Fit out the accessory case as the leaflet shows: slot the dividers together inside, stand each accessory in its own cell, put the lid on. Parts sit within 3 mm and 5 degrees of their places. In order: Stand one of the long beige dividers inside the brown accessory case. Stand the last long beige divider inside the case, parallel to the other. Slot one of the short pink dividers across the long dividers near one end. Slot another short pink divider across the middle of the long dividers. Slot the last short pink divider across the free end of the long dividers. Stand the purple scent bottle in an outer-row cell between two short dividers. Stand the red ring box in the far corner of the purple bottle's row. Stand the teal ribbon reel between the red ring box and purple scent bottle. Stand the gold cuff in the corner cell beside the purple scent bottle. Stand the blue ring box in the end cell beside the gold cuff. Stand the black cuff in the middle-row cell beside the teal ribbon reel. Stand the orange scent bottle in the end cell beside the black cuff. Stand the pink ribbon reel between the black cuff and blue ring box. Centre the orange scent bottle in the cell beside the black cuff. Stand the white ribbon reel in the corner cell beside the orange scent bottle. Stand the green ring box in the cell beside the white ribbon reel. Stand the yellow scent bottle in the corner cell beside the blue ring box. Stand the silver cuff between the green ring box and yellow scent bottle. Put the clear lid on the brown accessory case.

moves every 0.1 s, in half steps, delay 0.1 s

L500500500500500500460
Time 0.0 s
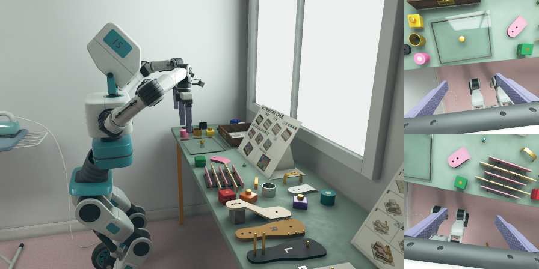C517 R479606619500600500527500404128e453552550 L464605705500600500527500404128e409549755

R498490483 L499504494500492500460
R497474454 L498510483500480500460
R496458431 L496516472500472500460
R496452417 L497520468500468500460
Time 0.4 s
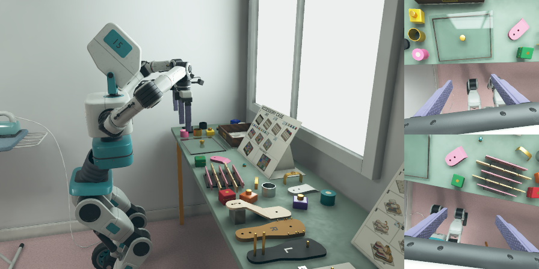C517 R479602612500600500527500404128e451553547 L464606702500600500537500407092e410549754

R495450412e464514454 L497520468500464500460
R495448412e464512460 L497520468500462500460
R494454422e464504471 L498520467500464500471
R497464437e458486479 L498520467500464500500
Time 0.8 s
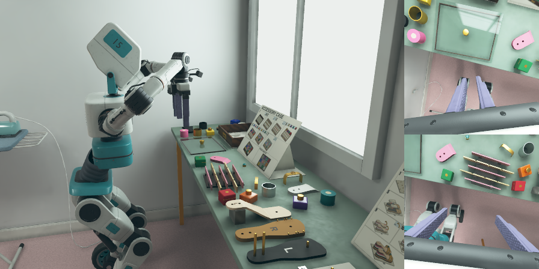C517 R477591593500600501527501404128e443557536 L464611695500600500561500421015e412547750

R498476458e464480489 L497520468498464500500
R498488483 L497520468498464500500
R500498498 L498522467500464500500e506486475
L498522467500462500500
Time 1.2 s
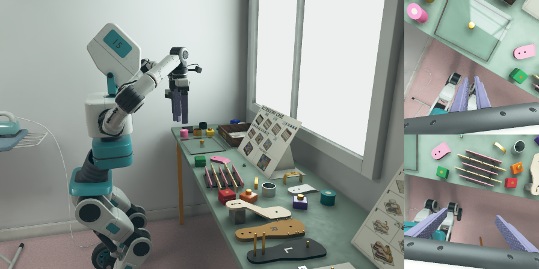C517 R477587586500600500527500404128e436554533 L463616688500600500581500441015e414545746

L498520467500462500500
L497520468500464500500
L497520468498464500500
L495520468498464500500
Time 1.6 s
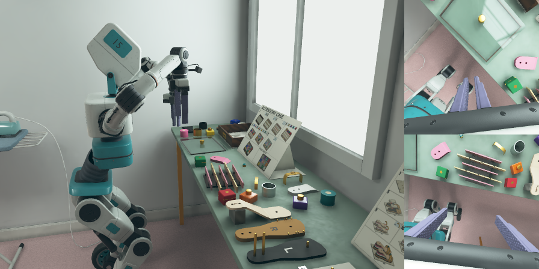C517 R477587586500600500527500404128e436554533 L463620680500600500594500466015e416542739

L495520468500464500500
L498520467500464500500e507486465
L498520467500464500500
L497520468500464498500
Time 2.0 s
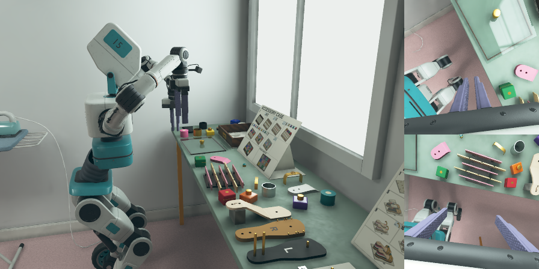C517 R477587586500600500527500404128e436554533 L462625673500600500600500494015e418540733

L498520467498464500500
L498520467498464500500
L497520468500464500500
L497520468500464500500
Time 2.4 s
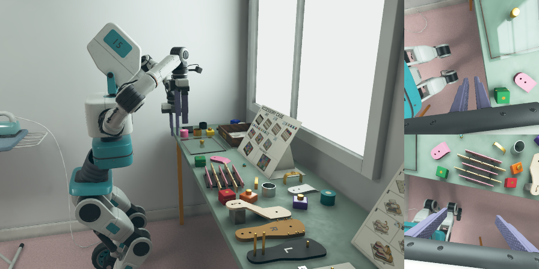C517 R477587586500600500527500404128e436554533 L461630666500600500598500522015e420539725

L498520467500462500500
L498520467500462500500e500492459
L497518470500468498500
L497514477499474498500
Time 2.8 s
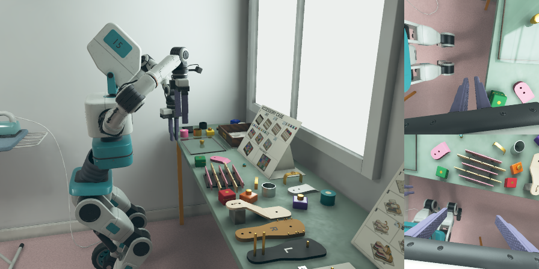C517 R477587586500600500527500404128e436554533 L461634659500600500587500549015e421538716

L499510485498484500500
hold
hold
L500498500500500500500
B500500497
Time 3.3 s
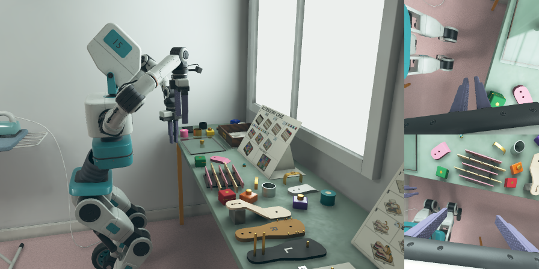C517 R477587586500600500527500404128e436554533 L461636656500600500582500557015e421537712

B500500489
B500500479
B500500469
R499500498 B500500459
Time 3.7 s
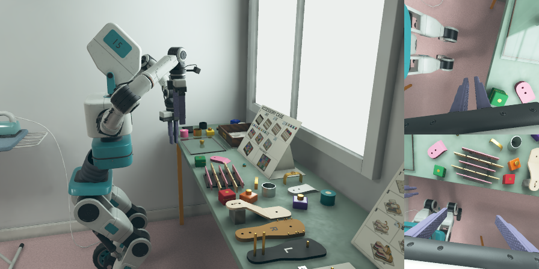C517 R474587582500600500523500403128e433554531 L461636652500600500584500553015e424537711

L500500498 B500500450
B500500443
B500500436
B500500431
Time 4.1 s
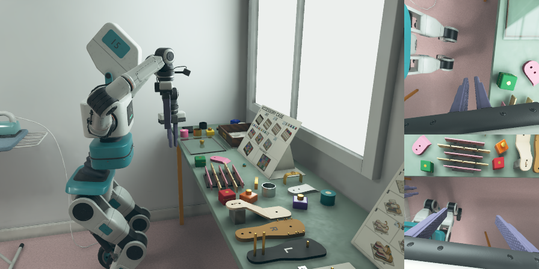C517 R463587566500600500507500400128e415554523 L461636637500600500592500539015e433537702

R499500498 L498500500 B500500427
B500500424
B500500422
B500500423
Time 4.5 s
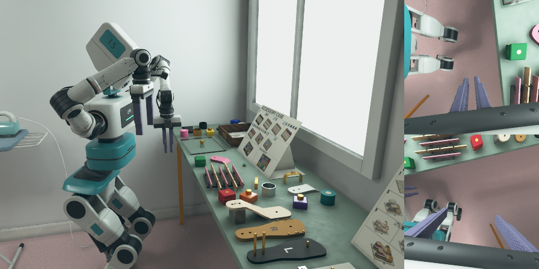C517 R442587547500600500484500401128e387554517 L457636617500600500599500517015e444537687

B500500425
B500500428
B500500432
B500500438
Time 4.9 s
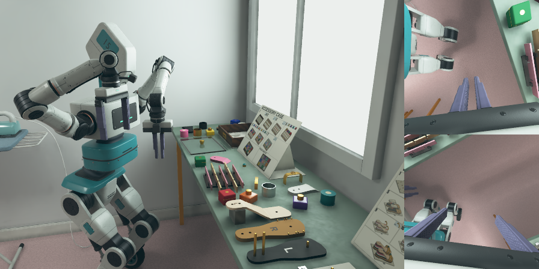C517 R417587533500600500462500408128e356554517 L448636598500600500600500494015e452537669

B500500445
R502500500 B500500453
B500500462
R502500500 L502500500 B500500471
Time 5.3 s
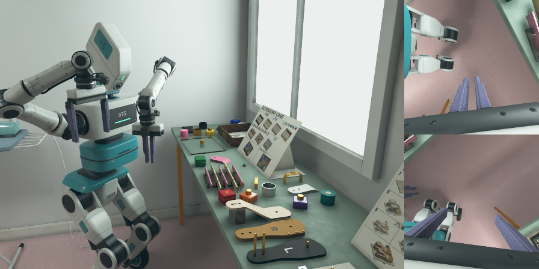C517 R399587527500600500447500415128e334554522 L440636587500600500597500478015e455537654

B500500481
R502500500 B500500492
B505500503
B516500514
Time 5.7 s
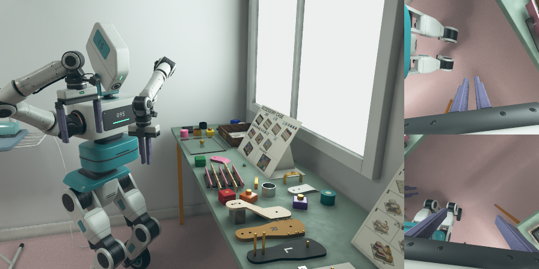C517 R393587526500600500443500418128e327554524 L437636583500600500596500473015e455537649

R504500499500500500500 B529501525
R506502499 L504502499 B540501535
L504502501 B549502543
B556502549
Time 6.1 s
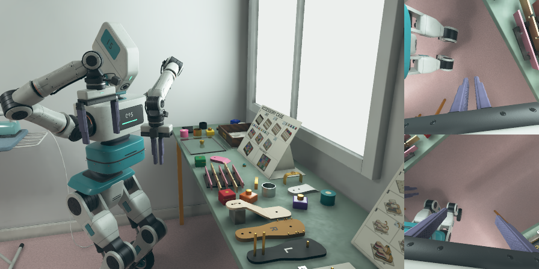C517 R416587521501600500450500413128e345554515 L454635582500600500598500482015e464537649

R504500499 B561503553
B562503555
B560503553
B556503549
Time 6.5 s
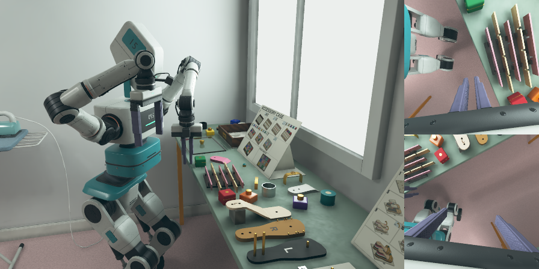C517 R460587516500600500465500406128e389554499 L487636583500600500600500498015e485537651

B549502543
R498500501 B540502535
B528501526
B516500515
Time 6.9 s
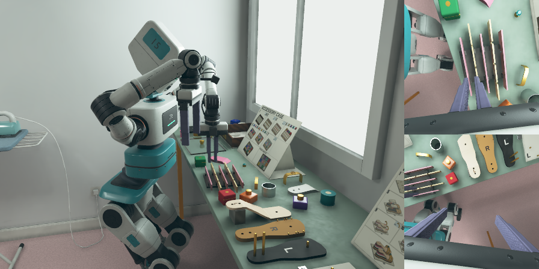C517 R493587518500600500477500403128e428554492 L512636587500600500599500511015e503537655

R494498499
hold
hold
L500500500
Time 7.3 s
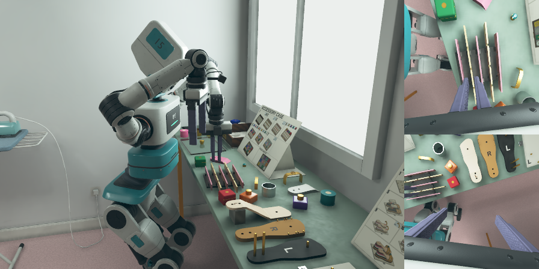C517 R496587518500600500479500402128e435554491 L514636588500600500599500512015e506537656

hold
hold
hold
L498512516
L497526528
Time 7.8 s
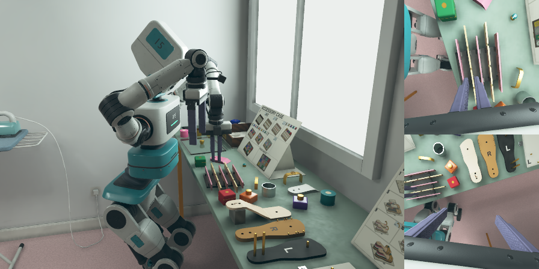C517 R496587518500600500479500402128e435554491 L514636588500600500599500512015e506537656

L499530522
L500532510
L499534504
L500534500
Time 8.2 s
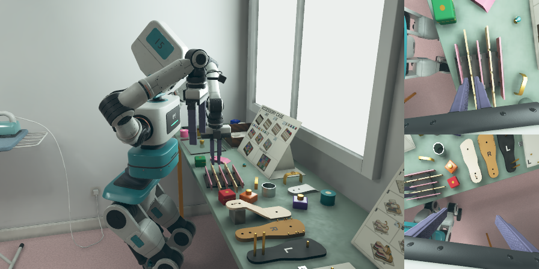C517 R496587518500600500479500402128e435554491 L514642592500600500599500512015e507538658

L500534500
L500534500
L500534500
L500534500
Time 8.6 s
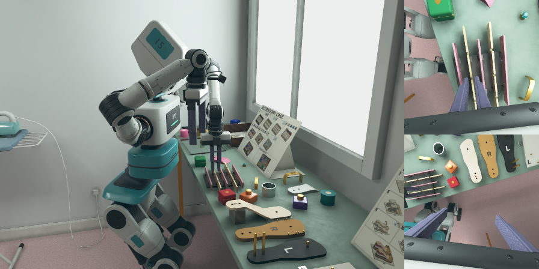C517 R496587518500600500479500402128e435554491 L514650592500600500599500512015e509541655

L500534500
L500530500
L500518500
hold
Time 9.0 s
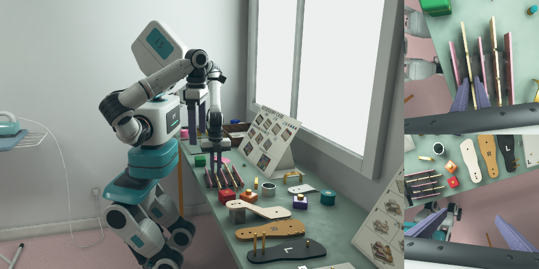C517 R496587518500600500479500402128e435554491 L514657592500600500599500512015e511544652

hold
L500498500500500500485
hold
hold
hold
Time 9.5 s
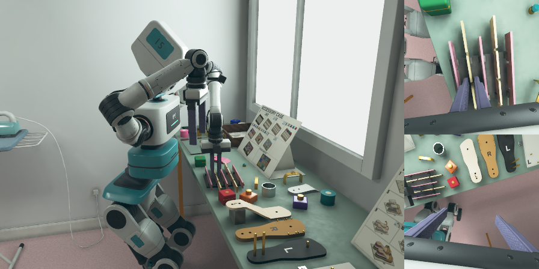C517 R496587518500600500479500402128e435554491 L514658592500600500599500512010e511544651

hold
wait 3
L500468500
L500434500e484472525
L501418502e480466530
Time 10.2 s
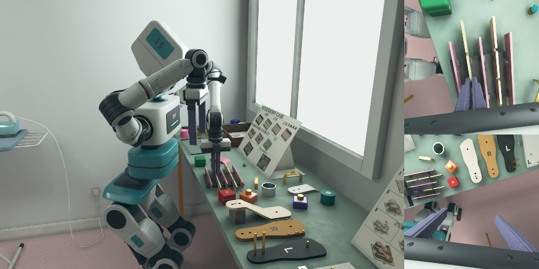C517 R496587518500600500479500402128e435554491 L514655592500600500599500512004e510543653

L502416509e483470537
L509426537e488474559
L517444572e492478583
L522468594e496484594
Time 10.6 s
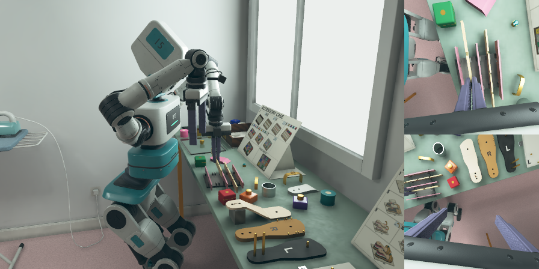C517 R496587518500600500479500402128e435554491 L515637596501600500599499512004e506536663

L524488603502502500500e497492596
L526496605e495500596
L526500605502502500500e500518603
L524500605e504536610
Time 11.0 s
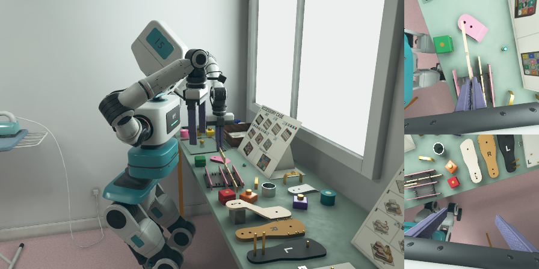C517 R496587518500600500479500402128e435554490 L520632618500600499599500511004e505534685

L526502605e505554614
L526502605e501566614
L526500605502502500500e492574609
L526500605e482576601
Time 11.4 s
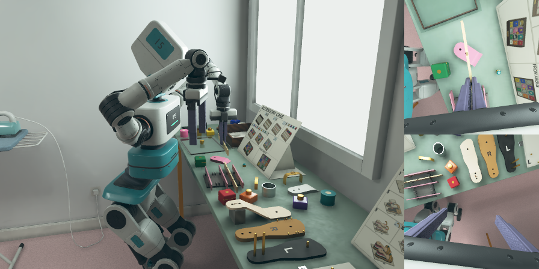C517 R496587518500600500479500402128e435554491 L525633641500600499599500511004e505545711

L526500605e473580592
L528500606
L528500606
L528500606504502499500e457568557
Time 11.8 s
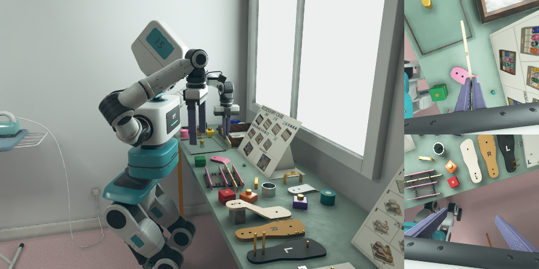C517 R496587518500600500479500402128e435554490 L531633664500600499600501509004e498562733

L528500606
L527500608
L525498607502500500500
L526498605
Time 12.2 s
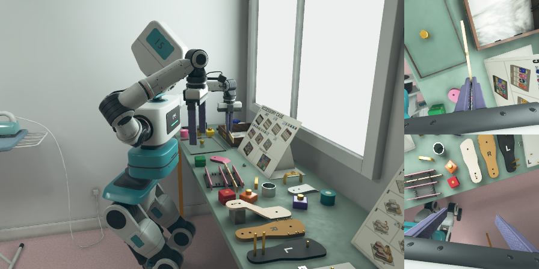C517 R496587518500600500479500402128e435554491 L536633688500600499600500508004e488577744

L528500606
L527500608502502499500
L527498608
L527498608
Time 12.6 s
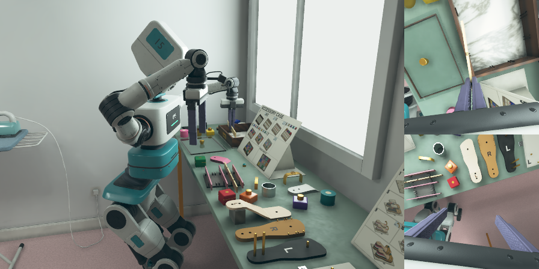C517 R496587518500600500479500402128e435554491 L542633711500600499600500507004e480587749

L530498606
L530500606504502501500
L529500602
L529502583
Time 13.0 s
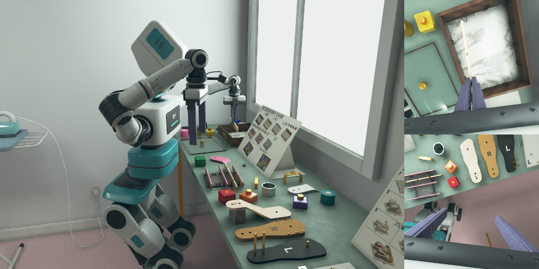C517 R496587518500600500479500402128e435554491 L547633734499600499600501506004e478590750

L529508559
L520526528502502499500
L510540502
L503530495
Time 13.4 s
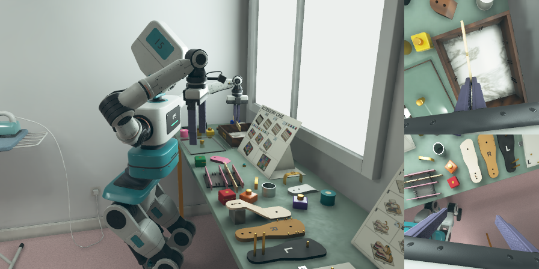C517 R496587518500600500479500402128e435554491 L552636747499600500600501505004e480588749

L501512496
hold
hold
hold
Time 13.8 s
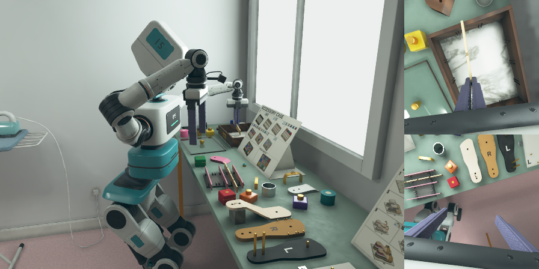C517 R496587518500600500479500402128e435554491 L552640746500600500600500505004e479589749

L502510499
L503522497500498500500
L501524496500494500500
L500522498499490498500
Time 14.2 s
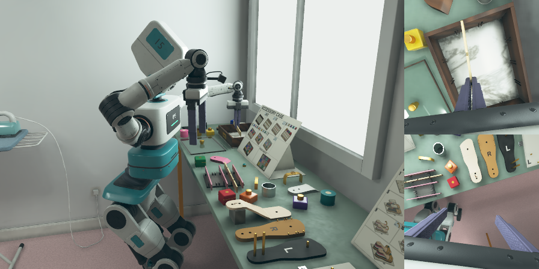C517 R496587518500600500479500402128e435554491 L553643746499600500600501506004e479590749

L500522500499482498500
L500522500500476500500
L502520499500482500500
L502518499500492500500
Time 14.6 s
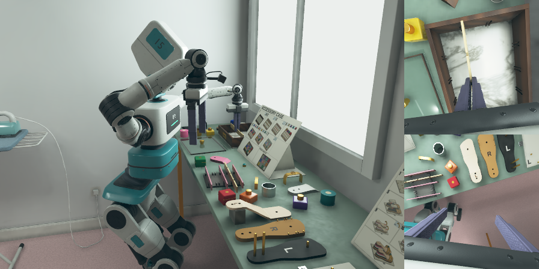C517 R496587518500600500479500402128e435554491 L553648746500600500598500520004e478591750

L500520498
L500524498
L500524498500500500500
L500524498
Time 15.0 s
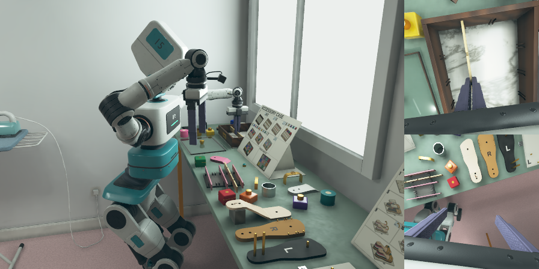C517 R496587518500600500479500402128e435554491 L553653746500600500597500522004e478592750

L500524498
L500522498
L500514498
hold
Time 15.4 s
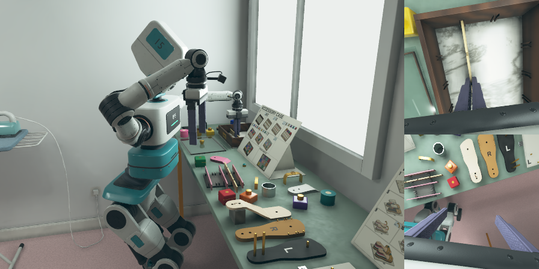C517 R496587518500600500479500402128e435554491 L553658746500600500597500523004e478592750

hold
L500500500
hold
hold
hold
L500500500500500500511
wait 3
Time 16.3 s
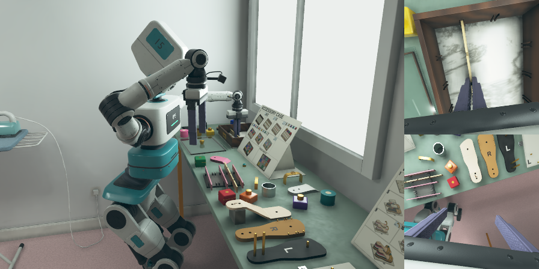C517 R496587518500600500479500402128e435554491 L553658746500600500597500522015e478592750

L500488500
L500458498
L499432494
L498416483
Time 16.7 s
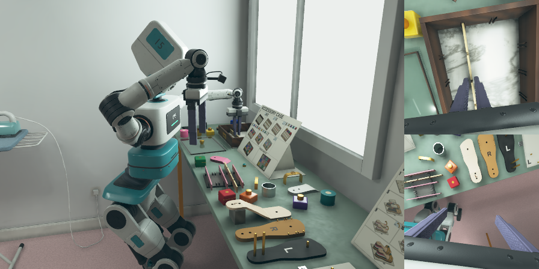C517 R496587518500600500479500402128e435554491 L553651746500600500597500523015e478592750

L495420462500502500500
L491444428
L486470404500502502500
L484486395500502502500
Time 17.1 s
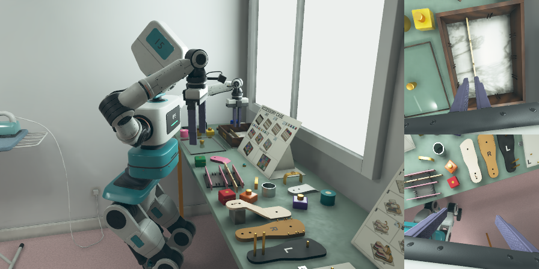C517 R496587518500600500479500402128e435554491 L551637734501600500598499522015e480589749

L483496391500502500500
L483500391
L485502391498502501500e529468484
L486502389e536464480
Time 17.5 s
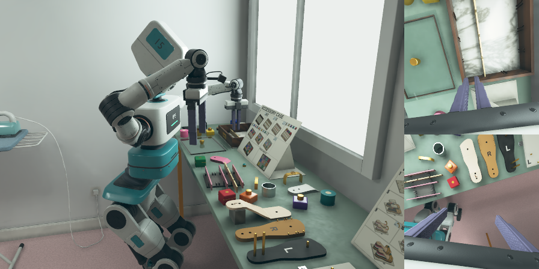C517 R496587518500600500479500402128e435554491 L548636710500600501598499520015e484587748

L484500389498502500500
L483502391
L485502391498502501500
L484502389498504501500
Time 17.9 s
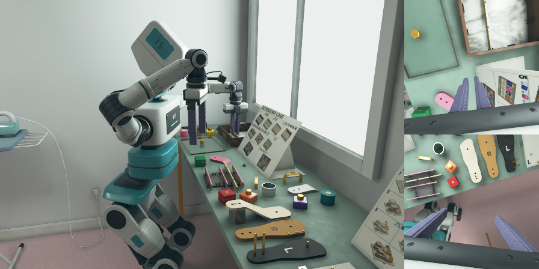C517 R496587518500600500479500402128e435554491 L544636686500600501598499519015e493579742

L484500389e554458447
L483500391e553458441
L485500391498502500500e553462433
L486502389e553466426
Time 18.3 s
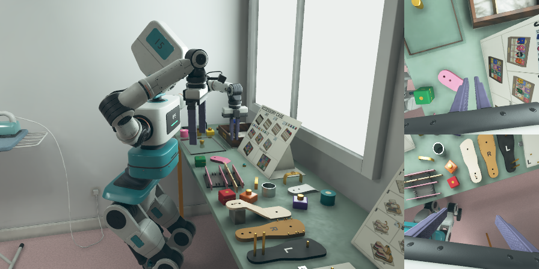C517 R496587518500600500479500402128e435554491 L541636662500600501599500517015e506570730

L486500389498502500500e550468420
L485500391e546472414
L485500391498502500500e540478411
L485500391e535482408
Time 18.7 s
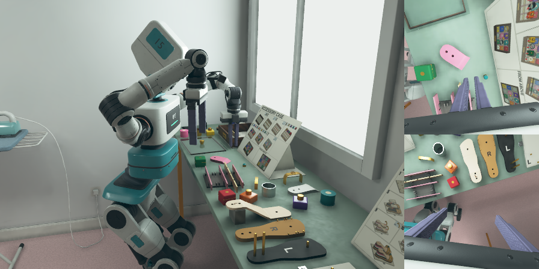C517 R496587518500600500479500402128e435554491 L537636637500600501599500516015e517562712

L485500391498502500500e528484404
L485500391e522490402
L485500391498502500500e516494401
L483500393498504501500e510498400
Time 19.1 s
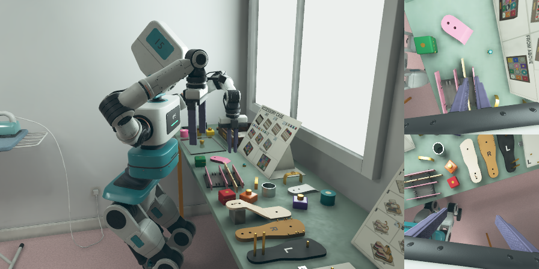C517 R496587518500600500479500402128e435554491 L534636613500600501599500514015e524559689

L485500400
L490500415
L492500440
L496500472
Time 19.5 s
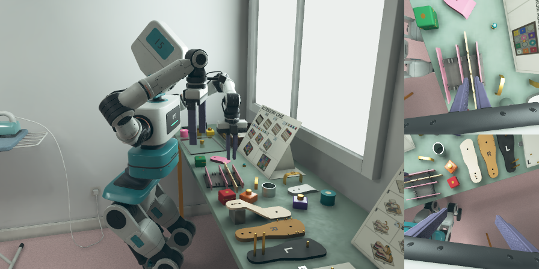C517 R496587518500600500479500402128e435554491 L531636592499600501599501513015e525559668

L499500494
hold
hold
L501512515500502498500
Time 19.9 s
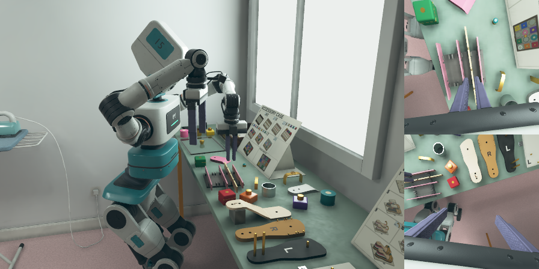C517 R496587518500600500479500402128e435554491 L531636591500600500599500513015e525560665

L500526525
L499532520
L500532508
L500534502
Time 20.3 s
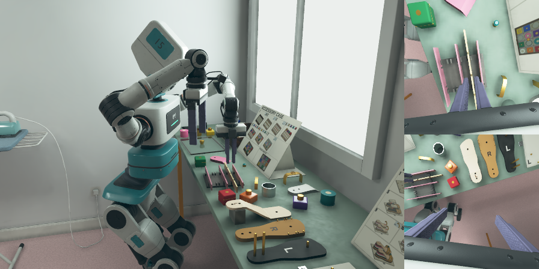C517 R496587518500600500479500402128e435554491 L531641594500600500599500512015e526561668

L500534500
L500534500
L500534500
L500532500
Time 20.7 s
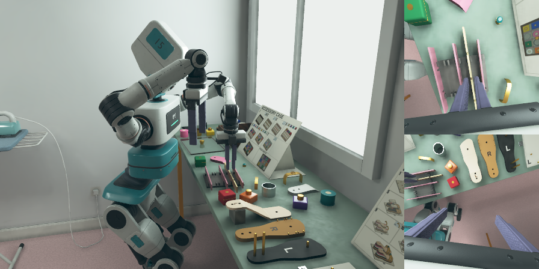C517 R496587518500600500479500402128e435554491 L531649594500600500599500512015e527564667

L500532500
L500532500
L500530500
L500518500
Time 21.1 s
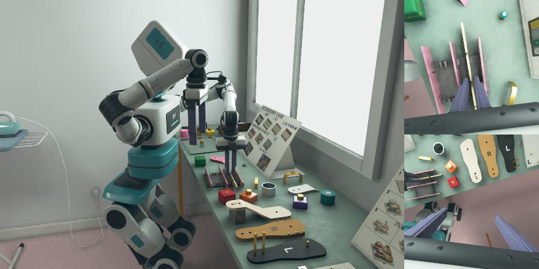C517 R496587518500600500479500402128e435554491 L531656594500600500599500512015e529568666

hold
hold
L500500500498500500485
hold
L502498500500500500500
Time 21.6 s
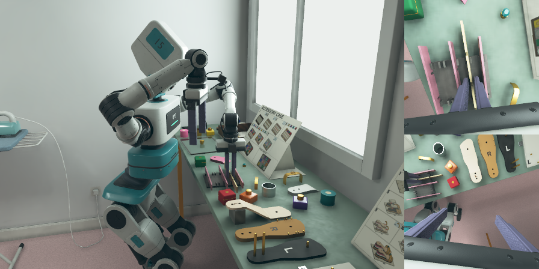C517 R496587518500600500479500402128e435554491 L531658594500600500599500512015e529569666

Le497492497
L500500500
hold
hold
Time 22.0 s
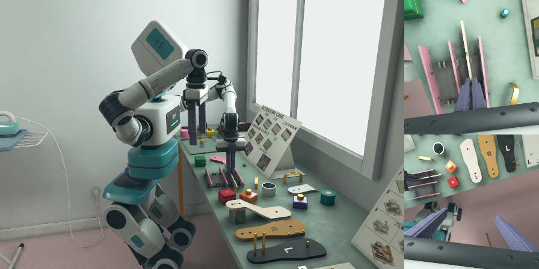C517 R496587518500600500479500402128e435554491 L531657594500600500599500512004e529568666

hold
L500468500
L500434500
L500416502
L498414508
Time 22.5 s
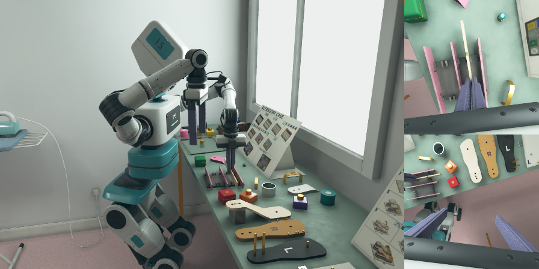C517 R496587518500600500479500402128e435554491 L531650594501600500599499512004e528565668

L496426540
L494444575
L493468595
L493488605502502500500e484492601
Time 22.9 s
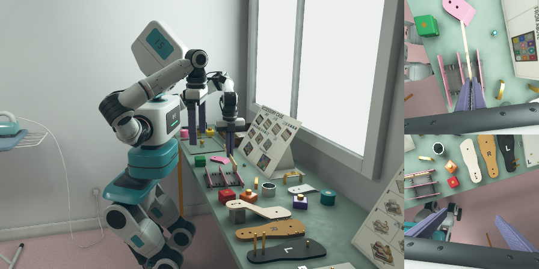C517 R496587518500600500479500402128e435554491 L530634603501600499599499512004e525558678

L494498608e477498602
L494500608
L492500609
L492500609501502502500
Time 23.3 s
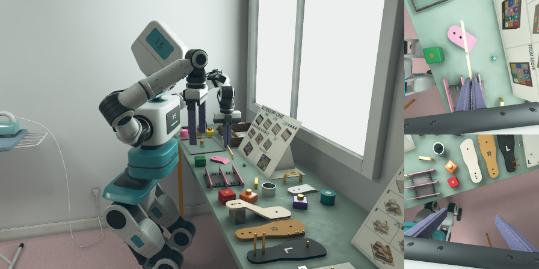C517 R496587518500600500479500402128e435554491 L529632627501600499599499511004e520558701

L492502609
L494502610e444530593
L494500610
L492500607502502500500
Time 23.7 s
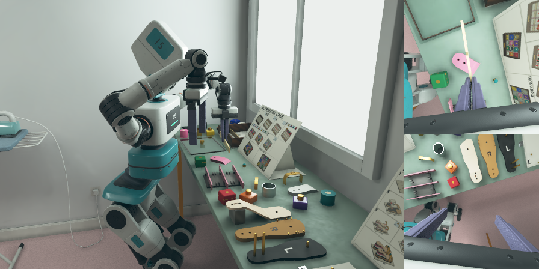C517 R496587518500600500479500402128e435554491 L527632651500600499599500510004e509565724

L494502610
L494500610
L492500609
L494500610
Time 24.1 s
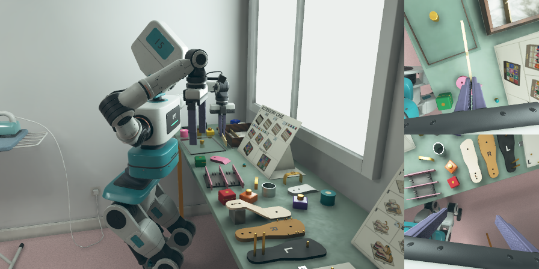C517 R496587518500600500479500402128e435554491 L525632675500600498600500509004e492577742

L496500610
L495500606504502501500
L495500587
L497500565
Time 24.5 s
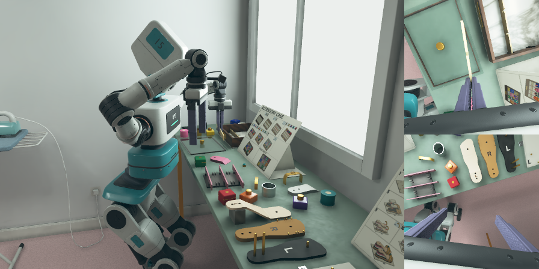C517 R496587518500600500479500402128e435554491 L523632698500600499600500508004e475592751

L499500555
L498500557
L497500571e457512508
L497500588e447500508
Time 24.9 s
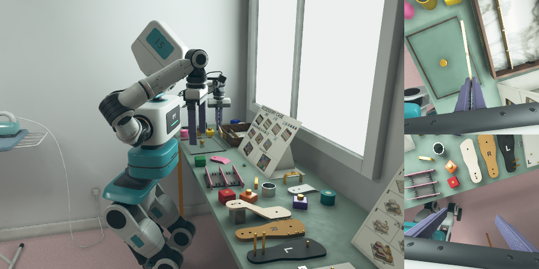C517 R496587518500600500479500402128e435554491 L522632712500600500600500508004e468598752

L507500598502502500500e460496505
L521500600e479492503
L544500591e506484501
L567500580
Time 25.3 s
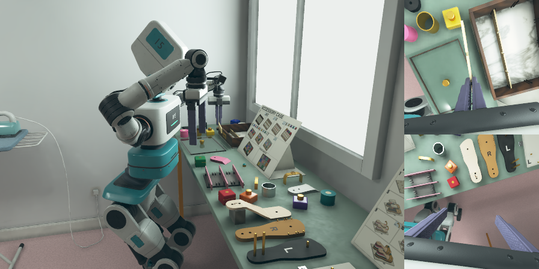C517 R496587518500600500479500402128e435554491 L524632733500600499600500507004e459597753

L589500559502502499500
L602500537
L610500523
L612502515
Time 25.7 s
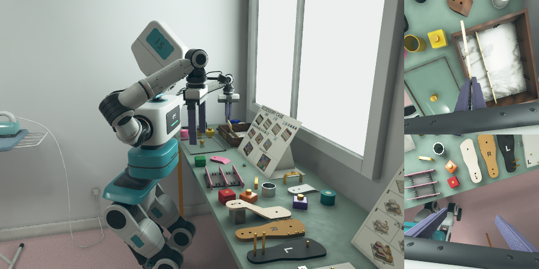C517 R496587518500600500479500402128e435554491 L541632746499600499600501506004e472592751

L605508509
L597516507503502497500e577478461
L575526506e557486469
L549532504
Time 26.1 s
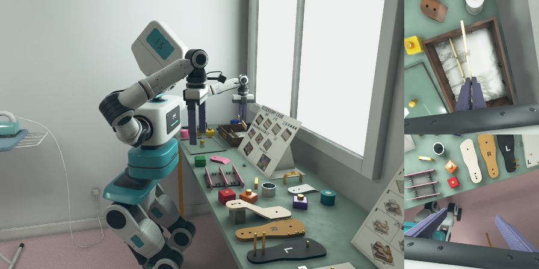C517 R496587518500600500479500402128e435554491 L563635749499600500600501506004e492588744

L526530502500500498500
L512514501
L504502499
hold
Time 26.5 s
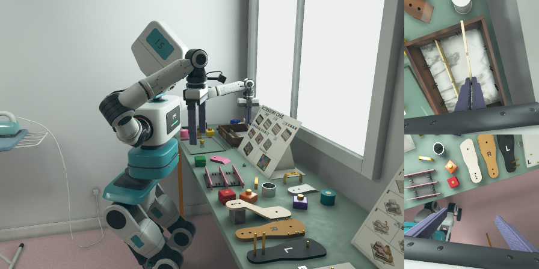C517 R496587518500600500479500402128e435554491 L570640750500600500600500506004e497588741

hold
hold
L500512498
L500522498
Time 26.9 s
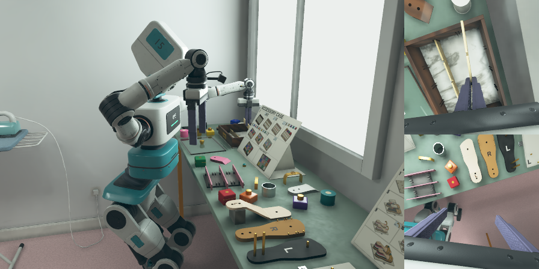C517 R496587518500600500479500402128e435554491 L570640750500600500600500506004e497588741

L502524500500496500500
L500522500500490500500
L500520500500482500500
L500520500500476500500
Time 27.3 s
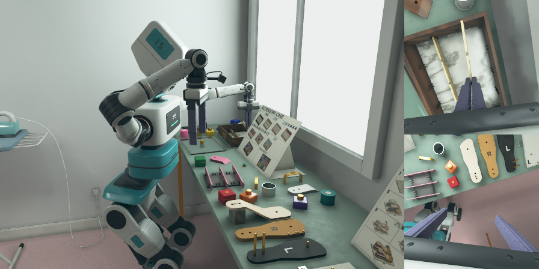C517 R496587518500600500479500402128e435554491 L570646750500600500599500511004e497589741

L500520500500482500500
L500520500500492500500
L500522500
L500522500
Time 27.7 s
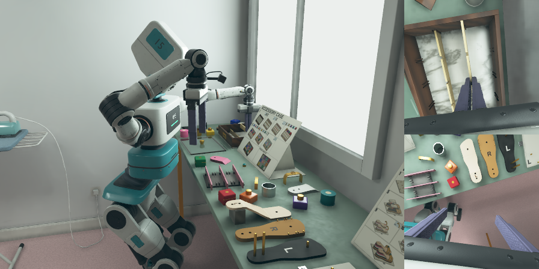C517 R496587518500600500479500402128e435554491 L570650750500600500598500522004e496591742

L500522498
L500524498
L500524498
L500522500
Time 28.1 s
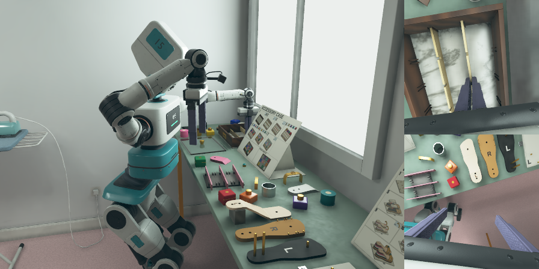C517 R496587518500600500479500402128e435554491 L570655750500600500598500522004e496592742

L500512500
hold
hold
L500502500500500500511
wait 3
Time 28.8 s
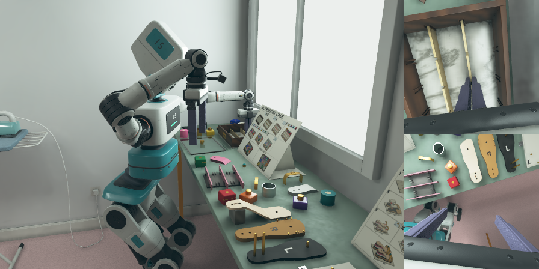C517 R496587518500600500479500402128e435554491 L570658750500600500598500522004e496593742

hold
L500500500
L500482500
L500452500
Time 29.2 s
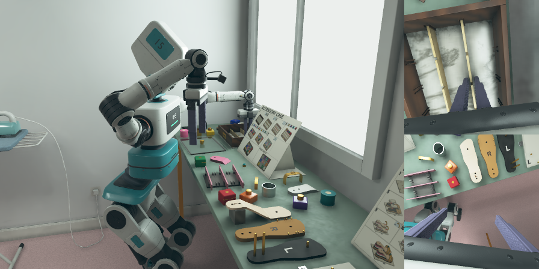C517 R496587518500600500479500402128e435554491 L570657750500600500598500522015e496593742

L499426496
L494412490
L478422472
L456448446500502500500
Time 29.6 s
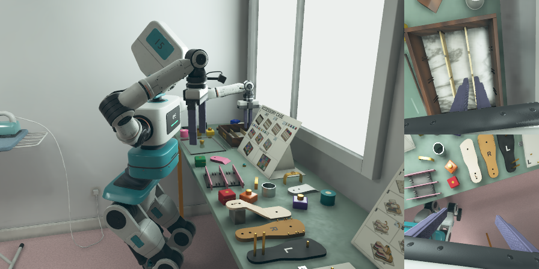C517 R496587518500600500479500402128e435554491 L569641748500600500598500522015e496590742

L442474426
L443492412
L447500405500502502500
L452502400
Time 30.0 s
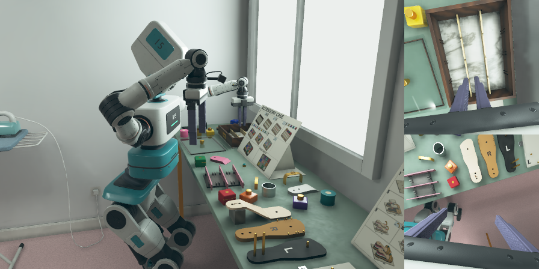C517 R496587518500600500479500402128e435554491 L558635731501600501598499521015e488590746

L457502399498502501500
L461504398e505492495
L463504396498502501500
L463502396
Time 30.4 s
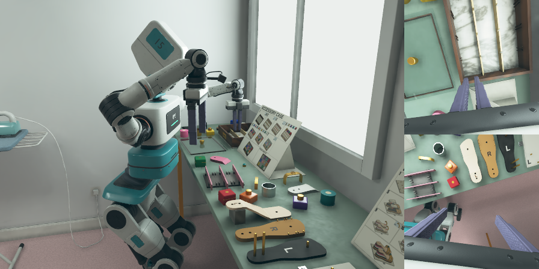C517 R496587518500600500479500402128e435554491 L549636709501600501598499519015e486590747

L462502396
L463502396498502501500
L463502396
L463502396498502501500e549482467
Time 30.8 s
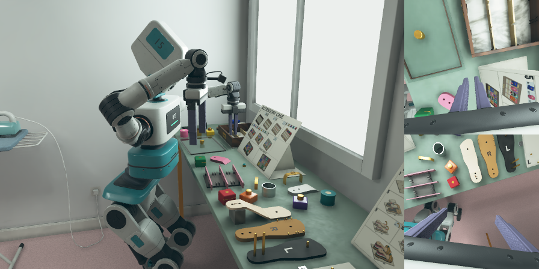C517 R496587518500600500479500402128e435554491 L541636686501600501598499518015e493588743

L463500398
L465500399498502501500
L465502399
L465502399500502502500
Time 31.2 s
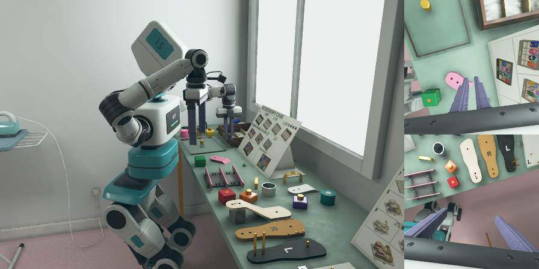C517 R496587518500600500479500402128e435554491 L533636664501600501599499517015e506584734

L463500398
L463500398498502500500e554476421
L465500399
L465500399
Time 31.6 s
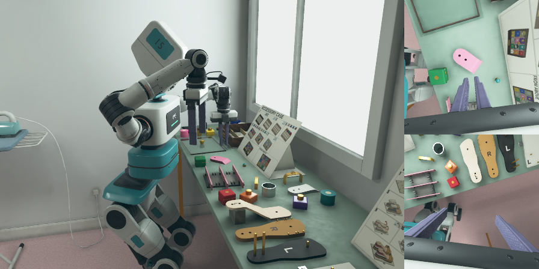C517 R496587518500600500479500402128e435554491 L525636641501600501599499515015e520580717

L465500399498502501500
L464500401
L464500401498502500500
L465500399
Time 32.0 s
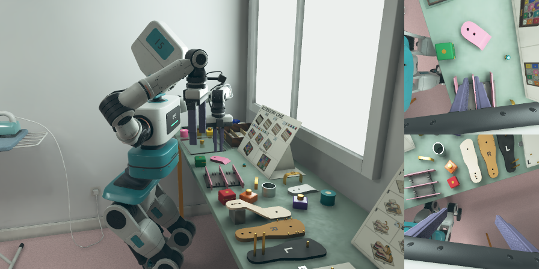C517 R496587518500600500479500402128e435554491 L517636619500600501599500514015e529576695

L465500399498502500500
L465500399e496486396
L468500410498502500500e490486407
L473500425
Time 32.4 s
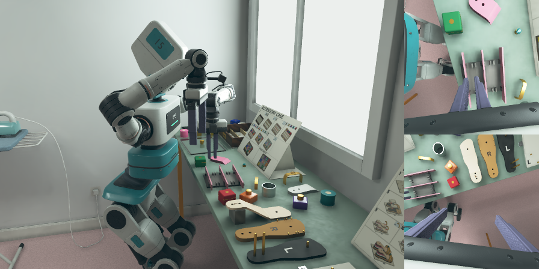C517 R496587518500600500479500402128e435554491 L509636596500600501599499513015e530573670

L483502451
L495502478
L499500496
hold
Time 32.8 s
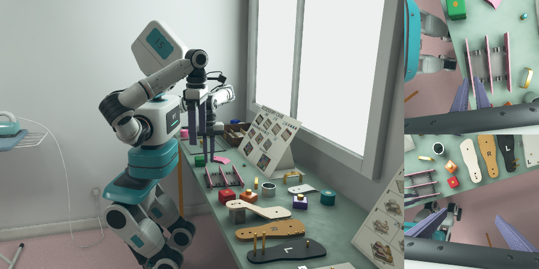C517 R496587518500600500479500402128e435554491 L506636587501600501599499513015e528572658

hold
L498514516
L497530528500502502500
L499538520
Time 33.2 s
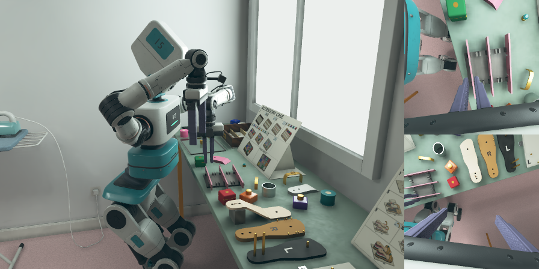C517 R496587518500600500479500402128e435554491 L505638589500600500599500513015e529573660

L501540506
L500540500
L498538500
L498538500
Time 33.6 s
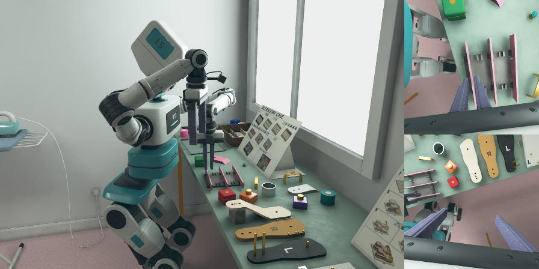C517 R496587518500600500479500402128e435554491 L506647591500600500599500512015e531578662

L500540500
L500538500
L500534500
L500520500
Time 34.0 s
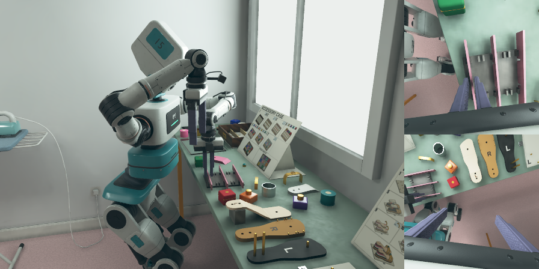C517 R496587518500600500479500402128e435554491 L505656591500600500599500512015e531582662

hold
hold
L500500500500500500485
hold
hold
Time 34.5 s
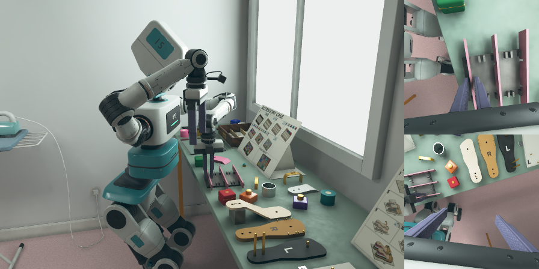C517 R496587518500600500479500402128e435554491 L505658591500600500599500512015e531584661

hold
hold
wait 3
L500466500
L500432500
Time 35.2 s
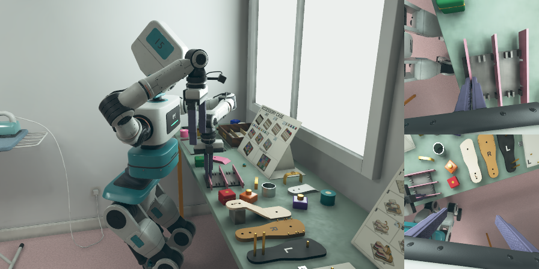C517 R496587518500600500479500402128e435554491 L505658591500600500599500512004e531584661

L500416502500498500500
L502416509500494500500
L505428540502484500500
L508444576502476500500
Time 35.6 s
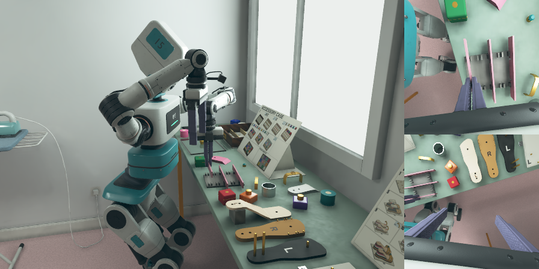C517 R496587518500600500479500402128e435554491 L505641592500600499599500514004e530575663

L509466597500474500500
L509488605500476500500
L511498608502476500500
L512500610504476501500e478504614
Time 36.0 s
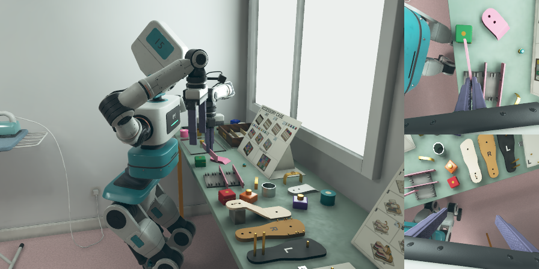C517 R496587518500600500479500402128e435554491 L507632612500600499595500532004e530571684

L510502610502478500500e468508616
L510502610502478500500e458514613
L510500610502478500500
L510502610502478500500
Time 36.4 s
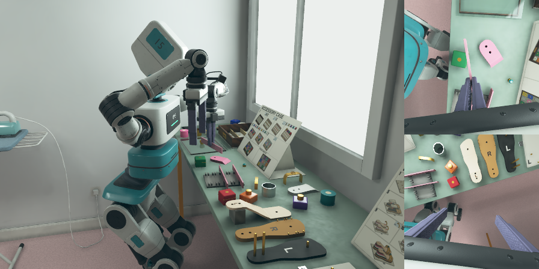C517 R496587518500600500479500402128e435554491 L510632636500600499588500548004e523574710

L512502610502478500500
L512500610502478500500
L510500610502478500500
L510502610502478500500
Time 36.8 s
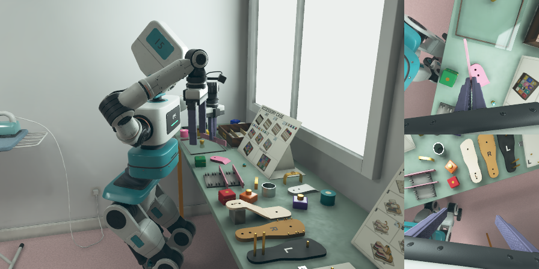C517 R496587518500600500479500402128e435554491 L512632660501600499578500563004e506581734

L512502610502478500500
L512502610502478500500
L512502610504478501500
L512500610504478501500
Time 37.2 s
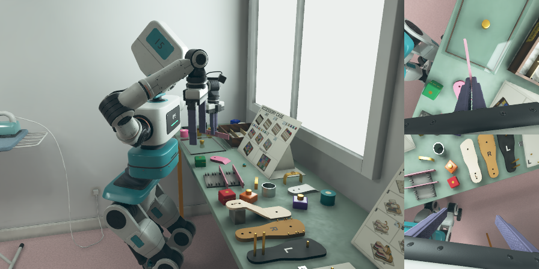C517 R496587518500600500479500402128e435554491 L514632684500600499566501575004e482589748

L512500610502478500500
L512502612502478500500e427526511
L512502612502478500500e439524506
L514500611502478500500e450508504
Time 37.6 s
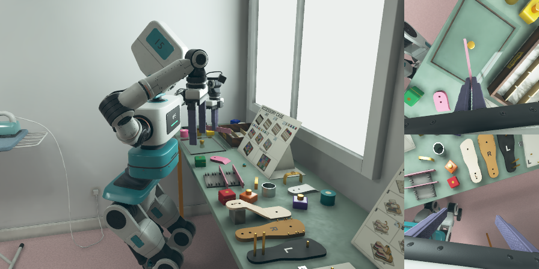C517 R496587518500600500479500402128e435555491 L517632708500600499553501585004e464595753

L519500608502478499500e458490502
L525502607502476499500e473478502
Re500498500 L538502604502476500500e494468501
L552502599504476501500e517470498
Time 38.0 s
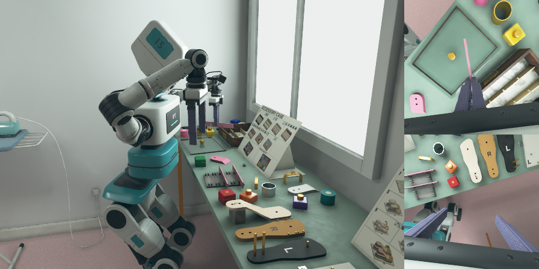C517 R496587518500600500479500402128e435554490 L520632732500600499537501593004e454594753

L567502590504476499500e544486498
L579502581502476499500
L590502571502476499500
L594506562504476499500
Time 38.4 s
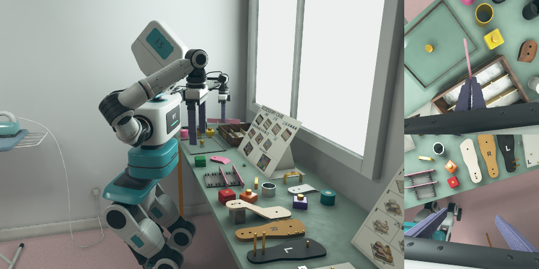C517 R496587518500600500479500402128e435554491 L534632751500600498519502598004e463590753

L590514553504478499500
L580522544504480499500
L558532533502486499500
L536538521
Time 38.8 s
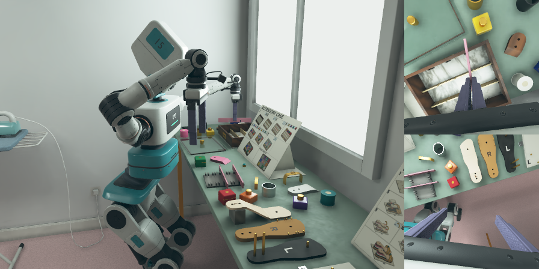C517 R496587518500600500479500402128e435554491 L552634763499600499502501600004e484592748

L518528511
L507512504
hold
hold
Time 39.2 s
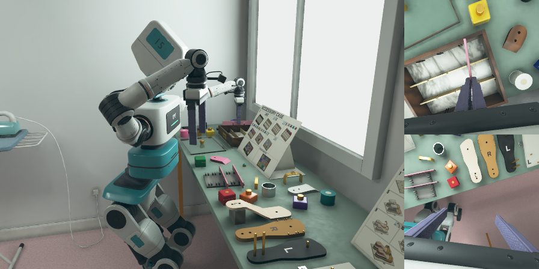C517 R496587518500600500479500402128e435554491 L557640766500600500499500600004e488593746

L502510500
L502520500502500500500
L501524502502498500500
L500522500500494500500
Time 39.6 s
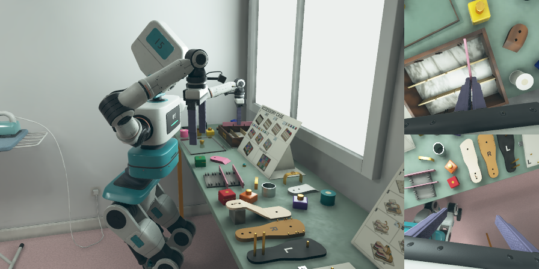C517 R496587518500600500479500402128e435554491 L558642766500600500499500600004e487593746

L500520500498486500500
L500516500500478500500
L500514500500474500500
L500514500500478498500
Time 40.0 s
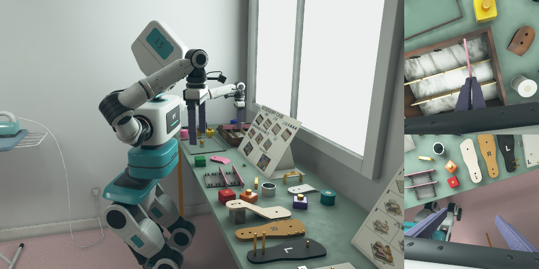C517 R496587518500600500479500402128e435554491 L558647766500600500489500599004e487594747

L501516502500488498500
L501520502500496500500
L502522500
L502524500
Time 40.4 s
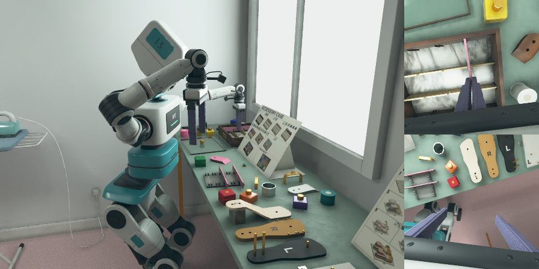C517 R496587518500600500479500402128e435554491 L557650766500600500478500598004e485594747

L502524500500500500500
L502524500
L502526500
L502522500
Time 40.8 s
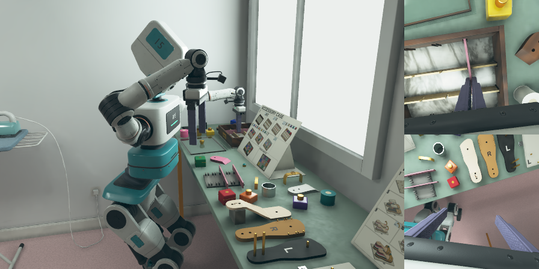C517 R496587518500600500479500402128e435554491 L557655766500600500478500597004e485595747

L502514500
hold
hold
L500502500500500500500
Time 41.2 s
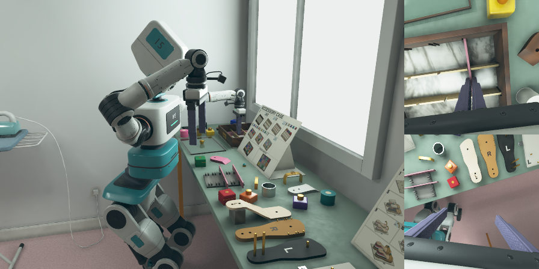C517 R496587518500600500479500402128e435554491 L558658766500600500478500597004e485595747

hold
hold
hold
L500500500
hold
hold
hold
L500500500500500500511
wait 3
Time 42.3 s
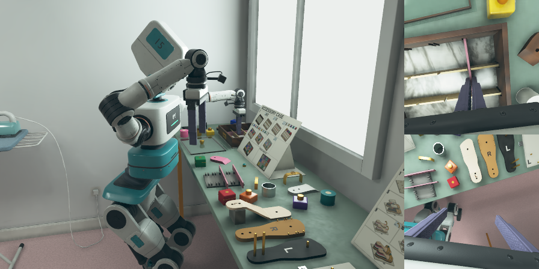C517 R496587518500600500479500402128e435554491 L558658766500600500478500597009e485595747

hold
L500480500
L500450500
L500426492500506500500
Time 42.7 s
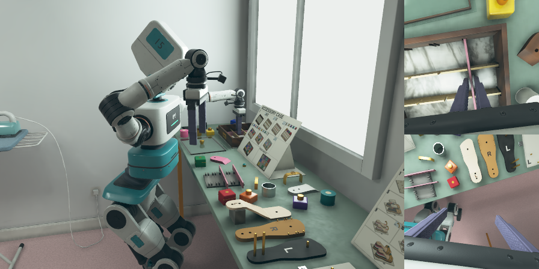C517 R496587518500600500479500402128e435554491 L558656766500600500478500597015e485595747

L496416481500514500500
L490428456502522500500
L483452426502530500500
L480474407500532502500
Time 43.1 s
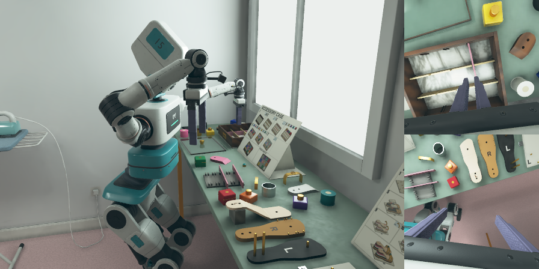C517 R496587518500600500479500402128e435554491 L557639761501600501488499599015e485593747

L478490396498530501500
L477500391498530501500
L477502391498528501500
L477504391498528501500
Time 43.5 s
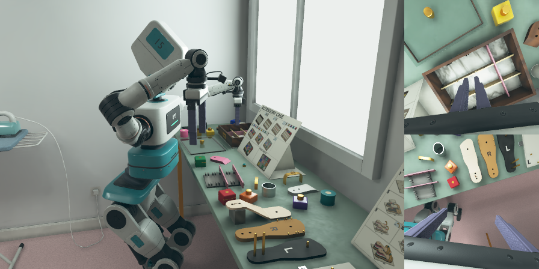C517 R496587518500600500479500402128e435554491 L552636739501600501512499599015e481592749

L478504390498528501500
L478502390498528501500
L478502390498528501500
L478502390498528501500
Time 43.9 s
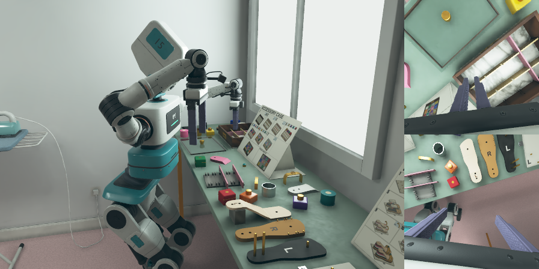C517 R496587518500600500479500402128e435554491 L547636715501600501533498595015e484593748

L477502391498526501500e546504478
L477502391498526501500e552500473
L479502394500528500500
L479500394500528500500
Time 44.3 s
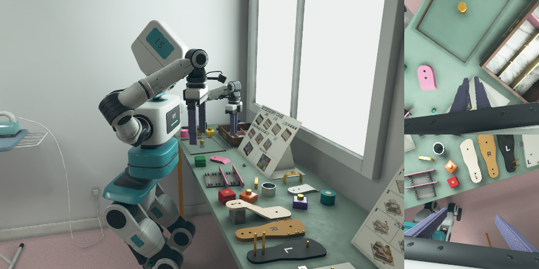C517 R496587518500600500479500402128e435554491 L542636691501600501552499586015e495594743

Re500500500 L477500391498528501500e563492452
Re500500500 L477500391498528501500e560474449
Re500500500 L479500394498528501500e559468442
L479502394498526501500e557472436
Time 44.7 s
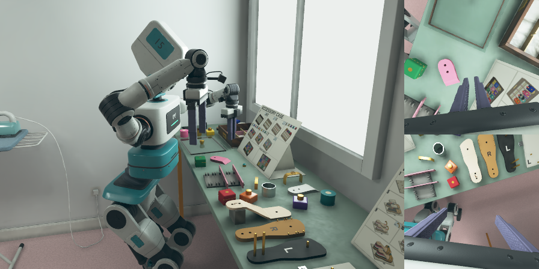C517 R496587518500600500479500402128e435554491 L537636667501600501569499572015e509592732

L479502392498526500500e558472423
L479500392498528500500e553470418
L477500393498528500500e548478415
L476500395500528502500e544488406
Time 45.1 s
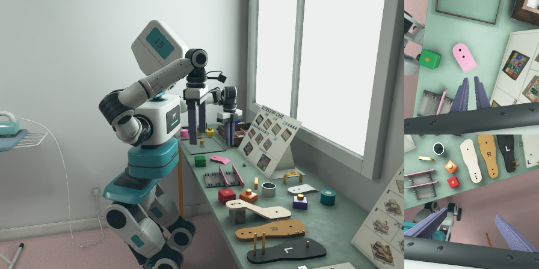C517 R496586518500600500479500402128e435554491 L533636643501600501583499556015e522585715

L479500394500528502500
L479500392498526500500
L479500392498526500500
L479500394498528500500
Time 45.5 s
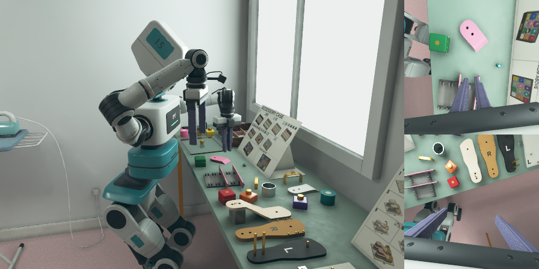C517 R496587518500600500479500402128e435554491 L528636619500600501593499537015e531583692

L479502394498528500500
L480500405498524500500
L484500422498520500500
L491500451498514500500
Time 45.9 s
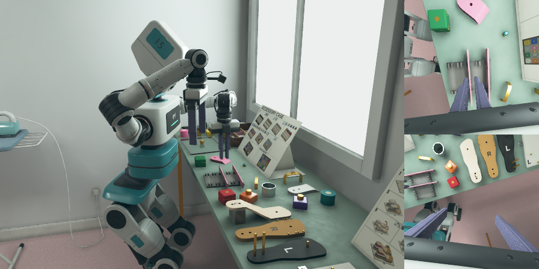C517 R496587518500600500479500402128e435554491 L523637596500600501598500518015e532582669

L496500481
hold
hold
L501504502
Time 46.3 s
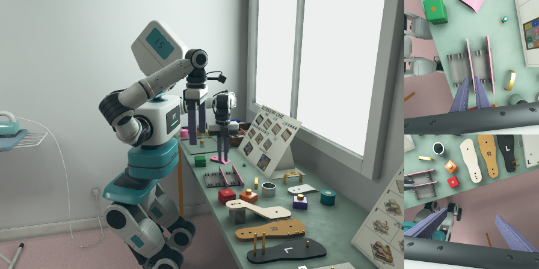C517 R496587518500600500479500402128e435554491 L522637590500600501599500512015e531582663

L502526507
L503548513498498500500
L503556515
L501554513
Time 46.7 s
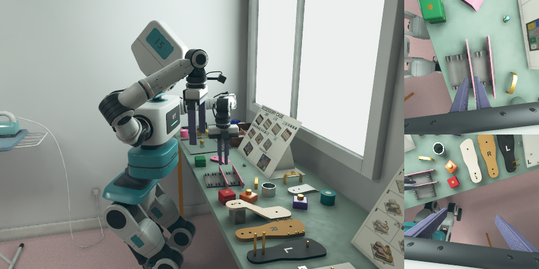C517 R496587518500600500479500402128e435554491 L522642591501600500599499512015e532585665

L500548508
L501542504
L500538502
L500534502
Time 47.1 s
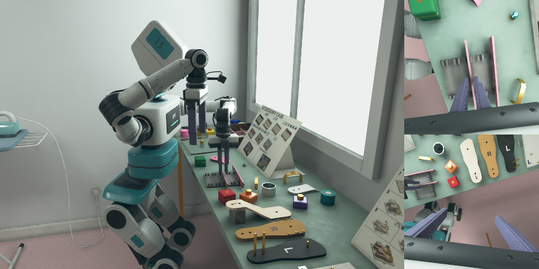C517 R496587518500600500479500402128e435554491 L522653593501600500599499513015e533591667

L500520500
hold
L500500500
L500500500500500502485
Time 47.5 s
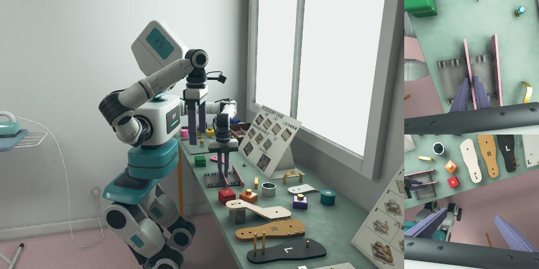C517 R496587518500600500479500402128e435554491 L522658593501600500599499513015e533593668

hold
L500500500500500500500
hold
hold
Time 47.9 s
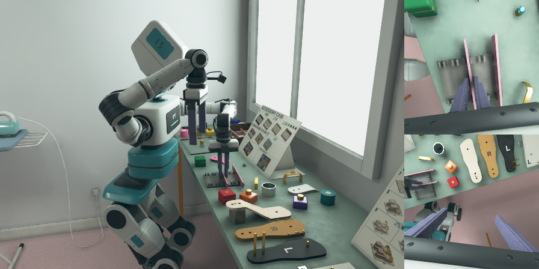C517 R496587518500600500479500402128e435554491 L522658593500600500599500513010e533593668

hold
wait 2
L502468500
L502434500
L500420500500498500500
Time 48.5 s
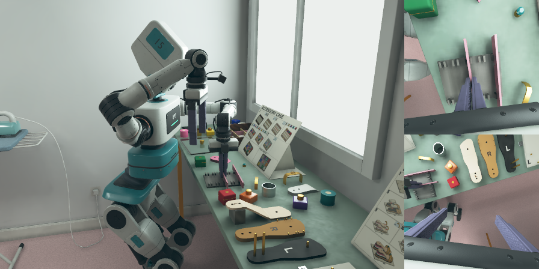C517 R496587518500600500479500402128e435554491 L522655593500600500599500513004e533592668

L499418506500496500500
L500426535500486500500
L500442568500478500500
L498466592502474500500
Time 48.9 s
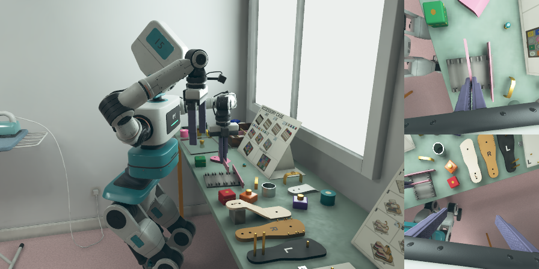C517 R496587518500600500479500402128e435554491 L522638596500600499598500518004e532583671

L498486602501474502500
L499496605501476502500
L499500605502478500500
L499502605502478500500
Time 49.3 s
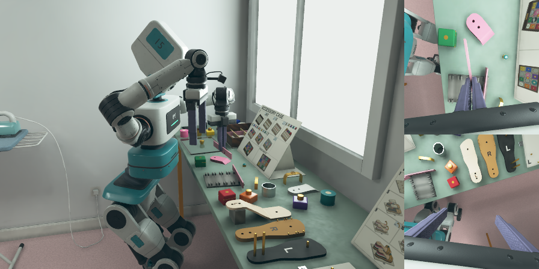C517 R496587518500600500479500402128e435554491 L522633618500600499593500536004e531582692

L499502605502478500500
L499502607501480502500e450508603
L499502607501480502500e441508599
L497500604502478500500e434512595
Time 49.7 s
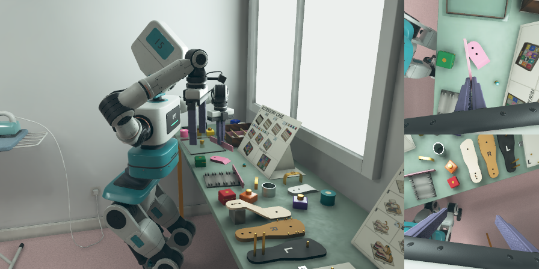C517 R496587518500600500479500402128e435554491 L522633641501600499586500551004e522584715

L499500605502478500500e425514589
L499502605502478500500e417512581
L499500605502478500500e410514575
L499500605502478500500e406516566
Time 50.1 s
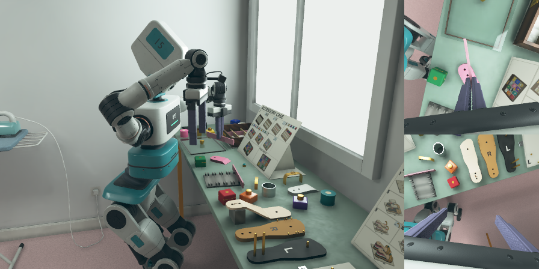C517 R496587518500600500479500402128e435554491 L521633665500600499576500565004e504587736

L499500605502480500500e402514556
L499500605502480500500
L499500605502478500500
L499500605502478500500
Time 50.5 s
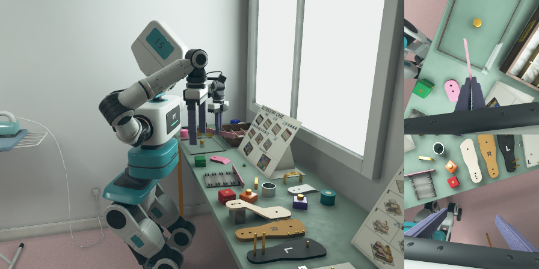C517 R496587518500600500479500402128e435554491 L521633688500600499564501577004e482590749

L499500605502478500500
L500500603502478500500
L502500603502478499500
L505500604502478499500
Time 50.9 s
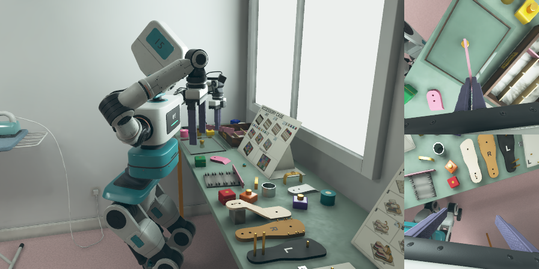C517 R496587518500600500479500402128e435554491 L521633712500600499550501586004e463592753

L512500604502476500500e463494499
L530500598502474500500e488484499
L549500588502472500500
L572500569502472499500
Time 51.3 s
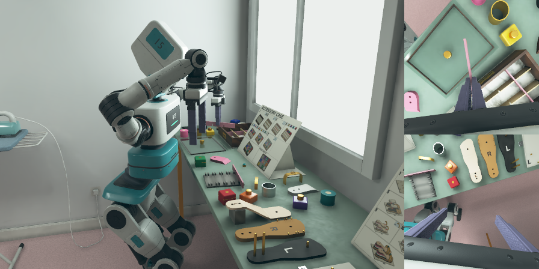C517 R496587518500600500479500402128e435554491 L523633735500600499533501594004e455591753

L591500549502474499500
L603502527502476499500
L606506513502476499500
L599512506502478499500
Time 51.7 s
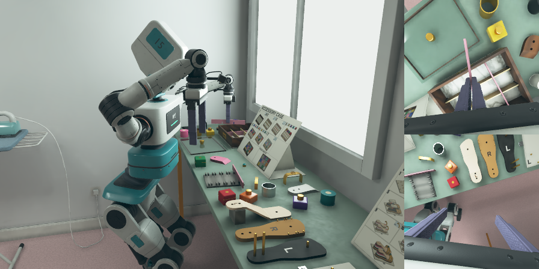C517 R496587518500600500479500402128e435554491 L541633747499600499513501599004e471591752

L586520502502480499500
L564530501
L539536499
L521524497
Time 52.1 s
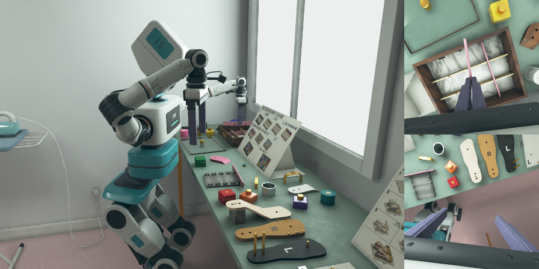C517 R496587518500600500479500402128e435554491 L559637749499600500500500600004e488593746

L509510496
hold
L500500498
hold
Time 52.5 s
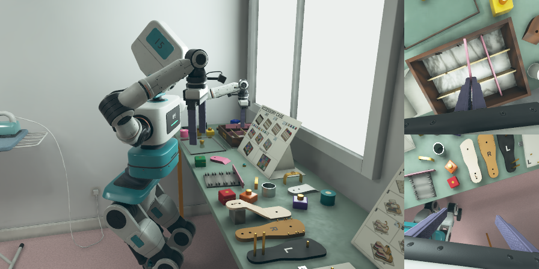C517 R496587518500600500479500402128e435554491 L562641748500600500500500600004e489593746

hold
L500510498499498498500
L500520498
L500522498500496500500
L500518498500490500500
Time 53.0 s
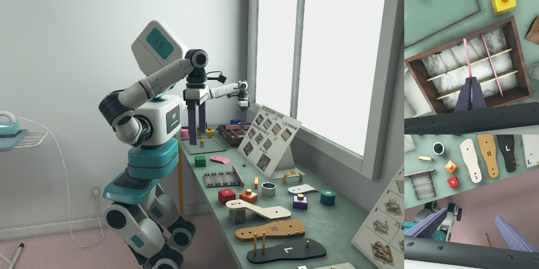C517 R496587518500600500479500402128e435554491 L562643748501600500499500600004e488593746

L500516500500480500500
L500516502500474500500
L500516500500478500500
L500514498500482500500
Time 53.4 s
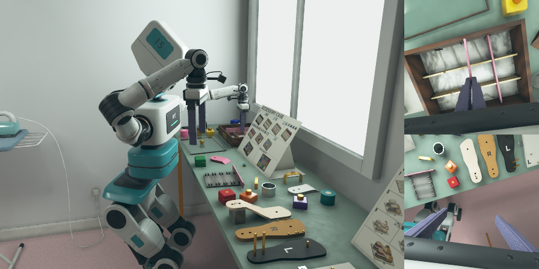C517 R496587518500600500479500402128e435554491 L562647748501600500485500599004e488594746

L500514500
L500518500
L500522500
L500522500
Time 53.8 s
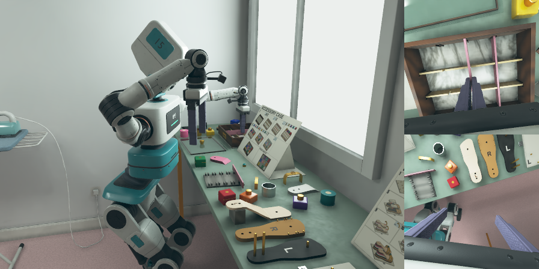C517 R496587518500600500479500402128e435554491 L562651748501600500478500597004e487595747

L500522500
L500520500
L500520500
L500520500
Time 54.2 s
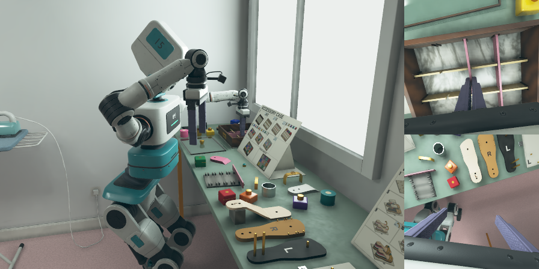C517 R496587518500600500479500402128e435554491 L562655748501600500478500597004e486595747

L500512500
L500504500
hold
hold
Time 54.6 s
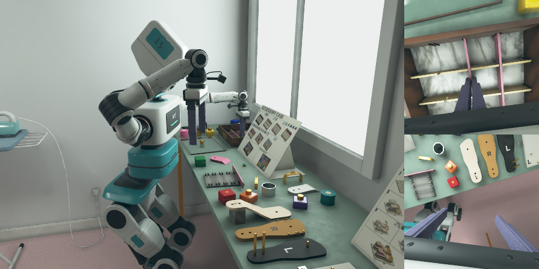C517 R496587518500600500479500402128e435554491 L562658748501600500478500597004e486595747

L500500500
hold
hold
hold
L500500500500500500511
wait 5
L500488500
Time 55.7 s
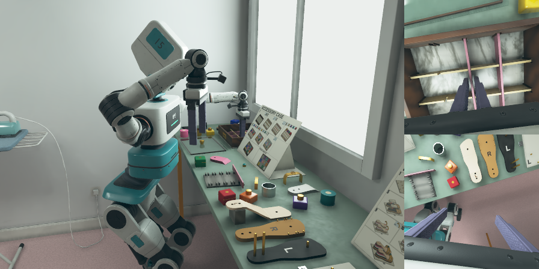C517 R496587518500600500479500402128e435554491 L562658748501600500478500597015e486595747

L500460500
L499434496500502500500
L497418487500510500500
L491422471500520500500
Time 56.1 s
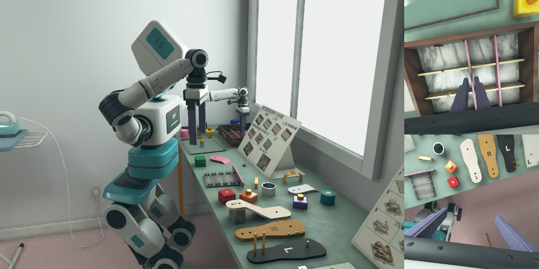C517 R496587518500600500479500402128e435554491 L561650748501600500478500598015e487595747

L483442444500528500500
L476466422500532500500
L473484407500532502500
L468494402500532502500
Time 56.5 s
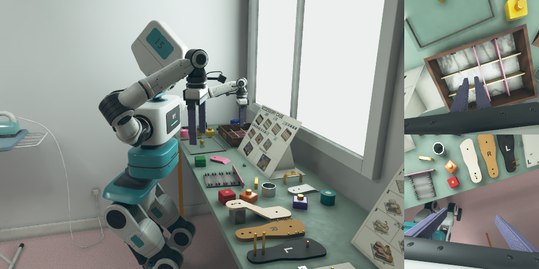C517 R496587518500600500479500402128e435554491 L558636736502600500498500600015e487593747

L469498398500530502500
L467500397498530501500
L468502395498530501500
L468502395498530501500
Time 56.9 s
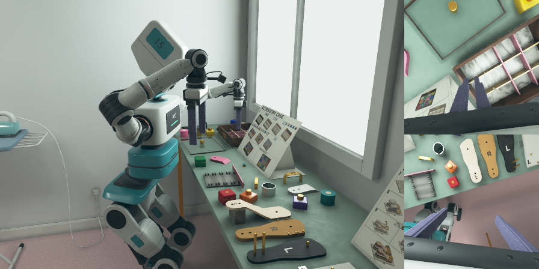C517 R496587518500600500479500402128e435554491 L551635714501600500522499598015e488593746

L470502396500530502500e535500484
L469502398500528502500
L469500398498528501500
L469500398498530501500
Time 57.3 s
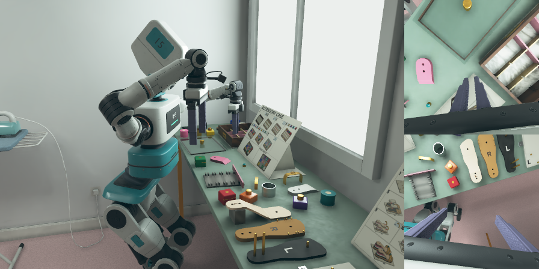C517 R496587518500600500479500402128e435554490 L544636691501600501543499590015e496594742

L469500398498530500500e555498460
Re500500502 L469500398498528500500e554480456
L467500397500528502500e554470449
L470500396500530502500e555466443
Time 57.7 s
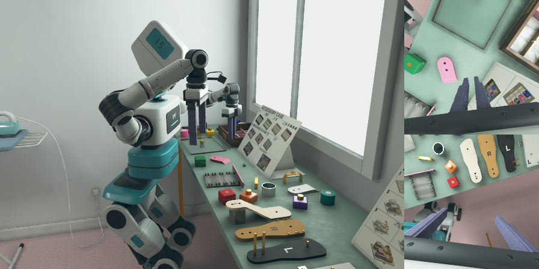C517 R496587518500600500479500402128e435554491 L538636668501600500562499578015e508593733

L476500397498530500500e556474429
L480498396498530500500e557486419
L486500396498530501500e552484414
L493500395498530501500e543472410
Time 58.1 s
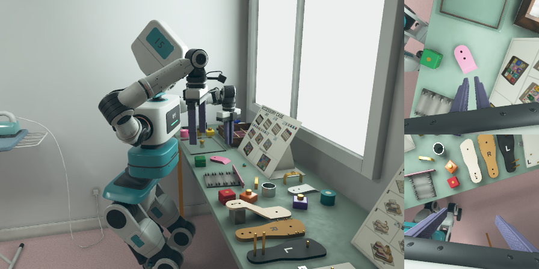C517 R496587518500600500479500402128e435554491 L532635645501600500579499562015e521587717

L501500393498530500500e536470404
L510500393498530500500
L519498396498530500500
L525500397498530500500
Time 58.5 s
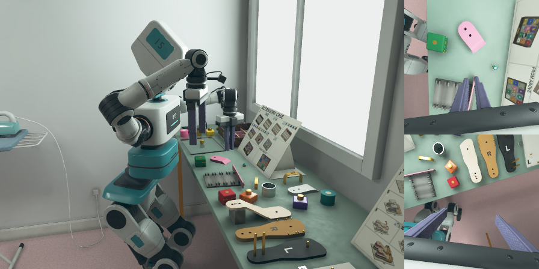C517 R496587518500600500479500402128e435554491 L532635621500600500591500542015e530582695

L527500397498530500500
L528500404498528500500
L525500422498524500500
L520500445499516498500
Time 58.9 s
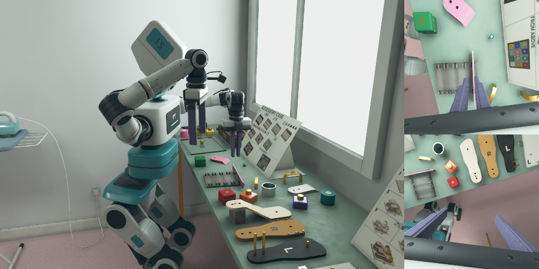C517 R496587518500600500479500402128e435554491 L537635599499600501598501520015e532581673

L511500474
hold
L502500500498500500500
hold
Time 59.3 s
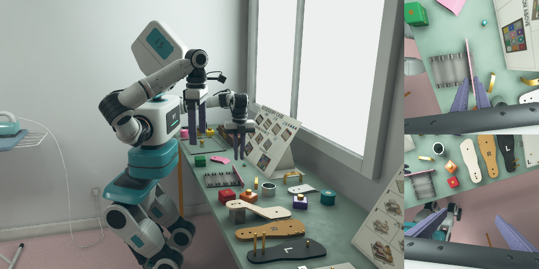C517 R496587518500600500479500402128e435554491 L540635592500600500599500513015e532581665

hold
L499520506
L497540512
L499550514
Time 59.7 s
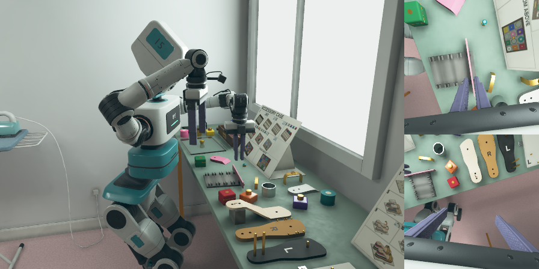C517 R496587518500600500479500402128e435554491 L540637592500600500599500513015e532582666

L499548512500502500500
L498546510
L498542508
L499536506
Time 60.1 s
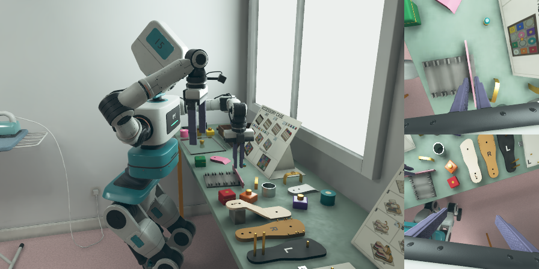C517 R496587518500600500479500402128e435554491 L539648595500600500599500512015e533588669

L500532502
L500532500
L500528500
L500516500
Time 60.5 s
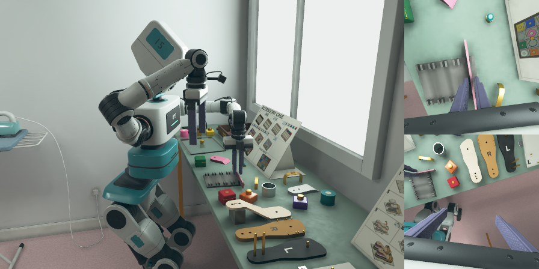C517 R496587518500600500479500402128e435554491 L539656595500600500599500512015e533592670

hold
hold
L500500500500500500485
hold
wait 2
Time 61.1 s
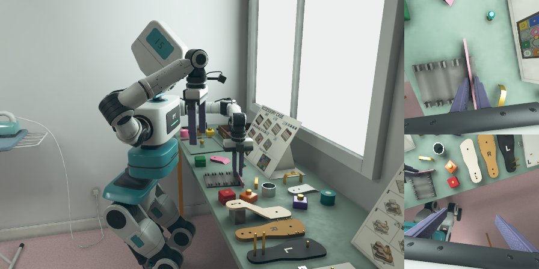C517 R496587518500600500479500402128e435554491 L539658595500600500599500512015e533593670

hold
hold
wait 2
L500468500
L500436500
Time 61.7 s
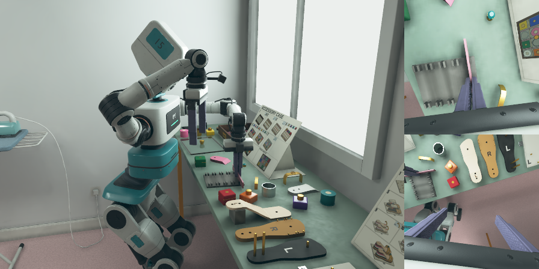C517 R496587518500600500479500402128e435554491 L539658595500600500599500512004e533593670

L500420500500498500500
L499418506502496500500
L496426534502488500500
L492440566500478500500
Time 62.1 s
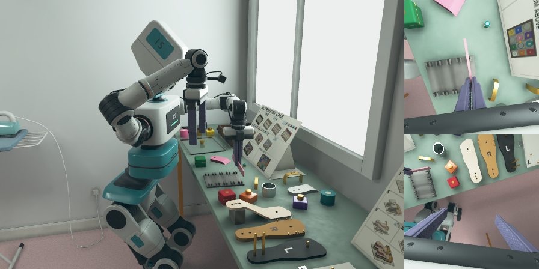C517 R496587518500600500479500402128e435554491 L539642596500600500599500513004e533584670

L490464590500474502500
L488484600500476502500
L487496604501478502500
L487500604502478500500
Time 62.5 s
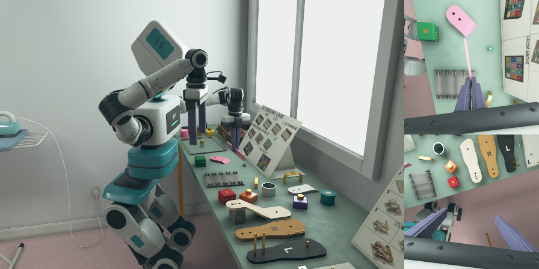C517 R496587518500600500479500402128e435554491 L537633614500600499595500531004e531581688

L487502604502478500500
L487502604501478502500
L487500604501478502500
L487500606502480500500e445504592
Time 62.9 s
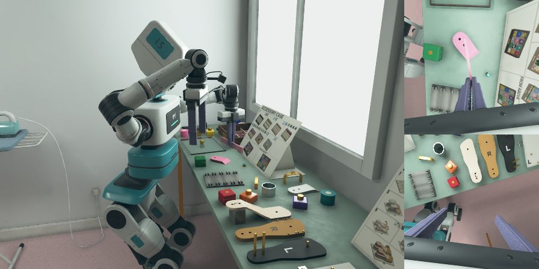C517 R496587518500600500479500402128e435554491 L534633637500600499589500546004e525583710

L487502604502480500500e437504588
L488500602501478502500
L487500604501478502500
L487500604502480500500
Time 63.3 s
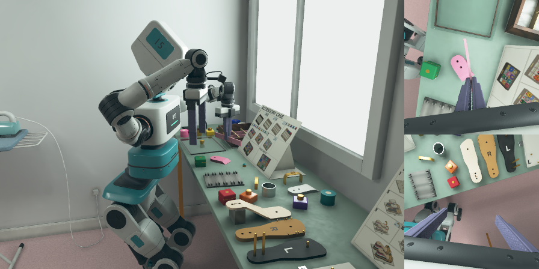C517 R496587518500600500479500402128e435554491 L531632660500600499580500560004e510585730

L487500604502480500500
L488500602502480500500
L488500602502478500500
L487500604502478500500
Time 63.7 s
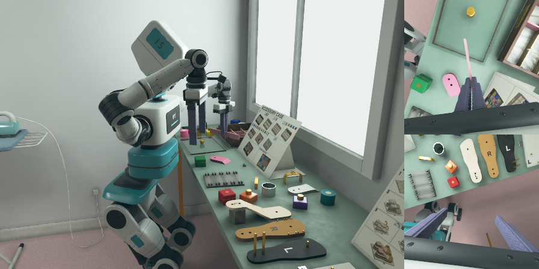C517 R496587518500600500479500402128e435554491 L528633683500600499569501572004e491589745

L487500604502480500500
L488500602502480500500
L488500602502478500500
L489498604502478500500
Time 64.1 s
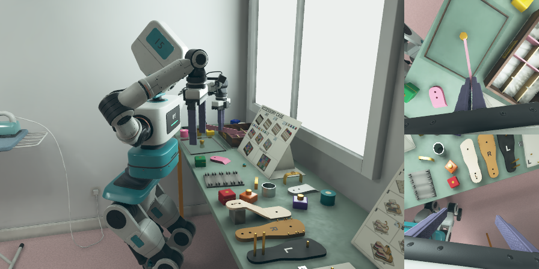C517 R496587518500600500479500402128e435554491 L525633706500600500557501582004e471592752

Re498500500 L495500604500478498500e445514505
L506500600500474498500e464506506
L531500586502470500500e500494500
L558500566504468501500e536490494
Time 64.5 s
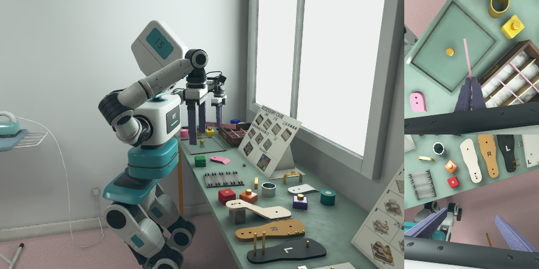C517 R496587518500600500479500402128e435554491 L524632729500600499540501592004e458593753

L585500533502468500500
L601500500502472499500
L606502479502476499500
L605504468502478499500
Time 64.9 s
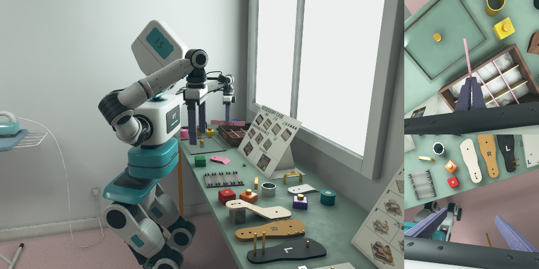C517 R496587518500600500479500402128e435554491 L540632738499600499518501598004e472591752

L594512467502478499500
L582520468501480496500
L559530477501488496500
L537536484500496498500
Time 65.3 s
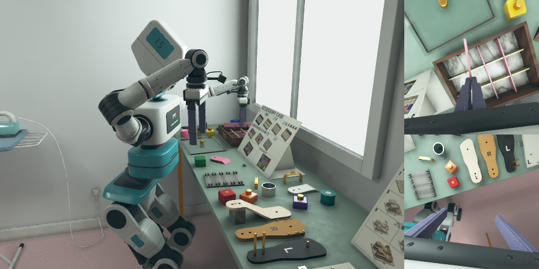C517 R496587518500600500479500402128e435554491 L560635732499600500501500600004e490591745

L519526490
L507510496
hold
hold
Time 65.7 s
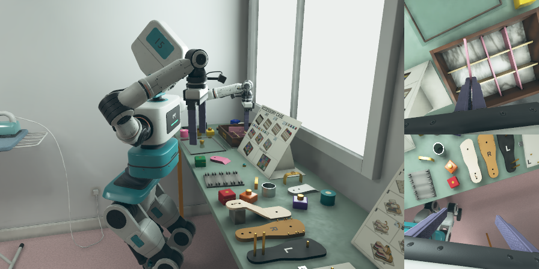C517 R496587518500600500479500402128e435554491 L565640731500600500499500600004e494591743

hold
hold
L502506499498500491500
L505514497494502482500
L504514499492502482500
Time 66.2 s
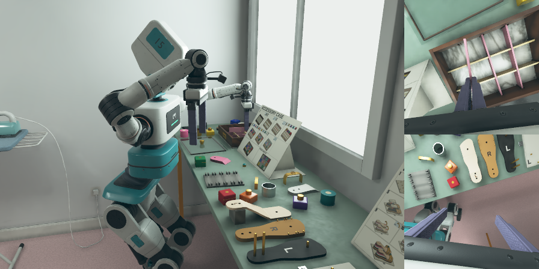C517 R496587518500600500479500402128e435554491 L566641730504600499500501600004e492592744

L504512499494500484500
hold
L500504500499500496500
hold
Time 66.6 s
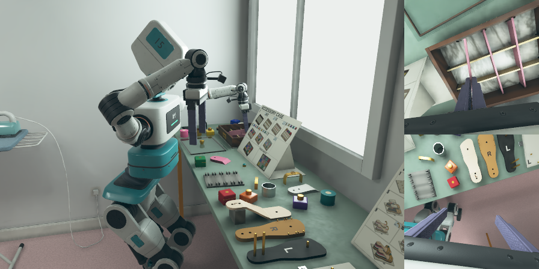C517 R496587518500600500479500402128e435554491 L567643730514599495500505600004e485592747

hold
hold
L500510502
L500522502500500502500
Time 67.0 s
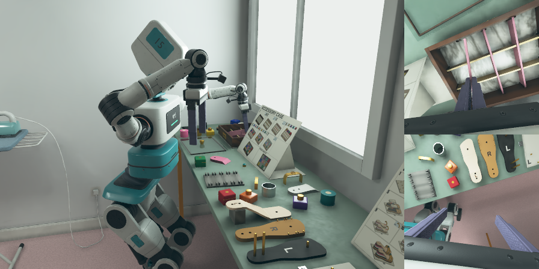C517 R496587518500600500479500402128e435554491 L566644730515599495500505600004e484592748

L500524502500496502500
L500520500500490500500
L498520501502480500500
L497522503501472502500
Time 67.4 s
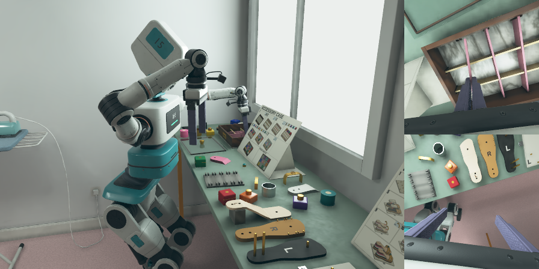C517 R496587518500600500479500402128e435554491 L566648730516599496495505600004e483593748

L500522502501474504500
L500528500499480504500
L500536498
L500546498497492503500
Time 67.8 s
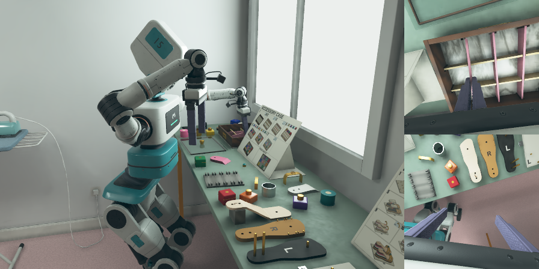C517 R495587518501600500479500402128e435554491 L566649731516599500481503598004e483593748

L500556500
L498544500
L498548501
L498556501
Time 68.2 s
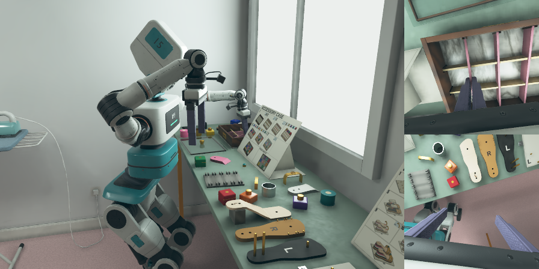C517 R495587518501600500479500402128e435554491 L567653730517599499479504598005e483593748

L498548501
hold
hold
hold
L496524501
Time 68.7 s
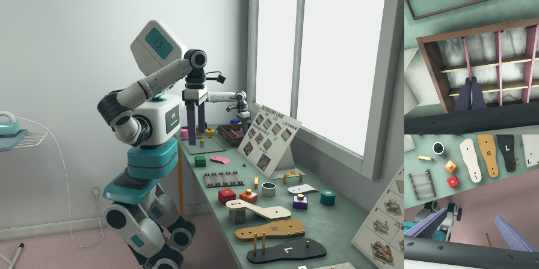C517 R495587518501600500479500402128e435554491 L567655730517599499478505598004e483593748

L496514501499500504511
L496512501
hold
hold
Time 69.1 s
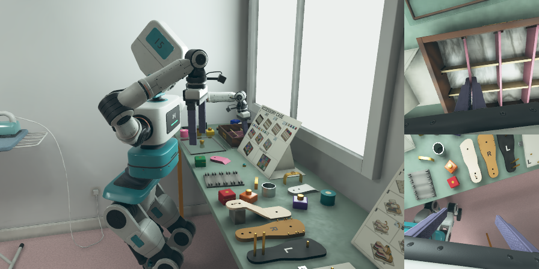C517 R496587518500600500479500402128e435554491 L566656730516599499478505598013e483593748

L500498498
L500486498505500495500
L502476500509500488500
L501474502510498486500
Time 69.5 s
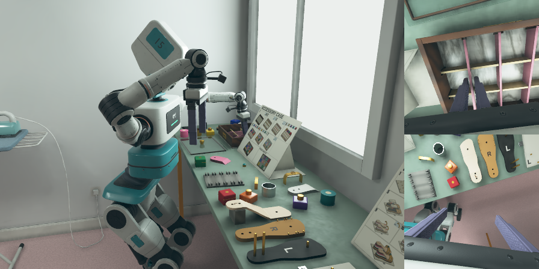C517 R496587518500600500479500402128e435554491 L566655730518598501479503598015e482593748

L501478502507498487500
L502486500504500491500
L500494500
hold
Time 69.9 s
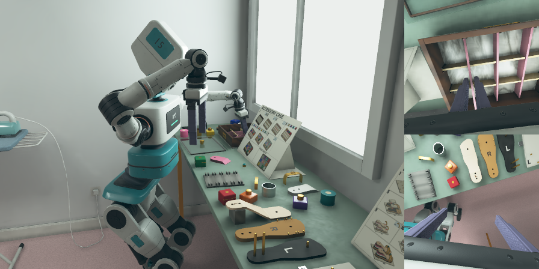C517 R496587518500600500479500402128e435554491 L567651731526596506478500598015e478592750

hold
L500500500500500500485
hold
hold
hold
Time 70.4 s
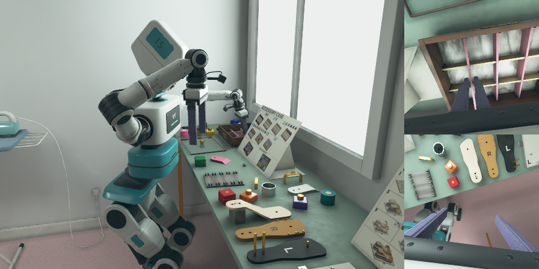C517 R496587518500600500479500402128e435554491 L567651731526596506478500598004e478592750

L500500500
L502494500499500504500
L502486500498500508500
L502480500497500512500
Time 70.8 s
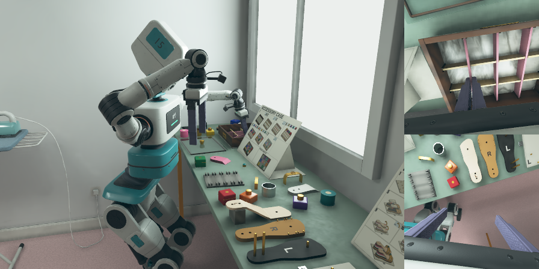C517 R496587518500600500479500402128e435554491 L567650731525597506478500598004e479592750

L500476500496500516500
L499476498498506518500
L497478497498512518500
L496482499498518518500
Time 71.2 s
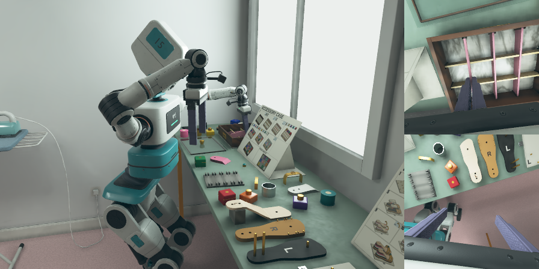C517 R496587518500600500479500402128e435554491 L567645731514599503480500598004e486593747

Re500502500 L496482499498524516500e533490483
L496486499499522514500
L498490500500516510500
L498496500501508506500
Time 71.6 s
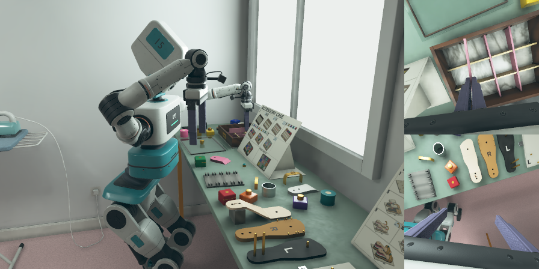C517 R496587518500600500479500402128e435554491 L566641730502600500495500600004e493591744

L500498502
hold
hold
hold
L500510500500502498500
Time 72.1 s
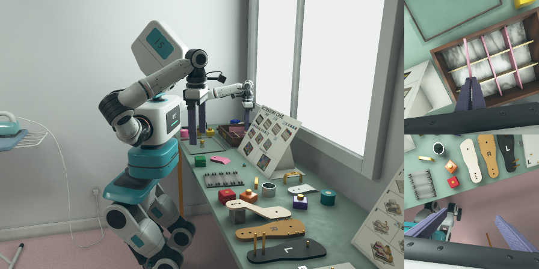C517 R496587518500600500479500402128e435554491 L566640730499600500499500600004e494591743

L500520500
L500522500500496500500
L500520500500490500500
L500518500500482500500
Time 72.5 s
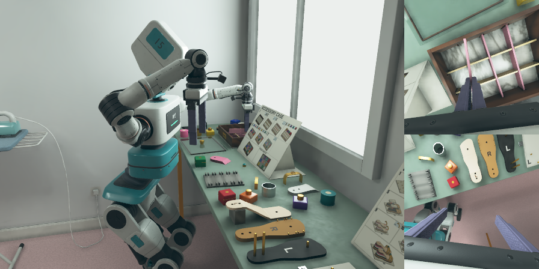C517 R496587518500600500479500402128e435554491 L566644730500600500499500600004e493592743

L500516500500474500500
L500514500500476500500
L500512500500482500500
L500516500500490500500
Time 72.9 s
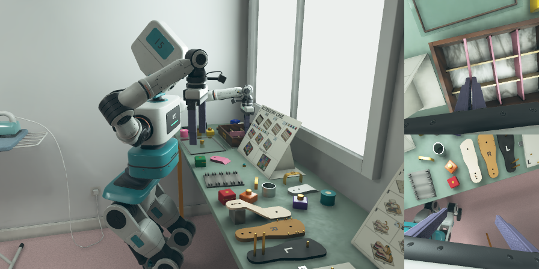C517 R496587518500600500479500402128e435554491 L566647730500600500482500598004e493593744

L500520500
L500522500
L500522500
L500520500
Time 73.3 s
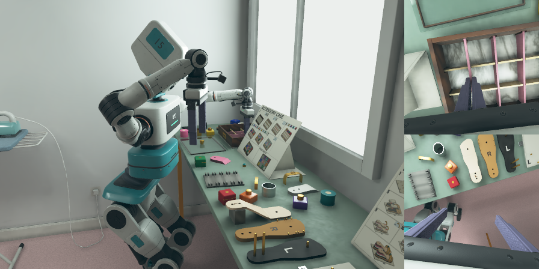C517 R496587518500600500479500402128e435554491 L566652730500600500478500598004e493593744

L500520500
L500522500
L500520500
L500512500
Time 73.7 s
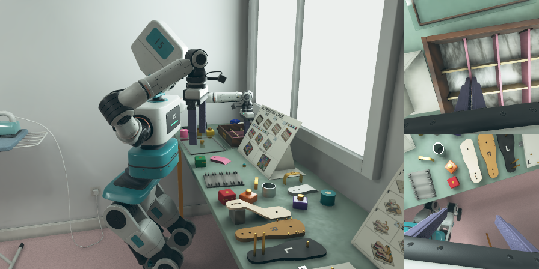C517 R496587518500600500479500402128e435554491 L566656730500600500478500598004e492594744

hold
hold
L500500500500500498511
hold
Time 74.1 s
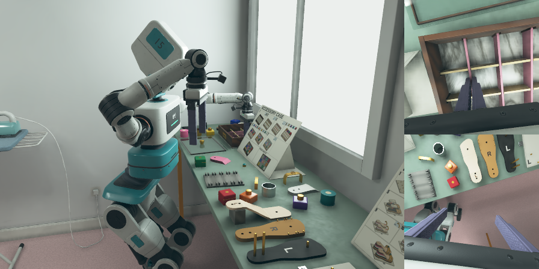C517 R496587518500600500479500402128e435554491 L566658730500600500478500598004e492595744

hold
hold
hold
hold
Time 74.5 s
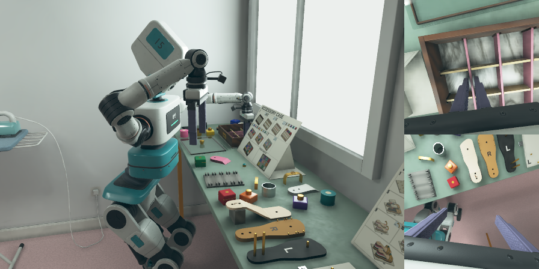C517 R496587518500600500479500402128e435554491 L566658730500600500478500598015e492595744

L500484500
L500456500
L499432498500504500500
L496420493500510500500
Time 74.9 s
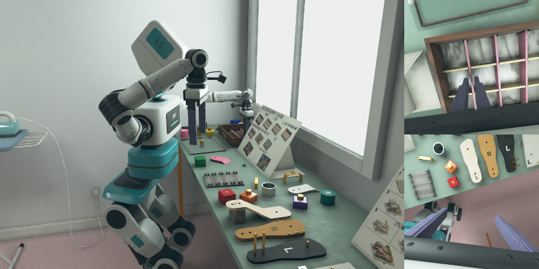C517 R496587518500600500479500402128e435554491 L566651730500600500478500598015e492594744

L485428478500518500500
L467448457500528502500
L455470442500532502525
L449486430500532500500
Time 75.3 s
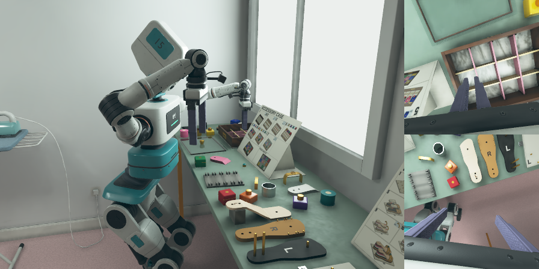C517 R496587518500600500479500402128e435554491 L560637723500600500495500600015e492592744

L444496425500532500500
L441502420500530502500
L439506419498530501500
L439506419498530501500
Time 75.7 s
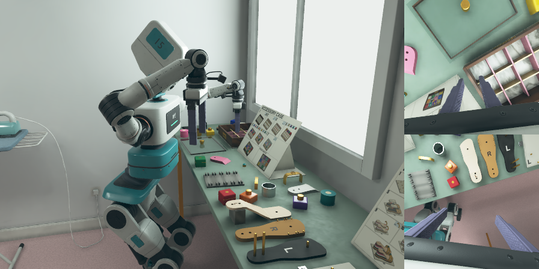C517 R496587518500600500479500402128e435554491 L548637707501600501519499598040e488592746

L446506427498526501500
L457506440498520501500e507494496
L473504460500514502500e505494495
L488502483
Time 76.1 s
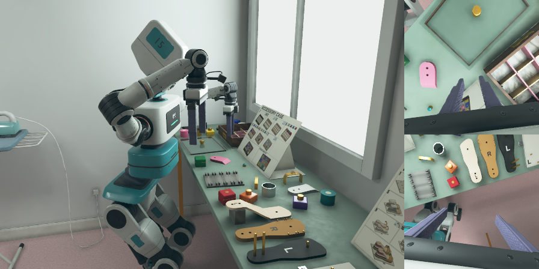C517 R496587518500600500479500402128e435554491 L537637692501600500537499593040e488591746

hold
hold
hold
B500500498
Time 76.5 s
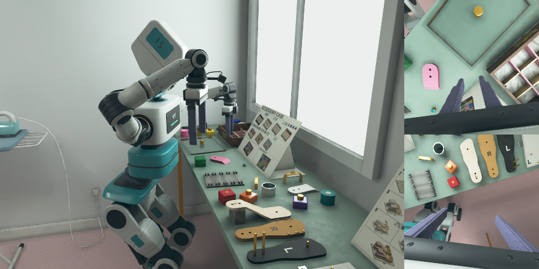C517 R496587518500600500479500402128e435554491 L537638691501600500538499593040e489591746

B500500491
B500500481
B500500471
R499500498 L500500498 B500500462
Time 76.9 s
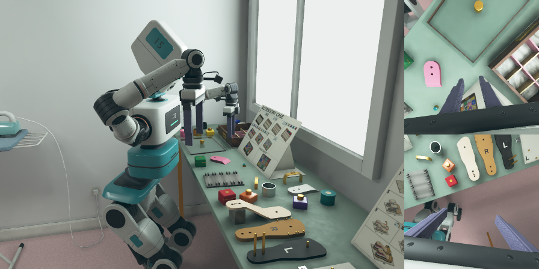C517 R492587516500600500475500403128e431554491 L540638687501600500542500591040e493591744

B500500453
R498500500 L500498498 B500500446
B500500439
L500500498 B500500433
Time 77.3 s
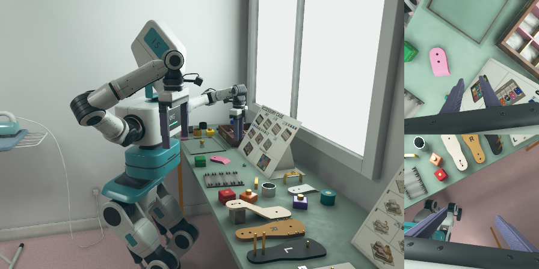C517 R475587508500600500461500408128e413554492 L549638669500600500555500584040e510591734

B500500429
B500500425
B500500423
R498500500 B500500422
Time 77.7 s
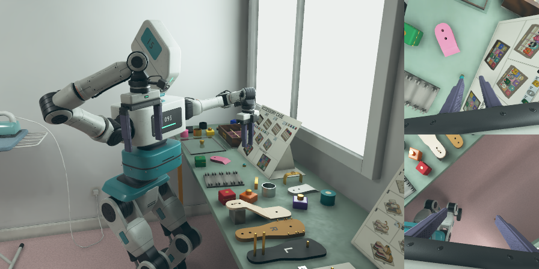C517 R449587500500600500441500419128e386554499 L557638641500600500572500569040e533591714

B500500422
B500500424
B500500427
B500500431
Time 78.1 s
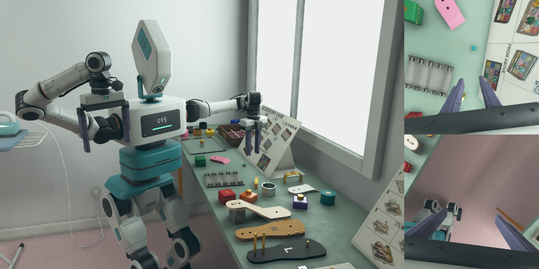C517 R420587499500600500423500436128e358554513 L558638610500600500587500550040e553591686

B500500436
B500500442
R502500500 B500500449
B500500457
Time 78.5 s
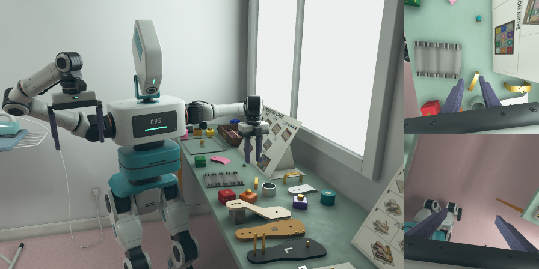C517 R397587504500600500412500452128e338554530 L554638586500600500595500532040e564591660

B500500466
L501500502 B500500476
R502500499 B500500486
L501500502
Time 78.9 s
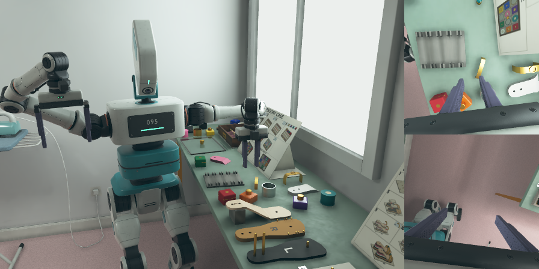C517 R386587508500600500408500460128e329554540 L551638575501600500597499523040e567591646

hold
hold
hold
L503500497
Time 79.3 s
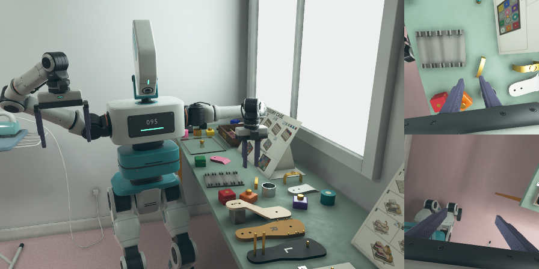C517 R386587508500600500408500460128e328554541 L551638575501600500597500523040e567591645

L524502477
L546502456
L560504440
L568504432
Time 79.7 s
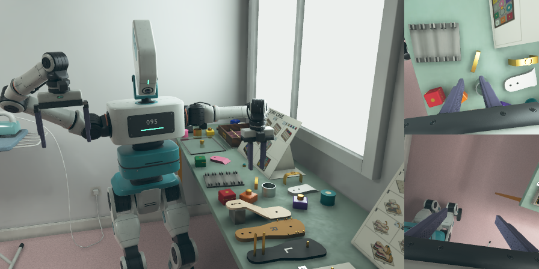C517 R386587508500600500408500460128e328554541 L558638568500600500597500523040e568591641

L571502429
L571502427
L573504427
L573504429
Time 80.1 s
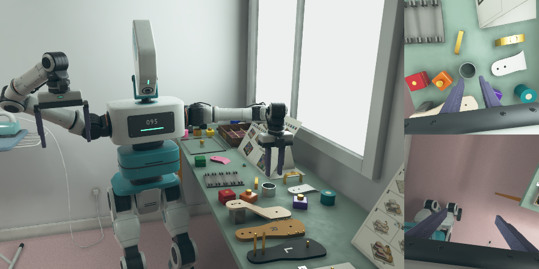C517 R386587508500600500408500460128e328554541 L573639552499600500597500523040e568592626

L573502429
L571502429499502498500
L560502440
L546500454499500498500
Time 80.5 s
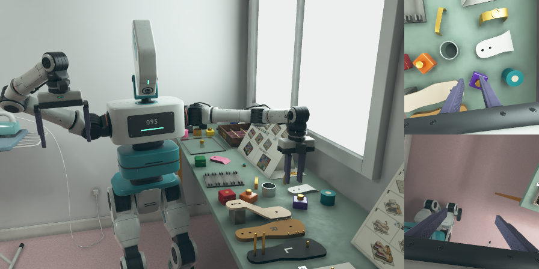C517 R386587507500600500408500460128e328554541 L589640537499600501598501522040e565590608

L527500476
L510500492
hold
L500498498
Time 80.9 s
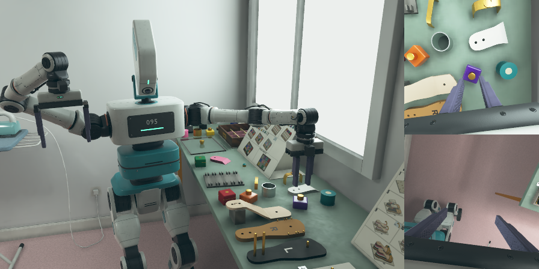C517 R386587508500600500408500460128e328554541 L593640533500600500598500522040e561588598

L500504498
L500524498
L502546500
L500550500
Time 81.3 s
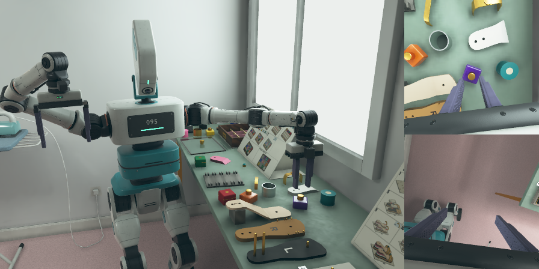C517 R386587508500600500408500460128e328554541 L593643532500600500598500522040e561589599

L500542498
L500534498
L500530500
L500518500
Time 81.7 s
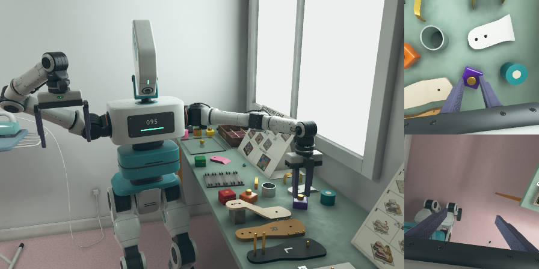C517 R386587508500600500408500460128e328554541 L594652532500600500597500522040e562594600

hold
L500500500
L500500500500500500473
hold
hold
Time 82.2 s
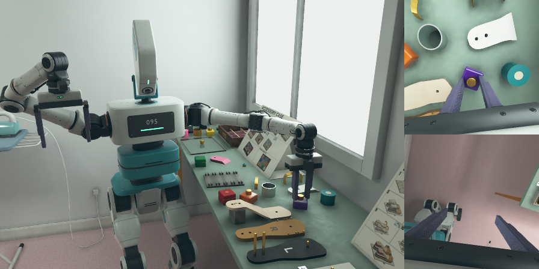C517 R386587508500600500408500460128e328554541 L594654532500600500597500522039e562595600

hold
hold
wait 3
L500470500
L500438502
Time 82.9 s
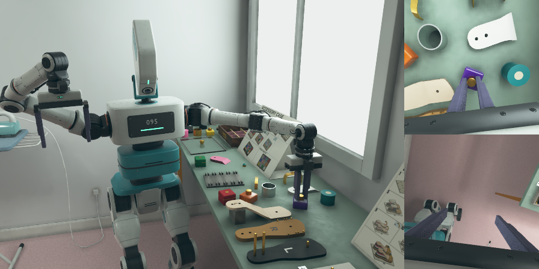C517 R386587508500600500408500460128e328554541 L594653532500600500597500522023e562595600

L495418503500502498500
L489412510
L473418526500504500500
L456434545500506502500e520480552
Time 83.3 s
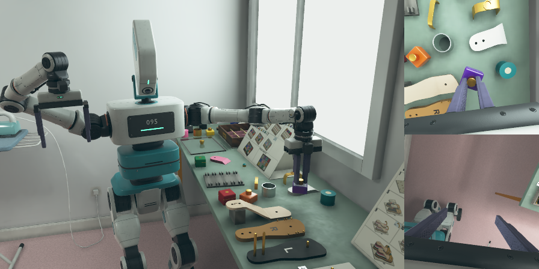C517 R386587507500600500408500461128e328554541 L592635534501600500598499521023e562588600

L442458560e524492570
L432480568502504500500e523492584
L428494569501506502500e517496580
L425502570
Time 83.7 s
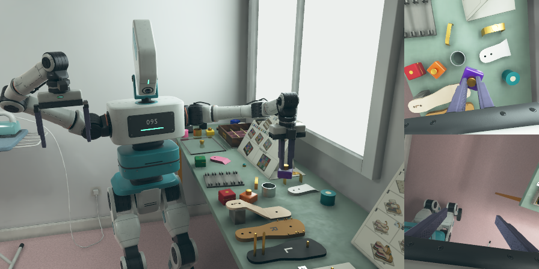C517 R386586508500600500408500460128e328554541 L579627547502600500599498517023e567585615

L425504570501504502500
L427504573
L427504573501504502500
L428504569
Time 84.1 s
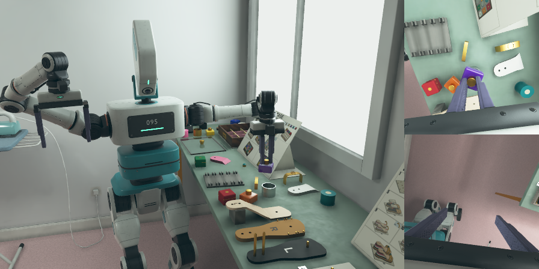C517 R386587508500600500408500460128e328554541 L563628563502600500599498514023e568587631

L439502557501502502500
L455502542501502502500
L474502522
hold
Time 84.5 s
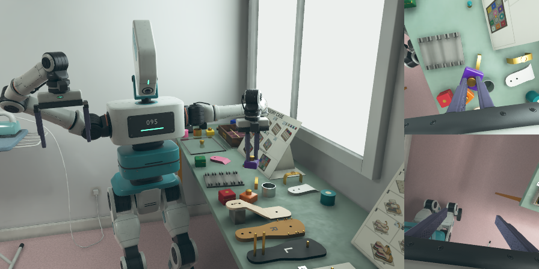C517 R386587508500600500408500460128e328554541 L551629574501600500599499512023e568588641

hold
L500500500
B500500501
B500500507
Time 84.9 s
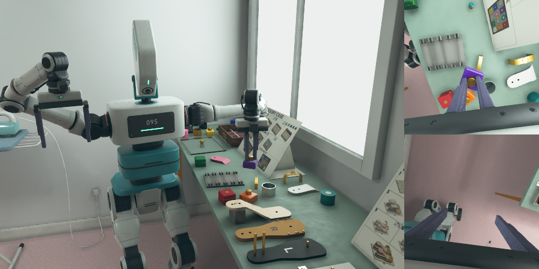C517 R386587507500600500408500460128e328554541 L550629574501600500599499512023e568588642

B500500519
B500500532
R502500500 L501500502 B500500545
B500500555
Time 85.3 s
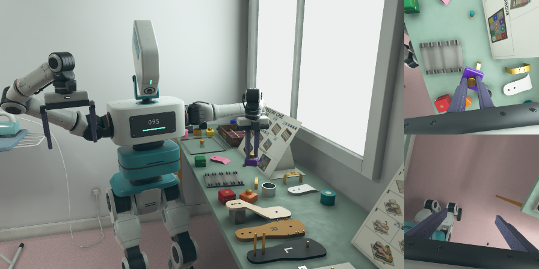C517 R394587505500600500411500454128e333554536 L553629583501600500598499519023e566588649

R502500500 B500500563
L500498502 B500500569
R502500500 B500500572
B500500573
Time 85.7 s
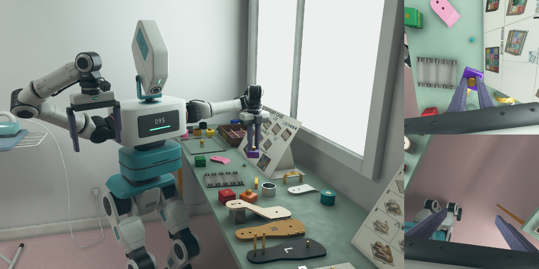C517 R419587500500600500422500437128e351554518 L558629609500600500592499539023e558588675

B500500571
B500500567
B500500560
B500500551
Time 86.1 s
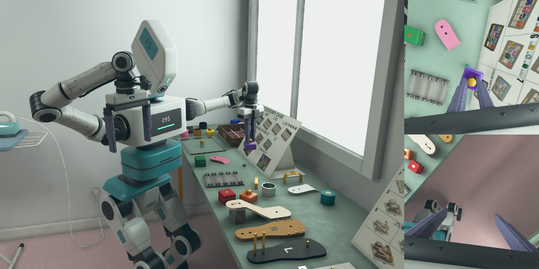C517 R445587500500600500438500422128e375554503 L557629637500600500582500558023e543588702

R499500498 B500500540
L500498498 B500500528
R498500500 B500500515
R496500499 L501500496
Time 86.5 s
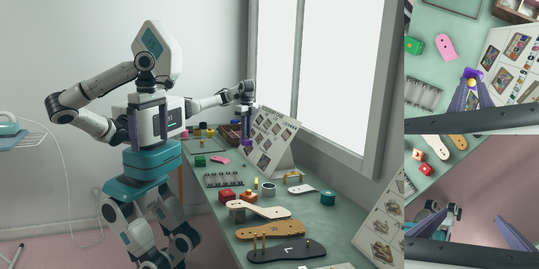C517 R458587502500600500447500415128e390554497 L555629650500600500575500566023e531588716

hold
hold
hold
hold
L489498530
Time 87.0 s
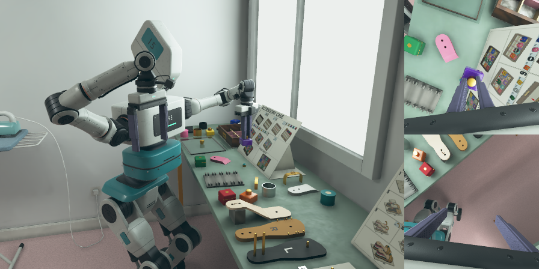C517 R458587502500600500447500415128e391554497 L555629650500600500575499567023e531588716

L474498564
L467496585
L465494594
L462496596
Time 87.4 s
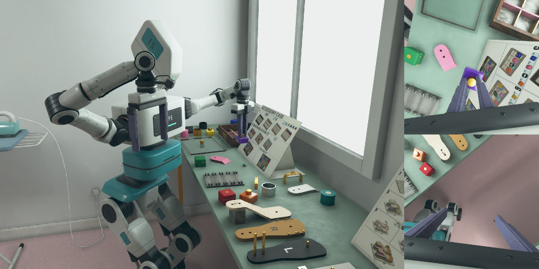C517 R458587502500600500447500415128e391554497 L550629662501600500575499566023e521590725

L462496596
L462496598
L462496596e400506537
L462496596e394492530
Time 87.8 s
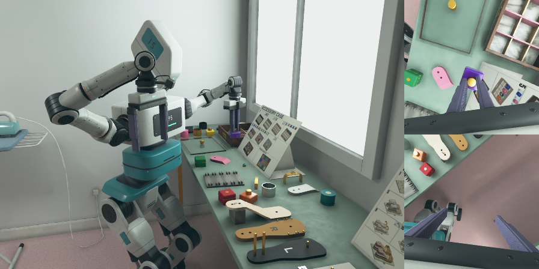C517 R458587502500600500447500415128e391554497 L542628684501600500575500567023e500594737

Re498498501 L464498596e386476520
L468498597e387460509
L476496599e397454500
L492494601500500500500e422446491
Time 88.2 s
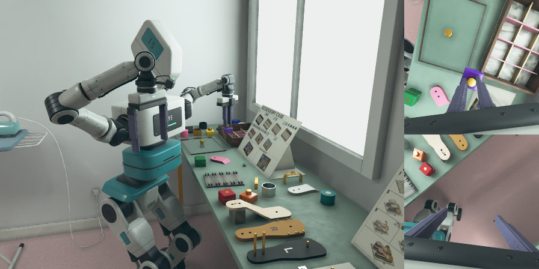C517 R458587502500600500447500415128e391554497 L534628705500600500575500567023e474589741

L509496599e452436486
L531496594e492448490
L550498588
L567500578e554476499
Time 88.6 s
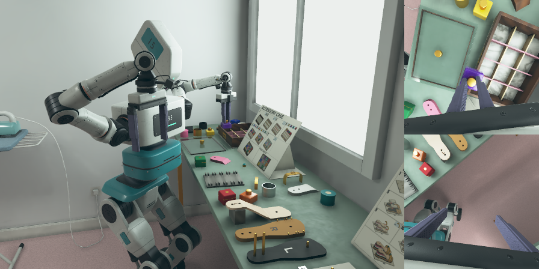C517 R457587502500600500447500415128e391554497 L535627727500600499575501567023e463577739

L580502567e571474497
L586500560
L589500557
L589502557
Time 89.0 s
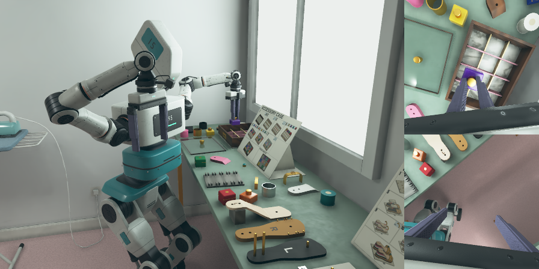C517 R458587502500600500447500415128e391554497 L551626743500600499575501567023e478573739

L590506555
L583512549
L572522542
L550534531
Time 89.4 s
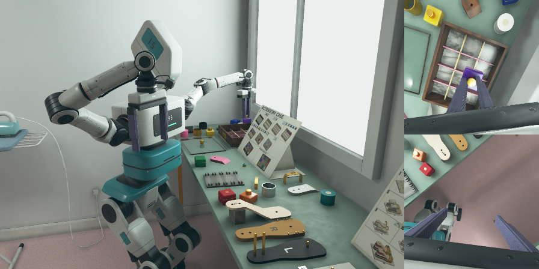C517 R458587502500600500447500415128e391554497 L570627756500600499575501567023e500577735

L529540515
L517526506
hold
L502502499
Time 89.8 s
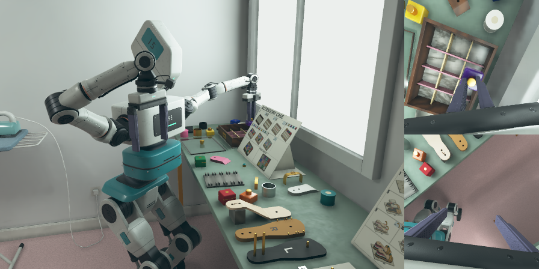C517 R458587502500600500447500415128e391554497 L577634761500600500575500567023e510582731

hold
hold
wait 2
L499500498
hold
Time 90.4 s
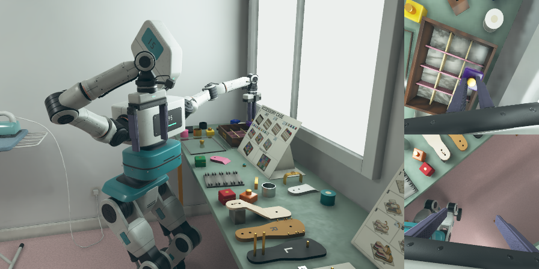C517 R458587502500600500447500415128e391554497 L578634761500600500575500567023e510583731

hold
hold
L500520500
L500542500
L500548500
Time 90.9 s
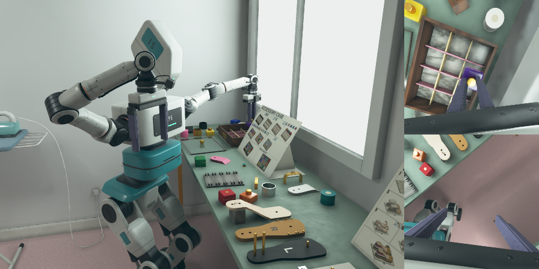C517 R458587502500600500447500415128e391554497 L578636761500600500575500567023e509582732

L500546500
L500542500
L498536500500502500500
L498528500
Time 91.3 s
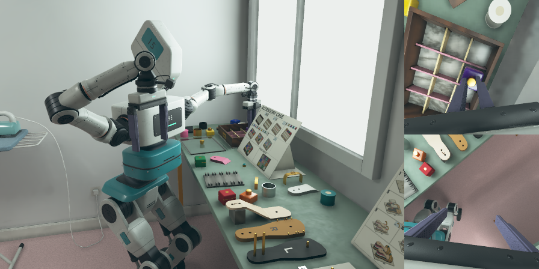C517 R458587502500600500447500415128e391554497 L578647761500600500575500567023e508583732

L500522500
hold
L500502500
hold
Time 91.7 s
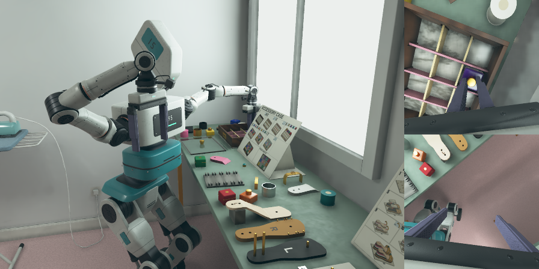C517 R458587502500600500447500415128e391554497 L578652761500600500575500566023e508583733

hold
L500500500500500500510
L500500500500500500507
hold
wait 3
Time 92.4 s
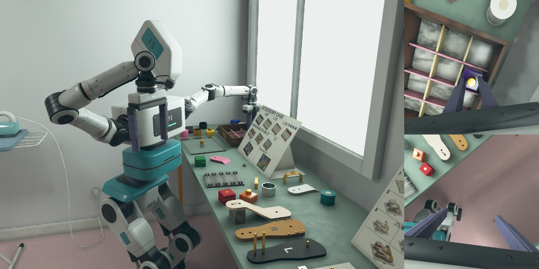C517 R458587502500600500447500415128e391554497 L577652761500600500575500566029e508583733

L500484500
L498454500
L484438496e484486506
L459442490e453474517
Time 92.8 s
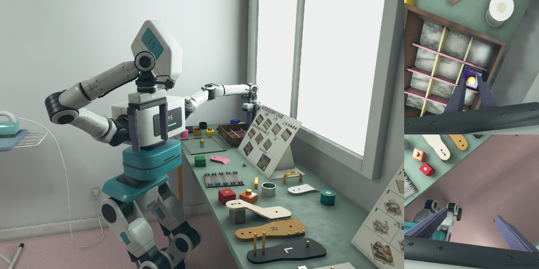C517 R458587502500600500447500415128e391554497 L577647761500600500575500566030e508582733

L439458481
L429476470
L431490452
L441496428498502501500
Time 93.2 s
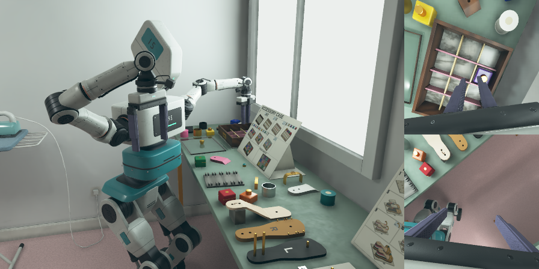C517 R458587502500600500447500415128e391554497 L565637757501600501575499566030e493575737

L454498411498504501500
L466498403498504501500e460492503
L471498398498506501540
L474498397498506501540
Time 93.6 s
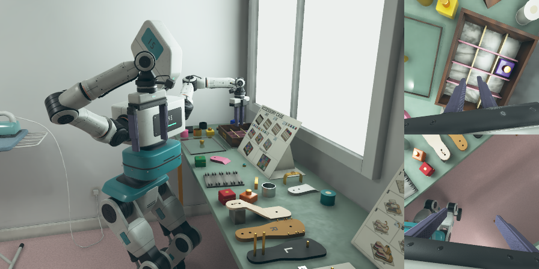C517 R458587502500600500447500415128e391554497 L555637739500600500577499564030e479570738

L474498395498504500540
L474500395498504500540
L474500397498506501536
L474500397498506501500e518506500
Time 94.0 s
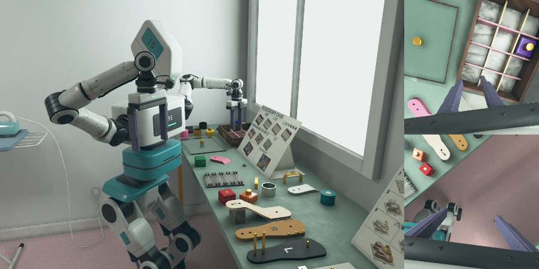C517 R458587502500600500447500415128e391554497 L549636716501600501579499561057e476568737

L474498397498504501500
L474498397498504500500
L474500397498506500500
L474500397498506501500
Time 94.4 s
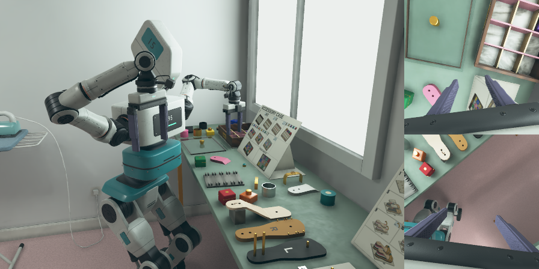C517 R458587502500600500447500415128e391554497 L543636693501600501581499558071e482569737

L474498397498504501500
L473498399498504501500
L476500406498504501500e605564476
L479500417498504501500
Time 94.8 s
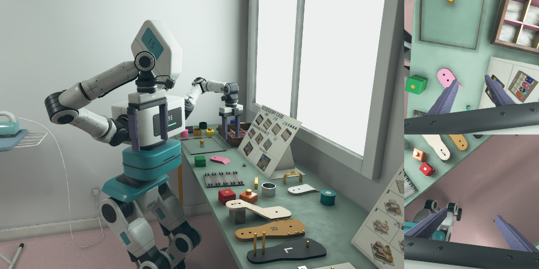C517 R458587502500600500447500415128e391554497 L537636671500600500583499555071e498574735

L480500423500504502500
L481500419500504502500e624614415
L481502411498504500500e610586395
L480500405500504500500e595540389
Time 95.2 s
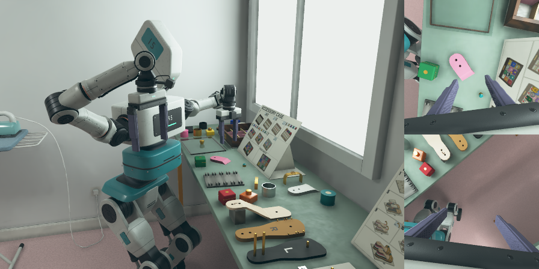C517 R458587502500600500447500415128e391554497 L532636653500600500585501553071e525597722

L480500398500506500500e579504386
L482500395500506500500e565482394
L484502395e549468399
L488504396498504501500e536462404
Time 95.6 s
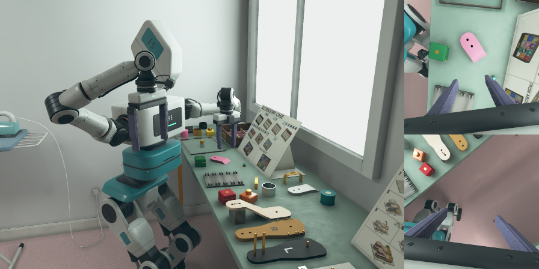C517 R458587502500600500447500415128e391554497 L528636630500600501587499549071e543600696

L491504395498506501500e529456408
L493504393498506501500e517446412
L495504392e509446412
L495504394496504501500e503468410
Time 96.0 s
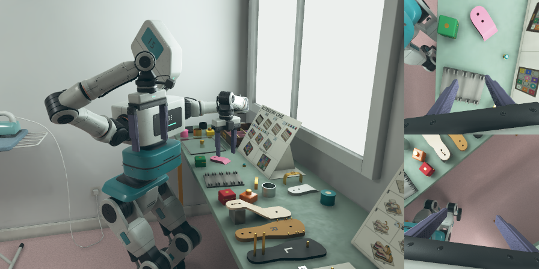C517 R458587502500600500447500415128e391554497 L526636607500600501589499546071e550590675

L495504394496506501500e498486407
L495506394496506501500
L494506391496506501500
L494506391498506501500
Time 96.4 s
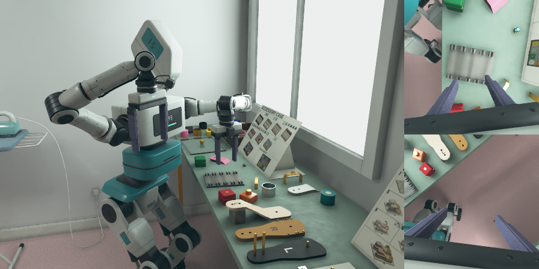C517 R458587502500600500447500415128e391554497 L525637584500600501590499543071e550584653

L495506392498506500500
L495506394
L495504394496504501500
L495504402496506501500
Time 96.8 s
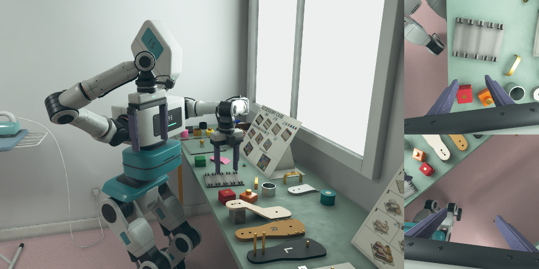C517 R458587502500600500447500415128e391554497 L524638561501600502592499540071e543583631

L497504419
L499504446
L500502475498502501500
hold
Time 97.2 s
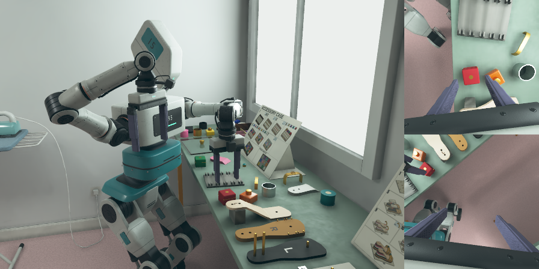C517 R458587502500600500447500415128e391554497 L523639544501600501593499538071e534583616

hold
hold
hold
L500528500
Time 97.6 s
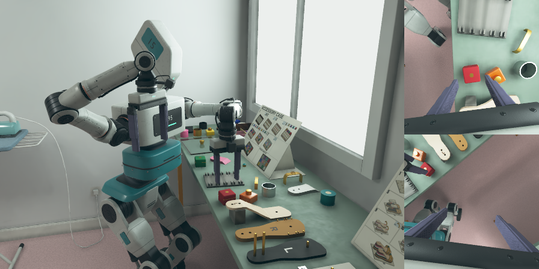C517 R458587502500600500447500415128e391554497 L523639543500600500593500537071e534583616

L500552500498500501500
L500554500
L500544502
L500538502
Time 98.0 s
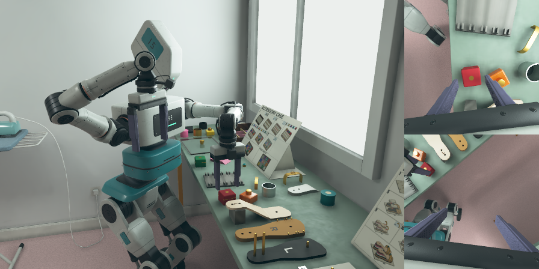C517 R458587502500600500447500415128e391554497 L523648543500600499593501537071e535588617

L500532500
L500518500
hold
hold
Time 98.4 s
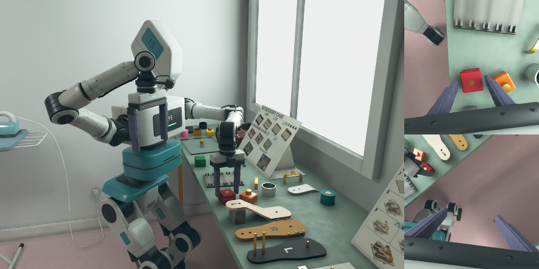C517 R458587502500600500447500415128e391554497 L523654543500600499593501537071e536591618

L500500500500500500474
hold
hold
hold
hold
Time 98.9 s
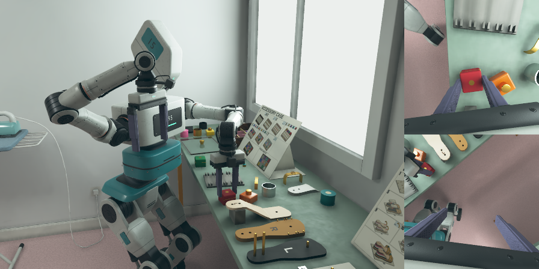C517 R458587502500600500447500415128e391554497 L523654543500600499593501537054e536591618

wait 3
L500470500
L500436500
L500414500
L500410500
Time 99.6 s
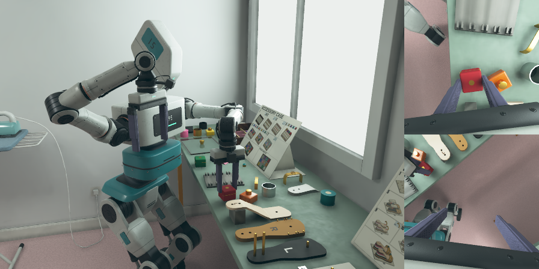C517 R458587502500600500447500415128e391554497 L523647543500600499593501537054e536588618

L500422500
L500442500
L500468498
L500490500
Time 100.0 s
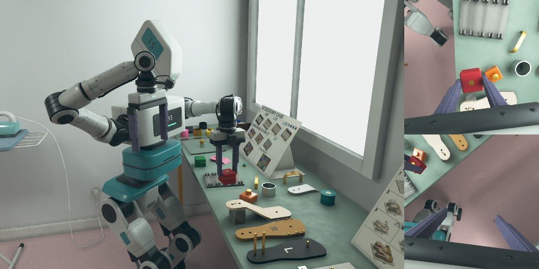C517 R458587502500600500447500415128e391554497 L523630543500600499593501537054e533579617

hold
hold
B500500501
B500500511
B500500528
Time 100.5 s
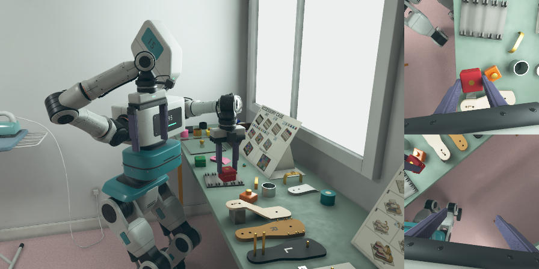C517 R458587502500600500447500415128e391554497 L523629543500600499593501537054e533578616

B500500544
R504500501 B500500551
L501500502 B500500546
R500500500 B500500531
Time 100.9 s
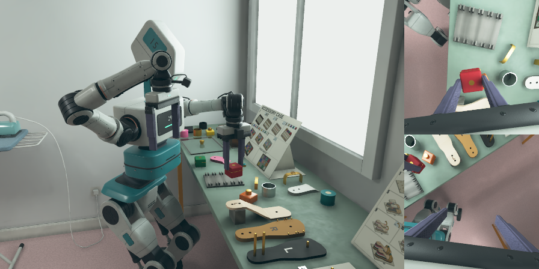C517 R472587506500600500457500410128e406554493 L532629555500600499588501548054e533578629

L499500498 B500500513
R496500499
hold
L500498500
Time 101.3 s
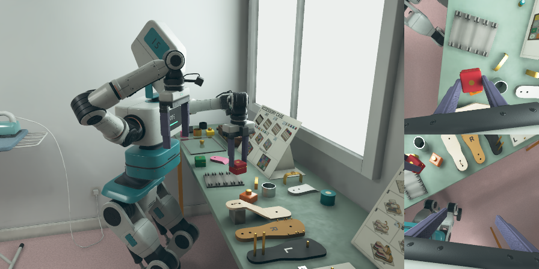C517 R478587509500600500463500407128e413554492 L535629561500600499585501553054e532578634

hold
hold
L499500506500502500500
L498500534500508500500
L498498567499516498500e530490569
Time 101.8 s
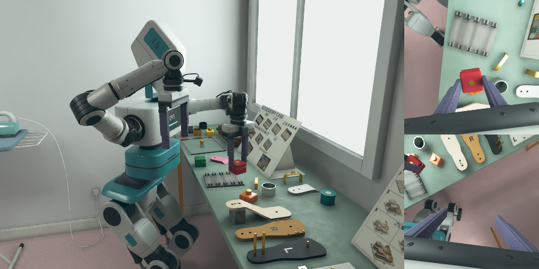C517 R478587509500600500463500407128e413554492 L535629561500600499585501552054e532578635

L498498592499522498500e534484597
L495498606500526500500e530492606
L492498607502526500500e522504602
L494498608502526499500
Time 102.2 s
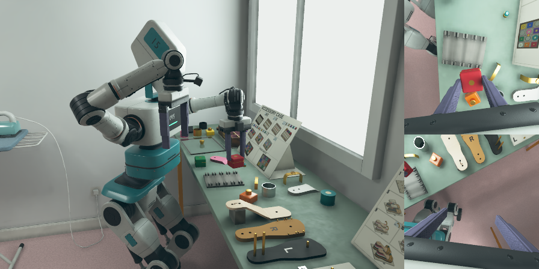C517 R478587509500600500463500407128e413554492 L534629579502600497593499538054e539576655

L494498608500526498500
L494498610500526498500
L494498610502526499500
L494500608502526499500
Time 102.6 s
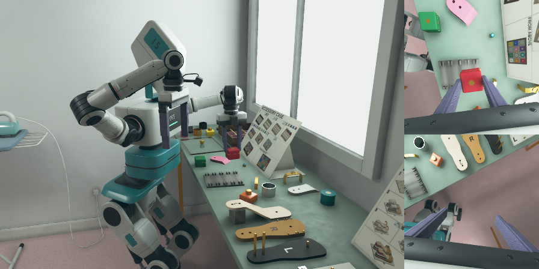C517 R478587509500600500463500407128e413554492 L533628603504600496598497519054e541579678

L494500608500526500500
L494498608500526500500
L494498608500528498500
L494498608502528499500
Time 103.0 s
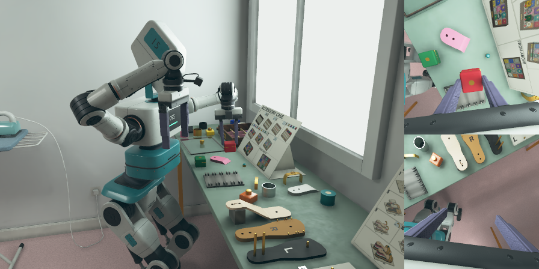C517 R478587509500600500463500407128e413554492 L531628627505600495600495499054e535583702

L496498608502526499500
L496498608500526498500
L494498608500526498500
L494498608500526498500
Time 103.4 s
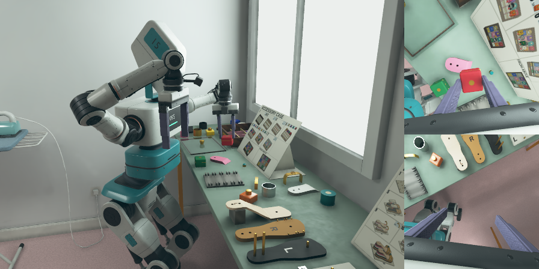C517 R478587509500600500463500407128e413554492 L530628651506600493597493478054e519587726

L495498606500526498500
L494498608500526498500
L494498608500526498500
L494498608501526496500
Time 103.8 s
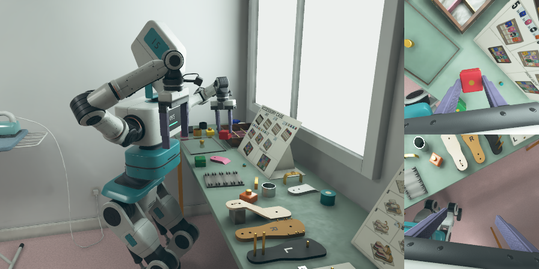C517 R478587509500600500463500407128e413554492 L529628675506599491591491459054e494591742

L495498606501526496500
L495498606500526498500e403498511
L503500606500528498500e415478504
L516498605501532496500e436468499
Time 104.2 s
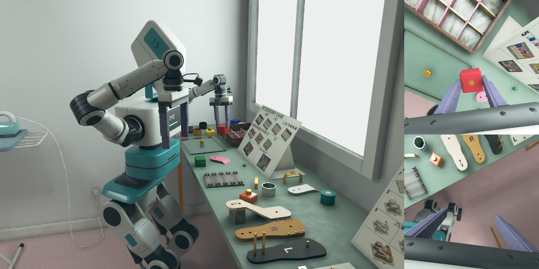C517 R478587509500600500463500407128e413554492 L527627699506599489581489442054e469592748

L538498596501534496500e476468498
L560498583501534496500e523484499
L582500561501534494500
L597502540501534494500
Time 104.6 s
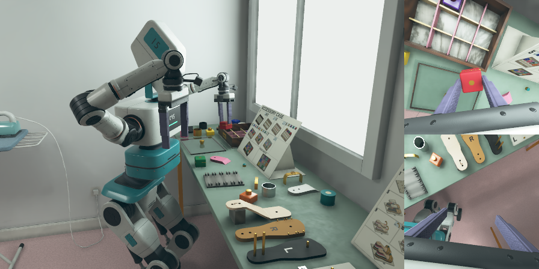C517 R478587509500600500463500407128e413554492 L535627720505599486564486424054e463586748

L605500524501532496500
L610500512501528496500
L612502507501526496500
L611504502501528494500
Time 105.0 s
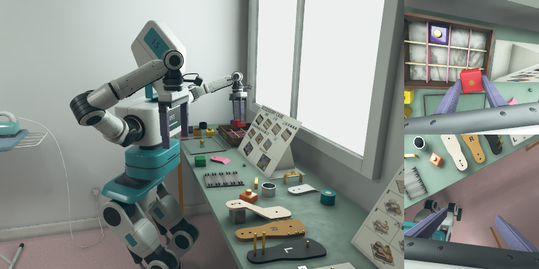C517 R478587509500600500463500407128e413554492 L557627727504599485544484412054e484588745

L603510500501528494500
L590516501501526496500
L568524500501516496500
L546530497500506498500
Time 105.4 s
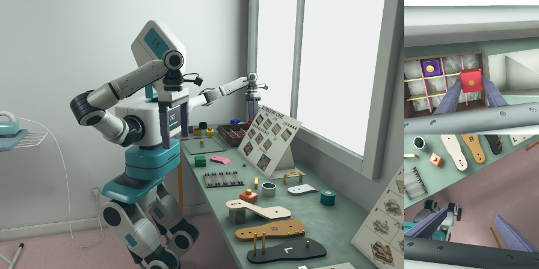C517 R478587509500600500463500407128e413554492 L578629729503598483525483405054e507592736

L523522497
L511510497
L505502497500500498500
hold
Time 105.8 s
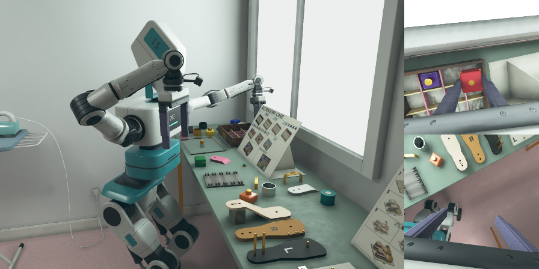C517 R478587509500600500463500407128e413554492 L584634729503599483522483404054e512593732

hold
L501520496
L501540494
L501544494
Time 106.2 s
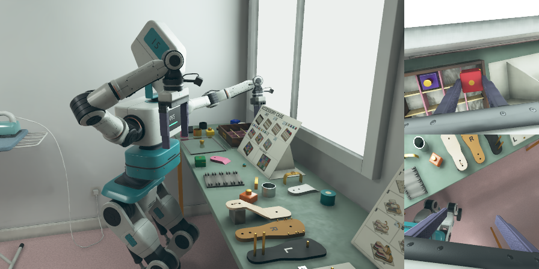C517 R478587509500600500463500407128e413554492 L585635729504599483522483404054e511594733

L501538496
L501532496
L501530496
L500528498
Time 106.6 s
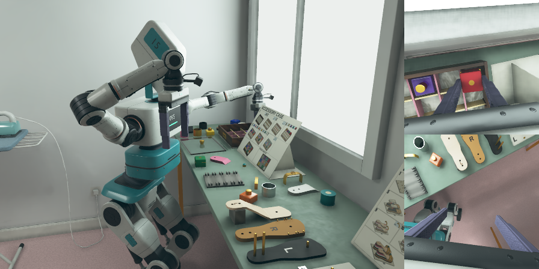C517 R478587509500600500463500407128e413554492 L585644728504598483522483404054e509595734

L500524498
L500520498
L500516498
L500510498
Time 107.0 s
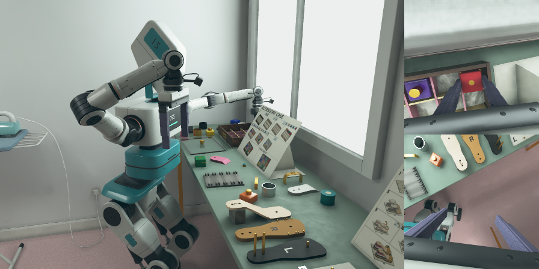C517 R478587509500600500463500407128e413554492 L585650727504599483522483404054e508596735

hold
hold
L500502500500500500510
L500502500500500500503
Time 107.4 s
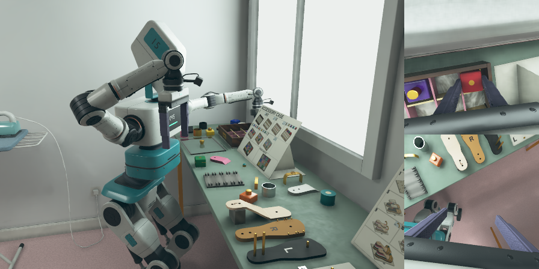C517 R478587509500600500463500407128e413554492 L585651727504599483522483404054e508596735

L500500500496500499500
L501498496488502499500
L501494496486502497500
L501492496486500497500
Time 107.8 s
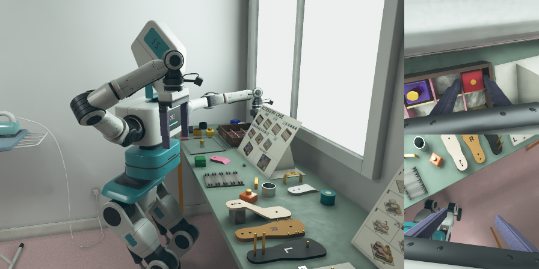C517 R478587509500600500463500407128e413554492 L585651727504598479521478405060e508596735

L500496502490500498500
L501500502
hold
hold
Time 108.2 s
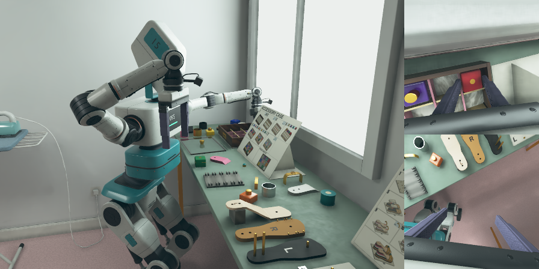C517 R478587509500600500463500407128e413554492 L585650727506596473521473406057e507596735

L500500500500500500488
hold
hold
hold
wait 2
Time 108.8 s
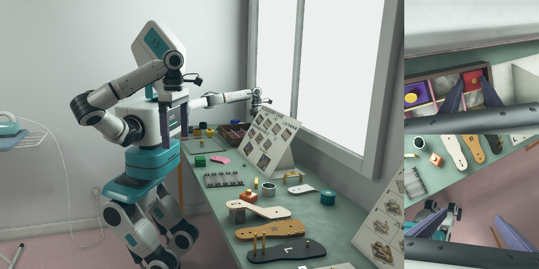C517 R478587509500600500463500407128e413554492 L585650727506596473521473406045e507596735

L500494502
L499480506
L499460506500498500500
L499442504502496499500
L500424502504494499500e509484496
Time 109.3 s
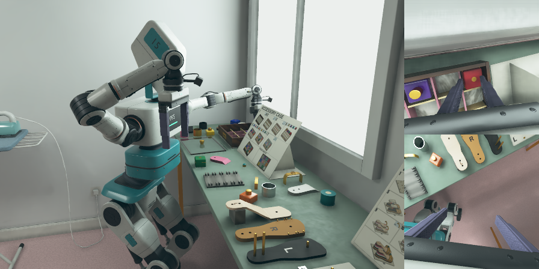C517 R478587509500600500463500407128e413554492 L585646728506596473521473406045e508596735

L500408502506492499500e519480488
Re498498501 L502412500506492499528e523480483
L502428500506492499500
L500440500506494499500
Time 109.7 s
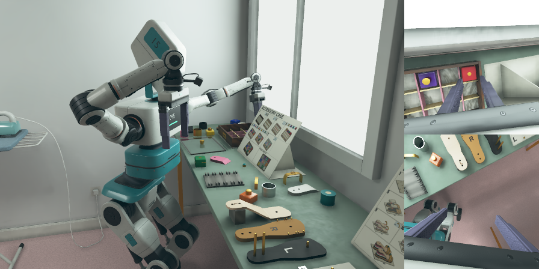C517 R478587509500600500463500407128e413553492 L585627728508597478526476406045e511592733

L500444498504494499500e509466490
L499444498504494499500e501452496
L497440495504494499500e497448495
L498438493504492499500e500446492
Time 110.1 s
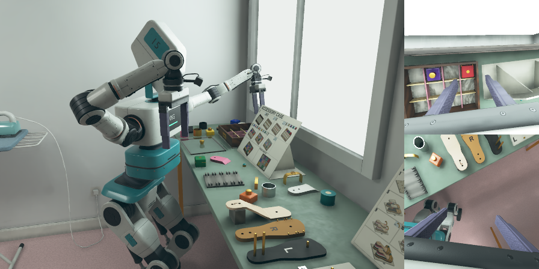C517 R478587509500600500463500407128e413553492 L585614728510598482531480407073e513585731

L495432486506490499500e494442490
L491422477509488498500e488434489
L482422463511488498500e480436491
L474430446509488498500e479444495
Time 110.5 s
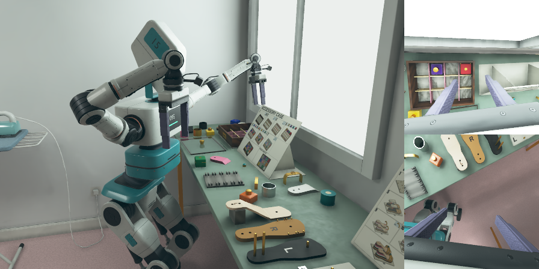C517 R478587509500600500463500407128e413553492 L584599725512599488538484409073e512571729

L467450432506490499500e478462499
L462476421506490499500e483480504
L457492413506490499500e486490507
L453496412506492499500e489492503
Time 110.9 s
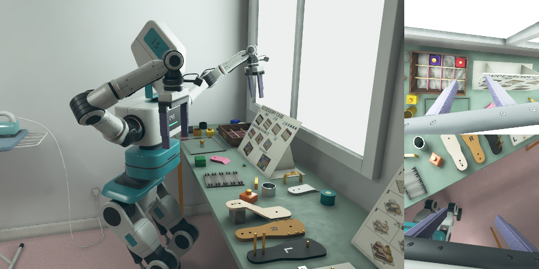C517 R478587509500600500463500407128e413553492 L577587710514599495545490411073e507563728

L449498415506492499500e494490499
L444498418506490499500e495486495
L439496421504490499500e496480493
L436496425504490501500e497476489
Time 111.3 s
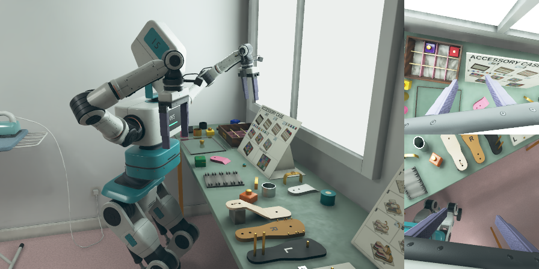C517 R478587509500600500463500407128e413553492 L566587691515599503552494415073e505560728

L434496426506490499500e498472483
L431498428506492499500
L435496437504492501500
L446496450502494500500
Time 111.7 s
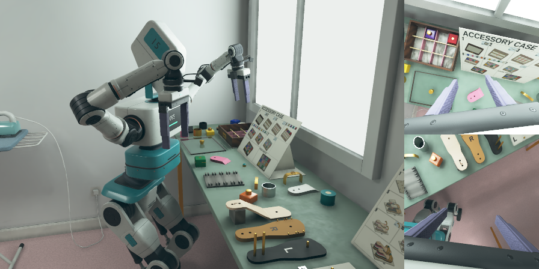C517 R478587509500600500463500407128e413554492 L551586675516598510558498419073e504554725

L465498467502496500500
L485500484
hold
hold
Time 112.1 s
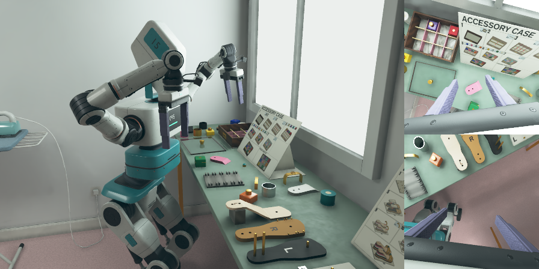C517 R478587509500600500463500407128e413553492 L542585668516598513561500421073e504550722

hold
hold
hold
B500500495
B500500486
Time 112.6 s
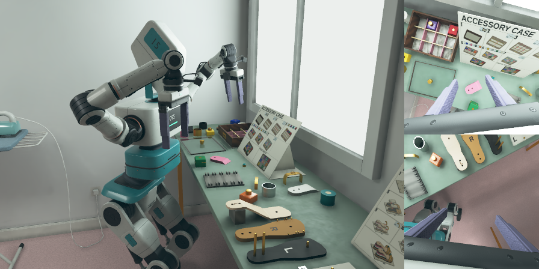C517 R478587509500600500463500407128e413554492 L543585668516598512561500421073e504550722

B500500476
L500500498 B500500466
R498500500 L500500498 B500500457
B500500450
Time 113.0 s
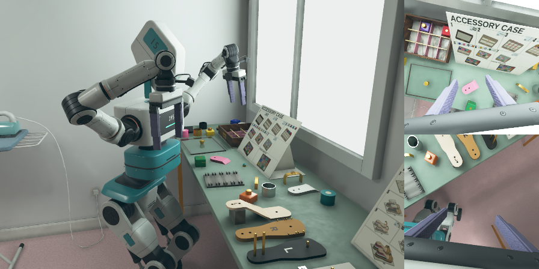C517 R470587506500600500456500410128e404554494 L546586660516598511555500417073e511550717

B500500443
L500500498 B500500436
R498500500 B500500431
B500500427
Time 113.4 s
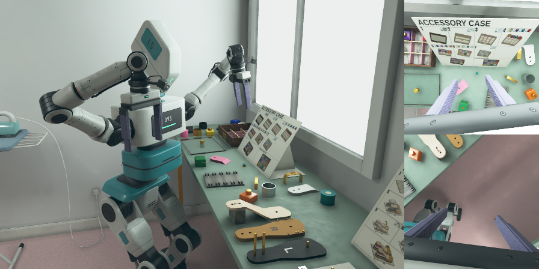C517 R449587501500600500441500419128e382554500 L551586639518598508540500408073e527550701

B500500424
B500500422
B500500422
B500500423
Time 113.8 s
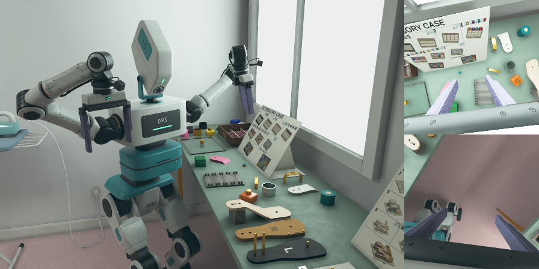C517 R421587499500600500424500435128e355554515 L552586610519598504518500402073e543550676

B500500425
B500500428
B500500433
B500500438
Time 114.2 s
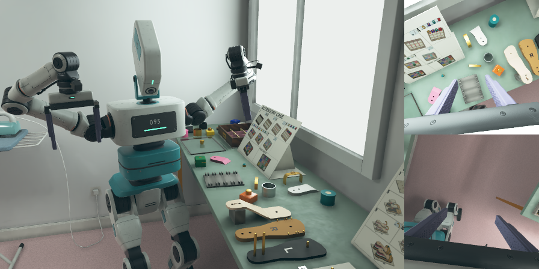C517 R393587505500600500411500455128e333554535 L547586582520598499494500400073e553550648

B500500445
B500500453
B500500461
R502500499 L501500502 B500500470
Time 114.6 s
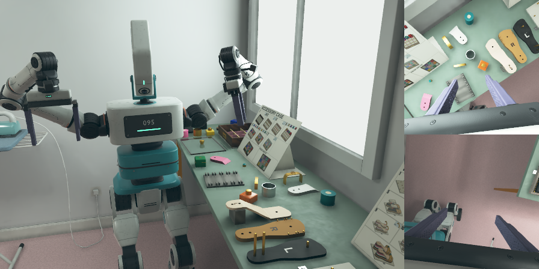C517 R374587513500600500404500471128e320554554 L538585562519598496477500403073e557550626

B500500480
B500500490
hold
hold
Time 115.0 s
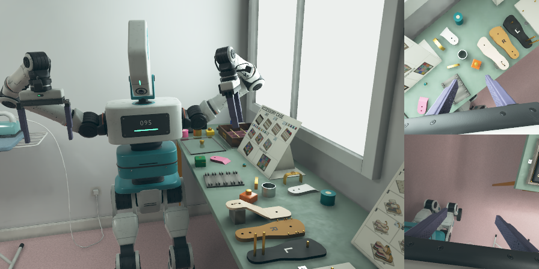C517 R367587517500600500403500477128e316554561 L534585555519598494470500405073e557550618

L528516494 B500500500
L556534489
L573546487
L580548484e528554505
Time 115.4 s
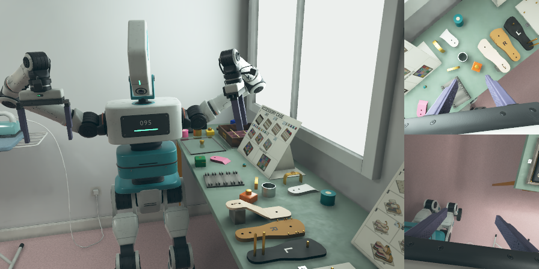C517 R367587517500600500403500477128e316554561 L541589554519598494470500405073e559554619

L582550483
L584552483
L586552486
L586550484
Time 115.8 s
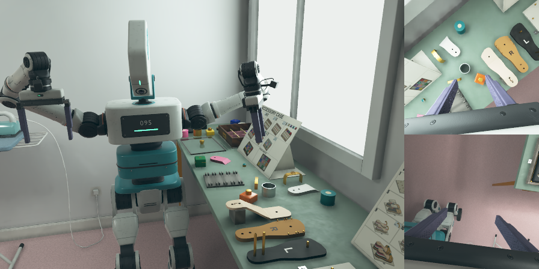C517 R367587517500600500403500477128e316554561 L559600551518598494470500405073e565566620

L584550483
L584550483
L584550483
L584550483
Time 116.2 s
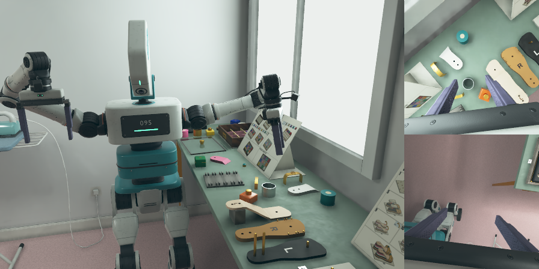C517 R367587517500600500403500477128e316554561 L578612547518598495470500405073e567573621

L584550483499500498500
L583550481
L583548481
L583548481
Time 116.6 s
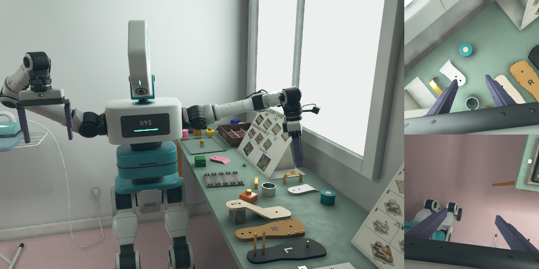C517 R367587517500600500403500477128e316554561 L597623544518598495470500404073e568576619

L585550482
L581548481
L568540484
L551528486
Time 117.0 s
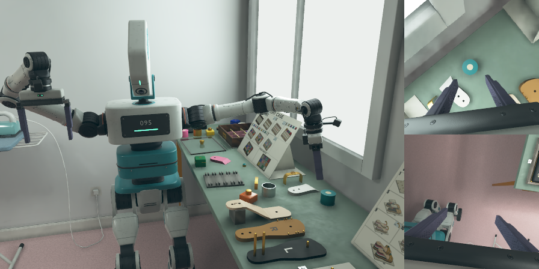C517 R367587517500600500403500477128e316554561 L615635541518598495470500405073e567576610

L527514490
L508502494
hold
L500498498
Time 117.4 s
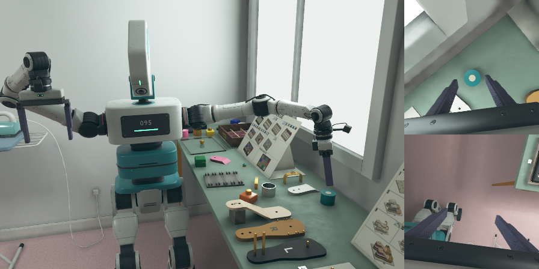C517 R367587517500600500403500477128e316554561 L622639539519598494470500405073e566577604

L500504498
L500528498
L500552498
L502554500
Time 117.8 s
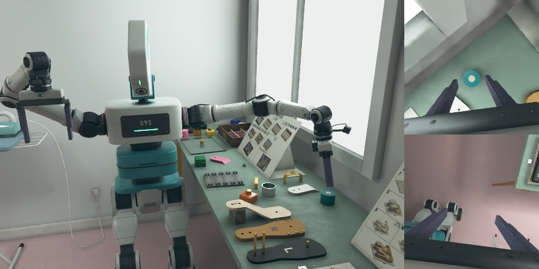C517 R367587517500600500403500477128e316554561 L622641539519598494470500405073e567578604

L502544500
L500538498
L500532498
L500518500
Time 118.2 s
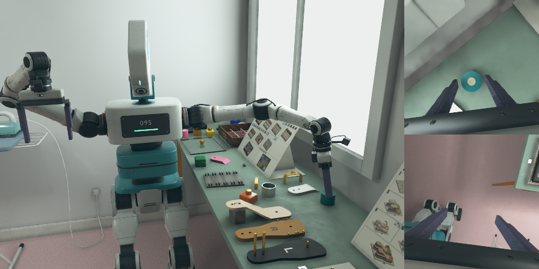C517 R367587517500600500403500477128e316554561 L623652539519598494470500405073e567582605

L500506500
hold
L500500500498500500474
hold
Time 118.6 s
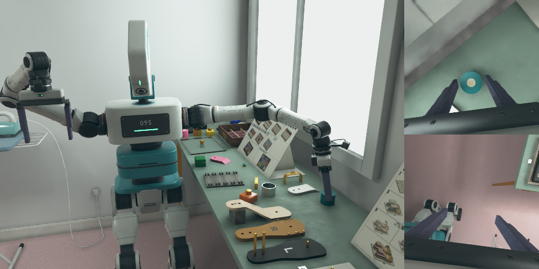C517 R367587517500600500403500477128e316554561 L623654539519598494470500405073e567582604

hold
hold
hold
hold
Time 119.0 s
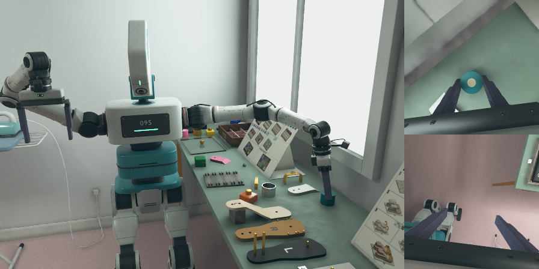C517 R367587517500600500403500477128e316554561 L623654539519598493470499405055e568582605

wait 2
L500466500
L498432500
L492412500502506499500
L485406501502512499500
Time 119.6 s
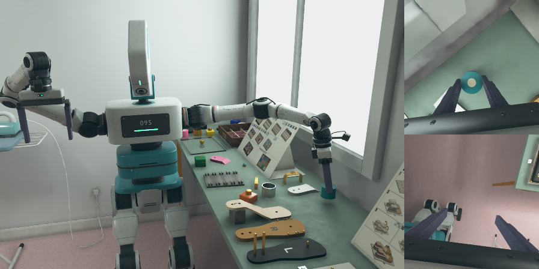C517 R367587517500600500403500477128e316554561 L623644539519598493470499405055e567580606

L469406501500516500500
L449410506500516502500
L434420511502518500500
L421432512502518500500
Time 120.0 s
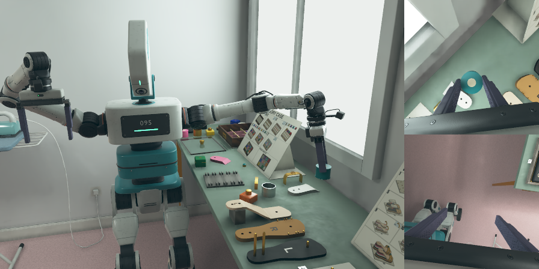C517 R367587517500600500403500477128e316554561 L614624540519598491458499409055e567575610

L413442510500516502500
L408448513501516502500
L406448512501516502500e497486520
L406448512501516502500
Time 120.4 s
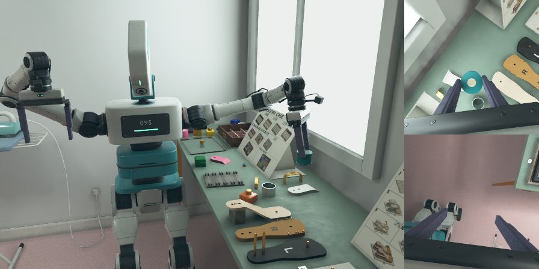C517 R367587517500600500403500477128e316554561 L595611542518598489447500415055e567574617

L406448514501516502500
L406450512501516502500
L406448512501518502500
L405448512501518502500
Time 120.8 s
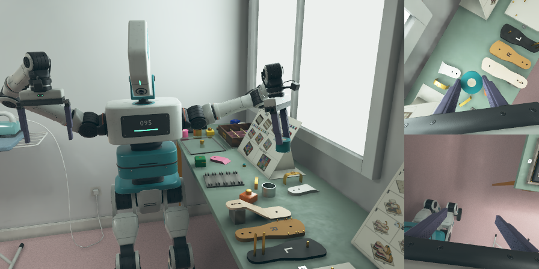C517 R367587517500600500403500477128e316554561 L574599545516598487437500423055e567571619

L405448512501516502500e487464493
L405448510501516502500e483454496
L405448512501516502500e478448497
L408450513501516502500e476450496
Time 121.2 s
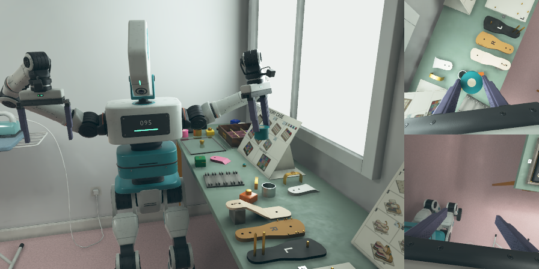C517 R367587517500600500403500477128e316554561 L554587548514598485427500431055e564563618

L423458510500514502500e477456494
L441468506500510502500e481466495
L467482502
hold
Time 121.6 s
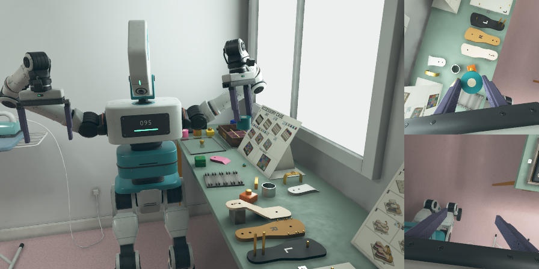C517 R367587517500600500403500477128e316554561 L538578550513598484421500438055e559553617

L500500500
hold
B499500500
B492500500
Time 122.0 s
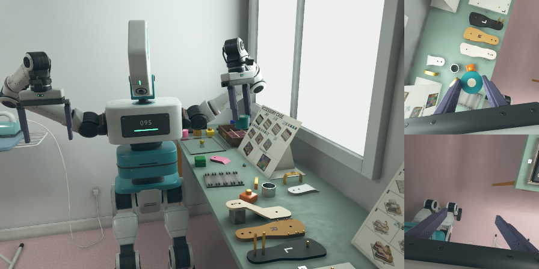C517 R367587517500600500403500477128e316554561 L538578550512598484421499438055e558552617

B480500500
B466500500
B454500500
B446500500
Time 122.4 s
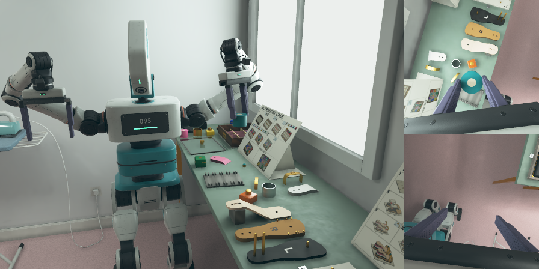C517 R365587527500600500403500477128e314554569 L536578560512598484421500438055e557552625

B442500499
B442500499
B446500500
B453500500
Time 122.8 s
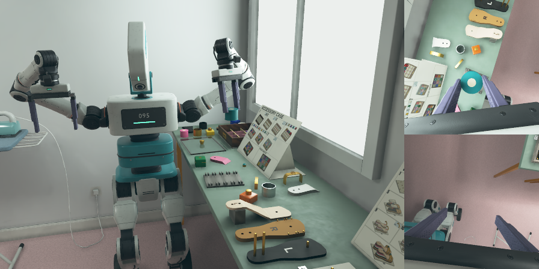C517 R359587553500600500403500477128e309554594 L530578585512598484421499438055e551553649

B462500500
B475500500
B489500500
B499500503
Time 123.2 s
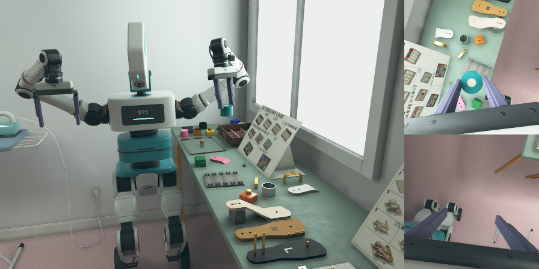C517 R355586568500600499403500477128e305554611 L526578600512598483421499438055e547553666

B502500511
B501500520
B500500528
R502500500 L501500502 B499500536
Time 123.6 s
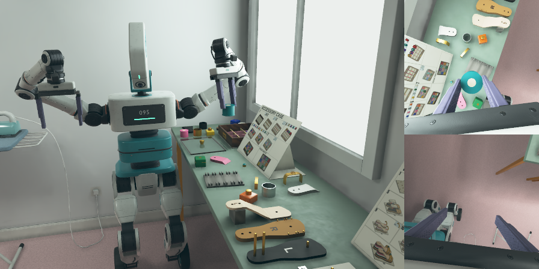C517 R360587564500600500404500473128e306554607 L529578604513598484424500435055e547552670

B499500544
B499500551
B500500558
L500500502 B500500564
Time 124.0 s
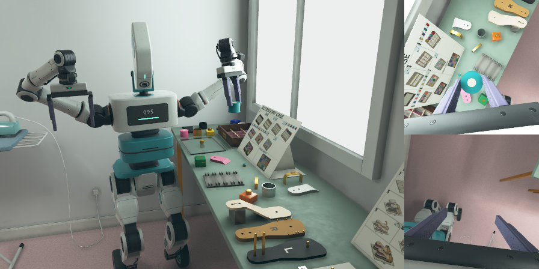C517 R376587557500600500408500460128e316554593 L538578621515598486434499425055e546553688

R502500499 B500500569
B500500572
B500500575
B500500578
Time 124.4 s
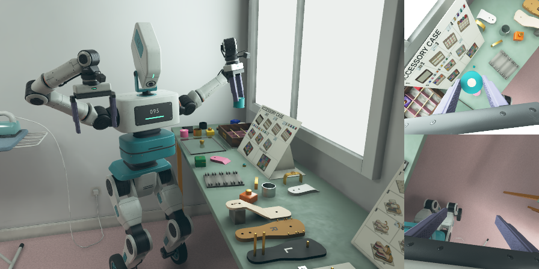C517 R401587550500600500419500441128e334553573 L545578648518598490452499412055e539553714

B500500580
B500500580
B500500579
B500500577
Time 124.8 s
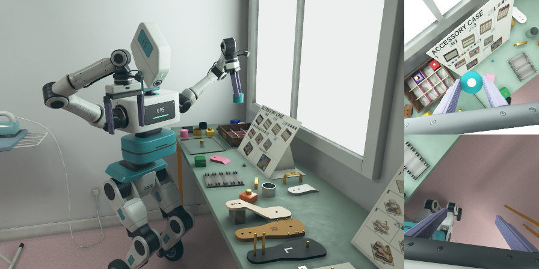C517 R431587549500600500436500423128e361553555 L547578679520598494475499403055e524553742

L500500500502500500500 B500500574
B500500571
B500500567
B500500561
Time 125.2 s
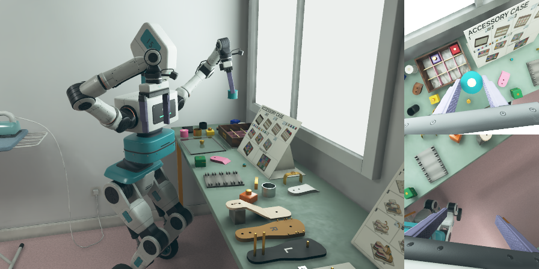C517 R458587555500600500456500410128e389553544 L541578708520598499498500400055e505553764

B500500555
R498500500 B500500549
B500500541
B500500533
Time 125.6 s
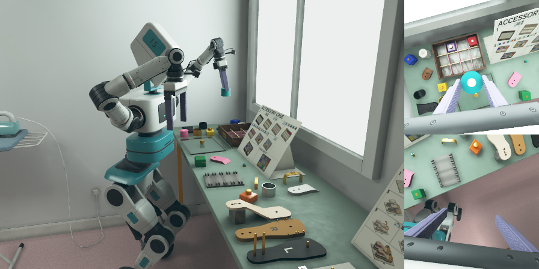C517 R476587563500600500471500404128e411553541 L533578728520598503514500401055e487553778

L500498498 B500500525
B500500517
R499500498 L500500498 B500500508
hold
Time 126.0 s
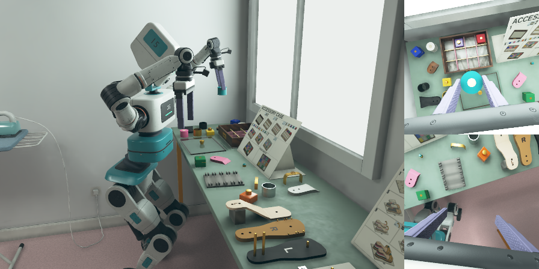C517 R483587567500600500478500403128e421553541 L529578735520598504521500402055e478552783

hold
hold
hold
L524522504
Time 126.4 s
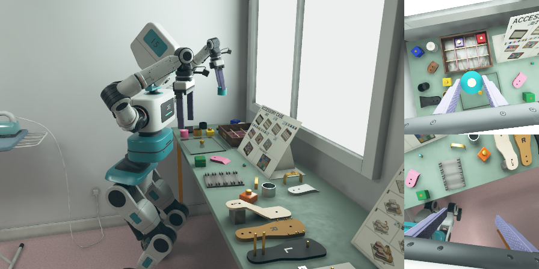C517 R483587567500600500478500403128e421554541 L529578735519598504521500402055e477552783

L550544508
L566560510
L569566511
L573568512
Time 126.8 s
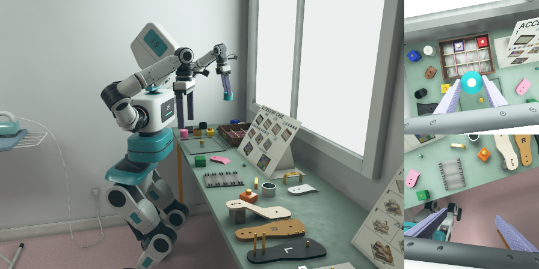C517 R483587567500600500478500403128e421554541 L540589737519598504521500402055e481556783

L575568512499500498500e519516496
L573568512
L574566510
L576566510500498498500
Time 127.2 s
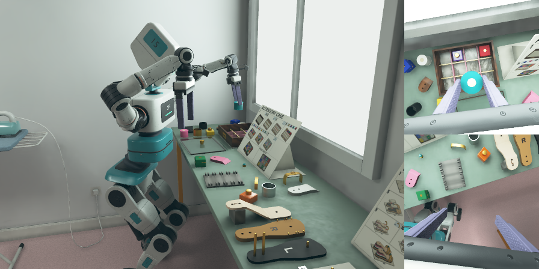C517 R483587567500600500478500403128e421554541 L556604740519598504521500402055e486560782

L576566510
L571568511
L569570511499500496500
L558566508e527516482
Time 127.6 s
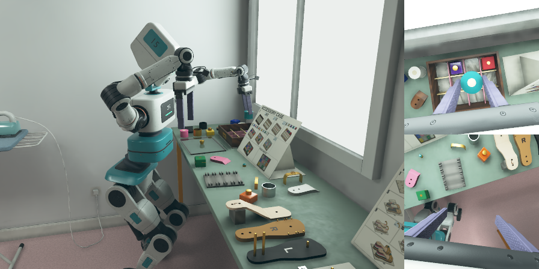C517 R483587567500600500478500403128e421554541 L572619742519598504522500402055e494564777

L544560505e523512483
L530552503
L518546502
L508528500
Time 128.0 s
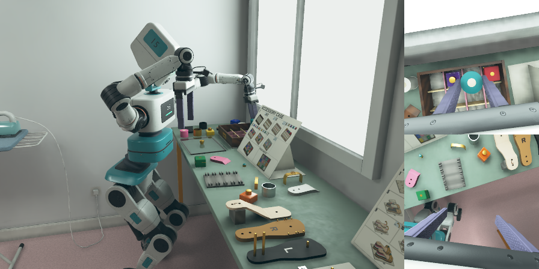C517 R483587567500600500478500403128e421554541 L581632743520598504522499402055e499567774

hold
L500500500
hold
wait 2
L500520500
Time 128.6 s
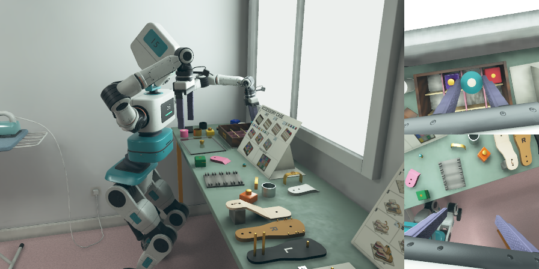C517 R483587567500600500478500403128e421554541 L582635744521598504522499402055e500569774

L500542500500500502500
L500550500
L500548498
L500542498
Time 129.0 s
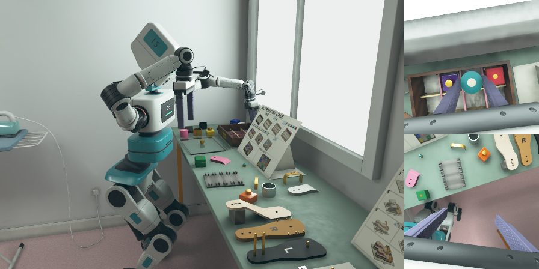C517 R483587567500600500478500403128e421554541 L582642744520598504522499402055e501571774

L500538500e503522505
L500532502e503520505
L498522500e501514504
L500510500e500506502
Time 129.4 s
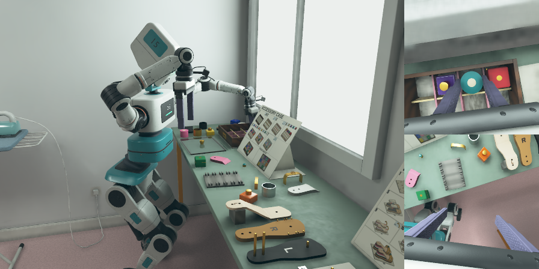C517 R483587567500600500478500403128e421554541 L582651744520598503522499402055e502576775

hold
hold
hold
L500502500500500500510
L500502500500500500506
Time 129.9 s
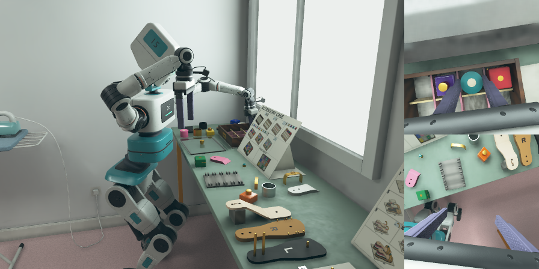C517 R483587567500600500478500403128e421554541 L582652744520598503522499402055e502576775

hold
hold
L500484500
L500454500
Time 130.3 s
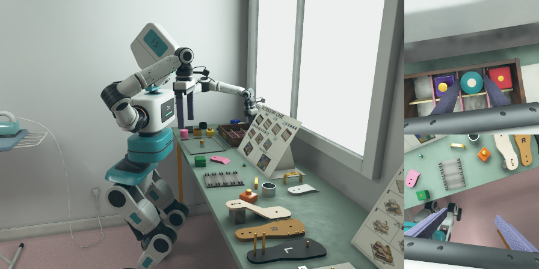C517 R483587567500600500478500403128e421554541 L582652744520598503522499402061e502576775

L486434505500494502500
L462430513499488504500
L437444524499486506461
L418468533497484505500
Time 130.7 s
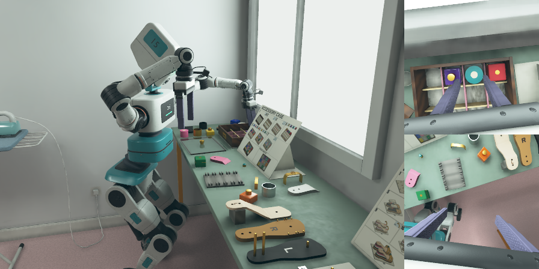C517 R483587567500600500478500403128e422554541 L576638745518598504528499404051e499573777

L407490537496484507500e437514557
L405500536498484508500
L405504536498486508500
L404506538498486508500
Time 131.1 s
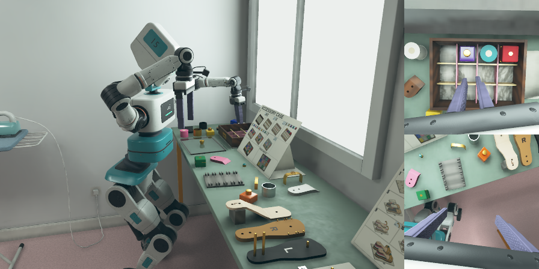C517 R483587567500600500478500403128e422554541 L556636753514599504539498408022e485576789

L402506538499486506500
L402506538499486506500
L403506536498488508500
L405506536498488508500
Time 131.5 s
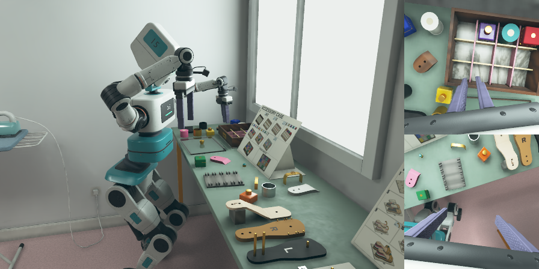C517 R483587567500600500478500403128e422554541 L534637761510599503548498413022e469589799

L405506536498486508500
L403508536498486508500
L405508536498486508500e414536506
L407506537498486508500e404506503
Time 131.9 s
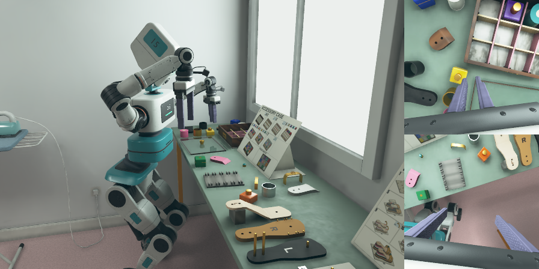C517 R483587567500600500478500403128e421554541 L513638769506600502557498418022e454604801

L405502536498488508500e398496498
L405504536498488508500e398494489
L413504534499488506500e397486483
L430504526499490506500e414480481
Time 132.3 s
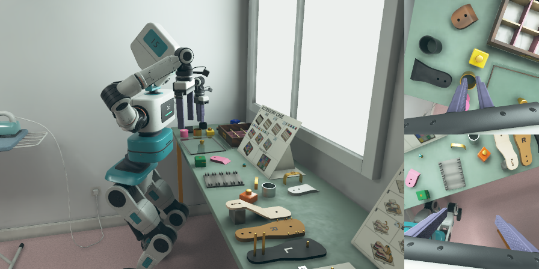C517 R483587567500600500478500403128e421554541 L493639777502600501565499424022e431605800

L453502517499494504500e440478483
L477500509
L495500503500498502500
hold
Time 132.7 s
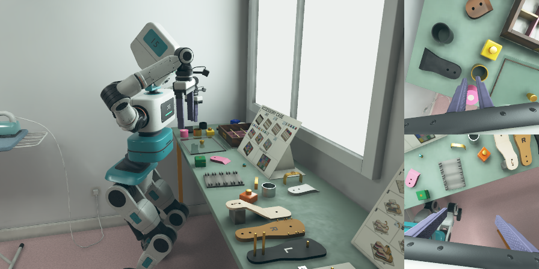C517 R483587567500600500478500403128e421554541 L484639780500600500568500427022e417602797

hold
L502528500e483484496
L504554501e473464491
L502554500e473462491
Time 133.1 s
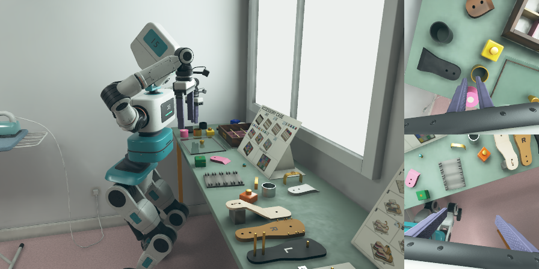C517 R483587567500600500478500403128e421554541 L484644781500600500568500427022e416600797

L502544500e483480494
L500538500502500499500e489496495
L500530498e497502497
L502516499e498504500
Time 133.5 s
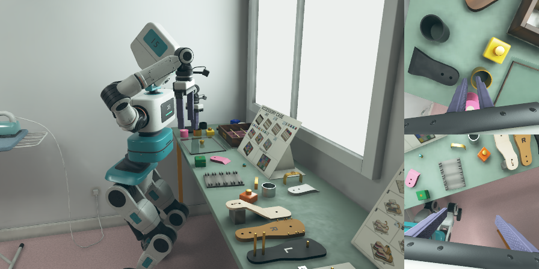C517 R483587567500600500478500403128e421554541 L484653781500600501568501427022e412595795

L502506500
hold
L500498500498500500478
hold
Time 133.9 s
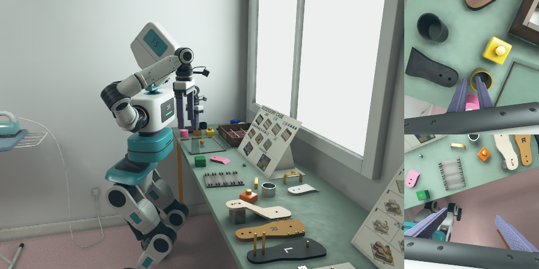C517 R483587567500600500478500403128e421554540 L485655780500600501568501427022e412595795

hold
hold
hold
hold
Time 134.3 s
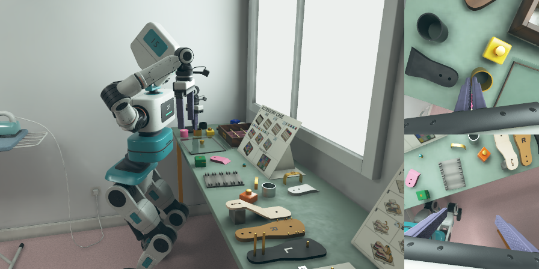C517 R483587567500600500478500403128e421554541 L485655780500600500568500427004e411595795

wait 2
L500470500
Re500502500 L500436500e505466503
L506414499500492500500e514436503
L519408498500482500500e531438508
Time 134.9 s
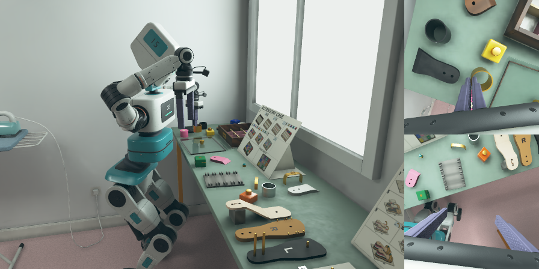C517 R483587567500600500478500403128e421554541 L485645781500600500569500428004e412592795

L546420499500474500500
L572438499500468500500
L593462498500468500500
L601482498500472500500
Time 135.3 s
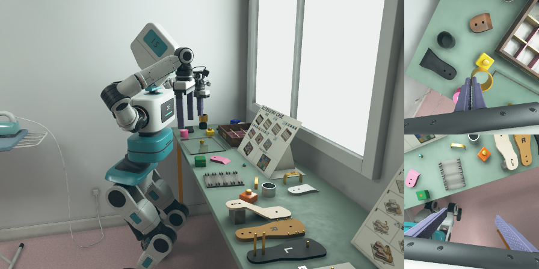C517 R483587567500600500478500403128e422554541 L497629780500600500582500443004e425583799

L605494499500476500500
L608500497500476498500
L608502497502476499500
L605500499502476499500
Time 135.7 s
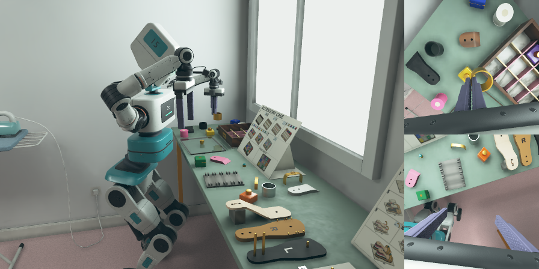C517 R483587567500600500478500403128e422554541 L520628780499600500592501461004e451585802

L595502498500478498500
Re500498500 L586502500501480496500e578516474
Re502498500 L588498501503480497500e573498470
L599496499503478497500e582494458
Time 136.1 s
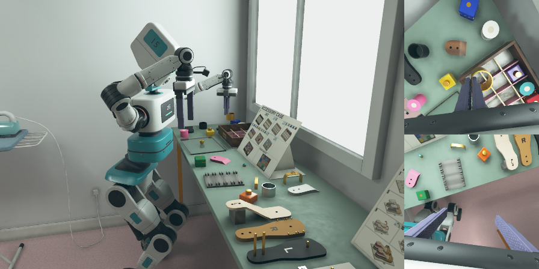C517 R483587567500600500478500403128e421554541 L541628779499600499597501476004e473593797

L599506499502476499500e582498452
L592514502502476499500
L574522501503482497500
L551532502503492497500
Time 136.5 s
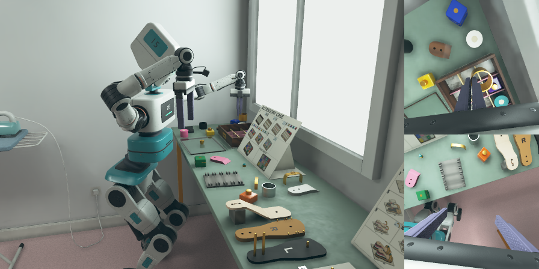C517 R483587567500600500478500403128e421554541 L561630779498600499600502494004e492592787

L530532503
L514518503
hold
hold
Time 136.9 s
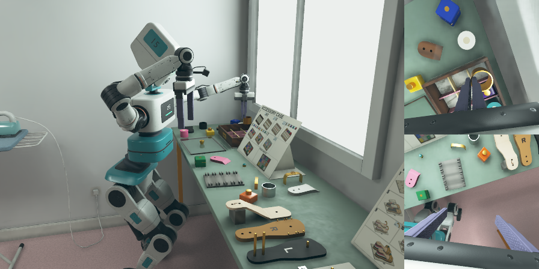C517 R483587567500600500478500403128e421554541 L567636779500600500600500496004e496593783

hold
hold
hold
L500500502
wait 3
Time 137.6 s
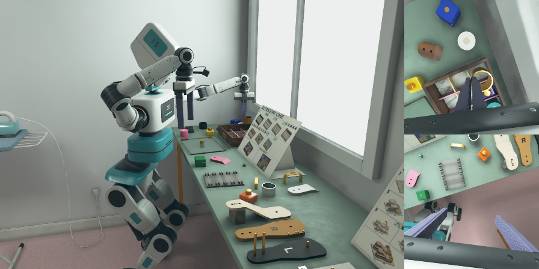C517 R483587567500600500478500403128e422554541 L567636780500600500600500496004e496593783

L498520500500498500500
L499542498
L500548500498500500500
L500546500
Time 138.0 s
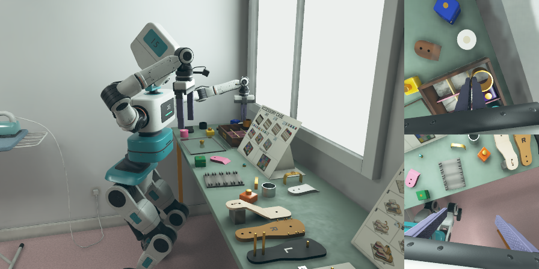C517 R483587567500600500478500403128e422554541 L567642779500600500600500497004e495595784

L500542500
L500538500
L500530500
L500522500
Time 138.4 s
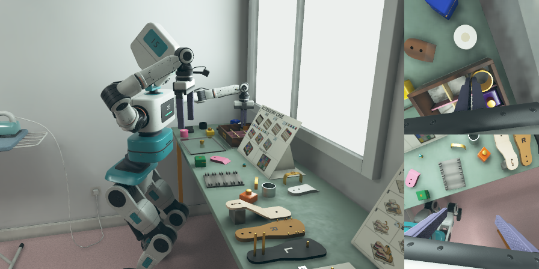C517 R483587567500600500478500403128e422554541 L567651779500600500600500496004e493598785

hold
L500502500
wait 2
L500502500500498500510
L500502500500498500509
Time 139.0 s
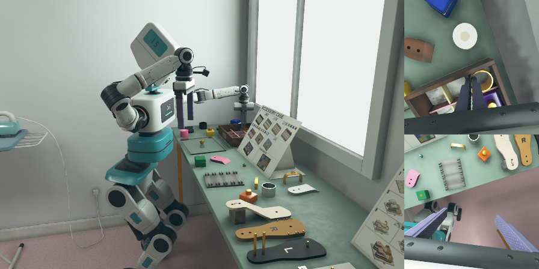C517 R483587567500600500478500403128e421554541 L567653779500600500600500497004e493598786

L500502500500500500500
hold
hold
hold
L500482500
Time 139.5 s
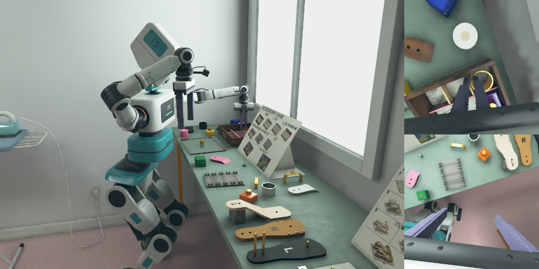C517 R483587567500600500478500403128e422554541 L567653779500600500600500497013e493598786

L500454500500502500500
L499436512502510499500
L494434534507524498500
L491450555509532496540
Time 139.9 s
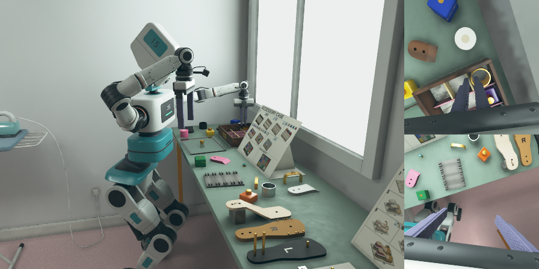C517 R483587567500600500478500403128e422554541 L567644780501600500600499493013e494596785

L488472565509532496540
L488490575509532496540
L485500587509534496540
L483504595509534496526
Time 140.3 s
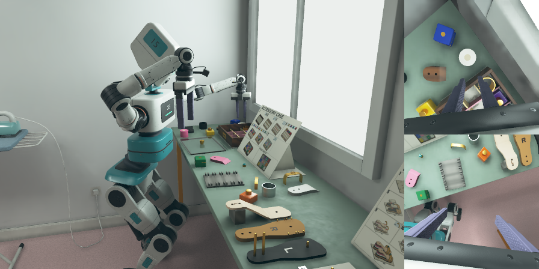C517 R483587567500600500478500403128e422554541 L564637794505600507595498469045e490593788

L484506599509534496500
L484506599509534498500
L482506599509534496500
L485504589509530496500
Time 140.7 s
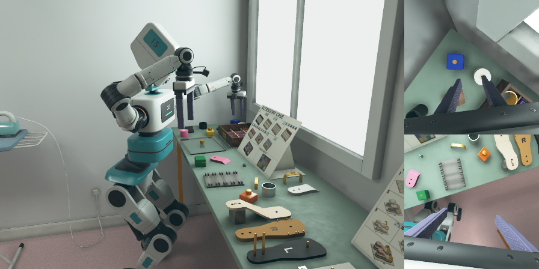C517 R483587567500600500478500403128e421554541 L560638816509599511584498445053e484593792

L488504573509524498500
L495502546507516498500
L497500520
hold
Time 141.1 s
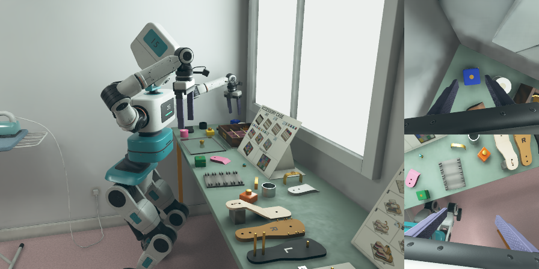C517 R483587567500600500478500403128e421554541 L557639832514598514572500431071e482592793

hold
hold
hold
L502528499500502500500
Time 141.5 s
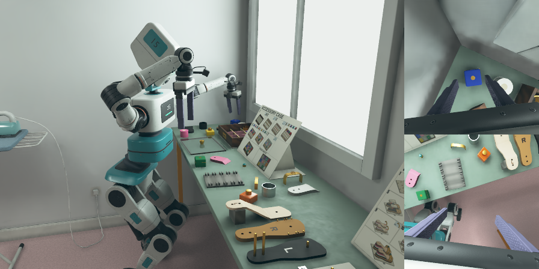C517 R483587567500600500478500403128e421554541 L557639833514598514572500431071e481592794

L505554497
L504556499
L504544499
L502536499
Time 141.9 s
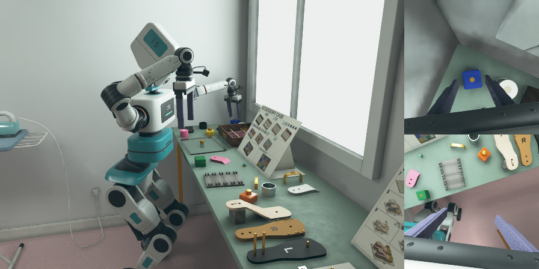C517 R483587567500600500478500403128e422554541 L558648832514598514571500430071e480594794

L500530500
L500518502
L500506500
hold
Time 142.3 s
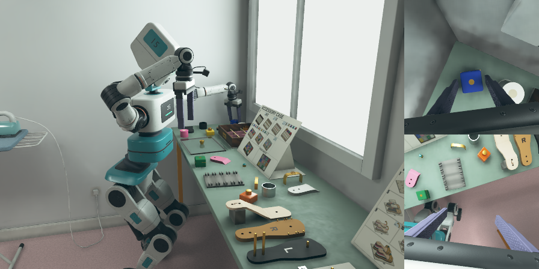C517 R483587567500600500478500403128e422554541 L558654832514598514571500430071e479595795

L500500500500500500474
hold
hold
hold
hold
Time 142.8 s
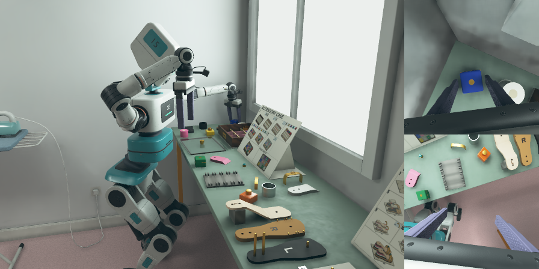C517 R483587567500600500478500403128e422554541 L558654832514598514571500430063e479595795

hold
hold
hold
L500468500
L500436498500498500500
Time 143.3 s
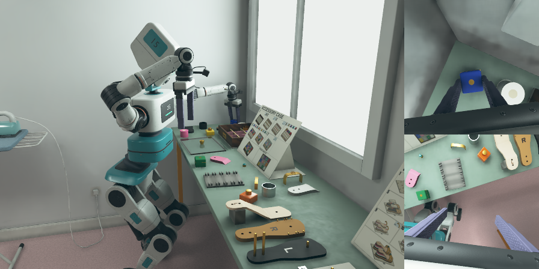C517 R483587567500600500478500403128e422554541 L558654832514598514571500430054e479595795

L499424496500488500500
L500424492500478500500
L498430481500470502500
L498442467500466502500
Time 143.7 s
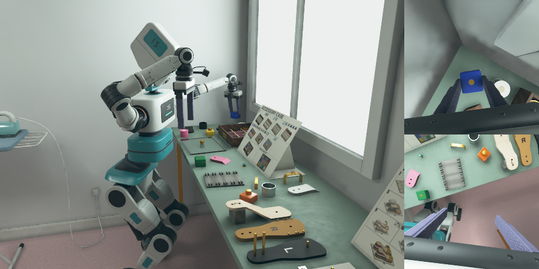C517 R483587567500600500478500403128e422554541 L558637831513598515579499439054e482592793

L497456454502466500500
L495470443500466500500
L496482433500466500500
L497492421498466501500
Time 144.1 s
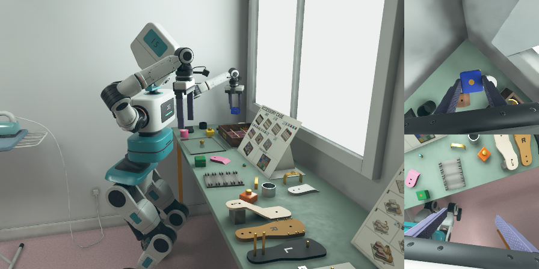C517 R483587567500600500478500403128e422554541 L557628820508598519593500462054e484591792

L496496415498464501500e508498494
L495500410498464500500
L495500410498464500500
Re502500500 L495502412498464501500e517492488
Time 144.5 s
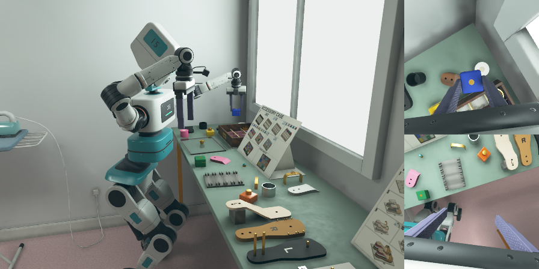C517 R483587567500600500478500403128e422554541 L557627801503598520599500488054e486591791

L496504417498466501500e513482489
L495506427500466500500e517482488
L497512437500470500500e517490488
L498518448498478500500e510498492
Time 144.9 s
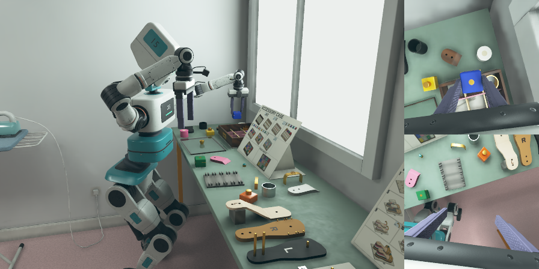C517 R483587567500600500478500403128e422554540 L556628783497598521599500514054e489588789

L499528461498488500500
L499534471
L500524484
L499508496
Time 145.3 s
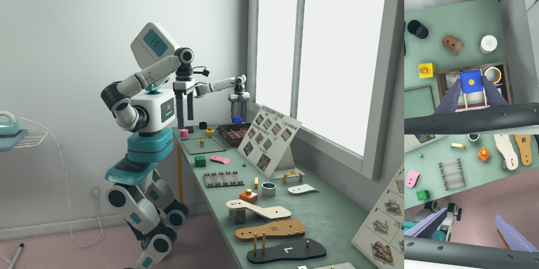C517 R483587567500600500478500403128e422554540 L555634775495598520598500522054e491589787

L500502500
hold
hold
hold
L500520500
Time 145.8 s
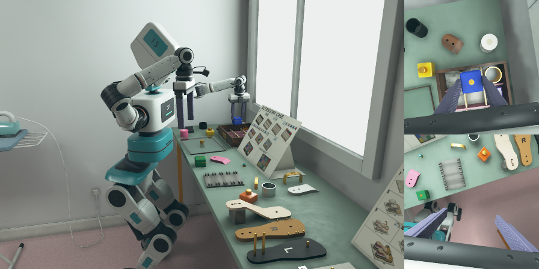C517 R483587567500600500478500403128e422554540 L555635775496598519598500522054e491589787

L500542500
L500550500502498500500
L500548500
L500544500
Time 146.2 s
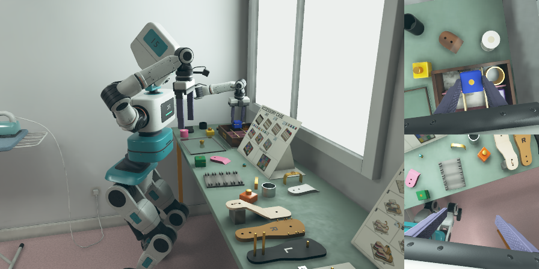C517 R483587567500600500478500403128e422554540 L555642775495598520597500523054e490591788

L500540502
L500532502
L500522500
L500512500
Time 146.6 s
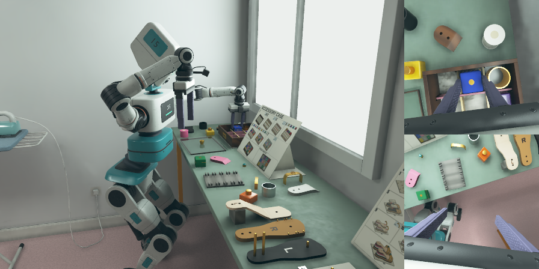C517 R483587567500600500478500403128e422554540 L555651775495598520597500523054e489594789

hold
hold
L500500500
hold
hold
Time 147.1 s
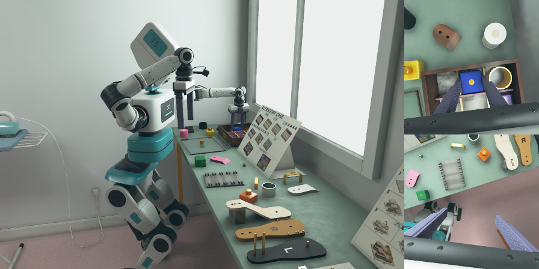C517 R483587567500600500478500403128e421554540 L555652775495598520597500523054e489594789

hold
L502502500500500500510
L502502500500500500505
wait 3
L500500500
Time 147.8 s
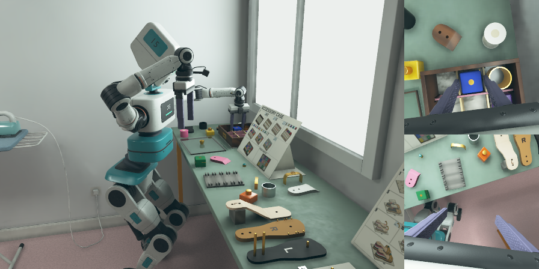C517 R483587567500600500478500403128e422554540 L556653775495598520597500523060e489594789

L498496500
L500474500
L500446500
L481432512496500499500
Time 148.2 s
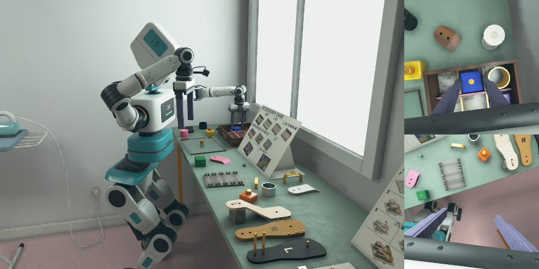C517 R483587567500600500478500403128e422554540 L556649775495598520597500523059e489594789

L457434531492500498514
L437456548492500500500
L424480558492502500500
L419496561492502500500
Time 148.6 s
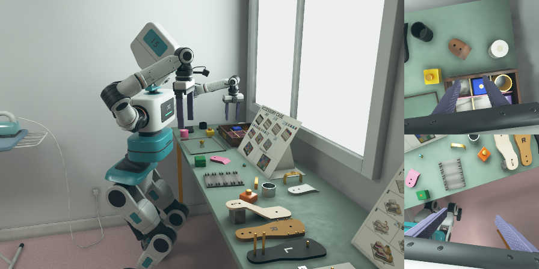C517 R483587567500600500478500403128e422554540 L545637783497599515597500522059e481591794

L417504562492500498500
L419508563492498498500
L419506563492500500500
L419506563492500500500e411504511
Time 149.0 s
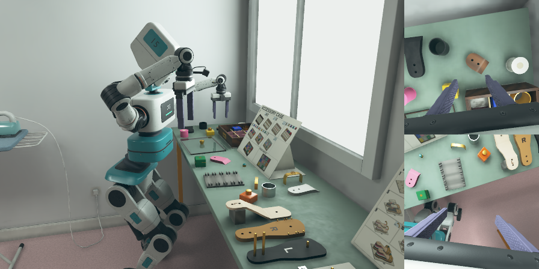C517 R483587567500600500478500403128e422554540 L527638797499600509597499522073e459591801

L417506562494500501500
L417506560494500501500e412486497
L419506561492500500500e416468492
L431504553494500499500e427468488
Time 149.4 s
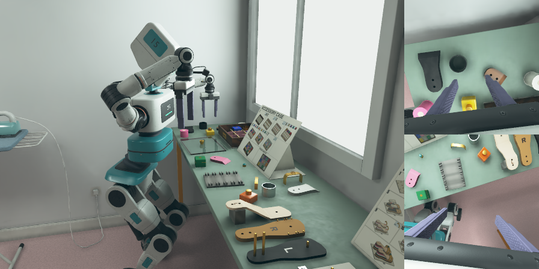C517 R483587567500600500478500403128e422554541 L508639810499600503598500522073e438590802

L446504543496500499500e449480490
L469502525e475490494
L489502510
hold
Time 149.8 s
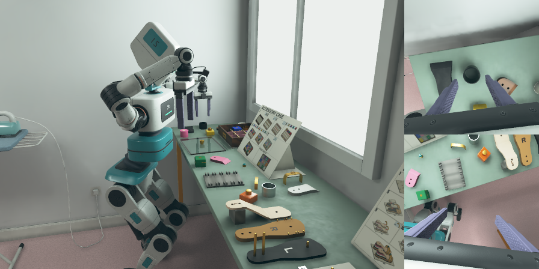C517 R483587567500600500478500403128e421553540 L498640818500600500598500522073e427586800

hold
L500526498
L500552498
L500554498
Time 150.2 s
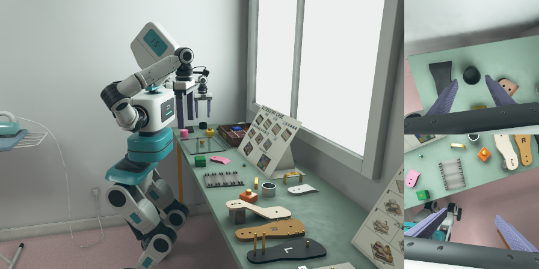C517 R483587567500600500478500403128e421554540 L498644818500600500598500522073e426586800

L502544499
L500536500
L500530500
L500518500
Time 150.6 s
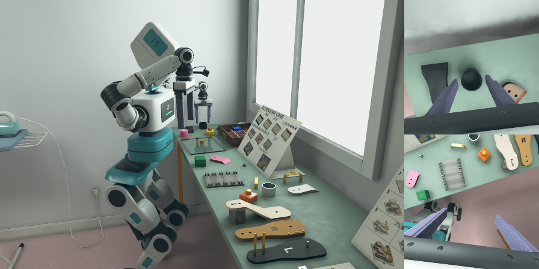C517 R483587567500600500478500403128e421554540 L498653818499600500598500522073e426586800

hold
hold
L500498500498500500474
hold
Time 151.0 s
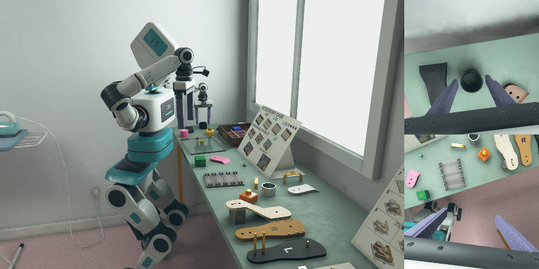C517 R483587567500600500478500403128e421554540 L498655818500600500598500522073e426586800

hold
hold
hold
hold
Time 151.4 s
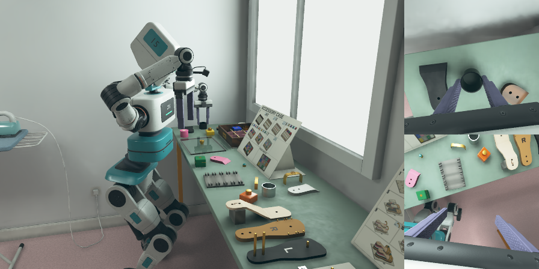C517 R483587567500600500478500403128e421554540 L498655818500600500598500522055e426586800

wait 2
L500470500e500502500
L500438500502498500500e502502500
L503418495500492500500e508500502
L509412488500486500500e516480502
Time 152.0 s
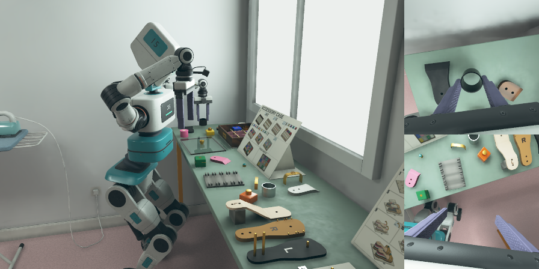C517 R483587567500600500478500403128e422554540 L498645818500600500597500523055e426586800

L526420469500480500500e529456501
L543434449500476500500e539446499
L556458431500476500500e547462501
L562482422500476500500e555472501
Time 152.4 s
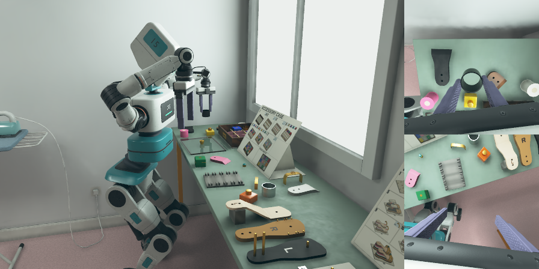C517 R483587567500600500478500403128e422554540 L506629809500600501592500538055e431579800

L566496422498478500500e563492503
L566500422498480500500e575518506
L566500422499480498500e581538505
L562502424500482498500
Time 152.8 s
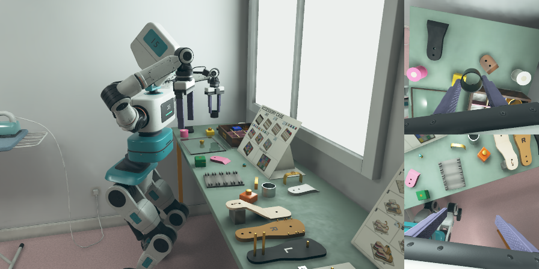C517 R483587567500600500478500403128e422554540 L520628792499600500585500553055e446577801

L547502442500486500500
L534500461498490500500
L526498469498492500500
L526500469500492500500
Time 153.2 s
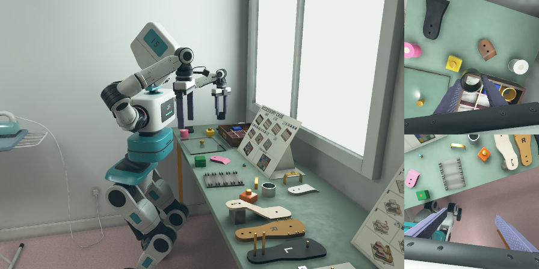C517 R483587567500600500478500403128e421554540 L530628780500600500579500561055e462587801

Re500502500 L526502467500492500500e544524488
L529500464500492500500e540510487
Re498496500 L532498462500490498500e541500485
Re498498501 L532502461500490498500e539498483
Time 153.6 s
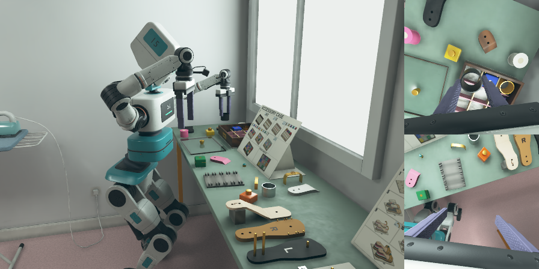C517 R483587567500600500478500403128e422553540 L536628772500600500575500566055e472593798

L534500461500490498500e542500481
Re500498502 L544500447500488500500e557498471
L558502430500484500500e573498460
Re500500502 L565502421500480500500e573490452
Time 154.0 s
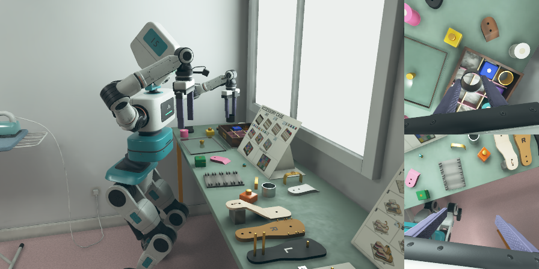C517 R483587567500600500478500403128e421553540 L545628761500600500568500573055e483592793

L565504421500478498500e564476450
L561510428499480498500e552476455
Re503504497 L552518437499482498500e543482457
L538530456
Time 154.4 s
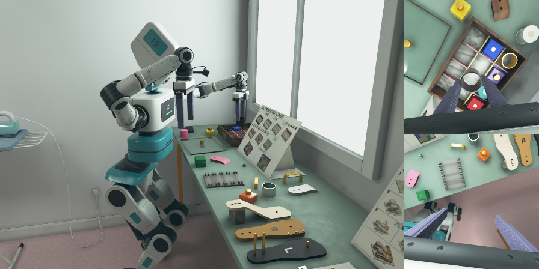C517 R483586567500600500478500403128e421553541 L559630745500600500556500583055e498589782

L523536473
L511526488
L503512497
L500502500500498500500
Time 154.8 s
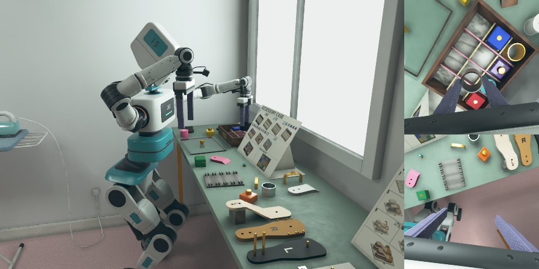C517 R483587567500600500478500403128e422554540 L564636740500600500554500584055e502589777

hold
hold
L499526498
L499554498498500500500
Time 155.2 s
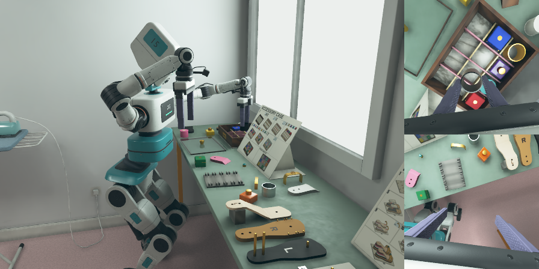C517 R483587567500600500478500403128e421554540 L564636739500600500553500585055e502589777

L498564500
L500556500
L500544500
L500532500
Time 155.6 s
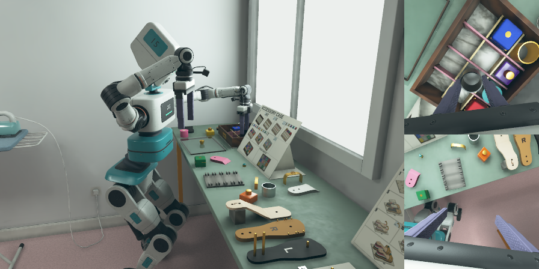C517 R483587567500600500478500403128e421554540 L564649739500600499553500585055e501594779

L500518502
hold
L500500500
hold
L500500500500500502510
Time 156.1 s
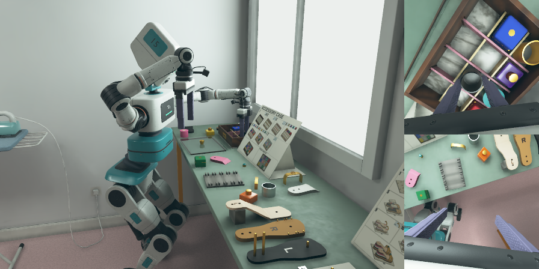C517 R483587567500600500478500403128e421554540 L564653739500600499553500585055e500595779

L500500500500500502506
hold
hold
R504504499500500500460 L500496500
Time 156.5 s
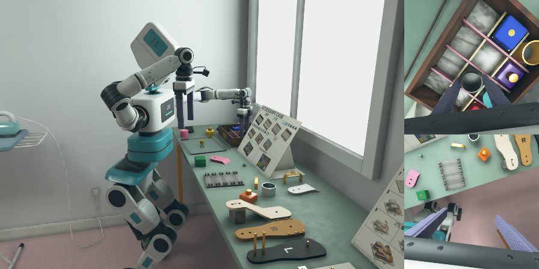C517 R483587567500600500478500403128e421554540 L564653739499600499553501585061e501595779

R525520492500504500460 L500470500
R547540483500508500460 L498440500
R564556474500510500500 L488420497
R573562472500512500460 L474410496500500500509
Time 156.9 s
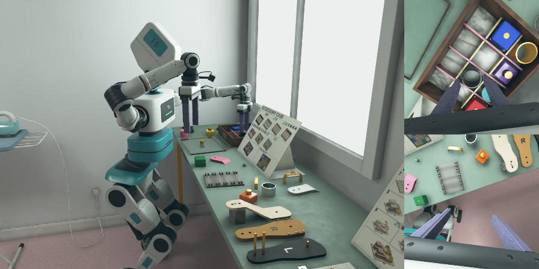C517 R490593565500600500474500403099e424554540 L563644739500600499553501585061e501593779

R575564473500512498460e540502506 L460410494e490466508
R575566471499512498460 L450416494502500500500e485454511
R575564471499512498460 L442420492e481450512
R577564471500512498462 L436422491e474450514
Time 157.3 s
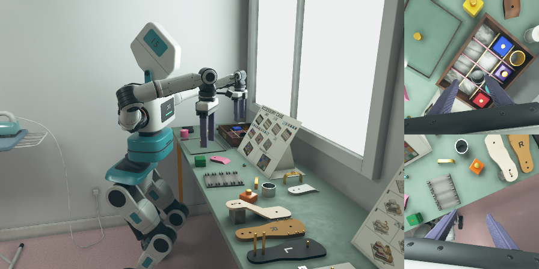C517 R507607558499600500465500406067e434555541 L554624738501600500553500585070e499585780

R577564471500510498500 L434424490e472450514
R577564471499510498500e564528509 L434426490e471448509
R577566471499512498500e565536512 L434426490e468444507
R577566471499512498500 L434424490e462436505
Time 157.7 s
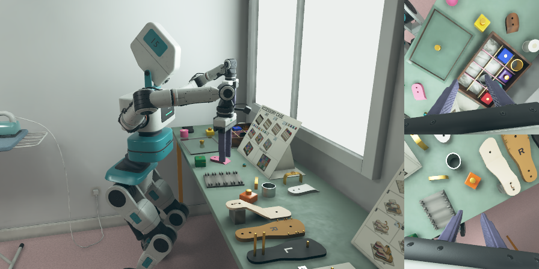C517 R524622552499600500457500410043e448559544 L539607736501600500553500585070e492574783

R576562473499512498500 L434424490e456430502
R575560473499512498500 L436428491e453430497
R565554477500510498500 L449438492e456440493
R549540483500508498500 L460452494e465454493
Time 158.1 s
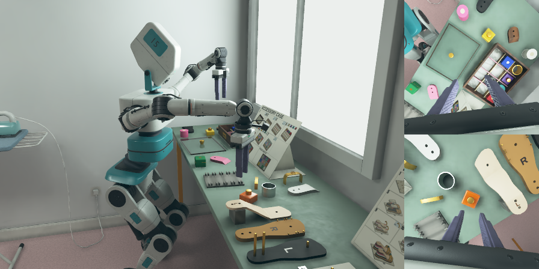C517 R540636546499600500449500414040e464566550 L525591733500600500553500585070e483559784

R527520490499504498500 L478474497e481474495
hold
R502500500 L500500500
hold
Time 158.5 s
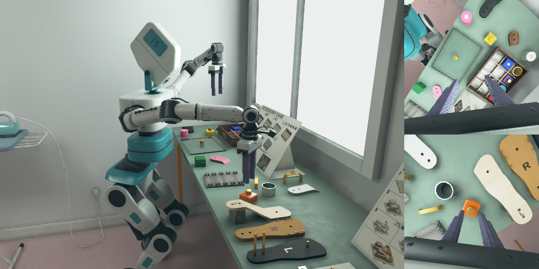C517 R545640545500600500447500415040e470571555 L521586733500600500553500585070e478553783

R502504500
R502524500
R503546503
R502550500
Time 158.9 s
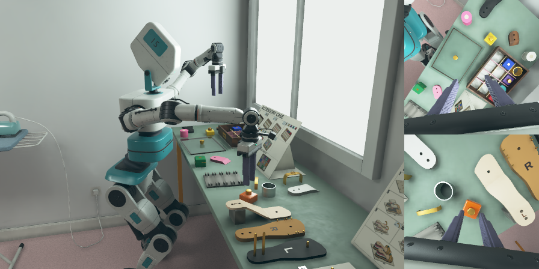C517 R545643545500600500447500415040e470572554 L521586733500600500553500585070e478553783

R502542500
R500534500
R500530500
R500518500
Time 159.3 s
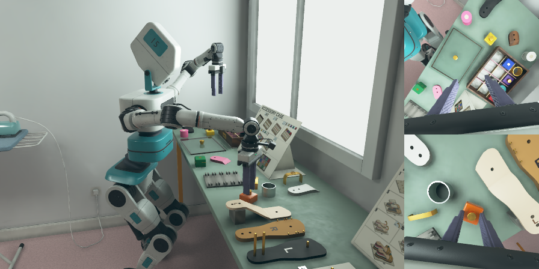C517 R545652545500600500447500415040e471576554 L521586733500600500553500585070e478553783

hold
hold
R500500500500500500473
hold
hold
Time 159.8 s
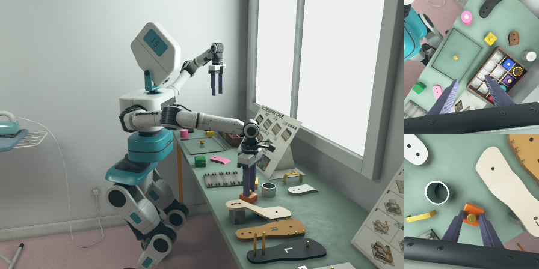C517 R545654545500600500447500415038e471577553 L521586733500600500553500585070e478553783

hold
hold
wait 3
R500470500
R498438500
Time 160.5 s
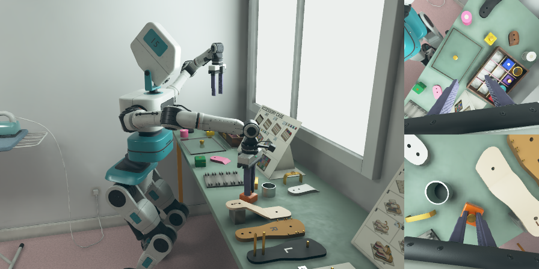C517 R545654545500600500447500415023e471577553 L521586733500600500553500585070e478553783

R495416503
R486410509
R465418518
R441436529e437454470
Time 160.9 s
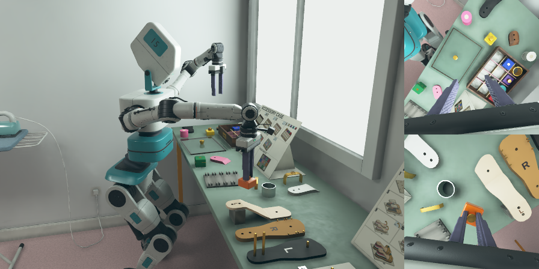C517 R543635546500600500447500415023e469570553 L521586733500600500553500585070e478553783

R423460537500500500500e423464461
R413482545e417478459
R409498546e421492462
R409504546e426502466
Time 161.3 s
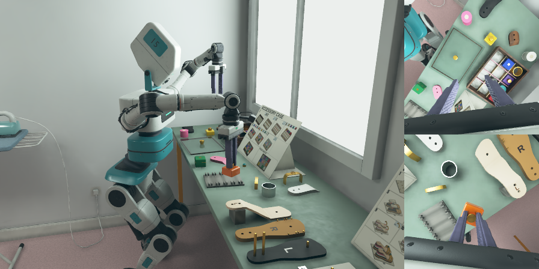C517 R526628555501600499447500415023e453562545 L521586733500600500553500585070e478553783

R409504546e431508469
R413504545e436512474
R427504538e449516479
R443504529e462510487
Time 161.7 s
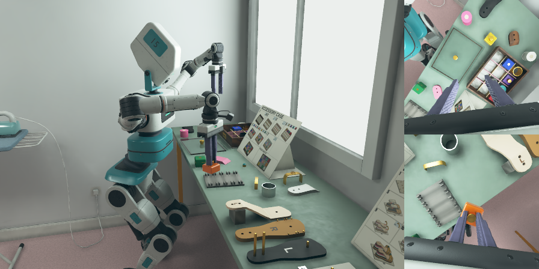C517 R506629564501600499447500415023e437563538 L521586733500600500553500585070e478553783

R469502517
R490502506
hold
hold
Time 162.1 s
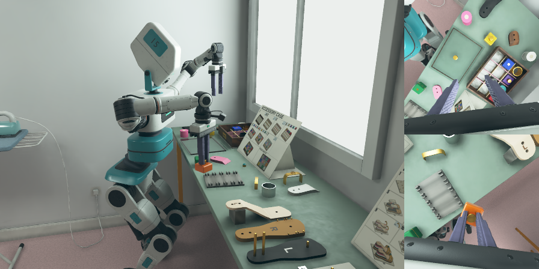C517 R500629567500600499447500415023e432565536 L521586733500600500553500585070e478553783

hold
B500500506
B500500516
B500500527
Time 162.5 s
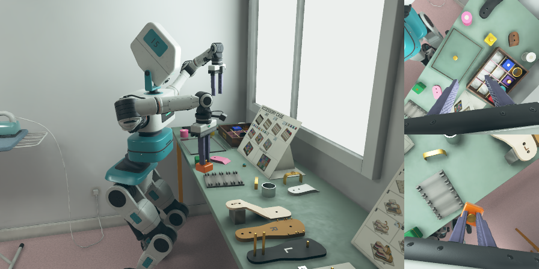C517 R502630568500600500448500414023e433565536 L520586734500600500552500586070e477553784

L500500502 B500500538
L500500502 B500500547
R501498502 B500500556
L500500502 B500500563
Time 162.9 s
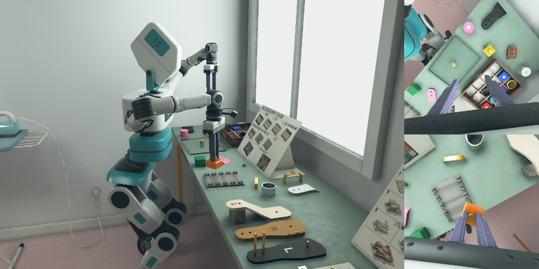C517 R514630579500600500459500409023e447565539 L511586746500600500541500591070e464553789

B500500568
B500500572
L498500500 B500500576
B500500577
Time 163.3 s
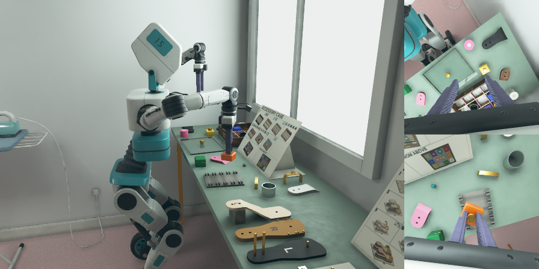C517 R531629602500600500480500402023e474565548 L492586765500600500520500598070e438554796

B500500576
B500500573
B500500569
B500500563
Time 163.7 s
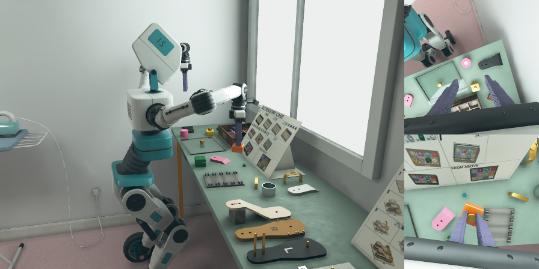C517 R543629630500600499503499400023e501565564 L468586779500600500497500600070e407554797

B500500556
B500500548
B500500539
L502500500 B500500529
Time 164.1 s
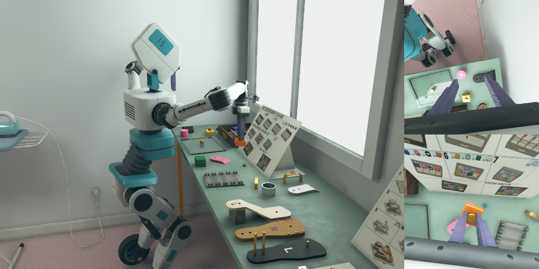C517 R548629651500600500520499402023e518565580 L449586786500600500480500598070e385554793

R500500498 B500500518
R501500496 L502500499
hold
hold
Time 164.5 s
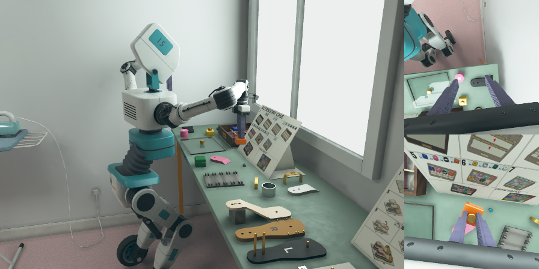C517 R549630657501600500524500403023e524565586 L444586787500600500476500597070e377553791

hold
hold
R490498535500512500500
R477496569500524500500
R470496589500532500500
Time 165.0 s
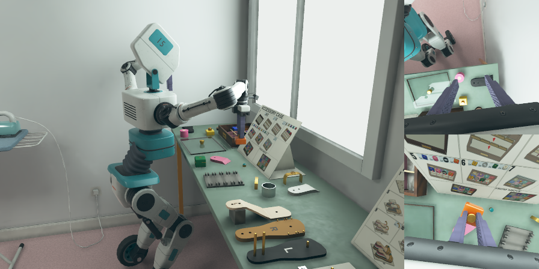C517 R548629659500600500521500402023e524564588 L444586786500600500476500597070e378553791

R468496599502536500500e514456586
R469496604502536500500e510456595
R469494604502536500500e505464598
R466494605502536500500
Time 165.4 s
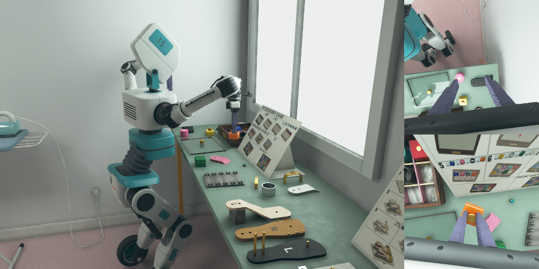C517 R541629680500600499495499400023e528554607 L444586787500600500476500597070e378553791

R467494603502536499500
R471496600502538499500
R479496594502538500500e486486593
R490496582502536500500
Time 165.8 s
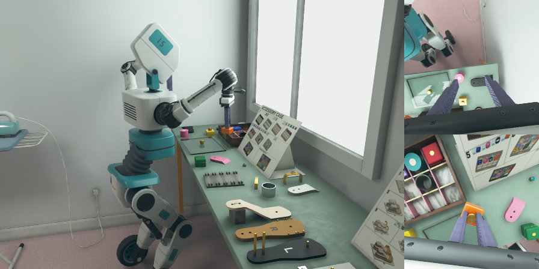C517 R534628703501600499467500406023e527549630 L444586787500600500476500597070e378553791

R506496569500536498500
R526496556500538498500
R543498543502538500500
R565498528502536500500
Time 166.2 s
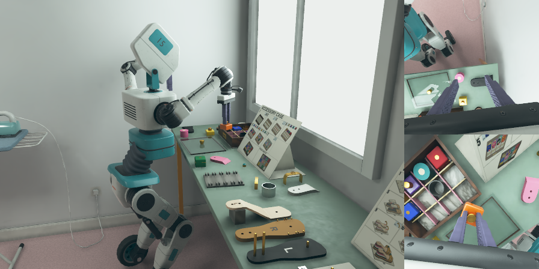C517 R535627719500600499441499419023e523549646 L444586787500600500476500597070e378553791

R584498512500536498500
R593502500500536498500
R592504494502536499500
R580508493502532499500
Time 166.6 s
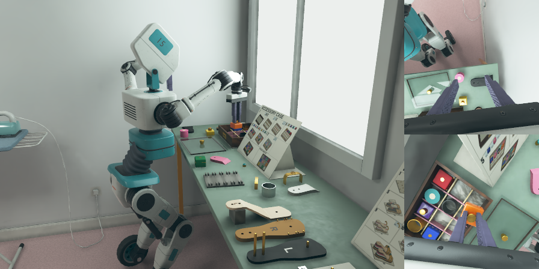C517 R552627723500600499421499439023e525556653 L444586787500600500476500597070e378553791

R565516493500526498500
R547528495499514498500
R532534497
R519524498
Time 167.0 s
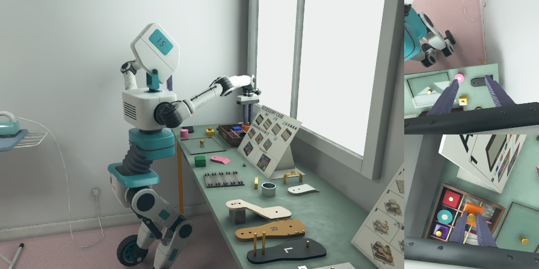C517 R566631722500600500410500456023e527563658 L444586787500600500476500597070e378553791

hold
hold
hold
hold
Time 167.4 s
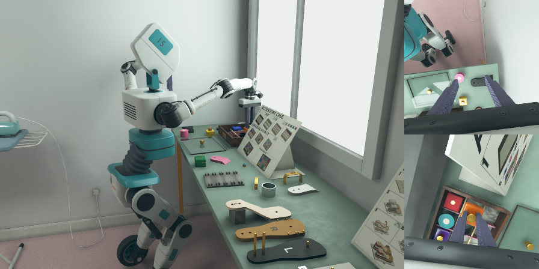C517 R569635722501600500411500455023e527566659 L444586787500600500476500597070e378553791

R500520500501502502500
R498542500
R498550500
R500546500
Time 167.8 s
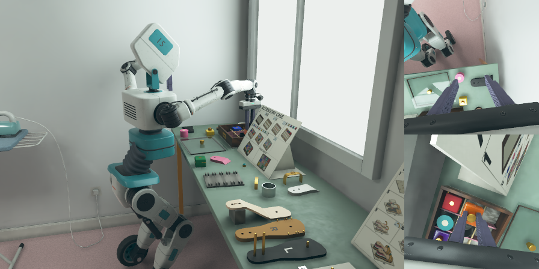C517 R569639722500600500410500456023e528568658 L444586787500600500476500597070e378553791

R500542500
R500540500
R500530500
R500522500
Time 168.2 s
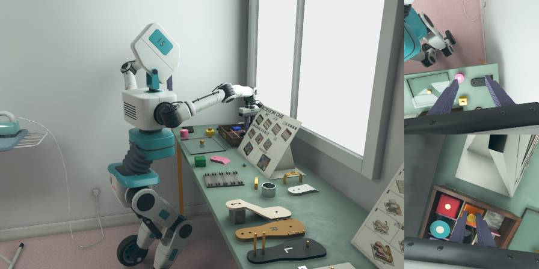C517 R569649722500600500410500456023e530572658 L444586787500600500476500597070e378553791

R500510500
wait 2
R500502500500500500510
R500502500500500500507
hold
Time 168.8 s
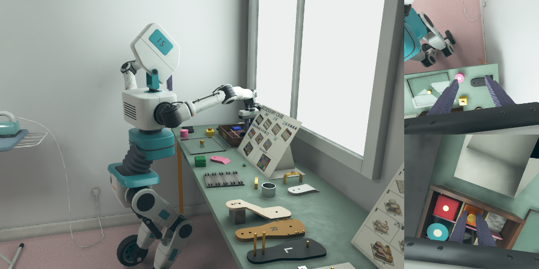C517 R569652722500600500410500456023e530573658 L444586787500600500476500597070e378553791

hold
hold
hold
R500480500 L507516496500500500503
R500450500 L518542486
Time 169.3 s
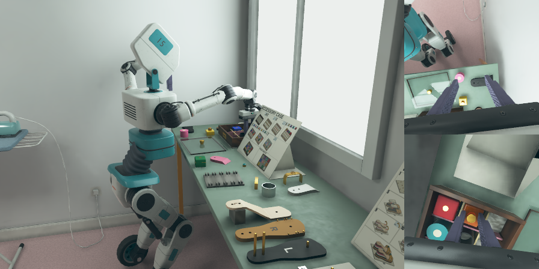C517 R569652722500600500410500456033e530573658 L444586787500600500476500597070e378553791

R500422498 L528566478
R497406495 L535582474
R495398488500500500540 L540588473500502500500e516510510
R492398482 L540588473e521506507
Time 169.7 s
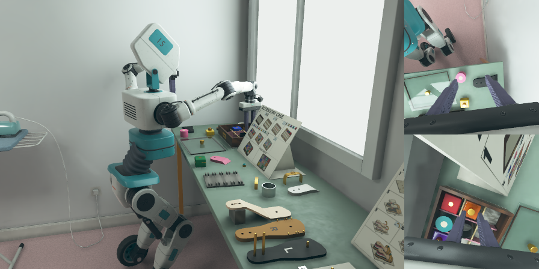C517 R569637721500600501410500456030e528567657 L450600782500600500476500597073e380556793

R489400470 L538588470e527506509
R482408456 L538588472e533506510
R475422440 L538588472499502498500e537506509
R469440425 L540588471
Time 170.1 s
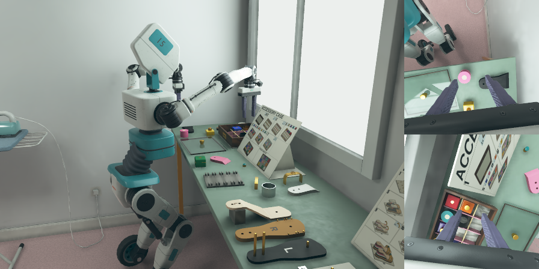C517 R566615715500600501410500456063e526555651 L459620776499600500477500597073e387557795

R465454415 L535580474
R462464410 L528564478e539518509
R461468408 L520542486e526522511
R461470406 Le511514507
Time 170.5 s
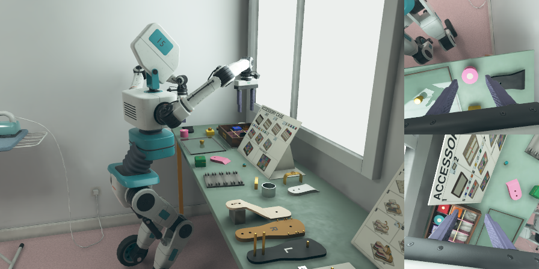C517 R559603696501600501410501456070e525546629 L466637770499600500477500597073e397559796

R462470404
R461470406
R461472406e473502417 L500500500
R461472406
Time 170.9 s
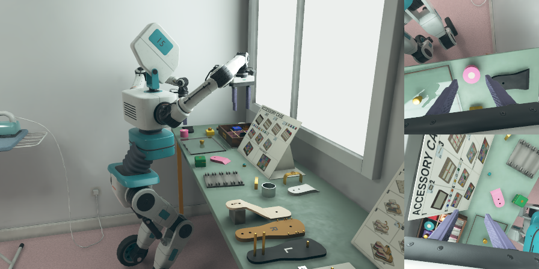C517 R550596676501600501410501456070e521544607 L467639770500600500477500597073e398561797

R461470406
R461470406498500501500
R465472415e488536439
R471478431
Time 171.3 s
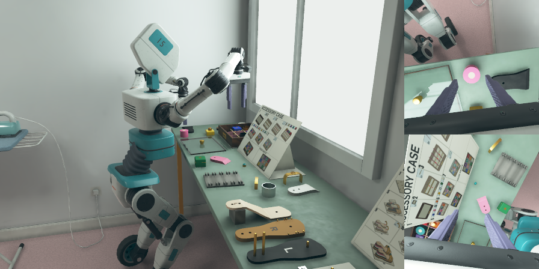C517 R541590655501600501410501456070e514548588 L467639770500600500477501597073e398561797

R483486453
hold
R499498498
hold
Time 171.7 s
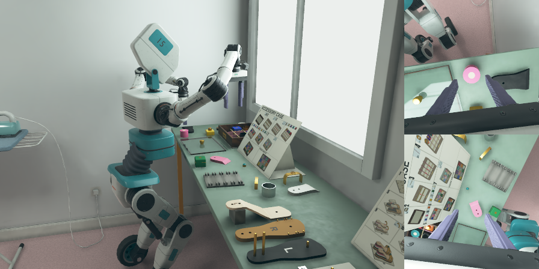C517 R537586644500600501410501456070e513554581 L467639770500600500477500597073e398561797

hold
L500528500
L498554500502500500500
L498554500
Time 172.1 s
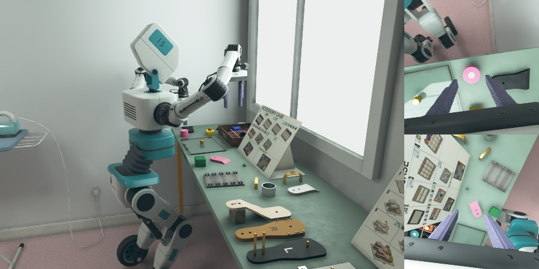C517 R537586644500600500410500456070e513553582 L467642770500600500477500597073e398562798

L500544500
L500538500
L500532500e504524509
L500518500e500522508
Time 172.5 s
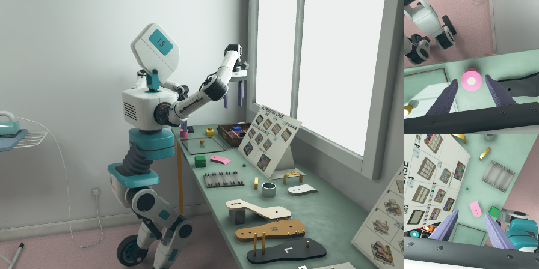C517 R537586644500600500410500456070e513553582 L467652770500600500477499597073e401566799

hold
hold
L500500500500500500474
L500500500
hold
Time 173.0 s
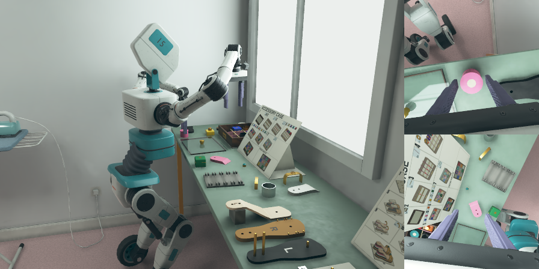C517 R537586644500600500410500456070e513553582 L467655770500600500477500597073e401568800

hold
hold
hold
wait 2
L500466500
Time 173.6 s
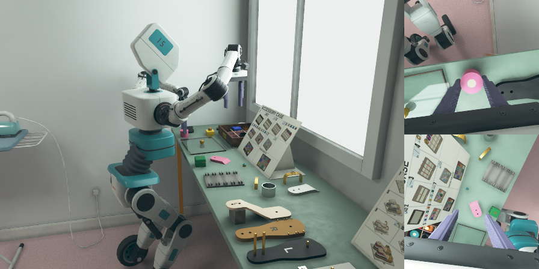C517 R537586644500600500410500456070e513553582 L467655770500600500477500597055e401568800

L502432500
L504412493
L509408482
L523420458500498502500e530450477
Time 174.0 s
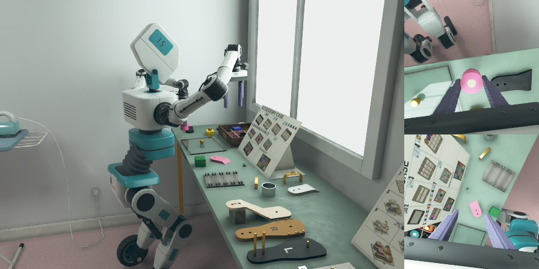C517 R537586644500600500410500456070e513553582 L468640769500600500477500597055e399565799

L537438433
L547462417500498500500
L551484408500498500500
L552496406498498500500
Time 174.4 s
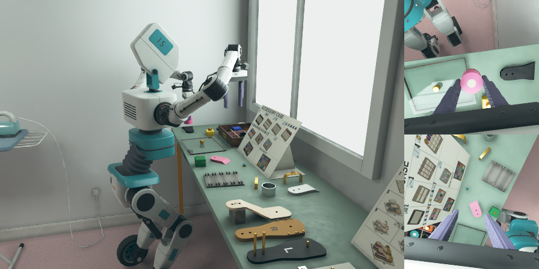C517 R537586644500600500410500456070e513553582 L476628753499600501476499597055e410554792

L552500406499498498500e581472448
L552500404499498498500e578474441
L552500404498498500500
L552500406498498500500
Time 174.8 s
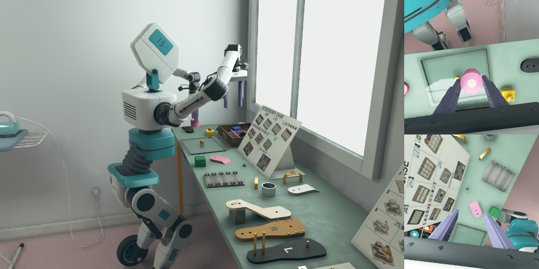C517 R537586644500600500410500456070e513553582 L488627732499600501474499597055e429548781

L552500406
L552500406500498498500
L552500406500496498500
L548500405
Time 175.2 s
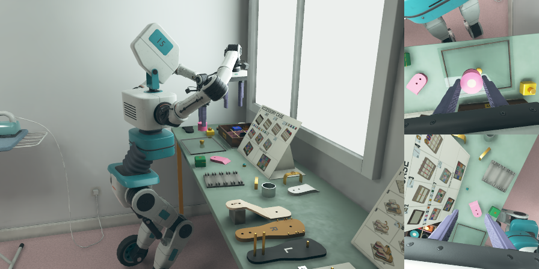C517 R537586644500600500410500456070e513553582 L500628711499600501472499596055e446547765

L535500416499496498500
L492502482e498492489
R500500500 L450502552498496500500e456480555
L432500584
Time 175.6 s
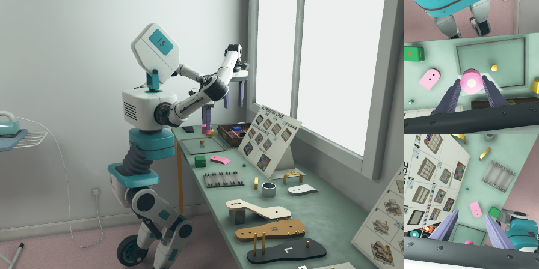C517 R537587644500600500410500456070e513553582 L502628700500600501470499595055e454547752

L431500588
L431502588501498502500
L431502590
L431500590502498500500
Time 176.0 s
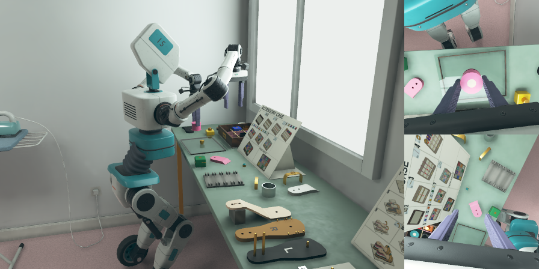C517 R537587644500600500410500456070e513553582 L487628719500600500468500595055e439545771

L433500589
L433502589501498502500e408516556
L431502588e403522551
L433500589501498502500e400532548
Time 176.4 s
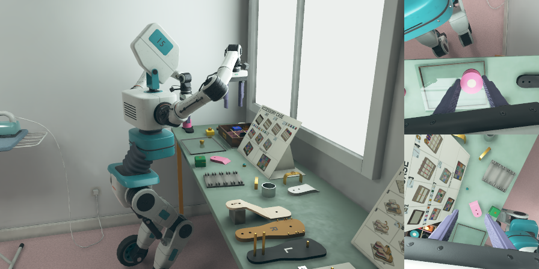C517 R537587644500600500410500456070e513553582 L472629739500600500466500594055e419548786

L433502589e397540541
L431502588502498500500
L431500588
L433500589501498502500
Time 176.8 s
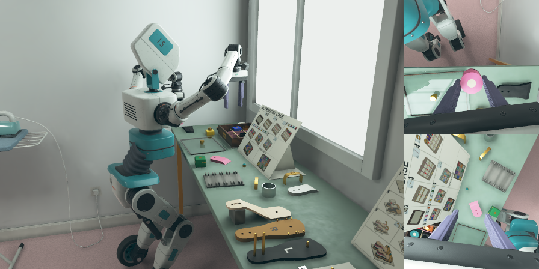C517 R537587644500600500410500456070e513553582 L457629758501600500465501594055e395557795

L433502589
L433502589501498502500
L431502588
L431500590503498503500
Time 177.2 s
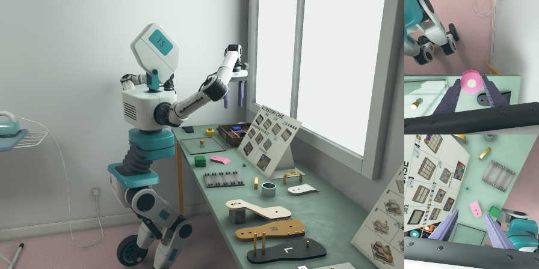C517 R537586644500600500410500456070e513553582 L442629777500600499464501593055e373574798

L433500591
L433500589501498502500
L434502585
L450502562501498502500
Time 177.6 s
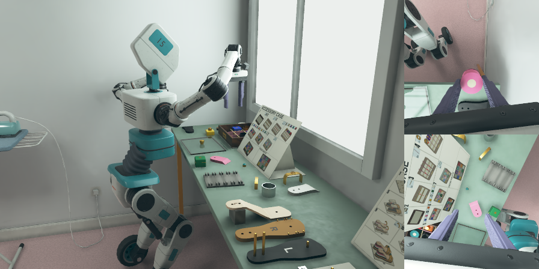C517 R537586644500600500410500456070e513553582 L428629796500600499463501593055e359589794

L470500540
L478498530
Re502500500 L479500526e487502493
L486500517e489498495
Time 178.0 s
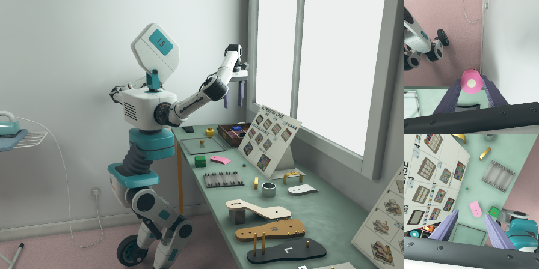C517 R537587644500600500410500456070e513553582 L421629805500600500462500592055e355595792

Le497498497
hold
hold
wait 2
L502500499
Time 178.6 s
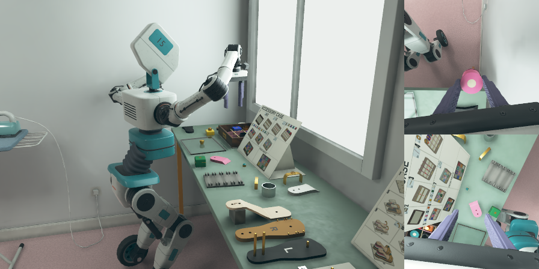C517 R537586644500600500410500456070e513553582 L419630806499600500462500592055e354594791

hold
hold
hold
B500500498
B500500491
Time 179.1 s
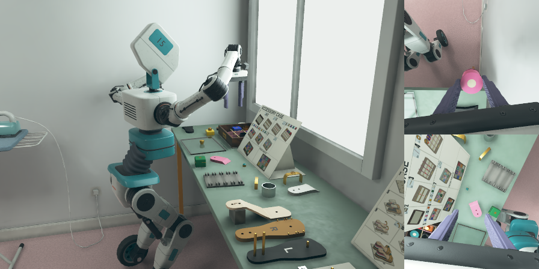C517 R537586644500600500410500456070e513553582 L420630806499600500462500592055e354594791

B500500481
B500500471
R500500498 L502500499 B500500462
B500500454
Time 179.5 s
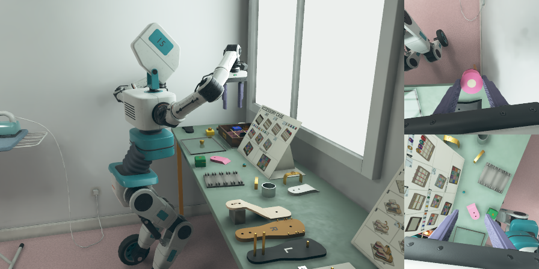C517 R535586636500600500407500462070e509553577 L429630806499600500468500595055e361594795

L502500500 B500500446
B500500439
R499500498 B500500433
L500500498500500498500 B500500429
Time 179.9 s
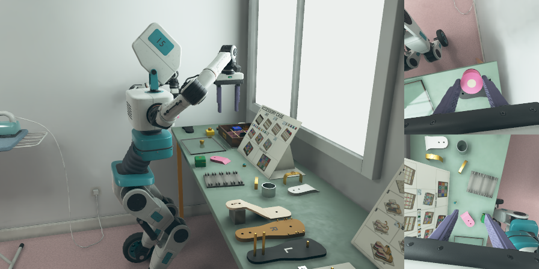C517 R528586616500600500402500479070e492554563 L453630802499600500485500599055e382594803

B500500425
B500500423
B500500422
B500500423
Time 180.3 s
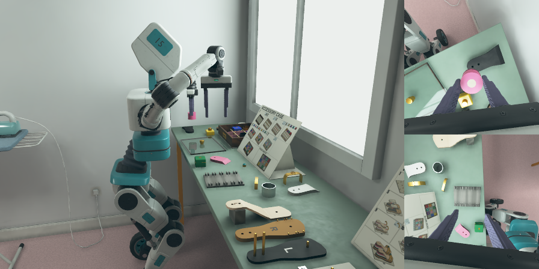C517 R512586592500600500400500503070e466554549 L483630790500600500509500600055e414594807

B500500424
B500500426
B500500430
B500500436
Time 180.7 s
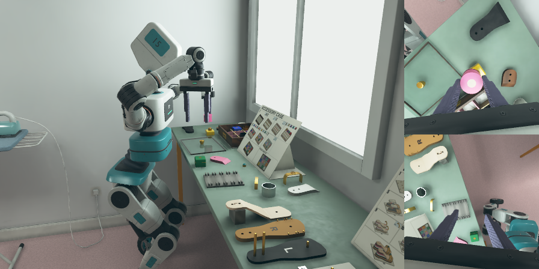C517 R492586572500600500403500526070e436554541 L510630771500600500532500595055e447594805

B500500442
B500500449
R502500500 B500500457
L500498502 B500500466
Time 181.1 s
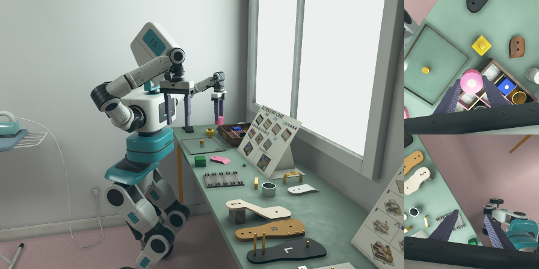C517 R474586561500600500409500542070e412554540 L526630754500600500548500588055e471594797

B500500475
L500500502 B500500484
R501500502
L500500502
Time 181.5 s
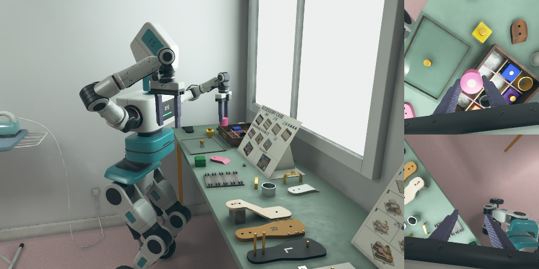C517 R467586558500600500412500548070e402554541 L532630747500600500554500584055e481594793

hold
hold
hold
L529498509
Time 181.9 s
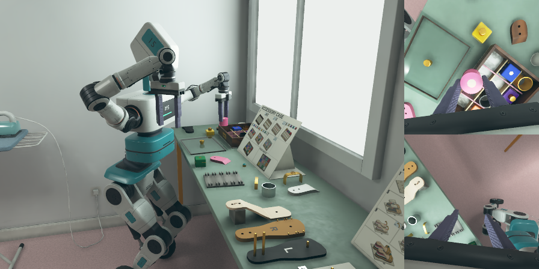C517 R467586558500600500412500548070e402553542 L531630747500600500554500584055e481595793

L559496521
L578498525
L586500529
L582506528
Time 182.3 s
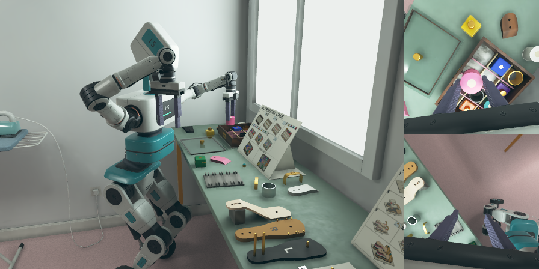C517 R467586558500600500412500548070e402553542 L545629752499600500554501584055e486591791

L572514524
L552524517
L530530511
L515522506
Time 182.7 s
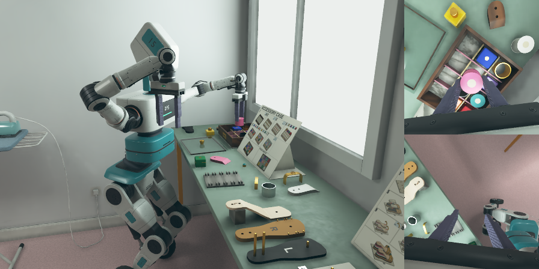C517 R467587558500600500412500548070e402553542 L558633757499600500553500584055e493586787

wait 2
L500500500
hold
L500500500
L500502500
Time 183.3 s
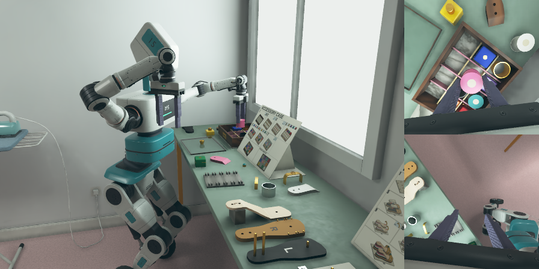C517 R467586558500600500412500548070e402553542 L559635757500600500554500584055e493587787

L500522500502498500500
L500542500
L502548500
L500548500
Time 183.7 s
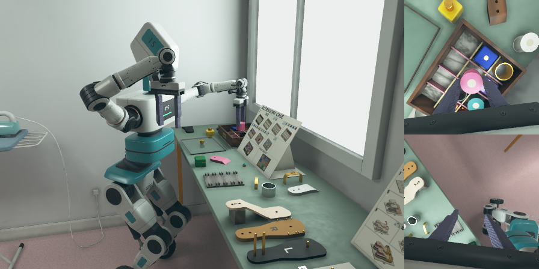C517 R467586558500600500412500548070e402553542 L560641757500600501553499585055e493588787

L500544500
L500538500
L500532500
L500524500
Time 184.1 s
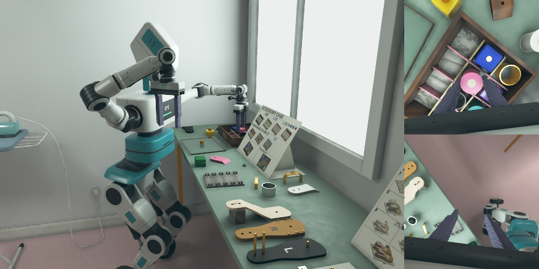C517 R467586558500600500412500548070e402553542 L560651757500600501553499585055e492589788

L500512500
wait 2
L500502502500500500510
L500502502500500500506
hold
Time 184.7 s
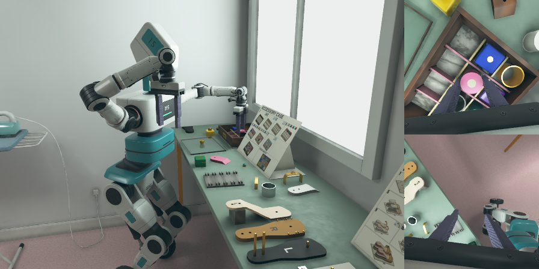C517 R467586558500600500412500548070e402553542 L560653757500600501553499585055e491590788

hold
hold
hold
L500494498
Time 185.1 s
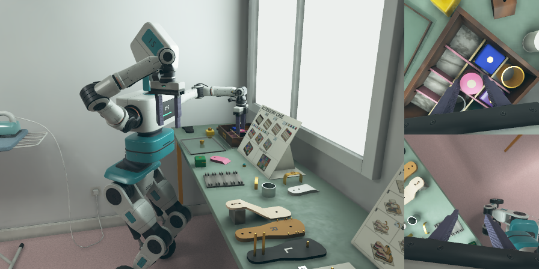C517 R467586558500600500412500548070e402553542 L560653757500600501553499585061e491590788

L500468498500498500500
L501440496500494500500
L506430477500484500500
L511436453500472500468e528466478
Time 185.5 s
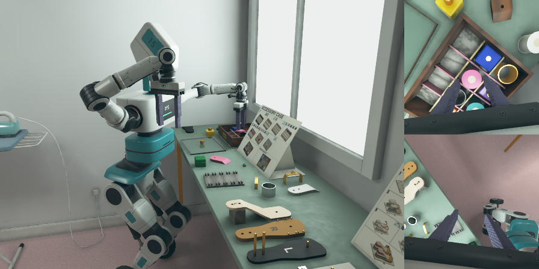C517 R467586558500600500412500548070e402553542 L560644756500600501549499587061e492589788

L518454436500466500500e536462472
L520474425500464500500e543472465
L521494415498464501500e547478460
L524504411498466500500e546474456
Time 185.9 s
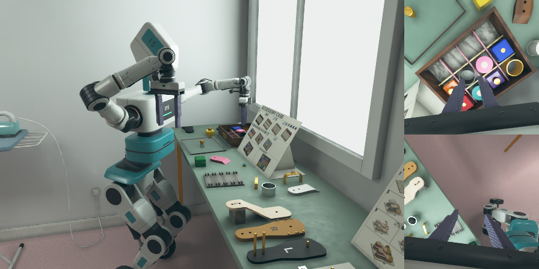C517 R467586558500600500412500548070e402553542 L564636741500600501526499597029e500582781

L521510421498468500500
L516514434498474500500
L511526453500486500500
L510534469500496498500
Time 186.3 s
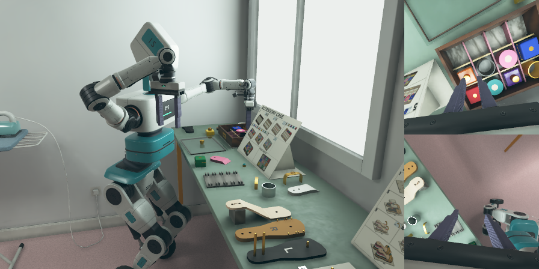C517 R467586558500600500412500548070e402553542 L568638725500600500504500600029e509578772

L506524485
L501508496
hold
L500500500
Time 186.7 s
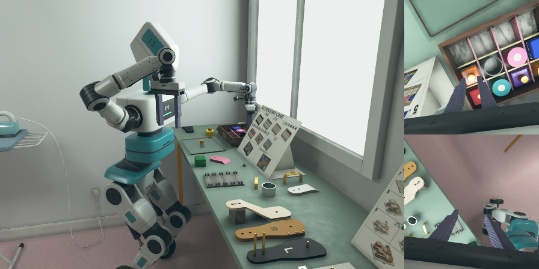C517 R467586558500600500412500548070e402553542 L569642722500600500503500600029e511579770

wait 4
L500500502
hold
hold
hold
L500512500
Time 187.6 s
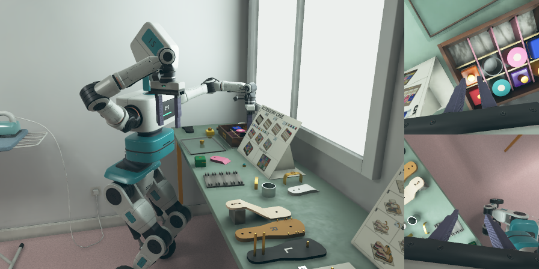C517 R467586558500600500412500548070e402553542 L569642722500600500504500600029e511579770

L500524500500500502500
L500526500
L500520498
L500520500
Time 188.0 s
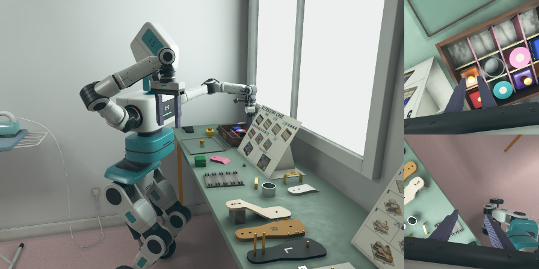C517 R467586558500600500412500548070e402553542 L569646722499600500504500600029e512580770

L500520500
L500520500
L500518500
hold
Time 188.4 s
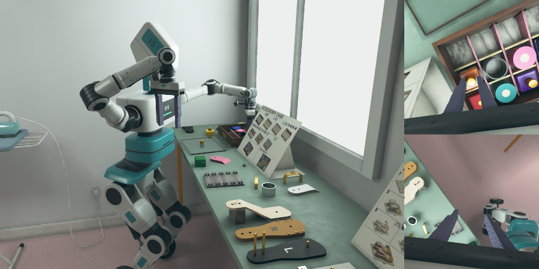C517 R467586558500600500412500548070e402553542 L569651722499600500504500600029e512581770

L500502500
L500500500498500500483
hold
hold
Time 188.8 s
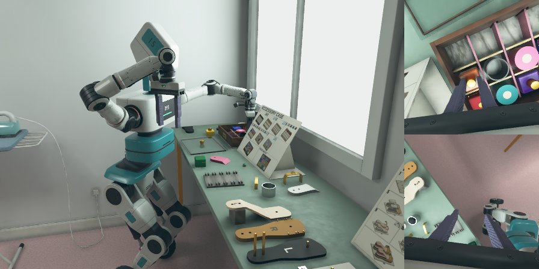C517 R467586558500600500412500548070e402553542 L569652722499600500503500600029e512582770

hold
hold
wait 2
L498496500
L496494499
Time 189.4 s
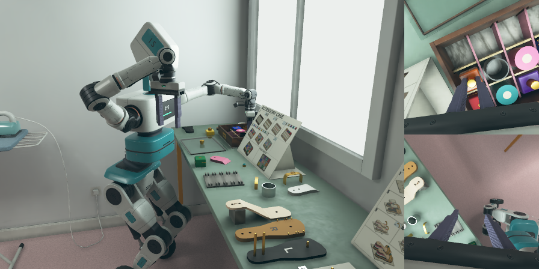C517 R467586558500600500412500548070e402553542 L569652722499600499504501600023e511582771

L495494497
L495498497
L496502499
L498504501
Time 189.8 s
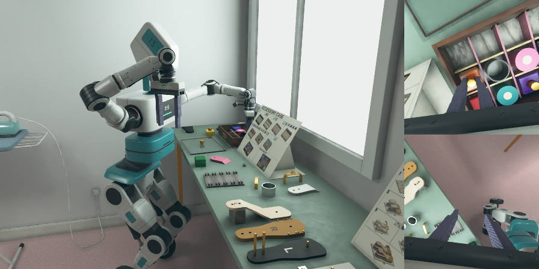C517 R467586558500600500412500548070e402553542 L568652722500600499504501600023e511582771

hold
L500500500
hold
hold
L500500500500500500510
L500500500500500500507
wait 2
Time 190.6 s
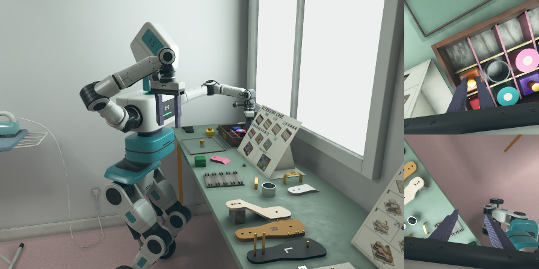C517 R467586558500600500412500548070e402553542 L567652722499600499503501600023e511582771

hold
hold
L502482500
L501450502500504500500
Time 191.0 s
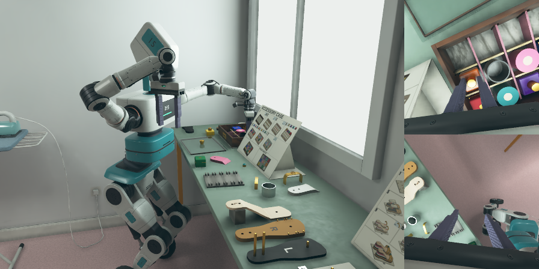C517 R467586558500600500412500548070e402553542 L567652722499600499504501600030e511582771

L500432518500514500500
L497436545500526500500
L499454572500534500540
L501476589502538500540
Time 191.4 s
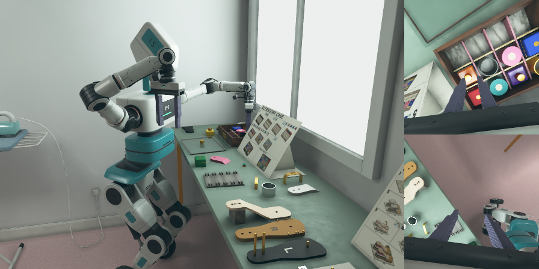C517 R467587558500600500412500548070e402553542 L568640727500600499514501599030e509580773

L499492598502536500540e465506533
L499500605500536500540
L500504609500534500520
L500506609502534500500
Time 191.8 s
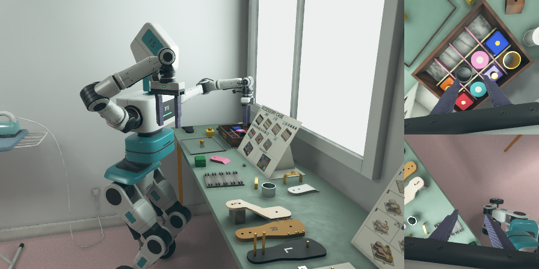C517 R467587558500600500412500548070e402554542 L567636748500600499541501591071e501582781

L498506609502534500500
L498504609502534500500
L500504609502534499500
L500506609502534499500
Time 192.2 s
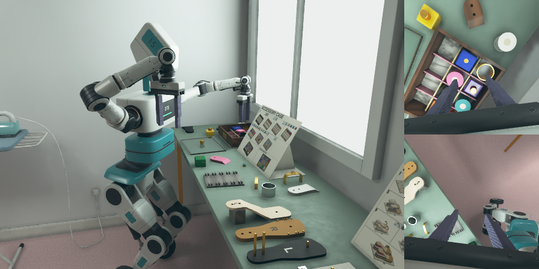C517 R467586558500600500412500548070e402554542 L567638772499600499563501578072e495586785

L500506609502534500500
L500504609502534500500
L501504599502532499500
L500504582502526499500
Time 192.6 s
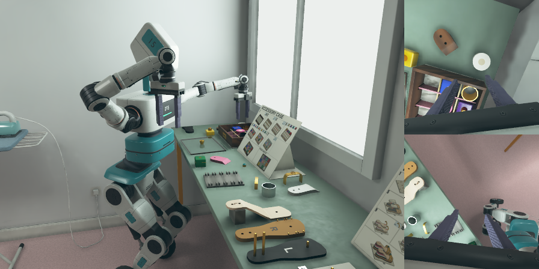C517 R467586558500600500412500548070e402554542 L567639797499600500581501559072e494587786

L503502554502518500500
L505500522
hold
L500498500
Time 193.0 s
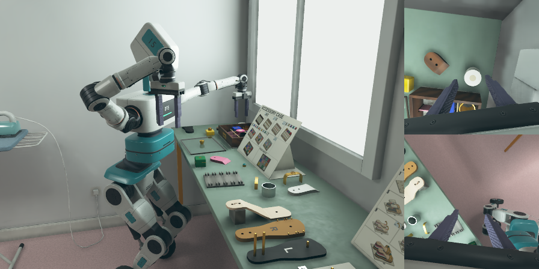C517 R467586558500600500412500548070e402554542 L567639809499600500588501547072e498585783

hold
L502514499
L504542499500500498500
L504556501
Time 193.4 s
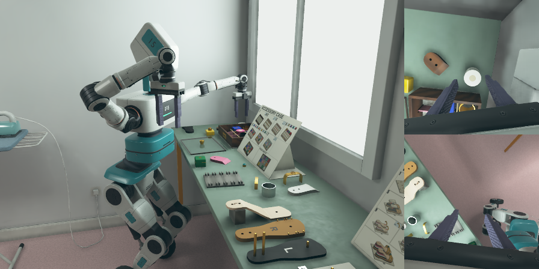C517 R467586558500600500412500548070e402554542 L567640809500600500588500547072e497586784

L502550500
L502540499e498502501
L502534499
L500524500
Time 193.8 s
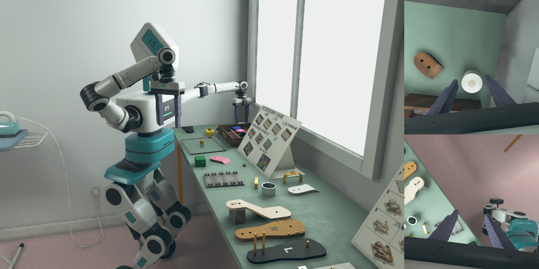C517 R467586558500600500412500548070e402553542 L567651809500600501588500547072e496588785

L498512501
hold
hold
L502500499500500500474
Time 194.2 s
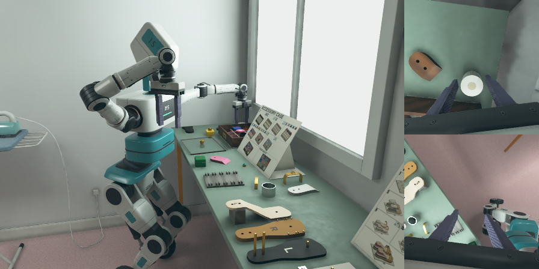C517 R467587558500600500412500548070e402553542 L567655809500600501588500547072e496589785

hold
L500500500
hold
hold
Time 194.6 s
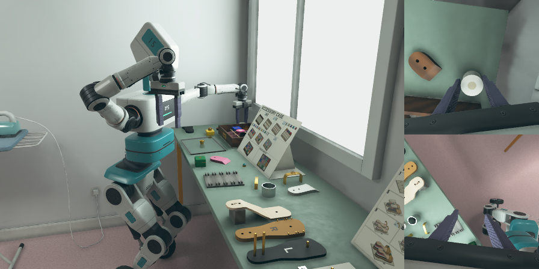C517 R467586558500600500412500548070e402553542 L567655809500600501588500547055e496588785

hold
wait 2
L500468500
L500434498500502500500
L498414491500512500500
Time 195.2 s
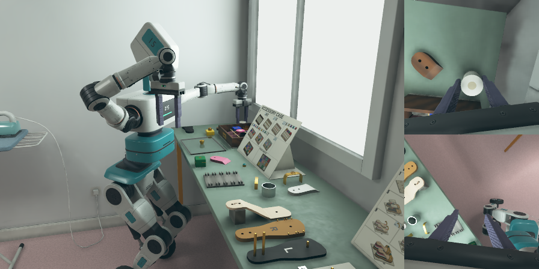C517 R467586558500600500412500548070e402553542 L568650809501600500588499547055e496588785

L496408483500522500500
L491420461500530500500
L487440437501534502500
L483462418501534502500
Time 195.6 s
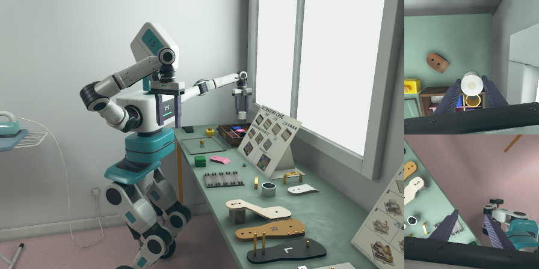C517 R467586558500600500412500548070e402553542 L566632803501600501595499530055e496584785

L480480403500534502500
L478494396498532501500
L479500394498530501500
L480504394498530501500
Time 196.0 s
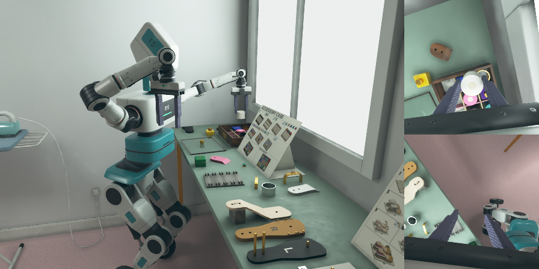C517 R467586558500600500412500548070e402553542 L562627782501600502600499505055e492586787

L481504392498530501500
L479502392498530501500
L479502392498530501500e513482489
L481502392498530501500
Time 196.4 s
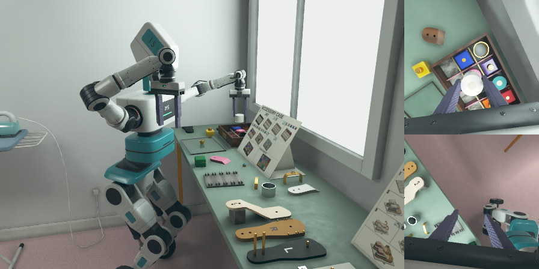C517 R467586558500600500412500548070e402553542 L558627758501600502598499482055e493586787

L481502392498530501500
L479506392497530503500
L480506396498530501500
L482512411498528501500
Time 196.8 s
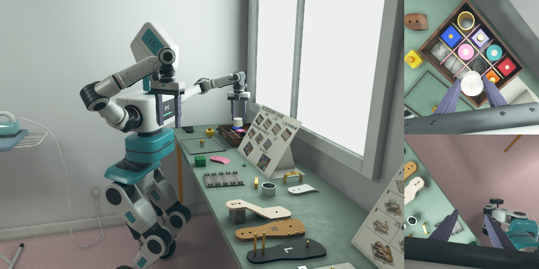C517 R467586558500600500412500548070e402553542 L554628735501600501591500459055e498582783

L485520426498524501500
L490530448498514501500
L493536468
L498526483
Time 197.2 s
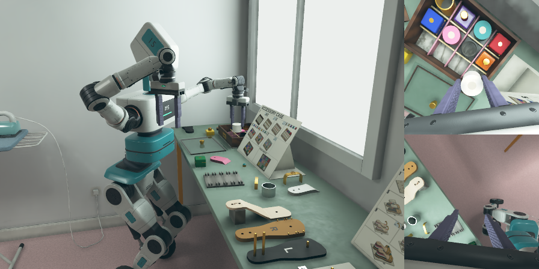C517 R467587558500600500412500548070e402553542 L551633721500600501585500447055e504579778

L499510494
hold
hold
L500522498e495498505
L500542498
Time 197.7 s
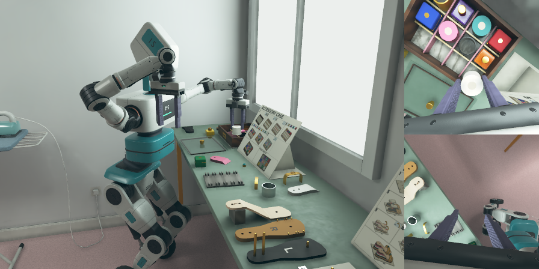C517 R467586558500600500412500548070e402553542 L551635719500600500585500447055e504580777

L500548498
L500548500
L500544500
L500538500
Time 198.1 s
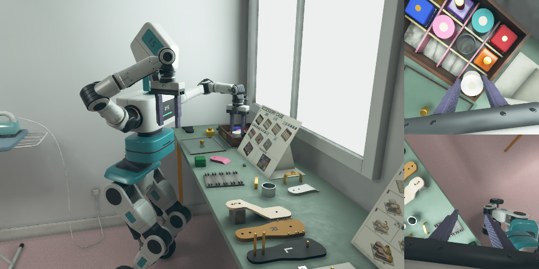C517 R467586558500600500412500548070e402553542 L551646719500600500585500447055e504582778

L502530500
L500522500
L500512500
hold
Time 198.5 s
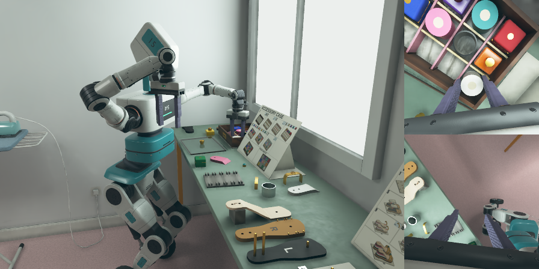C517 R467586558500600500412500548070e402553542 L551653719500600500585500447055e504583778

hold
L500502500500500498510
L500502500500500498504
L500498500
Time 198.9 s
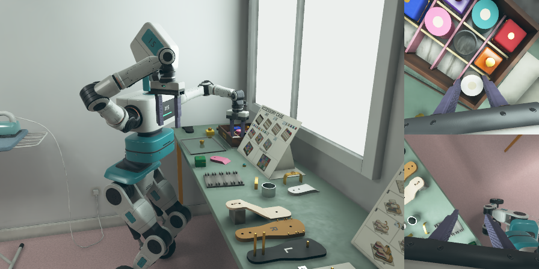C517 R467586558500600500412500548070e402553542 L551653719501600500585499447055e504584778

L500470500500502500500
L497438497500504500500
L479426478500514500500
L456436460500526500512
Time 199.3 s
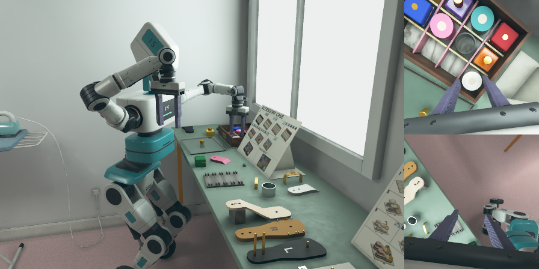C517 R467586558500600500412500548070e402553542 L550644718501600500583499444059e504582778

L437458446500530500500e507474487
L425478434500530500500
L422492430500528502500
L423500428500526502500
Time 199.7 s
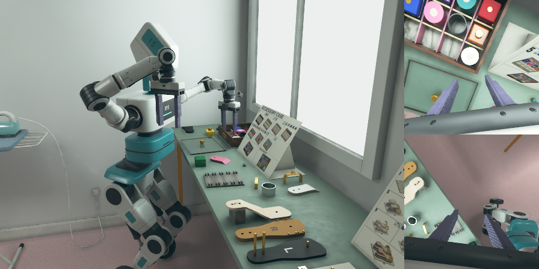C517 R467586558500600500412500548070e402553542 L535636705502600500568499427071e506577775

L423502426500526502500
L426502422500526502500e535466443
L434504418500526502500e538462429
L437506413500526502500e539464417
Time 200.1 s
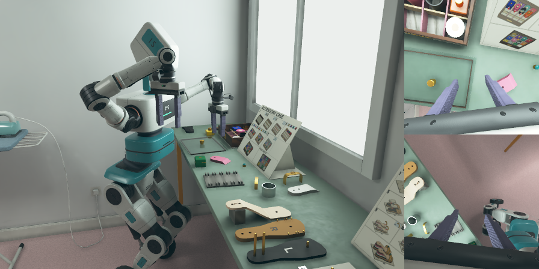C517 R467586558500600500412500548070e402553542 L519636688501600501552500415071e513571765

L442506410498526501500
L447508407498526501500
L453508404498526501500
L456508403500526502500
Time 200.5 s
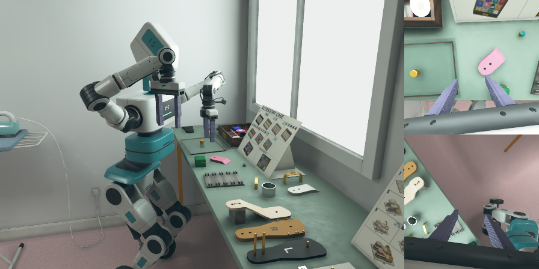C517 R467586558500600500412500548070e402553542 L507638668501600501534500406071e521564744

L458508401498524501500e509486387
L462508402498524500500
L468508418498522500500
L474506438498516501500
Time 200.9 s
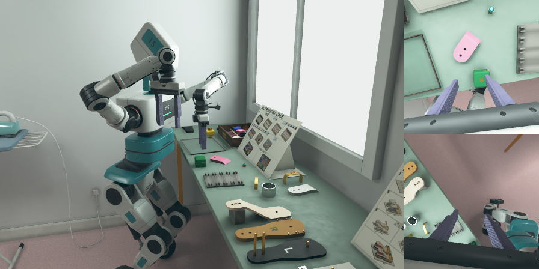C517 R467586558500600500412500548070e402553542 L498639647501600501515501401071e524561718

L488502466498508501500
L497502489
hold
hold
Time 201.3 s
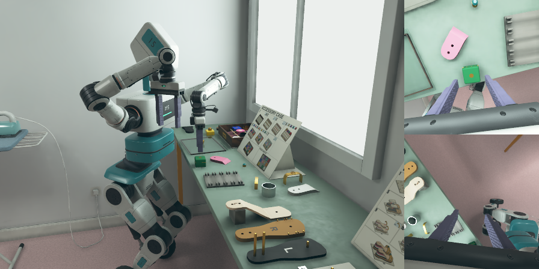C517 R467586558500600500412500548070e402553542 L495640641500600500510500400071e524562709

L502524500
L504550501
L502552500
L500542500
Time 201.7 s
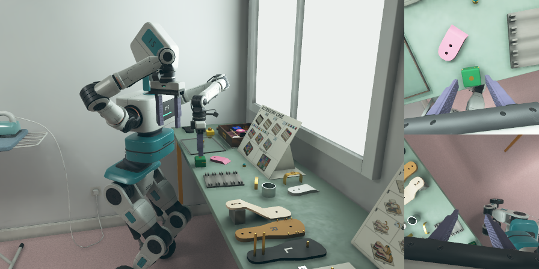C517 R467586558500600500412500548070e402553542 L495647641500600500510500401071e525565709

L500534500
L500530500e501506494
L500518500e499500496
hold
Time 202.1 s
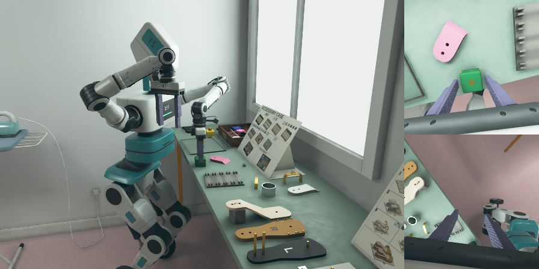C517 R467586558500600500412500548070e402553542 L495654641500600500510500401071e526569707

hold
L500500500498500500474
L500500500
hold
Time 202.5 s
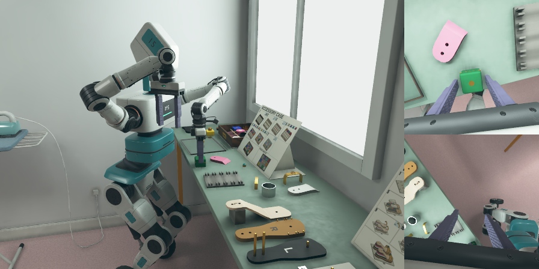C517 R467586558500600500412500548070e402553542 L495655641500600499510499401071e526569707

hold
hold
hold
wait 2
L500470500
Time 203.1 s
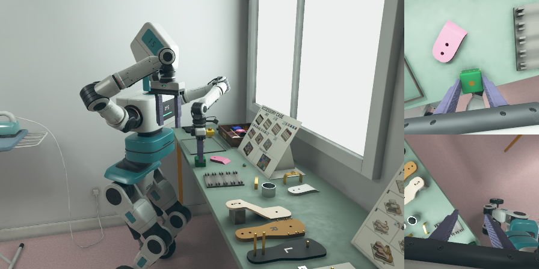C517 R467586558500600500412500548070e402553542 L495655641500600499510499401054e526569707

L500436500
L500416500
L500410500502498500500
L500422500
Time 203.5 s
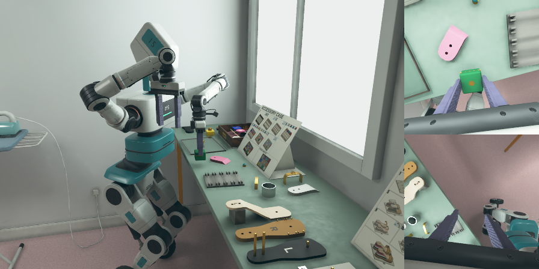C517 R467586558500600500412500548070e402553542 L495643641501600499510499401054e524564710

L500442500
L500468500
hold
hold
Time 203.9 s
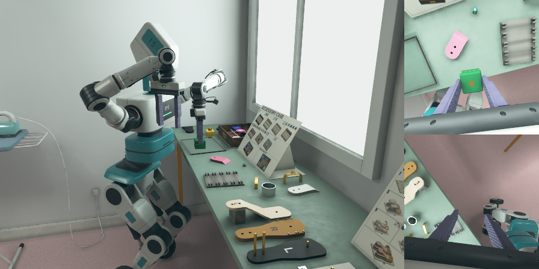C517 R467586558500600500412500548070e402553542 L495629641500600500511500401054e522558711

hold
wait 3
L500500498
hold
hold
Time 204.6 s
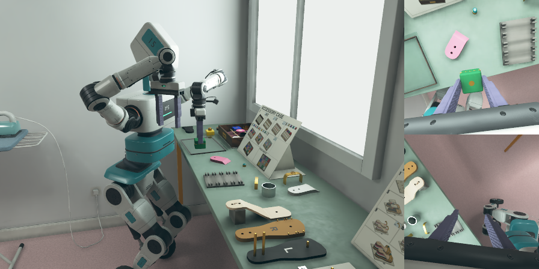C517 R467586558500600500412500548070e402553542 L495630641500600500511500401054e522558711

hold
B500500503
B500500513
B500500526
R501500502 L500500502 B500500538
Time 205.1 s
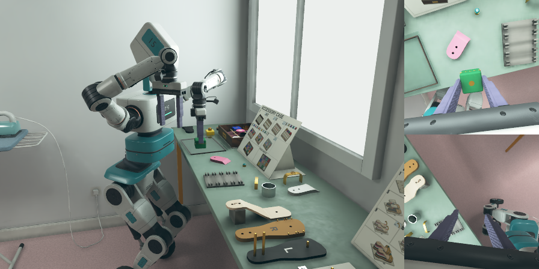C517 R470587559500600500411500546070e404553541 L496630642500600500514500401054e521558712

B500500549
R502500500 B500500559
L501500502 B500500566
B500500571
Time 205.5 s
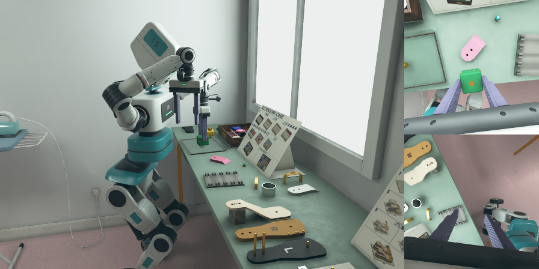C517 R487587569500600500405500531070e423553541 L499630655500600500529500404054e514558727

B500500573
R500500502 B500500572
B500500569
R500500500 B500500563
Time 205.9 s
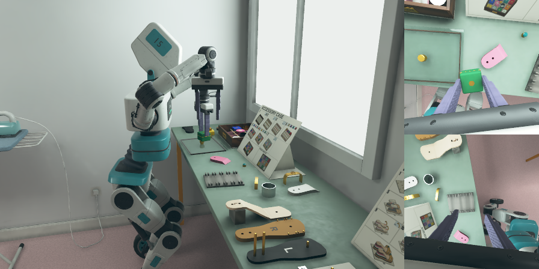C517 R508587587500600500400500509070e452553545 L500630674500600500550500413054e499559747

B500500555
L500500498 B500500546
B500500534
R499500498 B500500521
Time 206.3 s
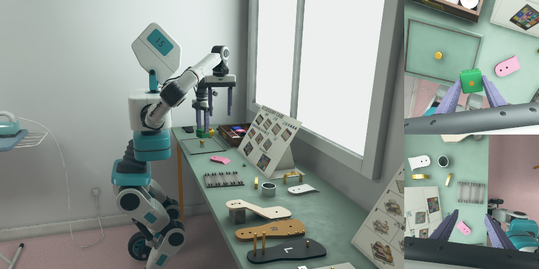C517 R520587603500600500400500492070e473553552 L499630687500600500563500423054e484559760

B500500508
L499500498
hold
hold
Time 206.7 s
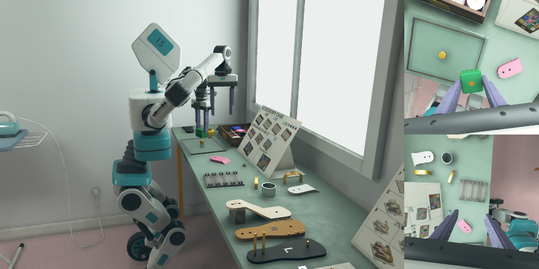C517 R521587605500600500400500490070e477553554 L498630689500600500565500424054e481559762

hold
L523498522500506500500
L550498547500514500500
L565498563500518500500
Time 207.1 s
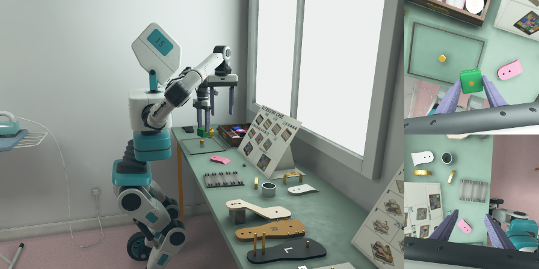C517 R521587605500600500400500490070e477553554 L502629692500600500562500422054e480559763

L572498569500520500500
L575496572502522500500
L575496572502522499500e493514521
L575496572500522498500e494512517
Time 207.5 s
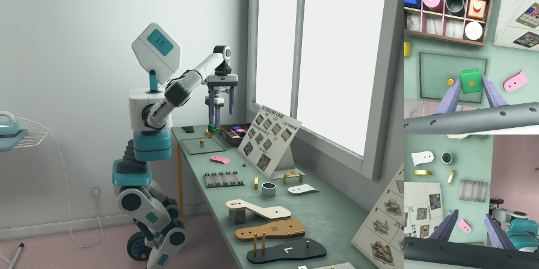C517 R521586605500600500400500490070e477553554 L518629707499600500549500413054e479565771

L575496572500522498500e497512512
L575498572500522498500
L574500569502524499500
L569508564502524499500
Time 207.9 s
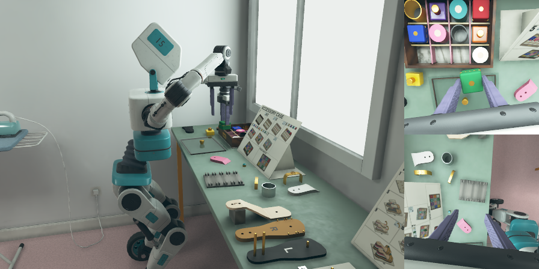C517 R521586605500600500400500490070e477553554 L534628724500600499534499406054e478568774

L561516554502520499500
L542528537500512498500
L525534523
L512524511
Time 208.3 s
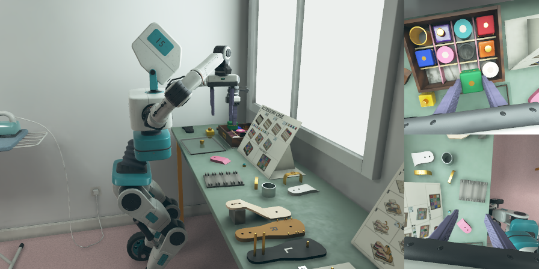C517 R521587605500600500400500490070e477553554 L545633734500600500522500402054e481573772

L506508501
L500502498
hold
hold
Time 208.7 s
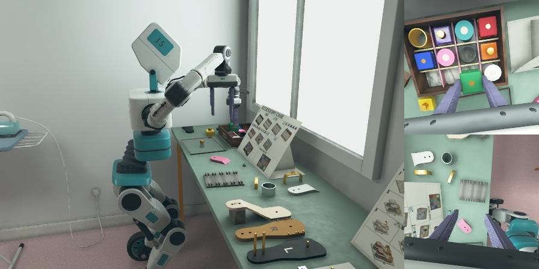C517 R521587605500600500400500490070e477553554 L546635735500600500522500402054e481574772

hold
hold
hold
L500498498
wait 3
L500520502
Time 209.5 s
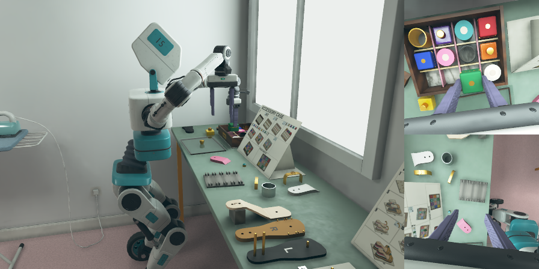C517 R521587605500600500400500490070e477553554 L546635735500600500522500402054e481574772

L497542503
L497552503
L500548502
L500544500
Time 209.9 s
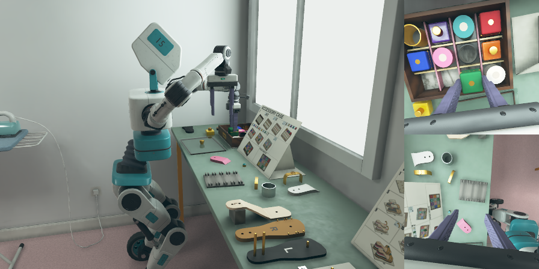C517 R521586605500600500400500490070e477553554 L546644735500600500522500402054e481578773

L500540500
L500532500
L500522500
L500510500
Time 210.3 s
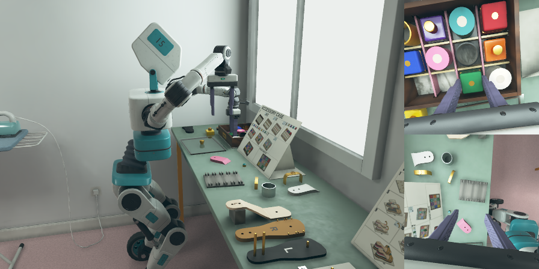C517 R521587605500600500400500490070e477553554 L546652735500600500522500402054e482582774

L500502500
hold
hold
L500502500500500500510
L500502500500500500505
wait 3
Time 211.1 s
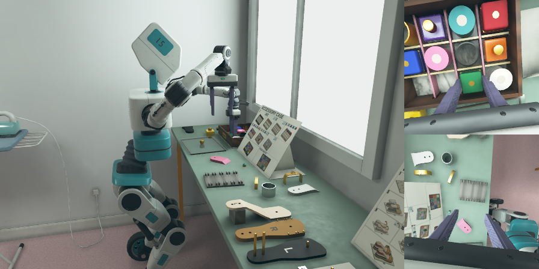C517 R521587605500600500400500490070e477553554 L546653735500600500522499402059e481583774

hold
L500482500
L500452500500498500500
L491434510500488500500e488462505
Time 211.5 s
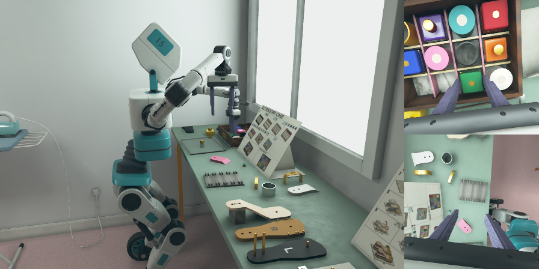C517 R521587605500600500400500490070e477553554 L546652735500600500522500402059e481582774

L477436527502474500500
L462452544500466500481
L456472555500464502500
L448490563500464502500
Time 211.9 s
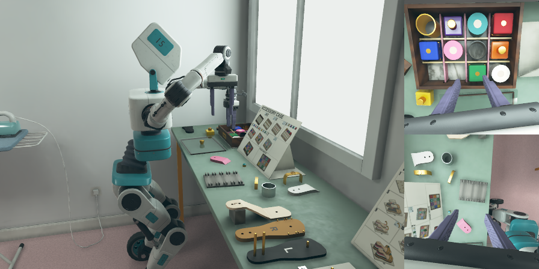C517 R521587605500600500400500490070e477553554 L541638741501600500538500408059e476575779

L442500570500466500500
L436506577500466500500
L433506580500464502500
L433506580500464502500
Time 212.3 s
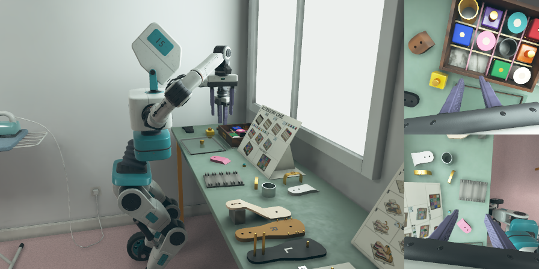C517 R521587605500600500400500490070e477553554 L528638756501600500562499421040e462576792

L434508578501466502500e422508543
L439508572501470502500
L453504558500474502500
L468504539500484502500
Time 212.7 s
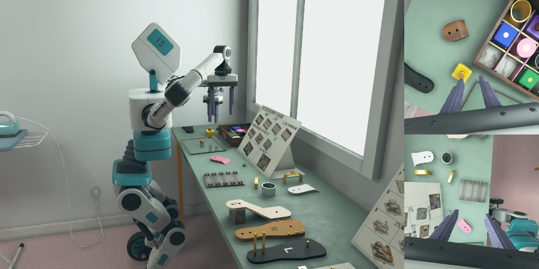C517 R521586605500600500400500490070e477553554 L514639773501600500580500440040e445578802

hold
L497500503502498500500
hold
L500500500
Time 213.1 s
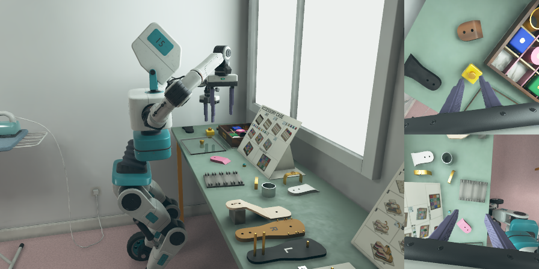C517 R521587605500600500400500490070e477553554 L510640778500600500585500447040e439580804

L502514499
L502538499
L502550500
L502544500
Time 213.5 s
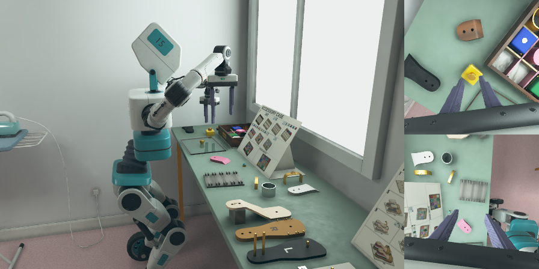C517 R521587605500600500400500490070e477553554 L510643778500600501585500447040e440581804

L500538498
L500536500
L500526502
hold
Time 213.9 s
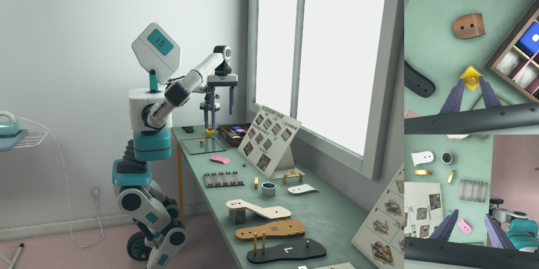C517 R521587605500600500400500490070e477553554 L510653778500600501585500447040e440584805

hold
L500498500500500500473
hold
hold
hold
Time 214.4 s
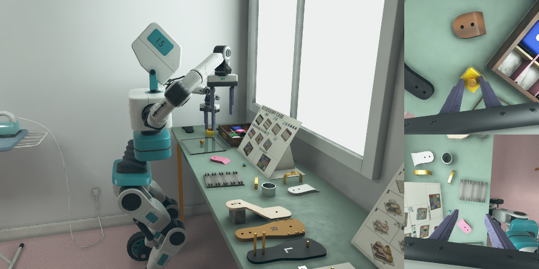C517 R521587605500600500400500490070e477553554 L510654779500600501585500447040e440584805

hold
hold
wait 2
L500472500
L502440499e501474496
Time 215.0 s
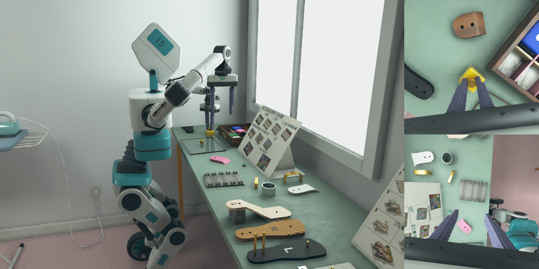C517 R521587605500600500400500490070e477553554 L510654779500600501585500447023e440584805

L504420499
L509414498500498500500
L529418493
L549428485500496500500
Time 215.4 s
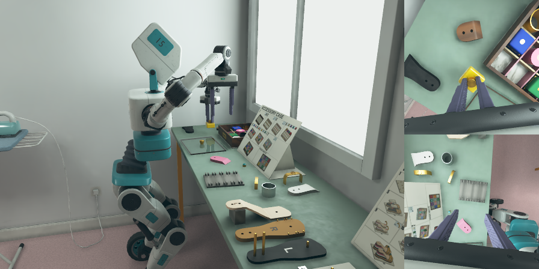C517 R521587605500600500400500490070e477553554 L511638778500600500585500447023e441579804

L571452478
L584478475500498500500
L584504477500498500500
L575520481500496498500
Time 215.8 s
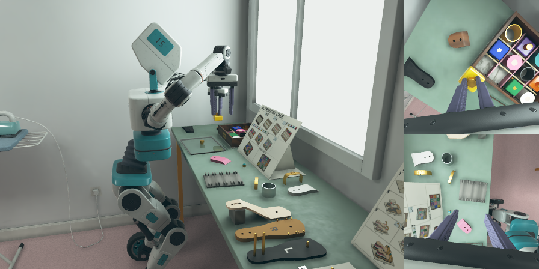C517 R521586605500600500400500490070e477553554 L526627774499600500586501449023e456573796

L552532488
L529538493
L511528497
hold
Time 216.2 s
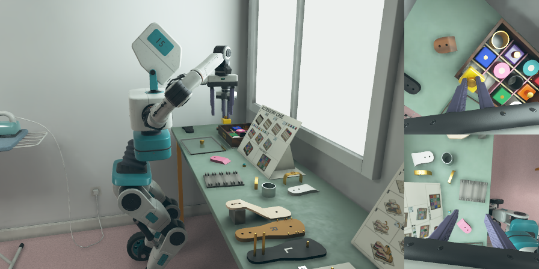C517 R521587605500600500400500490070e477553554 L538633771499600500587500451023e466575789

hold
L500500500
hold
hold
L500520502e502502500
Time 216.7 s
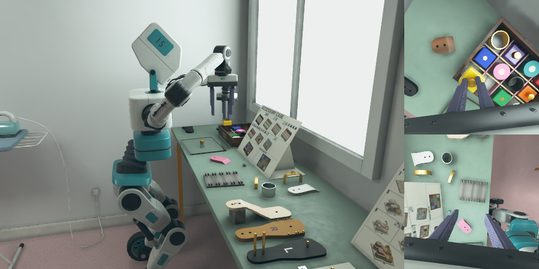C517 R521587605500600500400500490070e477553554 L538635771500600500587500451023e466575790

L500542502502500500500e497508503
L500550502
L500546502
L500542500
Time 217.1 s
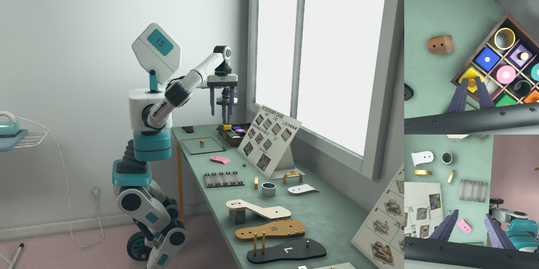C517 R521587605500600500400500490070e477554554 L538643771500600501587501451023e466577790

L500538498
L500530500
L500522500
L500510500
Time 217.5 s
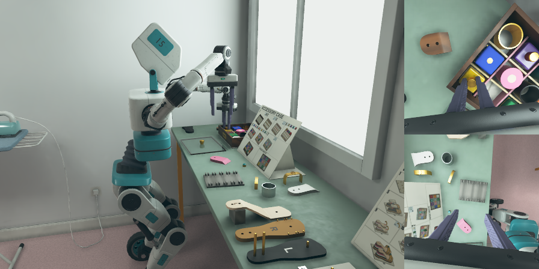C517 R521587605500600500400500490070e477554554 L538651771500600501587501451023e466581791

hold
hold
L500502500500500500510
L500502500500500500507
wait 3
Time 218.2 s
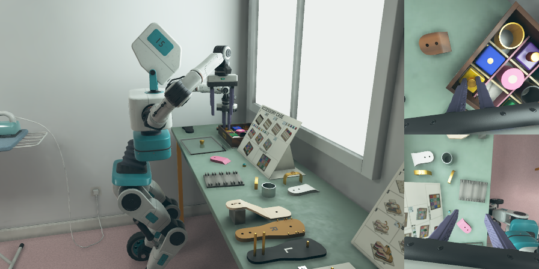C517 R521587605500600500400500490070e477554554 L538652771500600501587501451025e466582791

hold
R509512490500496500503 L498482500
R527532472500490500500 L498450500
R544550455500484500500 L490422500
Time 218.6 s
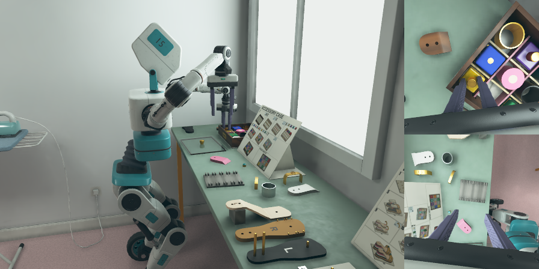C517 R522587604500600500401500489070e477554554 L538651771500600501587501451030e466581791

R552558447500478500500 L471408499
R555562443500476500500 L451408500500500500540
R555564441500478500500 L436414499
R557566442499478498500e502526490 L428420499e447468522
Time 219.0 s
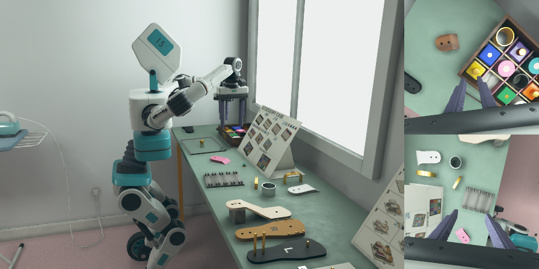C517 R533600593499600500404499474073e479563550 L532632771500600501587500451030e460574793

R557566442499478498500 L422426499
R557562442499478498500 L420428499
R557564442499478498500 L420428499
R557564442500476498500 L420428499e444468511
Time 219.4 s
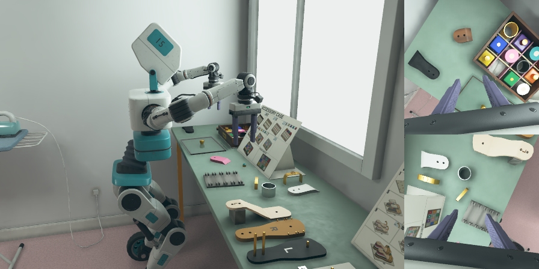C517 R546614580499600500409500458073e481569549 L515615771501600501587500451069e448569798

R557564444500476500500 L418428499e437456505
R557564442499478498500 L418428499e436456499
R559564442499478498500e532522514 L419428501e437462495
R554556449499480498500 L426434500e444466495
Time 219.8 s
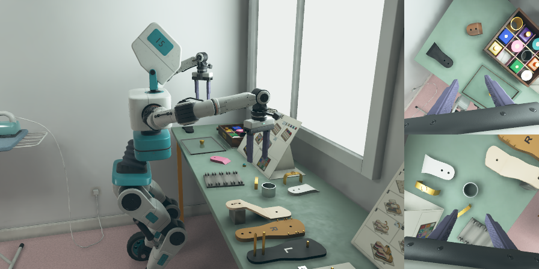C517 R558629567499600500418500442073e486572551 L497599770501600501587500451070e434561800

R545546459499484498500 L441446498e449464490
R529530474499488498500 L461464499e462468487
R515512489 L484484500e483484492
hold
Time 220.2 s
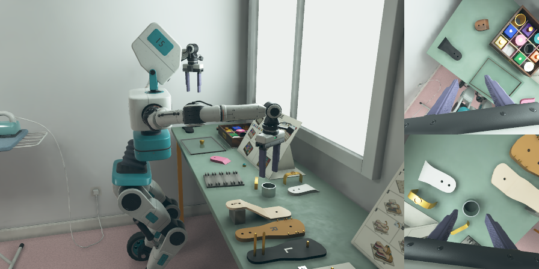C517 R567640558499600500426499432073e493575555 L484587770501600501587500451070e423554798

R501498502
L500500500
R500514502
R500540502
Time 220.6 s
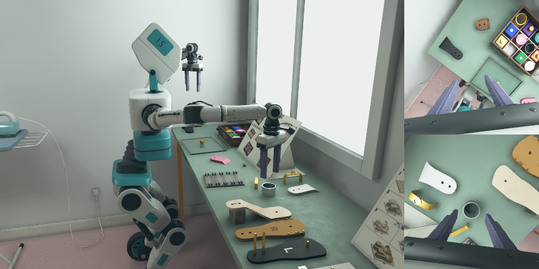C517 R568640558500600500427500432073e493575555 L483586770500600501587500451070e423553797

R500552502e500530492
R500548502e499526494
R501540502
R501534502
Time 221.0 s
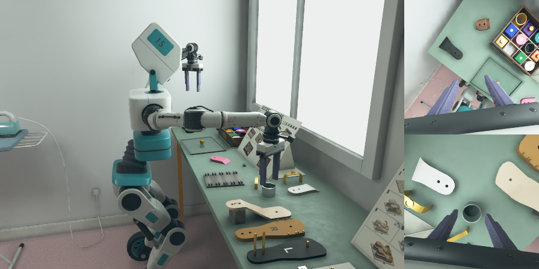C517 R568649558500600500427500432073e493580553 L484586770500600501587500451070e423553797

R500524500
R500512500
R500502500
hold
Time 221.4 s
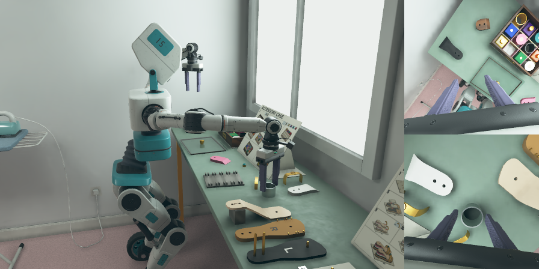C517 R568655558500600500427500432073e493581553 L484586770500600501587500451070e423553797

R500498500500500500474
hold
R500500500
hold
hold
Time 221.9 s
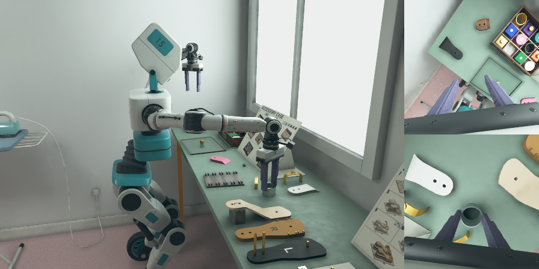C517 R568655558500600500427500432056e493581553 L484586770500600501587500451070e423553797

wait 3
R500468500
R500432502
R496410509500502500500
R489406520500504500500
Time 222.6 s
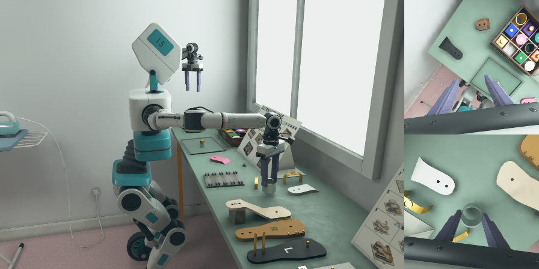C517 R568647558500600500427500432055e493579553 L484586770500600501587500451070e423553797

R475420543500506500500
R461440569500508500500
R454466586500506500500e480486489
R450488595501506502500e485490492
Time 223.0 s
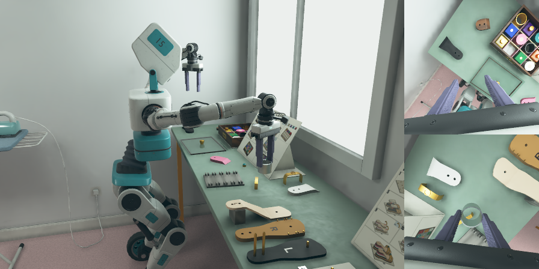C517 R563630568501600499424500435055e489575552 L484586770500600501587501451070e423553797

R448500596501506502500e491494496
R448504596502504500500
R445504598504504501500
R447504598503506503500
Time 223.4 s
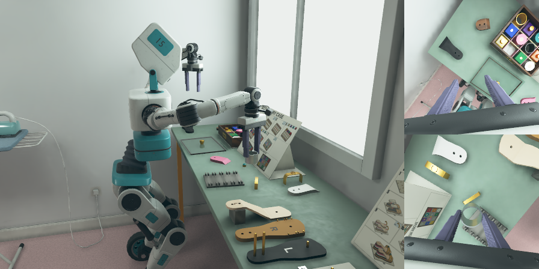C517 R551628588501600499421500438055e487573551 L484586770500600501587501451070e423553797

R447504598501506502500
R447504598502506500500e518476521
R447504598502506500500
R447502598
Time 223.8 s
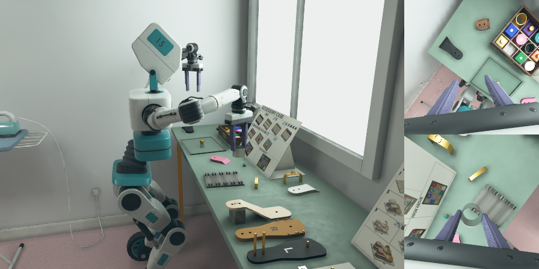C517 R539629610501600499418500442055e490570554 L484586770500600501587501451070e423553797

R447504598501504502500
R450504595501506502500e530466546
R458502580 L500500500498500500500
R466500562504504501500
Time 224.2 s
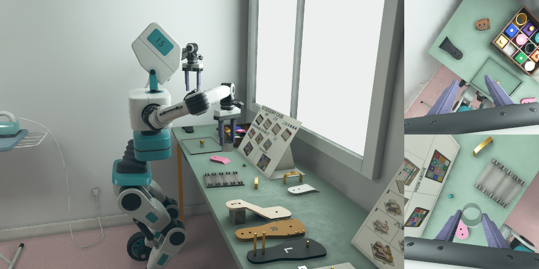C517 R528630631501600499416500445055e496563563 L484586770500600501587501451070e423553797

R481502536
R495502511502500500500
R500500500
hold
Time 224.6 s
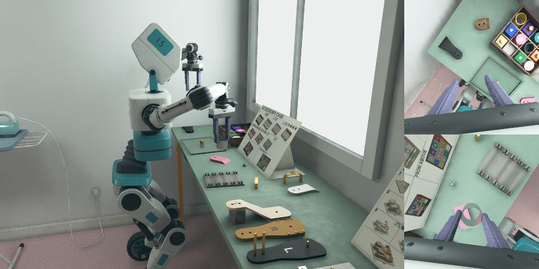C517 R523630639500600500416500447055e499560568 L484586770500600500587500451070e423554798

hold
B500500506
B500500517
B500500530
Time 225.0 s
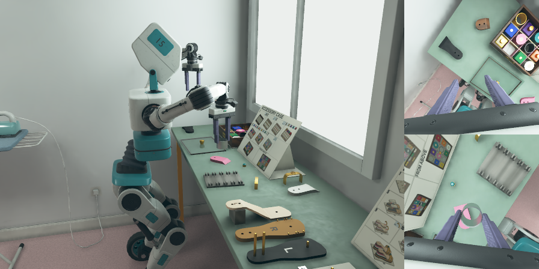C517 R523630640500600500416500446055e500560568 L483586771500600500587500451070e422554798

R500500502 L498500501 B500500541
L498500501 B500500551
R500500502 B500500560
B500500567
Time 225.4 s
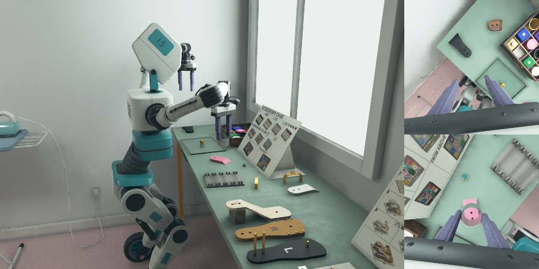C517 R526630653500600500423500436055e511560579 L470586778500600500593500462070e406554797

R500498502 L498500501 B500500571
B500500574
B500500575
R500500500 B500500574
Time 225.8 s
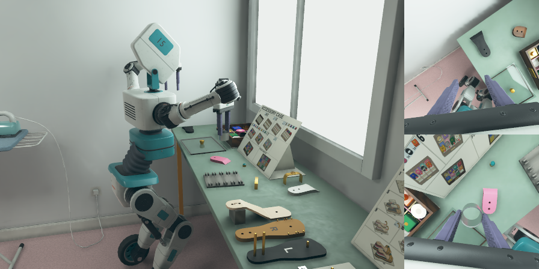C517 R527630677500600500439500421055e529560601 L445586786500600500599500483070e378554791

B500500570
B500500565
B500500558
B500500549
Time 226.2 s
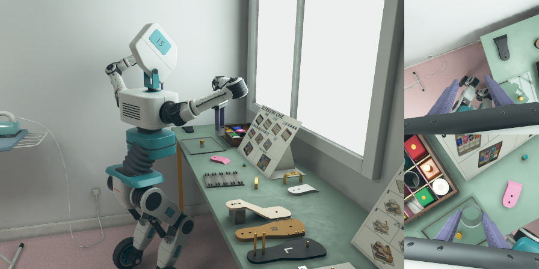C517 R523630700500600500457500409055e541560627 L419586789500600500600500505070e353554779

L502500499 B500500539
B500500528
R500500498 L502500500 B500500516
L502500500
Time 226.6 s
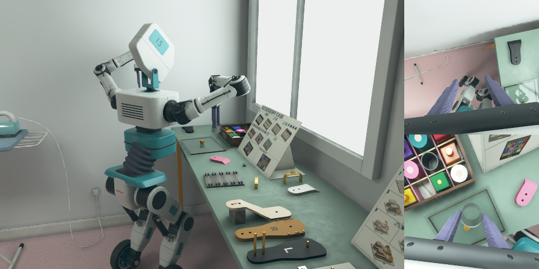C517 R518630713500600500469500405055e545560643 L404586788500600500598500518070e339554770

R502500499
hold
hold
hold
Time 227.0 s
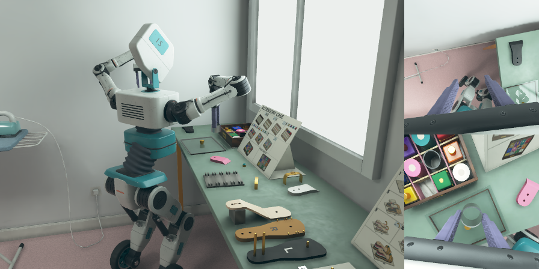C517 R518630713500600500470500405055e545560643 L403586788500600500598500518070e339554770

R518498529
R539496561
R550496582
R554496589e489498571
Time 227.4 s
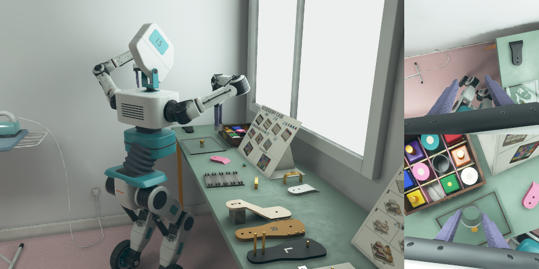C517 R523629722500600500470499405055e545560649 L403586788500600500598500518070e339554770

R556496592e483498576
R556498592e481504580
R553506585
R548516575500500498500
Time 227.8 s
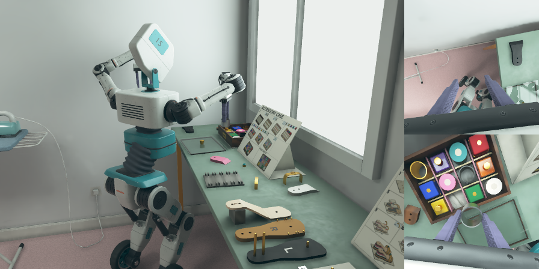C517 R535629742499600499470499405055e542561666 L403586788500600500598500518070e339554770

R534528556
R521534534
R511524515
hold
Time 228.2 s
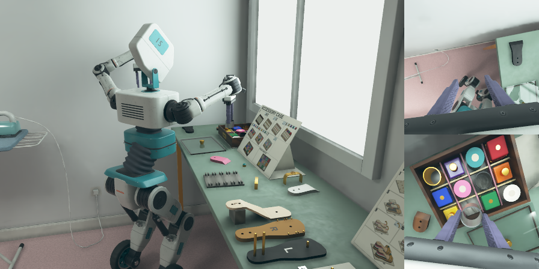C517 R542635753500600499470499405055e539566678 L403586788500600500598500518070e339554770

R500500500
R500500500
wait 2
R500520500
R498542500500498498500
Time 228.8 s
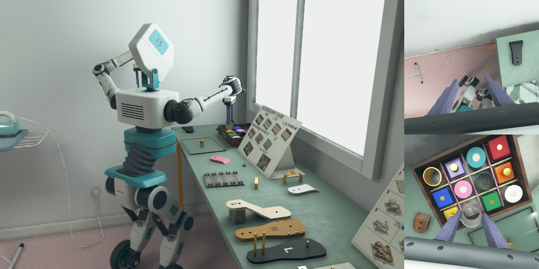C517 R542636753500600500470500405055e539567678 L403586788500600500598500518070e339554770

R498550500
R500546500
R500542500
R500540500
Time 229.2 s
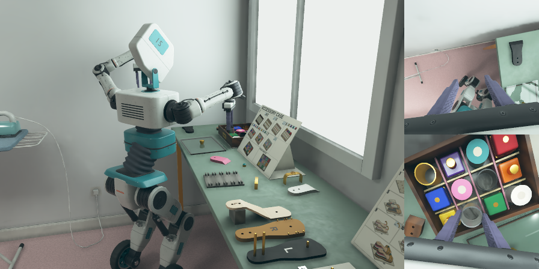C517 R542647753501600500471500404055e540571679 L403586788500600500598500518070e339554770

R500530500
R500522500
R500512500
hold
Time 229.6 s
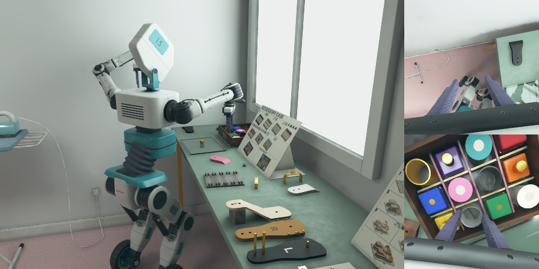C517 R542653753501600500471500404055e541574679 L403586788500600500598500518070e339554770

hold
R500500500
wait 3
R500500500500500500510
R500500500500500500506
hold
hold
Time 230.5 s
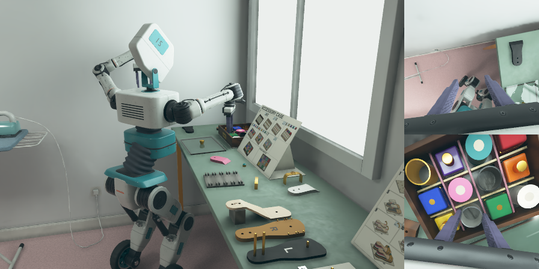C517 R542653753501600500471500404064e541574679 L403586788500600500598500519070e339554770

R500498500
R500478500
R499452498
R482436487500506500500
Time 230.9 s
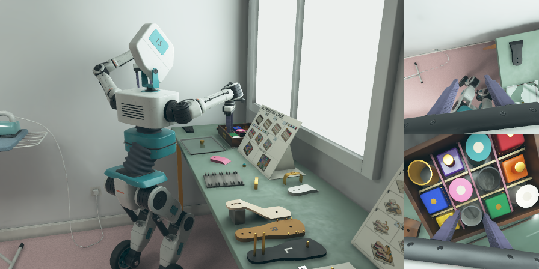C517 R542649753501600500471500404061e541573679 L403586788500600500598500518070e339554770

R463432475500510502484
R444448460500512502500
R430472448500514500500
R423488444500514500500e505474462
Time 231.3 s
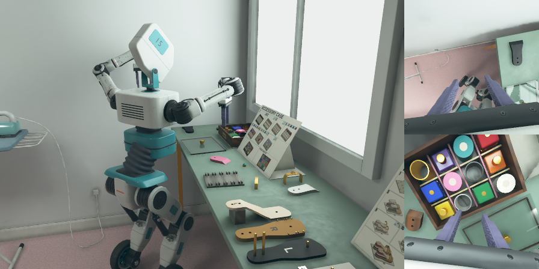C517 R532637746501600500464500407045e541566673 L403586788500600500598500518070e339554770

R421496446500512502500e502476467
R421500444497512503500e501480471
R421500444500512502500
R421500444500510502500
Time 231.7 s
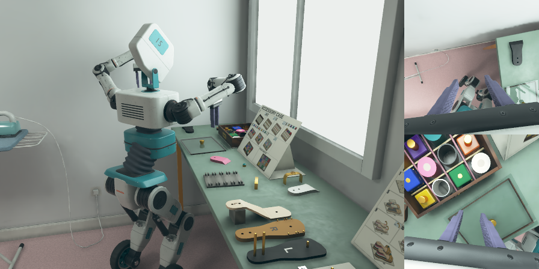C517 R515636734501600500455500411045e542561665 L403586788500600500598500518070e339554770

R423500444500510502500
R433500453500510502500
R447500462498508501500e493484496
R468500480e494488501
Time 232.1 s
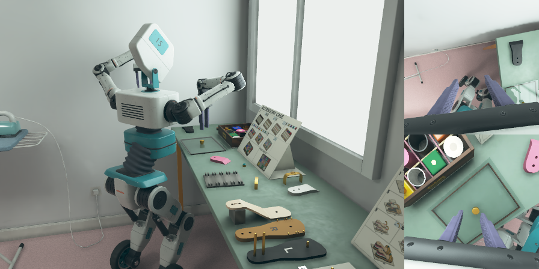C517 R499636722501600500448501415045e542557661 L403586788500600500598500519070e339554770

R489500493e498496500
R500500500500500502500
hold
R500502500
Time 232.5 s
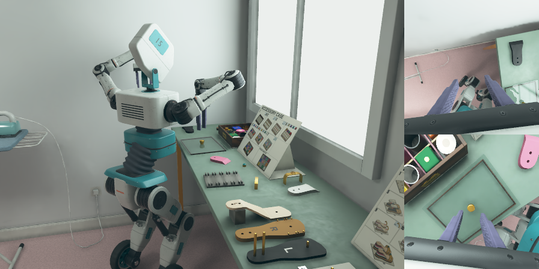C517 R497636720500600500447500415045e541556661 L403586788500600500598500518070e339554770

R500524500
R501554502
R501568502
R500566502
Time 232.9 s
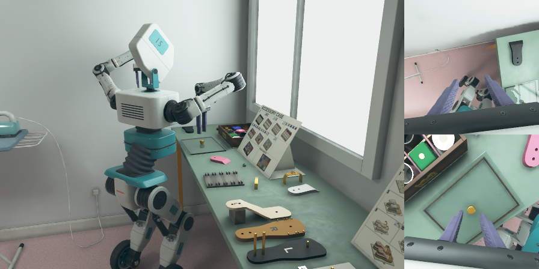C517 R497644721500600499447499415045e541558662 L403586788500600500598500518070e339554770

R500556500e504516515
R500544500
R500536500
R500534500
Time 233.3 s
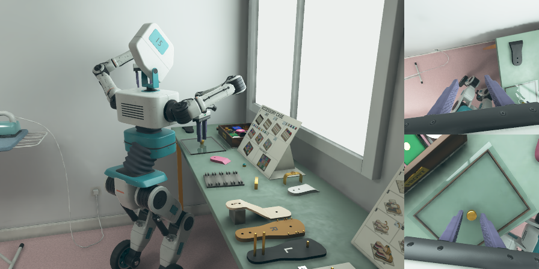C517 R497655721500600499447499415045e543563666 L403586788500600500598500518070e339554770

R500522500
hold
hold
R500498500500500500472
hold
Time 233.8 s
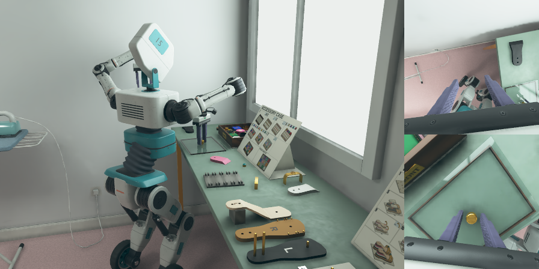C517 R497659721500600500447499415045e543565668 L403586788500600500598500519070e339554770

R500500500
hold
hold
hold
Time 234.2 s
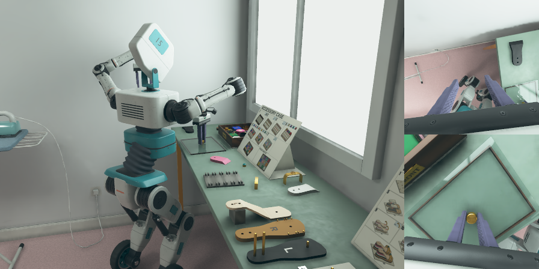C517 R497659721500600500447499415027e543565668 L403586788500600500598500518070e339554770

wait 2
R500470500
R500440500
R500420502
R501416502
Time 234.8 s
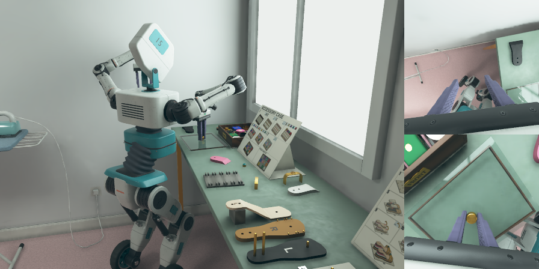C517 R497651721500600499447499415027e543563666 L403586788500600500598500518070e339554770

R515416514e491468479
R530424530502502500500e491476487
R548448549502504500500e495494503
R565474563e497506520
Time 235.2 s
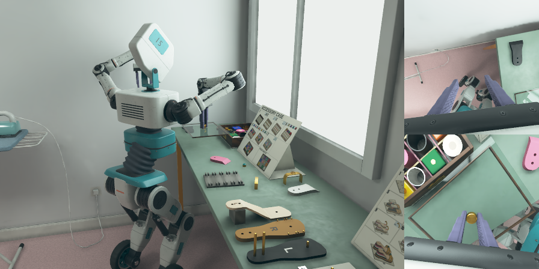C517 R501634725499600500447499415027e541557662 L403586788500600500598500518070e339554770

R575492566500502500500e498512526
R578498560502502500500e498514524
R584498551502504500500e502518519
R590498543e502518517
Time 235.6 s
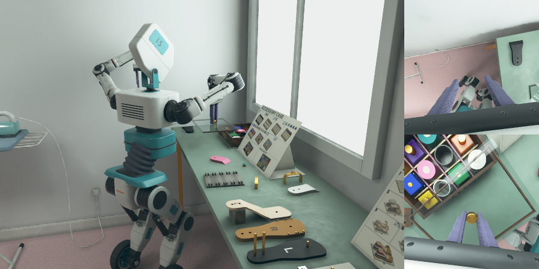C517 R518632739498600500445498416027e541559667 L403586788500600500598500519070e339554770

R595500533502502499500e503516513
R599500524502502499500
R601500516
R598502512500504500500
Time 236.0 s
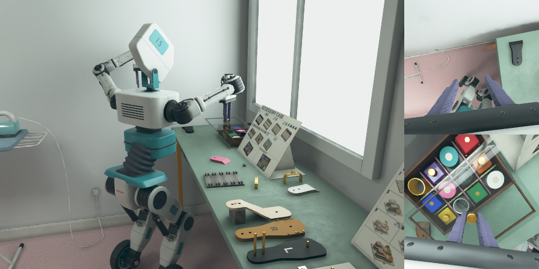C517 R539632746497600501444499417027e541563670 L403586788500600500598500518070e339554770

R590508510
R578516509502502499500
R554528505
R532532504
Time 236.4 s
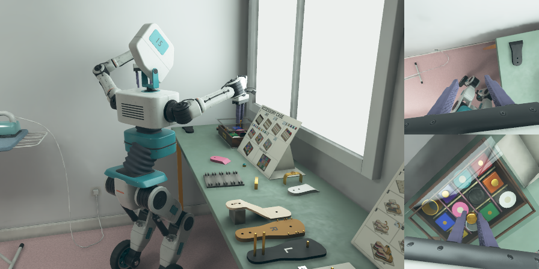C517 R558635748496600501443499418027e542569674 L403586788500600500598500518070e339554770

R516520504
R506506501
hold
hold
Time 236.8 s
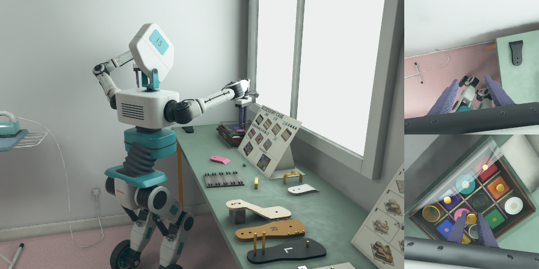C517 R561639749497600501443499418027e542572675 L403586788500600500598500518070e339554770

R498504500
R498510501498502500500
R500512500
R500508498
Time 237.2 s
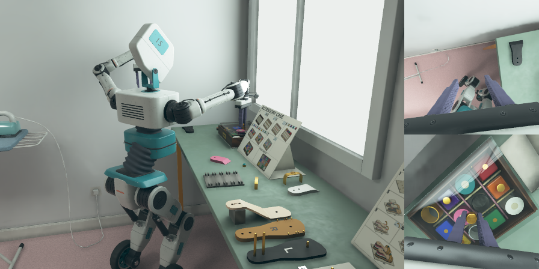C517 R561641749497600500442499419027e542572676 L403586788500600500598500518070e339554770

R503504497
R505500497
R504500499
R502500499499502498500
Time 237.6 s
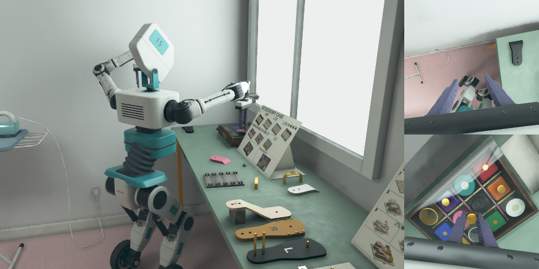C517 R561643748497600500442499418027e542573676 L403586788500600500598500518070e339554770

R500502498499502496500
R500504500499502496500
R500504502
R498504501498502500500
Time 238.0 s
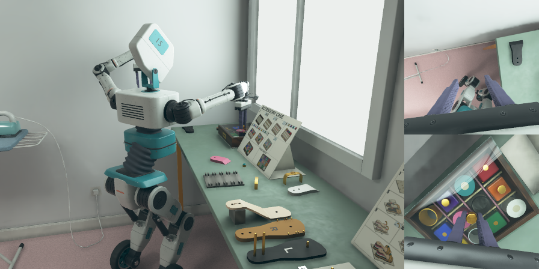C517 R561644748499600500442500418027e542573675 L403586788500600500598500518070e339554770

hold
hold
R500500500
hold
R500502500500500500515
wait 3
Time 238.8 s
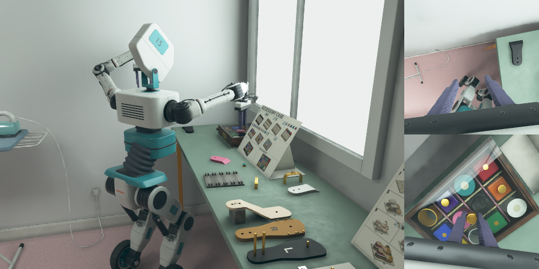C517 R561644748500600500442499419027e542573676 L403586788500600500598500518070e339554770

hold
hold
R500496500
R500472500
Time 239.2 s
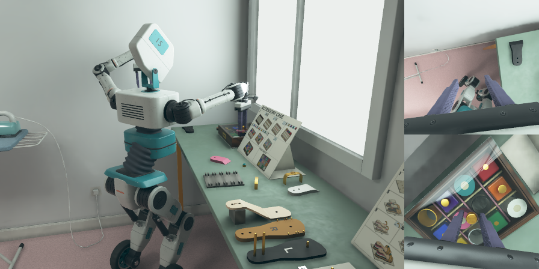C517 R561644748500600499442499419042e542573676 L403586788500600500598500518070e339554770

R498442500
R495422497
R490416489e487454495
R476422473e494452472
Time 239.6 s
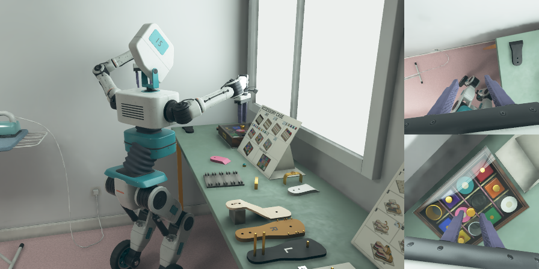C517 R561631748500600500442500419042e541569676 L403586788500600500598500519070e339554770

R461432456500500500540
R451450439498500500540
R446464433498500500540
R454476444500500502540
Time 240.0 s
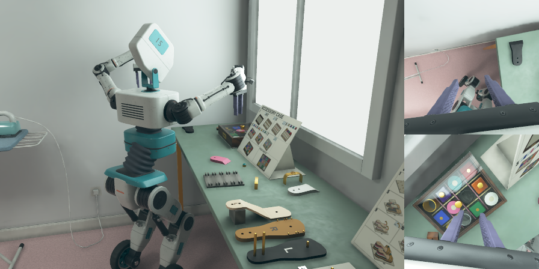C517 R552618737501600499442500419042e541560665 L403586788500600500598500518070e339554770

R465484458500500502540
R479494476500500502527
R492498492
hold
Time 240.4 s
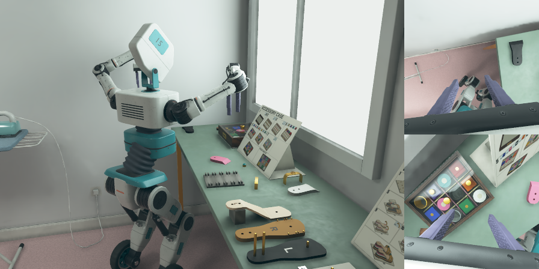C517 R545615729500600500442500419090e543558655 L403586788500600500598500519070e339554770

hold
hold
hold
hold
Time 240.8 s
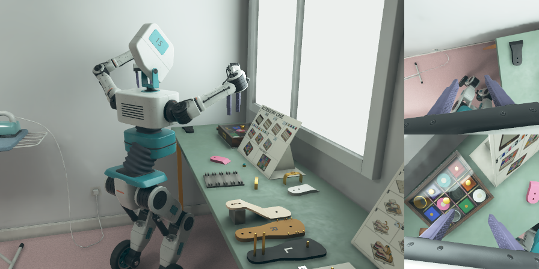C517 R545614729500600500442500419090e543558655 L403586788500600500598500518070e339554770

hold
hold
hold
hold
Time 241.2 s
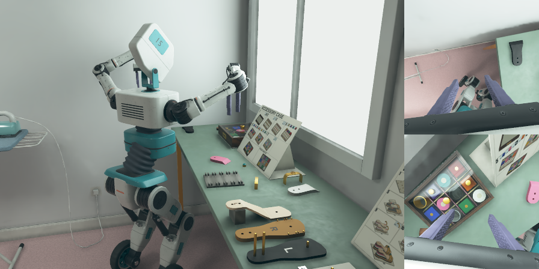C517 R545615729500600500442500419090e543558655 L403586788500600500598500518070e339554770

hold
hold
hold
hold
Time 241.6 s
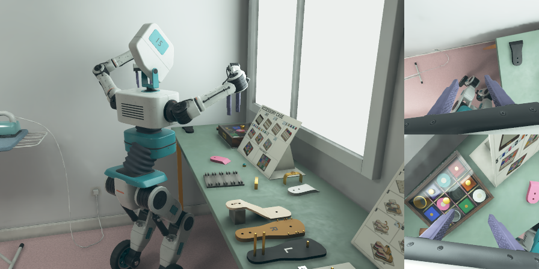C517 R545615729500600500442500419090e543558655 L403586788500600500598500518070e339554770

done
